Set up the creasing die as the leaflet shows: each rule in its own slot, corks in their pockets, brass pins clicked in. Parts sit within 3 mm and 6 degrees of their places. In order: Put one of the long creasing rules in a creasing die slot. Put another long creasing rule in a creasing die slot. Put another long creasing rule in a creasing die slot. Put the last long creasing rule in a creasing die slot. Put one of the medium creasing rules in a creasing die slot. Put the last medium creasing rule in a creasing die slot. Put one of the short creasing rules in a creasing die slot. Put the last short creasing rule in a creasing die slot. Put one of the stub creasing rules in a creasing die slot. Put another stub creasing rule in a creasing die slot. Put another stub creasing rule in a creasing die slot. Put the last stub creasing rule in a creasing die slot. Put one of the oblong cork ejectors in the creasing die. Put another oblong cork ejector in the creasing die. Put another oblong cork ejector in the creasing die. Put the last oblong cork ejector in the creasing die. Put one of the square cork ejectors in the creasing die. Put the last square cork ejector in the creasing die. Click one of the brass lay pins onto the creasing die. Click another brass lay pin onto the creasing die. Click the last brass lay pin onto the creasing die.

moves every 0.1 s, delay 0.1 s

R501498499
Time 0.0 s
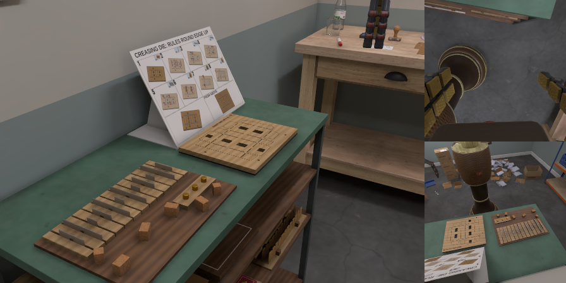C527 R607561514500600500533500594132e631413448

B503501500
B510503500
R499499498 B519505500
B527507500
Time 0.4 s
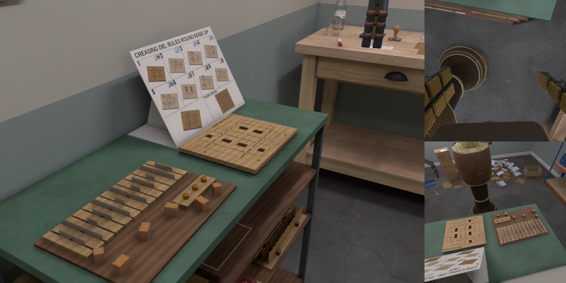C527 R604561514500600500533500594132e627413449

B532509500
B534510500
B532509500
B527508499
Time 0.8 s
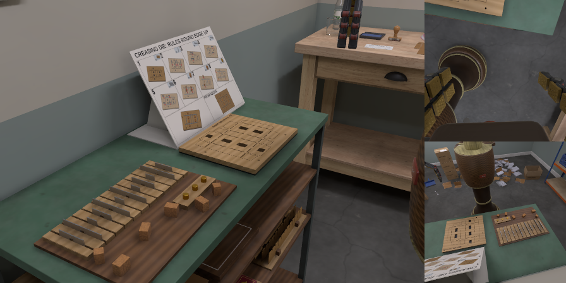C527 R588561515500600500533500594132e613413450

B519505499
B509502500
hold
hold
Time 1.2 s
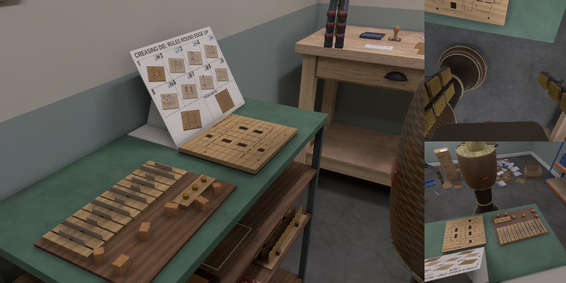C527 R584561516500600500533500594132e609413450

hold
hold
hold
hold
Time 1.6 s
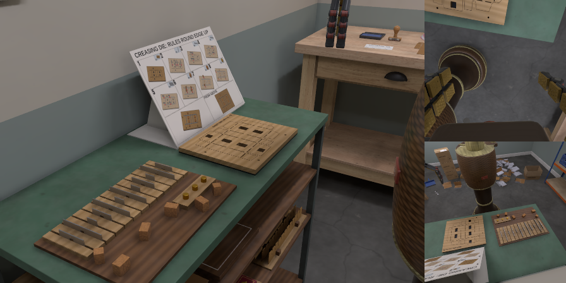C527 R584561516500600500533500594132e608413450

hold
hold
R501504498500500500460
R500511498500500500460
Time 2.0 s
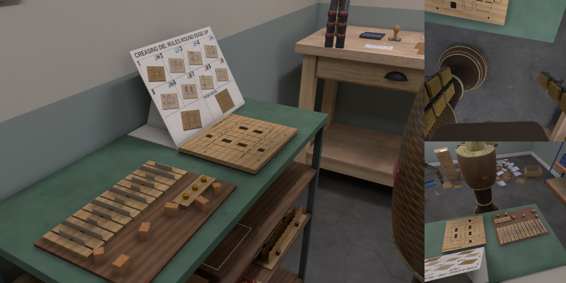C527 R584562516500600500533500594132e608413451

R498522498500500500460
R495529497
R485535492
R473536487501501500460
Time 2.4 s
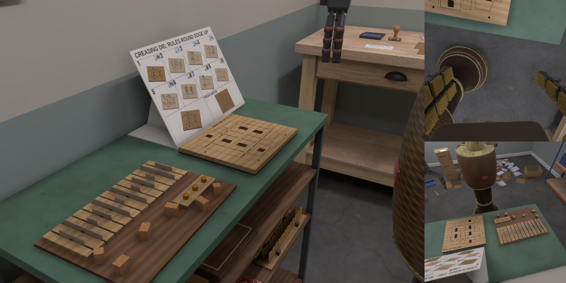C527 R581574515500600499534500594120e604420457

R457530479501502500460
R445521474501502501460
R439513470501502501460
R437509469500502501460
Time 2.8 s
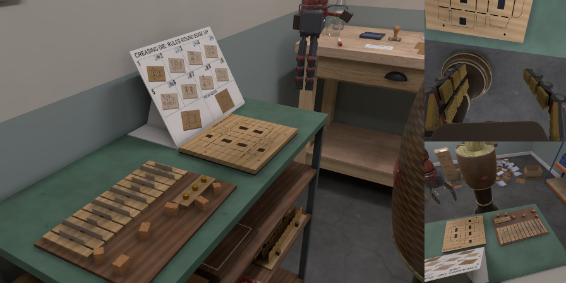C527 R559585505501600500537499593084e589426457

R437505470500502501460
R437504471500503501460
R436503471500503502460
R436503470500502502460
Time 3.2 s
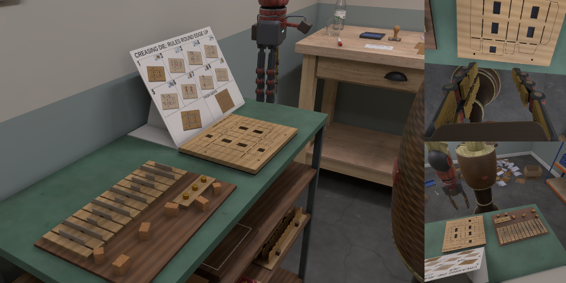C527 R532588493501600501540499592048e573431451

R436503470499502501467
R436504470499503501500
R436505470
R437506470500502502500
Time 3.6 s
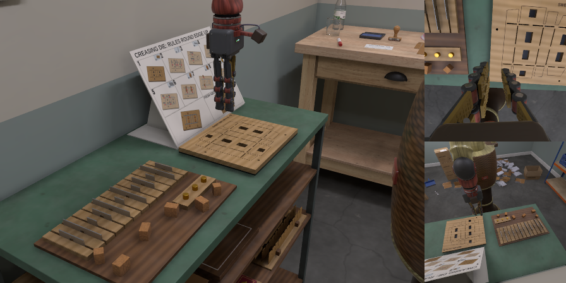C527 R505591481501600500543499590015e558438444

R437508471500503502500
R439512472
R445519475500502501500
R454525479500502501500
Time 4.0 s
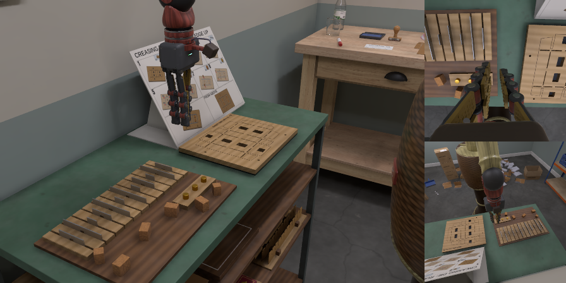C527 R480597469501600500546499589015e544450437

R468531485
R480534491500501502500
R491533496
R497528499
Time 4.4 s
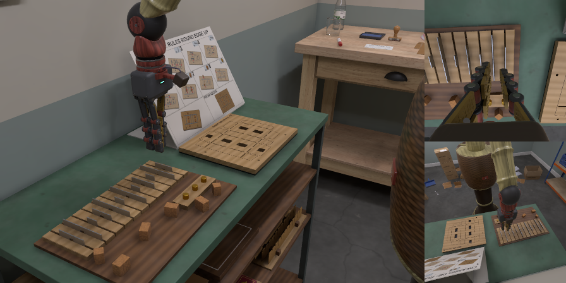C527 R469612465501600500548499588015e536464436

R500522500
R500516501
R501509500
R501503500
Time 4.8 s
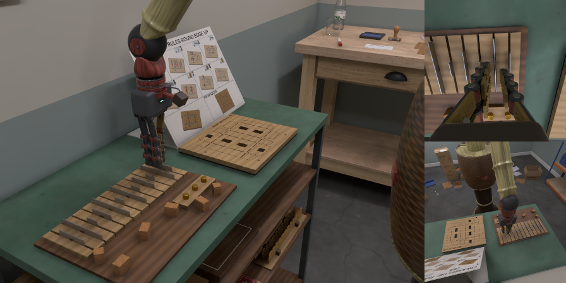C527 R469620465500600500548500588015e534471437

hold
hold
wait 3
R502497501
hold
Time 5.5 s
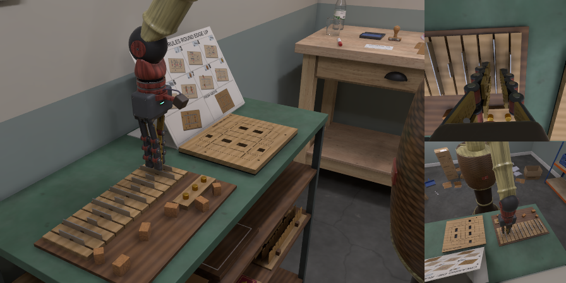C527 R469620465500600500548500588015e534471437

hold
hold
hold
R500503500
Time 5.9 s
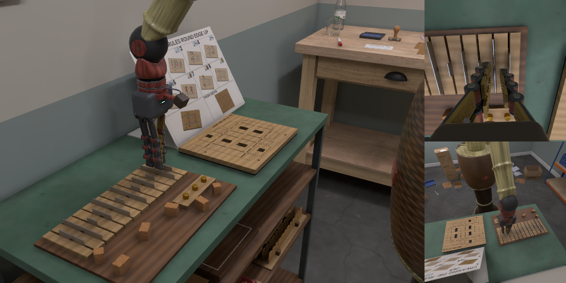C527 R469620465500600500548500588015e534470437

R498508500500500499500
R499512500
R500511500
R501508500
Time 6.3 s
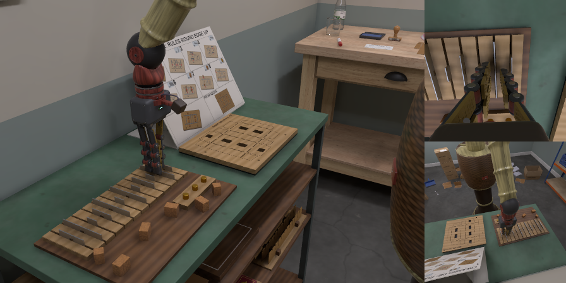C527 R468625465501600500548499588015e532475437

R501503500
hold
R502498500
R502498500500500500485
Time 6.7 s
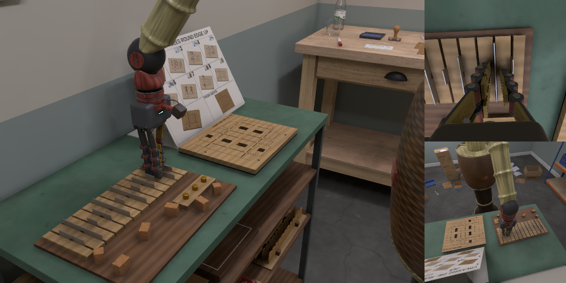C527 R468626465501600500548499588015e532476437

hold
hold
hold
hold
hold
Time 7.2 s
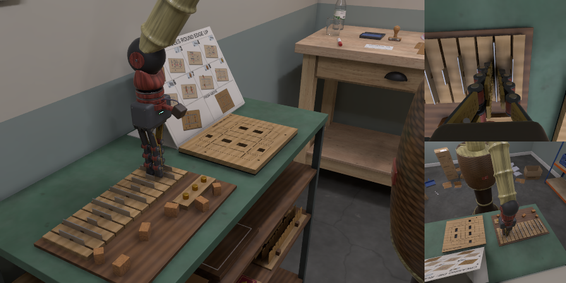C527 R468626465501600500548499588002e532476437

hold
hold
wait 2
R501496500
R501494500
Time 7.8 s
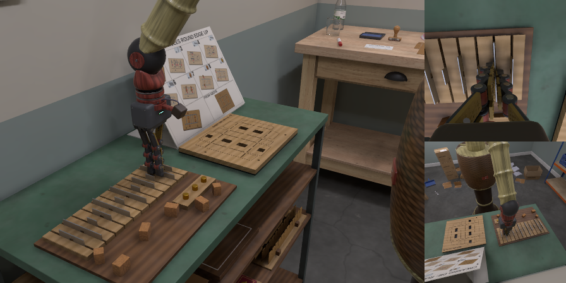C527 R469626465501600500548499588001e532476437

R501492500
R501491500
R501489500
R501487500
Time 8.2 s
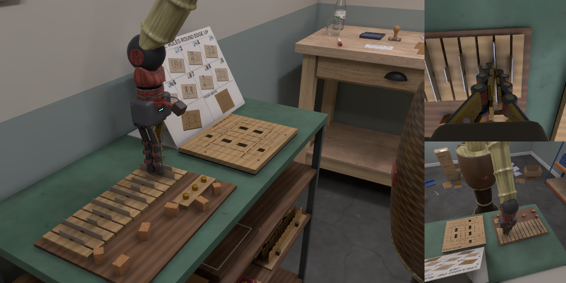C527 R468623465501600500548499588001e533474437

R501488500
R501490500
R501493501
hold
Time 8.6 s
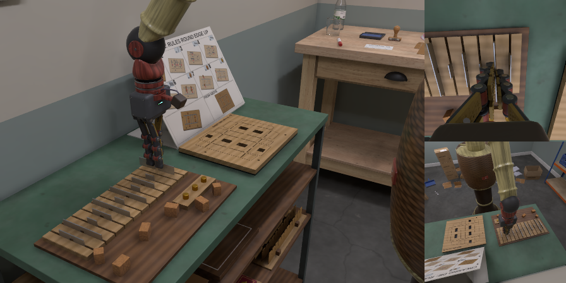C527 R468619465501600500548499588001e533471437

hold
hold
R502493500
R503486501
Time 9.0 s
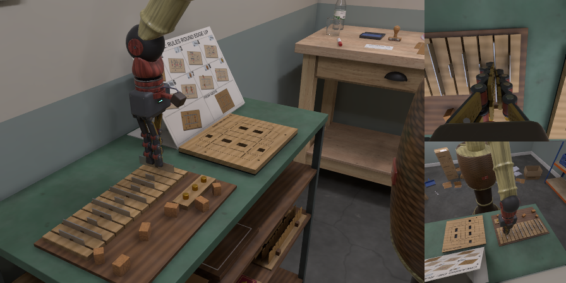C527 R469619465501600500548499588001e534470437

R508481507
R516480515
R526483526499501500500
R534487534
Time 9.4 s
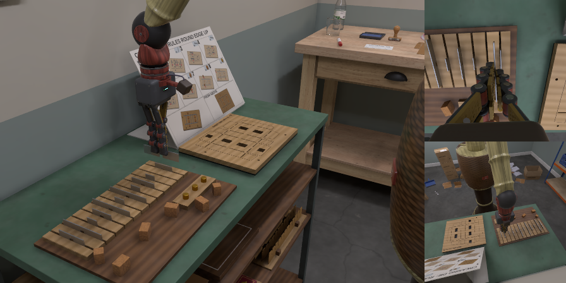C527 R474611471500600500548499588001e538463440

R538492538
R537494539500501500500
R537496539
R538497538
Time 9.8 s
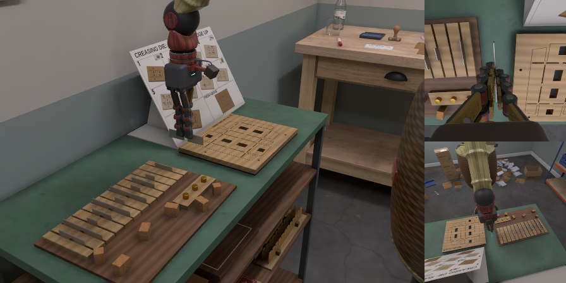C527 R490609487500600499549501587001e547459450

R538497537501501500500
R538497537
R538498537501501499500
R538499538
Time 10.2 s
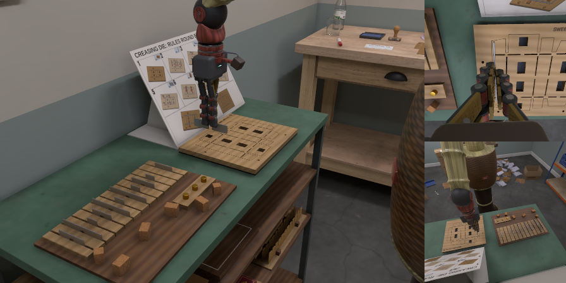C527 R506609504500600500550500586001e556457460

R537499538500501500500
R537499537500501500500
R537500537
R537501536501501499500
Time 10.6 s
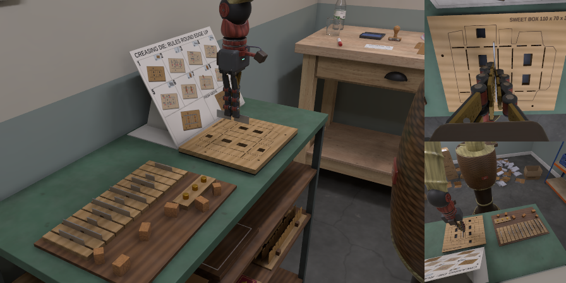C527 R521610520500600499551501586001e565458470

R534503533
R529504529501501500500
R524507523
R519510517
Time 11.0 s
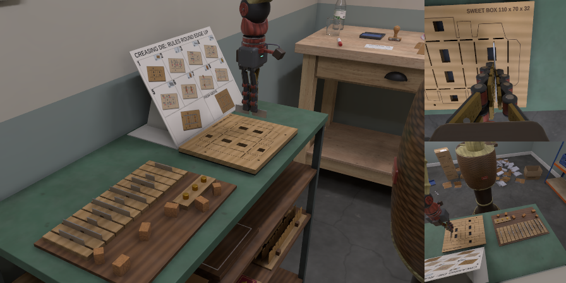C527 R534612533500600499552501585001e572462478

R511512510
R505512504
R502509500
hold
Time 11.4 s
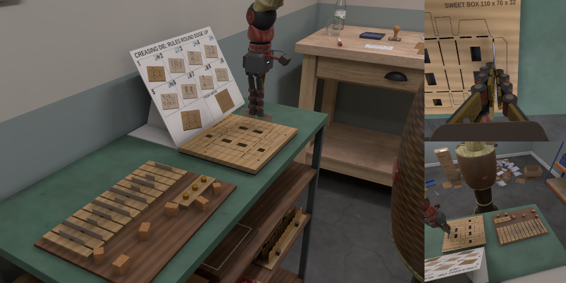C527 R537618537500600500552500585001e573466480

R501499498
hold
hold
hold
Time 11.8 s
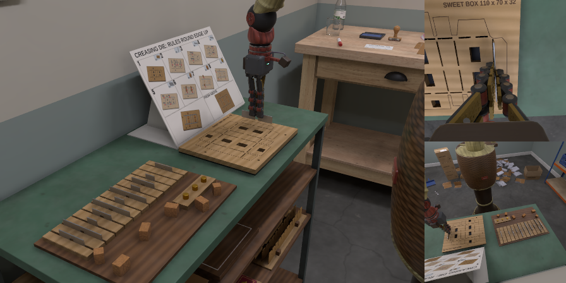C527 R537618537500600500552500585001e573467480

hold
hold
R500498498
R500498497
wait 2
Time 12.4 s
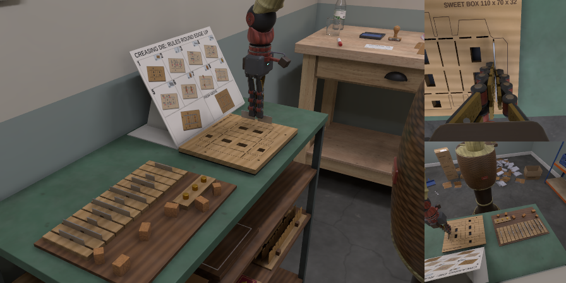C527 R537618536500600500552500585001e573467480

hold
R500499499
R500501498
R500503498
R500504498
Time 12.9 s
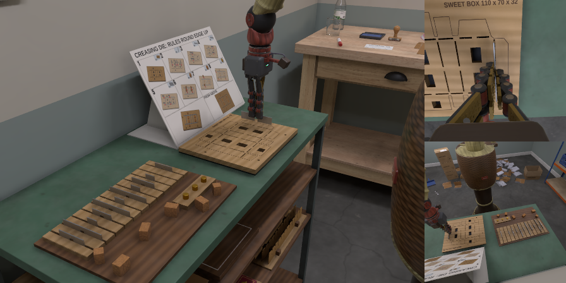C527 R536619536500600500552500585001e573468480

R500504499
R500503499
R501502499
R501502499
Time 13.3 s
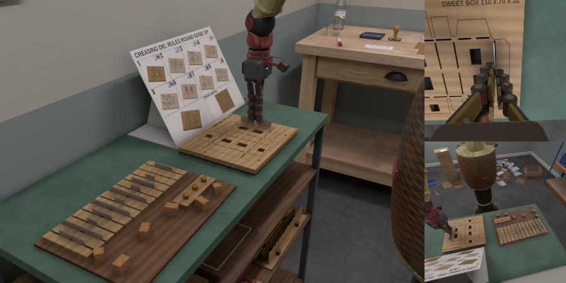C527 R536622536500600500552500585001e572469481

R501502499
R501502499
R501502500
R501502499
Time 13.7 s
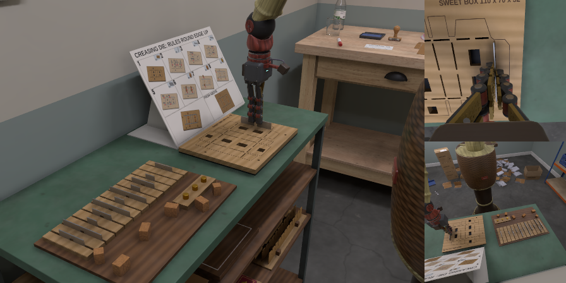C527 R536624536500600500552500585001e572471481

R501503499
R500503498
R500503498
R500501498
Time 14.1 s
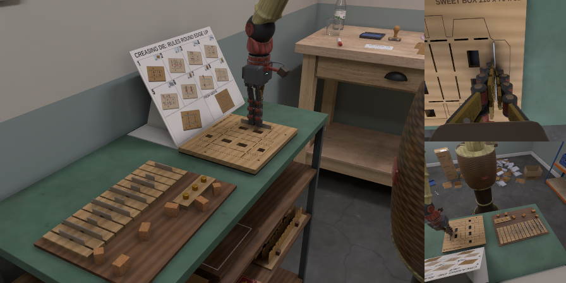C527 R536626536500600500552500585001e572473482

hold
hold
R501498498500500500510
R501498499500500500507
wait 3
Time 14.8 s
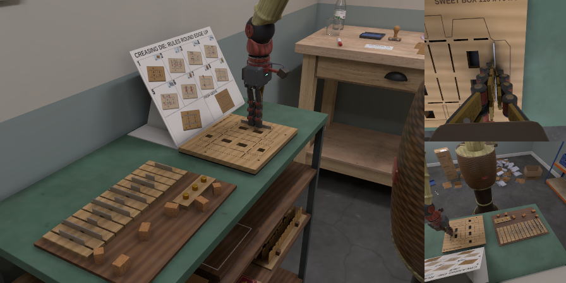C527 R536626536500600500552500585001e572473482

hold
R501499498
hold
hold
R501493498
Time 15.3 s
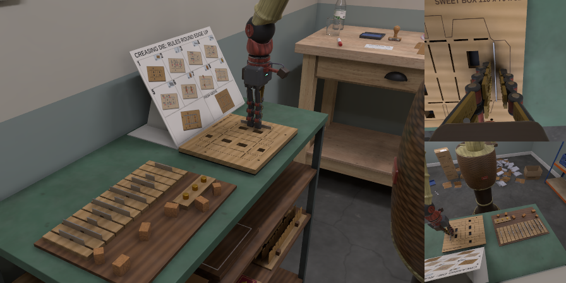C527 R536626536500600500552500585013e572473482

R500486498
R497475496501500500503
R493470490
R482472477
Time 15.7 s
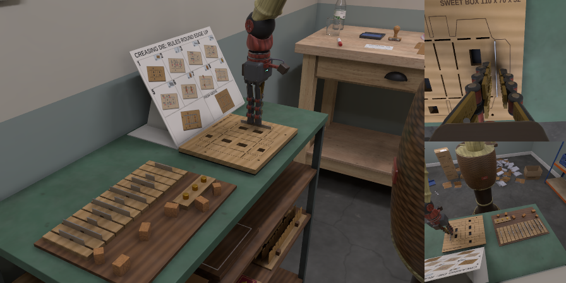C527 R535619535500600501552499585013e572466479

R471479464
R462486454499499500500
R459491450
R458494449499499500500
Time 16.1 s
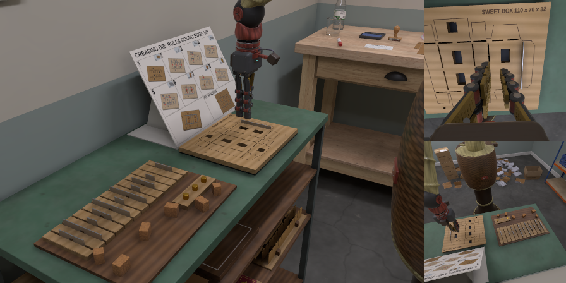C527 R522612520500600501552499586016e564459468

R459495449500499500500
R459495449500499500500
R458496449
R458497449
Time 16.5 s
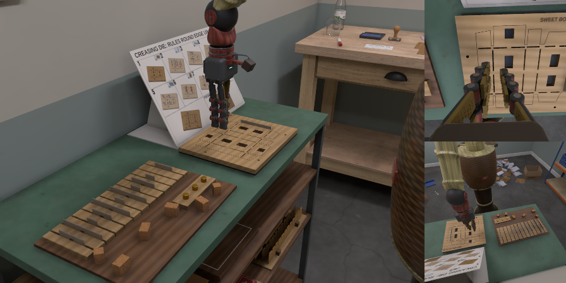C527 R504611498501600501551499586016e553457455

R458498449499499501500
R457498449
R457499449499499500500
R458500449
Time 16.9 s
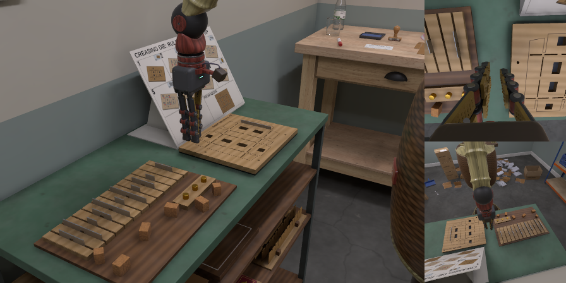C527 R486610477501600501550499587016e542459442

R459501449500499501500
R461501452
R463502455499499501500
R467504461
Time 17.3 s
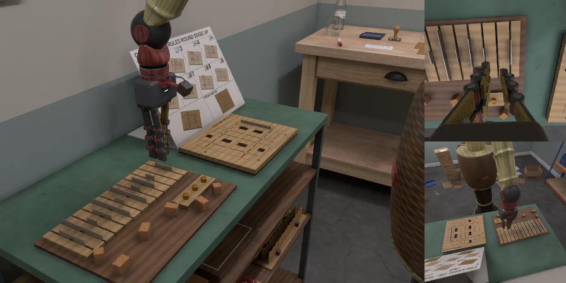C527 R469612456501600501549499587016e534464429

R472506466499499501500
R478509473
R484512480
R491513489
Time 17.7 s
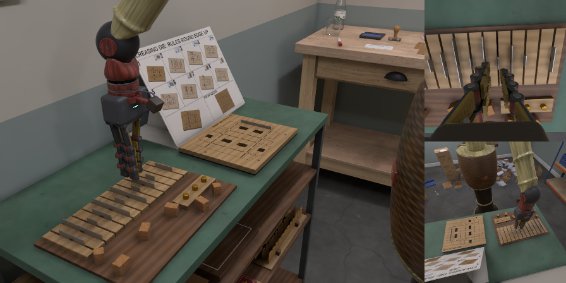C527 R457616442501600501548499588016e528472422

R497513495
R501509499
R501503500
R501499501
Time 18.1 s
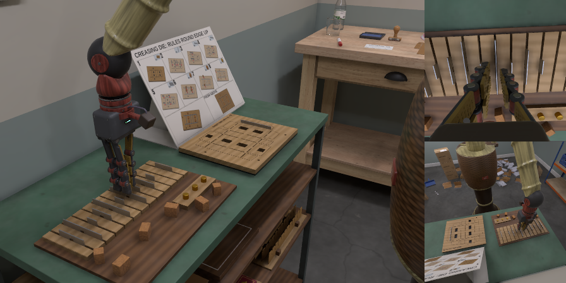C527 R455621440501600500548500588016e527475422

hold
hold
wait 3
R502498502
hold
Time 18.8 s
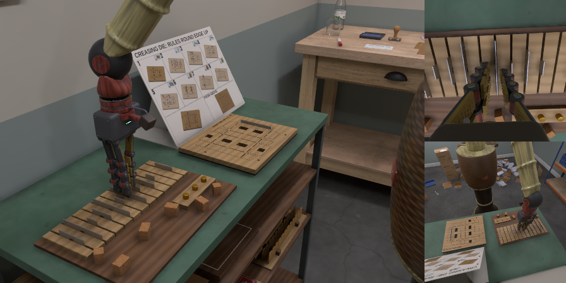C527 R455621440500600500548500588016e527475422

hold
hold
R501502501
R501506501
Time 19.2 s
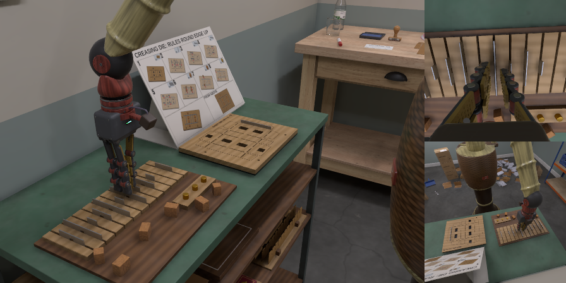C527 R455621440500600500548500588016e527476422

R501509501
R501509501
R502506500
R502502500
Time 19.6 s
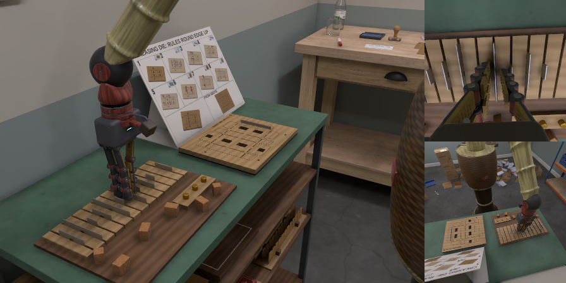C527 R455626440500600500548500588016e526479422

hold
R501498501500500500484
hold
hold
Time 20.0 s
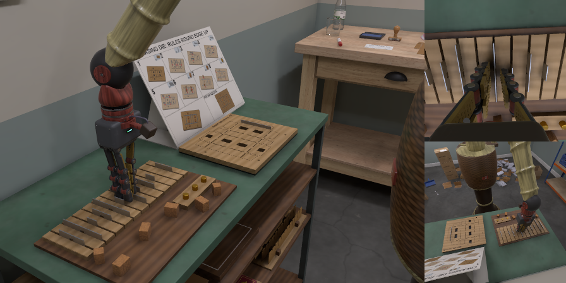C527 R455626441501600500548500588016e526480422

R502498500
R502498500
hold
hold
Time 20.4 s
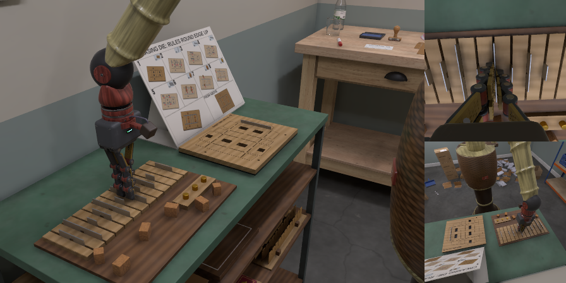C527 R455626440501600500548500588001e526480422

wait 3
R501496500
R501494500
R501492501
R502491501
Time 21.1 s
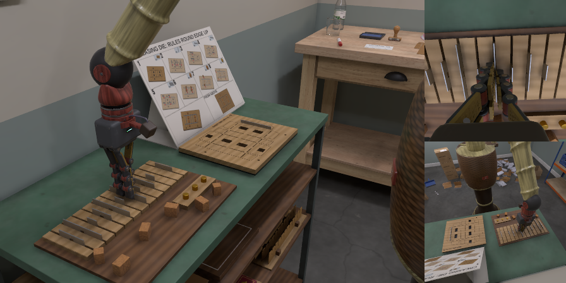C527 R455625440500600500548500588001e526479422

R502489500
R502487500
R501487500
R501490501
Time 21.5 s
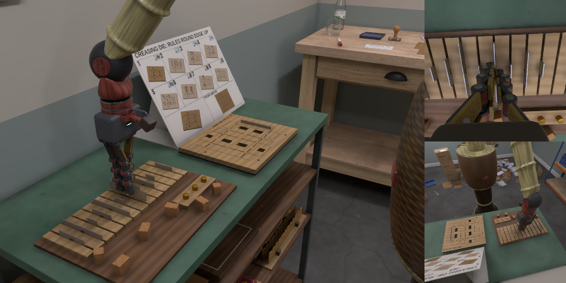C527 R455621440500600500548500588001e527475422

R501494501
hold
hold
R502491501
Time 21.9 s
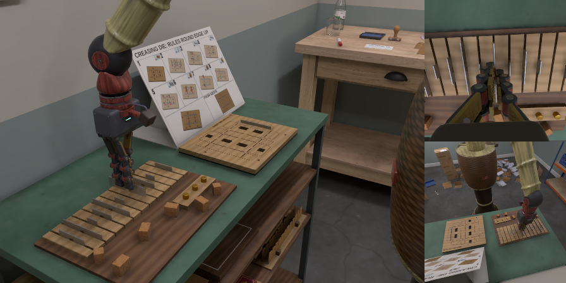C527 R455619441501600500548500588001e527474422

R504485503
R511481510
R520484519
R528486531
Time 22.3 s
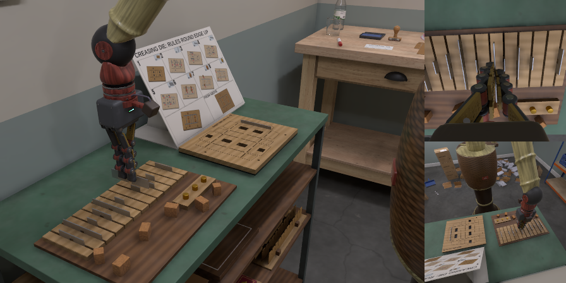C527 R459613444500600500548500588001e530468424

R535490540500501500500
R540493543
R540494543
R540496543500501499500
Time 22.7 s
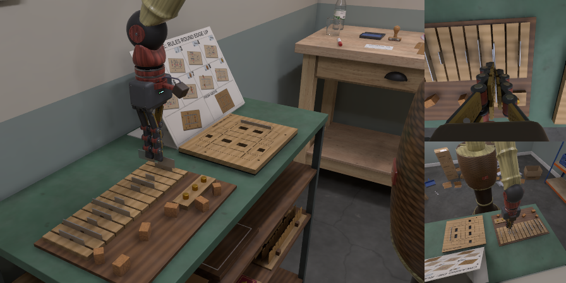C527 R474611462500600500549500587001e538461435

R539497543
R539498543
R540499543501501499500
R539498543
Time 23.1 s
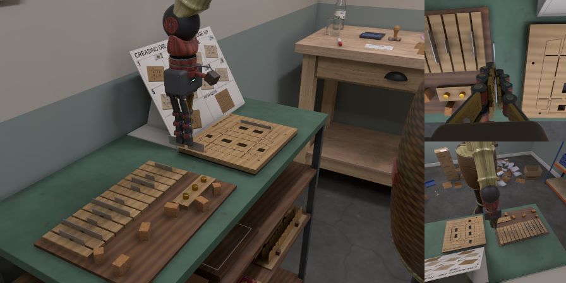C527 R490610480500600500550500587001e546458446

R539498542
R540499542500501500500
R539500543
R539501542
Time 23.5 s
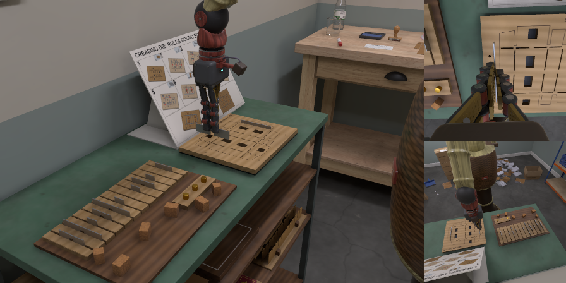C527 R507611499500600499551501586001e556457458

R538502541501501499500
R535503538
R531504533
R526507526
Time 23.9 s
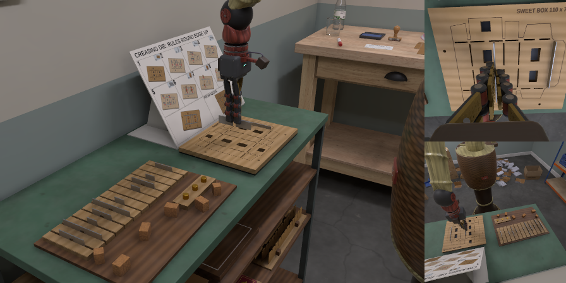C527 R521613515500600499552500586001e564459468

R520510520501501500500
R512512512
R505512505
R502508500
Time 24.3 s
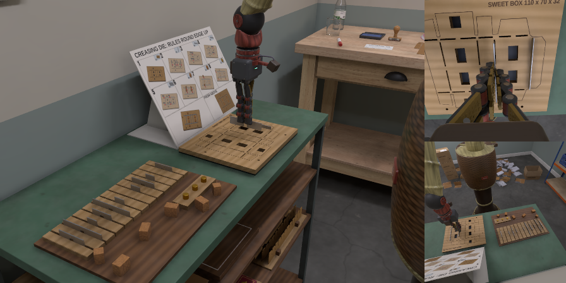C527 R527618522500600500553500585001e566464473

R501504498
hold
R501498499
hold
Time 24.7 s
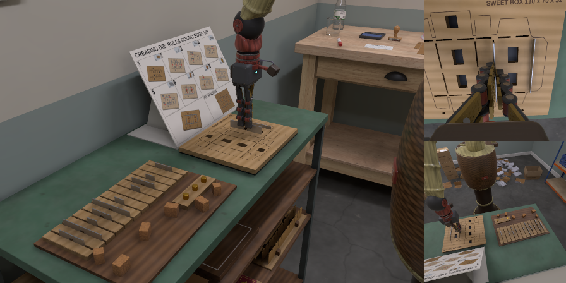C527 R527620522500600500553500585001e566465473

hold
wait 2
R500498498
R500497497
hold
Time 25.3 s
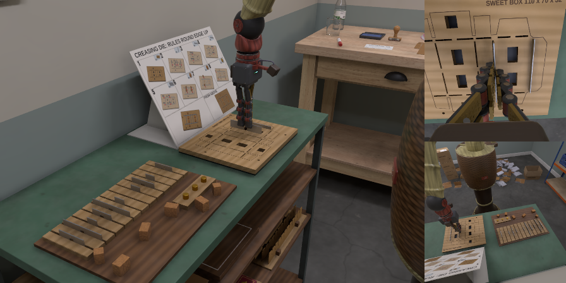C527 R527620522500600500553500585001e566465473

hold
R501499498
hold
R500499499
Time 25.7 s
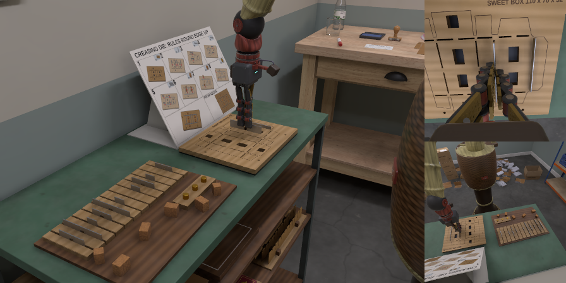C527 R527620521500600500553500585001e566465473

R500501499
R500503498
R500504498
R500503499
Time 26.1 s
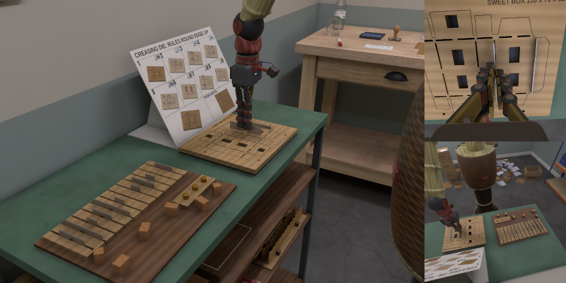C527 R527621521500600500553500585001e566466473

R501502499
R501502499
R502502499
R502502500
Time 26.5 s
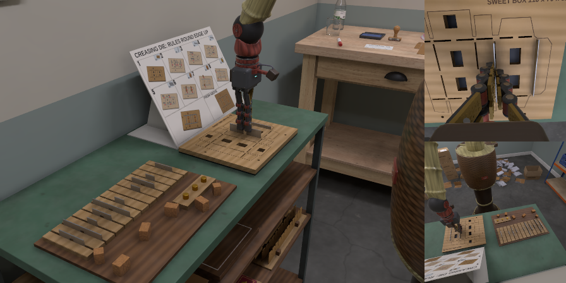C527 R527623521500600500553500585001e565468473

R501502499
R500503499
R500504499
R500503498
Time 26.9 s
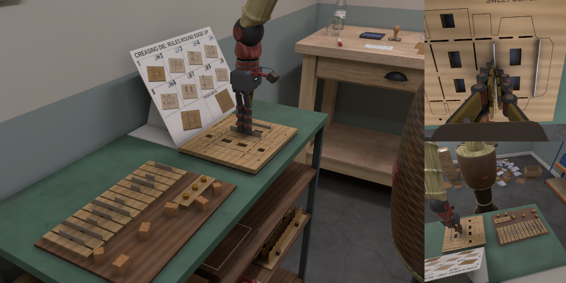C527 R527625521500600500553500585001e565470474

hold
hold
R501498499
R501498499500500500510
R501498499500500500507
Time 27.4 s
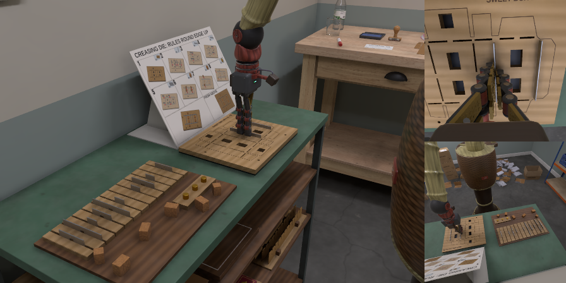C527 R527626521500600500552500585001e565470474

hold
hold
hold
hold
hold
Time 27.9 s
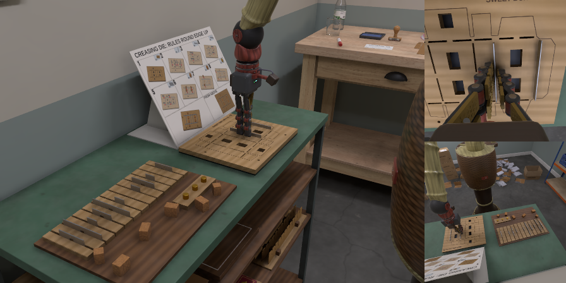C527 R527626521500600500552500585012e565470474

hold
hold
hold
R500493498
R500486497500500500503
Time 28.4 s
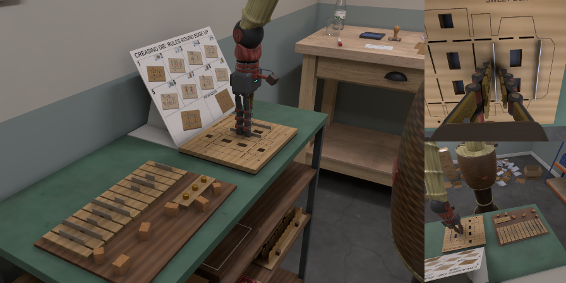C527 R527626521500600500552500585013e565469474

R497476495
R493470490
R482472477
R472479464500499500500
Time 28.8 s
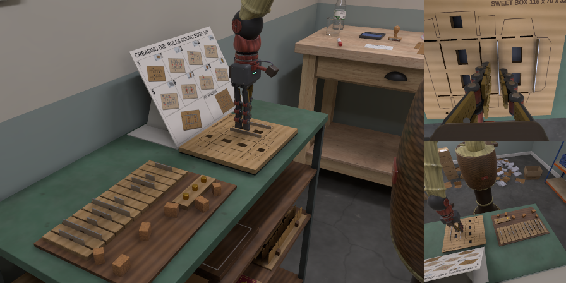C527 R525616519500600500553500585016e564461469

R464486455
R460490453
R460494451499499500500
R460495451
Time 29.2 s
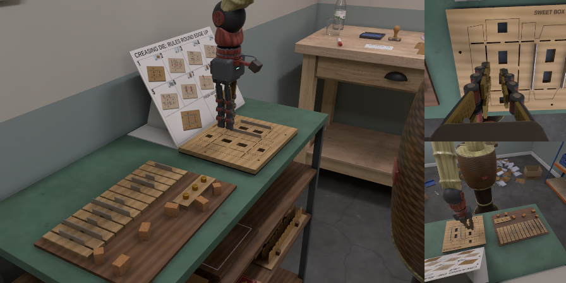C527 R509612500500600501552499586016e555457457

R461495451
R460496451500499500500
R460497451
R459498451499499501500
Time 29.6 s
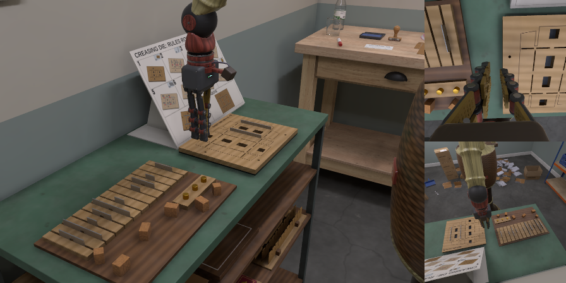C527 R492611479501600501550499586016e545457444

R460499451499499501500
R461500451
R460499452
R461500452499499501500
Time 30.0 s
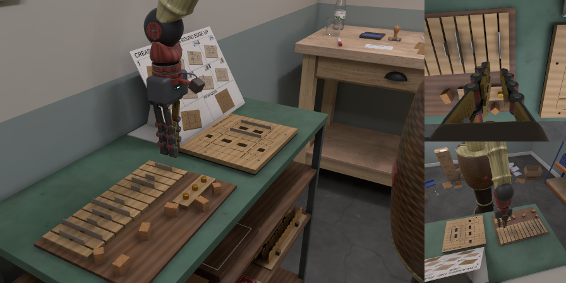C527 R474611459501600501550499587016e537461431

R462501454
R464503456
R468504461500499501500
R472506466
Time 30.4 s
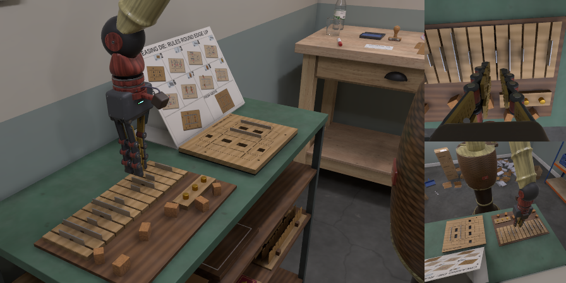C527 R458612439501600500549499587016e529468420

R478508473
R484511480
R491513489
R497514495
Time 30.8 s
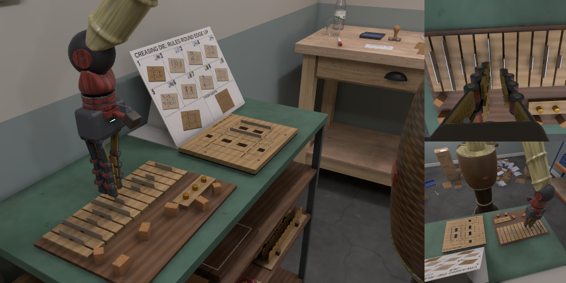C527 R449617428501600501548499588016e525476414

R500509499
R501503500
hold
hold
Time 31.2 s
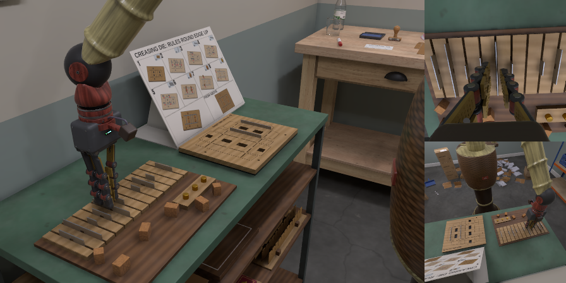C527 R448621427500600501548499588016e524478414

R501498501
hold
hold
hold
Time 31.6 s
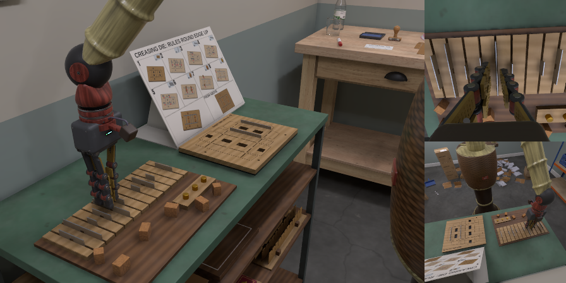C527 R448621428500600500548500588016e524478414

R502498501
R503498502
hold
hold
hold
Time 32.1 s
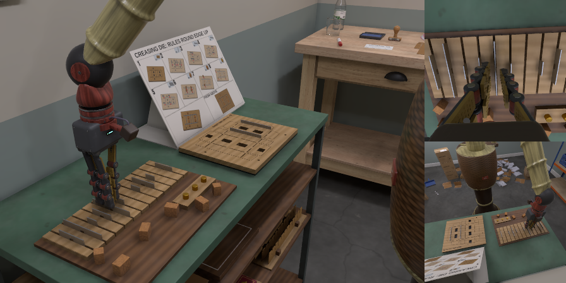C527 R448621428500600500548500588016e524478414

R501502501
R501507501
R502510501
R502509501
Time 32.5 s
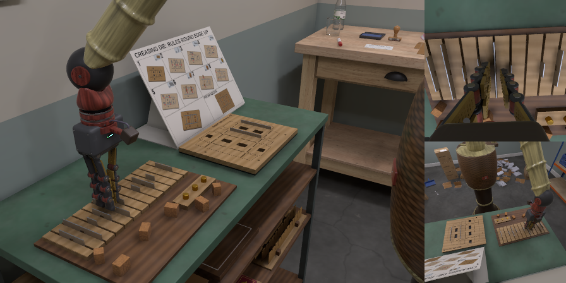C527 R448624428500600500548500588016e524481415

R501505501
hold
R501498500
R502498500499500500484
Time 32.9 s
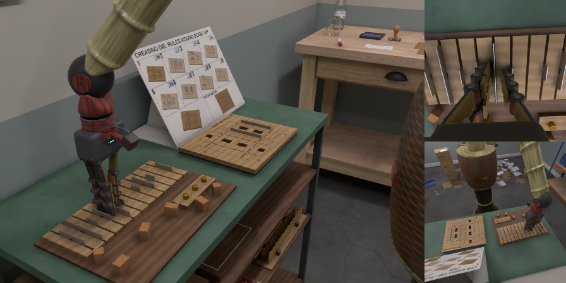C527 R448626428500600500548500588016e524482415

hold
hold
hold
hold
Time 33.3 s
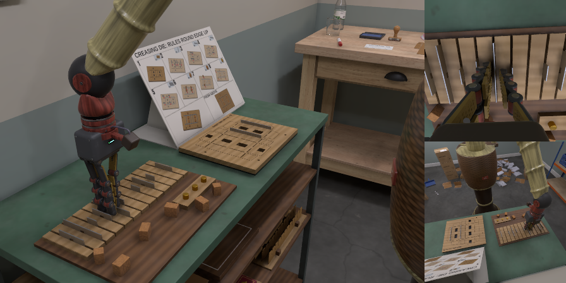C527 R448626428500600500548500588005e524483415

hold
hold
hold
hold
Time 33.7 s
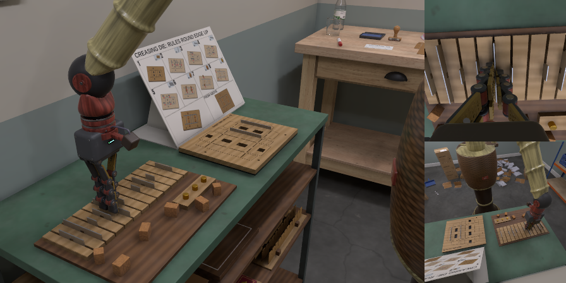C527 R448626428500600500548500588001e524483415

hold
R501496500
R501494500
R501492501
R502491501
R502489501
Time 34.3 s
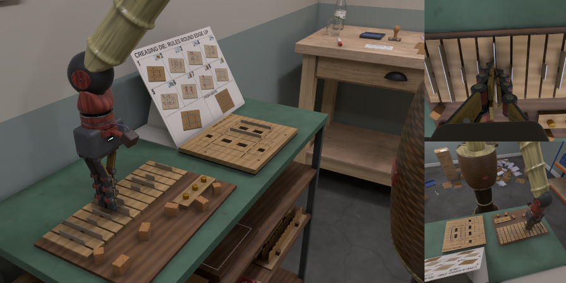C527 R448624428500600500548500588001e524481415

R502487500
R502487500
R502489500
hold
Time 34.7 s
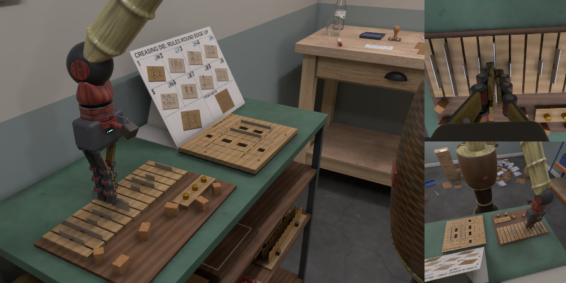C527 R448620428500600500548500588001e525477415

hold
R501498501
hold
hold
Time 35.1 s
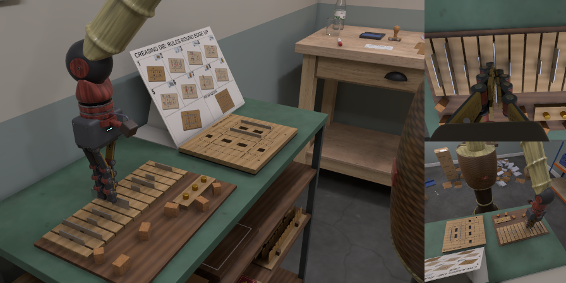C527 R448619428500600500548500588001e525477415

hold
R502492501
R504487503
R510483510
R519484519
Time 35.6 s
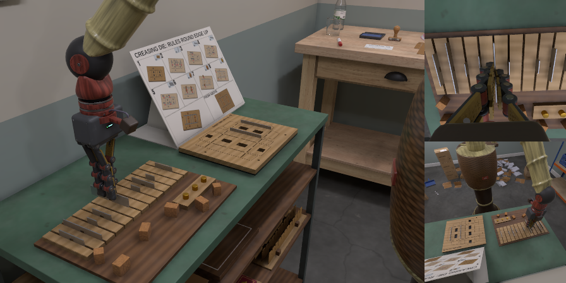C527 R449616429500600500548500588001e526473416

R526486530
R533489537
R537493541500501499500
R537495542
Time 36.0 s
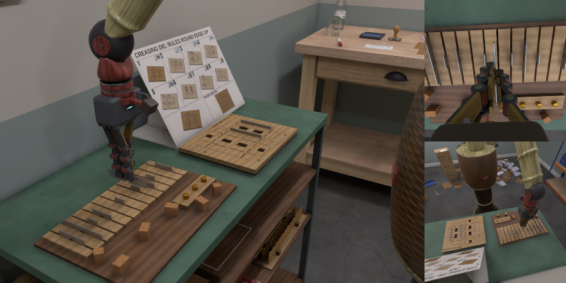C527 R460612442500600499548501588001e532464424

R537496541
R537497541501501500500
R537497541
R537498541
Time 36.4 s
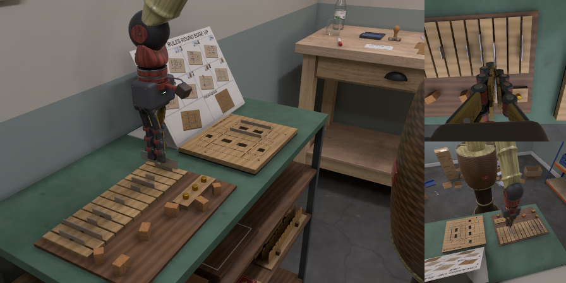C527 R475611460500600500550500587001e540459435

R537498542
R537498542500501499500
R537499541
R536499541
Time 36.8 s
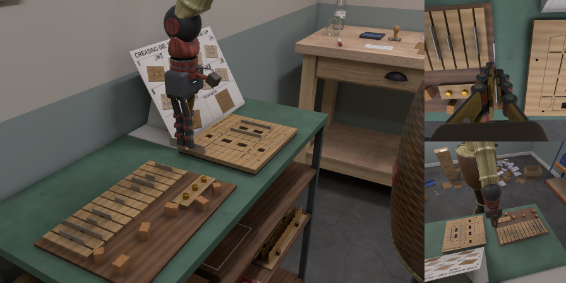C527 R491611477500600499550501586001e547457446

R536499541501501500500
R536500541
R537501540
R537502539501501499500
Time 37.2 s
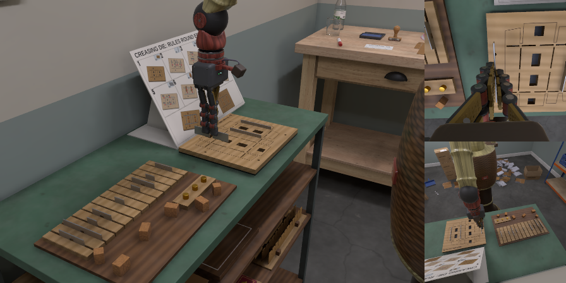C527 R506611495500600500551501586001e556457457

R534503536
R529505531
R523507525
R518510519
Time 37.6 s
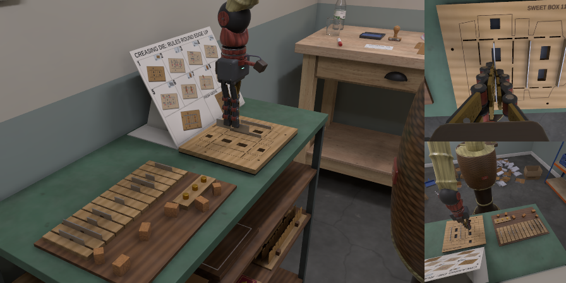C527 R519614510500600500552500586001e563459466

R511512510
R506512504
R501507501
R501503499
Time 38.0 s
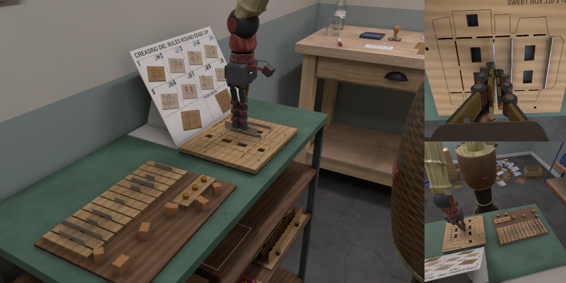C527 R523619515501600500552500586001e563464469

hold
hold
R500498499
hold
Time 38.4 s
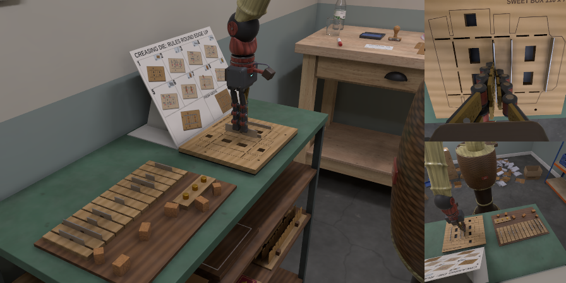C527 R523620515501600500552499585001e563464469

hold
hold
R500498498
R500498497
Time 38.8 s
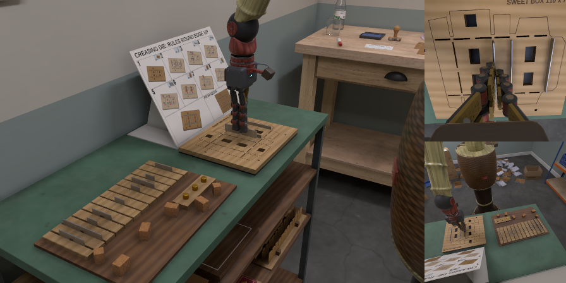C527 R523620515501600500552499585001e563464469

hold
hold
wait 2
R500500498500501501500
R500502498
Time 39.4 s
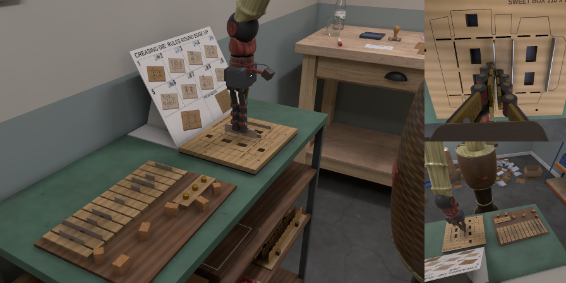C527 R523620514500600500552499585001e563464469

R501504498500500500500
R501503499
R500503499
R500502499
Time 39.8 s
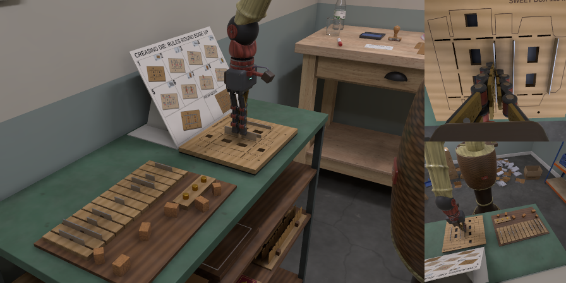C527 R523622514500600500552500585001e563466469

R501502499
R502502500
R502503499
R500503499
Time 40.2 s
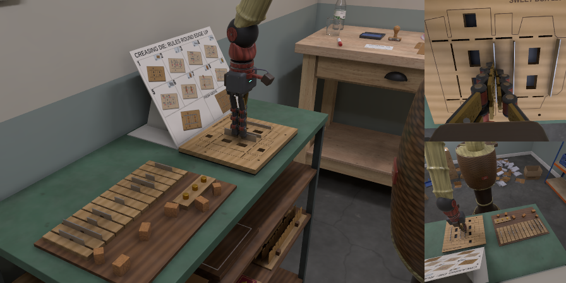C527 R523624514500600500552500585001e562468470

R500503499
R500503498
hold
hold
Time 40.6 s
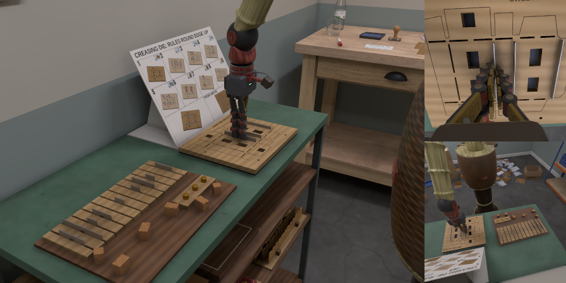C527 R523626514500600500552500585001e562469470

hold
R501498499500500500510
R501498499500500500507
hold
hold
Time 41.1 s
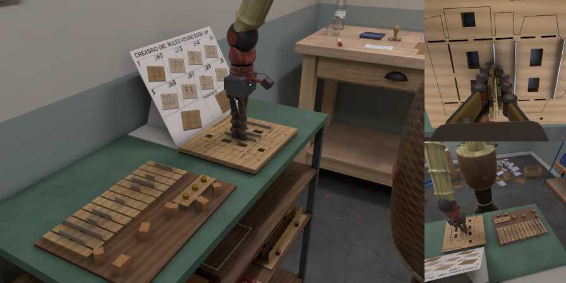C527 R523626514500600500552500585004e562469470

hold
hold
hold
hold
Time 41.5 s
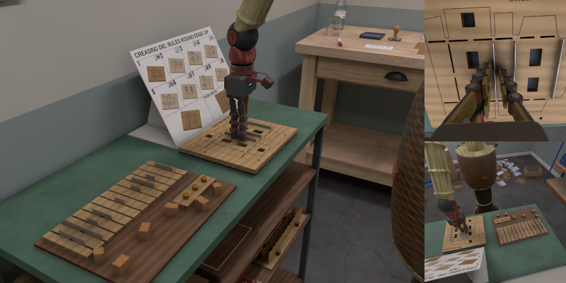C527 R523626515500600500552500585012e562469470

hold
R501493498
R500486497500500500503
R497476495
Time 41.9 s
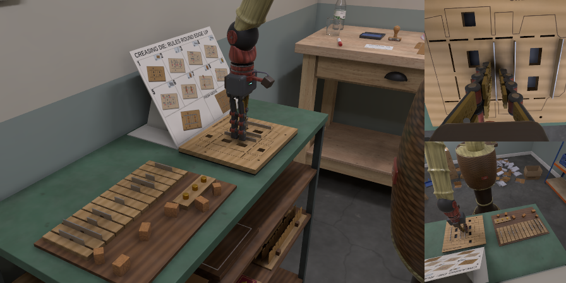C527 R523624514500600500552500585013e562467470

R493470489
R482473476
R471479462500499500500
R462486451
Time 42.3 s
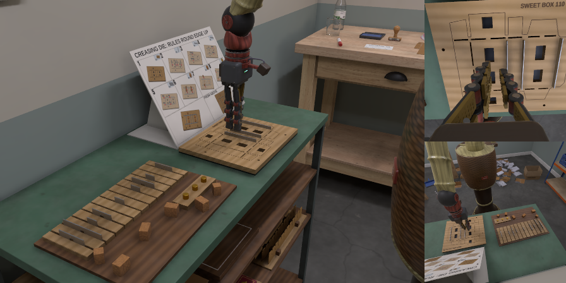C527 R515614505500600500552500585016e560458462

R456490446
R455494443
R456495443499499500500
R456495443
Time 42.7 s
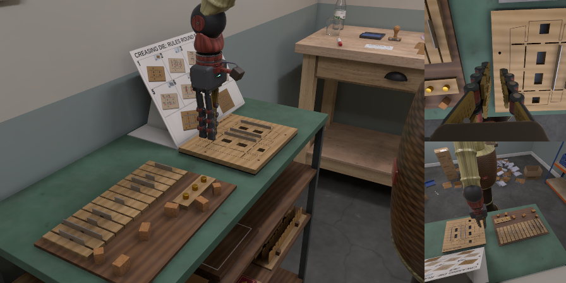C527 R496611482501600501551499586016e549456447

R456496443499499501500
R455498443
R455498443500499501500
R455498443
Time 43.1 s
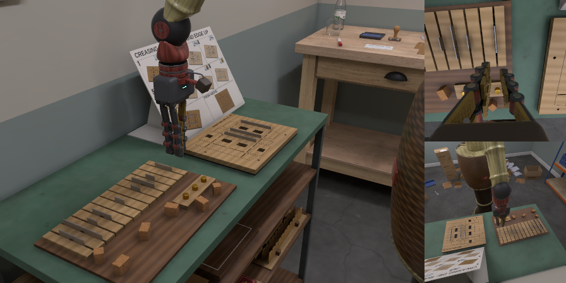C527 R477610458501600501550499586016e539459432

R455499443499499500500
R456500444
R456501445499499501500
R459502449
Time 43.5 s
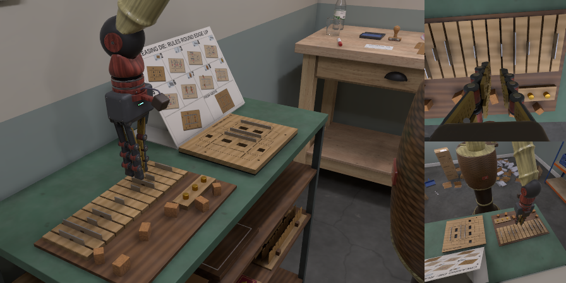C527 R458611434501600501549499587016e530466417

R463502453499499501500
R468503460
R473505466
R478509473
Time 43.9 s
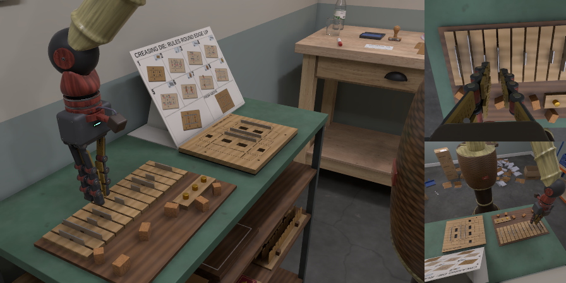C527 R443613416501600501548499588016e524475407

R483512479
R491514487
R497513495
R501508499500499501500
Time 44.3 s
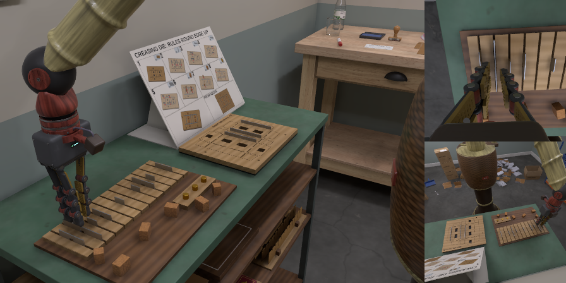C527 R438620409501600500548499587016e521484403

R501503500
Re496507501
hold
hold
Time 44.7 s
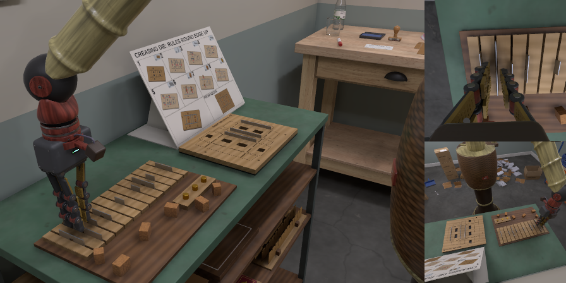C527 R438621409500600500548499588016e520485403

R502498501
hold
hold
R502498501
R503498502
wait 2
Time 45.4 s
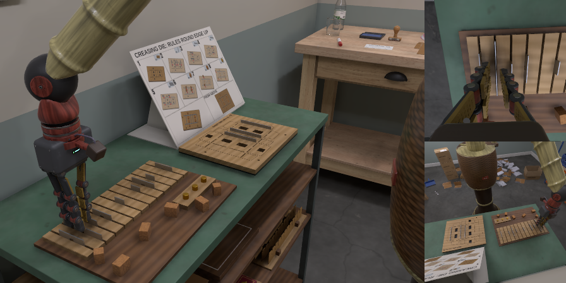C527 R438621410500600500548499588016e521484404

R502498501
R502501501499500501500
R501505501
R502509501
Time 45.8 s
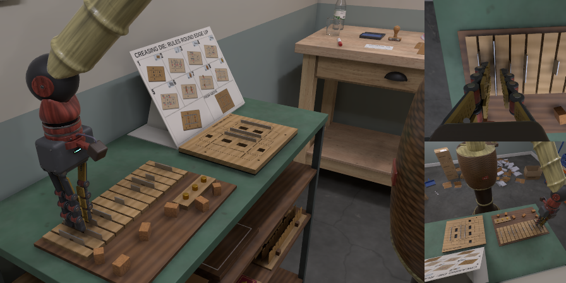C527 R438622410500600500548500588016e521485404

R502509501
R502505501
R501501501
hold
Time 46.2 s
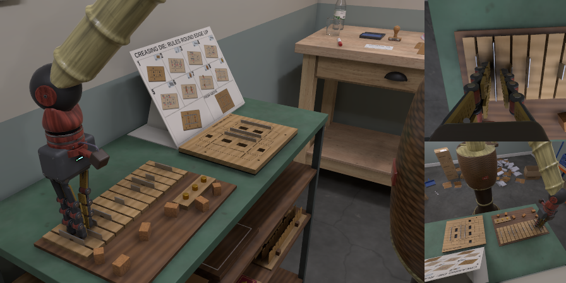C527 R438626410500600500548500588016e520488404

R502499500
R502498500500500500484
hold
hold
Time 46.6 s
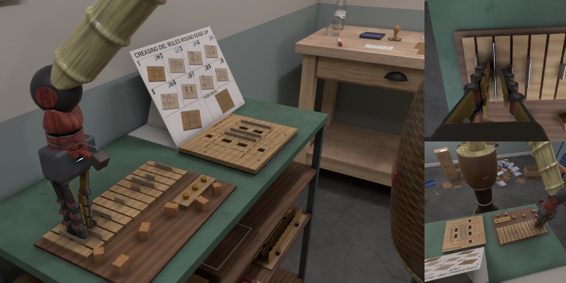C527 R438626410500600500548500588016e520488404

hold
hold
hold
hold
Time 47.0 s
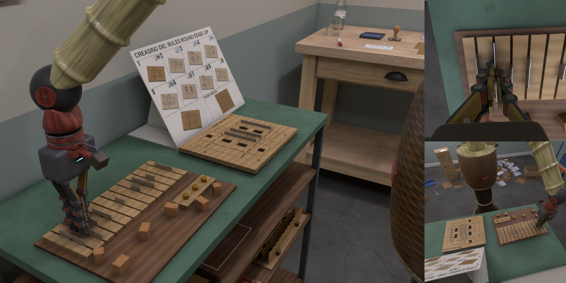C527 R438626410500600500548500588001e520488404

hold
hold
hold
R502496501
R502494501
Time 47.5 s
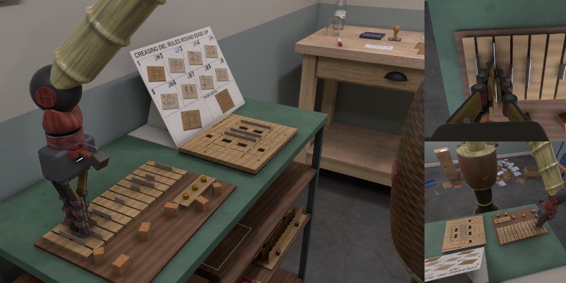C527 R438626410500600500548500588001e520488404

R501492501
R502491501
R502489500
R502487500
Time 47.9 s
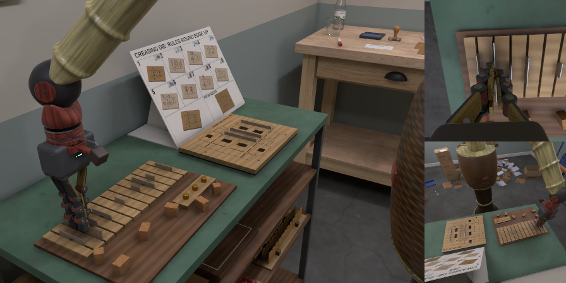C527 R438623410500600500548500588001e521485404

R501487500
R501489501
R501493501
hold
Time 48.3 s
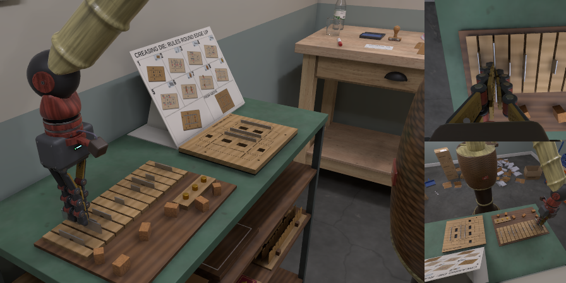C527 R438619410500600500548500588001e521483404

hold
hold
R502497500
R502494500
R503489501
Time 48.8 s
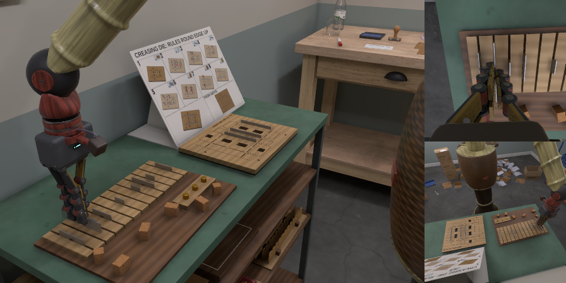C527 R438619410500600500548500588001e521482404

R507485507
R514483515
R523484526
R531487536500501500500
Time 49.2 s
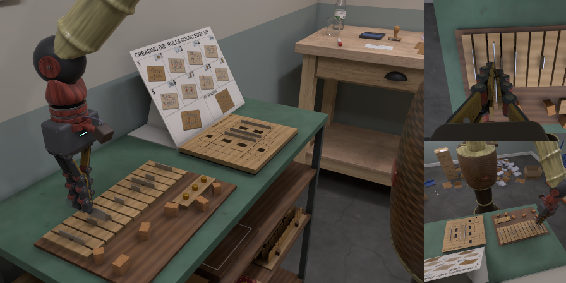C527 R443613416499600500548500588001e524474407

R536491541
R537494543500501499500
R537496543
R537497543500501499500
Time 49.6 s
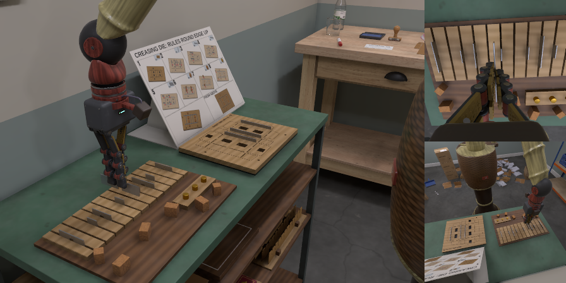C527 R458611433499600499549501587001e530464418

R538497543
R537497543
R537497543501501499500
R537498543
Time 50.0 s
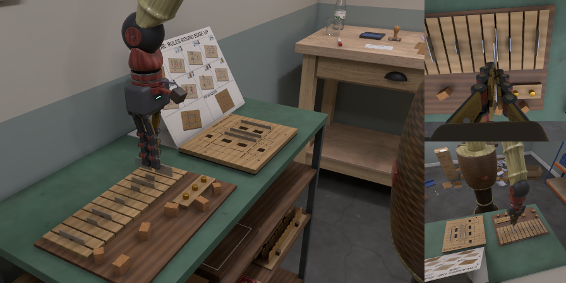C527 R473610452500600499550501587001e537459429

R538499543
R537499543501501500500
R538499543
R538500543
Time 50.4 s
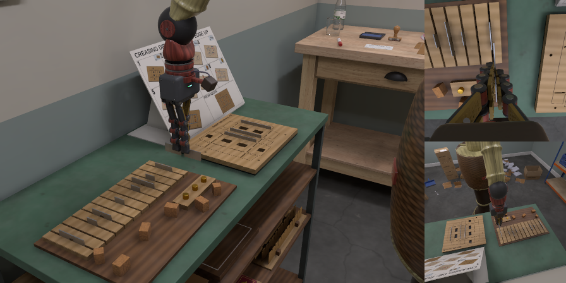C527 R489610470500600500551500586001e545456441

R537501543
R537502542500501499500
R535503540
R532504536501501500500
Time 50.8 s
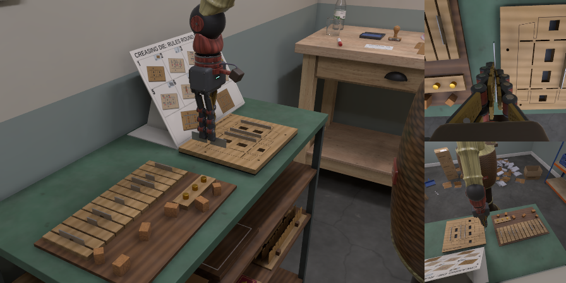C527 R504612488500600499552501586001e553456452

R527506530
R522508523
R515511515
R508513508
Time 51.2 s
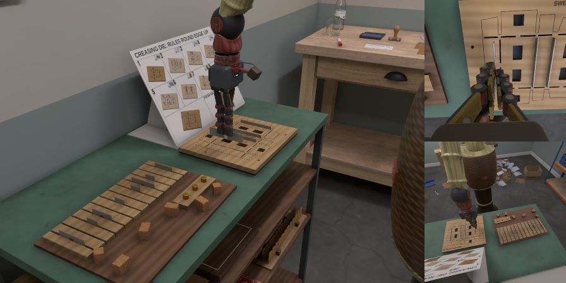C527 R513616499500600500552500585001e557459460

R503510503
R501505500
R501501499
hold
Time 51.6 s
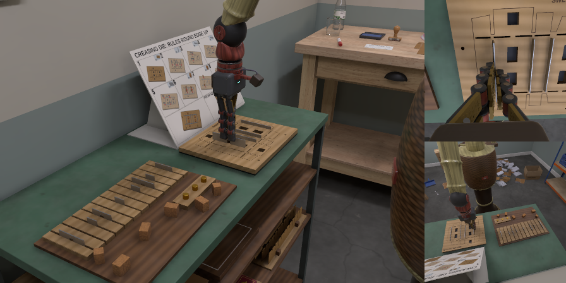C527 R514620500500600500552500585001e557462461

hold
hold
hold
R500498498
R499498497
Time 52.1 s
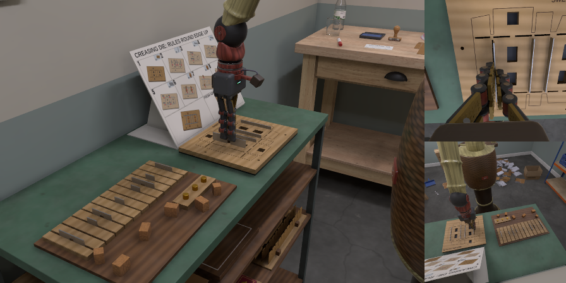C527 R514620500500600500552500585001e557462461

R499498497
hold
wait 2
R501499499
R500501498
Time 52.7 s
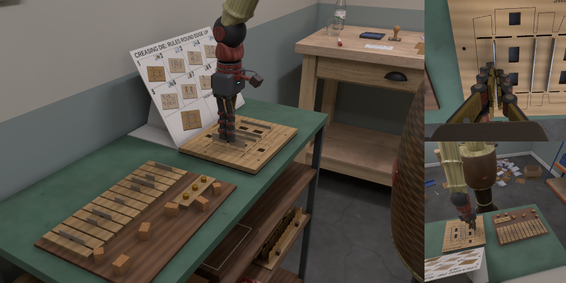C527 R514620500500600500552500585001e557462461

R500503498
R500504499
R501503499
R501502499
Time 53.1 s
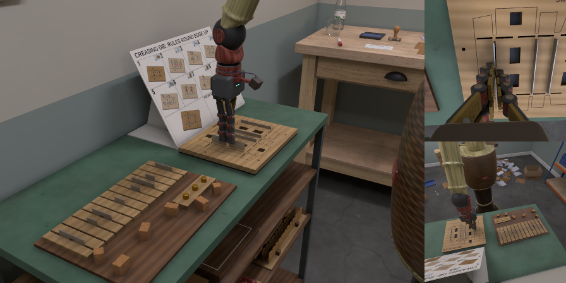C527 R513622499500600500552500585001e556464461

R501502499
R501502500
R501502500
R501503499
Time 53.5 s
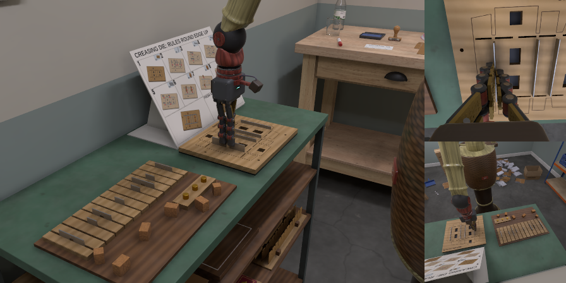C527 R514624500500600500552500585001e556465462

R501504499
R500504498
R500502498
hold
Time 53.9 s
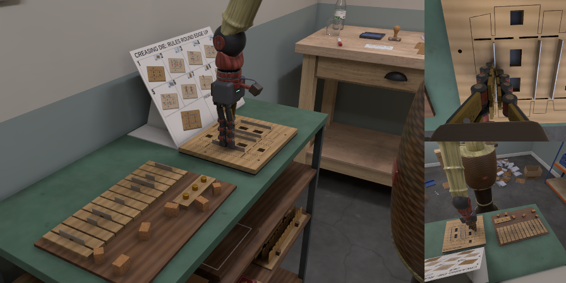C527 R513626500500600500552500585001e555467462

hold
R501498499500500500510
R501499499500500500507
hold
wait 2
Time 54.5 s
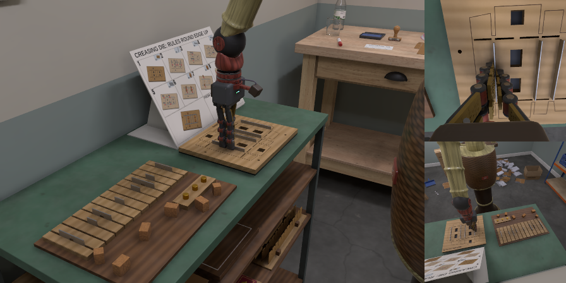C527 R514626500500600500552500585008e555467462

hold
hold
hold
hold
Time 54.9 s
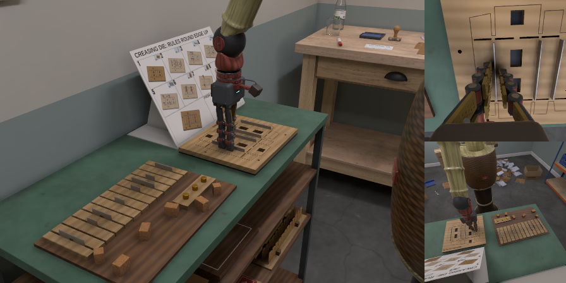C527 R514626500500600500552500585012e555467462

R501493498
R500486498500500500503
R498476497
R495470494
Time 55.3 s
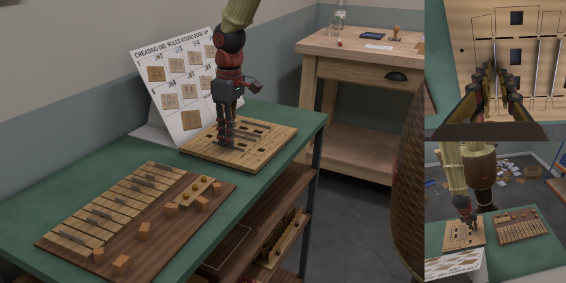C527 R513621499500600500552500585013e556463461

R484471484
R472477472500499500500
R463485465
R460490463500499499500
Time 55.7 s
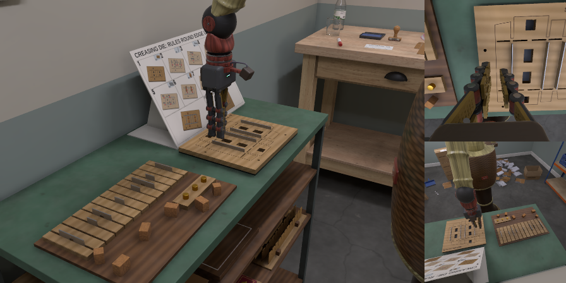C527 R503612490500600501551500586015e552456452

R461495463
R462496464499499500500
R462497464499498501500
R462498464
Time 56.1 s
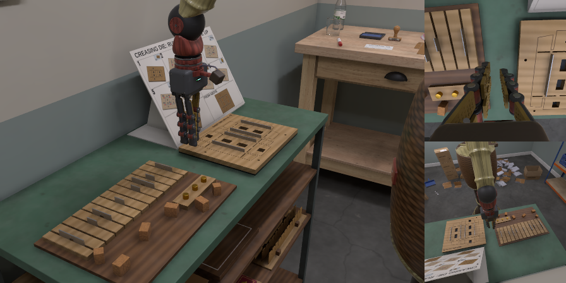C527 R486611474501600500550499587015e544459442

R461500464500499501500
R462501464500499501500
R466504467
R470506472499499501500
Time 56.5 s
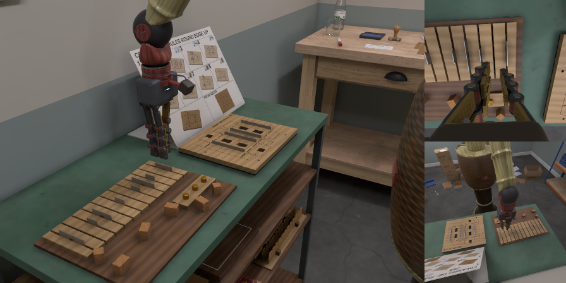C527 R469612459501600501549499587015e536464433

R477511479
R485514485
R493515492
R497513498500500501500
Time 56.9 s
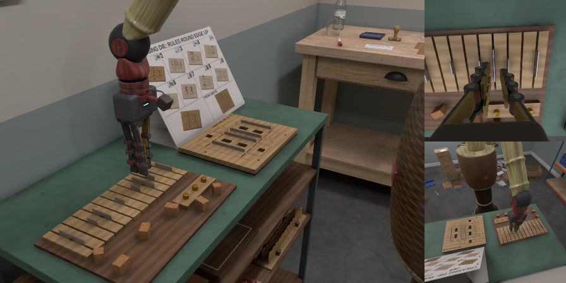C527 R462618452501600500548500588015e531472429

R501509501
R501503501
hold
R502499500
hold
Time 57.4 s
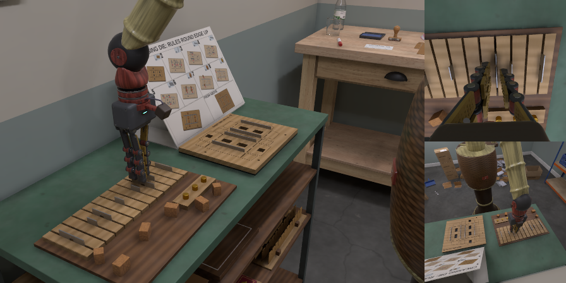C527 R461621452500600500548500588015e530474429

hold
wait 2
R502498501
R503498502
hold
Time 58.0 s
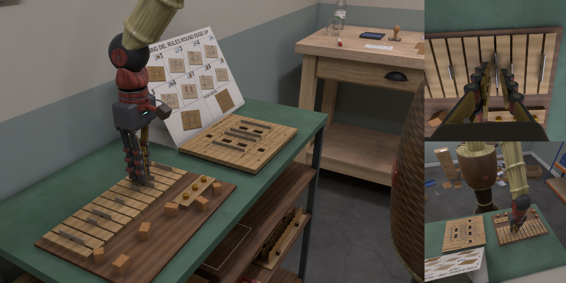C527 R461621452500600500548500588015e530474429

hold
hold
R501502501
R501506501
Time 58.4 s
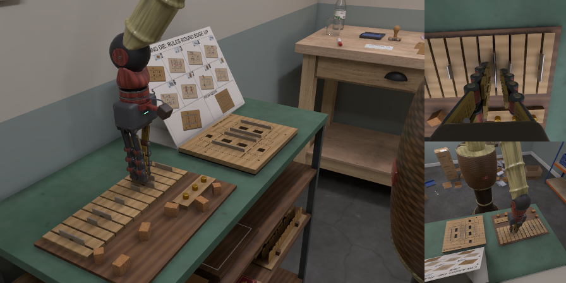C527 R462621453500600500548500588015e530474429

R501509500
R501509500
R501506500
hold
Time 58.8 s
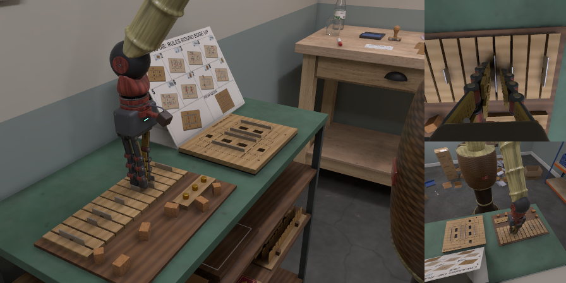C527 R462626453500600500548500588015e529478430

R502499501
R502498501500500500484
hold
hold
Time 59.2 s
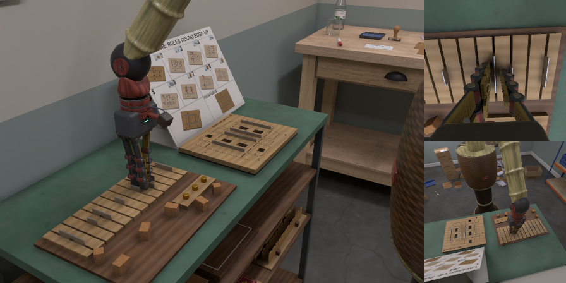C527 R462626453500600500548500588015e529478430

hold
hold
hold
hold
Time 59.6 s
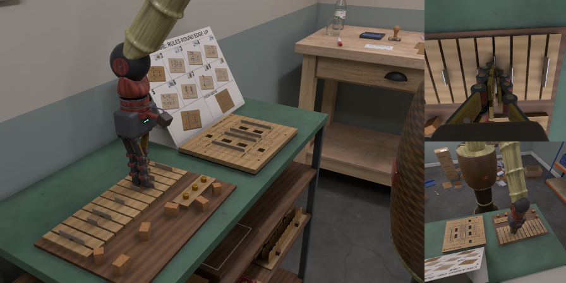C527 R462626453500600500548500588001e529478430

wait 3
R501497500
R502494500
R502492500
R501491501
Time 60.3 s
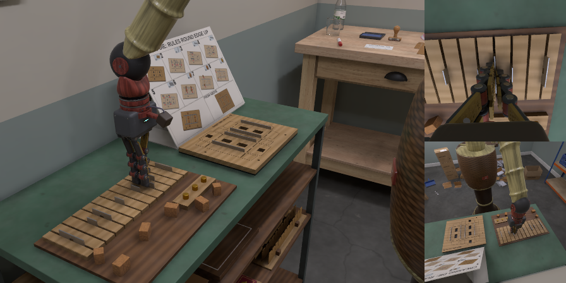C527 R462625453500600500548500588001e530477430

R501489501
R501487501
R502488500
R502490500
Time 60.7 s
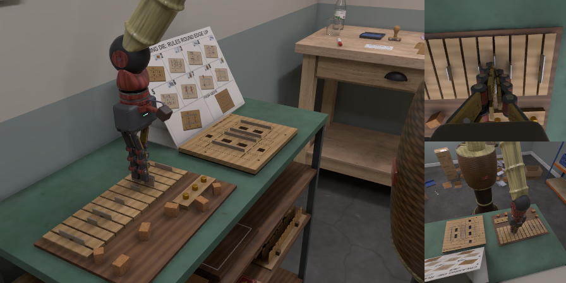C527 R462621453500600500548500588001e530473429

R501493500
hold
hold
hold
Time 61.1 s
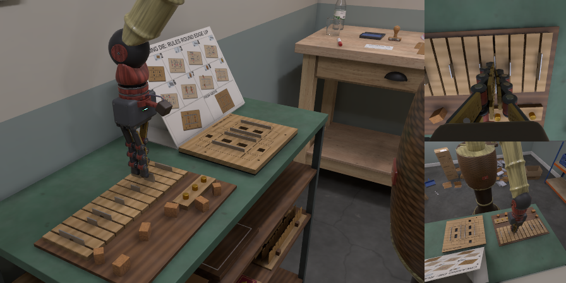C527 R462619453501600500548500588001e531473429

R502492501
R503486502500501500500
R506482507500505500500
R511484512500509500500
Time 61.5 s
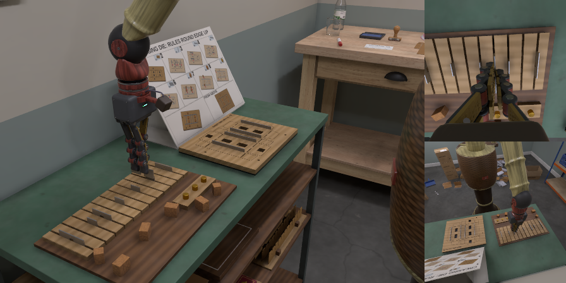C527 R462615454501600500551500586001e532469430

R515487519500513500500
R518491523500516500500
R519493525500518500500
R519495524500518500500
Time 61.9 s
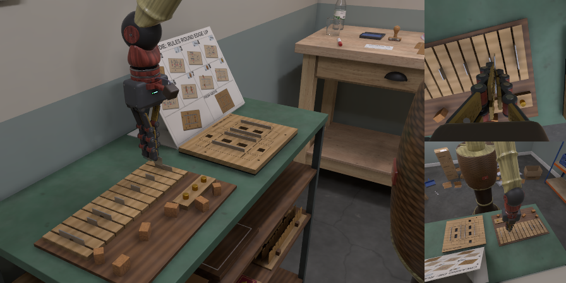C527 R469611463500600500568500573001e536464435

R519495524500518500500
R519497524500518499500
R519497525501519499500
R518497524501519500500
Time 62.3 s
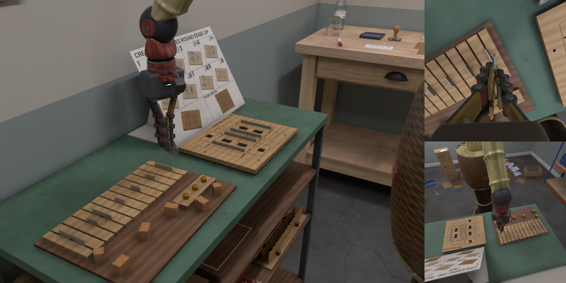C527 R476611473501600500586499552001e540463441

R519497524500518500500
R519497524500518500500
R519498524500518500500
R519499524501518500500
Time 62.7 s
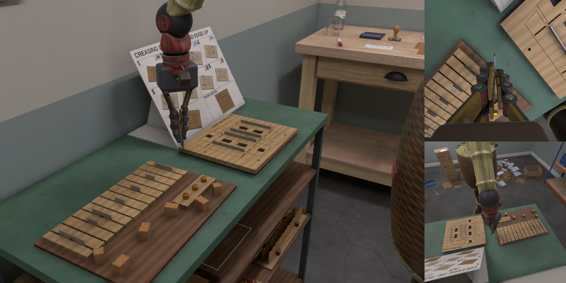C527 R484610483500600500596500527001e544461447

R519499523501518500500
R519499523500518500500
R518499524500518500500
R518499524500518500500
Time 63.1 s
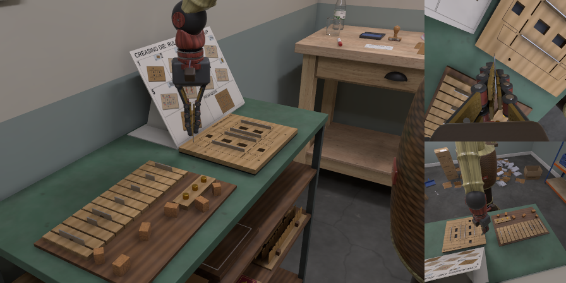C527 R491611494500600500600500501001e548461453

R519499524501518500500
R519500523501518500500
R519501522501518499500
R518502522500518499500
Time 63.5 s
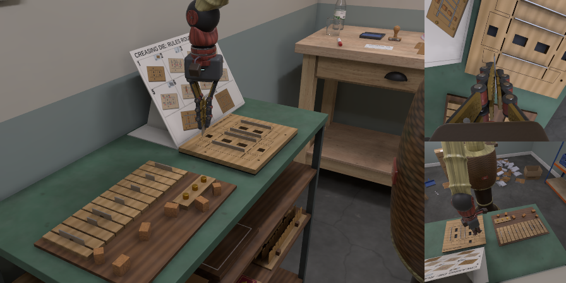C527 R499611504500600500597500474001e553462459

R516503521500517500500
R515504519501515500500
R513506515501512500500
R511509511501510500500
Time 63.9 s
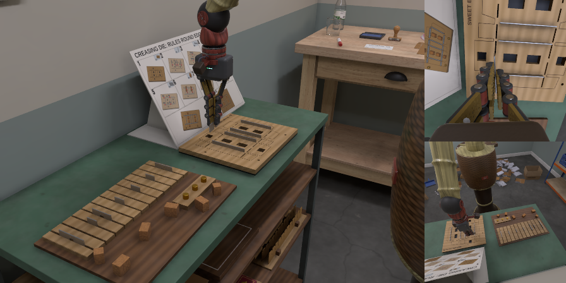C527 R505614513500600500588500453001e556465465

R507512507501507500500
R503512503
R501508500
R501503499
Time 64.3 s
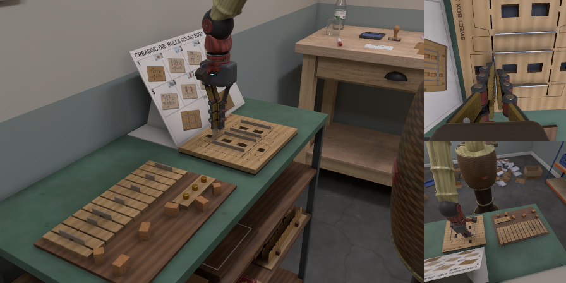C527 R507620515501600500585499448001e556469467

Re497503505
hold
hold
hold
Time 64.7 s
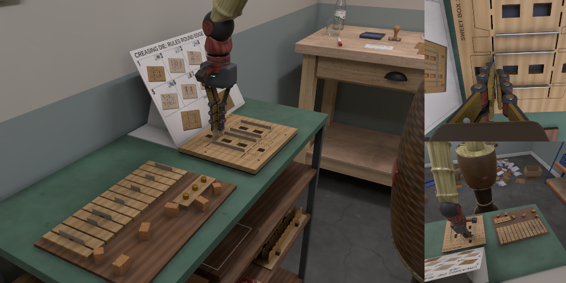C527 R507620515500600501585500448001e556469467

hold
hold
R500498497
R500498496
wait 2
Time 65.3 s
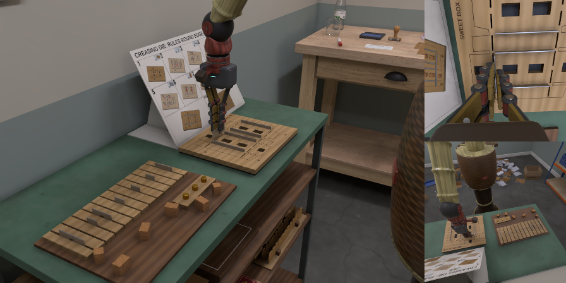C527 R507620514501600501585500448001e555469467

hold
R500499499
R499501499499501501500
R498502498
R499503499500500501500
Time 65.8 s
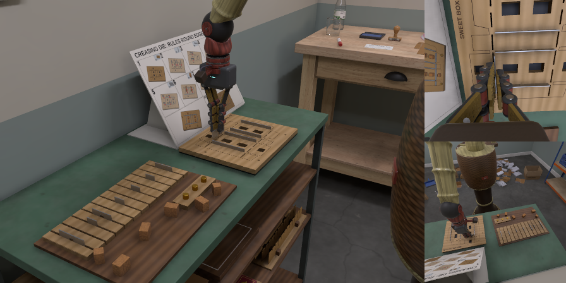C527 R506620515500600500585500447001e555470467

R500503499
R501502499
R500502499
R500502499
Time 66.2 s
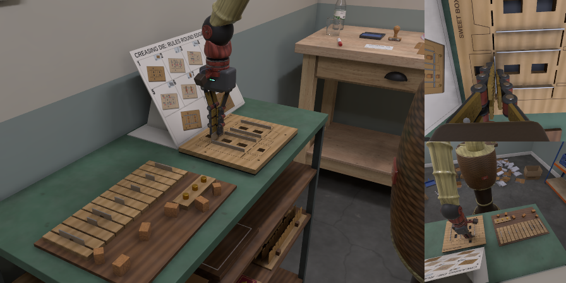C527 R506622515499600500585500448001e555471468

R499502499
R500502499
R501503499
R501503499
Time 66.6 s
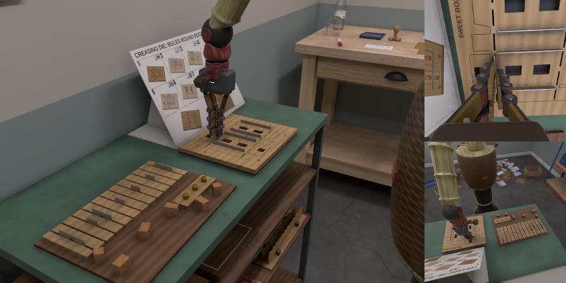C527 R506624515499600500585500448001e554473468

R501504498
hold
hold
hold
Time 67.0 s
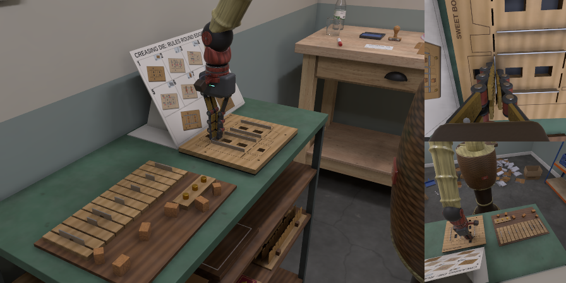C527 R506626515499600500585501448001e554474468

R501498499500500500510
R501498499500500500507
hold
hold
hold
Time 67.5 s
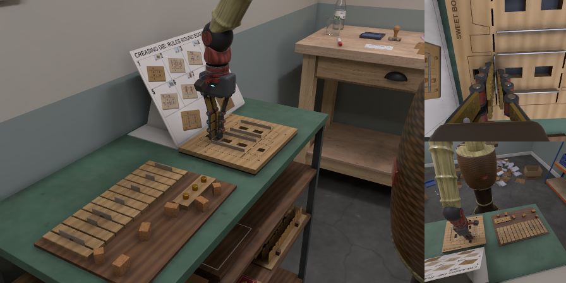C527 R506626515499600500585500448011e554474468

hold
hold
hold
R501493499
R500486498500500500503
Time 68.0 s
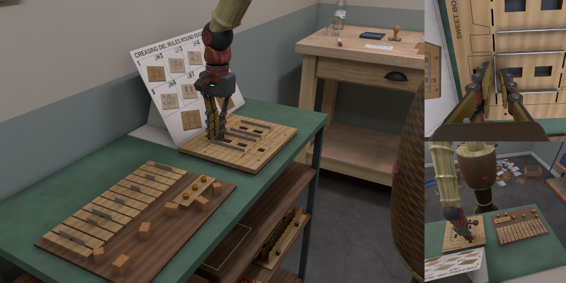C527 R506626514500600500585500448013e554474468

R497476495500498500500
R494470487500495500500
R485472473500490500500
R476479459500484500500
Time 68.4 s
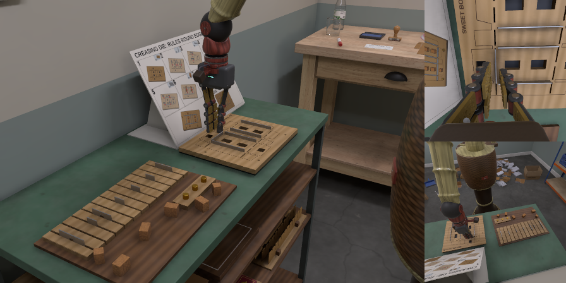C527 R504616511499600500588501452013e554465463

R468486448500479499500
R463490443500476499500
R463493440499475500500
R463495440499475501500
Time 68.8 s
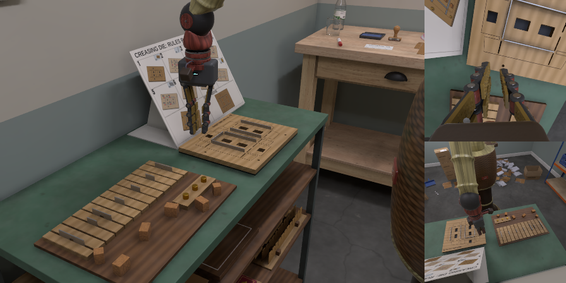C527 R490611489500600500598500481016e546461449

R463496441499475501500
R463496440500475500500
R463497440500475500500
R463498440499475501500
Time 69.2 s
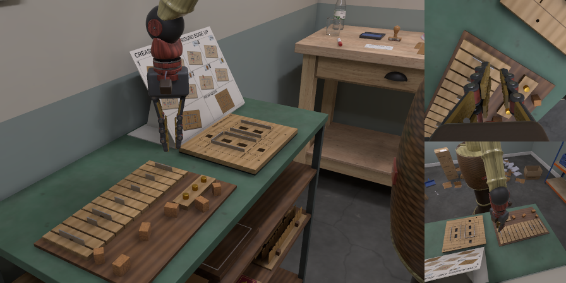C527 R474610464500600501598500518016e537461434

R463499441499476501500
R463499442499476501500
R463500442499475500500
R464500442499475501500
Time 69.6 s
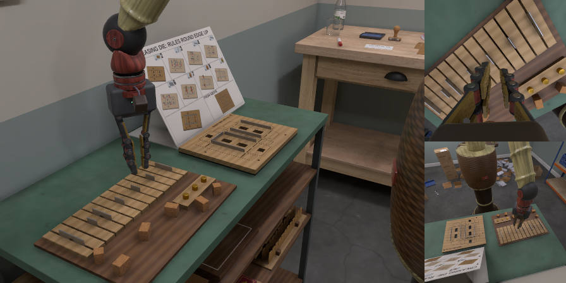C527 R458611439500600500585500552016e529467419

R466501445499477501500
R469502450499479501500
R473504457499481501500
R477505463499484501500
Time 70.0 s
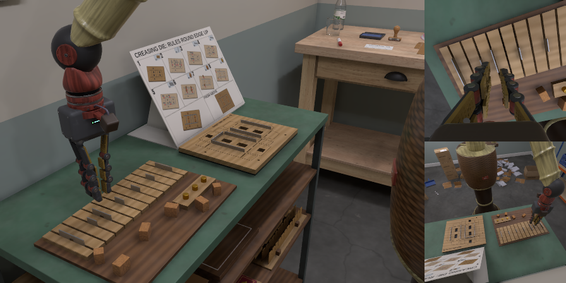C527 R443612416500600500564500577016e523475406

R482508471499487501500
R486511478499490501500
R492514486499494501500
R497513494
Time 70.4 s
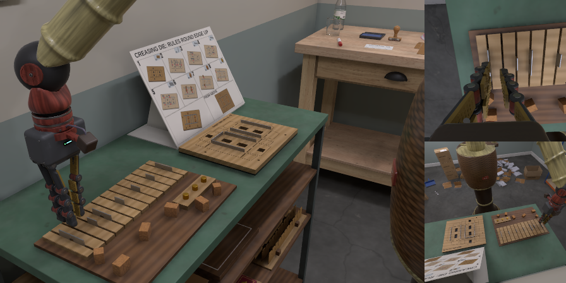C527 R435617404500600500549500587016e520485401

R501509499500499501500
R502503501
hold
hold
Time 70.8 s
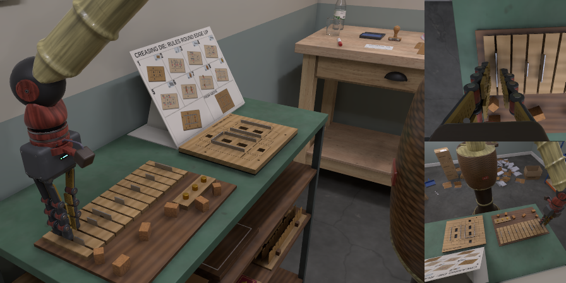C527 R435621403500600500547500588016e520487400

hold
hold
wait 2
R502498502
R502497503
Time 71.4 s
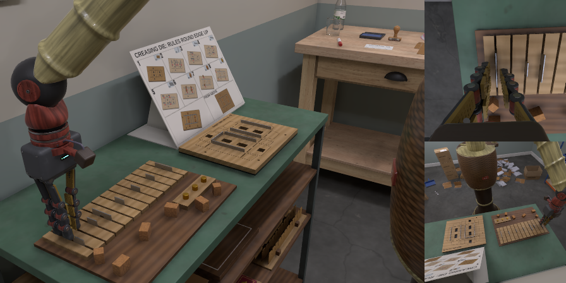C527 R435621403500600500548501588016e520487400

hold
hold
hold
R502503500
R502507500
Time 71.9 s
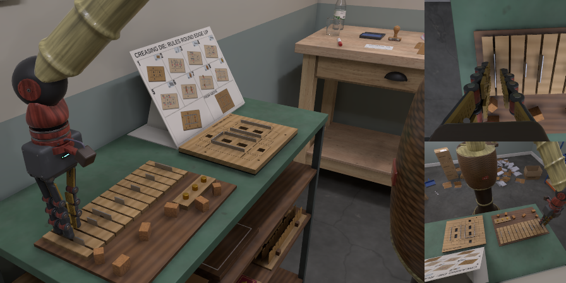C527 R435621404500600500548501588016e520487401

R502510500
R501508501500500500500
R502506501
hold
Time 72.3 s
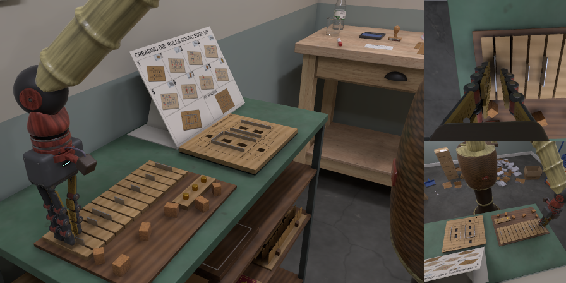C527 R435626404500600500548500588016e519491401

R501498500
R502498500500500500484
hold
hold
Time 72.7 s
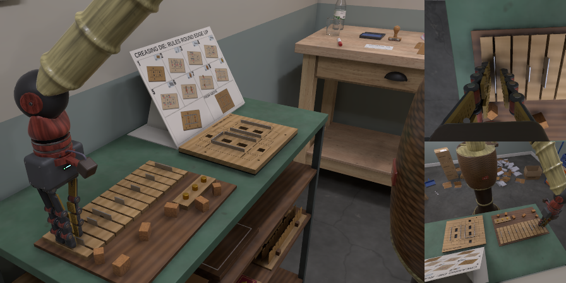C527 R435626404500600500548500588016e519492401

hold
hold
hold
hold
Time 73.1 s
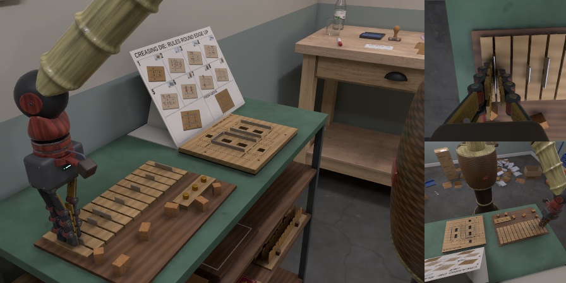C527 R435626404500600500548500588002e519492401

hold
hold
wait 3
R502495501
R502493501
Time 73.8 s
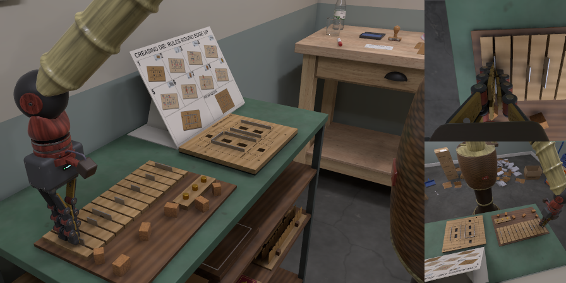C527 R435626404500600500548500588001e519491401

R501492501
R502491501
R502489501
R502487500
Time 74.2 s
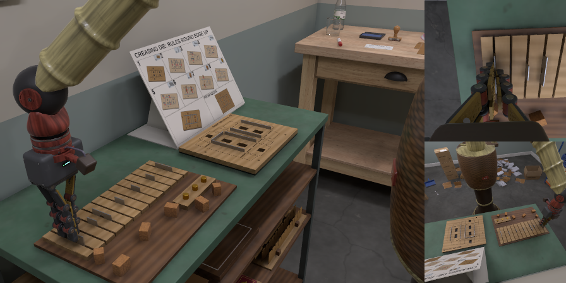C527 R435623404500600500548500588001e520489401

R502487500
R501488500
hold
hold
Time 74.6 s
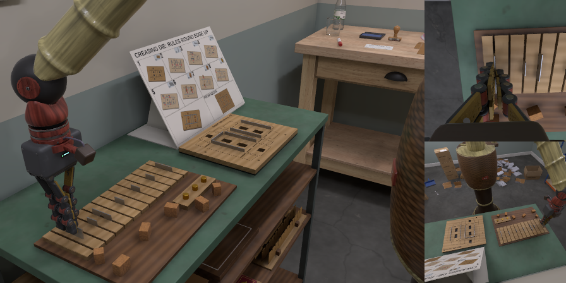C527 R435619404500600500548500588001e520486401

hold
hold
R502492501
R505486503500502500500
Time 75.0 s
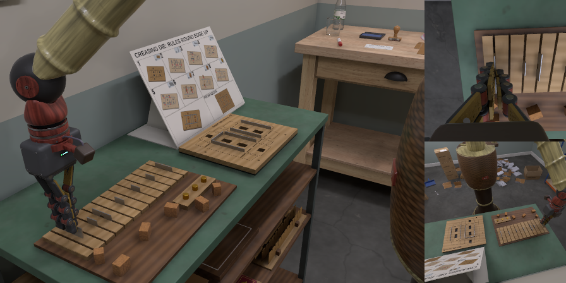C527 R435619404500600500548500588001e520485401

R511482510500505500500
R520483519500509500500
R529487529500513500500
R535490535500516500500
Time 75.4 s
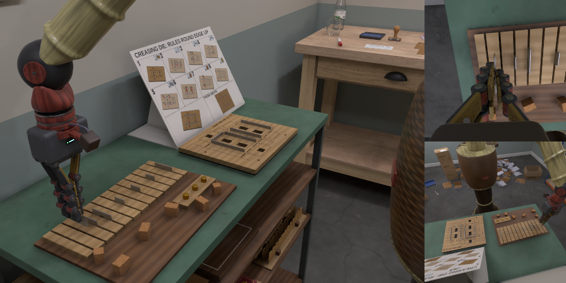C527 R440613409500600500556500583001e523475405

R539493538500518499500
R539495538500519499500
R539496537500519499500
R539497537501518499500
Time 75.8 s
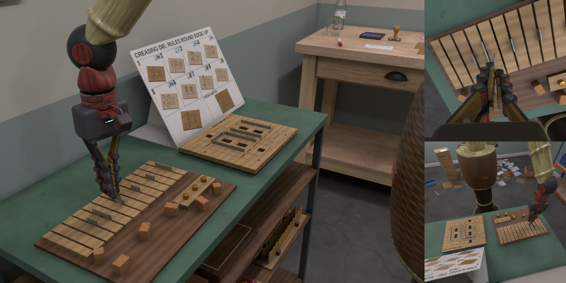C527 R456611425500600499576501565001e530464414

R539497538501518499500
R539497538500518499500
R539497538500518500500
R539498539500518500500
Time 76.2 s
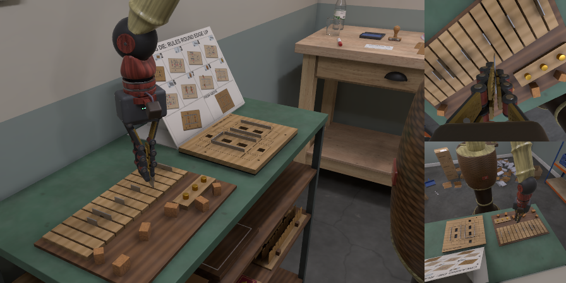C527 R472611441500600499590500543001e537458424

R539498538501519500500
R539498538501519499500
R539499538500518499500
R539499538500518499500
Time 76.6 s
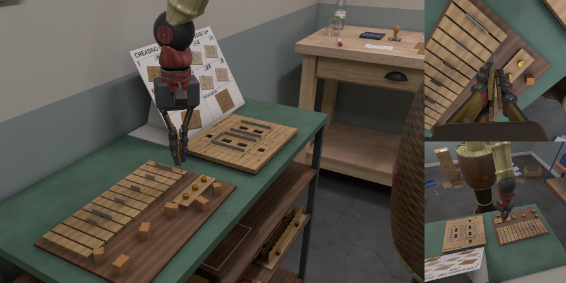C527 R488611457500600500599500517001e544453435

R539499538501518500500
R538499538501518500500
R539501537500518499500
R538500538500519499500
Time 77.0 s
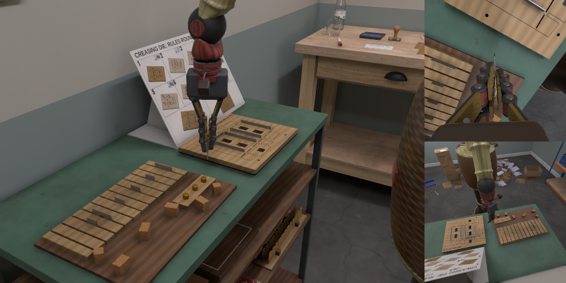C527 R504611473499600499600501490001e552451446

R539501537501519499500
R538502537501518500500
R535504533501516500500
R531505529501515500500
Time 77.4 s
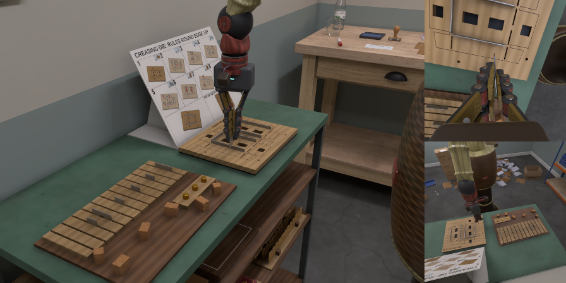C527 R520612489499600499593500464001e561452456

R525507524501512499500
R519509518500509499500
R512511511500506499500
R507512505501503500500
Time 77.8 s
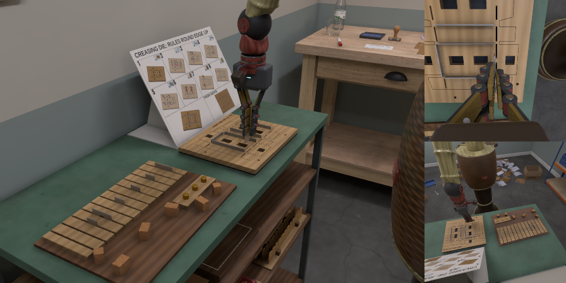C527 R530616499500600499586500449001e565455463

R503508500
R500503499
hold
hold
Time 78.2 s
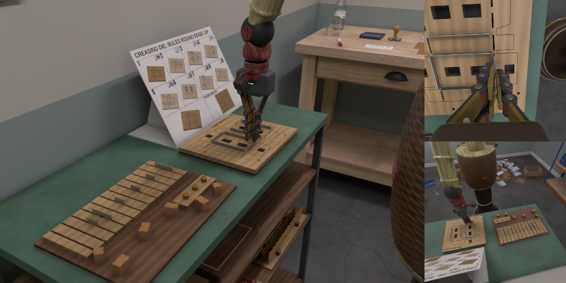C527 R530620500500600500585500448001e565457464

R501498499
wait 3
R500498498
R499498497
hold
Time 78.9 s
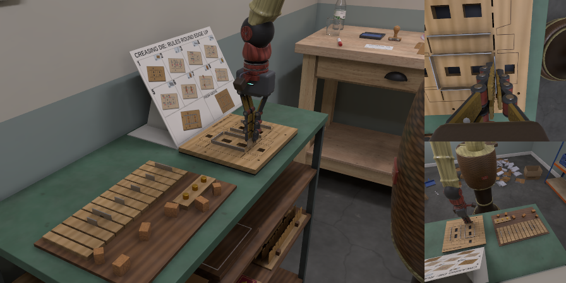C527 R530620500500600500585500448001e564457464

hold
R501498498
hold
R501499499
R501501499
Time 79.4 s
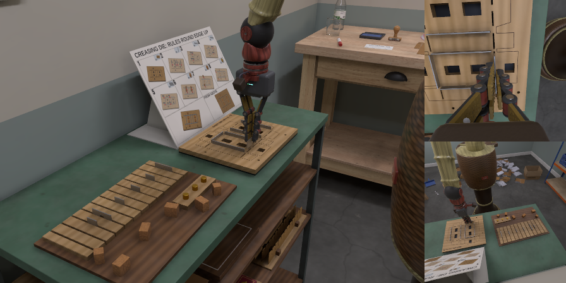C527 R530620499500600500585500448001e564457464

R501503499
R501504499
R501503499
R501502498
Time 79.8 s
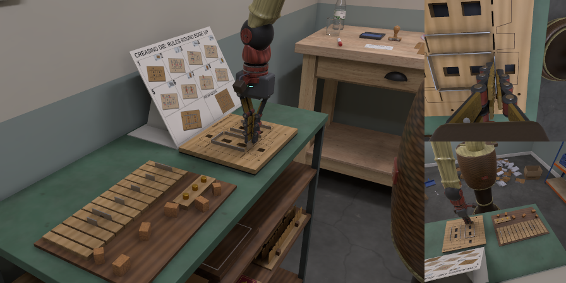C527 R530622500500600500585500448001e564459464

R501502498
R500502499
R500503500
R500505499
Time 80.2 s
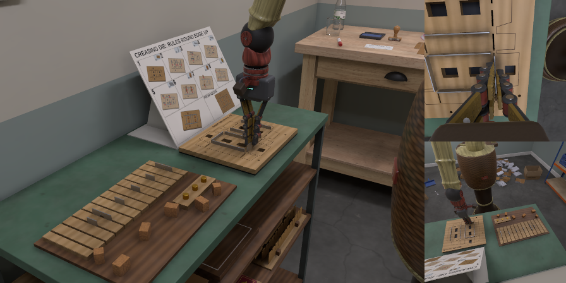C527 R530623500500600500585500448001e563461465

R500504499
R501503499
R501502498
R501500498
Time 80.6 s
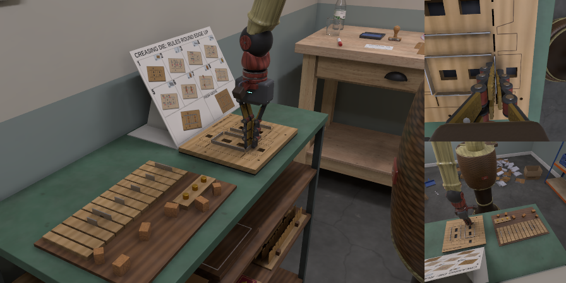C527 R530626500500600500585500448001e563462465

hold
R501499499
R501499499500500500510
R501499499500500500507
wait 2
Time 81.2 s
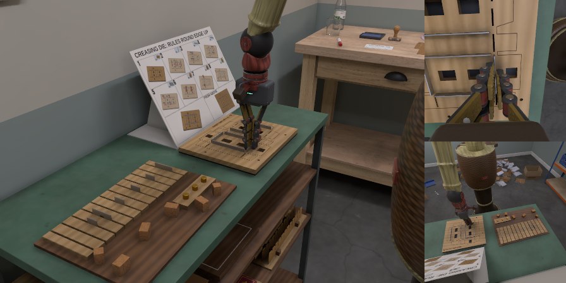C527 R530626499500600500585500448001e563462465

hold
hold
hold
hold
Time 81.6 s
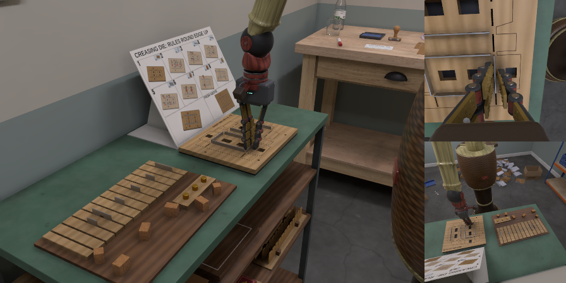C527 R530626499500600500585500448011e563462465

hold
hold
R501494499
R500487499500500500503
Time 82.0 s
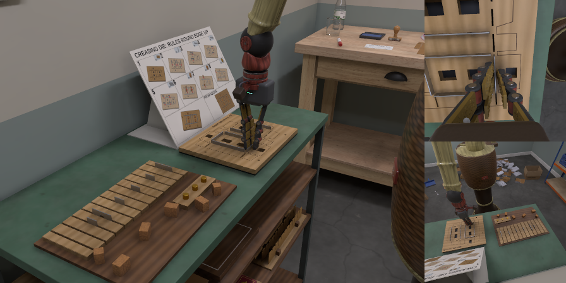C527 R530626499500600500585500448012e563462465

R498477498500498500500
R496471495500496500500
R487471491500489500500
R478477488500482500500
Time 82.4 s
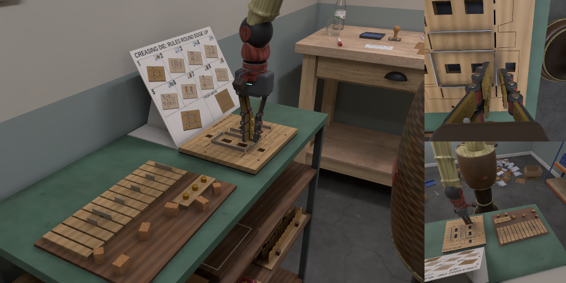C527 R529617499500600500588500452013e564454461

R473485486500478500500
R470491485500477500500
R471494484500476500500
R471495485500476500500
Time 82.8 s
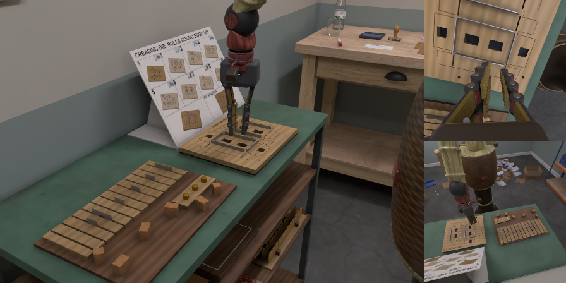C527 R517612493500600500598500482015e558453455

R471495484500476500500
R471496484499476500500
R471497484500476501500
R471498485500477501500
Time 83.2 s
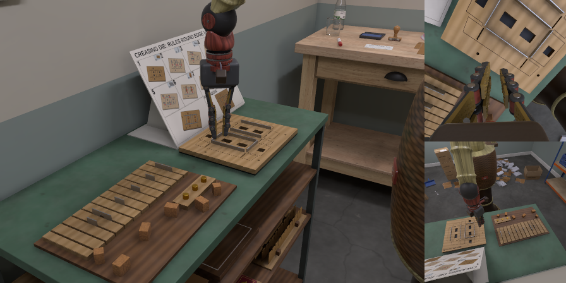C527 R504610487501600500598499518015e552455450

R471498484500477501500
R471499485500476500500
R471500484500476500500
R471500485500476500500
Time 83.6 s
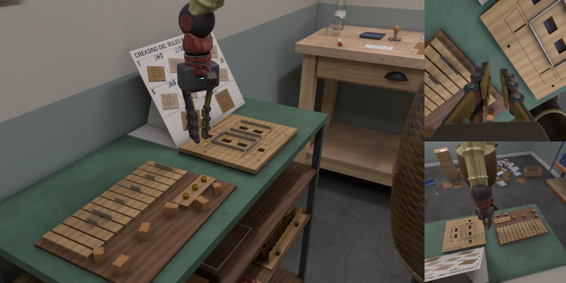C527 R491611480501600500586499550015e546458445

R472501486500477501500
R474502486499478501500
R476503487499480501500
R479505489500483501500
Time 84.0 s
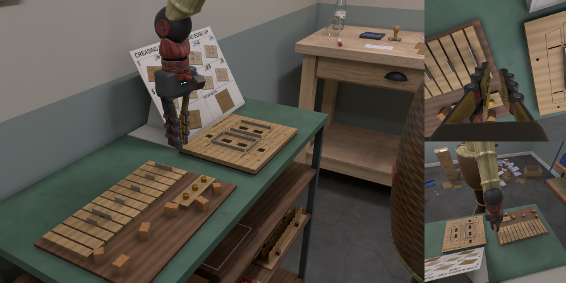C527 R479612474501600500565500576015e540463442

R484510491500486500500
R487513493500489500500
R492514496500493501500
R497513498
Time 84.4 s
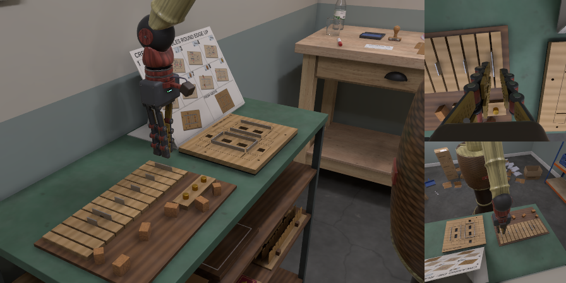C527 R472617471501600500549499587016e536470440

R501508499
R502503500
R501500500
hold
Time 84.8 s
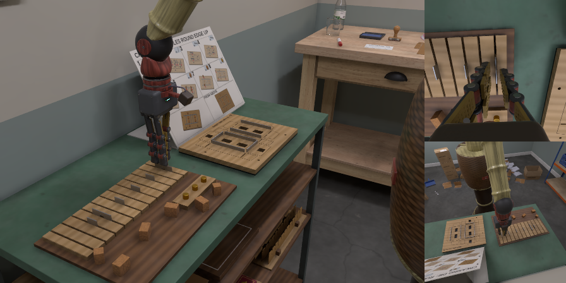C527 R472621471500600500548500588015e536472440

hold
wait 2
R502498500
R503498501
hold
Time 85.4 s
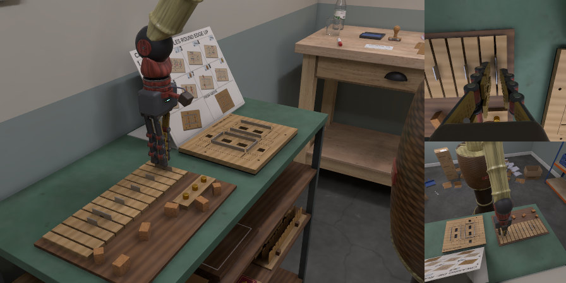C527 R472621471500600500548500588015e536472440

hold
hold
R501503500
R501507500
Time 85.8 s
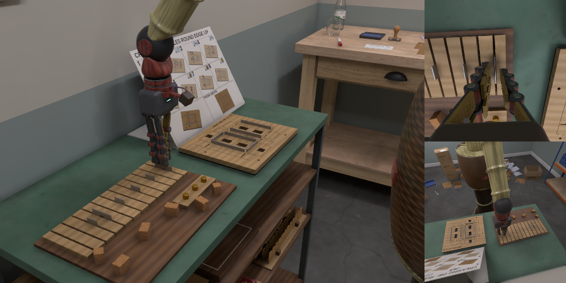C527 R472621471500600500548500588016e536473441

R501510500
R500508500
R501505500
R501502500
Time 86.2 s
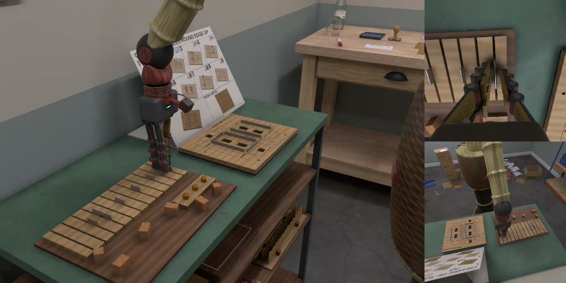C527 R472626471500600500548500588015e535476441

hold
hold
R502498500500500500484
hold
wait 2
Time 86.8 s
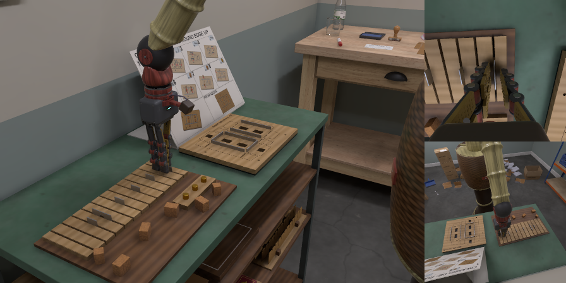C527 R472626471500600500548500588016e535476441

hold
hold
hold
hold
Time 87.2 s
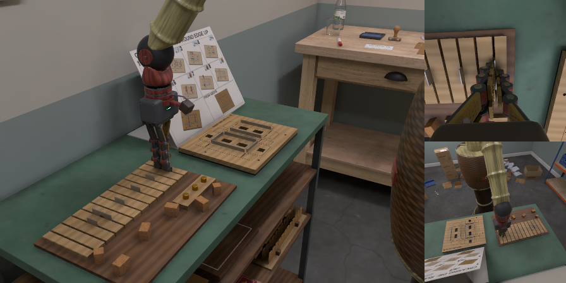C527 R472626471500600500548500588001e535476441

hold
R501498500
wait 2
R501496500
R501494500
R501492500
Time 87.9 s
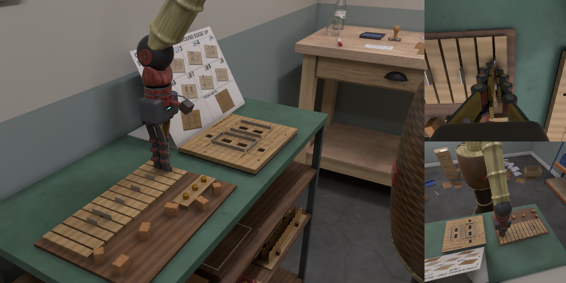C527 R472625471500600500548500588001e535476441

R502492499
R501489499
R501487500
R501487500
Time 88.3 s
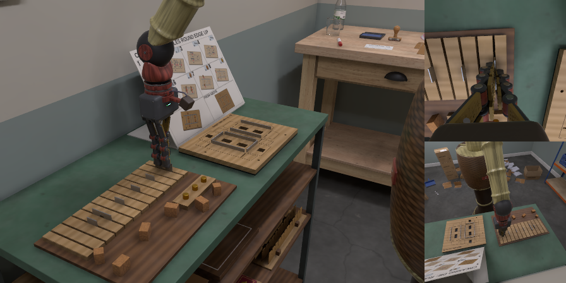C527 R472622471500600500548500588001e536473440

R502490500
R501494500
hold
hold
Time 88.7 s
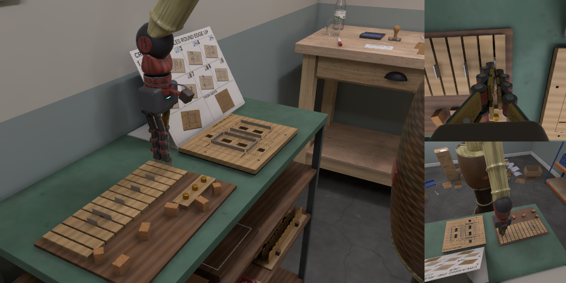C527 R472619471500600500548500588001e536471440

hold
R502492500
R503486501500501500500
R506483507500505500500
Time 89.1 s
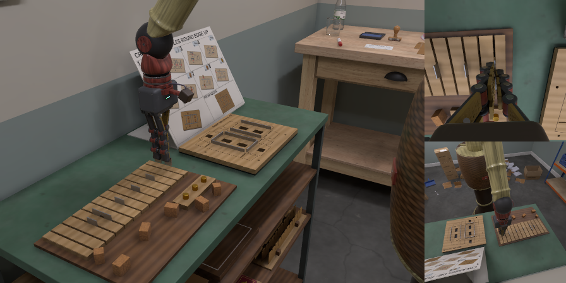C527 R472618471500600500548500588001e537469440

R511484513500509500500
R515487519500513500500
R518490523500516500500
R519494525500518500500
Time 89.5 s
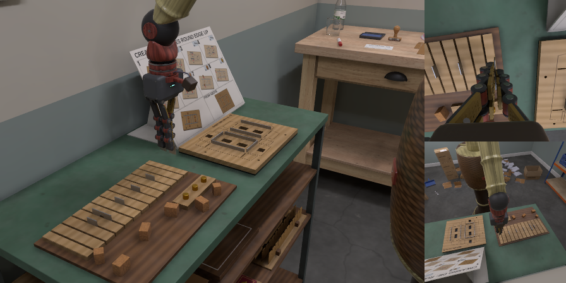C527 R477612477500600500561500579001e541464444

R519495526500518500500
R520496525500518499500
R520496525500518500500
R520497525501519500500
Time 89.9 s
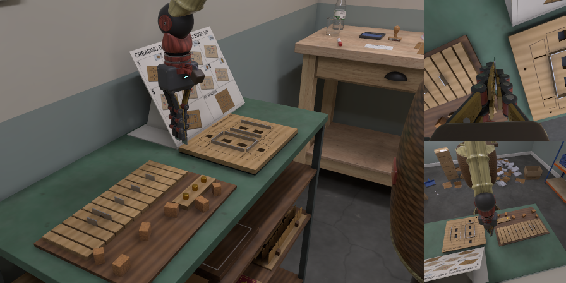C527 R484611488500600500580500560001e545463451

R520497525501519500500
R519497525501518500500
R519497525500518500500
R519498524500518500500
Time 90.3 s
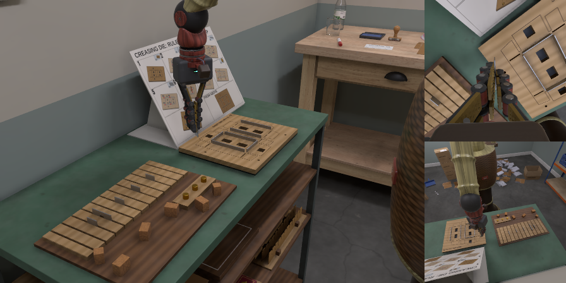C527 R492611499500600500593500537001e550463457

R519498524500518500500
R519498524501518500500
R519498524501518500500
R519499524500518499500
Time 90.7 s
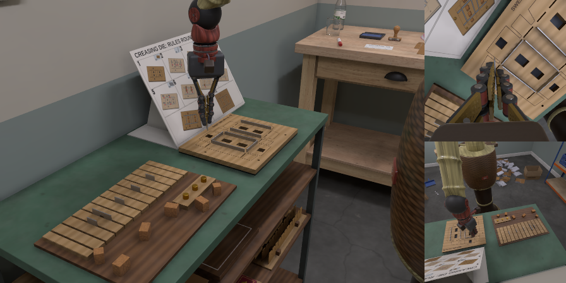C527 R500611510500600500599500510001e555463463

R520500524500518499500
R519500524501518500500
R519500524501518500500
R519500523500518500500
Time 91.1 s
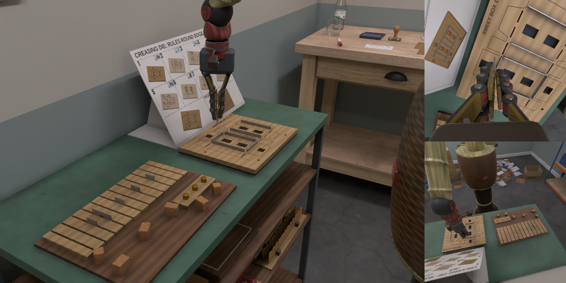C527 R508611521500600500599500484001e559465469

R519501523500518500500
R518503522501517500500
R516504519501515500500
R513506516501512500500
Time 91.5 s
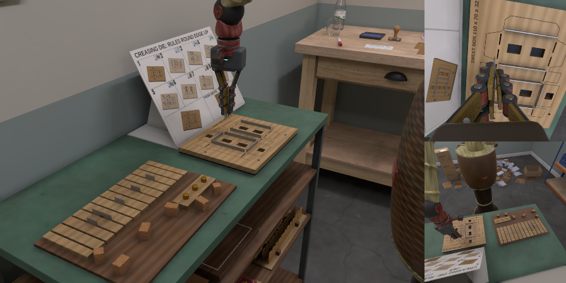C527 R515613531500600500591500459001e564468475

R510509512500510500500
R507512507500506500500
R504512503501503500500
R502508500
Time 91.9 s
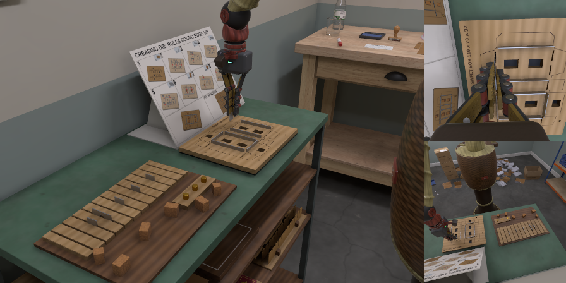C527 R519618536500600499586500448001e565474478

R501502499
hold
R501499498
hold
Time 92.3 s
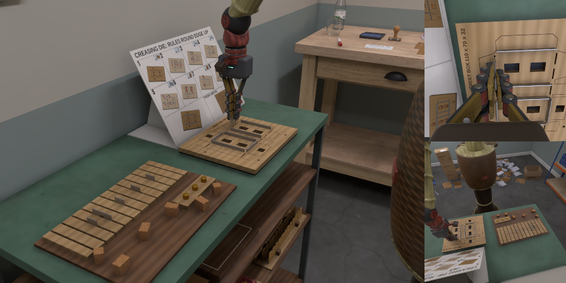C527 R519620536500600500585500448001e565474478

hold
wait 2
R500497498
hold
hold
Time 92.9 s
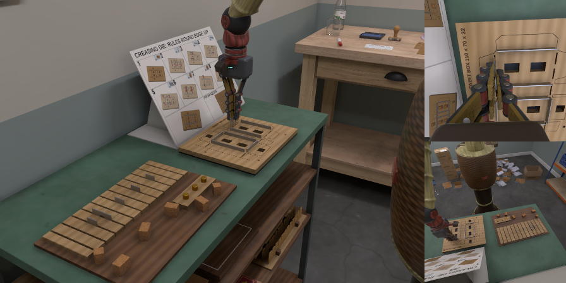C527 R519620536500600500585500448001e565474478

R500498498
hold
hold
R501499499
R502502499
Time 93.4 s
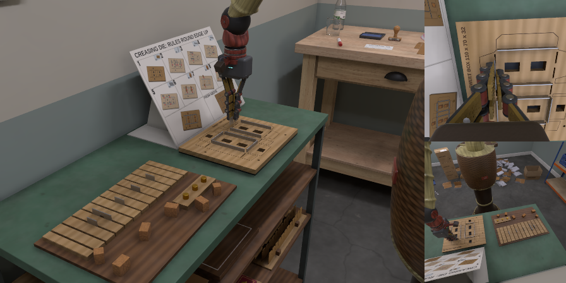C527 R519620536500600500585500448001e564474478

R502503499
R501504498
R501503498
R501502498
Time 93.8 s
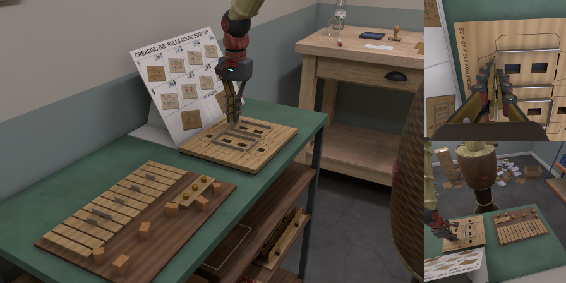C527 R519622536500600500585500448001e564476478

R500501499
R500501500
R500502499
R500503499
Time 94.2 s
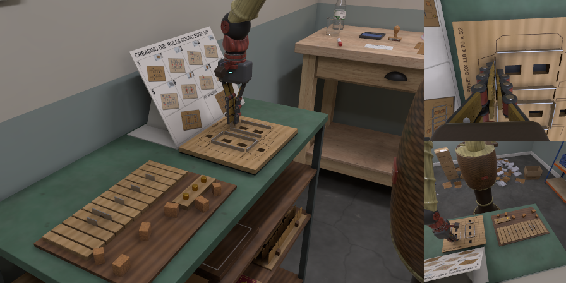C527 R519624536500600500585500448001e564478478

R500504498
R501504499
R501502499500500501500
R501500499
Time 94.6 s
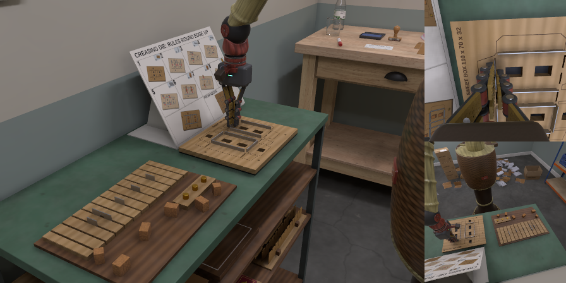C527 R519626536500600500585500448001e564479479

hold
hold
R501498498500500500510
R501498498500500500507
hold
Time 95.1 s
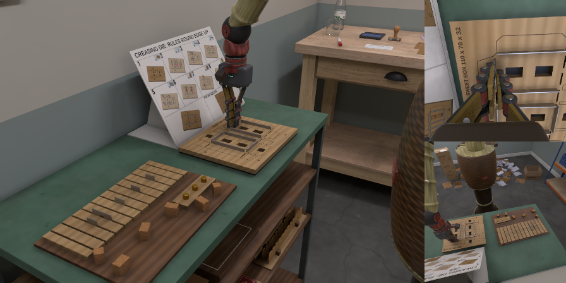C527 R519626536499600500585501448002e564479479

hold
hold
hold
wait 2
R501494499
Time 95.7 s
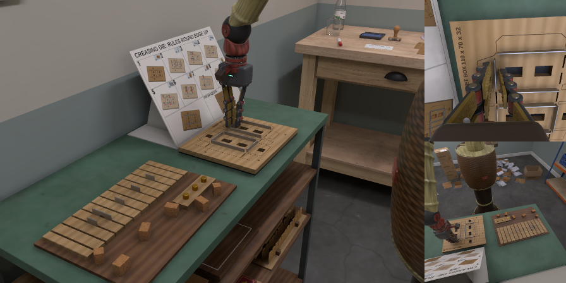C527 R519626536499600500585501448012e564479479

R500487498500500500503
R498477496500499500500
R496472490500497500500
R487472477500491500500
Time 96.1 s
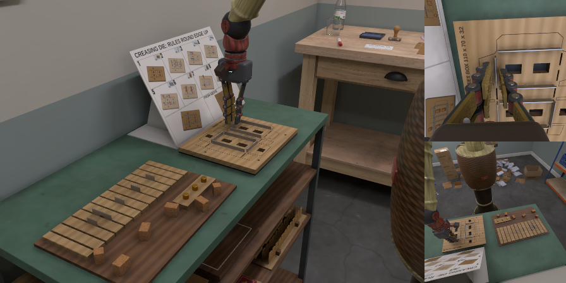C527 R518620535499600500586500449013e564473477

R478478464500486500500
R470485452500481499500
R467490446500479499500
R465493444499478500500
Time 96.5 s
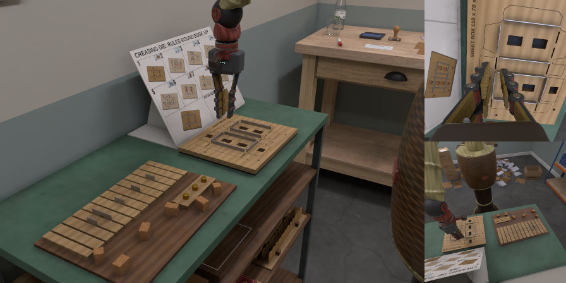C527 R508612519500600500595500469015e557464466

R464494444499477500500
R465495443499477500500
R465496443499477500500
R465497443499477500500
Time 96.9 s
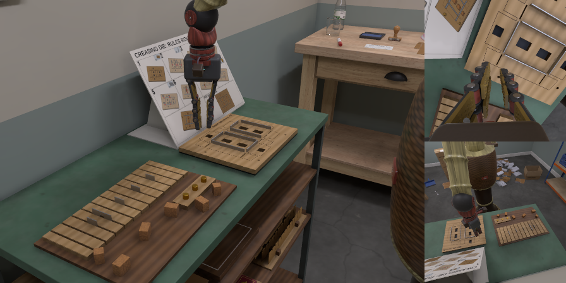C527 R493611496500600500600500502015e548461452

R465498444500478501500
R464498444500478501500
R465498444499477500500
R464498444499477500500
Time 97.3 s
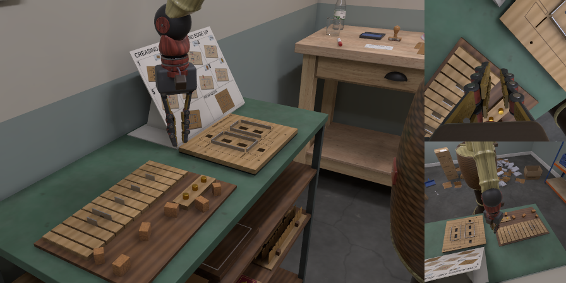C527 R478611472500600501594499535015e539462438

R465500444499478501500
R465500444499477501500
R466500445499477501500
R468502449499479501500
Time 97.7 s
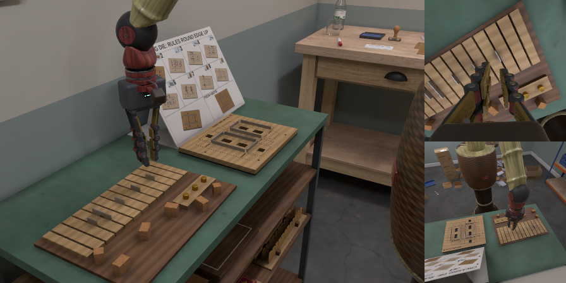C527 R462611448501600500577499564015e532466424

R471503454499482501500
R475504461500484500500
R478505467500486501500
R484509473499488501500
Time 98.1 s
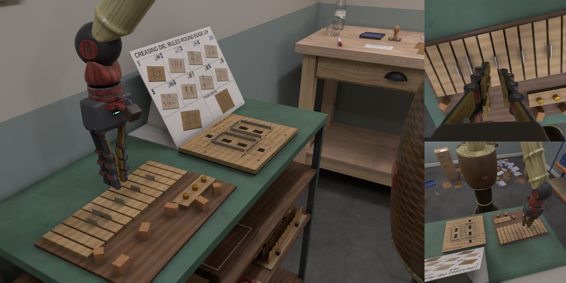C527 R450613429501600501557499582015e526473414

R488511480499491501500
R494513488
R498512495500498501500
R500508500
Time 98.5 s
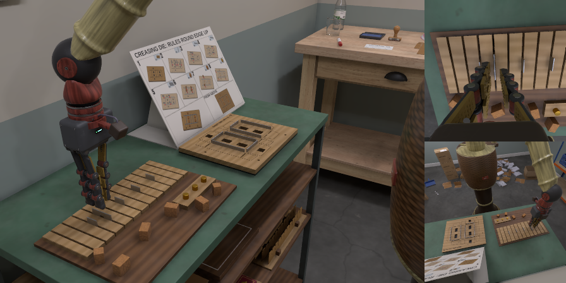C527 R445619421501600500548499588015e523479410

R501503501
R501499501
hold
hold
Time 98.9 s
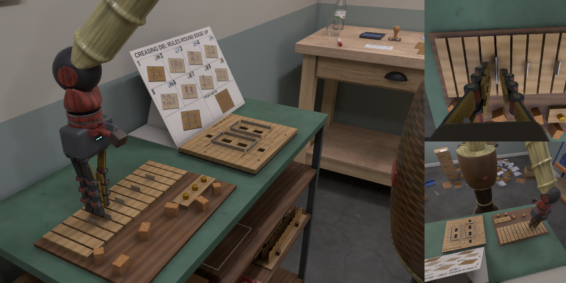C527 R445621421500600500548500588015e523480410

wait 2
R502498502
hold
R502498502
R502498501
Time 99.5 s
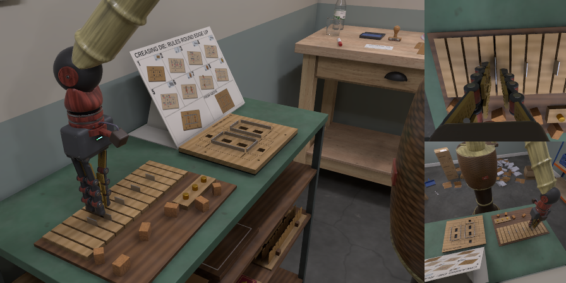C527 R445621422500600500548500588015e523480411

hold
hold
R501502501
R501506501
R502509501
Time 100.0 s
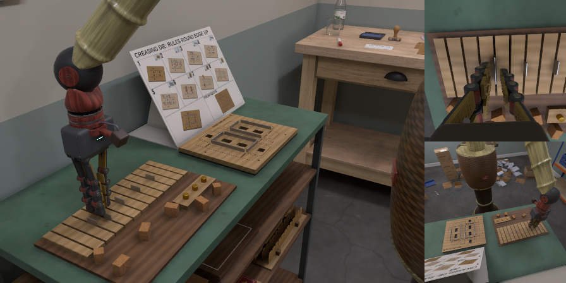C527 R445622422500600500548500588015e523482411

R502509500
R502506500
R501501500
hold
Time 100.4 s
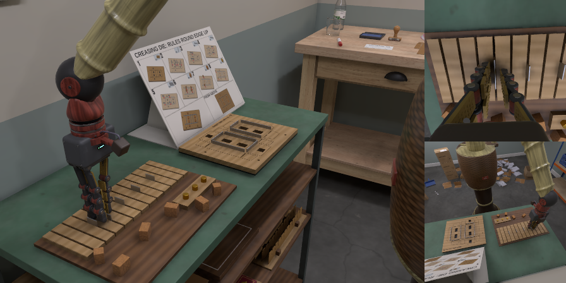C527 R445626422500600500548500588015e523484411

R502498501499500500484
hold
R501499501
hold
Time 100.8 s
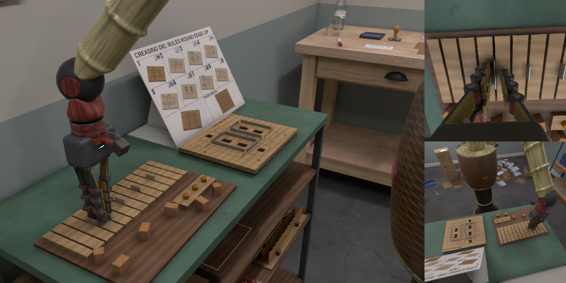C527 R445626422500600500548500588014e523485411

hold
hold
hold
hold
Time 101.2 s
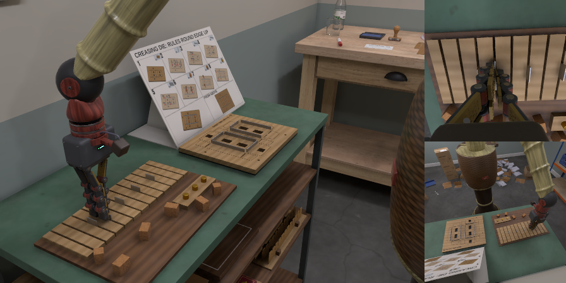C527 R445626422500600500548500588001e522485411

hold
hold
R502496500
R502494500
R501491500
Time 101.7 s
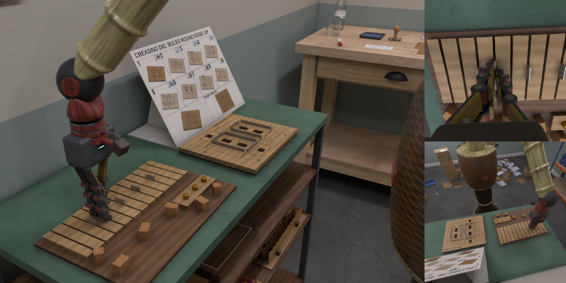C527 R445625422500600500548500588001e523484411

R501490501
R501488501
R502488501
R502488500
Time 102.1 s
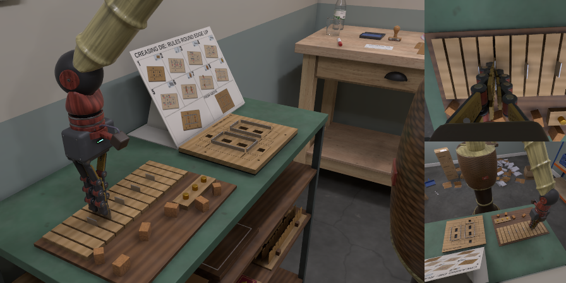C527 R445621422500600500548500588001e523481411

R502490500
R501493500
hold
hold
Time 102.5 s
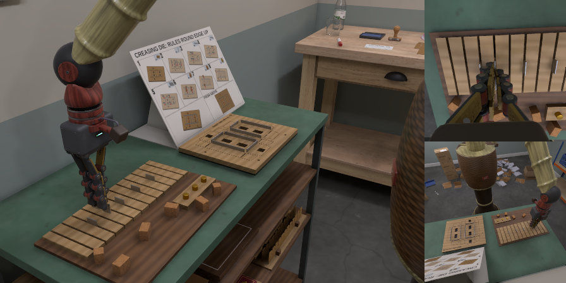C527 R445619422500600500548500588001e524479411

hold
R502492501
R504486503500501500500
R511482511500505500500
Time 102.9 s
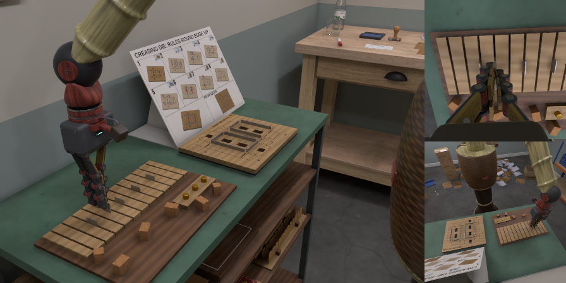C527 R445617422500600500548500588001e524477411

R521484519500509500500
R530487529500513500500
R536490535500516500500
R540493539500518499500
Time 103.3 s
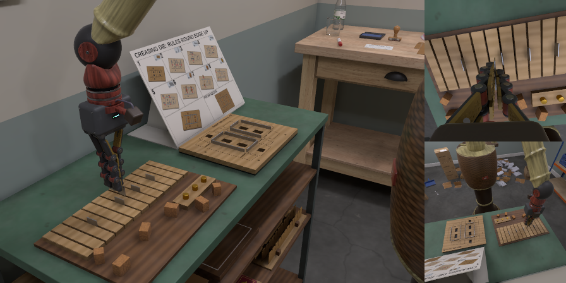C527 R456612433499600500563501578001e530467418

R540494540500518499500
R540496539500518499500
R540497539500519499500
R541497539501519499500
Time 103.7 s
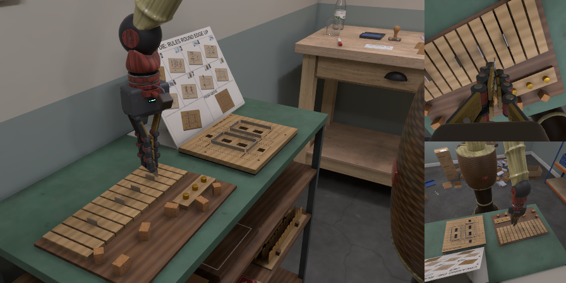C527 R473611450500600499582501558001e537460428

R541497540501518500500
R540498540500518500500
R540498540500519499500
R540498540500519499500
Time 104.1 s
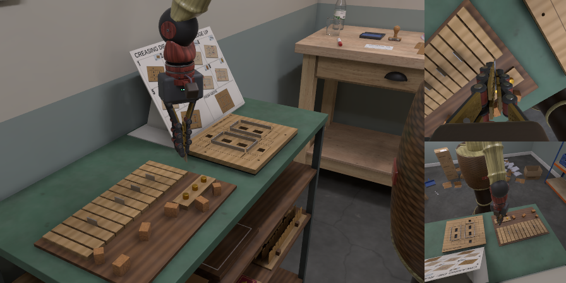C527 R489610467500600499594501533001e545455439

R540498539501518500500
R541499538501518500500
R541499538501518499500
R540499539500518499500
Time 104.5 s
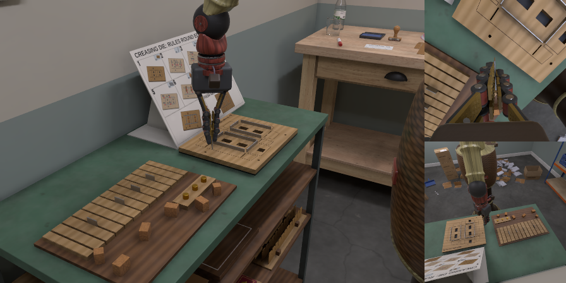C527 R506610484499600500600501507001e554453450

R539500539500519499500
R539500539501519499500
R539500539501518499500
R540501538501518500500
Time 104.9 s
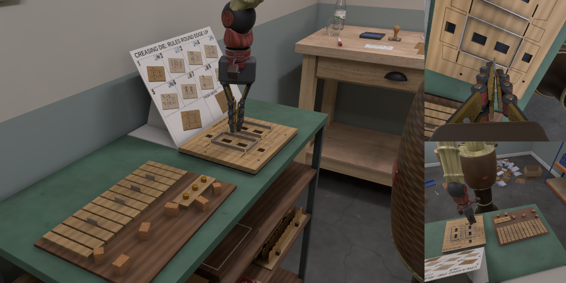C527 R523611501500600499598500480001e564453461

R539502537501518500500
R536503534500517500500
R531504530500515499500
R526507524501512499500
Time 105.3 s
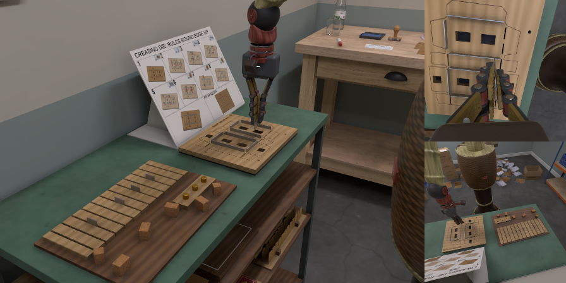C527 R538613516499600499590500456001e573455470

R520509519501509499500
R512511511501506500500
R506512504
R502508501
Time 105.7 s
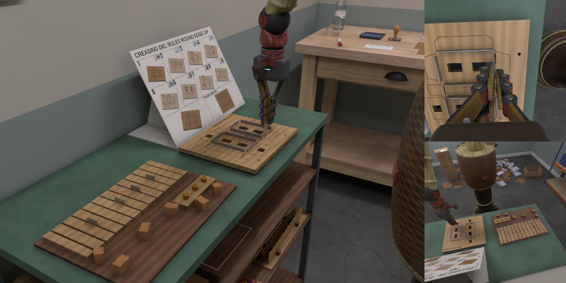C527 R544619522500600499585500448001e575460475

R501503499
R501499499
hold
hold
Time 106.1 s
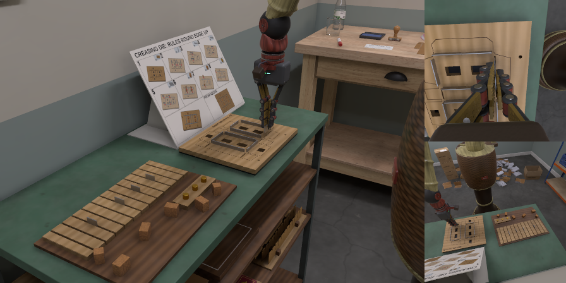C527 R544620522500600500585500448001e575461475

hold
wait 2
R499498497
hold
hold
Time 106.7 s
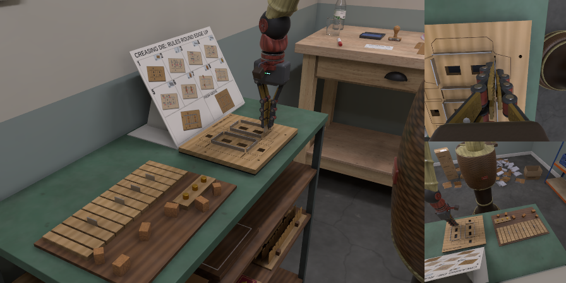C527 R543620521500600500585500448001e575461475

hold
R501499499
R501501499
R501503498
R501504498
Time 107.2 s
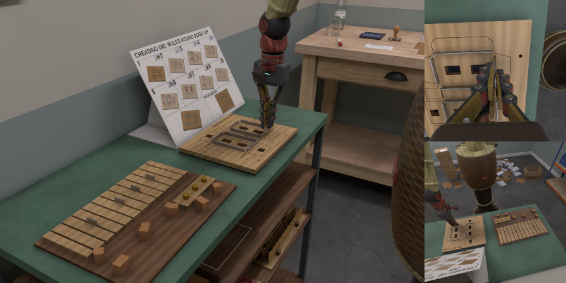C527 R543621521500600500585500448001e575462475

R501503498
R501502499
R501502499
R500502499
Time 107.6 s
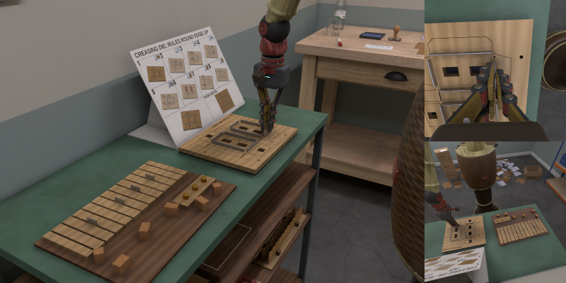C527 R544623521500600500585500448001e575463476

R500502499
R500503499
R500504499
R501504499
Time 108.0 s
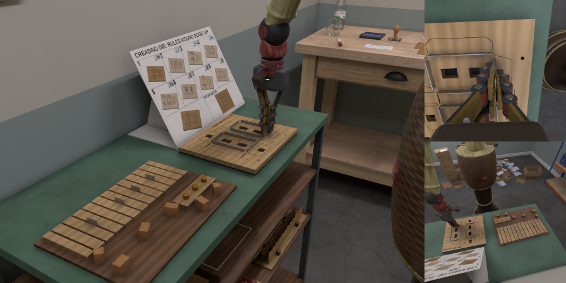C527 R543625521500600500585500448001e574465476

R501502498
R501500498
hold
hold
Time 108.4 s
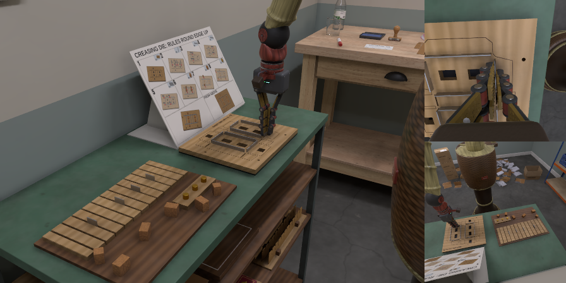C527 R543626521500600500585500448001e574466477

R501498499500501500510
R501498499500501500507
R501498499500500500500
hold
hold
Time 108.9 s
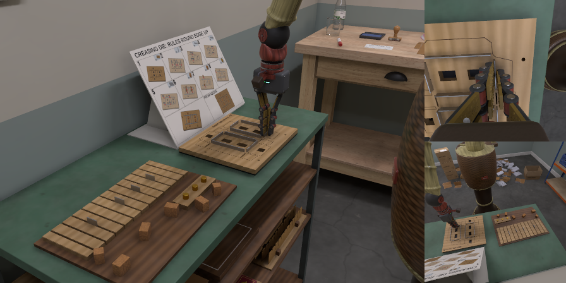C527 R544626521500600500585500448010e574466477

hold
hold
hold
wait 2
R500494498
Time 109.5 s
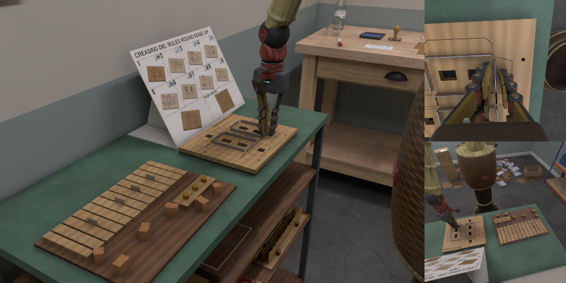C527 R544626521500600500585500448013e574466477

R500487498500500500503
R498477497500498500500
R494470493500495500500
R482472484500489500500
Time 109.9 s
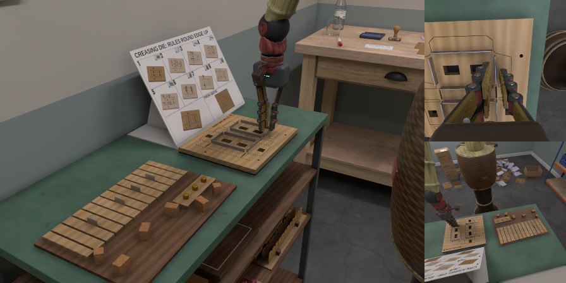C527 R542618520500600500587500450013e575459474

R470478475500483500500
R463486469500479500500
R460490468500476500500
R460493468500476500500
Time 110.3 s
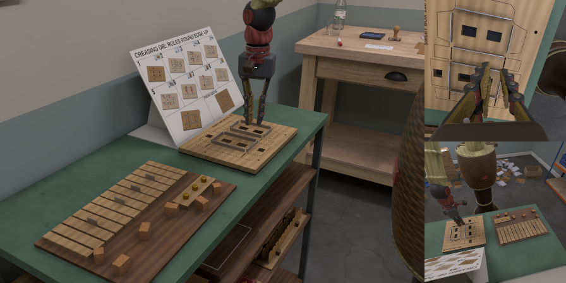C527 R528612509500600500597500478016e567454465

R460494468500476500500
R460496467499476500500
R460496467499476501500
R460497467500476501500
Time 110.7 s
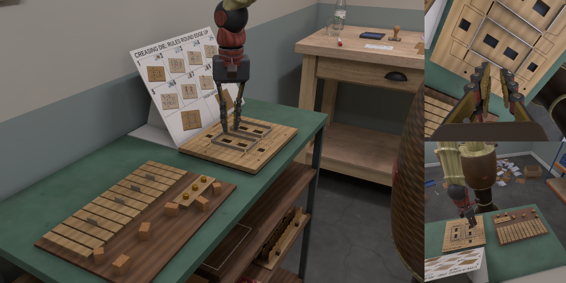C527 R510611495501600500599500513016e557455456

R461498467500476501500
R461499466499476500500
R461499466499476500500
R459499468500476501500
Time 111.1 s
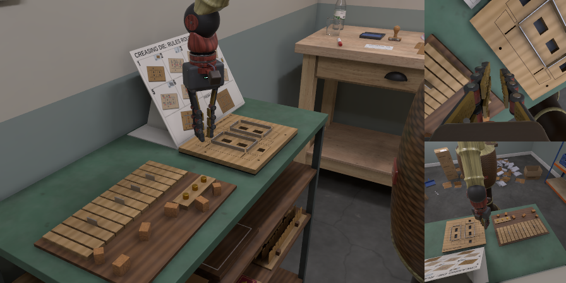C527 R493611481501600500588499547016e548458447

R461500467500476501500
R462501468500477501500
R464502470499478501500
R467504473499480501500
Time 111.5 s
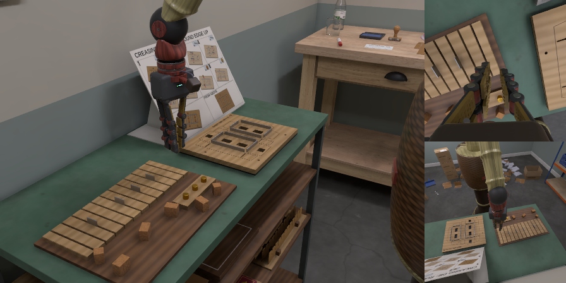C527 R476612468501600500567499574016e539463438

R471505477500483501500
R477509481500486501500
R483513485500489501500
R491514492500494501500
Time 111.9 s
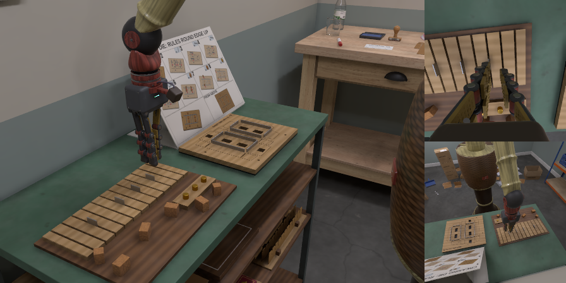C527 R466616459501600500550499587016e534470433

R496512497500497501500
R501508500
R502504501
hold
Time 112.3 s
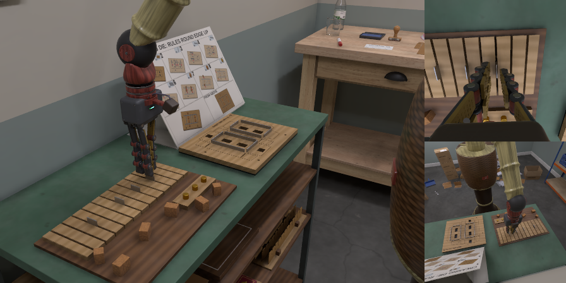C527 R464621458500600501548499588016e532473432

Re493506503
hold
hold
R501502501
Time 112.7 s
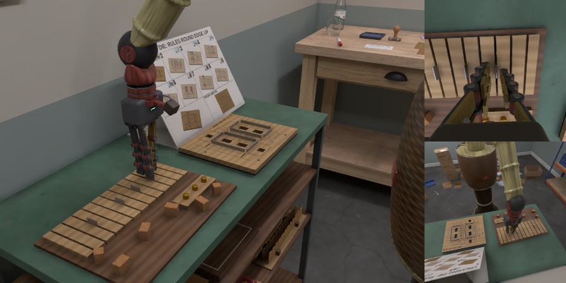C527 R465621458500600500548500588016e532473433

R501506501
R502509500
R501509500
R502506500
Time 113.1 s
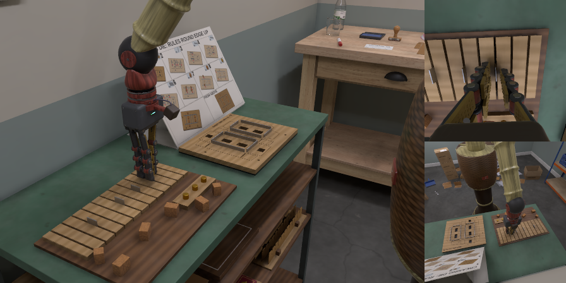C527 R465625459500600500548500588016e531476433

R501502500
R501498501500500500500
R502498500500500500484
hold
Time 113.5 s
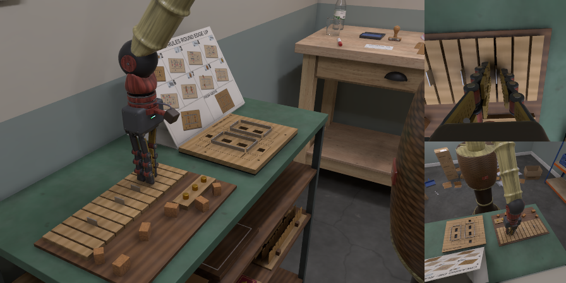C527 R465626459500600501548499588016e531477433

hold
hold
hold
hold
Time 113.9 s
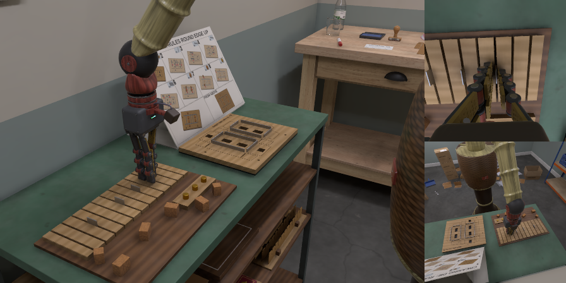C527 R465626459500600501548499588002e531477433

hold
hold
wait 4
R502498501
hold
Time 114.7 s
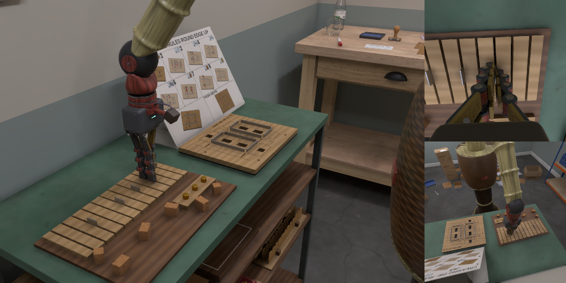C527 R465626459500600501548499588001e531477433

hold
hold
R501496501
R501494501
R501492501
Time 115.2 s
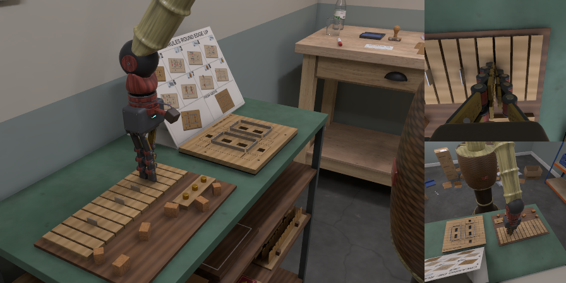C527 R465625459500600500548500588001e531476433

R502491500
R502489500
R502488500
R501488500
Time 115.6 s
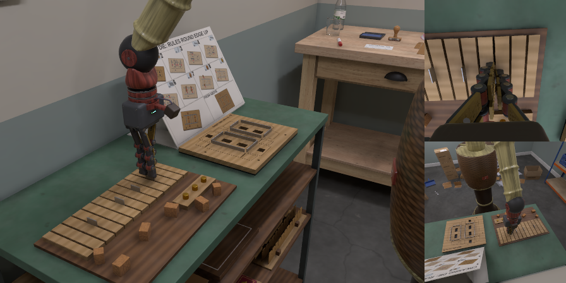C527 R465622459500600501548499588001e532473433

R501490500
R501493500
hold
hold
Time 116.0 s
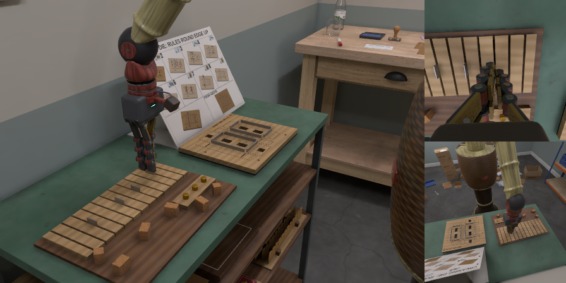C527 R465619459500600501548499588001e532472433

hold
R502493501
R503487502500501500500
R506483508500505500500
R510483514500510500500
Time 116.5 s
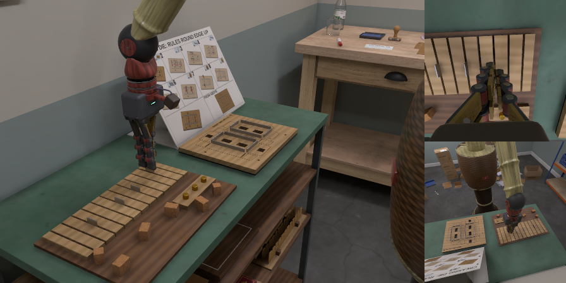C527 R465616459500600501549499587001e534468433

R515487520499514500500
R519491524499516500500
R520494526500518499500
R520495526500518499500
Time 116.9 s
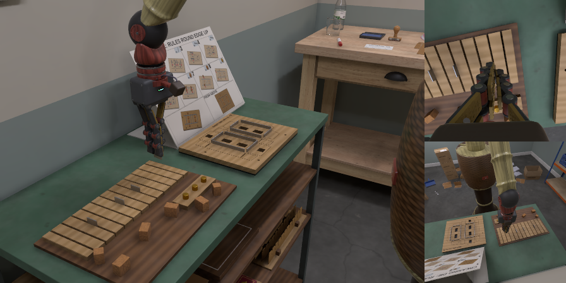C527 R471612468500600500566500575001e538464439

R520496526500518500500
R520496526500518500500
R520497526501518500500
R520497526501518500500
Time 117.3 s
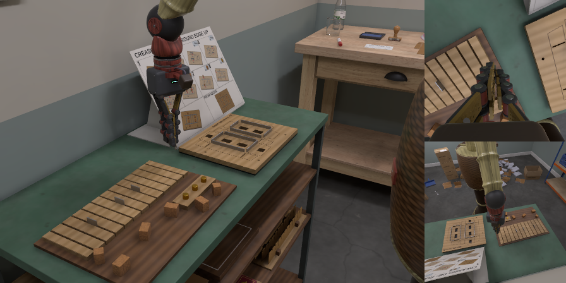C527 R479611479500600499584500555001e542463445

R520498526500519500500
R519497525500519500500
R520498525500518499500
R520498526501518499500
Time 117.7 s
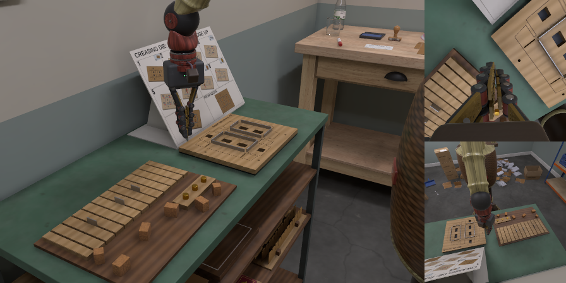C527 R487610490500600499595500530001e547462452

R519498525501518500500
R519498525501518500500
R520499525500518500500
R520500525500518500500
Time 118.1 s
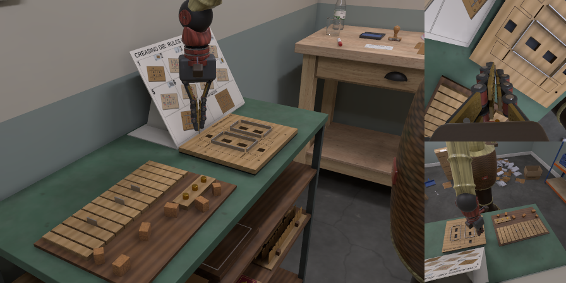C527 R495610502500600500600500504001e552462459

R520500525501518500500
R519500525501518500500
R519500524500518500500
R519501524500518500500
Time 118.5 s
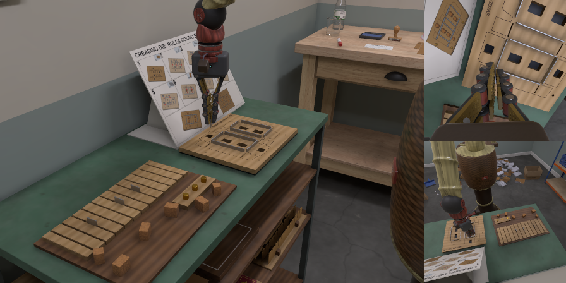C527 R503611513500600500597500477001e556464465

R518503522501517500500
R516505520501515500500
R514507516501512500500
R511509513500510500500
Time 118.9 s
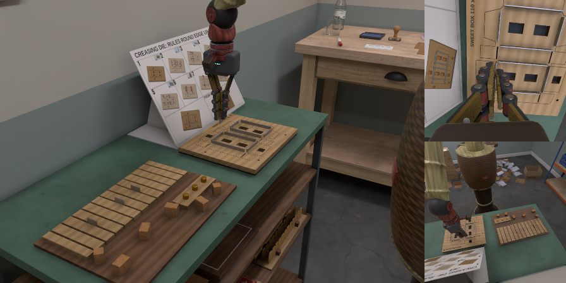C527 R510614523500600500589500455001e560467471

R507511507500507500500
R504511503
R502508500
R500503499501500500500
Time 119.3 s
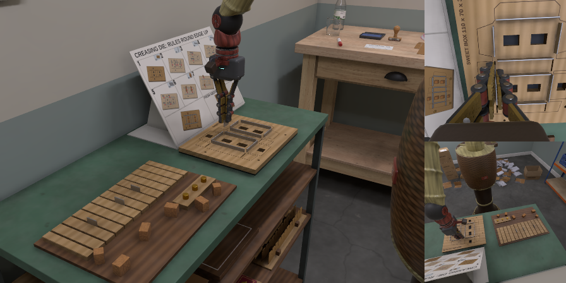C527 R513619526500600499585500448001e560471473

hold
hold
R501498499
hold
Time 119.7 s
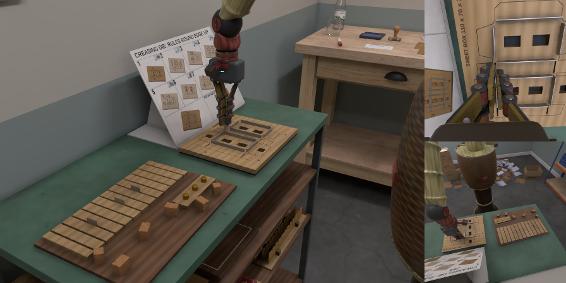C527 R513620526500600500585500448001e560472473

hold
hold
R500498498
R500498497
hold
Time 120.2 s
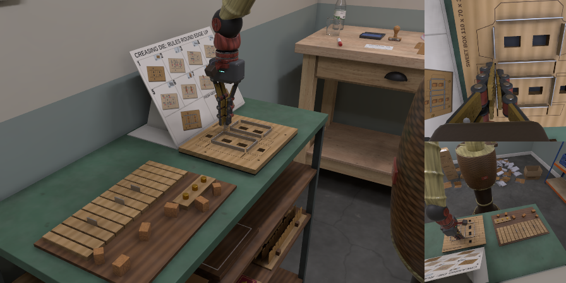C527 R513620526500600500585500448001e560472473

hold
hold
R501499499
R501501498
R502503498
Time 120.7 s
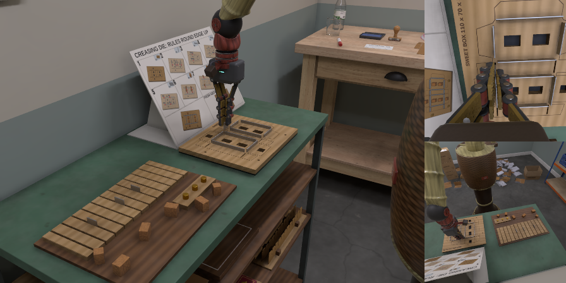C527 R513620526500600500585500448001e560472473

R501504498
R501503499
R501502499
R500501499
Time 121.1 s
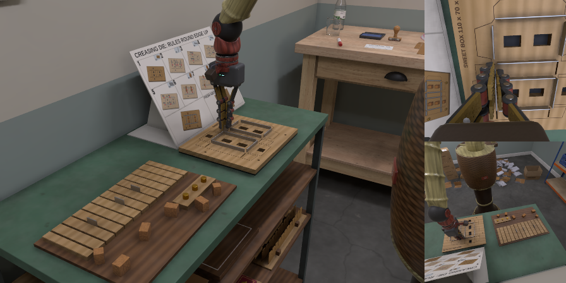C527 R513623526500600500585500448001e560474473

R500501499
R500502499
R500503499
R500504499
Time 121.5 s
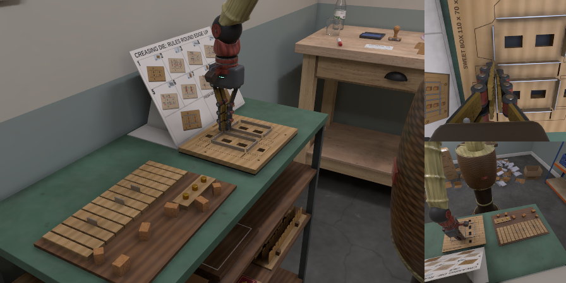C527 R513624526500600500585500448001e559475473

R501503499
R501502499
hold
hold
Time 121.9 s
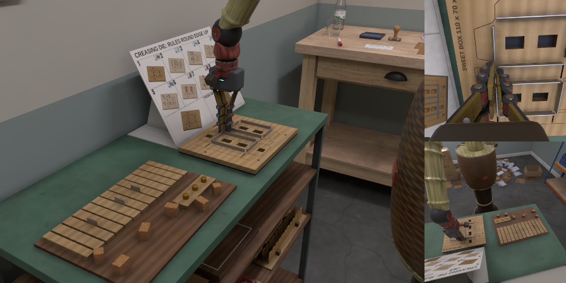C527 R513626526500600500585500448001e559477474

hold
R501498498500500500510
R501498498500500500507
hold
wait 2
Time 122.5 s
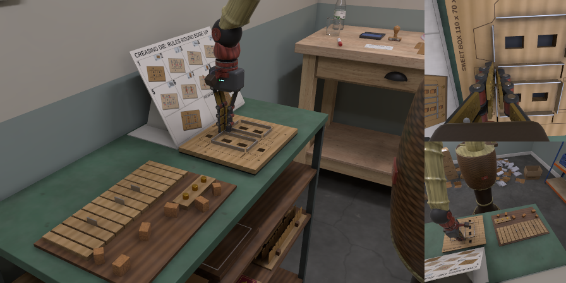C527 R513626526500600500585500448011e559477474

hold
hold
hold
R500493499
R500486499
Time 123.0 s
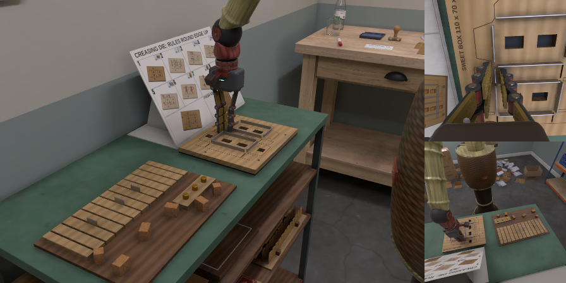C527 R513626525500600500585500448013e559476474

R499476496500498501503
R497471491500496500500
R488472480500489500500
R480478468500482500500
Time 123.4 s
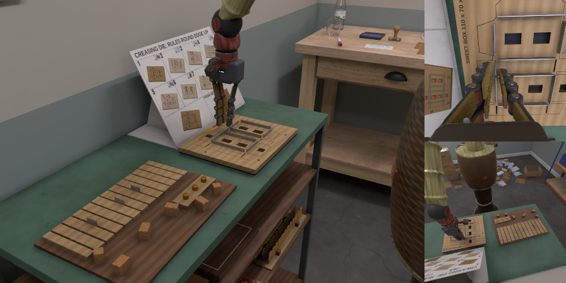C527 R511616523500600500587500452013e559467470

R475486460500478500500
R473490459500477500500
R474494458500476500500
R474495459500476500500
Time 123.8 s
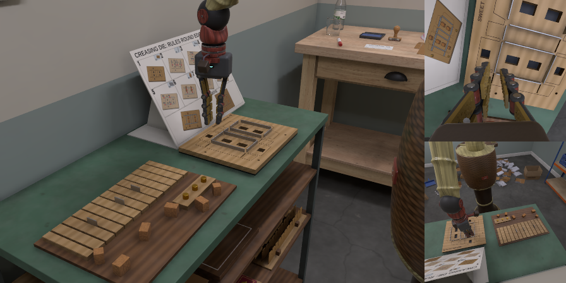C527 R500611507500600500598500482016e553462460

R474496458499476500500
R474496458499476500500
R474497458500476500500
R474498458500476500500
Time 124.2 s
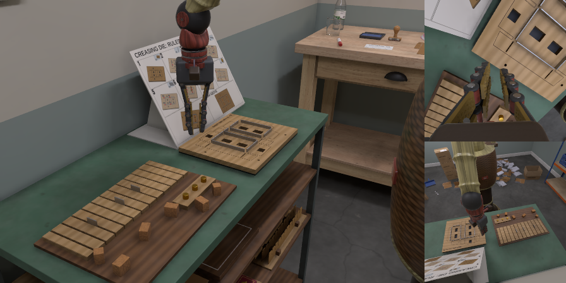C527 R489610490500600500598500517016e546461450

R474498458499476500500
R473499458499476500500
R473500458500476501500
R474501459500477501500
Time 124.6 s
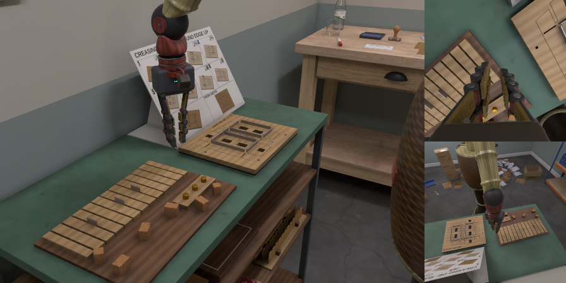C527 R477611472501600500586499551016e539462439

R475500461499477500500
R476501462499478500500
R478503466499480501500
R482506470499483501500
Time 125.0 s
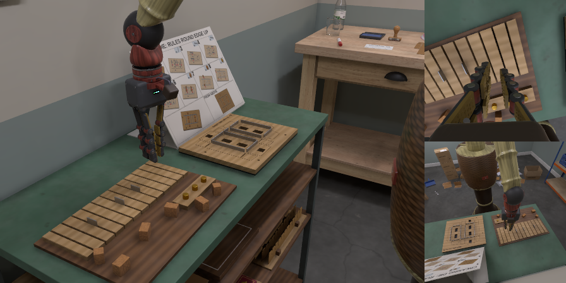C527 R466612456501600500565499576016e534466430

R485509476500486501500
R490513482500489500500
R494514490499493501500
R498513496499497501500
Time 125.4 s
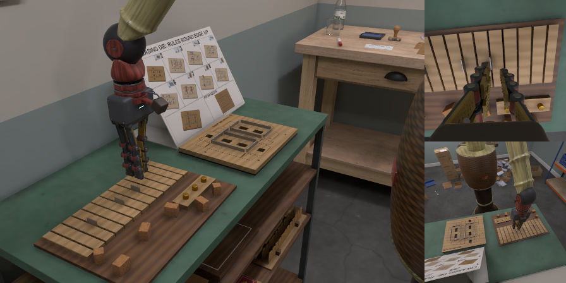C527 R460617446501600500549499587016e530472425

R500508500
R501503500
hold
R502499500
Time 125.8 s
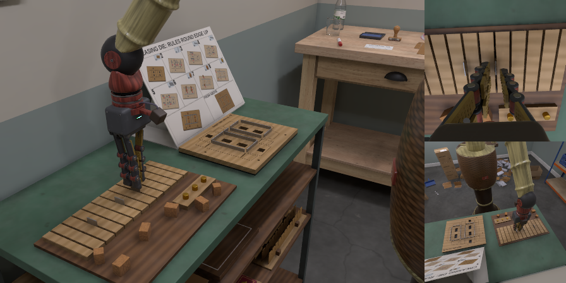C527 R459621445500600500548500588016e529474425

hold
hold
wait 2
R502498501
R503498502
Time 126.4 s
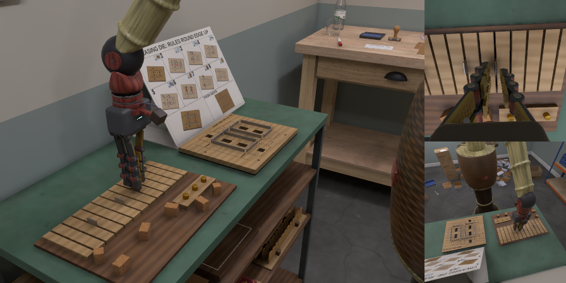C527 R460621446500600500548500588016e529474425

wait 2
R501498501
hold
R501500500
R501503500
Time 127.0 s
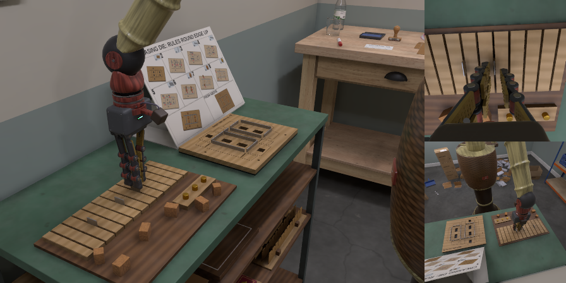C527 R460621446500600500548500588016e529474426

R501507500
R501509500
R502508500
R501504501
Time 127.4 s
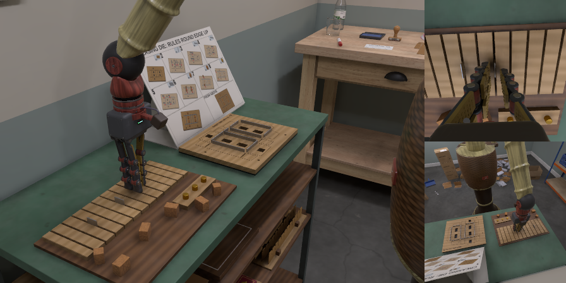C527 R460625446500600500548500588016e528477426

hold
hold
R502498500500500500484
hold
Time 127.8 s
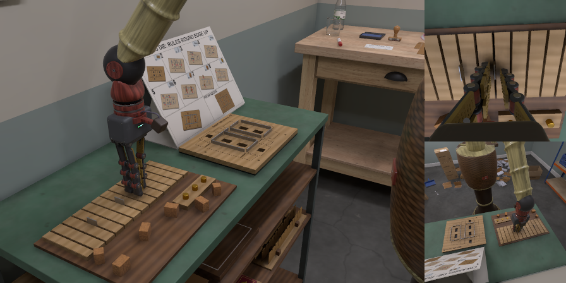C527 R460626446500600500548500588016e528478426

R501499500
hold
hold
hold
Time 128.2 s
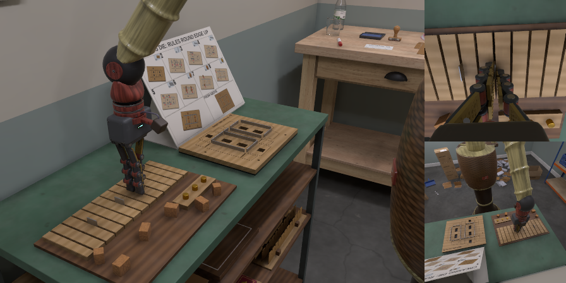C527 R460626446500600500548500588002e528478426

hold
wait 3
R501496501
R501494501
R502492501
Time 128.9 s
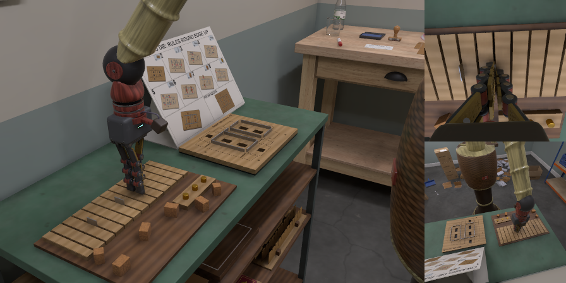C527 R460625446500600500548500588001e528477426

R502491500
R501488501
R501487501
R502488500
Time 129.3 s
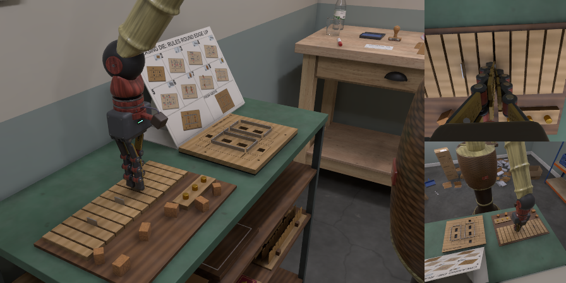C527 R459622446500600500548500588001e529474426

R502490500
R501493500
hold
hold
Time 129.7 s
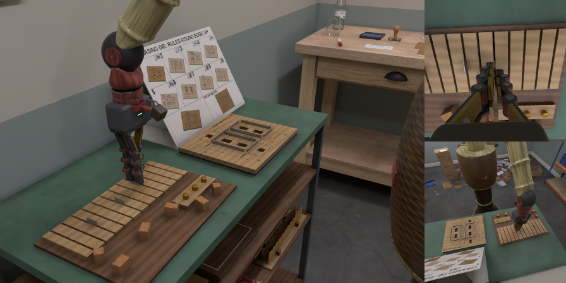C527 R460619446500600500548500588001e530472425

hold
R502492501
R503486502500501500500
R505483507500505500500
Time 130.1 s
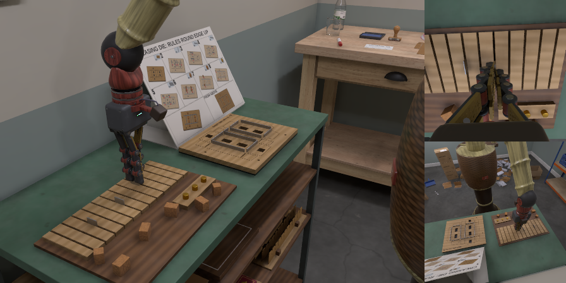C527 R460618446500600500548500588001e530470425

R509484512500510500500
R513487517500514500500
R515490520500516500500
R516493522500517500500
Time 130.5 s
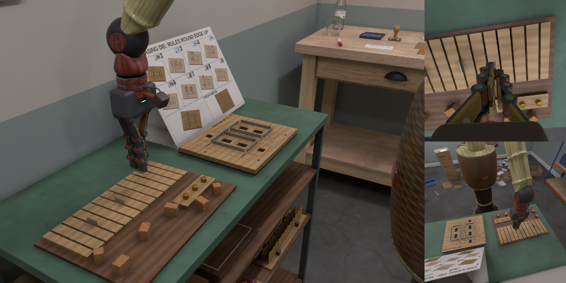C527 R463612451500600500561500579001e533465429

R517495523500518500500
R517496522500518500500
R517497522500518499500
R516497522500519499500
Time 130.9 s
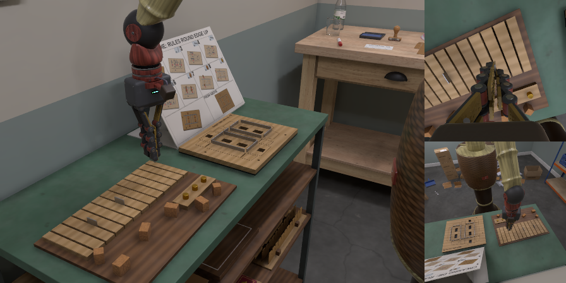C527 R470611461500600499580500561001e537463434

R516497523501519500500
R516497522501518500500
R516497522500518500500
R517498522500518500500
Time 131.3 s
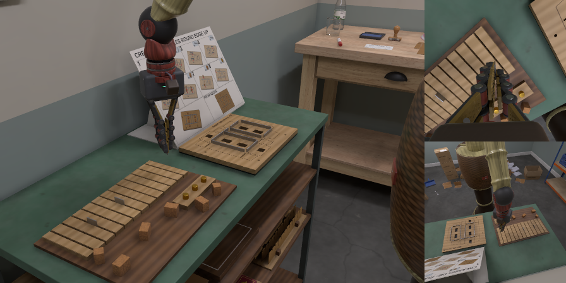C527 R476610470500600500593500537001e540462440

R517499522500518500500
R516499522500518500500
R516499522501518500500
R516499521501518500500
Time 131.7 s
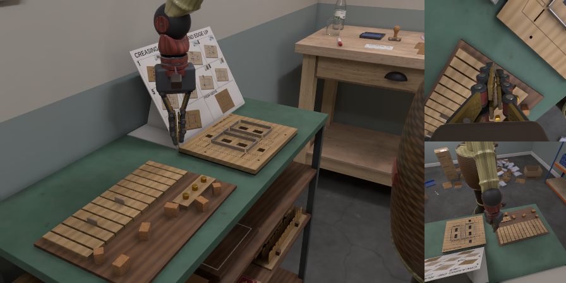C527 R483610480500600499599500511001e544461446

R516499521500518500500
R516499522500518500500
R516500522500518500500
R516501522501518500500
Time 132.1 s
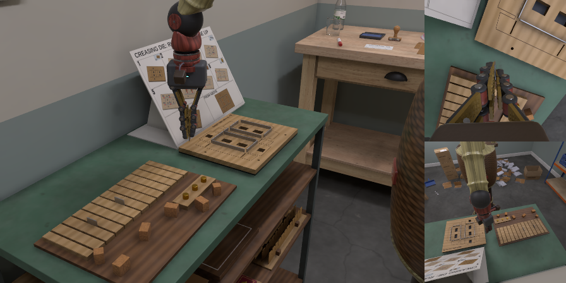C527 R489611489500600499599500484001e548461452

R516502521501518500500
R515503519501517500500
R513504516500515500500
R511507514500512500500
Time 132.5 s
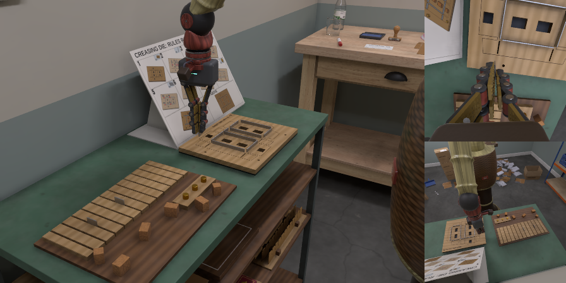C527 R495613498500600500591500459001e551463457

R509510511500510500500
R506512506501506500500
R503512502501503500500
R501508499
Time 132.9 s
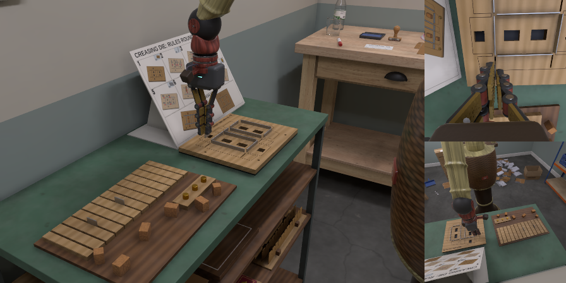C527 R498618503500600500586500448001e551467460

R500503499
hold
hold
hold
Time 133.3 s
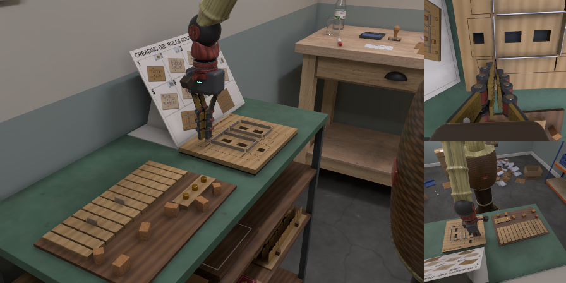C527 R498620503500600500585500448001e551468460

hold
hold
R500498497
hold
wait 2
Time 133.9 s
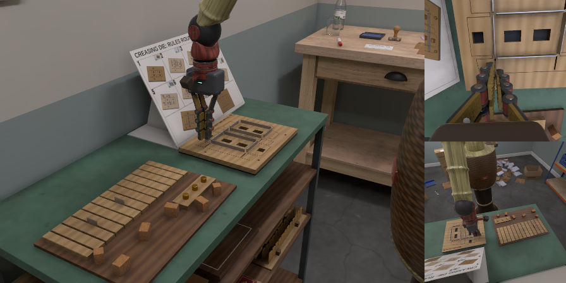C527 R498620502500600500585500448001e550468460

R501499499
R501501499
R501503498499500500500
R501503498
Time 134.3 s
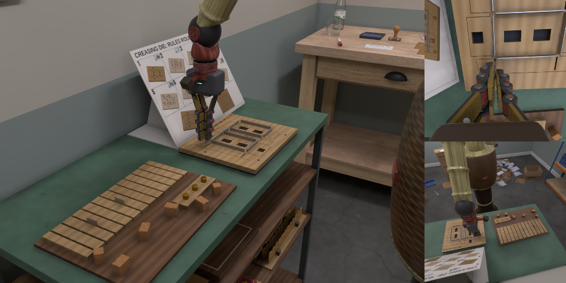C527 R498621502500600499585500448001e550469460

R501503499
R501502499
R501502499
R500502499
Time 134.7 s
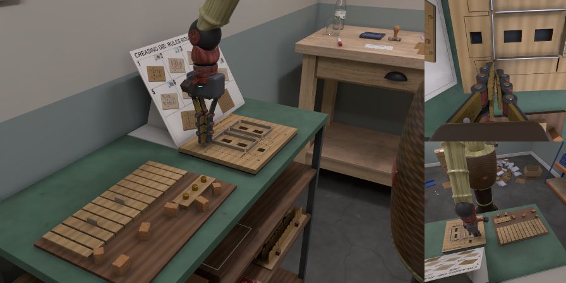C527 R498623502500600499585500448001e550471460

R499502500
R500503499
R501503499
R501504498
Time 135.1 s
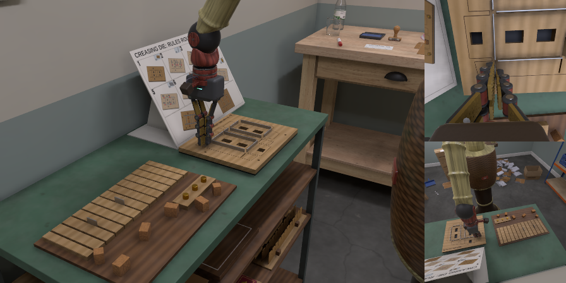C527 R498625502500600499585500448001e550473461

R501503498
hold
hold
hold
R501498499500500500510
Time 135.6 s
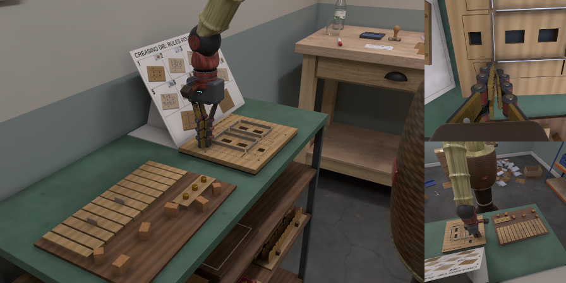C527 R498626502500600499585500448001e549474461

R501498499500500500507
hold
hold
hold
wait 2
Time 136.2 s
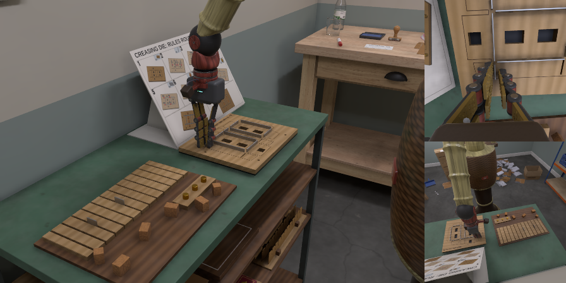C527 R498626502500600499585500448012e549474461

hold
hold
hold
R500493499
R500486498501500500503
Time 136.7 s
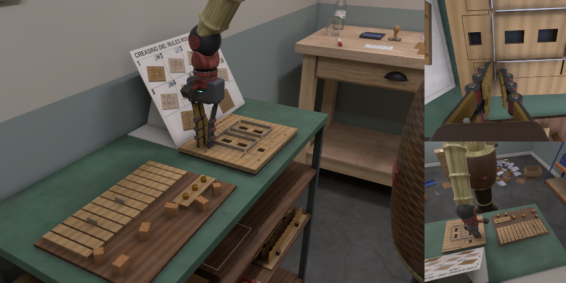C527 R498625502500600499585499448013e549473461

R499476496501499500500
R497471492500496500500
R490472483500489500500
R484479473500482500500
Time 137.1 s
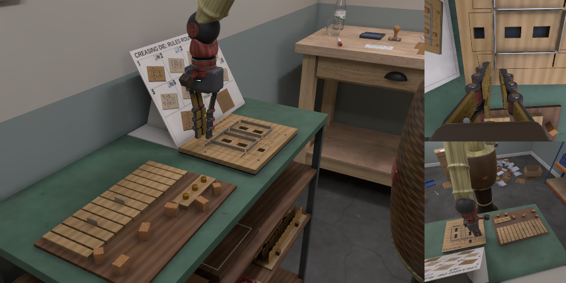C527 R496615499499600500589500454016e550465457

R479486466500478500500
R477490464499476500500
R477493463499476500500
R477495464500476500500
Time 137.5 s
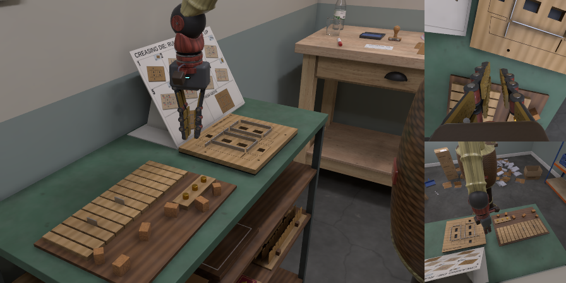C527 R486611484500600499599500487016e545461448

R478496465500476500500
R478496465500476500500
R478497465499477500500
R478498464499477500500
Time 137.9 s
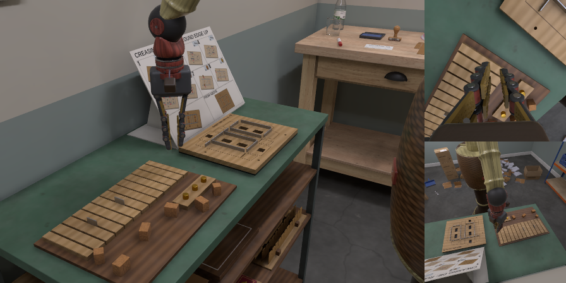C527 R476610470501600500598499522016e540462439

R478499464499476501500
R478499464500476501500
R478499465500476501500
R478500466500476500500
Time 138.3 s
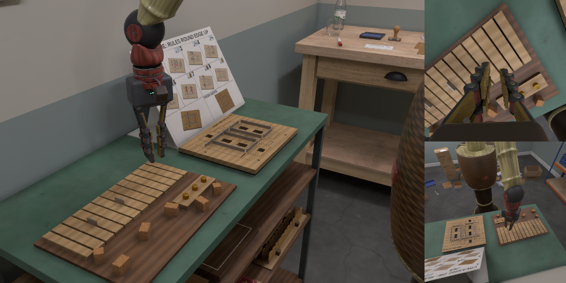C527 R467611454500600500584500554016e535464430

R479501467499477500500
R480503468499478501500
R482504471499480501500
R485506474500483500500
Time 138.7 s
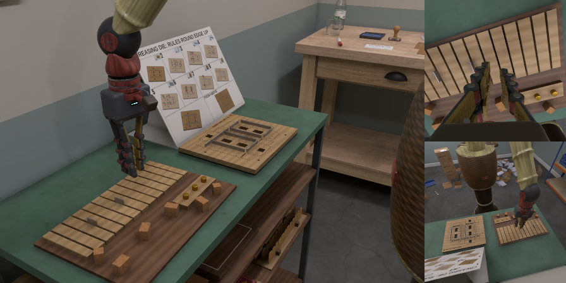C527 R458613440501600500562500578016e530468422

R487508480500486501500
R490512484500489501500
R495514491499493501500
R499513497
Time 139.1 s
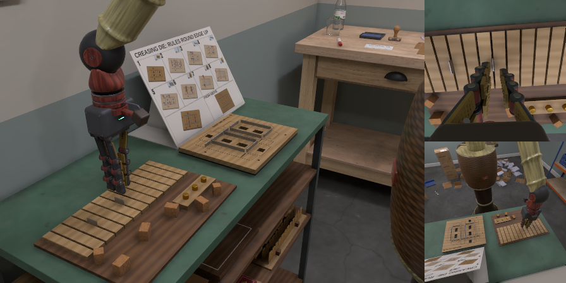C527 R453618433501600500548500588016e527474418

R501508501
R502503501
hold
R502499500
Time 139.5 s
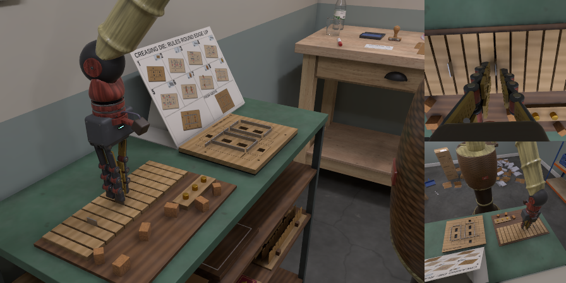C527 R453621433500600500548500588016e526476418

hold
hold
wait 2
R502498501
R502497502
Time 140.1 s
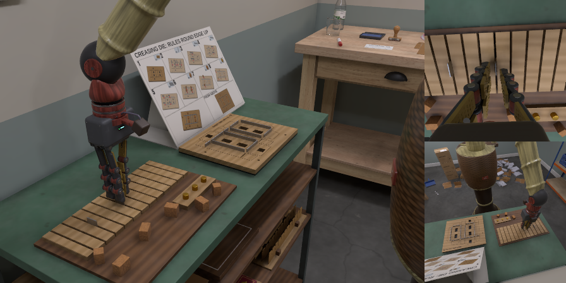C527 R453621433500600500548500588016e526476418

hold
R502498501
hold
hold
R501502500
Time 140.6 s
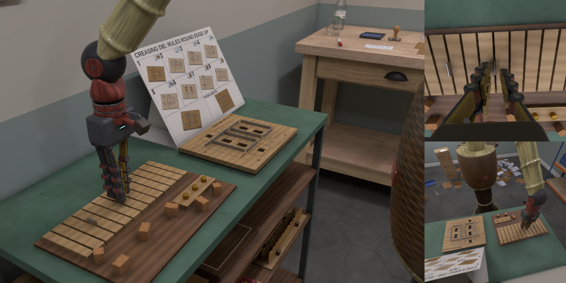C527 R453621434500600500548500588016e526476418

R501506500
R502510500
R502509501
R502506501
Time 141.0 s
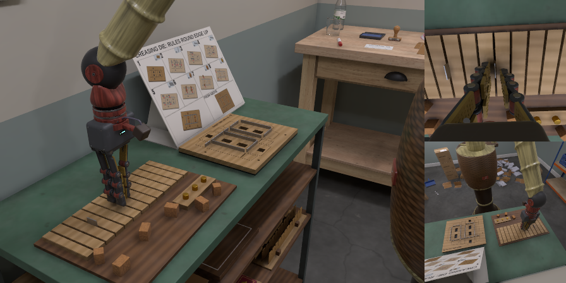C527 R453625434500600499548500588016e526480418

R501501501
R501499500
R501499500500500500484
hold
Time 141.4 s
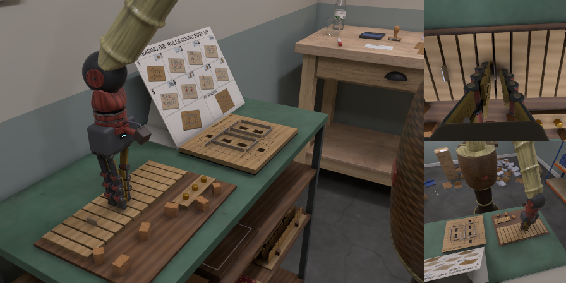C527 R453626434500600500548500588016e525480418

hold
hold
hold
hold
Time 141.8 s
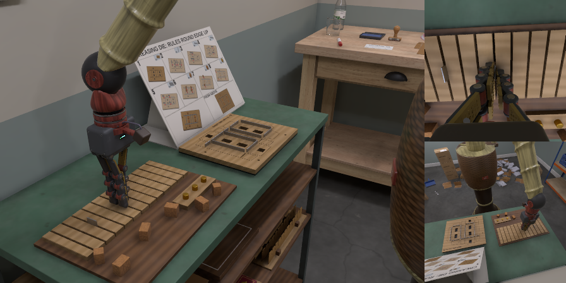C527 R453626434500600500548500588001e525481418

hold
hold
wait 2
R502496500
R502493500
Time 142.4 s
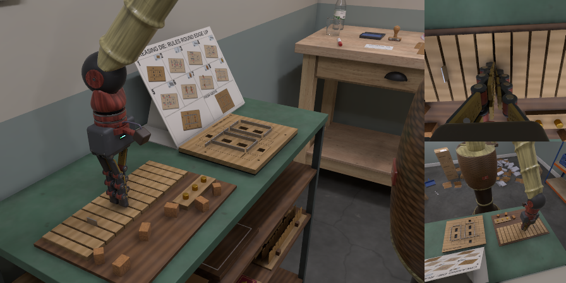C527 R453626434500600500548500588001e525480418

R502491501
R502491501
R501490501
R501488500
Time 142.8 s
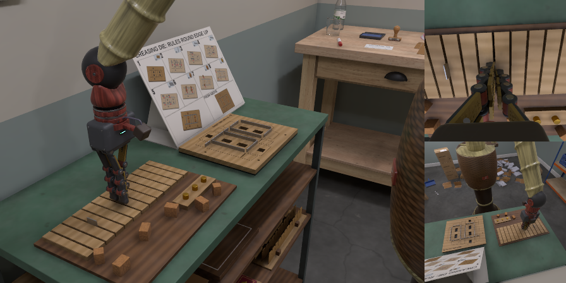C527 R453623434500600500548500588001e526478418

R501487500
R502489500
hold
hold
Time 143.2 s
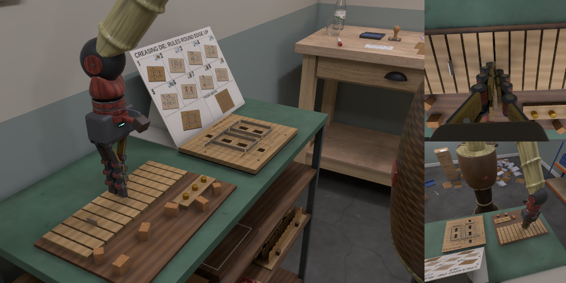C527 R453619434500600500548500588001e527475418

hold
hold
R502492501
R504486503500498500500
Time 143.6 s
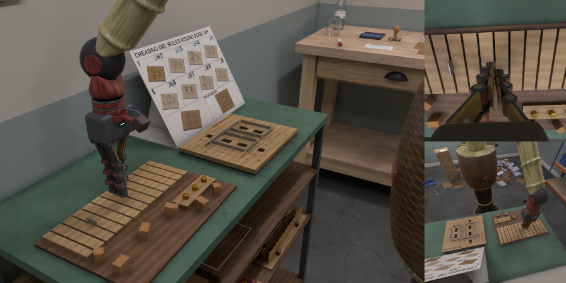C527 R453619434500600500548500588001e527474418

R511482509500495500500
R520483516500491500500
R528485525500487500500
R534489531500483500500
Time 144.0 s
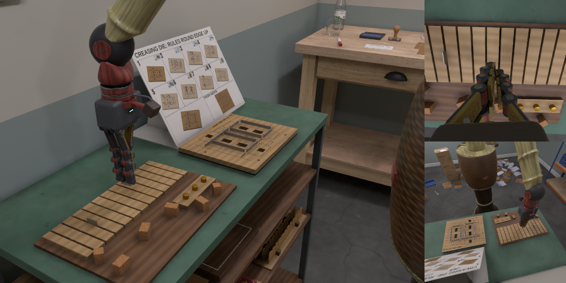C527 R460612440500600500537500593001e531466422

R537494533500482499500
R537495534500481499500
R538496534500481499500
R537496534500481500500
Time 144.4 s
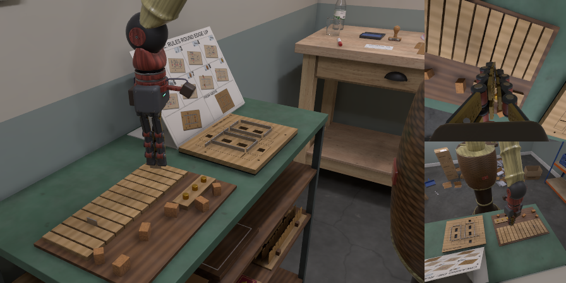C527 R475611454500600499510501600001e538459431

R538498533500482500500
R538498533501482500500
R538498533501481499500
R538498533501481499500
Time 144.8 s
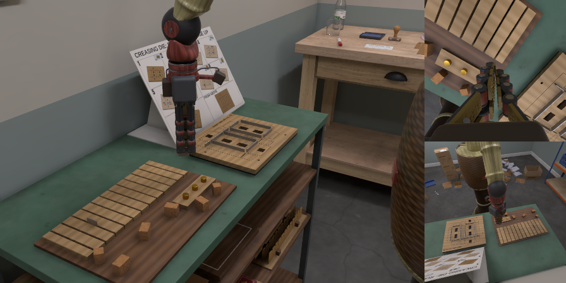C527 R491610468500600500482500598001e546455440

R537498533500481500500
R538499533500481500500
R537499533500481500500
R538500533501482499500
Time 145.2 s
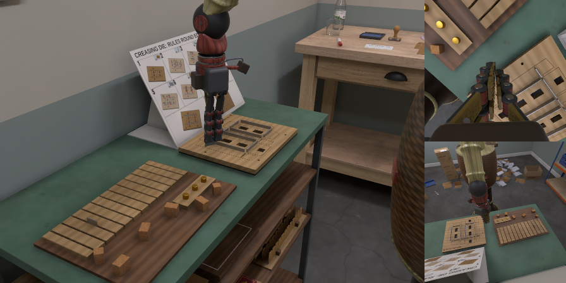C527 R506610482500600499456501590001e554453449

R537500533501482499500
R537500532501481500500
R537501532500481500500
R537502531500482500500
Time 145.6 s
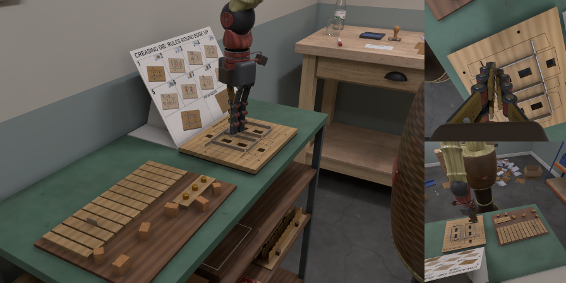C527 R522611497500600499433500574001e563452459

R534503529501483499500
R530504525501485499500
R525507521501487500500
R519509516501490500500
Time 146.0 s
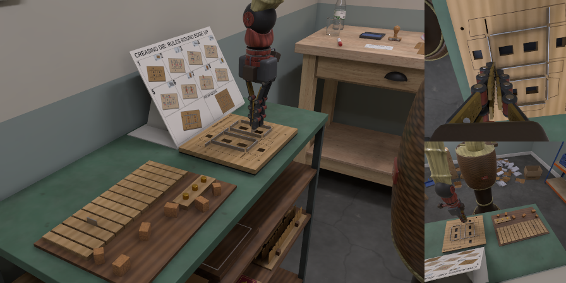C527 R535614508500600499418500558001e570454467

R513512509501494500500
R506512504501497500500
R502508501
R500503499
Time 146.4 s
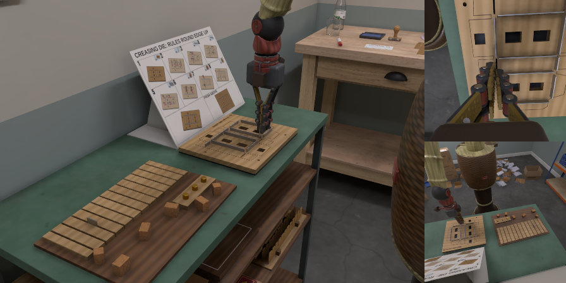C527 R538619511500600500415500552001e571458470

R501500498500500500500
hold
hold
hold
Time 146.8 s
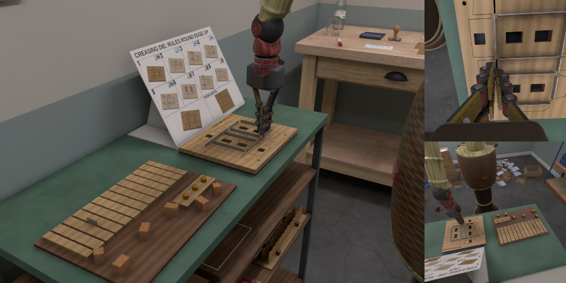C527 R538620511500600500415500552001e571459470

R500498499
hold
R499498498
R499498497
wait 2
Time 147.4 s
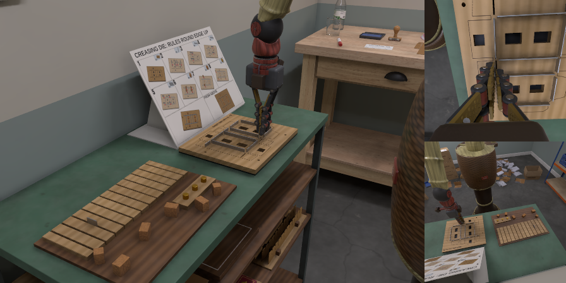C527 R538620511500600500415500552001e570459470

hold
R501499500
R500500501
R499502502
R499503501
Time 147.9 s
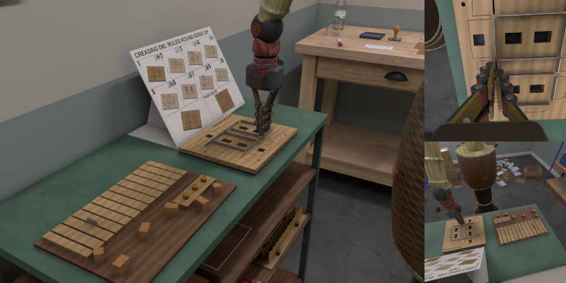C527 R538620511500600500415500552001e570460470

R500503500501500500500
R501503499
R501502498
R502502498
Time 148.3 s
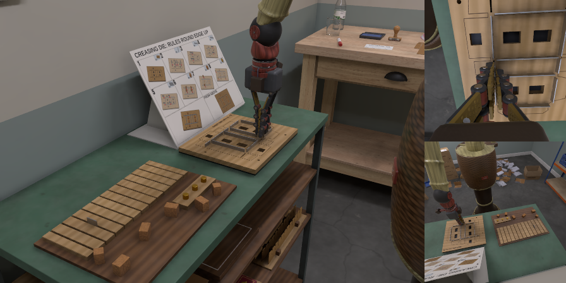C527 R537622512500600501415500553001e570461471

R502502498
R502503499
R501503499
R500503499
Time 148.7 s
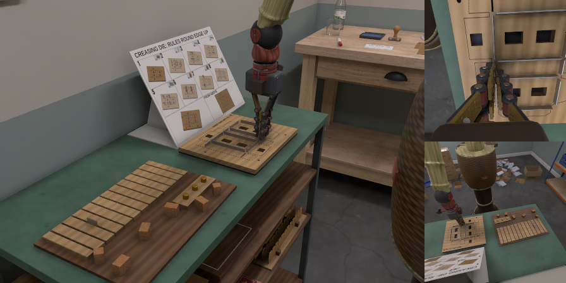C527 R538624512500600500415500552001e569463471

R500503499
R500502499
hold
hold
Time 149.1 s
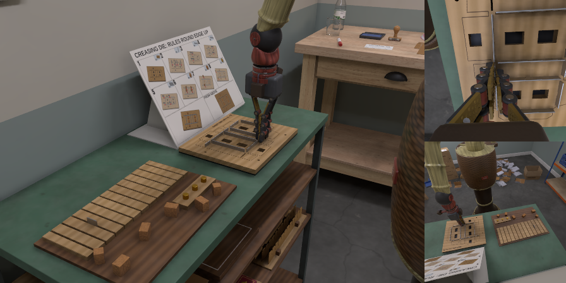C527 R538626512500600500415500553001e569464471

R501498499500500501510
R501498499500500501507
hold
hold
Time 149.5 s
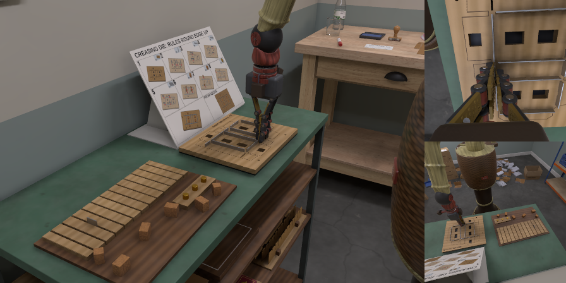C527 R538626512500600500415500552007e569464472

hold
hold
hold
hold
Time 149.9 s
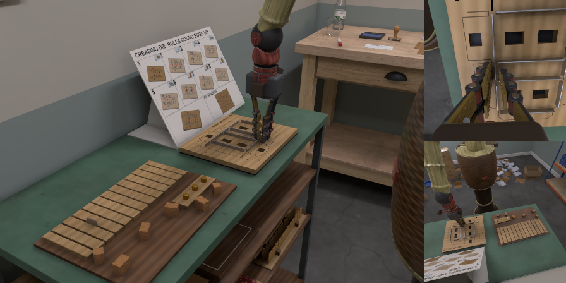C527 R538626512500600500415500552013e569464472

R500494499
R500487498
R498477496500501500503
R494472491500503500500
R482473481500508500500
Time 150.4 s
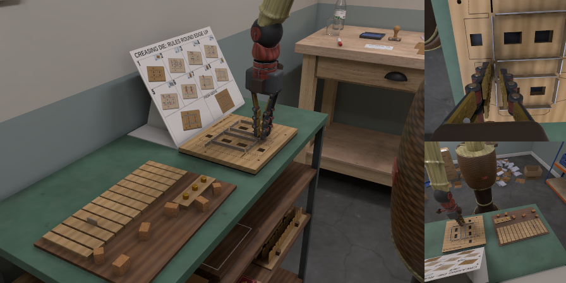C527 R537620511500600500415500553013e570457469

R471479469500513500500
R460485460500517499503
R456490455500520499500
R454493454500521500500
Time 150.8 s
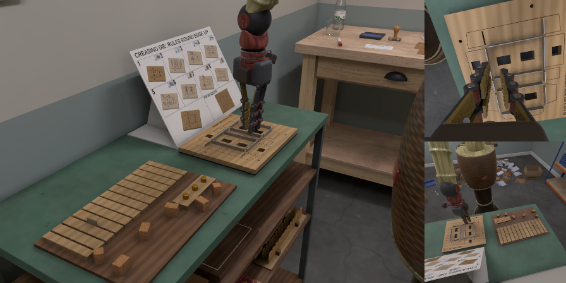C527 R523612498500600501428500569016e561453457

R454494453499521501500
R454495453499522501500
R454496453499522501500
R454498452499521501500
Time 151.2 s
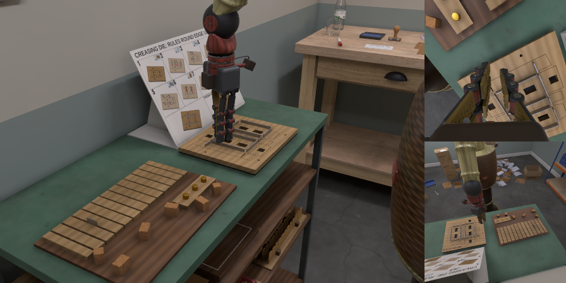C527 R503611478501600501453500589016e551453444

R454498452500521501500
R454498453500521500500
R453498453499521501500
R454500453499521501500
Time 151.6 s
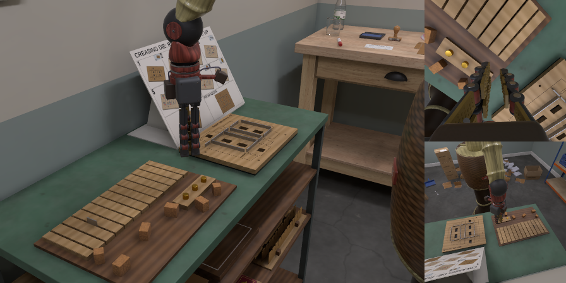C527 R483610458501600501483499598016e540457431

R454500454499522501500
R454500454499522501500
R454500455499521501500
R458502458499519501500
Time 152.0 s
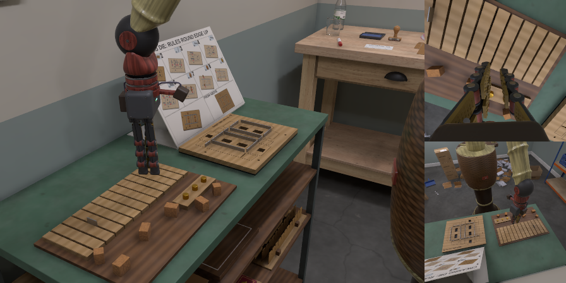C527 R463611438501600501514499599016e531464419

R462503462499518501500
R467504467499516501500
R472505472500513501500
R479509478500510501500
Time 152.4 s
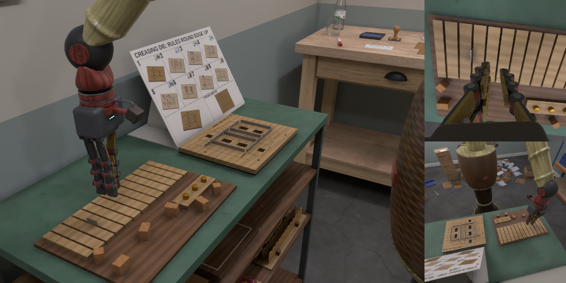C527 R447613422501600500538499592016e525474410

R484512483499508501500
R491513490499505501500
R496512497
R500508500
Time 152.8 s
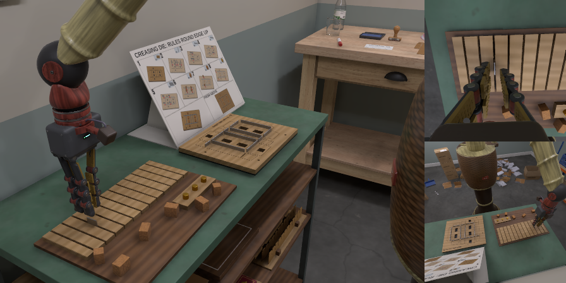C527 R441619416501600500547500588016e522482407

R501503501
hold
hold
hold
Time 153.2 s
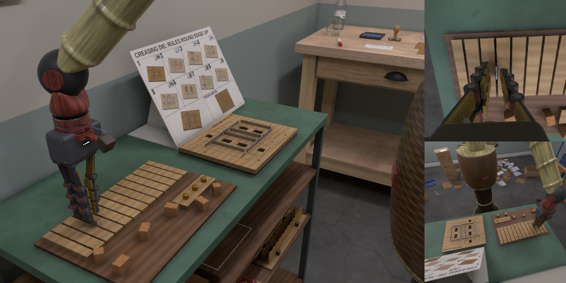C527 R441621416500600500547500588016e522483407

hold
hold
R503498501
R504498502
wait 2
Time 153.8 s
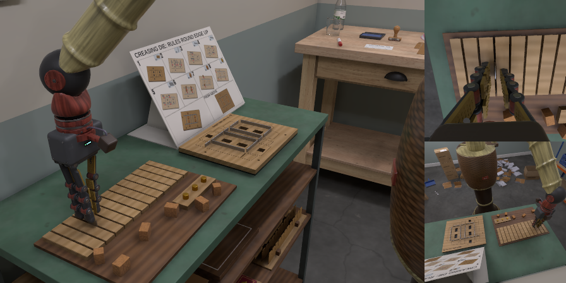C527 R441621416500600500547500588016e522483408

hold
R501502501
R501506500
R502509500
R501509500500501501500
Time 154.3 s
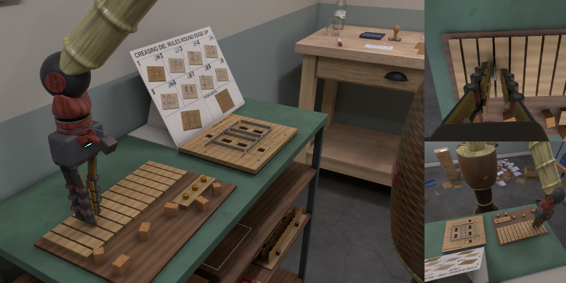C527 R441623416500600500547500588016e522485408

R501505501
R502501501
R502499501
hold
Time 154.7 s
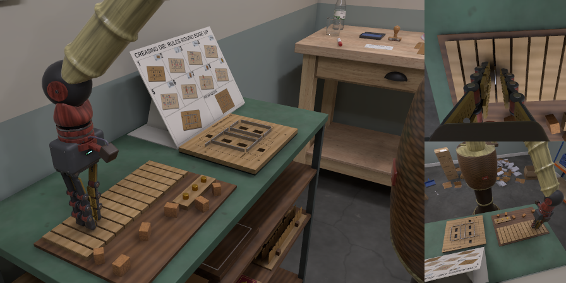C527 R441626416500600500548500588016e521487408

R502498500500500500484
hold
hold
hold
hold
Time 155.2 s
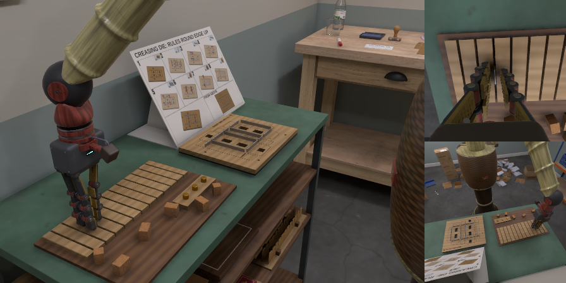C527 R441626416500600500548500588015e521487408

hold
hold
hold
hold
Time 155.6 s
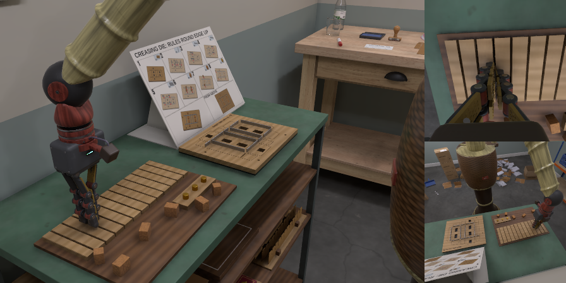C527 R441626416500600500548500588001e521487408

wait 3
R501496501
R501494501
R501492501
R502491500
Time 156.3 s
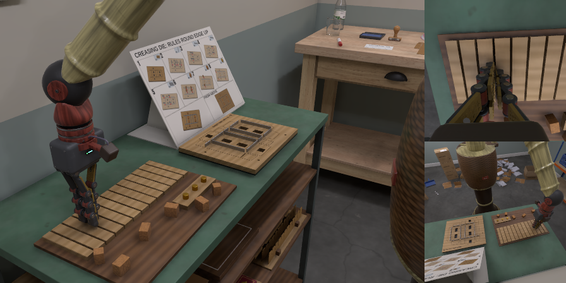C527 R441625416500600500548500588001e522486408

R502489500
R502487501
R501487501
R501489501
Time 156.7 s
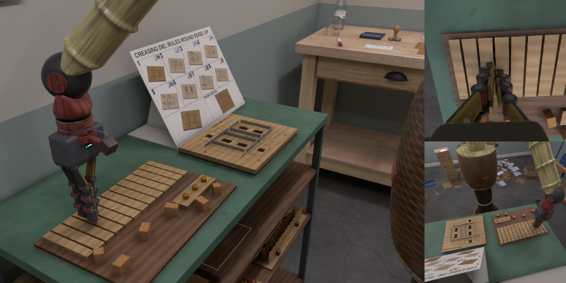C527 R441621416500600500548500588001e522482408

R501493500
hold
hold
hold
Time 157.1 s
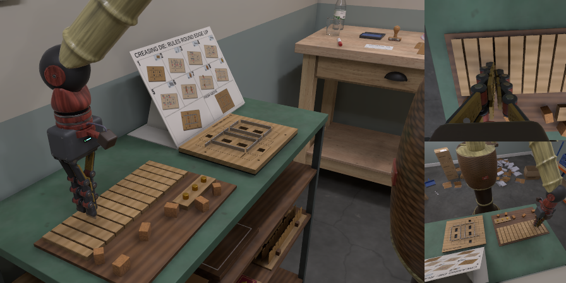C527 R441619416500600500548500588001e522481408

R503492501500499500500
R505486503
R511482509500495500500
R519483516500491500500
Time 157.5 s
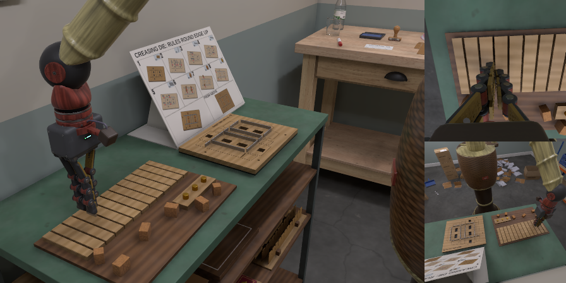C527 R442616417500600500547500588001e524477408

R527486523499486500500
R533490528500483499500
R536493531500482499500
R536495531500482500500
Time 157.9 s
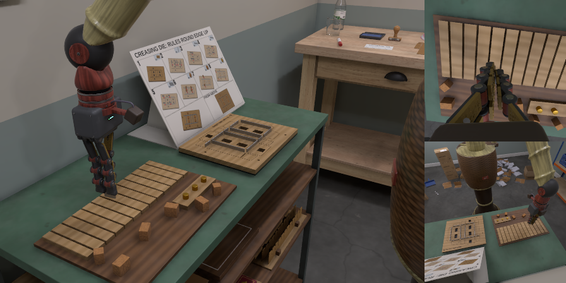C527 R453611427500600500527500596001e529466415

R537496531500481500500
R537496531501481499500
R537497531501481499500
R536498531500481499500
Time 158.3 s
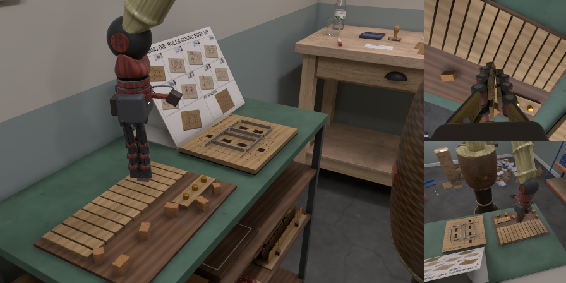C527 R468610440500600500499500600001e536459423

R536498531500482499500
R536498532500482500500
R537498532501481500500
R537499531501481500500
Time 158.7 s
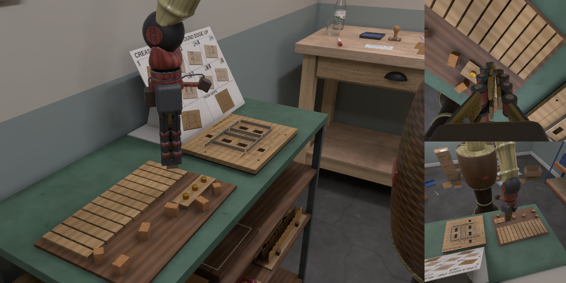C527 R483610453500600499472500596001e543455432

R537499530501481499500
R536499531500482499500
R536500531500482500500
R536501531500481500500
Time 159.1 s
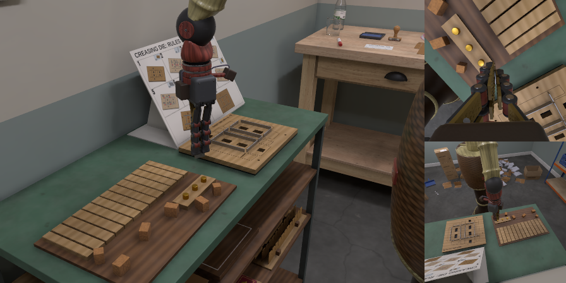C527 R498610467500600500447500585001e550452441

R536501531501481500500
R535502530501482500500
R533503527501483499500
R530505524501485499500
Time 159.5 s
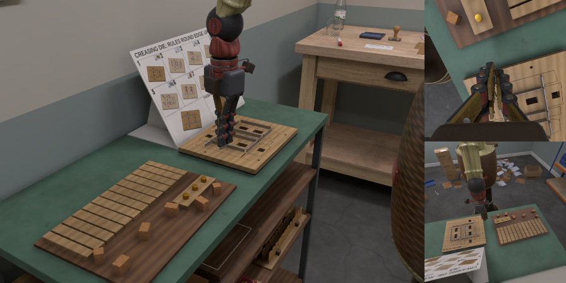C527 R513612480499600500426500568001e557451450

R524507520501487499500
R519510515501490500500
R512512509501494500500
R507512504500497500500
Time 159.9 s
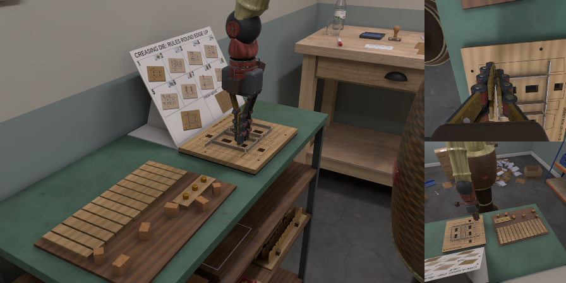C527 R523616488500600500416500554001e560454455

R503508500
R501504499
R500499499501500500500
hold
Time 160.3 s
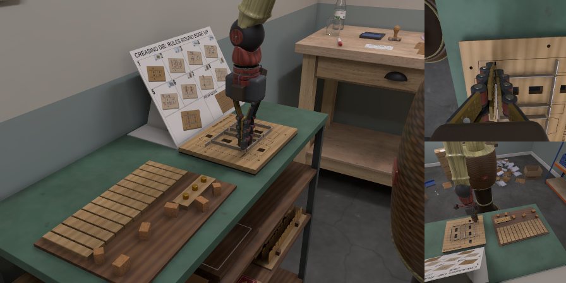C527 R523620489500600500415500552001e560456457

hold
hold
hold
hold
R500499498
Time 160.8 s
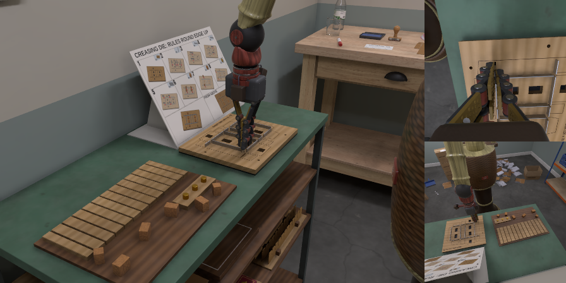C527 R523620489500600501415500552001e560456456

R500499497
hold
hold
R500498499
hold
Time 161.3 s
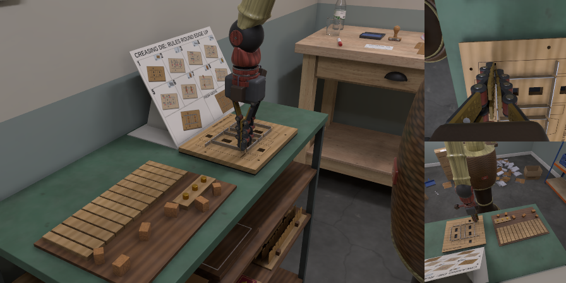C527 R523620488500600501415500552001e559456456

hold
R501500499
R501502499
R501504499
R501504499
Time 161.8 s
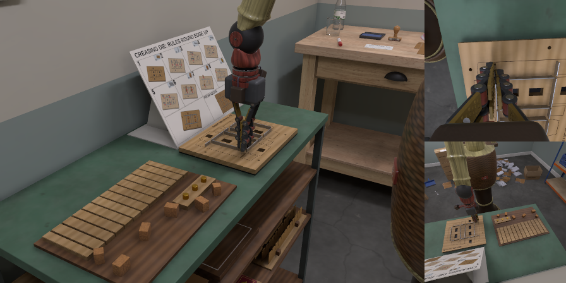C527 R523621488500600500415500552001e559458457

R501503498
R501502499
R500502499
R500502500
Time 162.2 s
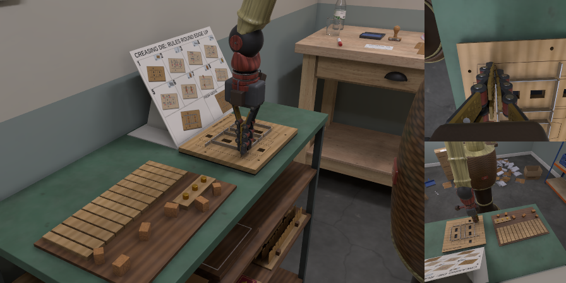C527 R523623488500600500415500552001e558459457

R500503499
R500503499
R500504499
R501503499
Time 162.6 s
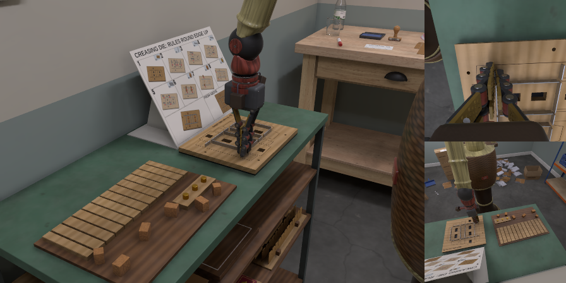C527 R523625488500600500415500552001e558461457

hold
hold
hold
R501498499500500501510
R501498499500500501507e493501504
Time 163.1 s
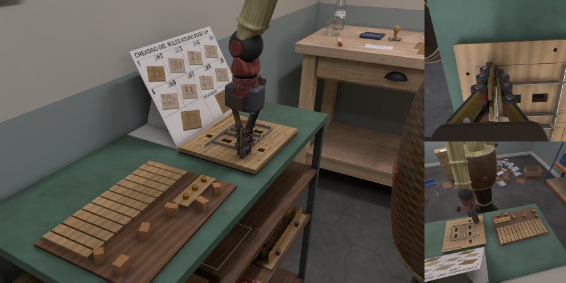C527 R523626488500600500415500552001e558461458

R500498499500500500500
hold
hold
hold
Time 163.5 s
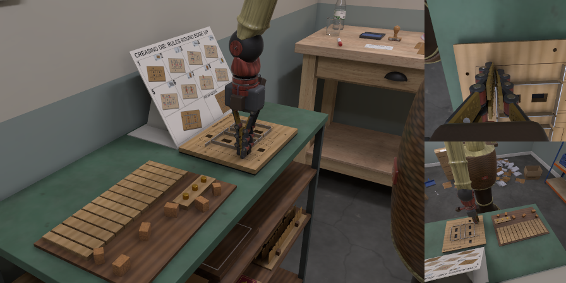C527 R523626488500600500415500552011e557461458

hold
hold
hold
hold
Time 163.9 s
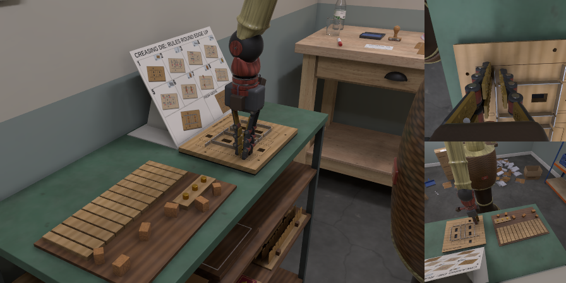C527 R523626488500600500415500552013e557461458

hold
R501493499
R501486498500500500517
R500476497500502500500
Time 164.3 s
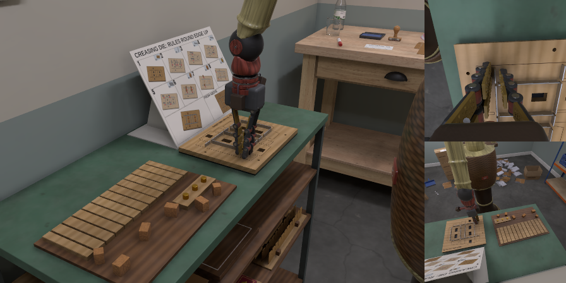C527 R523623488500600500415500552013e558459458

R499470494500505500500
R495471486500512500500
R491477478500519500500
R489485472500524500500
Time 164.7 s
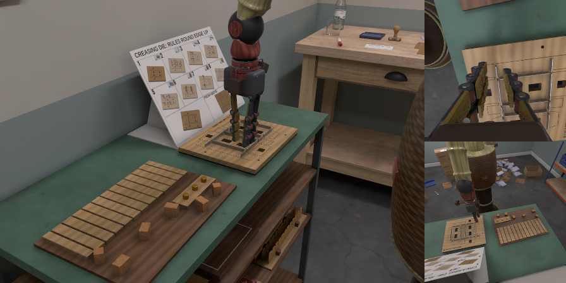C527 R521613483500600501425499566030e559450452

R487490470500526500500
R487493470500527499500
R488494470500528500500
R489496470499528500500
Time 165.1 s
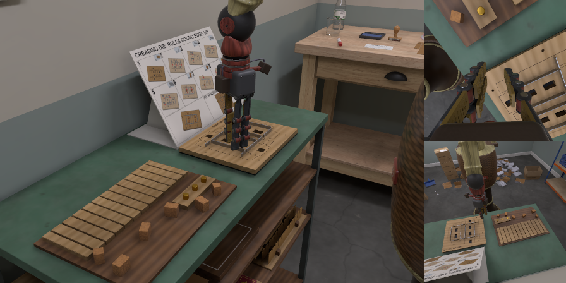C527 R515610471500600501456499590030e556447443

R488497470499528500500
R487497471500527500500
R487498470500527501500
R487499470499528501500
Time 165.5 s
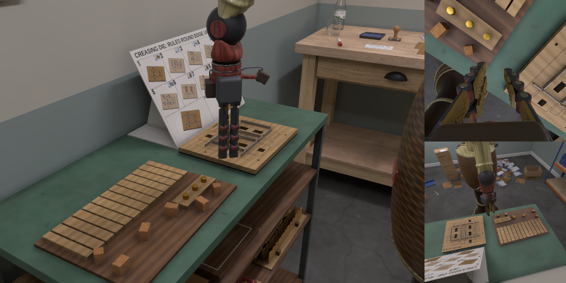C527 R510609458500600501495499600030e552446435

R488499470499528500500
R488500471499527500500
R488500471500527501500
R489501472500526501500
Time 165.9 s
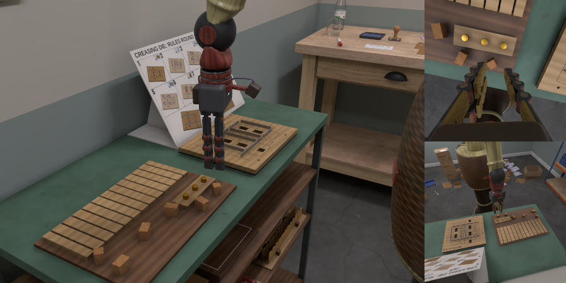C527 R504610446500600501535499594030e548446428

R489502474499525500500
R490504477499522500500
R492506481499519501500
R494510484500516501500
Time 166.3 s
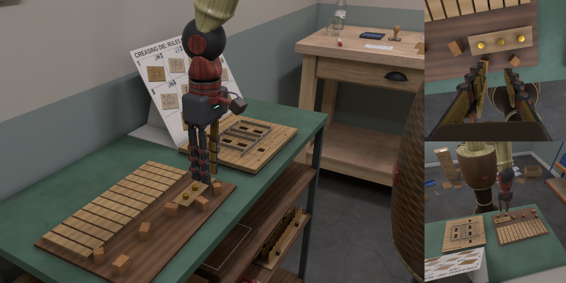C527 R499612435500600500563499578030e545448421

R496513487500513500500
R498514492499508500500
R499513497
R501509500
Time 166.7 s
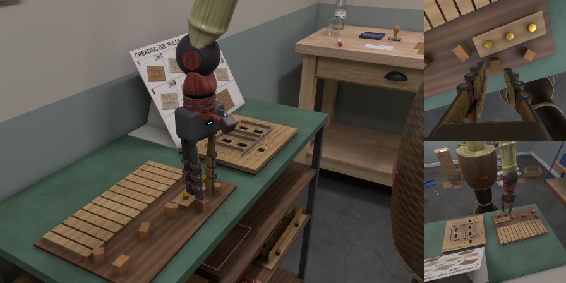C527 R498619431501600500573499569030e541454420

R501503501500500501500
hold
hold
hold
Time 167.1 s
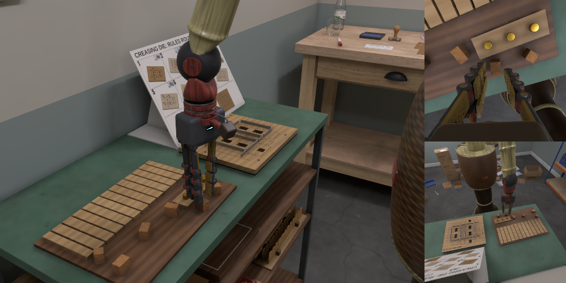C527 R498620432500600500573500569030e541455420

hold
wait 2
R502499502
hold
hold
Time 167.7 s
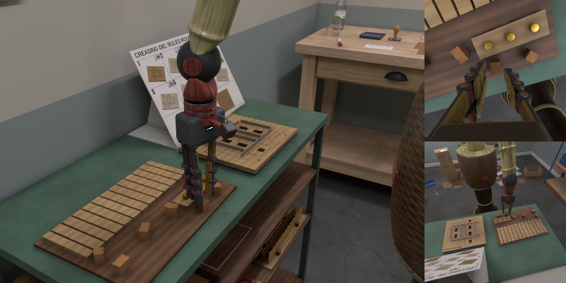C527 R498620432500600500573500569030e541455420

hold
R501502500
R501506500
R501510500
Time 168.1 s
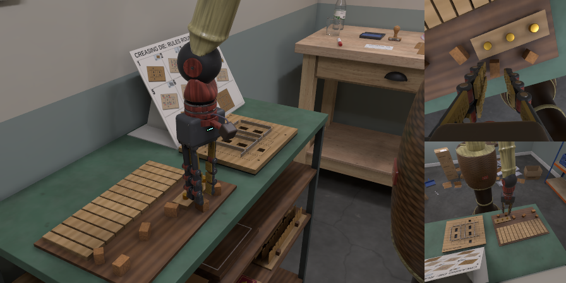C527 R498621432500600500573500569030e540456420

R501509501
R501506501
R501502501
hold
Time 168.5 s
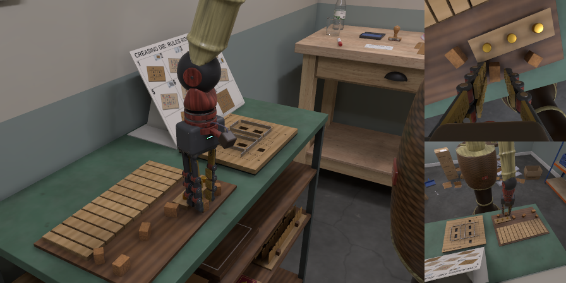C527 R497625432500600500573500569030e539459421

hold
R501498500500500500470
hold
hold
hold
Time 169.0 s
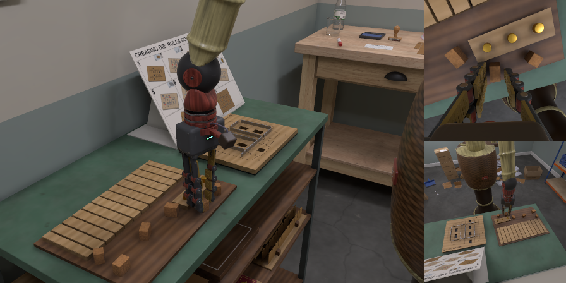C527 R497625432501600500573500569026e539459421

hold
hold
hold
hold
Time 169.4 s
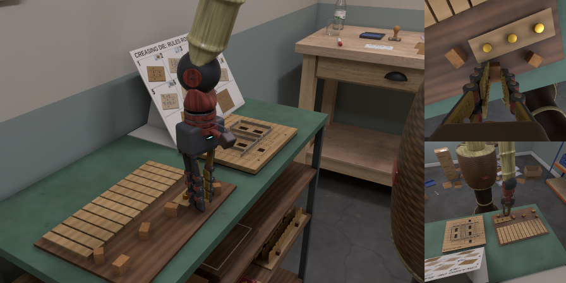C527 R497625432500600500573500569017e539459421

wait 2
R502493501
R502486501
R502477502
R504471506
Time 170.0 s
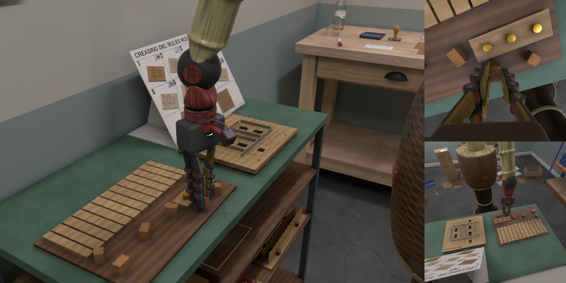C527 R498621432500600500573500569017e541455420

R507472522500498500500
R512478538500497500500
R515486548499497500500
R515491551500496500500
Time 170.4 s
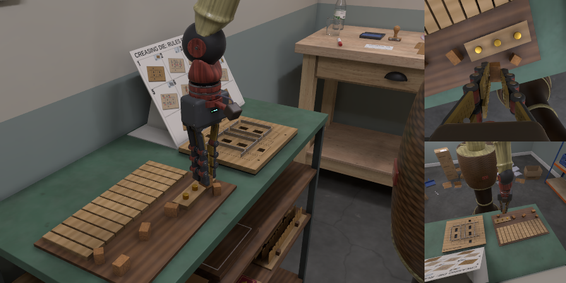C527 R501611443499600500571501571017e547448428

R516495551501496499500
R516496551501496499500
R516496551501496500500
R517497550501496500500
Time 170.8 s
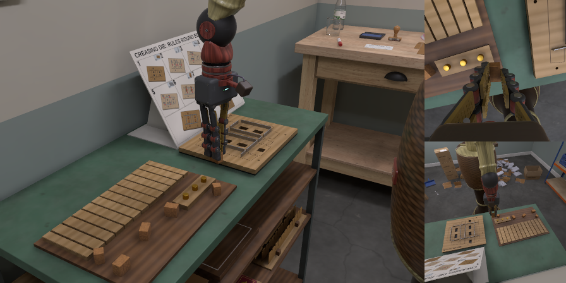C527 R507610465500600499566501575017e553448441

R516497550501496500500
R515498551501496500500
R516499551501496500500
R516499551501497500500
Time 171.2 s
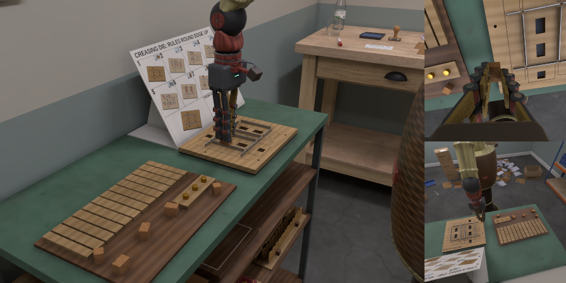C527 R513609486500600499562501579017e559451454

R516500550501497500500
R515500550501496500500
R515501549501496499500
R515501548501496500500
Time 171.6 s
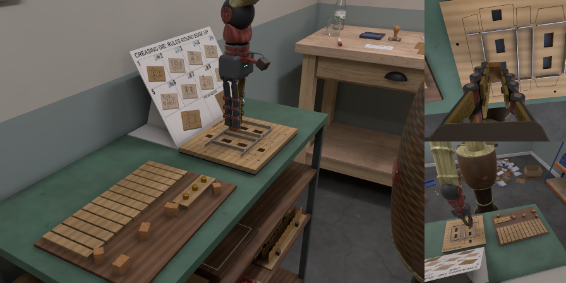C527 R520610508500600499558501582017e564456465

R514503544501496500500
R512504539501497500500
R510507531501498500500
R508510523501498500500
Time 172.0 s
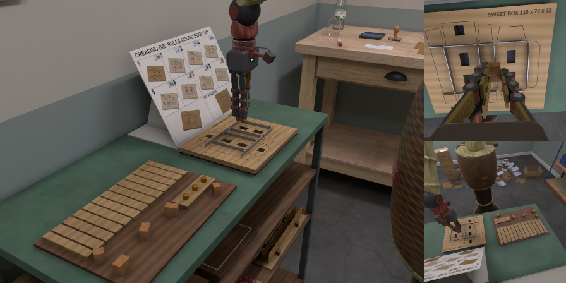C527 R525612527500600499554501584017e568463474

R505512513
R502512505
R501508500
R501503499
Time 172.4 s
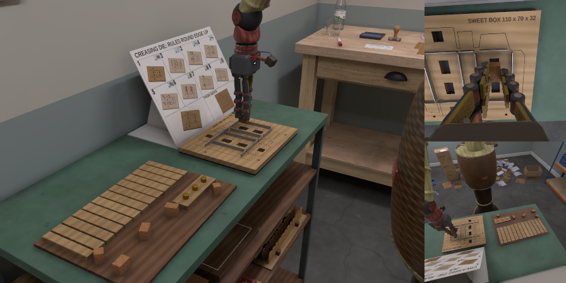C527 R527618532500600499552500585017e568469477

hold
hold
hold
hold
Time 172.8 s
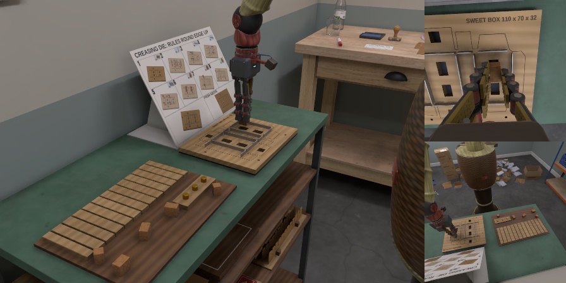C527 R527619532500600500552500585017e568469477

hold
R500498497
hold
R500498497
hold
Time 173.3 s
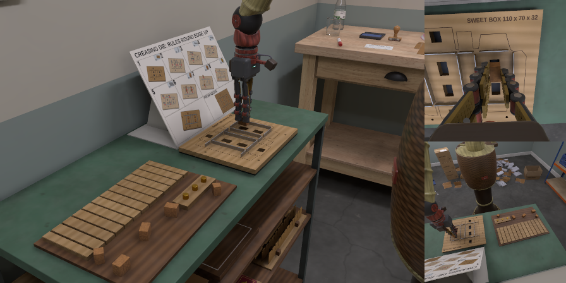C527 R527619532500600500552500585017e568469477

hold
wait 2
R500500499
R500502499
R501503498501500500500
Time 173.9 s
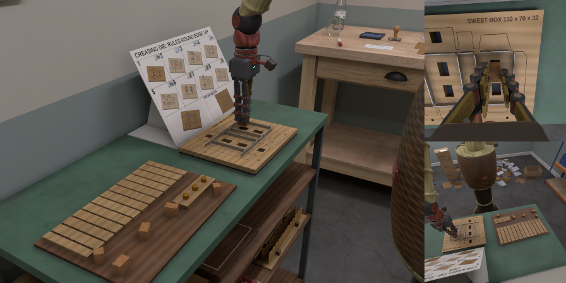C527 R526620532500600500552500585017e568470477

R501503498
R501503498
R501502499
R501501499
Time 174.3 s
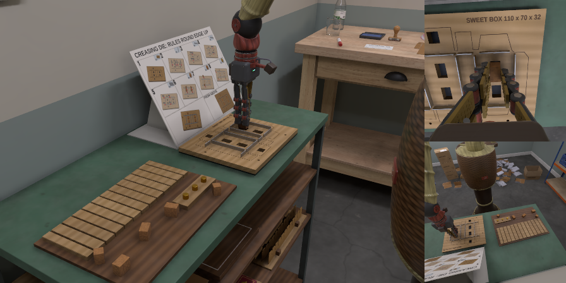C527 R527622532500600500552499585017e567471477

R501502499
R501503499
R501504498
R500503499
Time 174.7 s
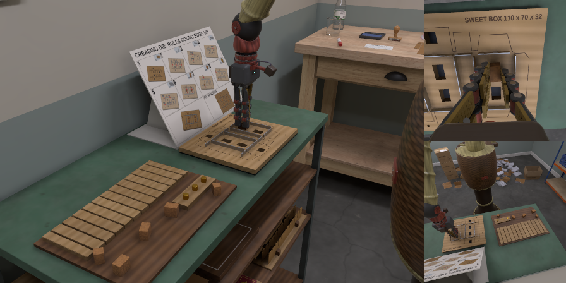C527 R527624532500600500552500585017e567473478

R500502499
R500500499
R501499499500500500511
hold
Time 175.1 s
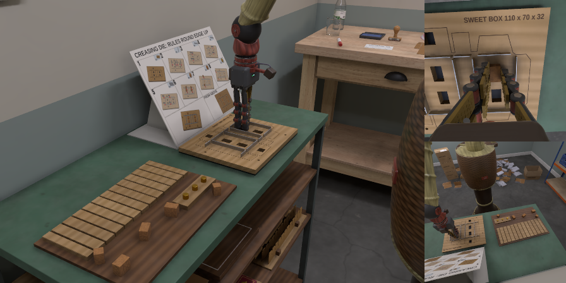C527 R526625532500600500552500585017e567474478

hold
hold
hold
hold
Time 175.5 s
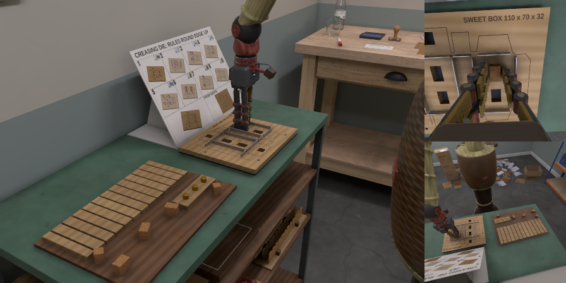C527 R527625532500600500552500585028e567474478

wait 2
R501492498
R500485497
R498475495
R496470487500499500500
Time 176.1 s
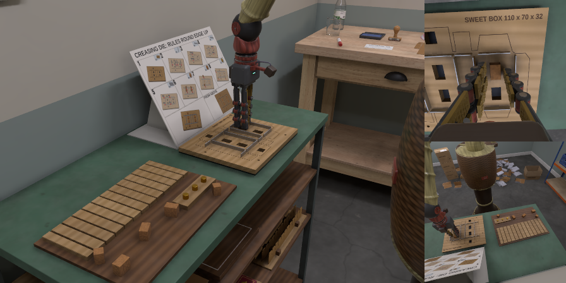C527 R526621532500600500552500585028e567469476

R490472472500497500500
R483479457500496500500
R479487449500496500500
R478491447499496500500
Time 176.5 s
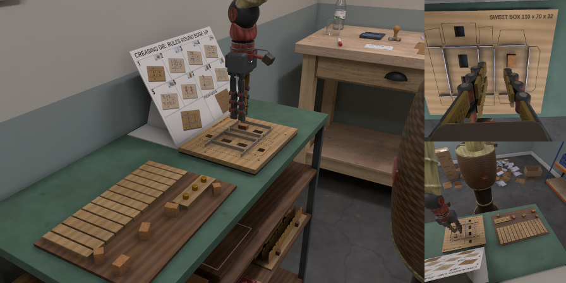C527 R521611519500600501549499587028e564458467

R478494447499496500500
R478495447499495500500
R479496446499495500500
R478497446499495500500
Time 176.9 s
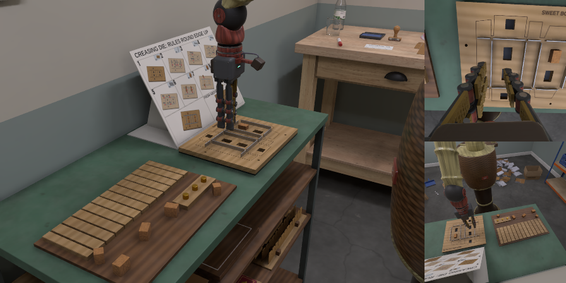C527 R511610496500600501543499590028e557453455

R478498446499496500500
R478498446499496500500
R478498447500495500500
R478498447500495501500
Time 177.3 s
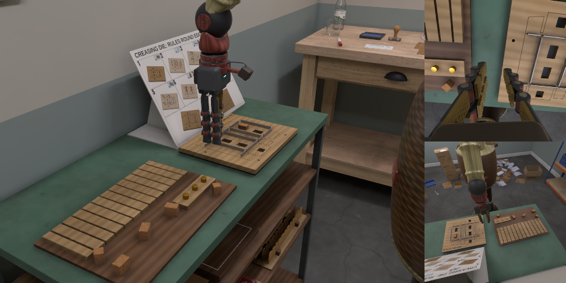C527 R502609474501600500537499593028e550451441

R479500446499496501500
R479501447499496500500
R478501448499495500500
R479502448499495500500
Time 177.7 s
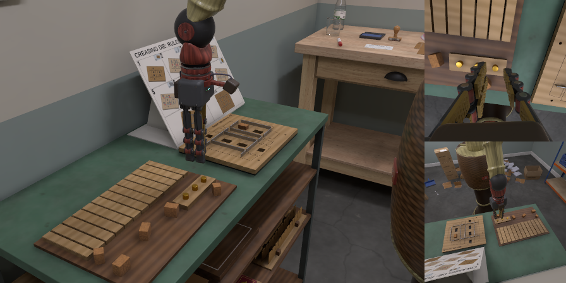C527 R492610451501600501531499595028e544451428

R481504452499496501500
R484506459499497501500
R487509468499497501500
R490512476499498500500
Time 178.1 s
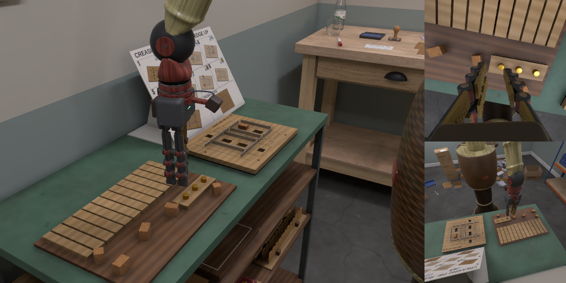C527 R484612432500600501525499597028e539454417

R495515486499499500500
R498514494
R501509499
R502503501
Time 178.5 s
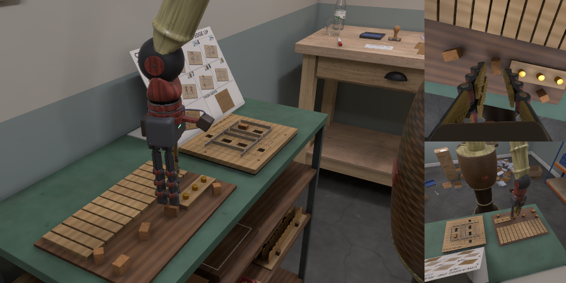C527 R481619426501600500524499597028e536460415

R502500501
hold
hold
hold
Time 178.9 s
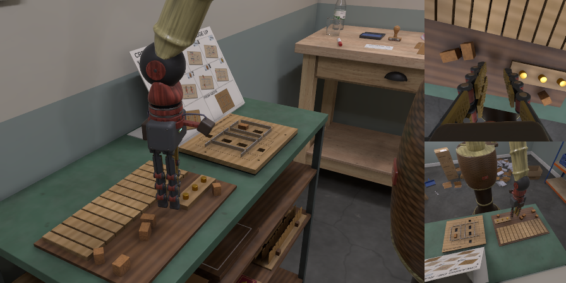C527 R482620426500600500524500597028e535460415

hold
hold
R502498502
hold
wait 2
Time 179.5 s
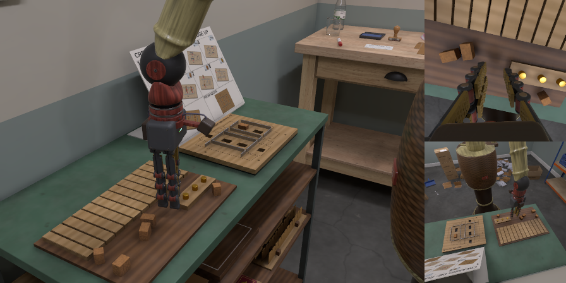C527 R482620427500600500524500597028e536460415

R501494500
R501489500500502500500
R499488498500506500500
R499491496500510500500
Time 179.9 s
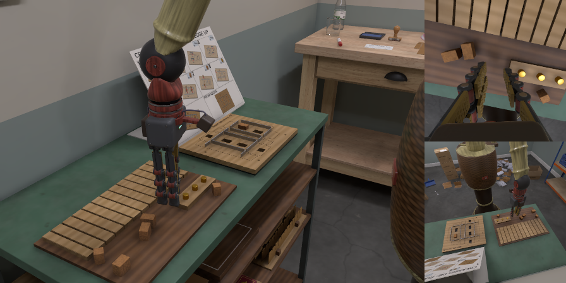C527 R481617426500600500528500596028e536458415

R497493494500514500500
R496495493500517500500
R495496492500518500500
R496497492500519500500
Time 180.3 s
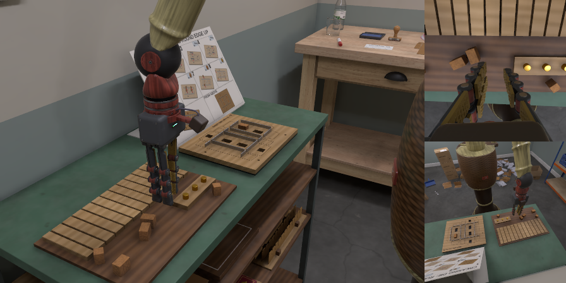C527 R479615423501600500549500587028e536457413

R496497492500519501500
R496497492500518501500
R496497492500518500500
R496497492500518500500
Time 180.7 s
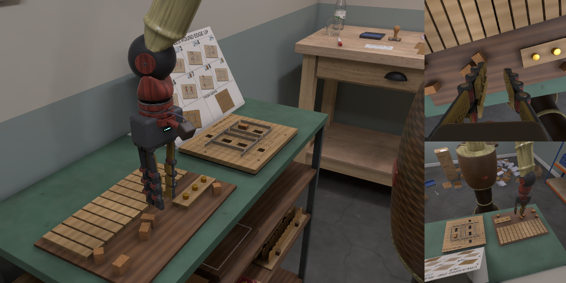C527 R477615420500600500571500571028e535457410

R495498492500518500500
R496498492499519500500
R496498493499519500500
R497499493500518500500
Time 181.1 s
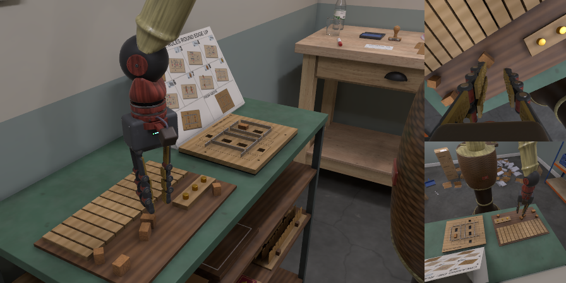C527 R475615416501600500587500548028e534458408

R496499492500518501500
R496499491500518501500
R496499492500518500500
R496500493500518500500
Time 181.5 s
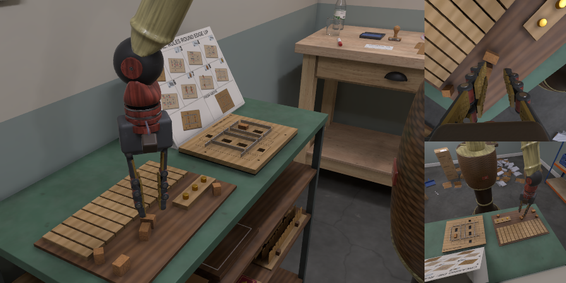C527 R473615412500600500597500524028e533459406

R496501493500517500500
R497501494500515500500
R498501495500513500500
R498502496500510501500
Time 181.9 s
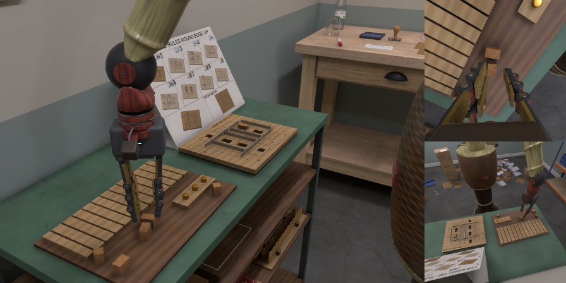C527 R471616410501600500600499501028e532461404

R499505497500507501500
R500507498500505500500
R500506499
R501503500
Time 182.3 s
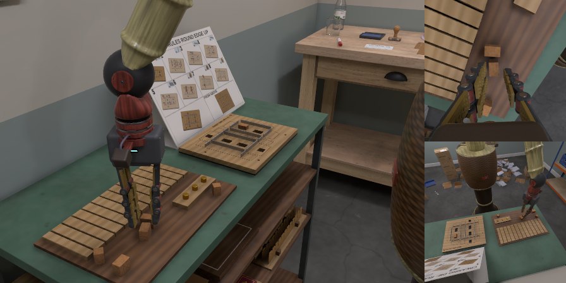C527 R470620408501600500600499493028e531464404

Re495503502
hold
hold
hold
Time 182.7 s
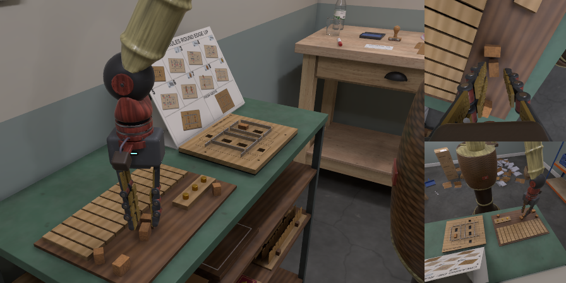C527 R470620408500600500600500493028e531464404

R500502501500501501500
R499506500
R500509500
R501509500
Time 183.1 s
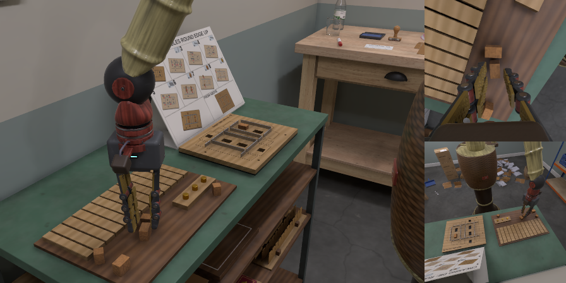C527 R469623408500600500600500492028e530466404

R502507501
hold
hold
R502498500499500500472
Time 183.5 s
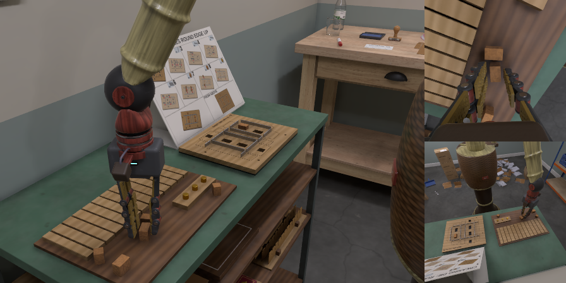C527 R469625408500600500600500492028e529468404

hold
hold
hold
hold
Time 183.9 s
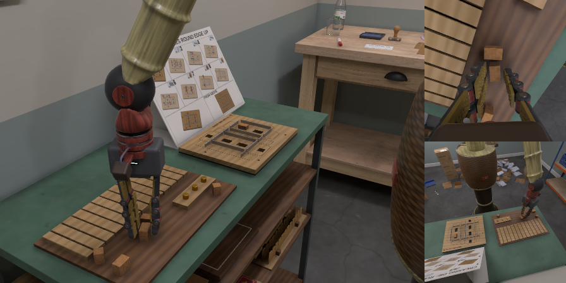C527 R469625408500600499600500492027e529468404

hold
hold
hold
hold
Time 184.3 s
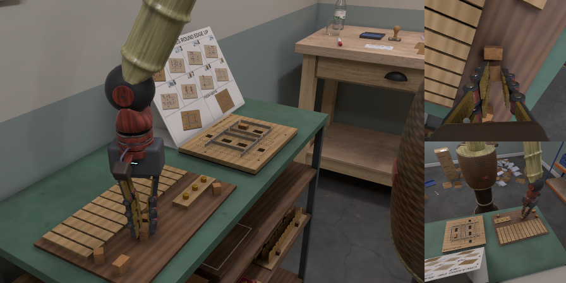C527 R470625408500600499600500492017e529468404

hold
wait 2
R501493501
R502485501
R503475503
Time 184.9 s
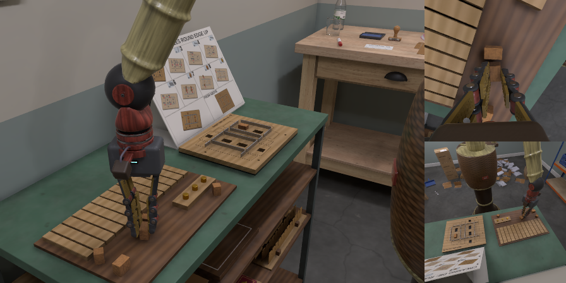C527 R469623408500600499600500492017e530466404

R506470508500498500500
R514473523500494500500
R523480538500490500500
R528487546500488499500
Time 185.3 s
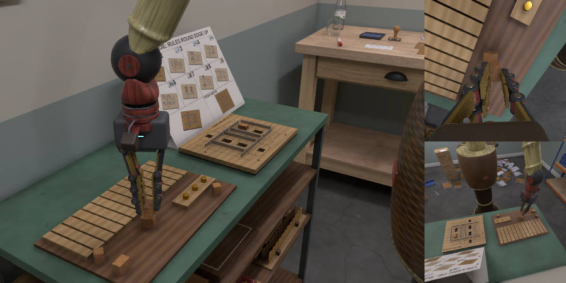C527 R475612417499600500600501500017e535456409

R529491549500487499500
R529495549501487499500
R529496548501487500500
R529496547501487500500
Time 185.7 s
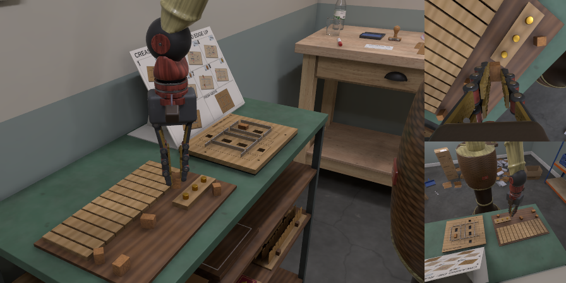C527 R486610438500600499598500519017e541451422

R529496548501487500500
R530497549501487499500
R530498549500487499500
R529498549500487500500
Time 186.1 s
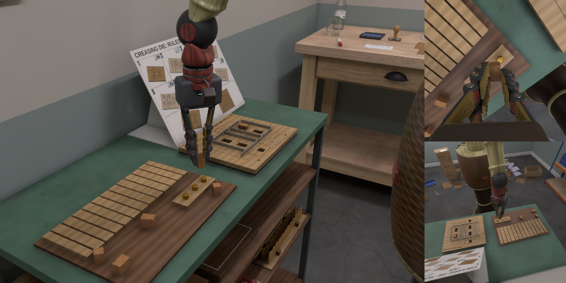C527 R499609458500600499593500538017e548449435

R529499549501487500500
R529499549501487500500
R529499548501487500500
R528499548501487500500
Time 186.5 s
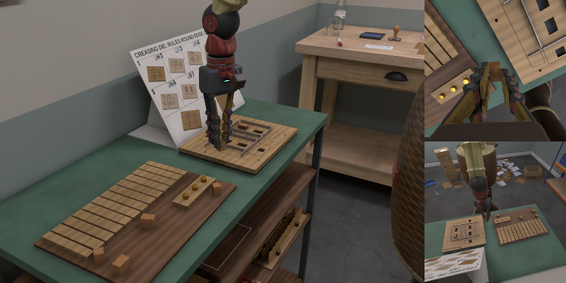C527 R510610479499600499583501555017e556450448

R528499548501487499500
R529499548501487499500
R529500547501487500500
R529501547501487500500
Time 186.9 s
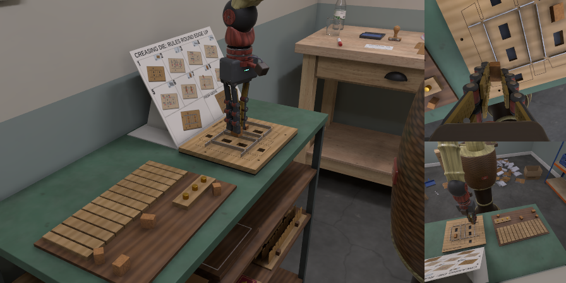C527 R522610500500600499571501570017e564452460

R528502546501487500500
R525503543501488500500
R523505537501490499500
R518507530501492499500
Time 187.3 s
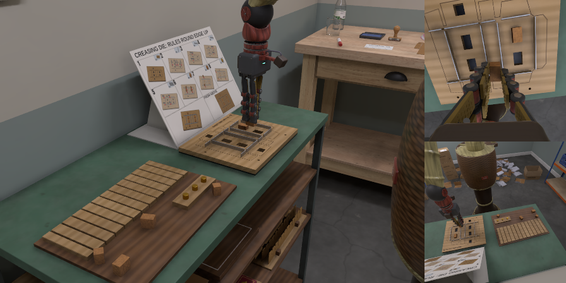C527 R533612518500600499558501581017e571456471

R514509523501493500500
R509511513501496500500
R505512506501498500500
R502508501
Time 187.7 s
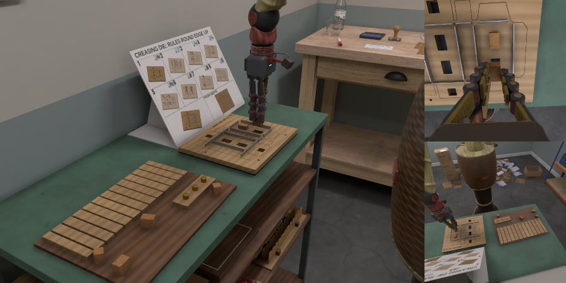C527 R537618526500600499552500585017e573462475

R500503499
hold
R501499498
hold
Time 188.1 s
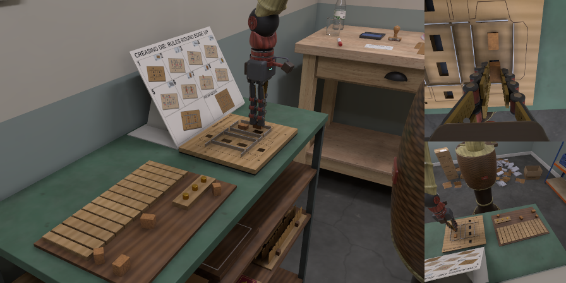C527 R537619526500600500552500585017e572463476

hold
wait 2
R500498497
hold
hold
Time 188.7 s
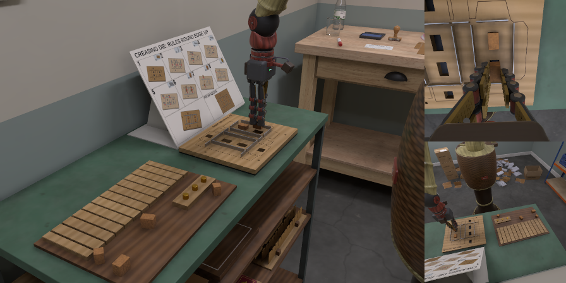C527 R537619525500600500552500585017e572463476

hold
R501499499
R501501499
R501502498
R500503498
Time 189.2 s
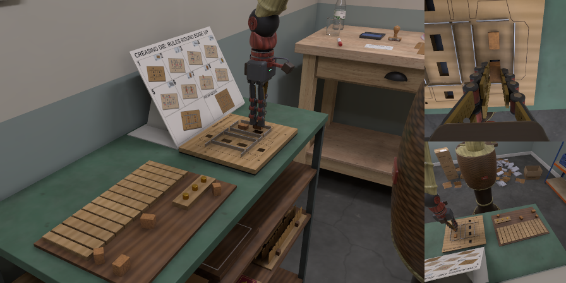C527 R537620525500600500552500585017e572464476

R500503499
R501502499
R501501499
R501502498
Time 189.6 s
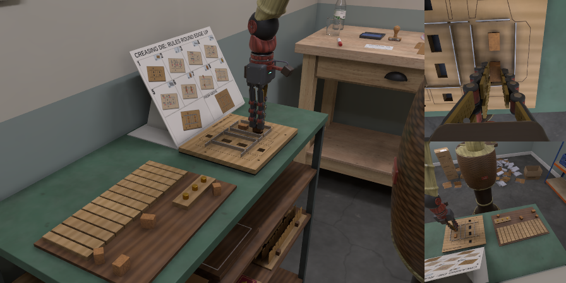C527 R537621525500600500552500585017e572465476

R501503498
R501503499
R500503499
R500503499
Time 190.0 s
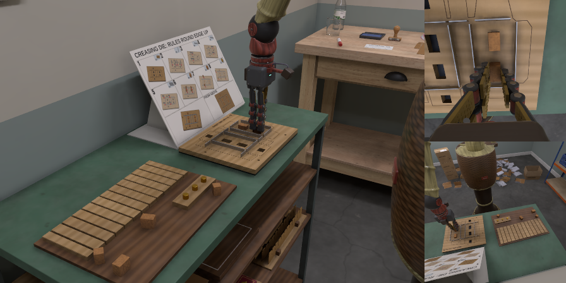C527 R537623525500600500552500585017e571467477

R501503499
R501500499
R501498499501500500511
hold
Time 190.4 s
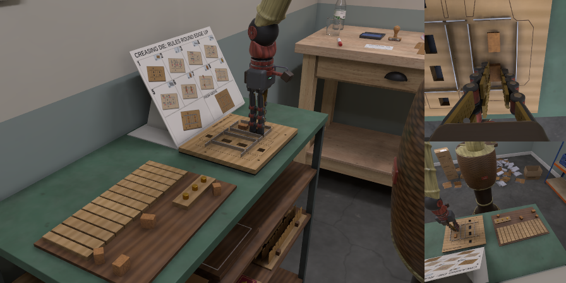C527 R537625525500600500552500585017e571468477

R500498498500500500500
R500498499
hold
hold
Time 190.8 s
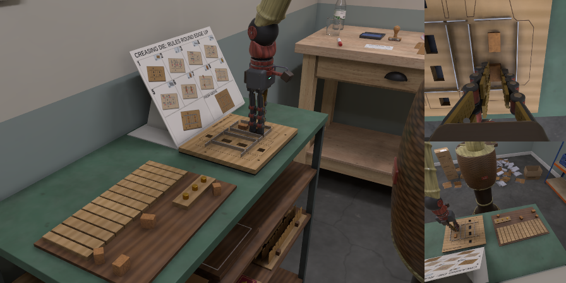C527 R537625525500600500552500585021e571468477

hold
hold
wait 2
R501492499
R500485498
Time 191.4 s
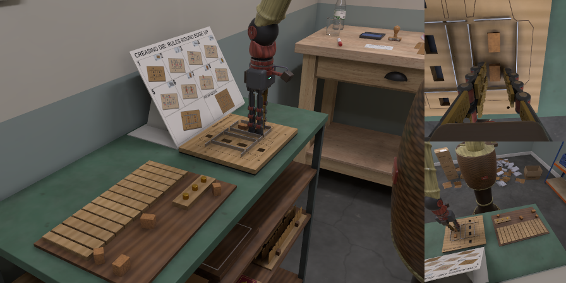C527 R537625525500600500552500585028e571467477

R498476495
R495471487500499500500
R485473474500497500500
R476479459500496500500
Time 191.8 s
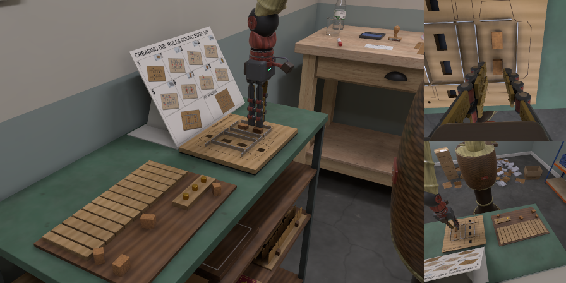C527 R535615522500600501551500586028e571458471

R469487448500495499500
R466491444500494500500
R466494442499494500500
R466495443499495500500
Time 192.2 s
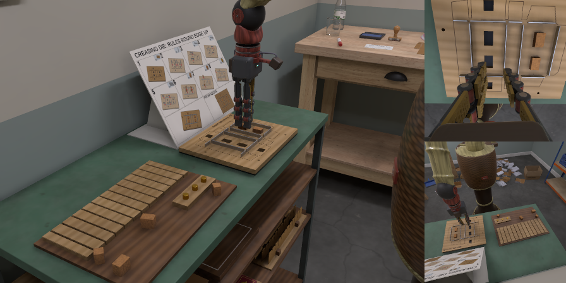C527 R522610501500600501544499590028e562452458

R466496443499495500500
R466497442499494501500
R466497442499494501500
R466498442499494500500
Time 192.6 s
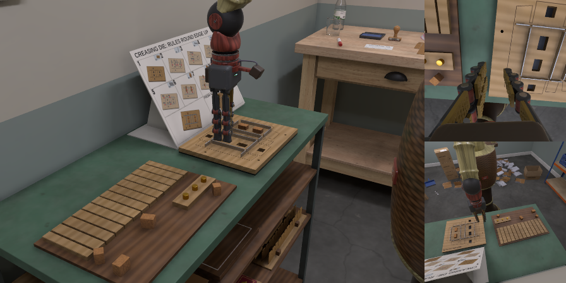C527 R507609477500600501537499593028e552450443

R466499442499494500500
R465499443499494501500
R465500443499494501500
R466501444499494501500
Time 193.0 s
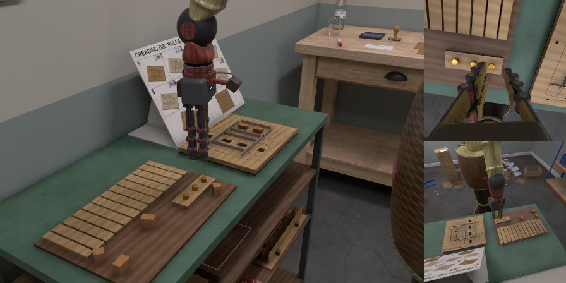C527 R492609452501600501529499596028e544451428

R468502446499495501500
R469502450499495501500
R472503456499496501500
R477506462499496500500
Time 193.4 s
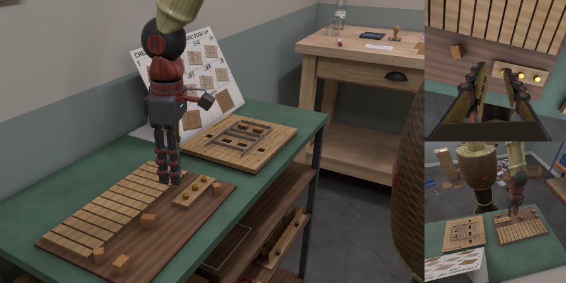C527 R479611430501600501521499598028e537455415

R482509469499497501500
R486512477499497501500
R492514487
R497513495
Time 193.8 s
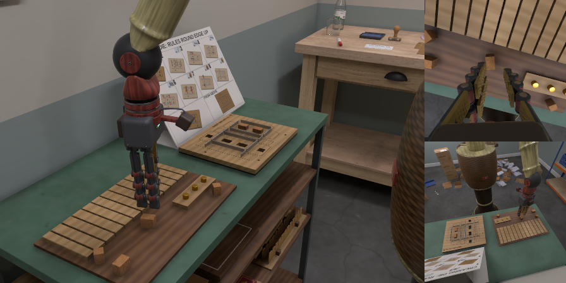C527 R471616417501600501517499599028e532462409

R500509499
R502504500
R502500500
hold
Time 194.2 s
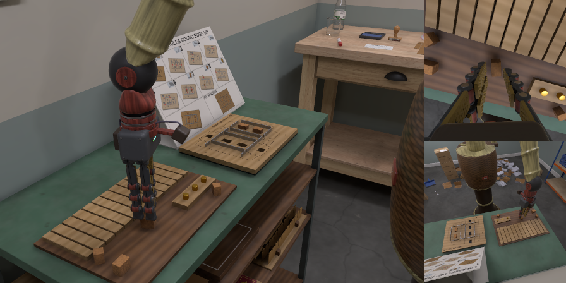C527 R471620417501600500517500599028e531464409

hold
hold
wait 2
R502498502
hold
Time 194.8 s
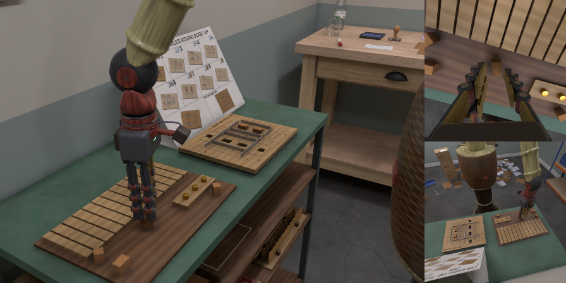C527 R470620417500600500517500599028e531464409

R502498502
hold
hold
hold
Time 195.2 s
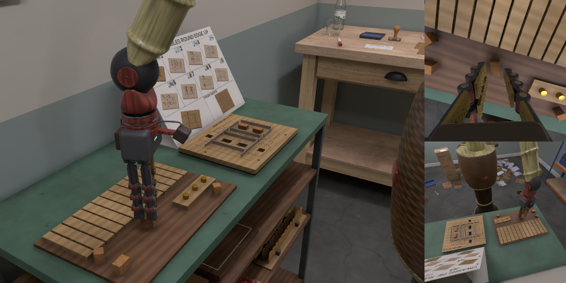C527 R471620417500600500517500599028e532464409

R501502501
R501507501
R501510501
R501509501
R502506501
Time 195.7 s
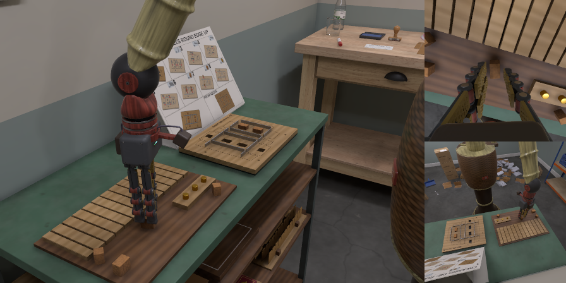C527 R470623417500600500517500599028e530467409

R502502500
hold
R501498500500500500472
hold
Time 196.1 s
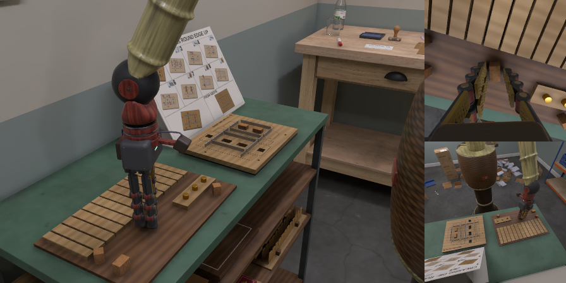C527 R471625417500600500517500599028e530468409

hold
hold
hold
hold
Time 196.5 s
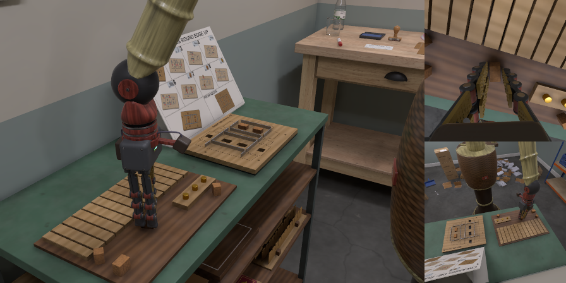C527 R470625417500600500517500599018e530468409

hold
hold
hold
hold
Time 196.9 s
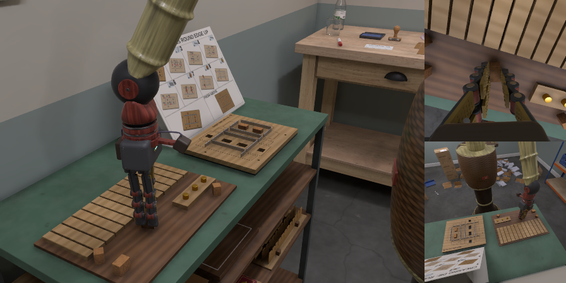C527 R471625417500600500517500599017e530468409

R502492501
R502484501
R502474503
R505470508500501500500
R512472525500503500500
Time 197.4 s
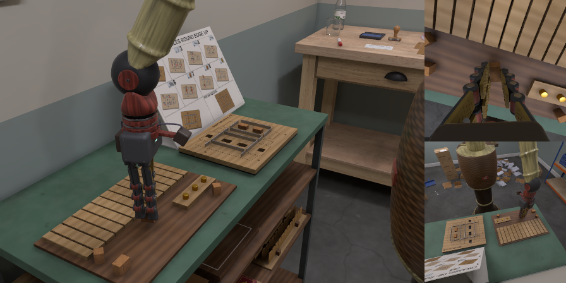C527 R471618418500600500517500599017e533461410

R520479541500505500500
R524487551499506500500
R525492553500506499500
R526495552501506499500
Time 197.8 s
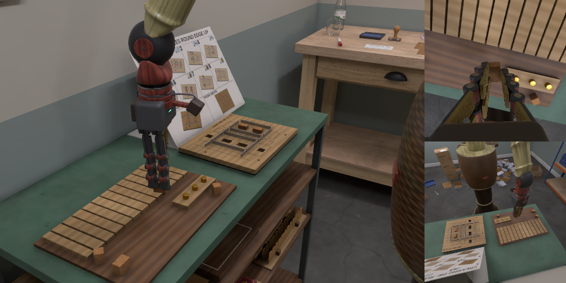C527 R479610435499600499524501597017e539454422

R526496551501506499500
R525497552501506500500
R525498553501506500500
R526498553501506500500
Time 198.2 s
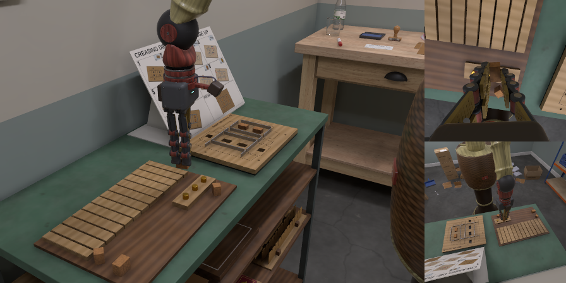C527 R489609457500600500533500594017e545453435

R526499553500506500500
R525499552500506500500
R525500552501506499500
R524500552501506499500
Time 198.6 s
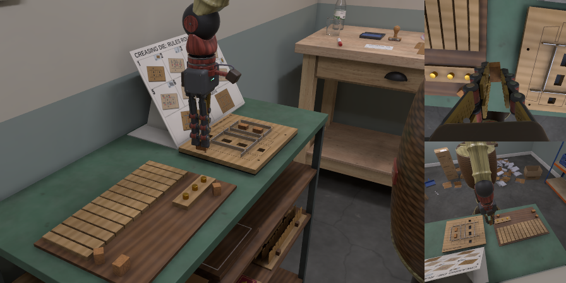C527 R499610480500600499541501591017e552454448

R524502551501506500500
R523503546501506500500
R520505541501505500500
R516507533501504500500
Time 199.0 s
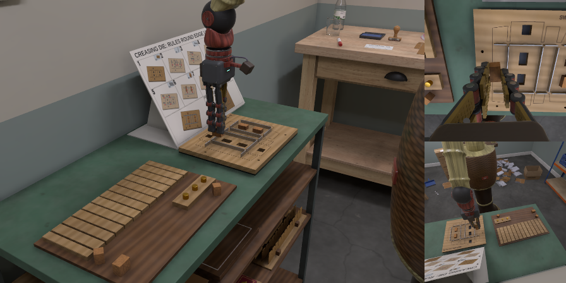C527 R509611501500600499549501587017e558458460

R513510524501503500500
R508512514
R504513506501501500500
R501509500
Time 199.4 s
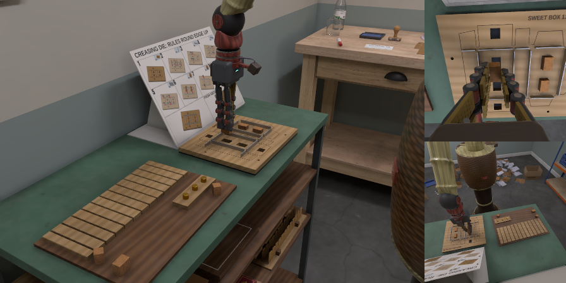C527 R513617511500600499552500585017e559464465

R500504499
hold
hold
hold
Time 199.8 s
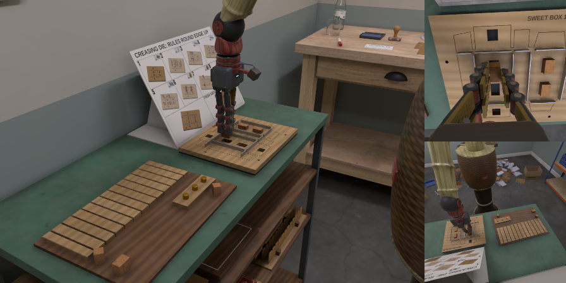C527 R513619511500600500552500585017e559465466

hold
hold
R500498497
R500498496
hold
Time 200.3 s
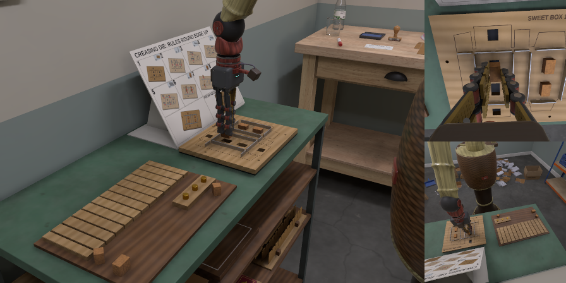C527 R513619510500600500552500585017e559465465

hold
hold
R501499499
R500501499
R500502499
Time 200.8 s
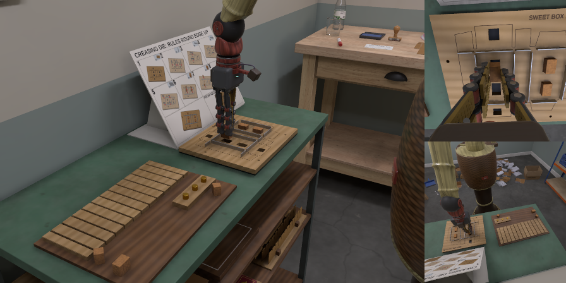C527 R513619510500600500552500585017e558465465

R500503499
R501503499
R501503499
R501501499
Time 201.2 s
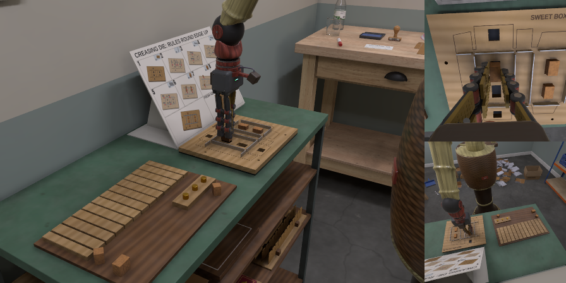C527 R513622510500600500552500585017e558467466

R500501499
R500502499
R501503498
R501505498
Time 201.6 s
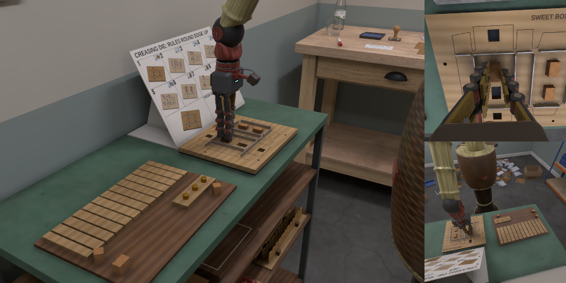C527 R513622510500600500552500585017e558468466

R500499499
hold
hold
hold
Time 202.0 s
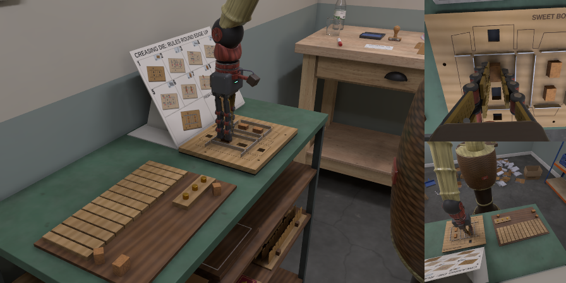C527 R513623510500600499552500585017e558468466

hold
hold
hold
R501496499
R501495499
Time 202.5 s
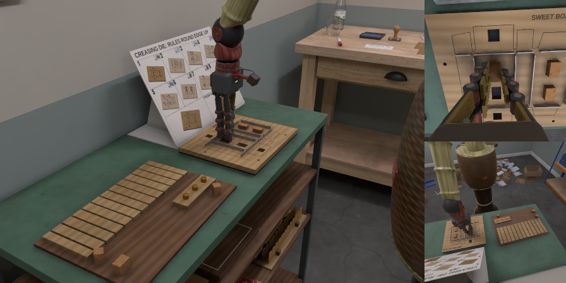C527 R513622510500600500552500585017e558468466

R501495498
hold
R501499497
R501500498
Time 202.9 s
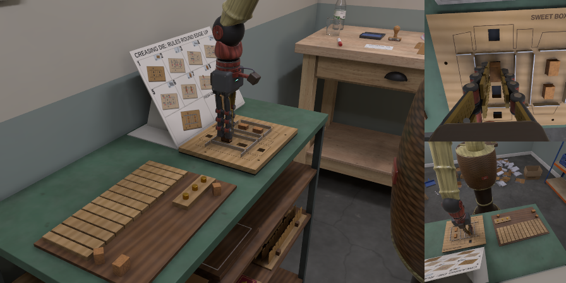C527 R513622510500600500552500585017e558467466

R501500499
R501499500
R501498500
R500498500
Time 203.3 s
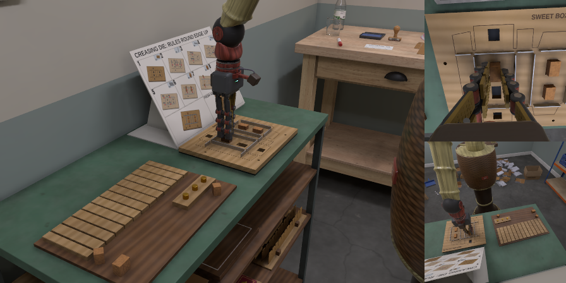C527 R513622510500600500552500585017e558467466

hold
R500499498
hold
R501499498
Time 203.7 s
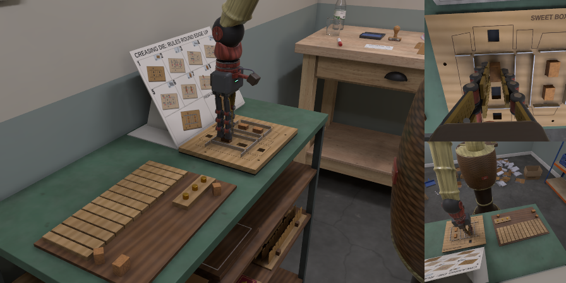C527 R513622510500600500552500585017e558468466

hold
R501500499
R501501499
R501502499
R501503498
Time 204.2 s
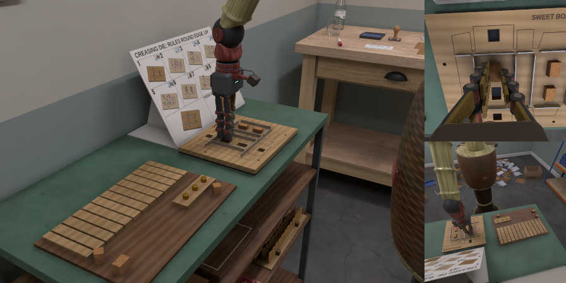C527 R513623510500600500552500585017e558469466

R501504498
hold
hold
hold
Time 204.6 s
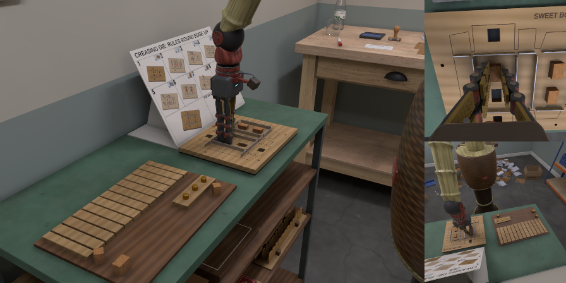C527 R513625510500600500552500585017e557470466

R501498499
hold
hold
R500498499500500500511
hold
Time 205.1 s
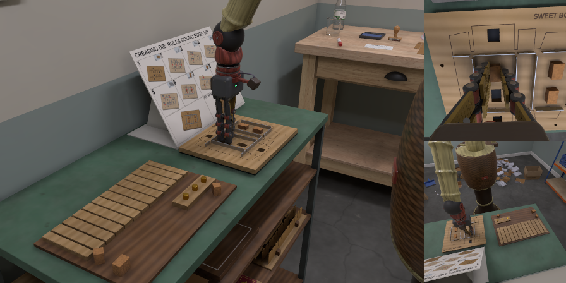C527 R513625510500600500552500585017e557470466

hold
hold
hold
hold
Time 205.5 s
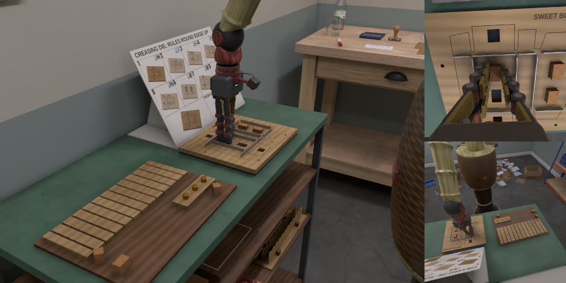C527 R513625510500600500552500585024e557470466

hold
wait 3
R501492499
R501485498
R499476494500502500500
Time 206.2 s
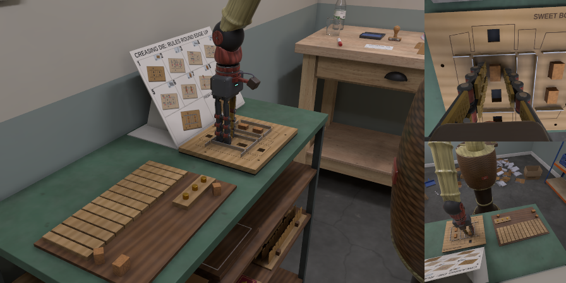C527 R513623510500600500552500585028e558468466

R496471486500504500500
R488472471500509500500
R483480455500515500500
R478487442500519499500
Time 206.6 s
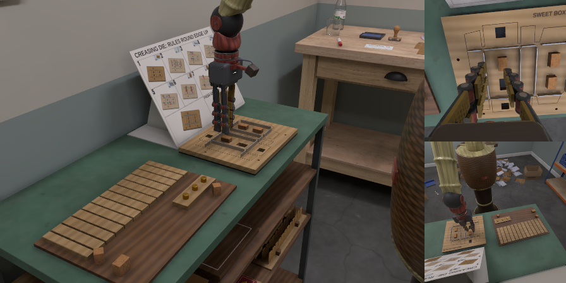C527 R510613502500600500560500580028e556458458

R474490435500522500500
R473493432500523500500
R474495432499524500500
R474496432499524500500
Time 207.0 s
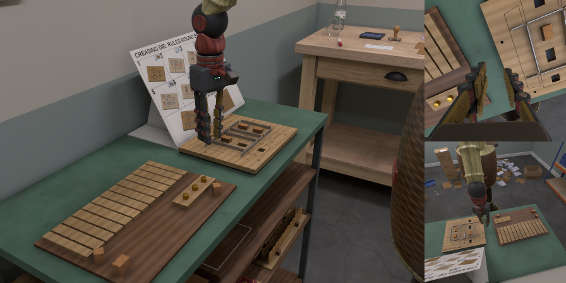C527 R499610475500600501582499557028e549453441

R474497432499523500500
R474497432499523501500
R473498433499523501500
R474499433499523501500
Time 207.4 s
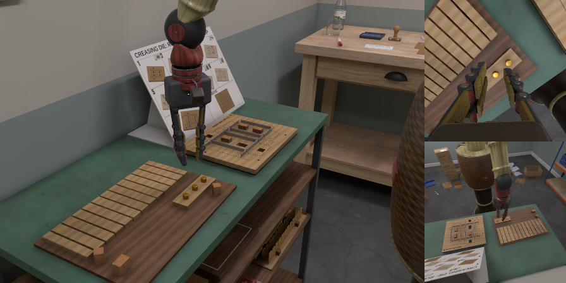C527 R487609446500600501597500525028e542452424

R473499433499524500500
R473500433499524500500
R474501434499523501500
R476502439499521501500
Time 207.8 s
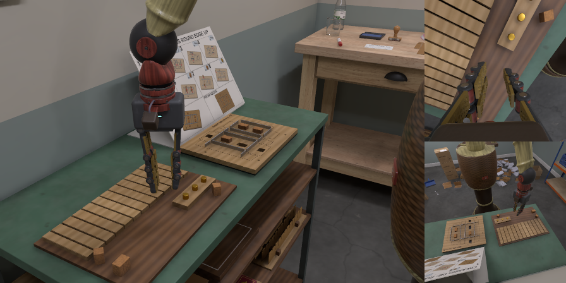C527 R476610417501600501600499491028e536455406

R478502444499520501500
R481504452499518501500
R483505459499515501500
R487508467499512501500
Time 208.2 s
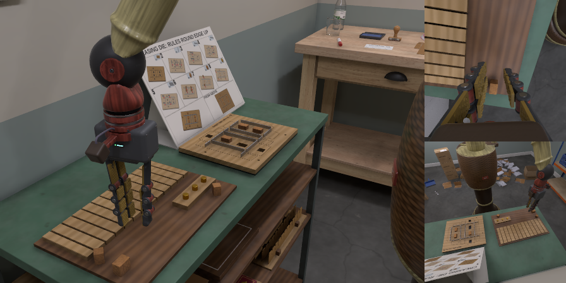C527 R467612394500600501593500464028e532460394

R490512474499509501500
R494513485499505501500
R498513494499502501500
R501509499
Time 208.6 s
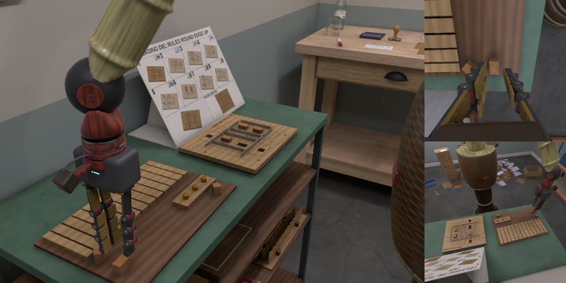C527 R462617385500600501589500454028e529466389

R501504500
hold
hold
hold
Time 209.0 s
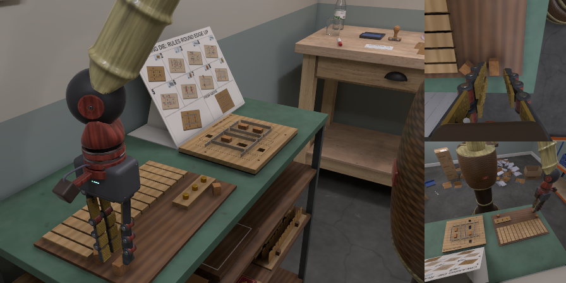C527 R462620384499600500589500454028e529467389

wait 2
R502498503
hold
R502498502
hold
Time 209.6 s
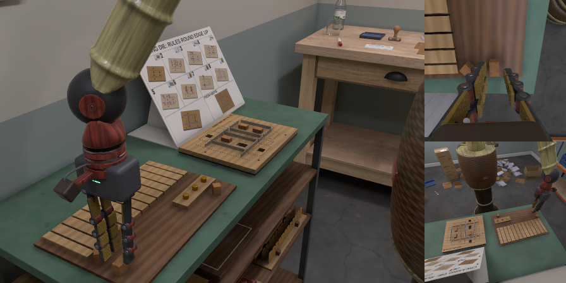C527 R463620385499600500589500454028e529467390

hold
R501502501
R500506501500501500500
R500509501
R500509500
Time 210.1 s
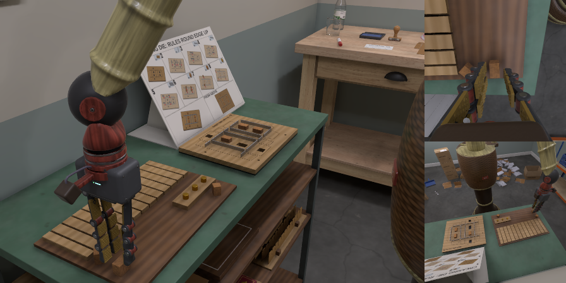C527 R462622385500600500588500453028e528470390

R502506500
R502502500
R501499501
R501498501500500500472
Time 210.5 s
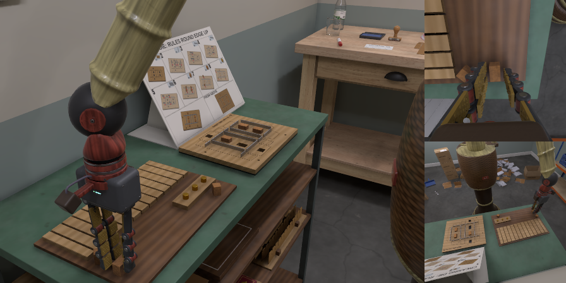C527 R462625385500600500588500453028e528472389

hold
hold
hold
hold
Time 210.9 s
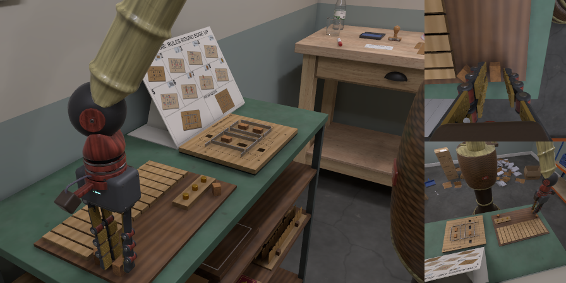C527 R462625385500600500588500453025e527472389

hold
hold
hold
hold
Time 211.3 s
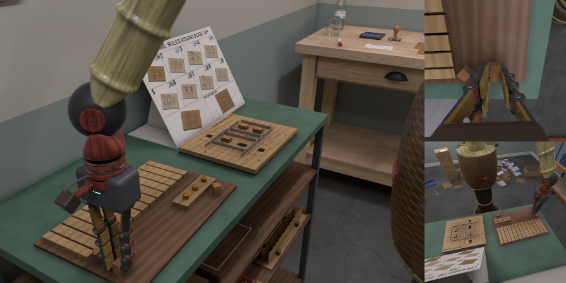C527 R462625385500600500588500453017e527472389

hold
R502492500
R502485501
R502476503500499500500
R506471508500497500500
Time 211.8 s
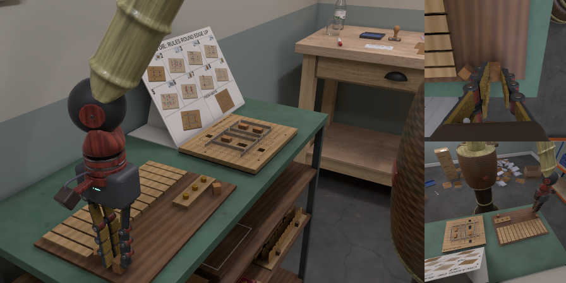C527 R462621385500600500588500453017e529467390

R513472523500492500500
R521479538500486499500
R526487547499483499500
R526491549500483499500
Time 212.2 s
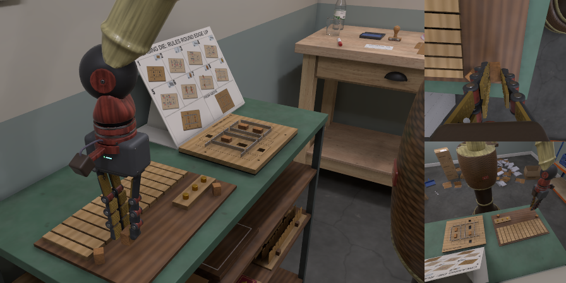C527 R468612396499600500594500466017e534457398

R526494550500482500500
R527496549501482500500
R527497549501482500500
R527496549501482499500
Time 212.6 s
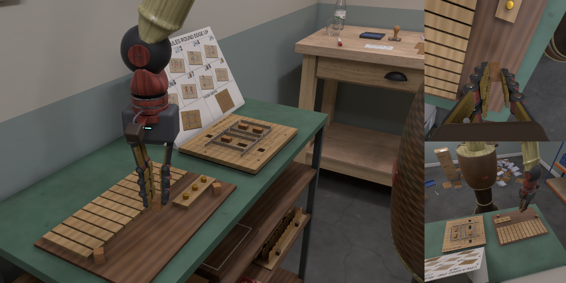C527 R479610417499600499600501492017e539452411

R527497550501482499500
R527498550500482500500
R527498549500482500500
R527498549501482500500
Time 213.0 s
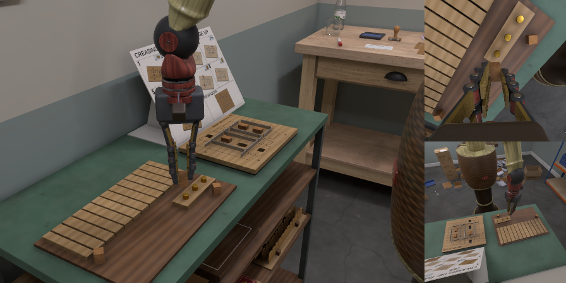C527 R490609438499600499598501518017e544450424

R527499549501482499500
R527499549501482499500
R526499550501482500500
R527499550501482500500
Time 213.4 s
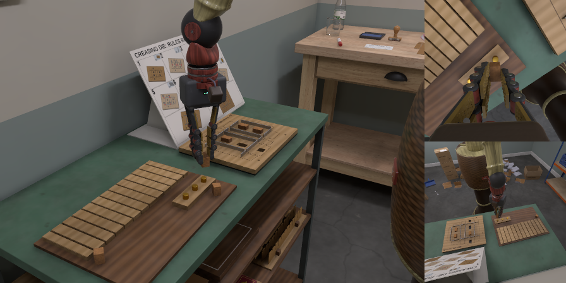C527 R501609459500600499590500544017e550449437

R527499549501482500500
R526500549501482500500
R526501549501482500500
R526502548501483499500
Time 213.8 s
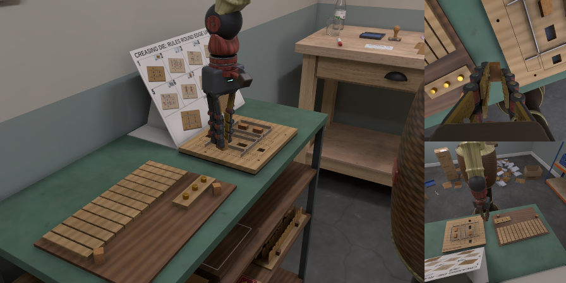C527 R512610480499600500575501566017e557450450

R524504543501484499500
R521505538501485500500
R517507531501488500500
R513509524501491500500
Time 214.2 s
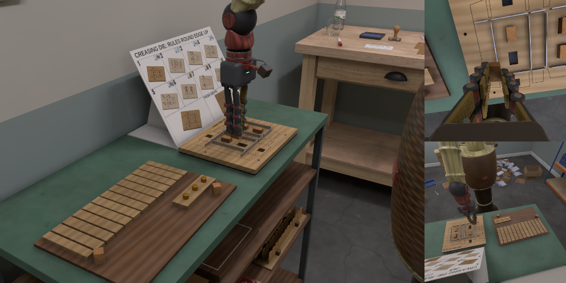C527 R521613498500600499558501581017e563455460

R508511514501494500500
R504512506
R502508501
R501504499
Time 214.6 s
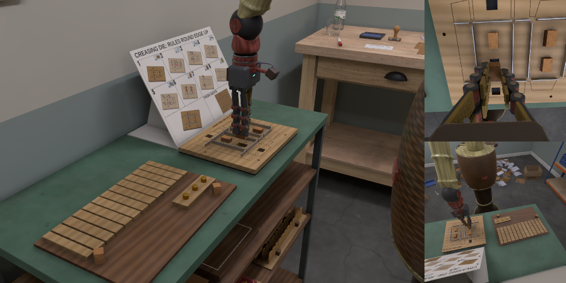C527 R524618504500600500552500585017e563459464

hold
R501498499500500500500
hold
hold
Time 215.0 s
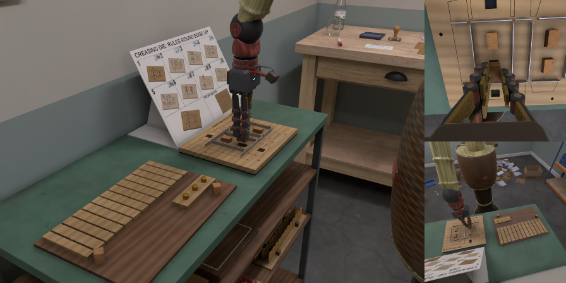C527 R524619504500600500552500585017e563459464

hold
hold
R500498497
R500498496
R500498497
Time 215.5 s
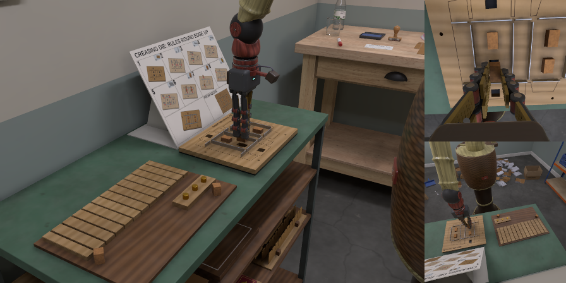C527 R524619504500600500552500585017e563459464

hold
hold
R501499499
R500501499
R500503499
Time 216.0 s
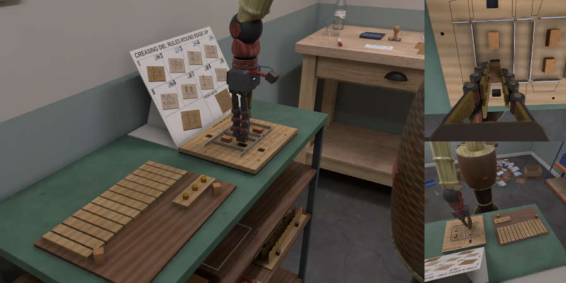C527 R524619504500600500552500585017e563460464

R500504499
R501503499
R501503498
R501502498
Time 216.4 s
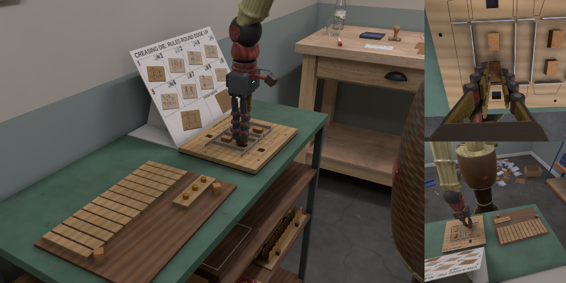C527 R524621504500600500552500585017e562462464

R501502498
R501502499
R501503499
R501503499
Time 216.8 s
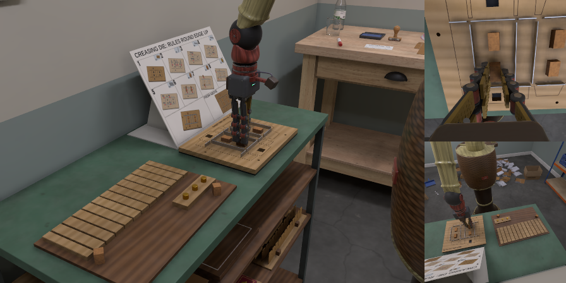C527 R524623504500600500552500585017e562463465

R501503499
R501503499
hold
R500499499500500500511
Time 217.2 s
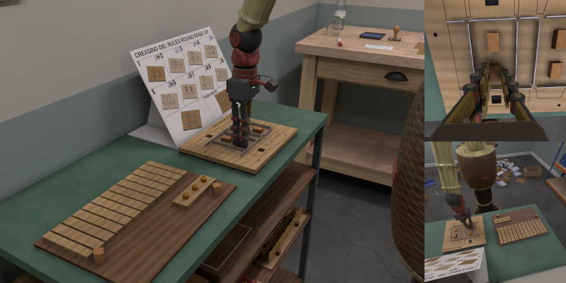C527 R524625504500600500552500585017e561464465

hold
hold
hold
hold
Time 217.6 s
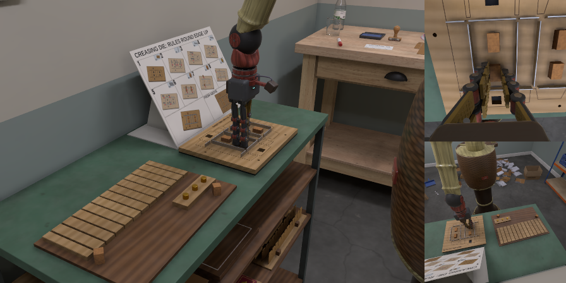C527 R524625504500600500552500585022e561465465

hold
hold
hold
R501493498
R501486498
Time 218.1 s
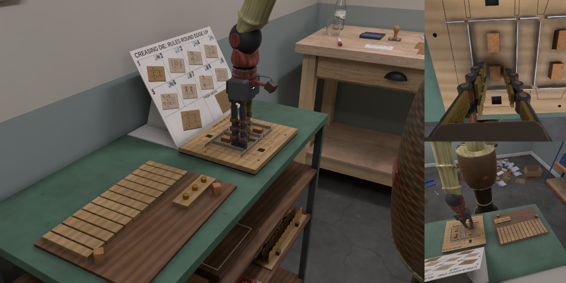C527 R524624504500600500552500585028e561464465

R500477497500499500500
R499472493500498500500
R495471481500493500500
R491475467500487500500
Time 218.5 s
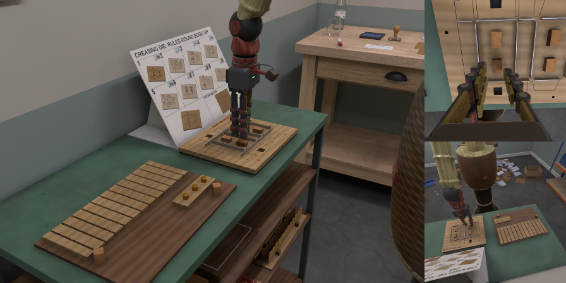C527 R523614500500600500548500588028e563455461

R487483458500484500500
R486490456500483500500
R487495455500483500500
R487497456499483500500
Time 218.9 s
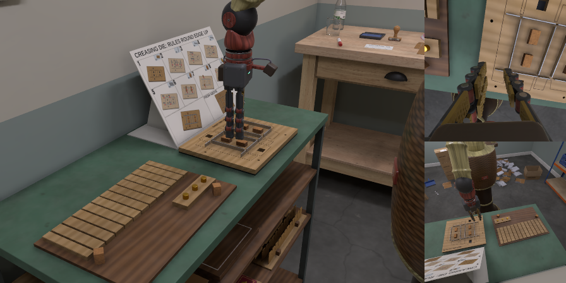C527 R517610482500600501526499597028e559449450

R487497457499483500500
R488499456499483500500
R487500456500483500500
R488502457500483500500
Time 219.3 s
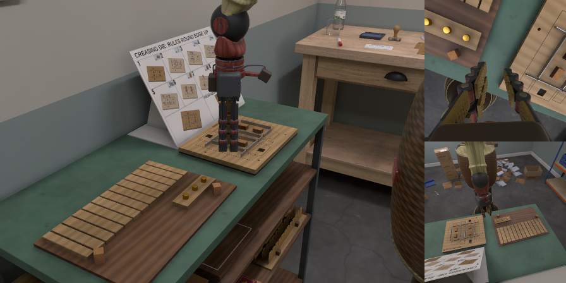C527 R511610464500600501501499600028e554447439

R488504460499484500500
R490507465499487500500
R493512474499490500500
R495515482499492501500
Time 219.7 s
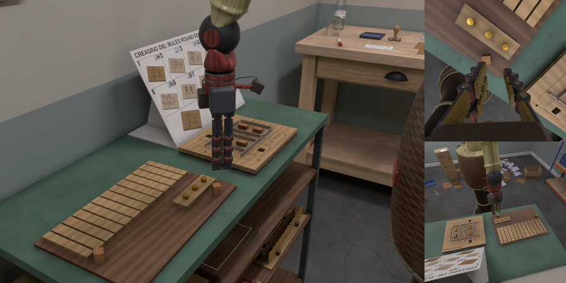C527 R507613449501600501481499598028e549449430

R498516490
R500513496
R502508500
R501503501
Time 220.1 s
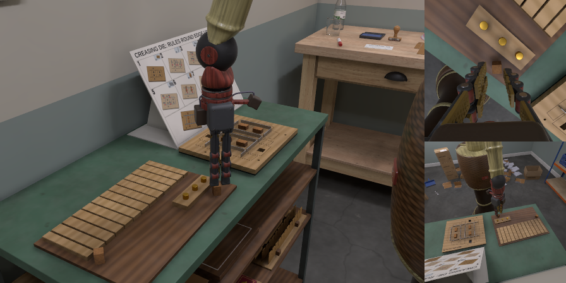C527 R506619446500600500477500597028e546454430

hold
R501499500500499500500
hold
R501498500500500500500
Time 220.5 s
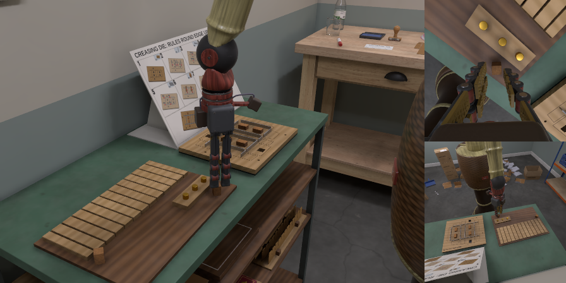C527 R506620446500600500477500597028e546454430

hold
R501499501
R501502502
R501506502
R502509501
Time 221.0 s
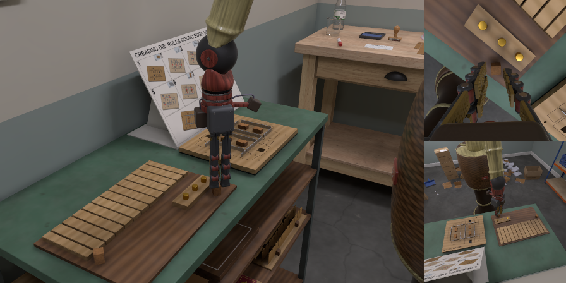C527 R506621447500600500477500597028e545456430

R502510501
R501507500
R501503500
hold
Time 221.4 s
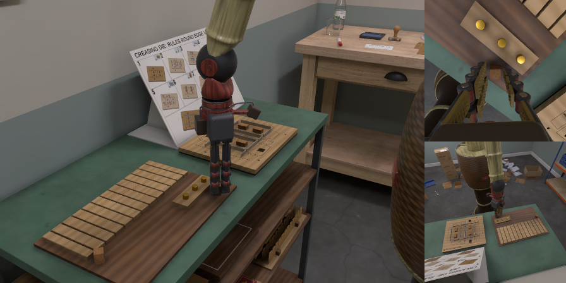C527 R506625447500600500477500597028e544459431

hold
R501498500500499500472
hold
hold
hold
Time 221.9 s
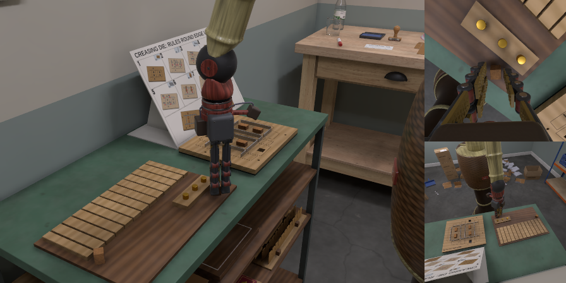C527 R506625447501600500476500597028e544459431

hold
hold
hold
hold
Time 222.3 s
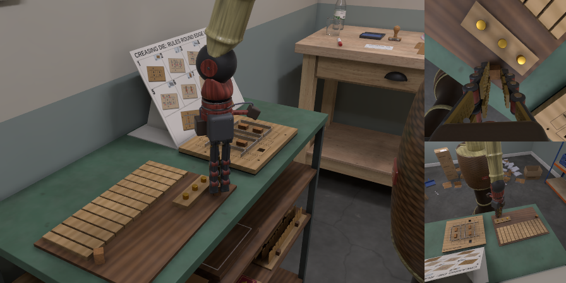C527 R506625447500600500476500597017e544459431

hold
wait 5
R502498502
hold
hold
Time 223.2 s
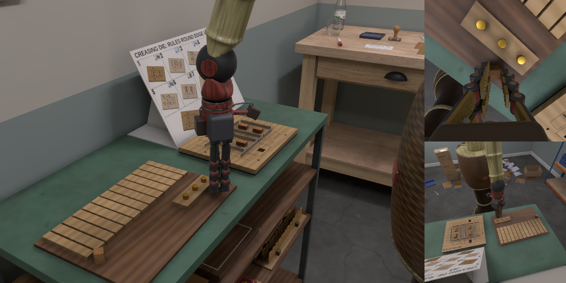C527 R506625447500600500476500597017e544458431

hold
R501493500
R501486500
R501476502500501500500
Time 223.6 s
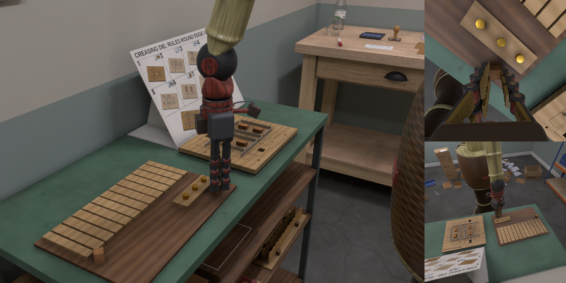C527 R506622447500600500476500597017e545456431

R502471506500502500500
R500471522500507500500
R499477538500512500500
R497485550499516500500
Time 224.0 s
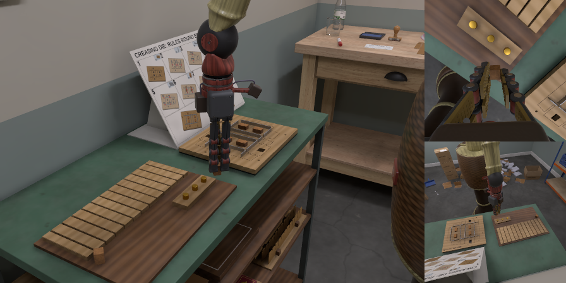C527 R506612456500600500486500599017e550449434

R496491554500517500500
R497495555500517499500
R498496554501517500500
R498498553501517500500
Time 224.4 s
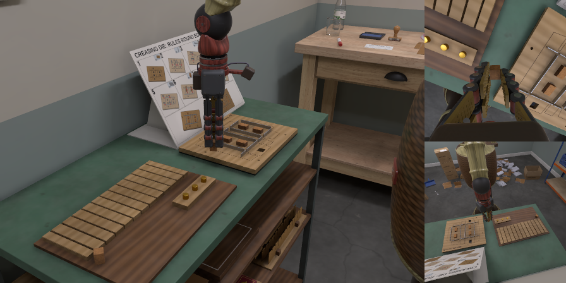C527 R504609479500600499511501599017e553452447

R498498553501517500500
R497500553501517500500
R497501552501517500500
R497503548501516500500
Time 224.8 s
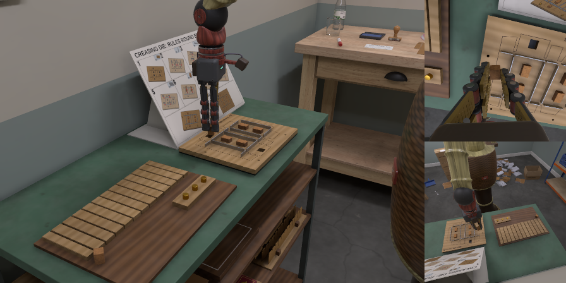C527 R502610502501600499535501593017e554460458

R497504542501514501500
R498508532502511501500
R499511524502508500500
R499514512501504500500
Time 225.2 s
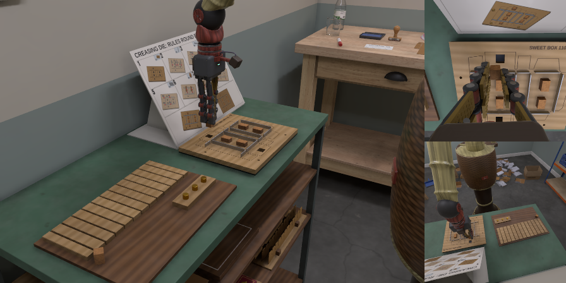C527 R501614517501600499551500586017e555469466

R499513504
R501509500
R501503499
hold
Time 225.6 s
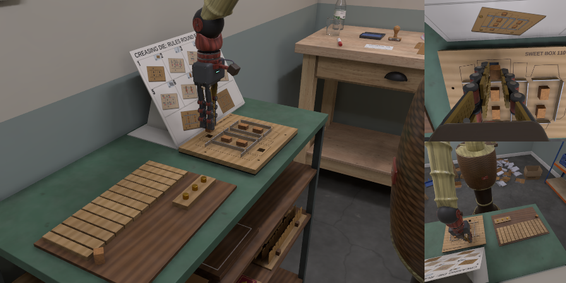C527 R501619519500600500552500586017e554473467

R501498498500501500500
hold
hold
hold
hold
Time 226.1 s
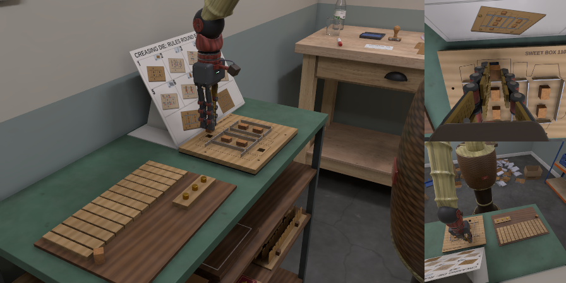C527 R501619518500600500552500585017e554473467

R501498498
R500498497
hold
hold
hold
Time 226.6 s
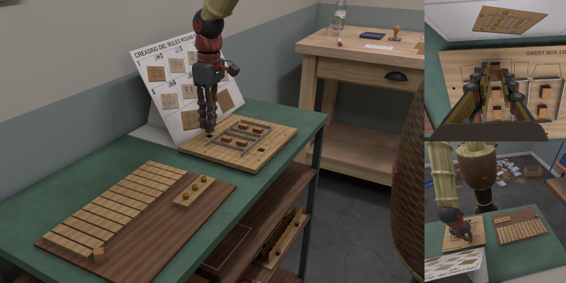C527 R500619518500600500552500585017e554473467

R501499499
R501501499
R501503499501500500500
R500503499
R500502499
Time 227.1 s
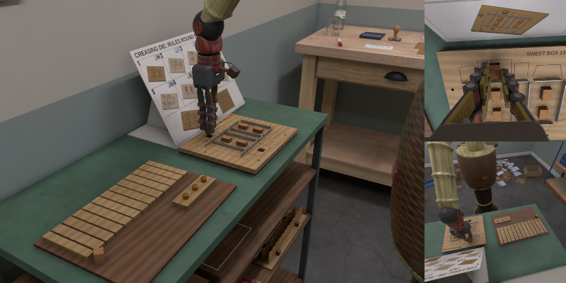C527 R501621518500600500552500585017e554475467

R500502499
R501502499
R501502499
R501502499
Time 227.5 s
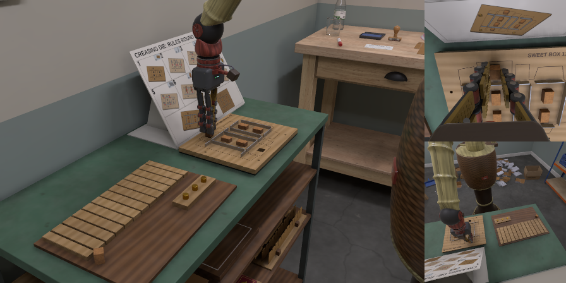C527 R500622518500600500552500585017e553476467

R501503498
R501505498
R501507499
R501503499
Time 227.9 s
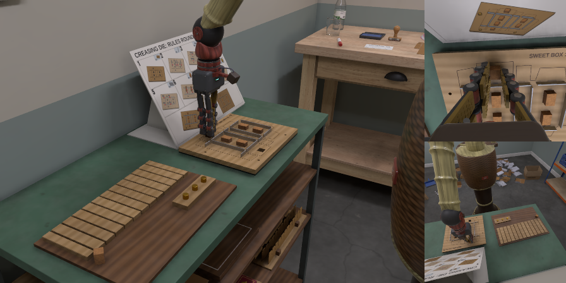C527 R500625518500600500552500585017e553478468

hold
R501497499500500501511
R501497499
hold
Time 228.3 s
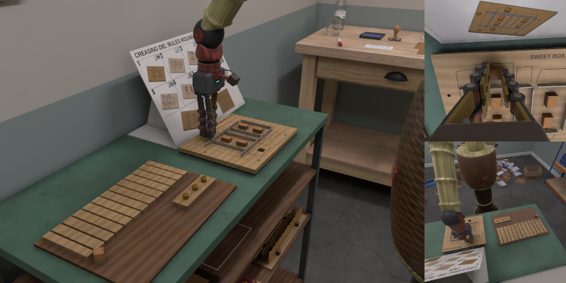C527 R500625518500600500552500585017e553478468

hold
hold
hold
hold
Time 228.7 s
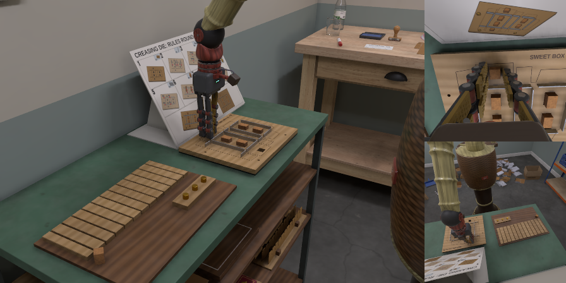C527 R500625518500600500552500585028e553478468

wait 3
R501493498
R501486498
R499477495
R497472489500502499500
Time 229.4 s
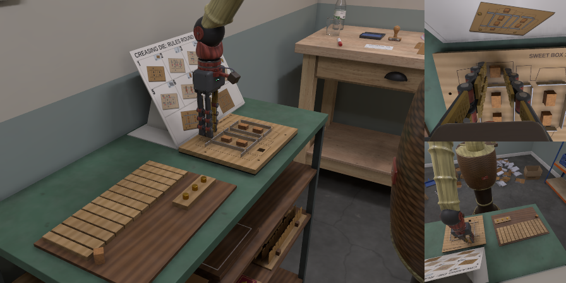C527 R500622518499600500552500585028e554474467

R491473475500504499500
R485479460500506500500
R481486446500508500500
R478490440500510500500
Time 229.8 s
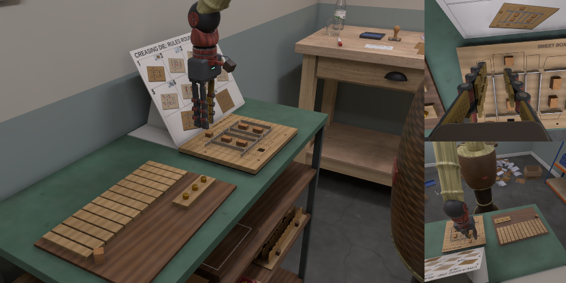C527 R496612506500600500558500581028e551464458

R477493438500511500500
R477494437499511500500
R477495437499510500500
R477496438499510500500
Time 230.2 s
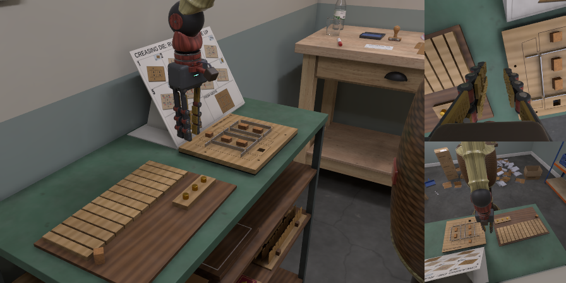C527 R486610480500600501570500571028e544459443

R478498438499510500500
R477498438499510500500
R477498438499510500500
R477498438499510501500
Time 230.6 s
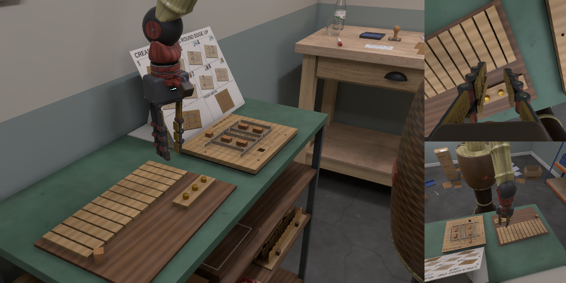C527 R475609453500600501580499560028e538458427

R477499438499510501500
R477499439499511501500
R477500439499511500500
R478501440499510500500
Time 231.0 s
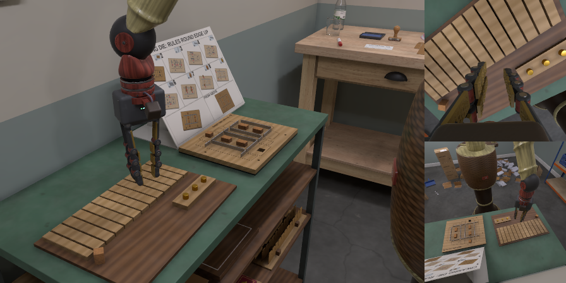C527 R465610427500600501588500547028e533460412

R479501444499509501500
R482503449499508501500
R484504456499507501500
R486506462499507500500
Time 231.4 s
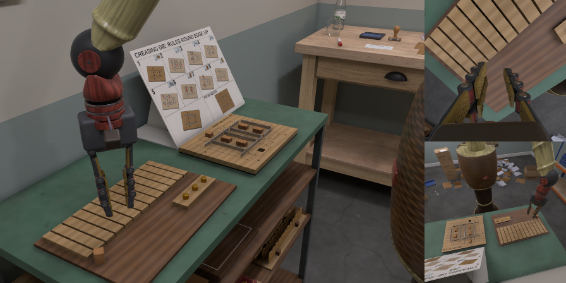C527 R456611403500600501594500535028e529465399

R489508470499505501500
R492511478499504501500
R496513487
R498512495
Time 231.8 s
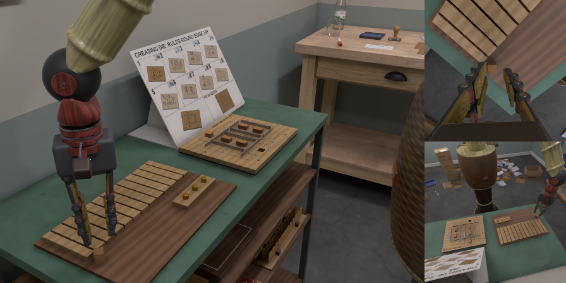C527 R451616391500600500596500528028e526472393

R501508499
R501502500
R502500501
hold
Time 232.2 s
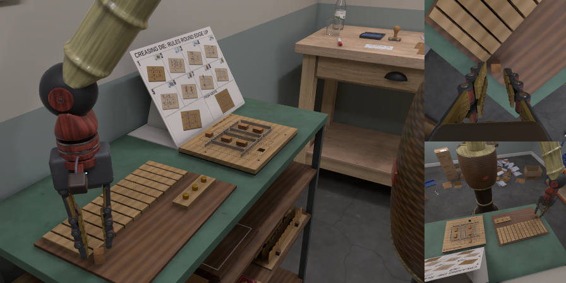C527 R451620391500600500596500528028e525474393

hold
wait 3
R502497502
hold
hold
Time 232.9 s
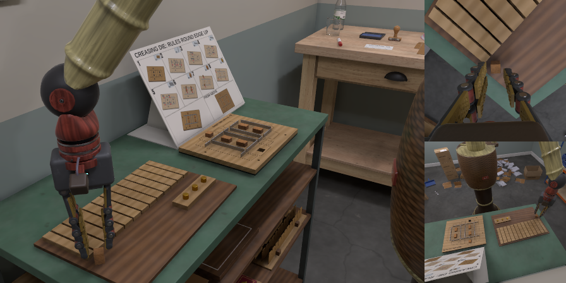C527 R451620391500600500596500528028e525474393

hold
R502503501500501500500
R502507501
R502510501
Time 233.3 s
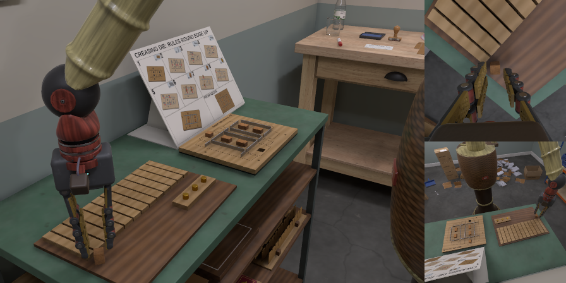C527 R452622391500600500596500527028e525475393

R501509501
R501506501
R501502501
hold
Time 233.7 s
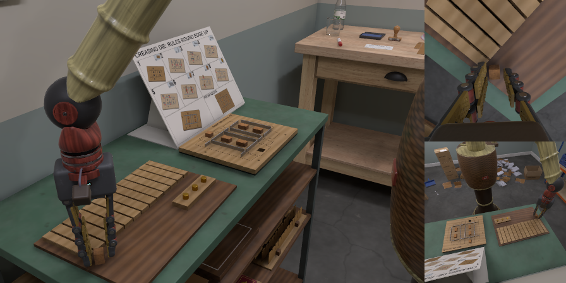C527 R451625391500600500596500527028e524478393

hold
R502498500500500500472
hold
hold
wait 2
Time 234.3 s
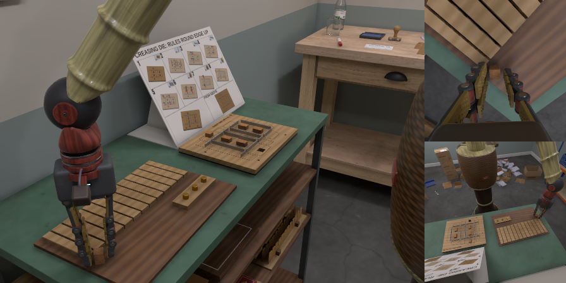C527 R451625391500600500596500527022e524478393

hold
hold
hold
hold
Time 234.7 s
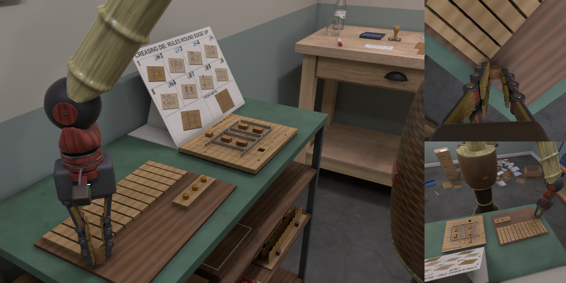C527 R451625391500600500596500527017e524478393

hold
R501492501
R502485501
R503475503
R508470507500499500500
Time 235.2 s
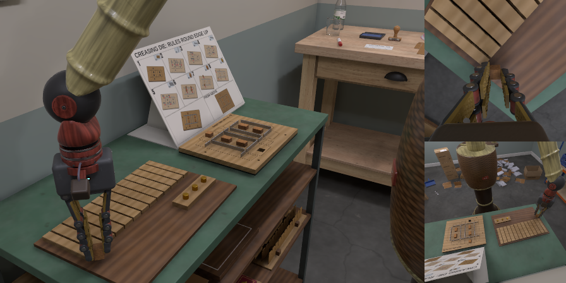C527 R452620392500600500596500527017e526474394

R517472520500496500500
R529479534500493499500
R536487542500492499500
R536491544500491499500
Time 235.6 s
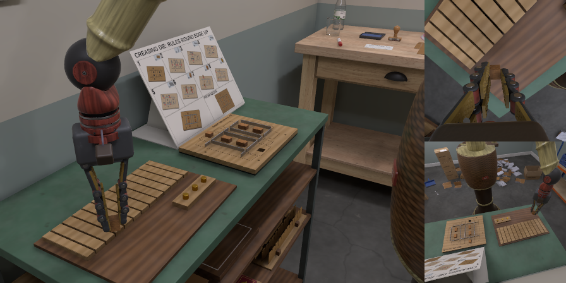C527 R462611404499600500594501535017e531461401

R536495544500491499500
R536496543501491499500
R536496543501491500500
R537497543501491500500
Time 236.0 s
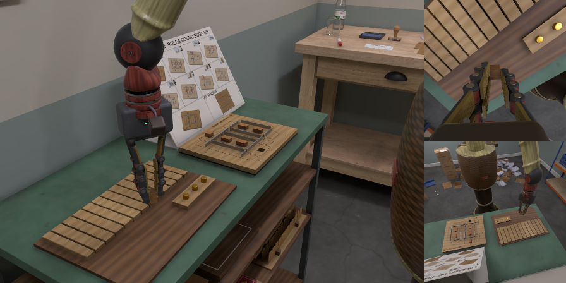C527 R476610422500600500588500548017e538454412

R537497544500491500500
R537498544500491499500
R536498544501491499500
R536498543501492499500
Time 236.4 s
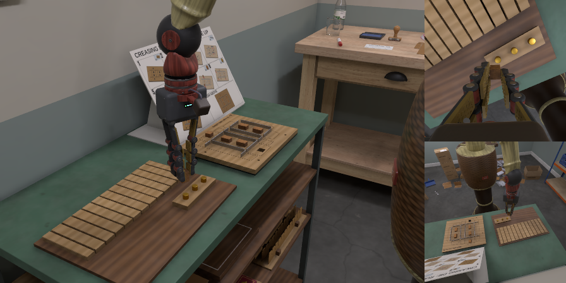C527 R491609441500600499581501559017e544450424

R536498543501492500500
R537499543500491500500
R537500544500491499500
R536500544501491499500
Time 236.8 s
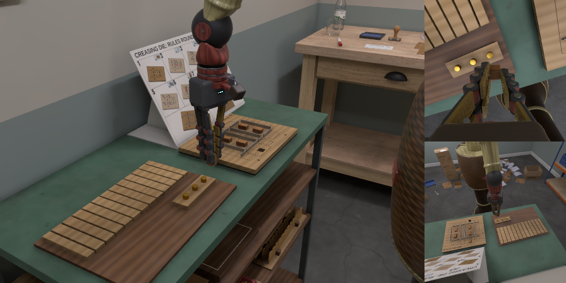C527 R507610459500600499573501569017e552448436

R536500544501491500500
R537500543501491500500
R536501543501491499500
R535502542501492499500
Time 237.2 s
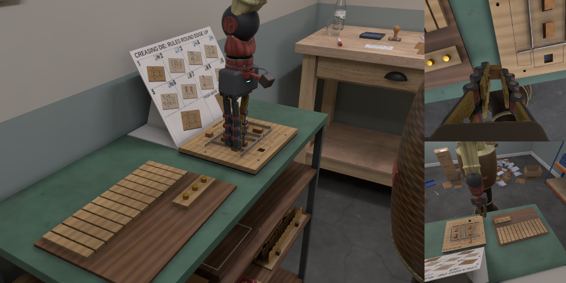C527 R522610478500600499563501578017e561447448

R532504539501493499500
R529505534501493500500
R524507527501494500500
R519509521501495499500
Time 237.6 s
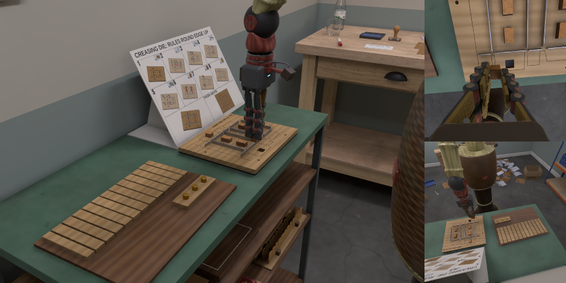C527 R534613493499600499555501584017e568450458

R511512512501497499500
R505513505
R502509501
R501503500
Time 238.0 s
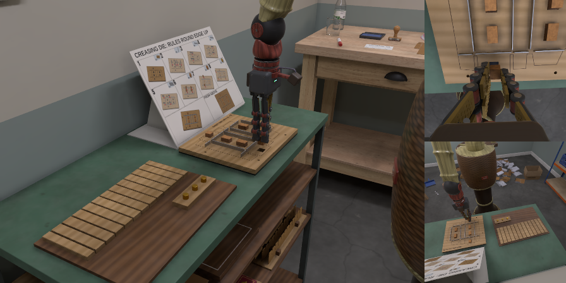C527 R537618496501600500552500585017e568454462

hold
hold
hold
hold
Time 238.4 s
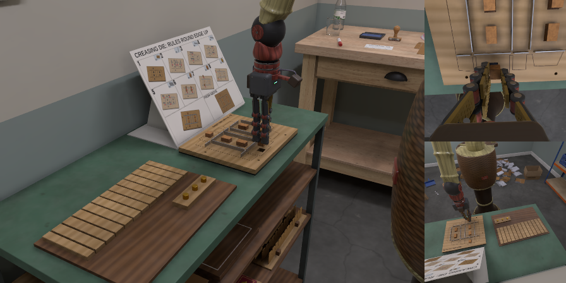C527 R537619497500600500552500585017e568455462

R500499498
R499499497
hold
hold
hold
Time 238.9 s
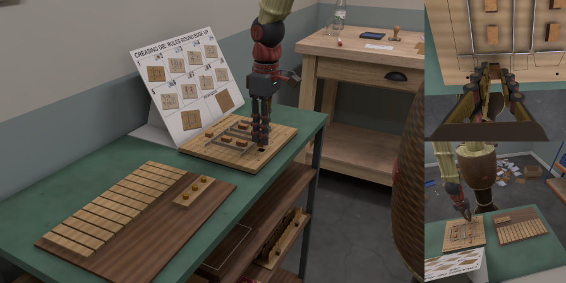C527 R536619496500600500552500585017e568455462

R501499498
R501501497
R501503497
R501503498
R501503499
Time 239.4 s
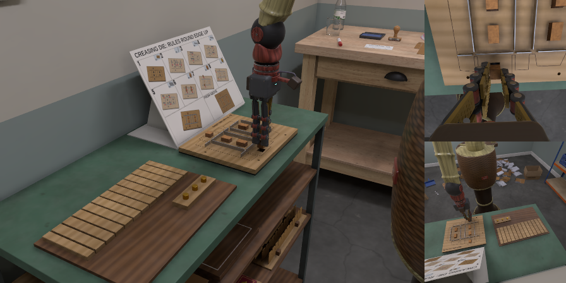C527 R537620496500600500552500585017e567456462

R501502499
R500502499
R500502499
R501503499
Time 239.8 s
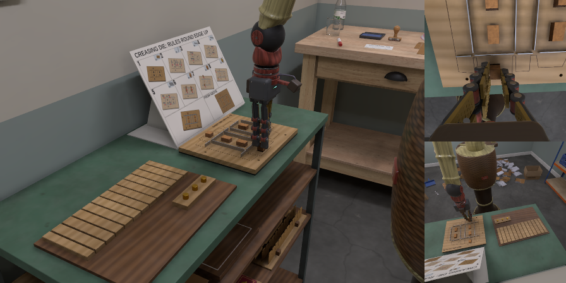C527 R537622496500600500552500585017e567457463

R501503499
R501504499
R500504499
R500502499
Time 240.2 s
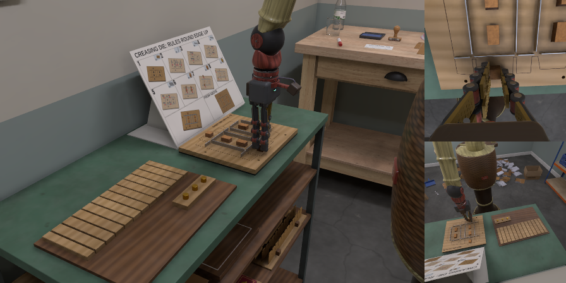C527 R537624496501600500552500585017e566459463

R500500499
R501498499500500501511
hold
R501498499
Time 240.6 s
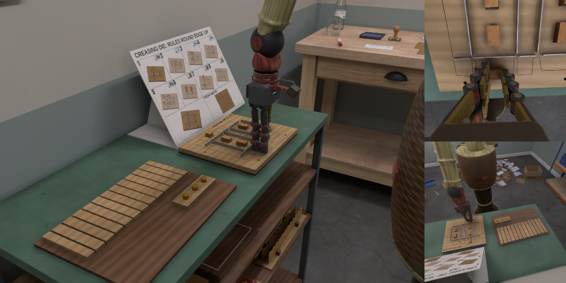C527 R537625496500600500552500585017e566459464

hold
hold
hold
hold
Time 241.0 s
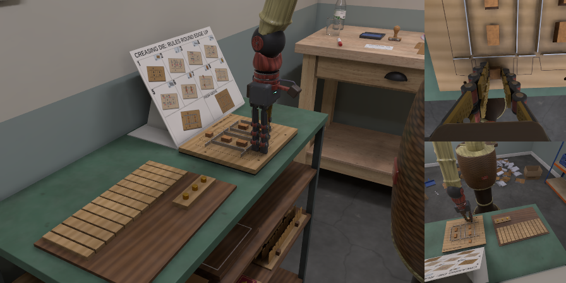C527 R537625496500600500552500585027e566460464

hold
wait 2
R501493499
R500486498501500500497
R499477497
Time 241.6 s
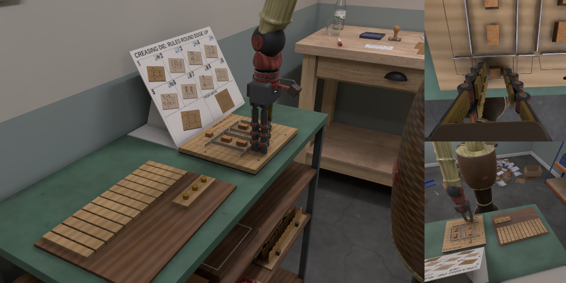C527 R537623496500600501552500585028e567457463

R497471494
R486470485500499500500
R476475473
R468483465499499499500
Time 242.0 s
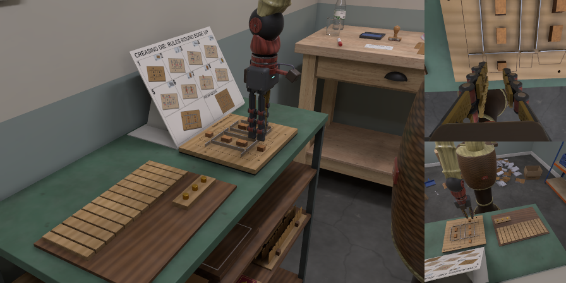C527 R531612490499600501552499586025e566448456

R465490462499498499500
R464495462
R465497462
R465499462499499501500
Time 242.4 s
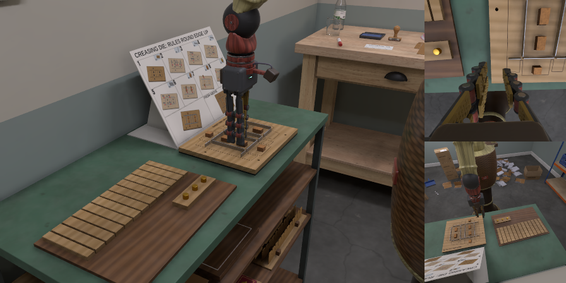C527 R516609474501600501550499586025e557447445

R466501462499498501500
R469504466
R473507470500499500500
R480512477
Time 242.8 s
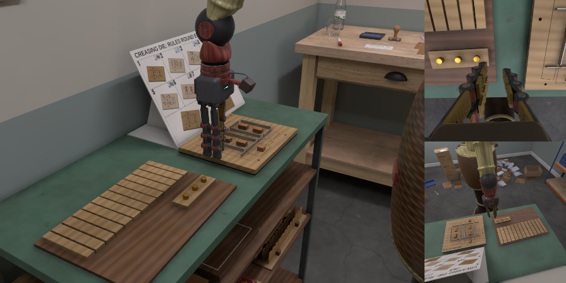C527 R502611460501600501548499587025e549451436

R486515485499499501500
R494516493
R498514498
R501509500
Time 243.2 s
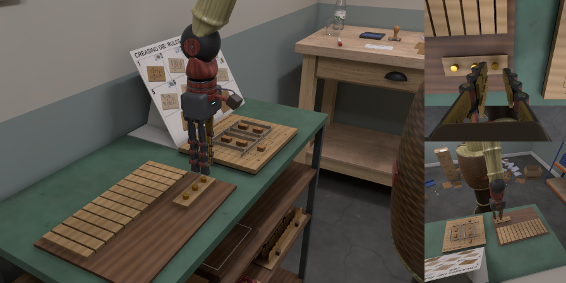C527 R498618455501600500548500588025e545457434

R501503501
hold
hold
hold
hold
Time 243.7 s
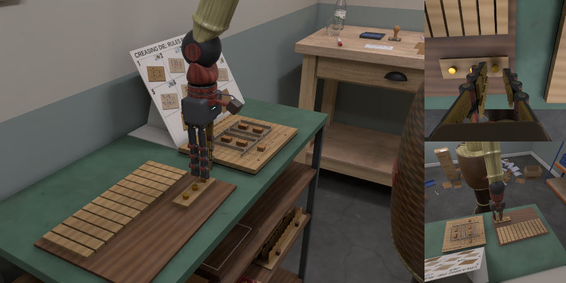C527 R498620455500600500548500588025e544458434

hold
R502499501
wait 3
R501502499
R501506499
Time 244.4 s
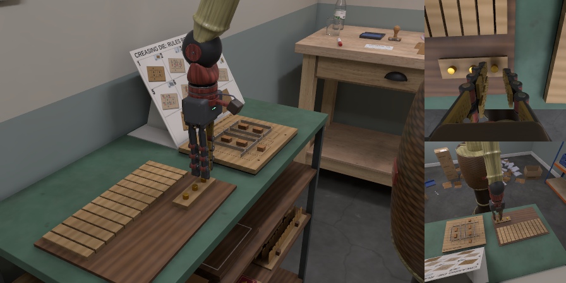C527 R498620456500600500548500588025e544458435

R501510499
R501509500
R501506500
R501502501
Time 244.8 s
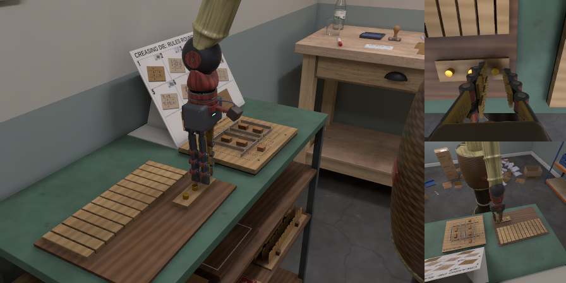C527 R498624455501600500548500588025e543462435

hold
hold
R501498500501500500475
hold
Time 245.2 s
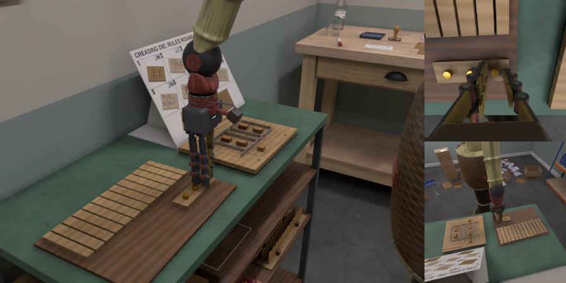C527 R498625456500600500548500588025e543462435

R501498500500500500500
R501498500
hold
hold
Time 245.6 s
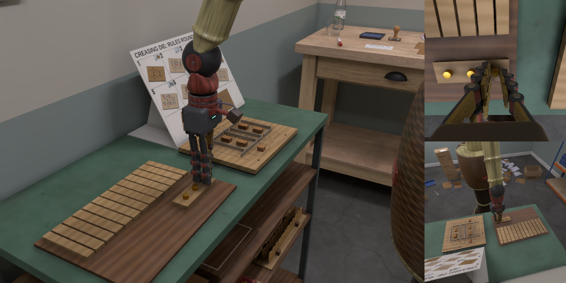C527 R498625455500600500548499588013e543462435

hold
hold
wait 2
R501493500
R501486500
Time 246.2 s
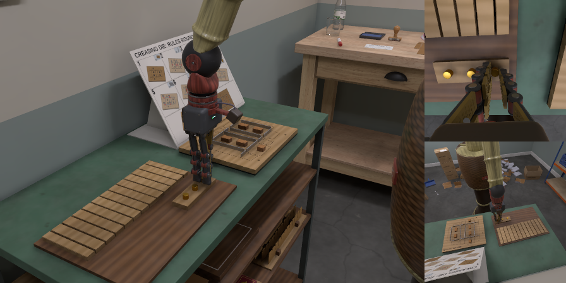C527 R498625455501600500548499588012e543461435

R503476503
R508470507
R520472519
R531479531500501500500
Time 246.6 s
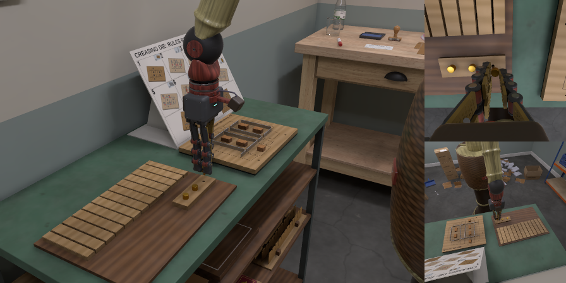C527 R500615458500600501548500588012e548452436

R537487540
R538492542500501499500
R539496541500501499500
R539496541
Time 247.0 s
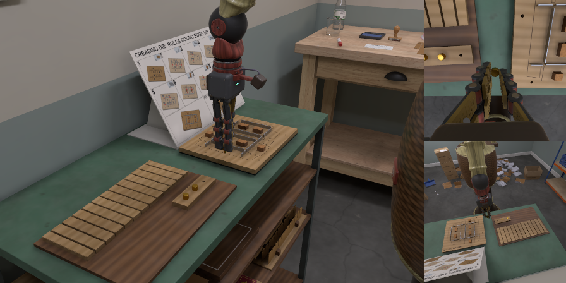C527 R515610474500600500549500587012e558448447

R539497541501501499500
R539498541501501499500
R539499540
R538499540501501500500
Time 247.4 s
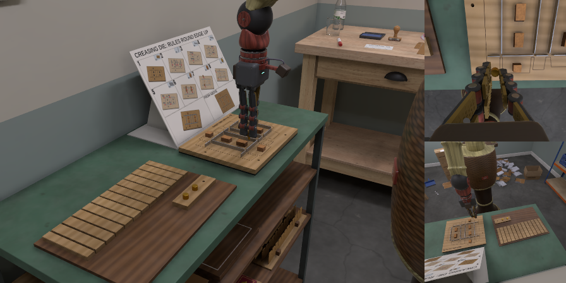C527 R531610492500600500550500587012e569448458

R538501540
R538502540501501499500
R535503537501501499500
R530504532
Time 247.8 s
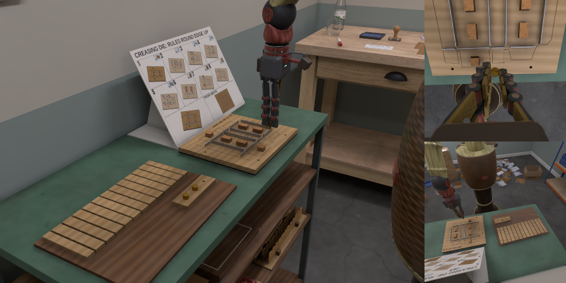C527 R547611509500600500551500586012e579450468

R525508525
R519511519501501499500
R511514511
R504513505
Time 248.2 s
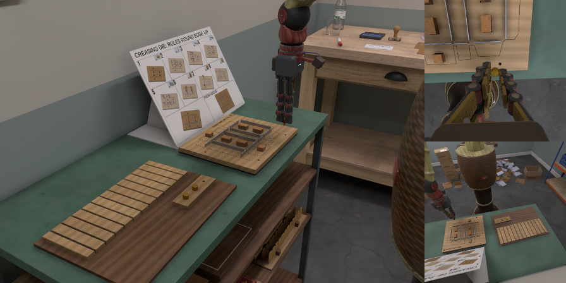C527 R557615519501600500552500585012e583455475

R502509500
R501503499
hold
hold
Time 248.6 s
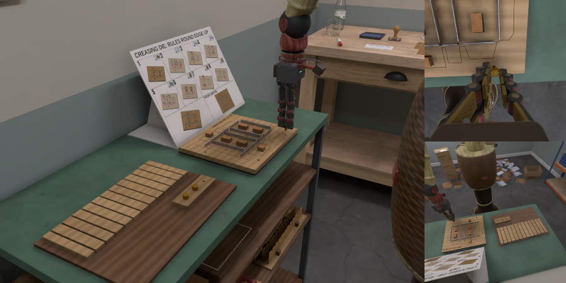C527 R557619520501600500552499585012e582457476

hold
hold
R500499498
hold
R500498498
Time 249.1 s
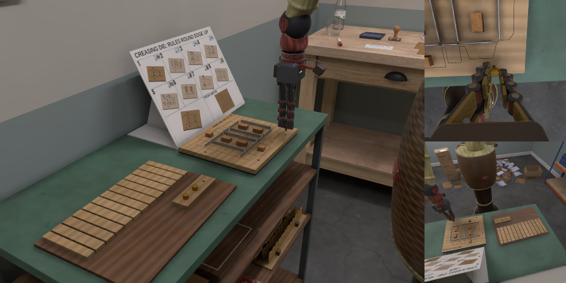C527 R557619520501600500552499585012e582457476

hold
hold
hold
R501500498
R501503498
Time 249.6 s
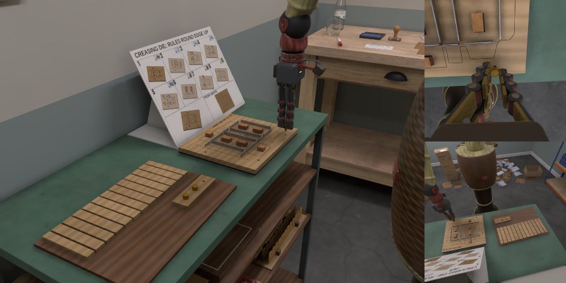C527 R557619520501600500552499585012e582457475

R501504498
R501503498
R501502498
R501502499
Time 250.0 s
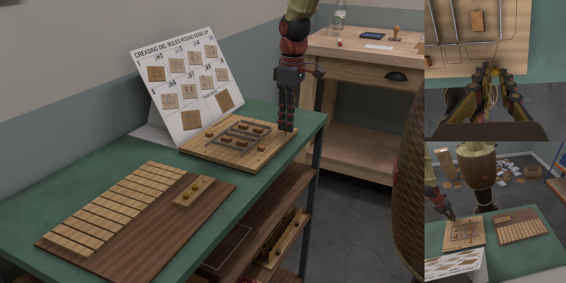C527 R557621519501600500552499585012e582459476

R500502499
R500502499
R501503498
R501504498
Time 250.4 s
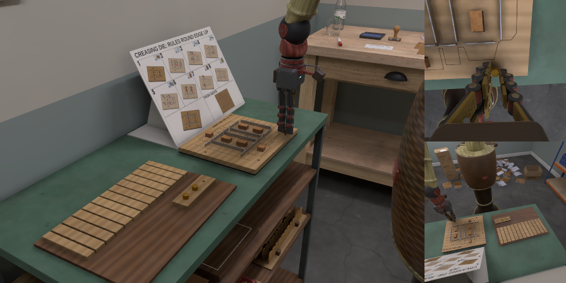C527 R557623520501600500552499585012e582460477

R501505498
R501506498
R501506498
R501506498
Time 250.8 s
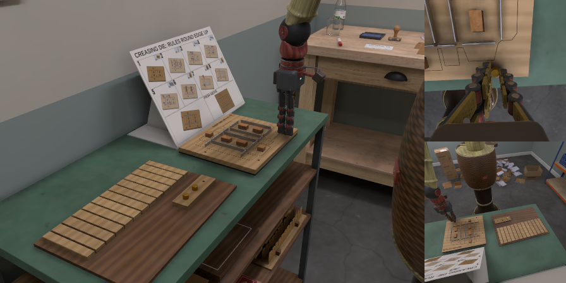C527 R557624519501600501552499585012e581461477

R501505497
hold
R502503497
hold
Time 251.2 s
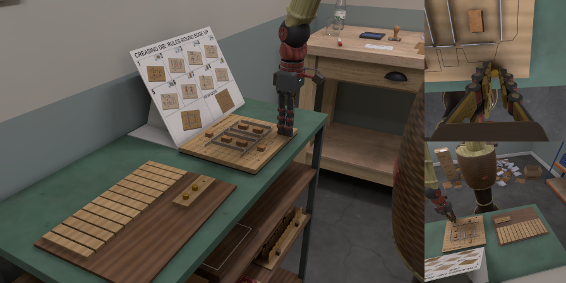C527 R557625520501600501552499585012e581462477

hold
R501500498
R501498498500500500511
hold
hold
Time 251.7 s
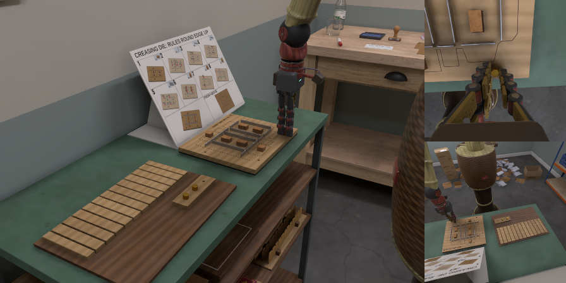C527 R557625520501600501552499585012e581462477

R501498499
hold
hold
hold
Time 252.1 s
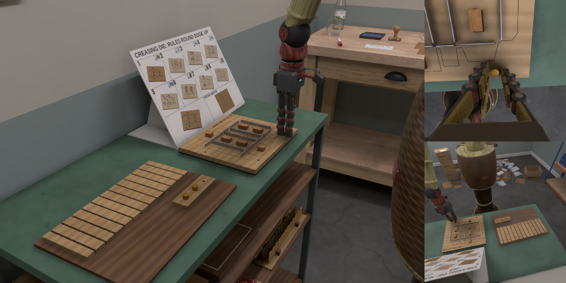C527 R557625520501600501552499585023e581462477

hold
R500492499
R500485498
R498476496500500500503
R495471490
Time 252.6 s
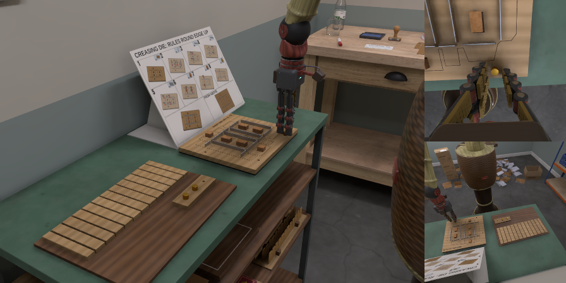C527 R557621519501600501552499585023e582457475

R483472479
R472479467500499500500
R466487460
R464491459499499500500
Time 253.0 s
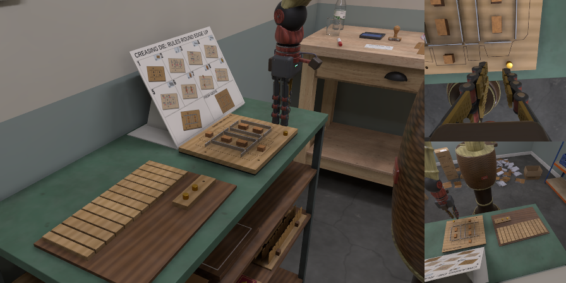C527 R549611510500600501552499586026e577449466

R464494458499499500500
R464495458
R465497457499499501500
R465497457
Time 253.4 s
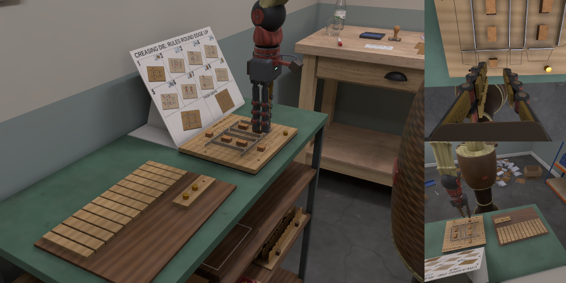C527 R533609492501600501551499586026e567447455

R465498458500499501500
R464498458
R464499458499499501500
R464500458
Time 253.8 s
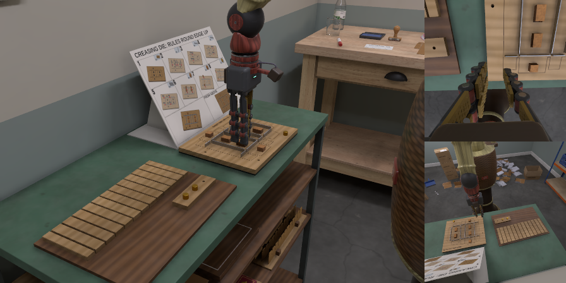C527 R518609475501600501550499587026e557447444

R464502458499499500500
R465502459
R468504462499499501500
R472506467
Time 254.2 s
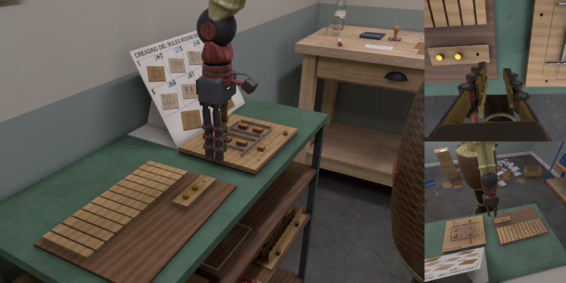C527 R503610457501600501549499587026e548450433

R479510474
R484513481
R492515490
R497514497
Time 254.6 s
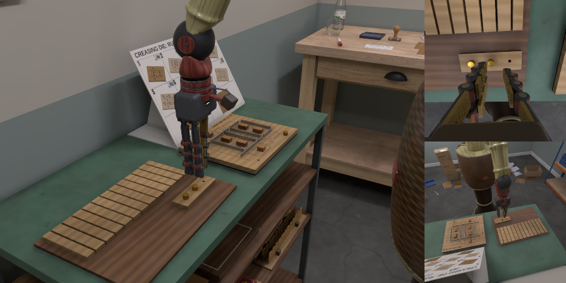C527 R494616447501600500548499588027e543456428

R500509500
R501503501
R502500500
R502499500
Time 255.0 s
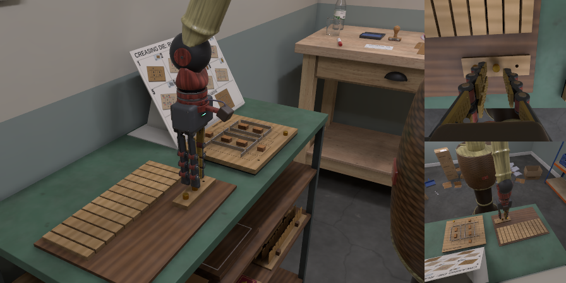C527 R493619446500600500548500588026e542458428

hold
hold
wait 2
R502498502
hold
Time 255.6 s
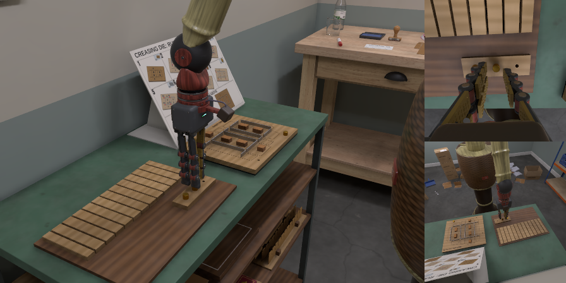C527 R493620446500600500548500588026e542458428

hold
hold
R501503501
R501507501
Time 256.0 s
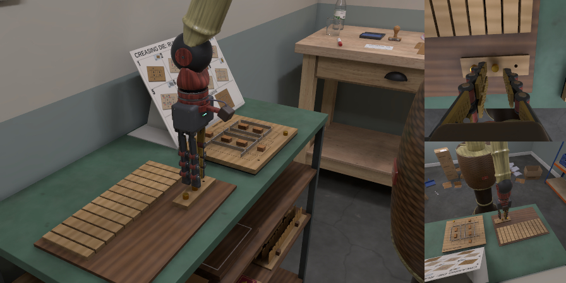C527 R493620447500600500548500588026e542458429

R501510500500499500500
R500509500
R502506500
R502502501
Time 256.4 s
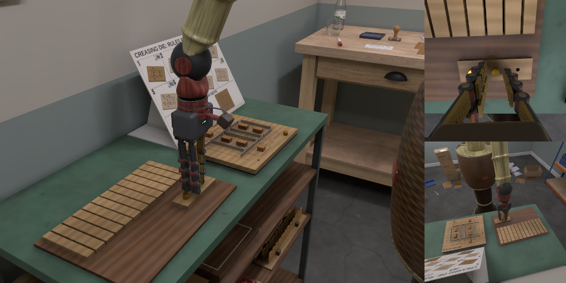C527 R493625447501600500547500588026e540462429

hold
hold
R501498500500500500473
hold
hold
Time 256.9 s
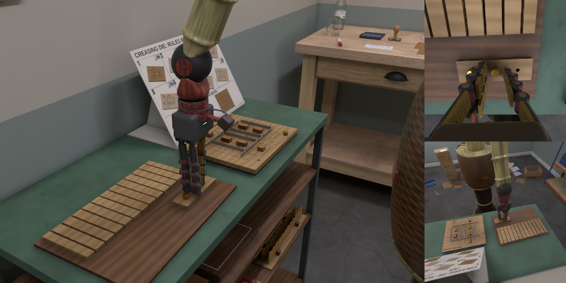C527 R493625447500600500547500588026e540462429

hold
hold
hold
hold
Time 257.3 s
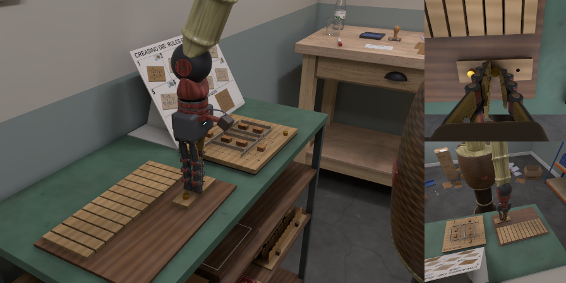C527 R493625447500600500547500588013e540462429

hold
hold
hold
R501493500
R501487501
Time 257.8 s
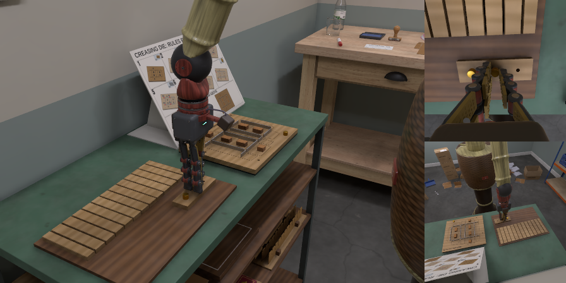C527 R493624447500600500547500588012e540462429

R502478501
R506472504
R516471513500501500500
R527476522
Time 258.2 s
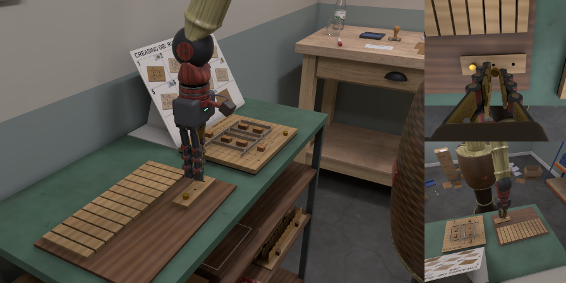C527 R496614449500600500548500588012e545453429

R535484529500501500500
R538491532500502500500
R539496533
R538498533
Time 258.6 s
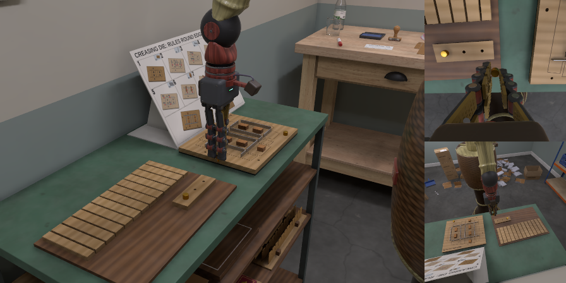C527 R511610462499600500550501587012e554447438

R538499532501501499500
R538501531501502499500
R535503528
R531505525501501500500
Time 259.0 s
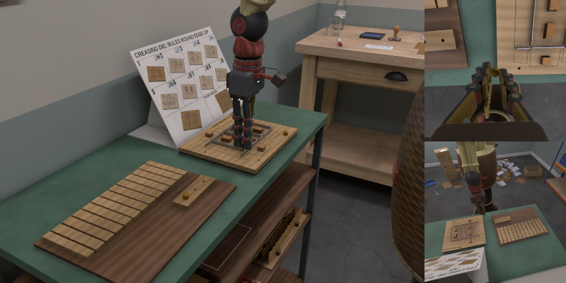C527 R526611475500600500551500586012e562446448

R524510519501501500500
R517514513
R509515506
R503512502
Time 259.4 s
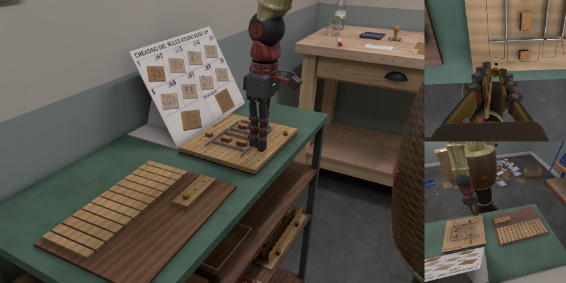C527 R534617482500600500552500585012e565450454

R501507500
R501503499
hold
hold
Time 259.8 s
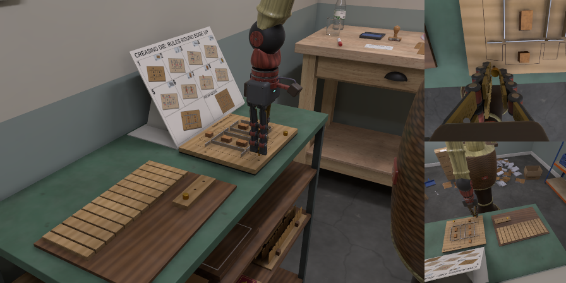C527 R534619482500600501552500585012e564452454

hold
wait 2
R500498497
hold
R500498498
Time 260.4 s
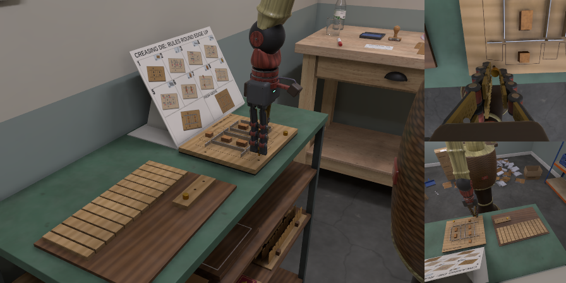C527 R534619481500600501552500585012e564452454

hold
hold
R500501499
R500503499
R500504499
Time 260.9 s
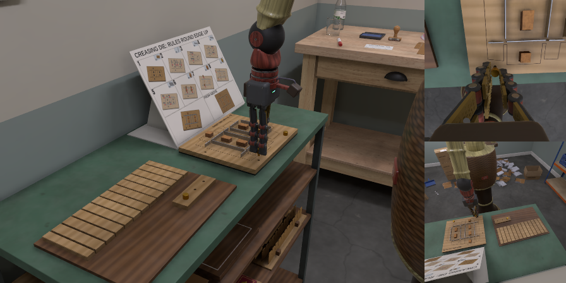C527 R534620481500600501552500585012e563453454

R500503499
R501503499
R501502499
R501502499
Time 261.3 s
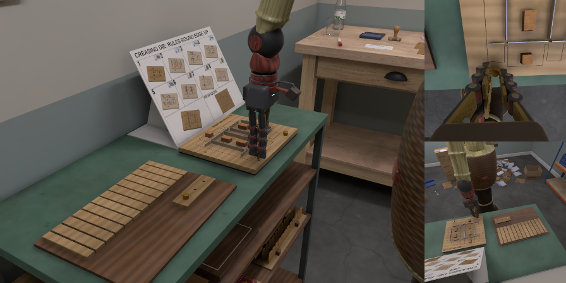C527 R533622481500600501552500585012e563455455

R501503499
R501504498
R501504498
R501505498
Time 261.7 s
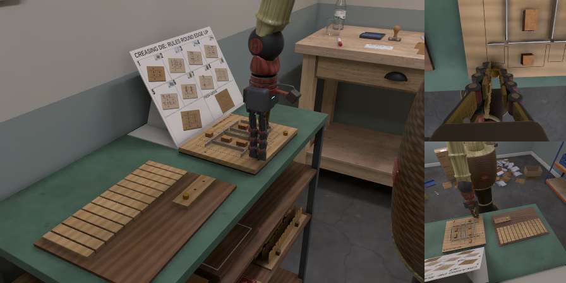C527 R533623481500600501552499585012e562456455

R502506498499500500500
R502506498
R502507498
hold
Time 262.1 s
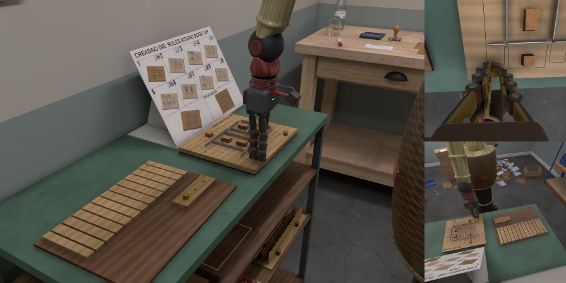C527 R534624481499600500552500585012e562457456

hold
R501501498
R501499499500500500511
R500498499
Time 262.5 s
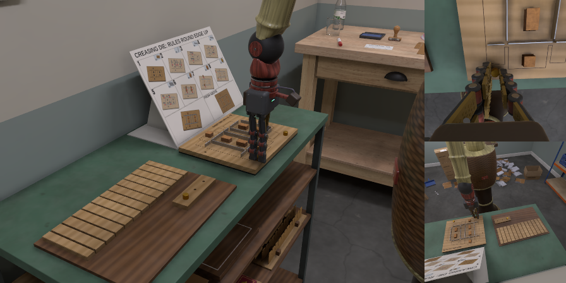C527 R534625481500600500552500585012e562457456

hold
hold
hold
hold
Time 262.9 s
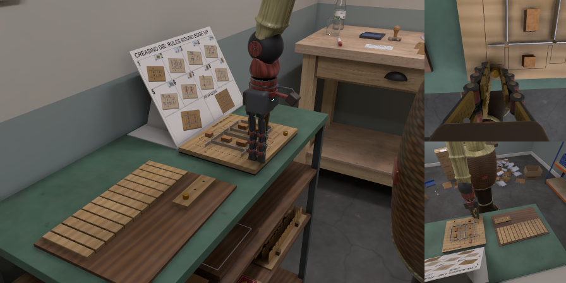C527 R533625481500600500552500585023e562457456

hold
hold
R501492499
R501485498
R499476497500500500503
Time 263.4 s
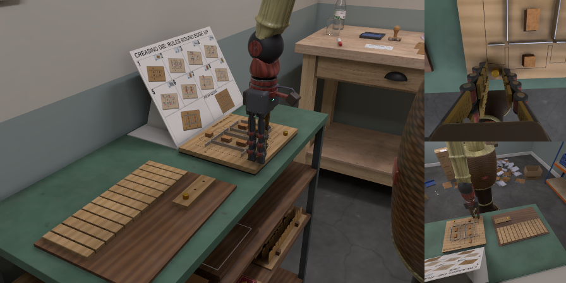C527 R533623482499600500552500585023e563455455

R495470492
R482471481
R470477469500499500500
R462486462
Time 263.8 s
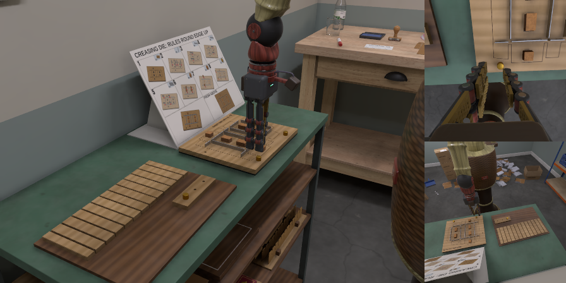C527 R528612476499600500552500585026e562446447

R459492460500498499500
R460496460
R460497460
R461499460499499501500
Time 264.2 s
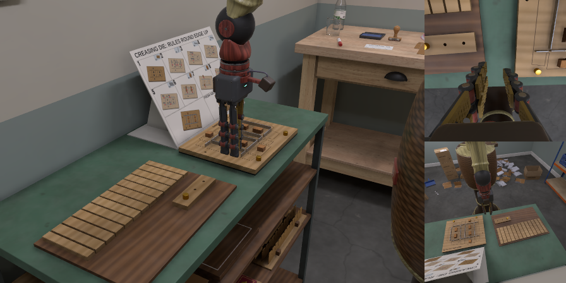C527 R511609460501600501550499587026e553447435

R461501461499498501500
R464503464
R469506469
R476511477499499501500
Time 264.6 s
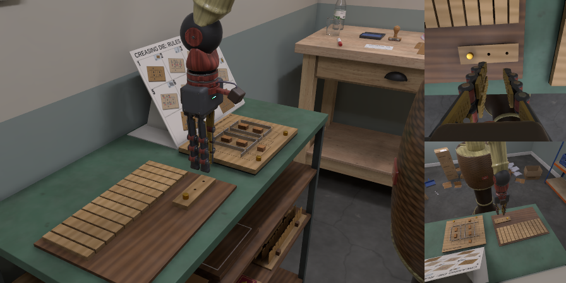C527 R495611444501600501549499587026e544451424

R484516483
R492517491
R497514498
R501509500
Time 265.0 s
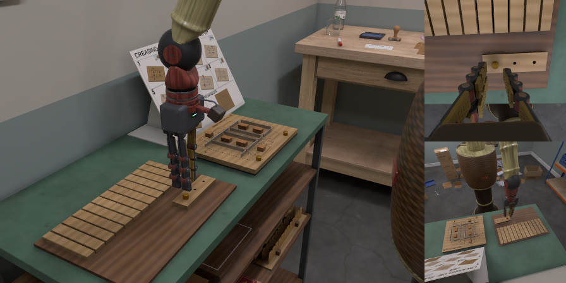C527 R488618437501600500548499588026e540458422

R502504500
hold
hold
R501498501
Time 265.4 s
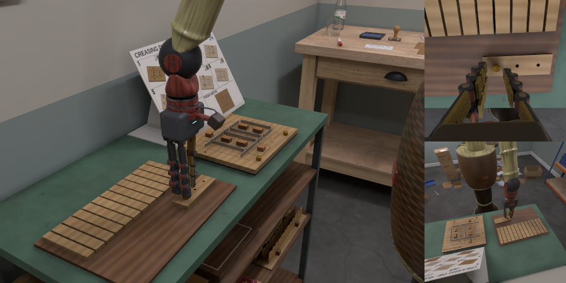C527 R488620437500600500548500588026e539459422

hold
R501498502
R502498503
hold
hold
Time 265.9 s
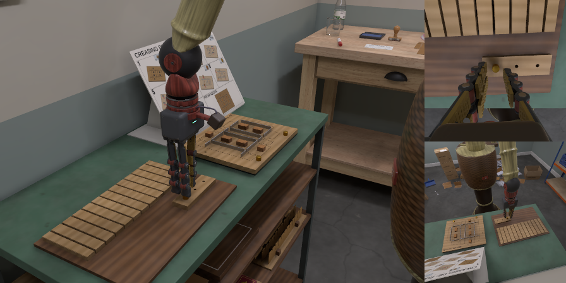C527 R488620438500600500548500588026e539459423

hold
R501503500
R501507501
R501510501
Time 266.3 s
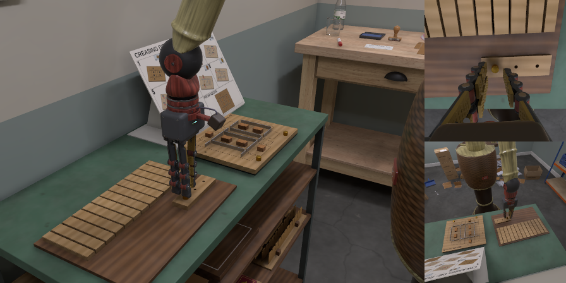C527 R488621438500600500548500588026e539460423

R501509501
R502506500
R501502500
hold
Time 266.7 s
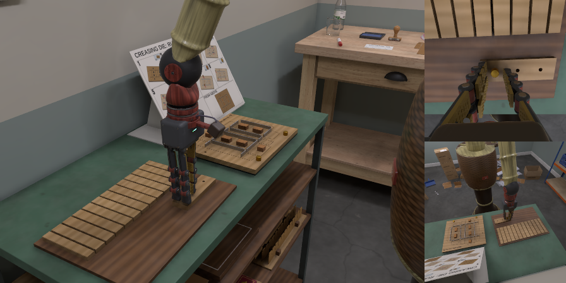C527 R488625438500600500548500588026e538463423

hold
R502498501500500500473
hold
hold
hold
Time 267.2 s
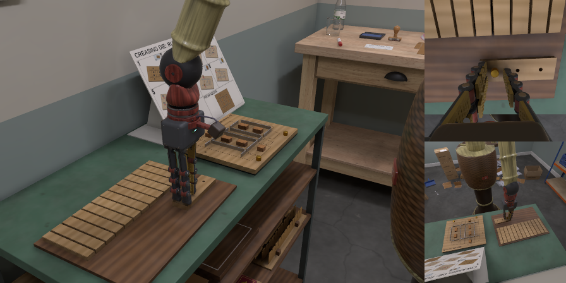C527 R488625438500600500548500588026e538463423

hold
hold
hold
hold
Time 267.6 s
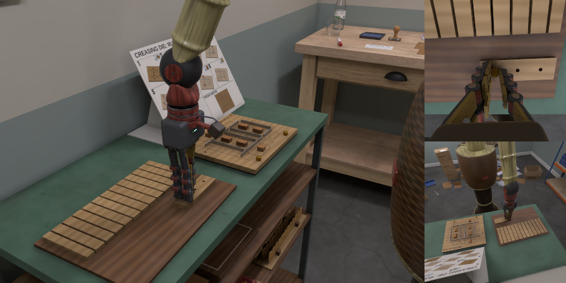C527 R488625438500600500548500588012e538463423

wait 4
R501499500
hold
hold
R501493500
R502487500
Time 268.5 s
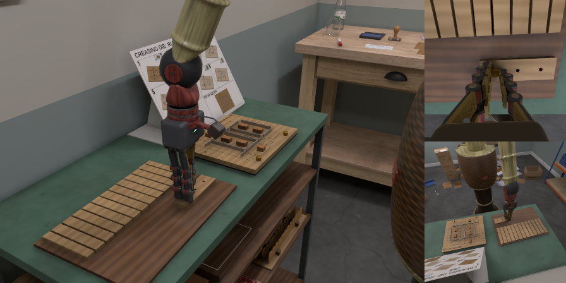C527 R488624438500600500548500588012e538462423

R502477502
R503471506
R505471521
R508477536500501500500
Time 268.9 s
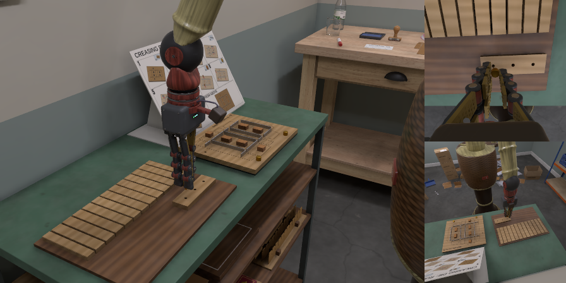C527 R489614441500600501548500588012e542454424

R509485547
R509491550500502499500
R510495551
R511498550501501500500
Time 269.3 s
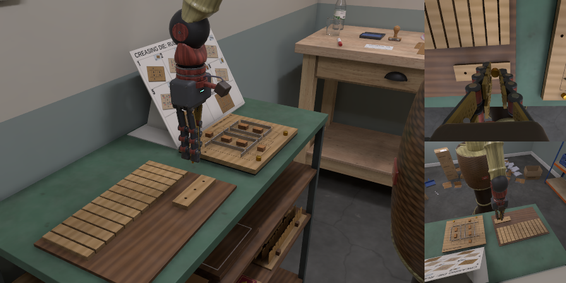C527 R493610462500600499550500587012e546453436

R510498550501501500500
R510500549501502500500
R510502545
R509505539
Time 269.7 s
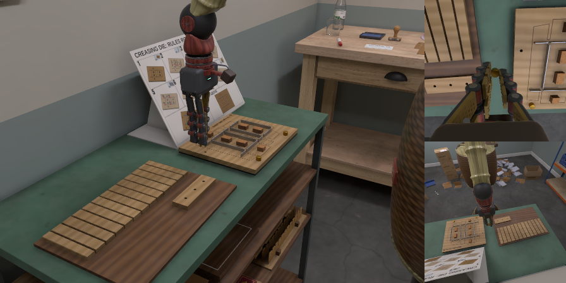C527 R497611483500600499551500586012e550457448

R506509530501501500500
R504513521
R503515511
R501512504
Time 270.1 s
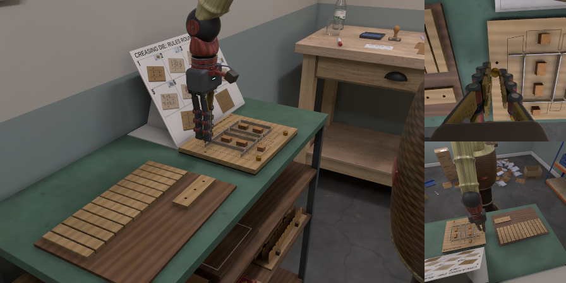C527 R498617493501600500552500585012e550463454

R501507500
R501503499
hold
hold
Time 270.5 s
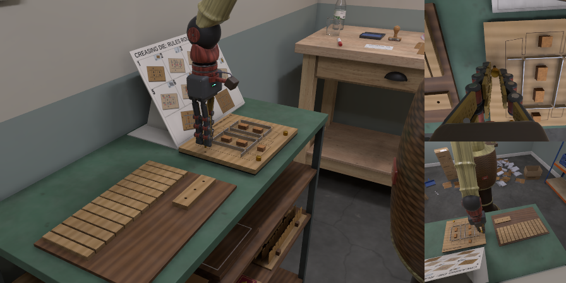C527 R498619493500600500552500585012e550466455

hold
hold
hold
R500498497
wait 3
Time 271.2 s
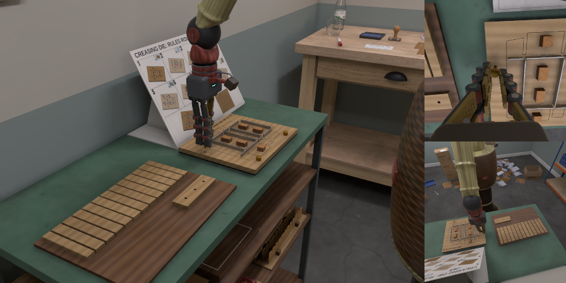C527 R498619493501600500552499585012e550465454

R501499499
R501501500499500500500
R501503500
R501504499
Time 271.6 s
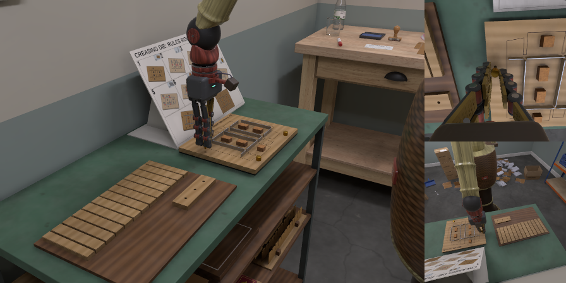C527 R498620493501600499552500585012e549467455

R501503499
R501502499
R501501499
R501502499
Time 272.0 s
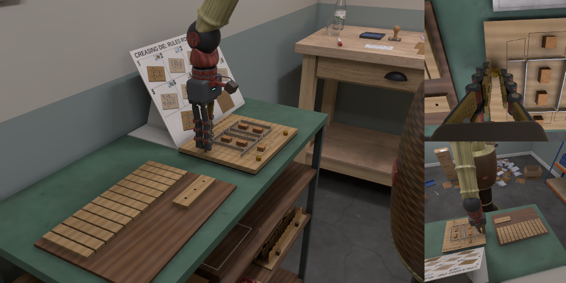C527 R498622493501600499552500585012e549468455

R501503499
R501504498
R501505498
R501505498
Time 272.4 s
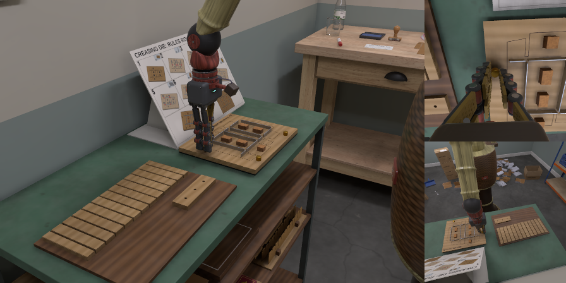C527 R498623493500600500552500585012e549469455

R502505498
R502506498
hold
hold
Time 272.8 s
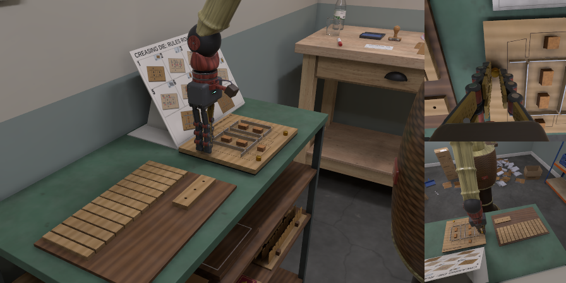C527 R498624493500600500552500585012e549470456

hold
hold
R501500498
R501498499500500500512
hold
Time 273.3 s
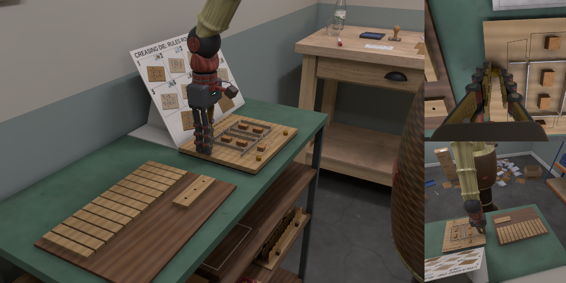C527 R498625493501600499552500585012e548470456

hold
hold
hold
hold
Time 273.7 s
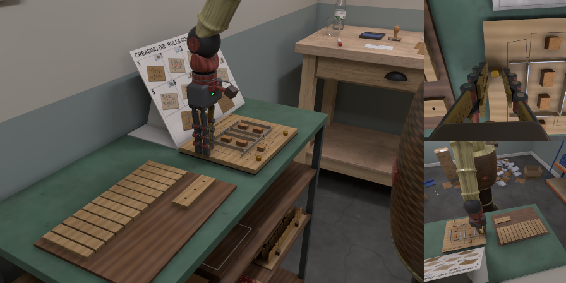C527 R498625493501600499552500585024e549470456

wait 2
R500492499
R501485499500500500540
R501474499500500500540
R501466499500500500540
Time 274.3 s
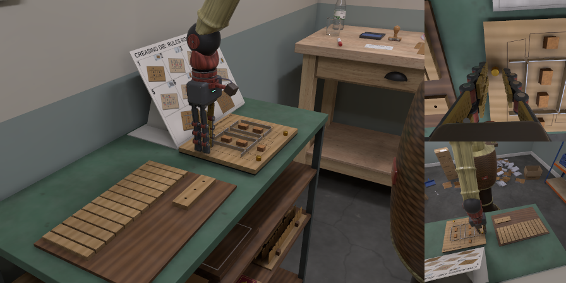C527 R498621493501600499552500585024e550466455

R501455499500500500540
R503447499500500500540
R506443500500500500540
R512444501500500499540
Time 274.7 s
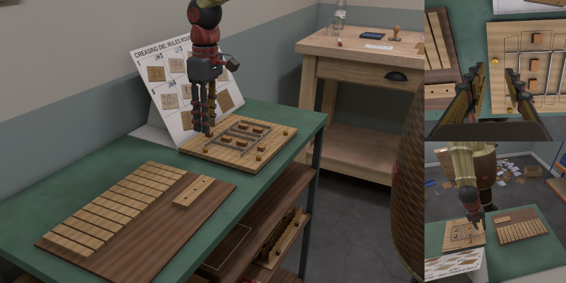C527 R499602493500600500552500585041e556450451

R521448503500500499540
R530454505499500500540
R541464506499500500540
R549474508500500499540
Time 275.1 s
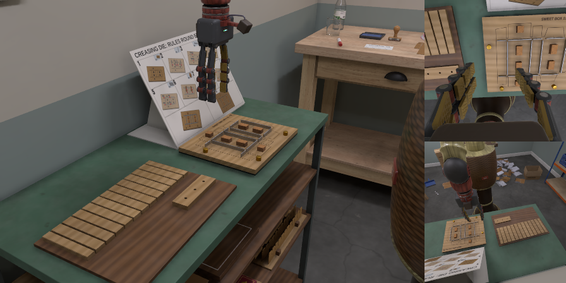C527 R509582495499600500552501585077e568434448

R554483509500500499540
R555490510500500499540
R556495510500500499533
R555498509
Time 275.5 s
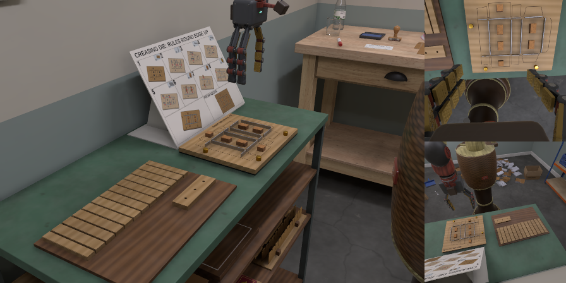C527 R531576499499600500552500585112e581426449

R551502508
R545506507
R534511505
R525516503
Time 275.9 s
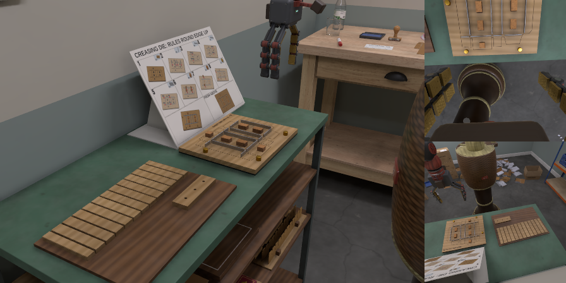C527 R551577503499600500552501585132e589425451

R514517501
R506515500
R501509499
R501503498
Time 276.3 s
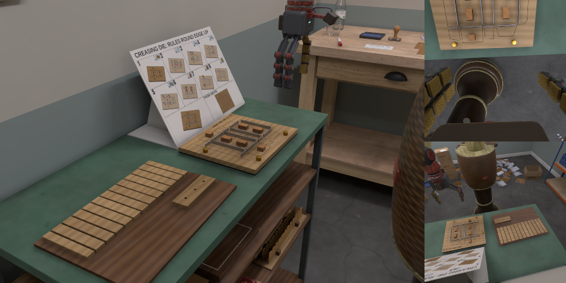C527 R556585504500600500552500585132e589429455

R501499498
hold
hold
hold
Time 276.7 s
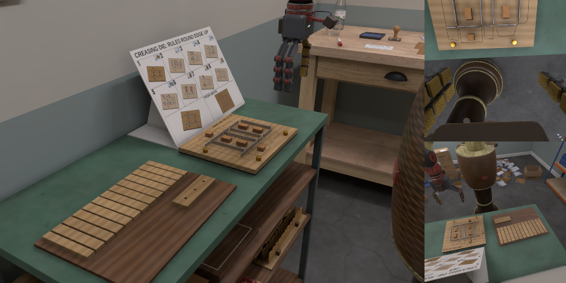C527 R556585504500600500552500585132e589429455

hold
hold
hold
hold
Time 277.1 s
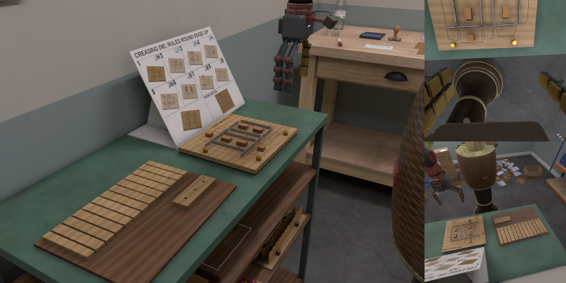C527 R556585504500600500552500585132e589429455

hold
hold
hold
hold
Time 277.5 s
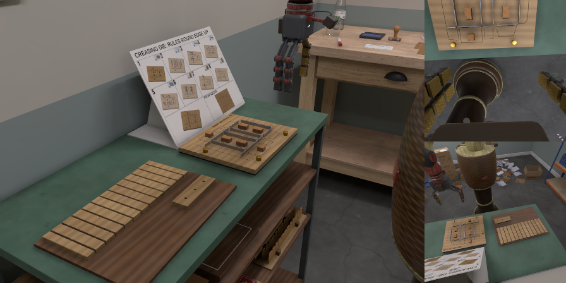C527 R556585504500600500552500585132e589429455

done
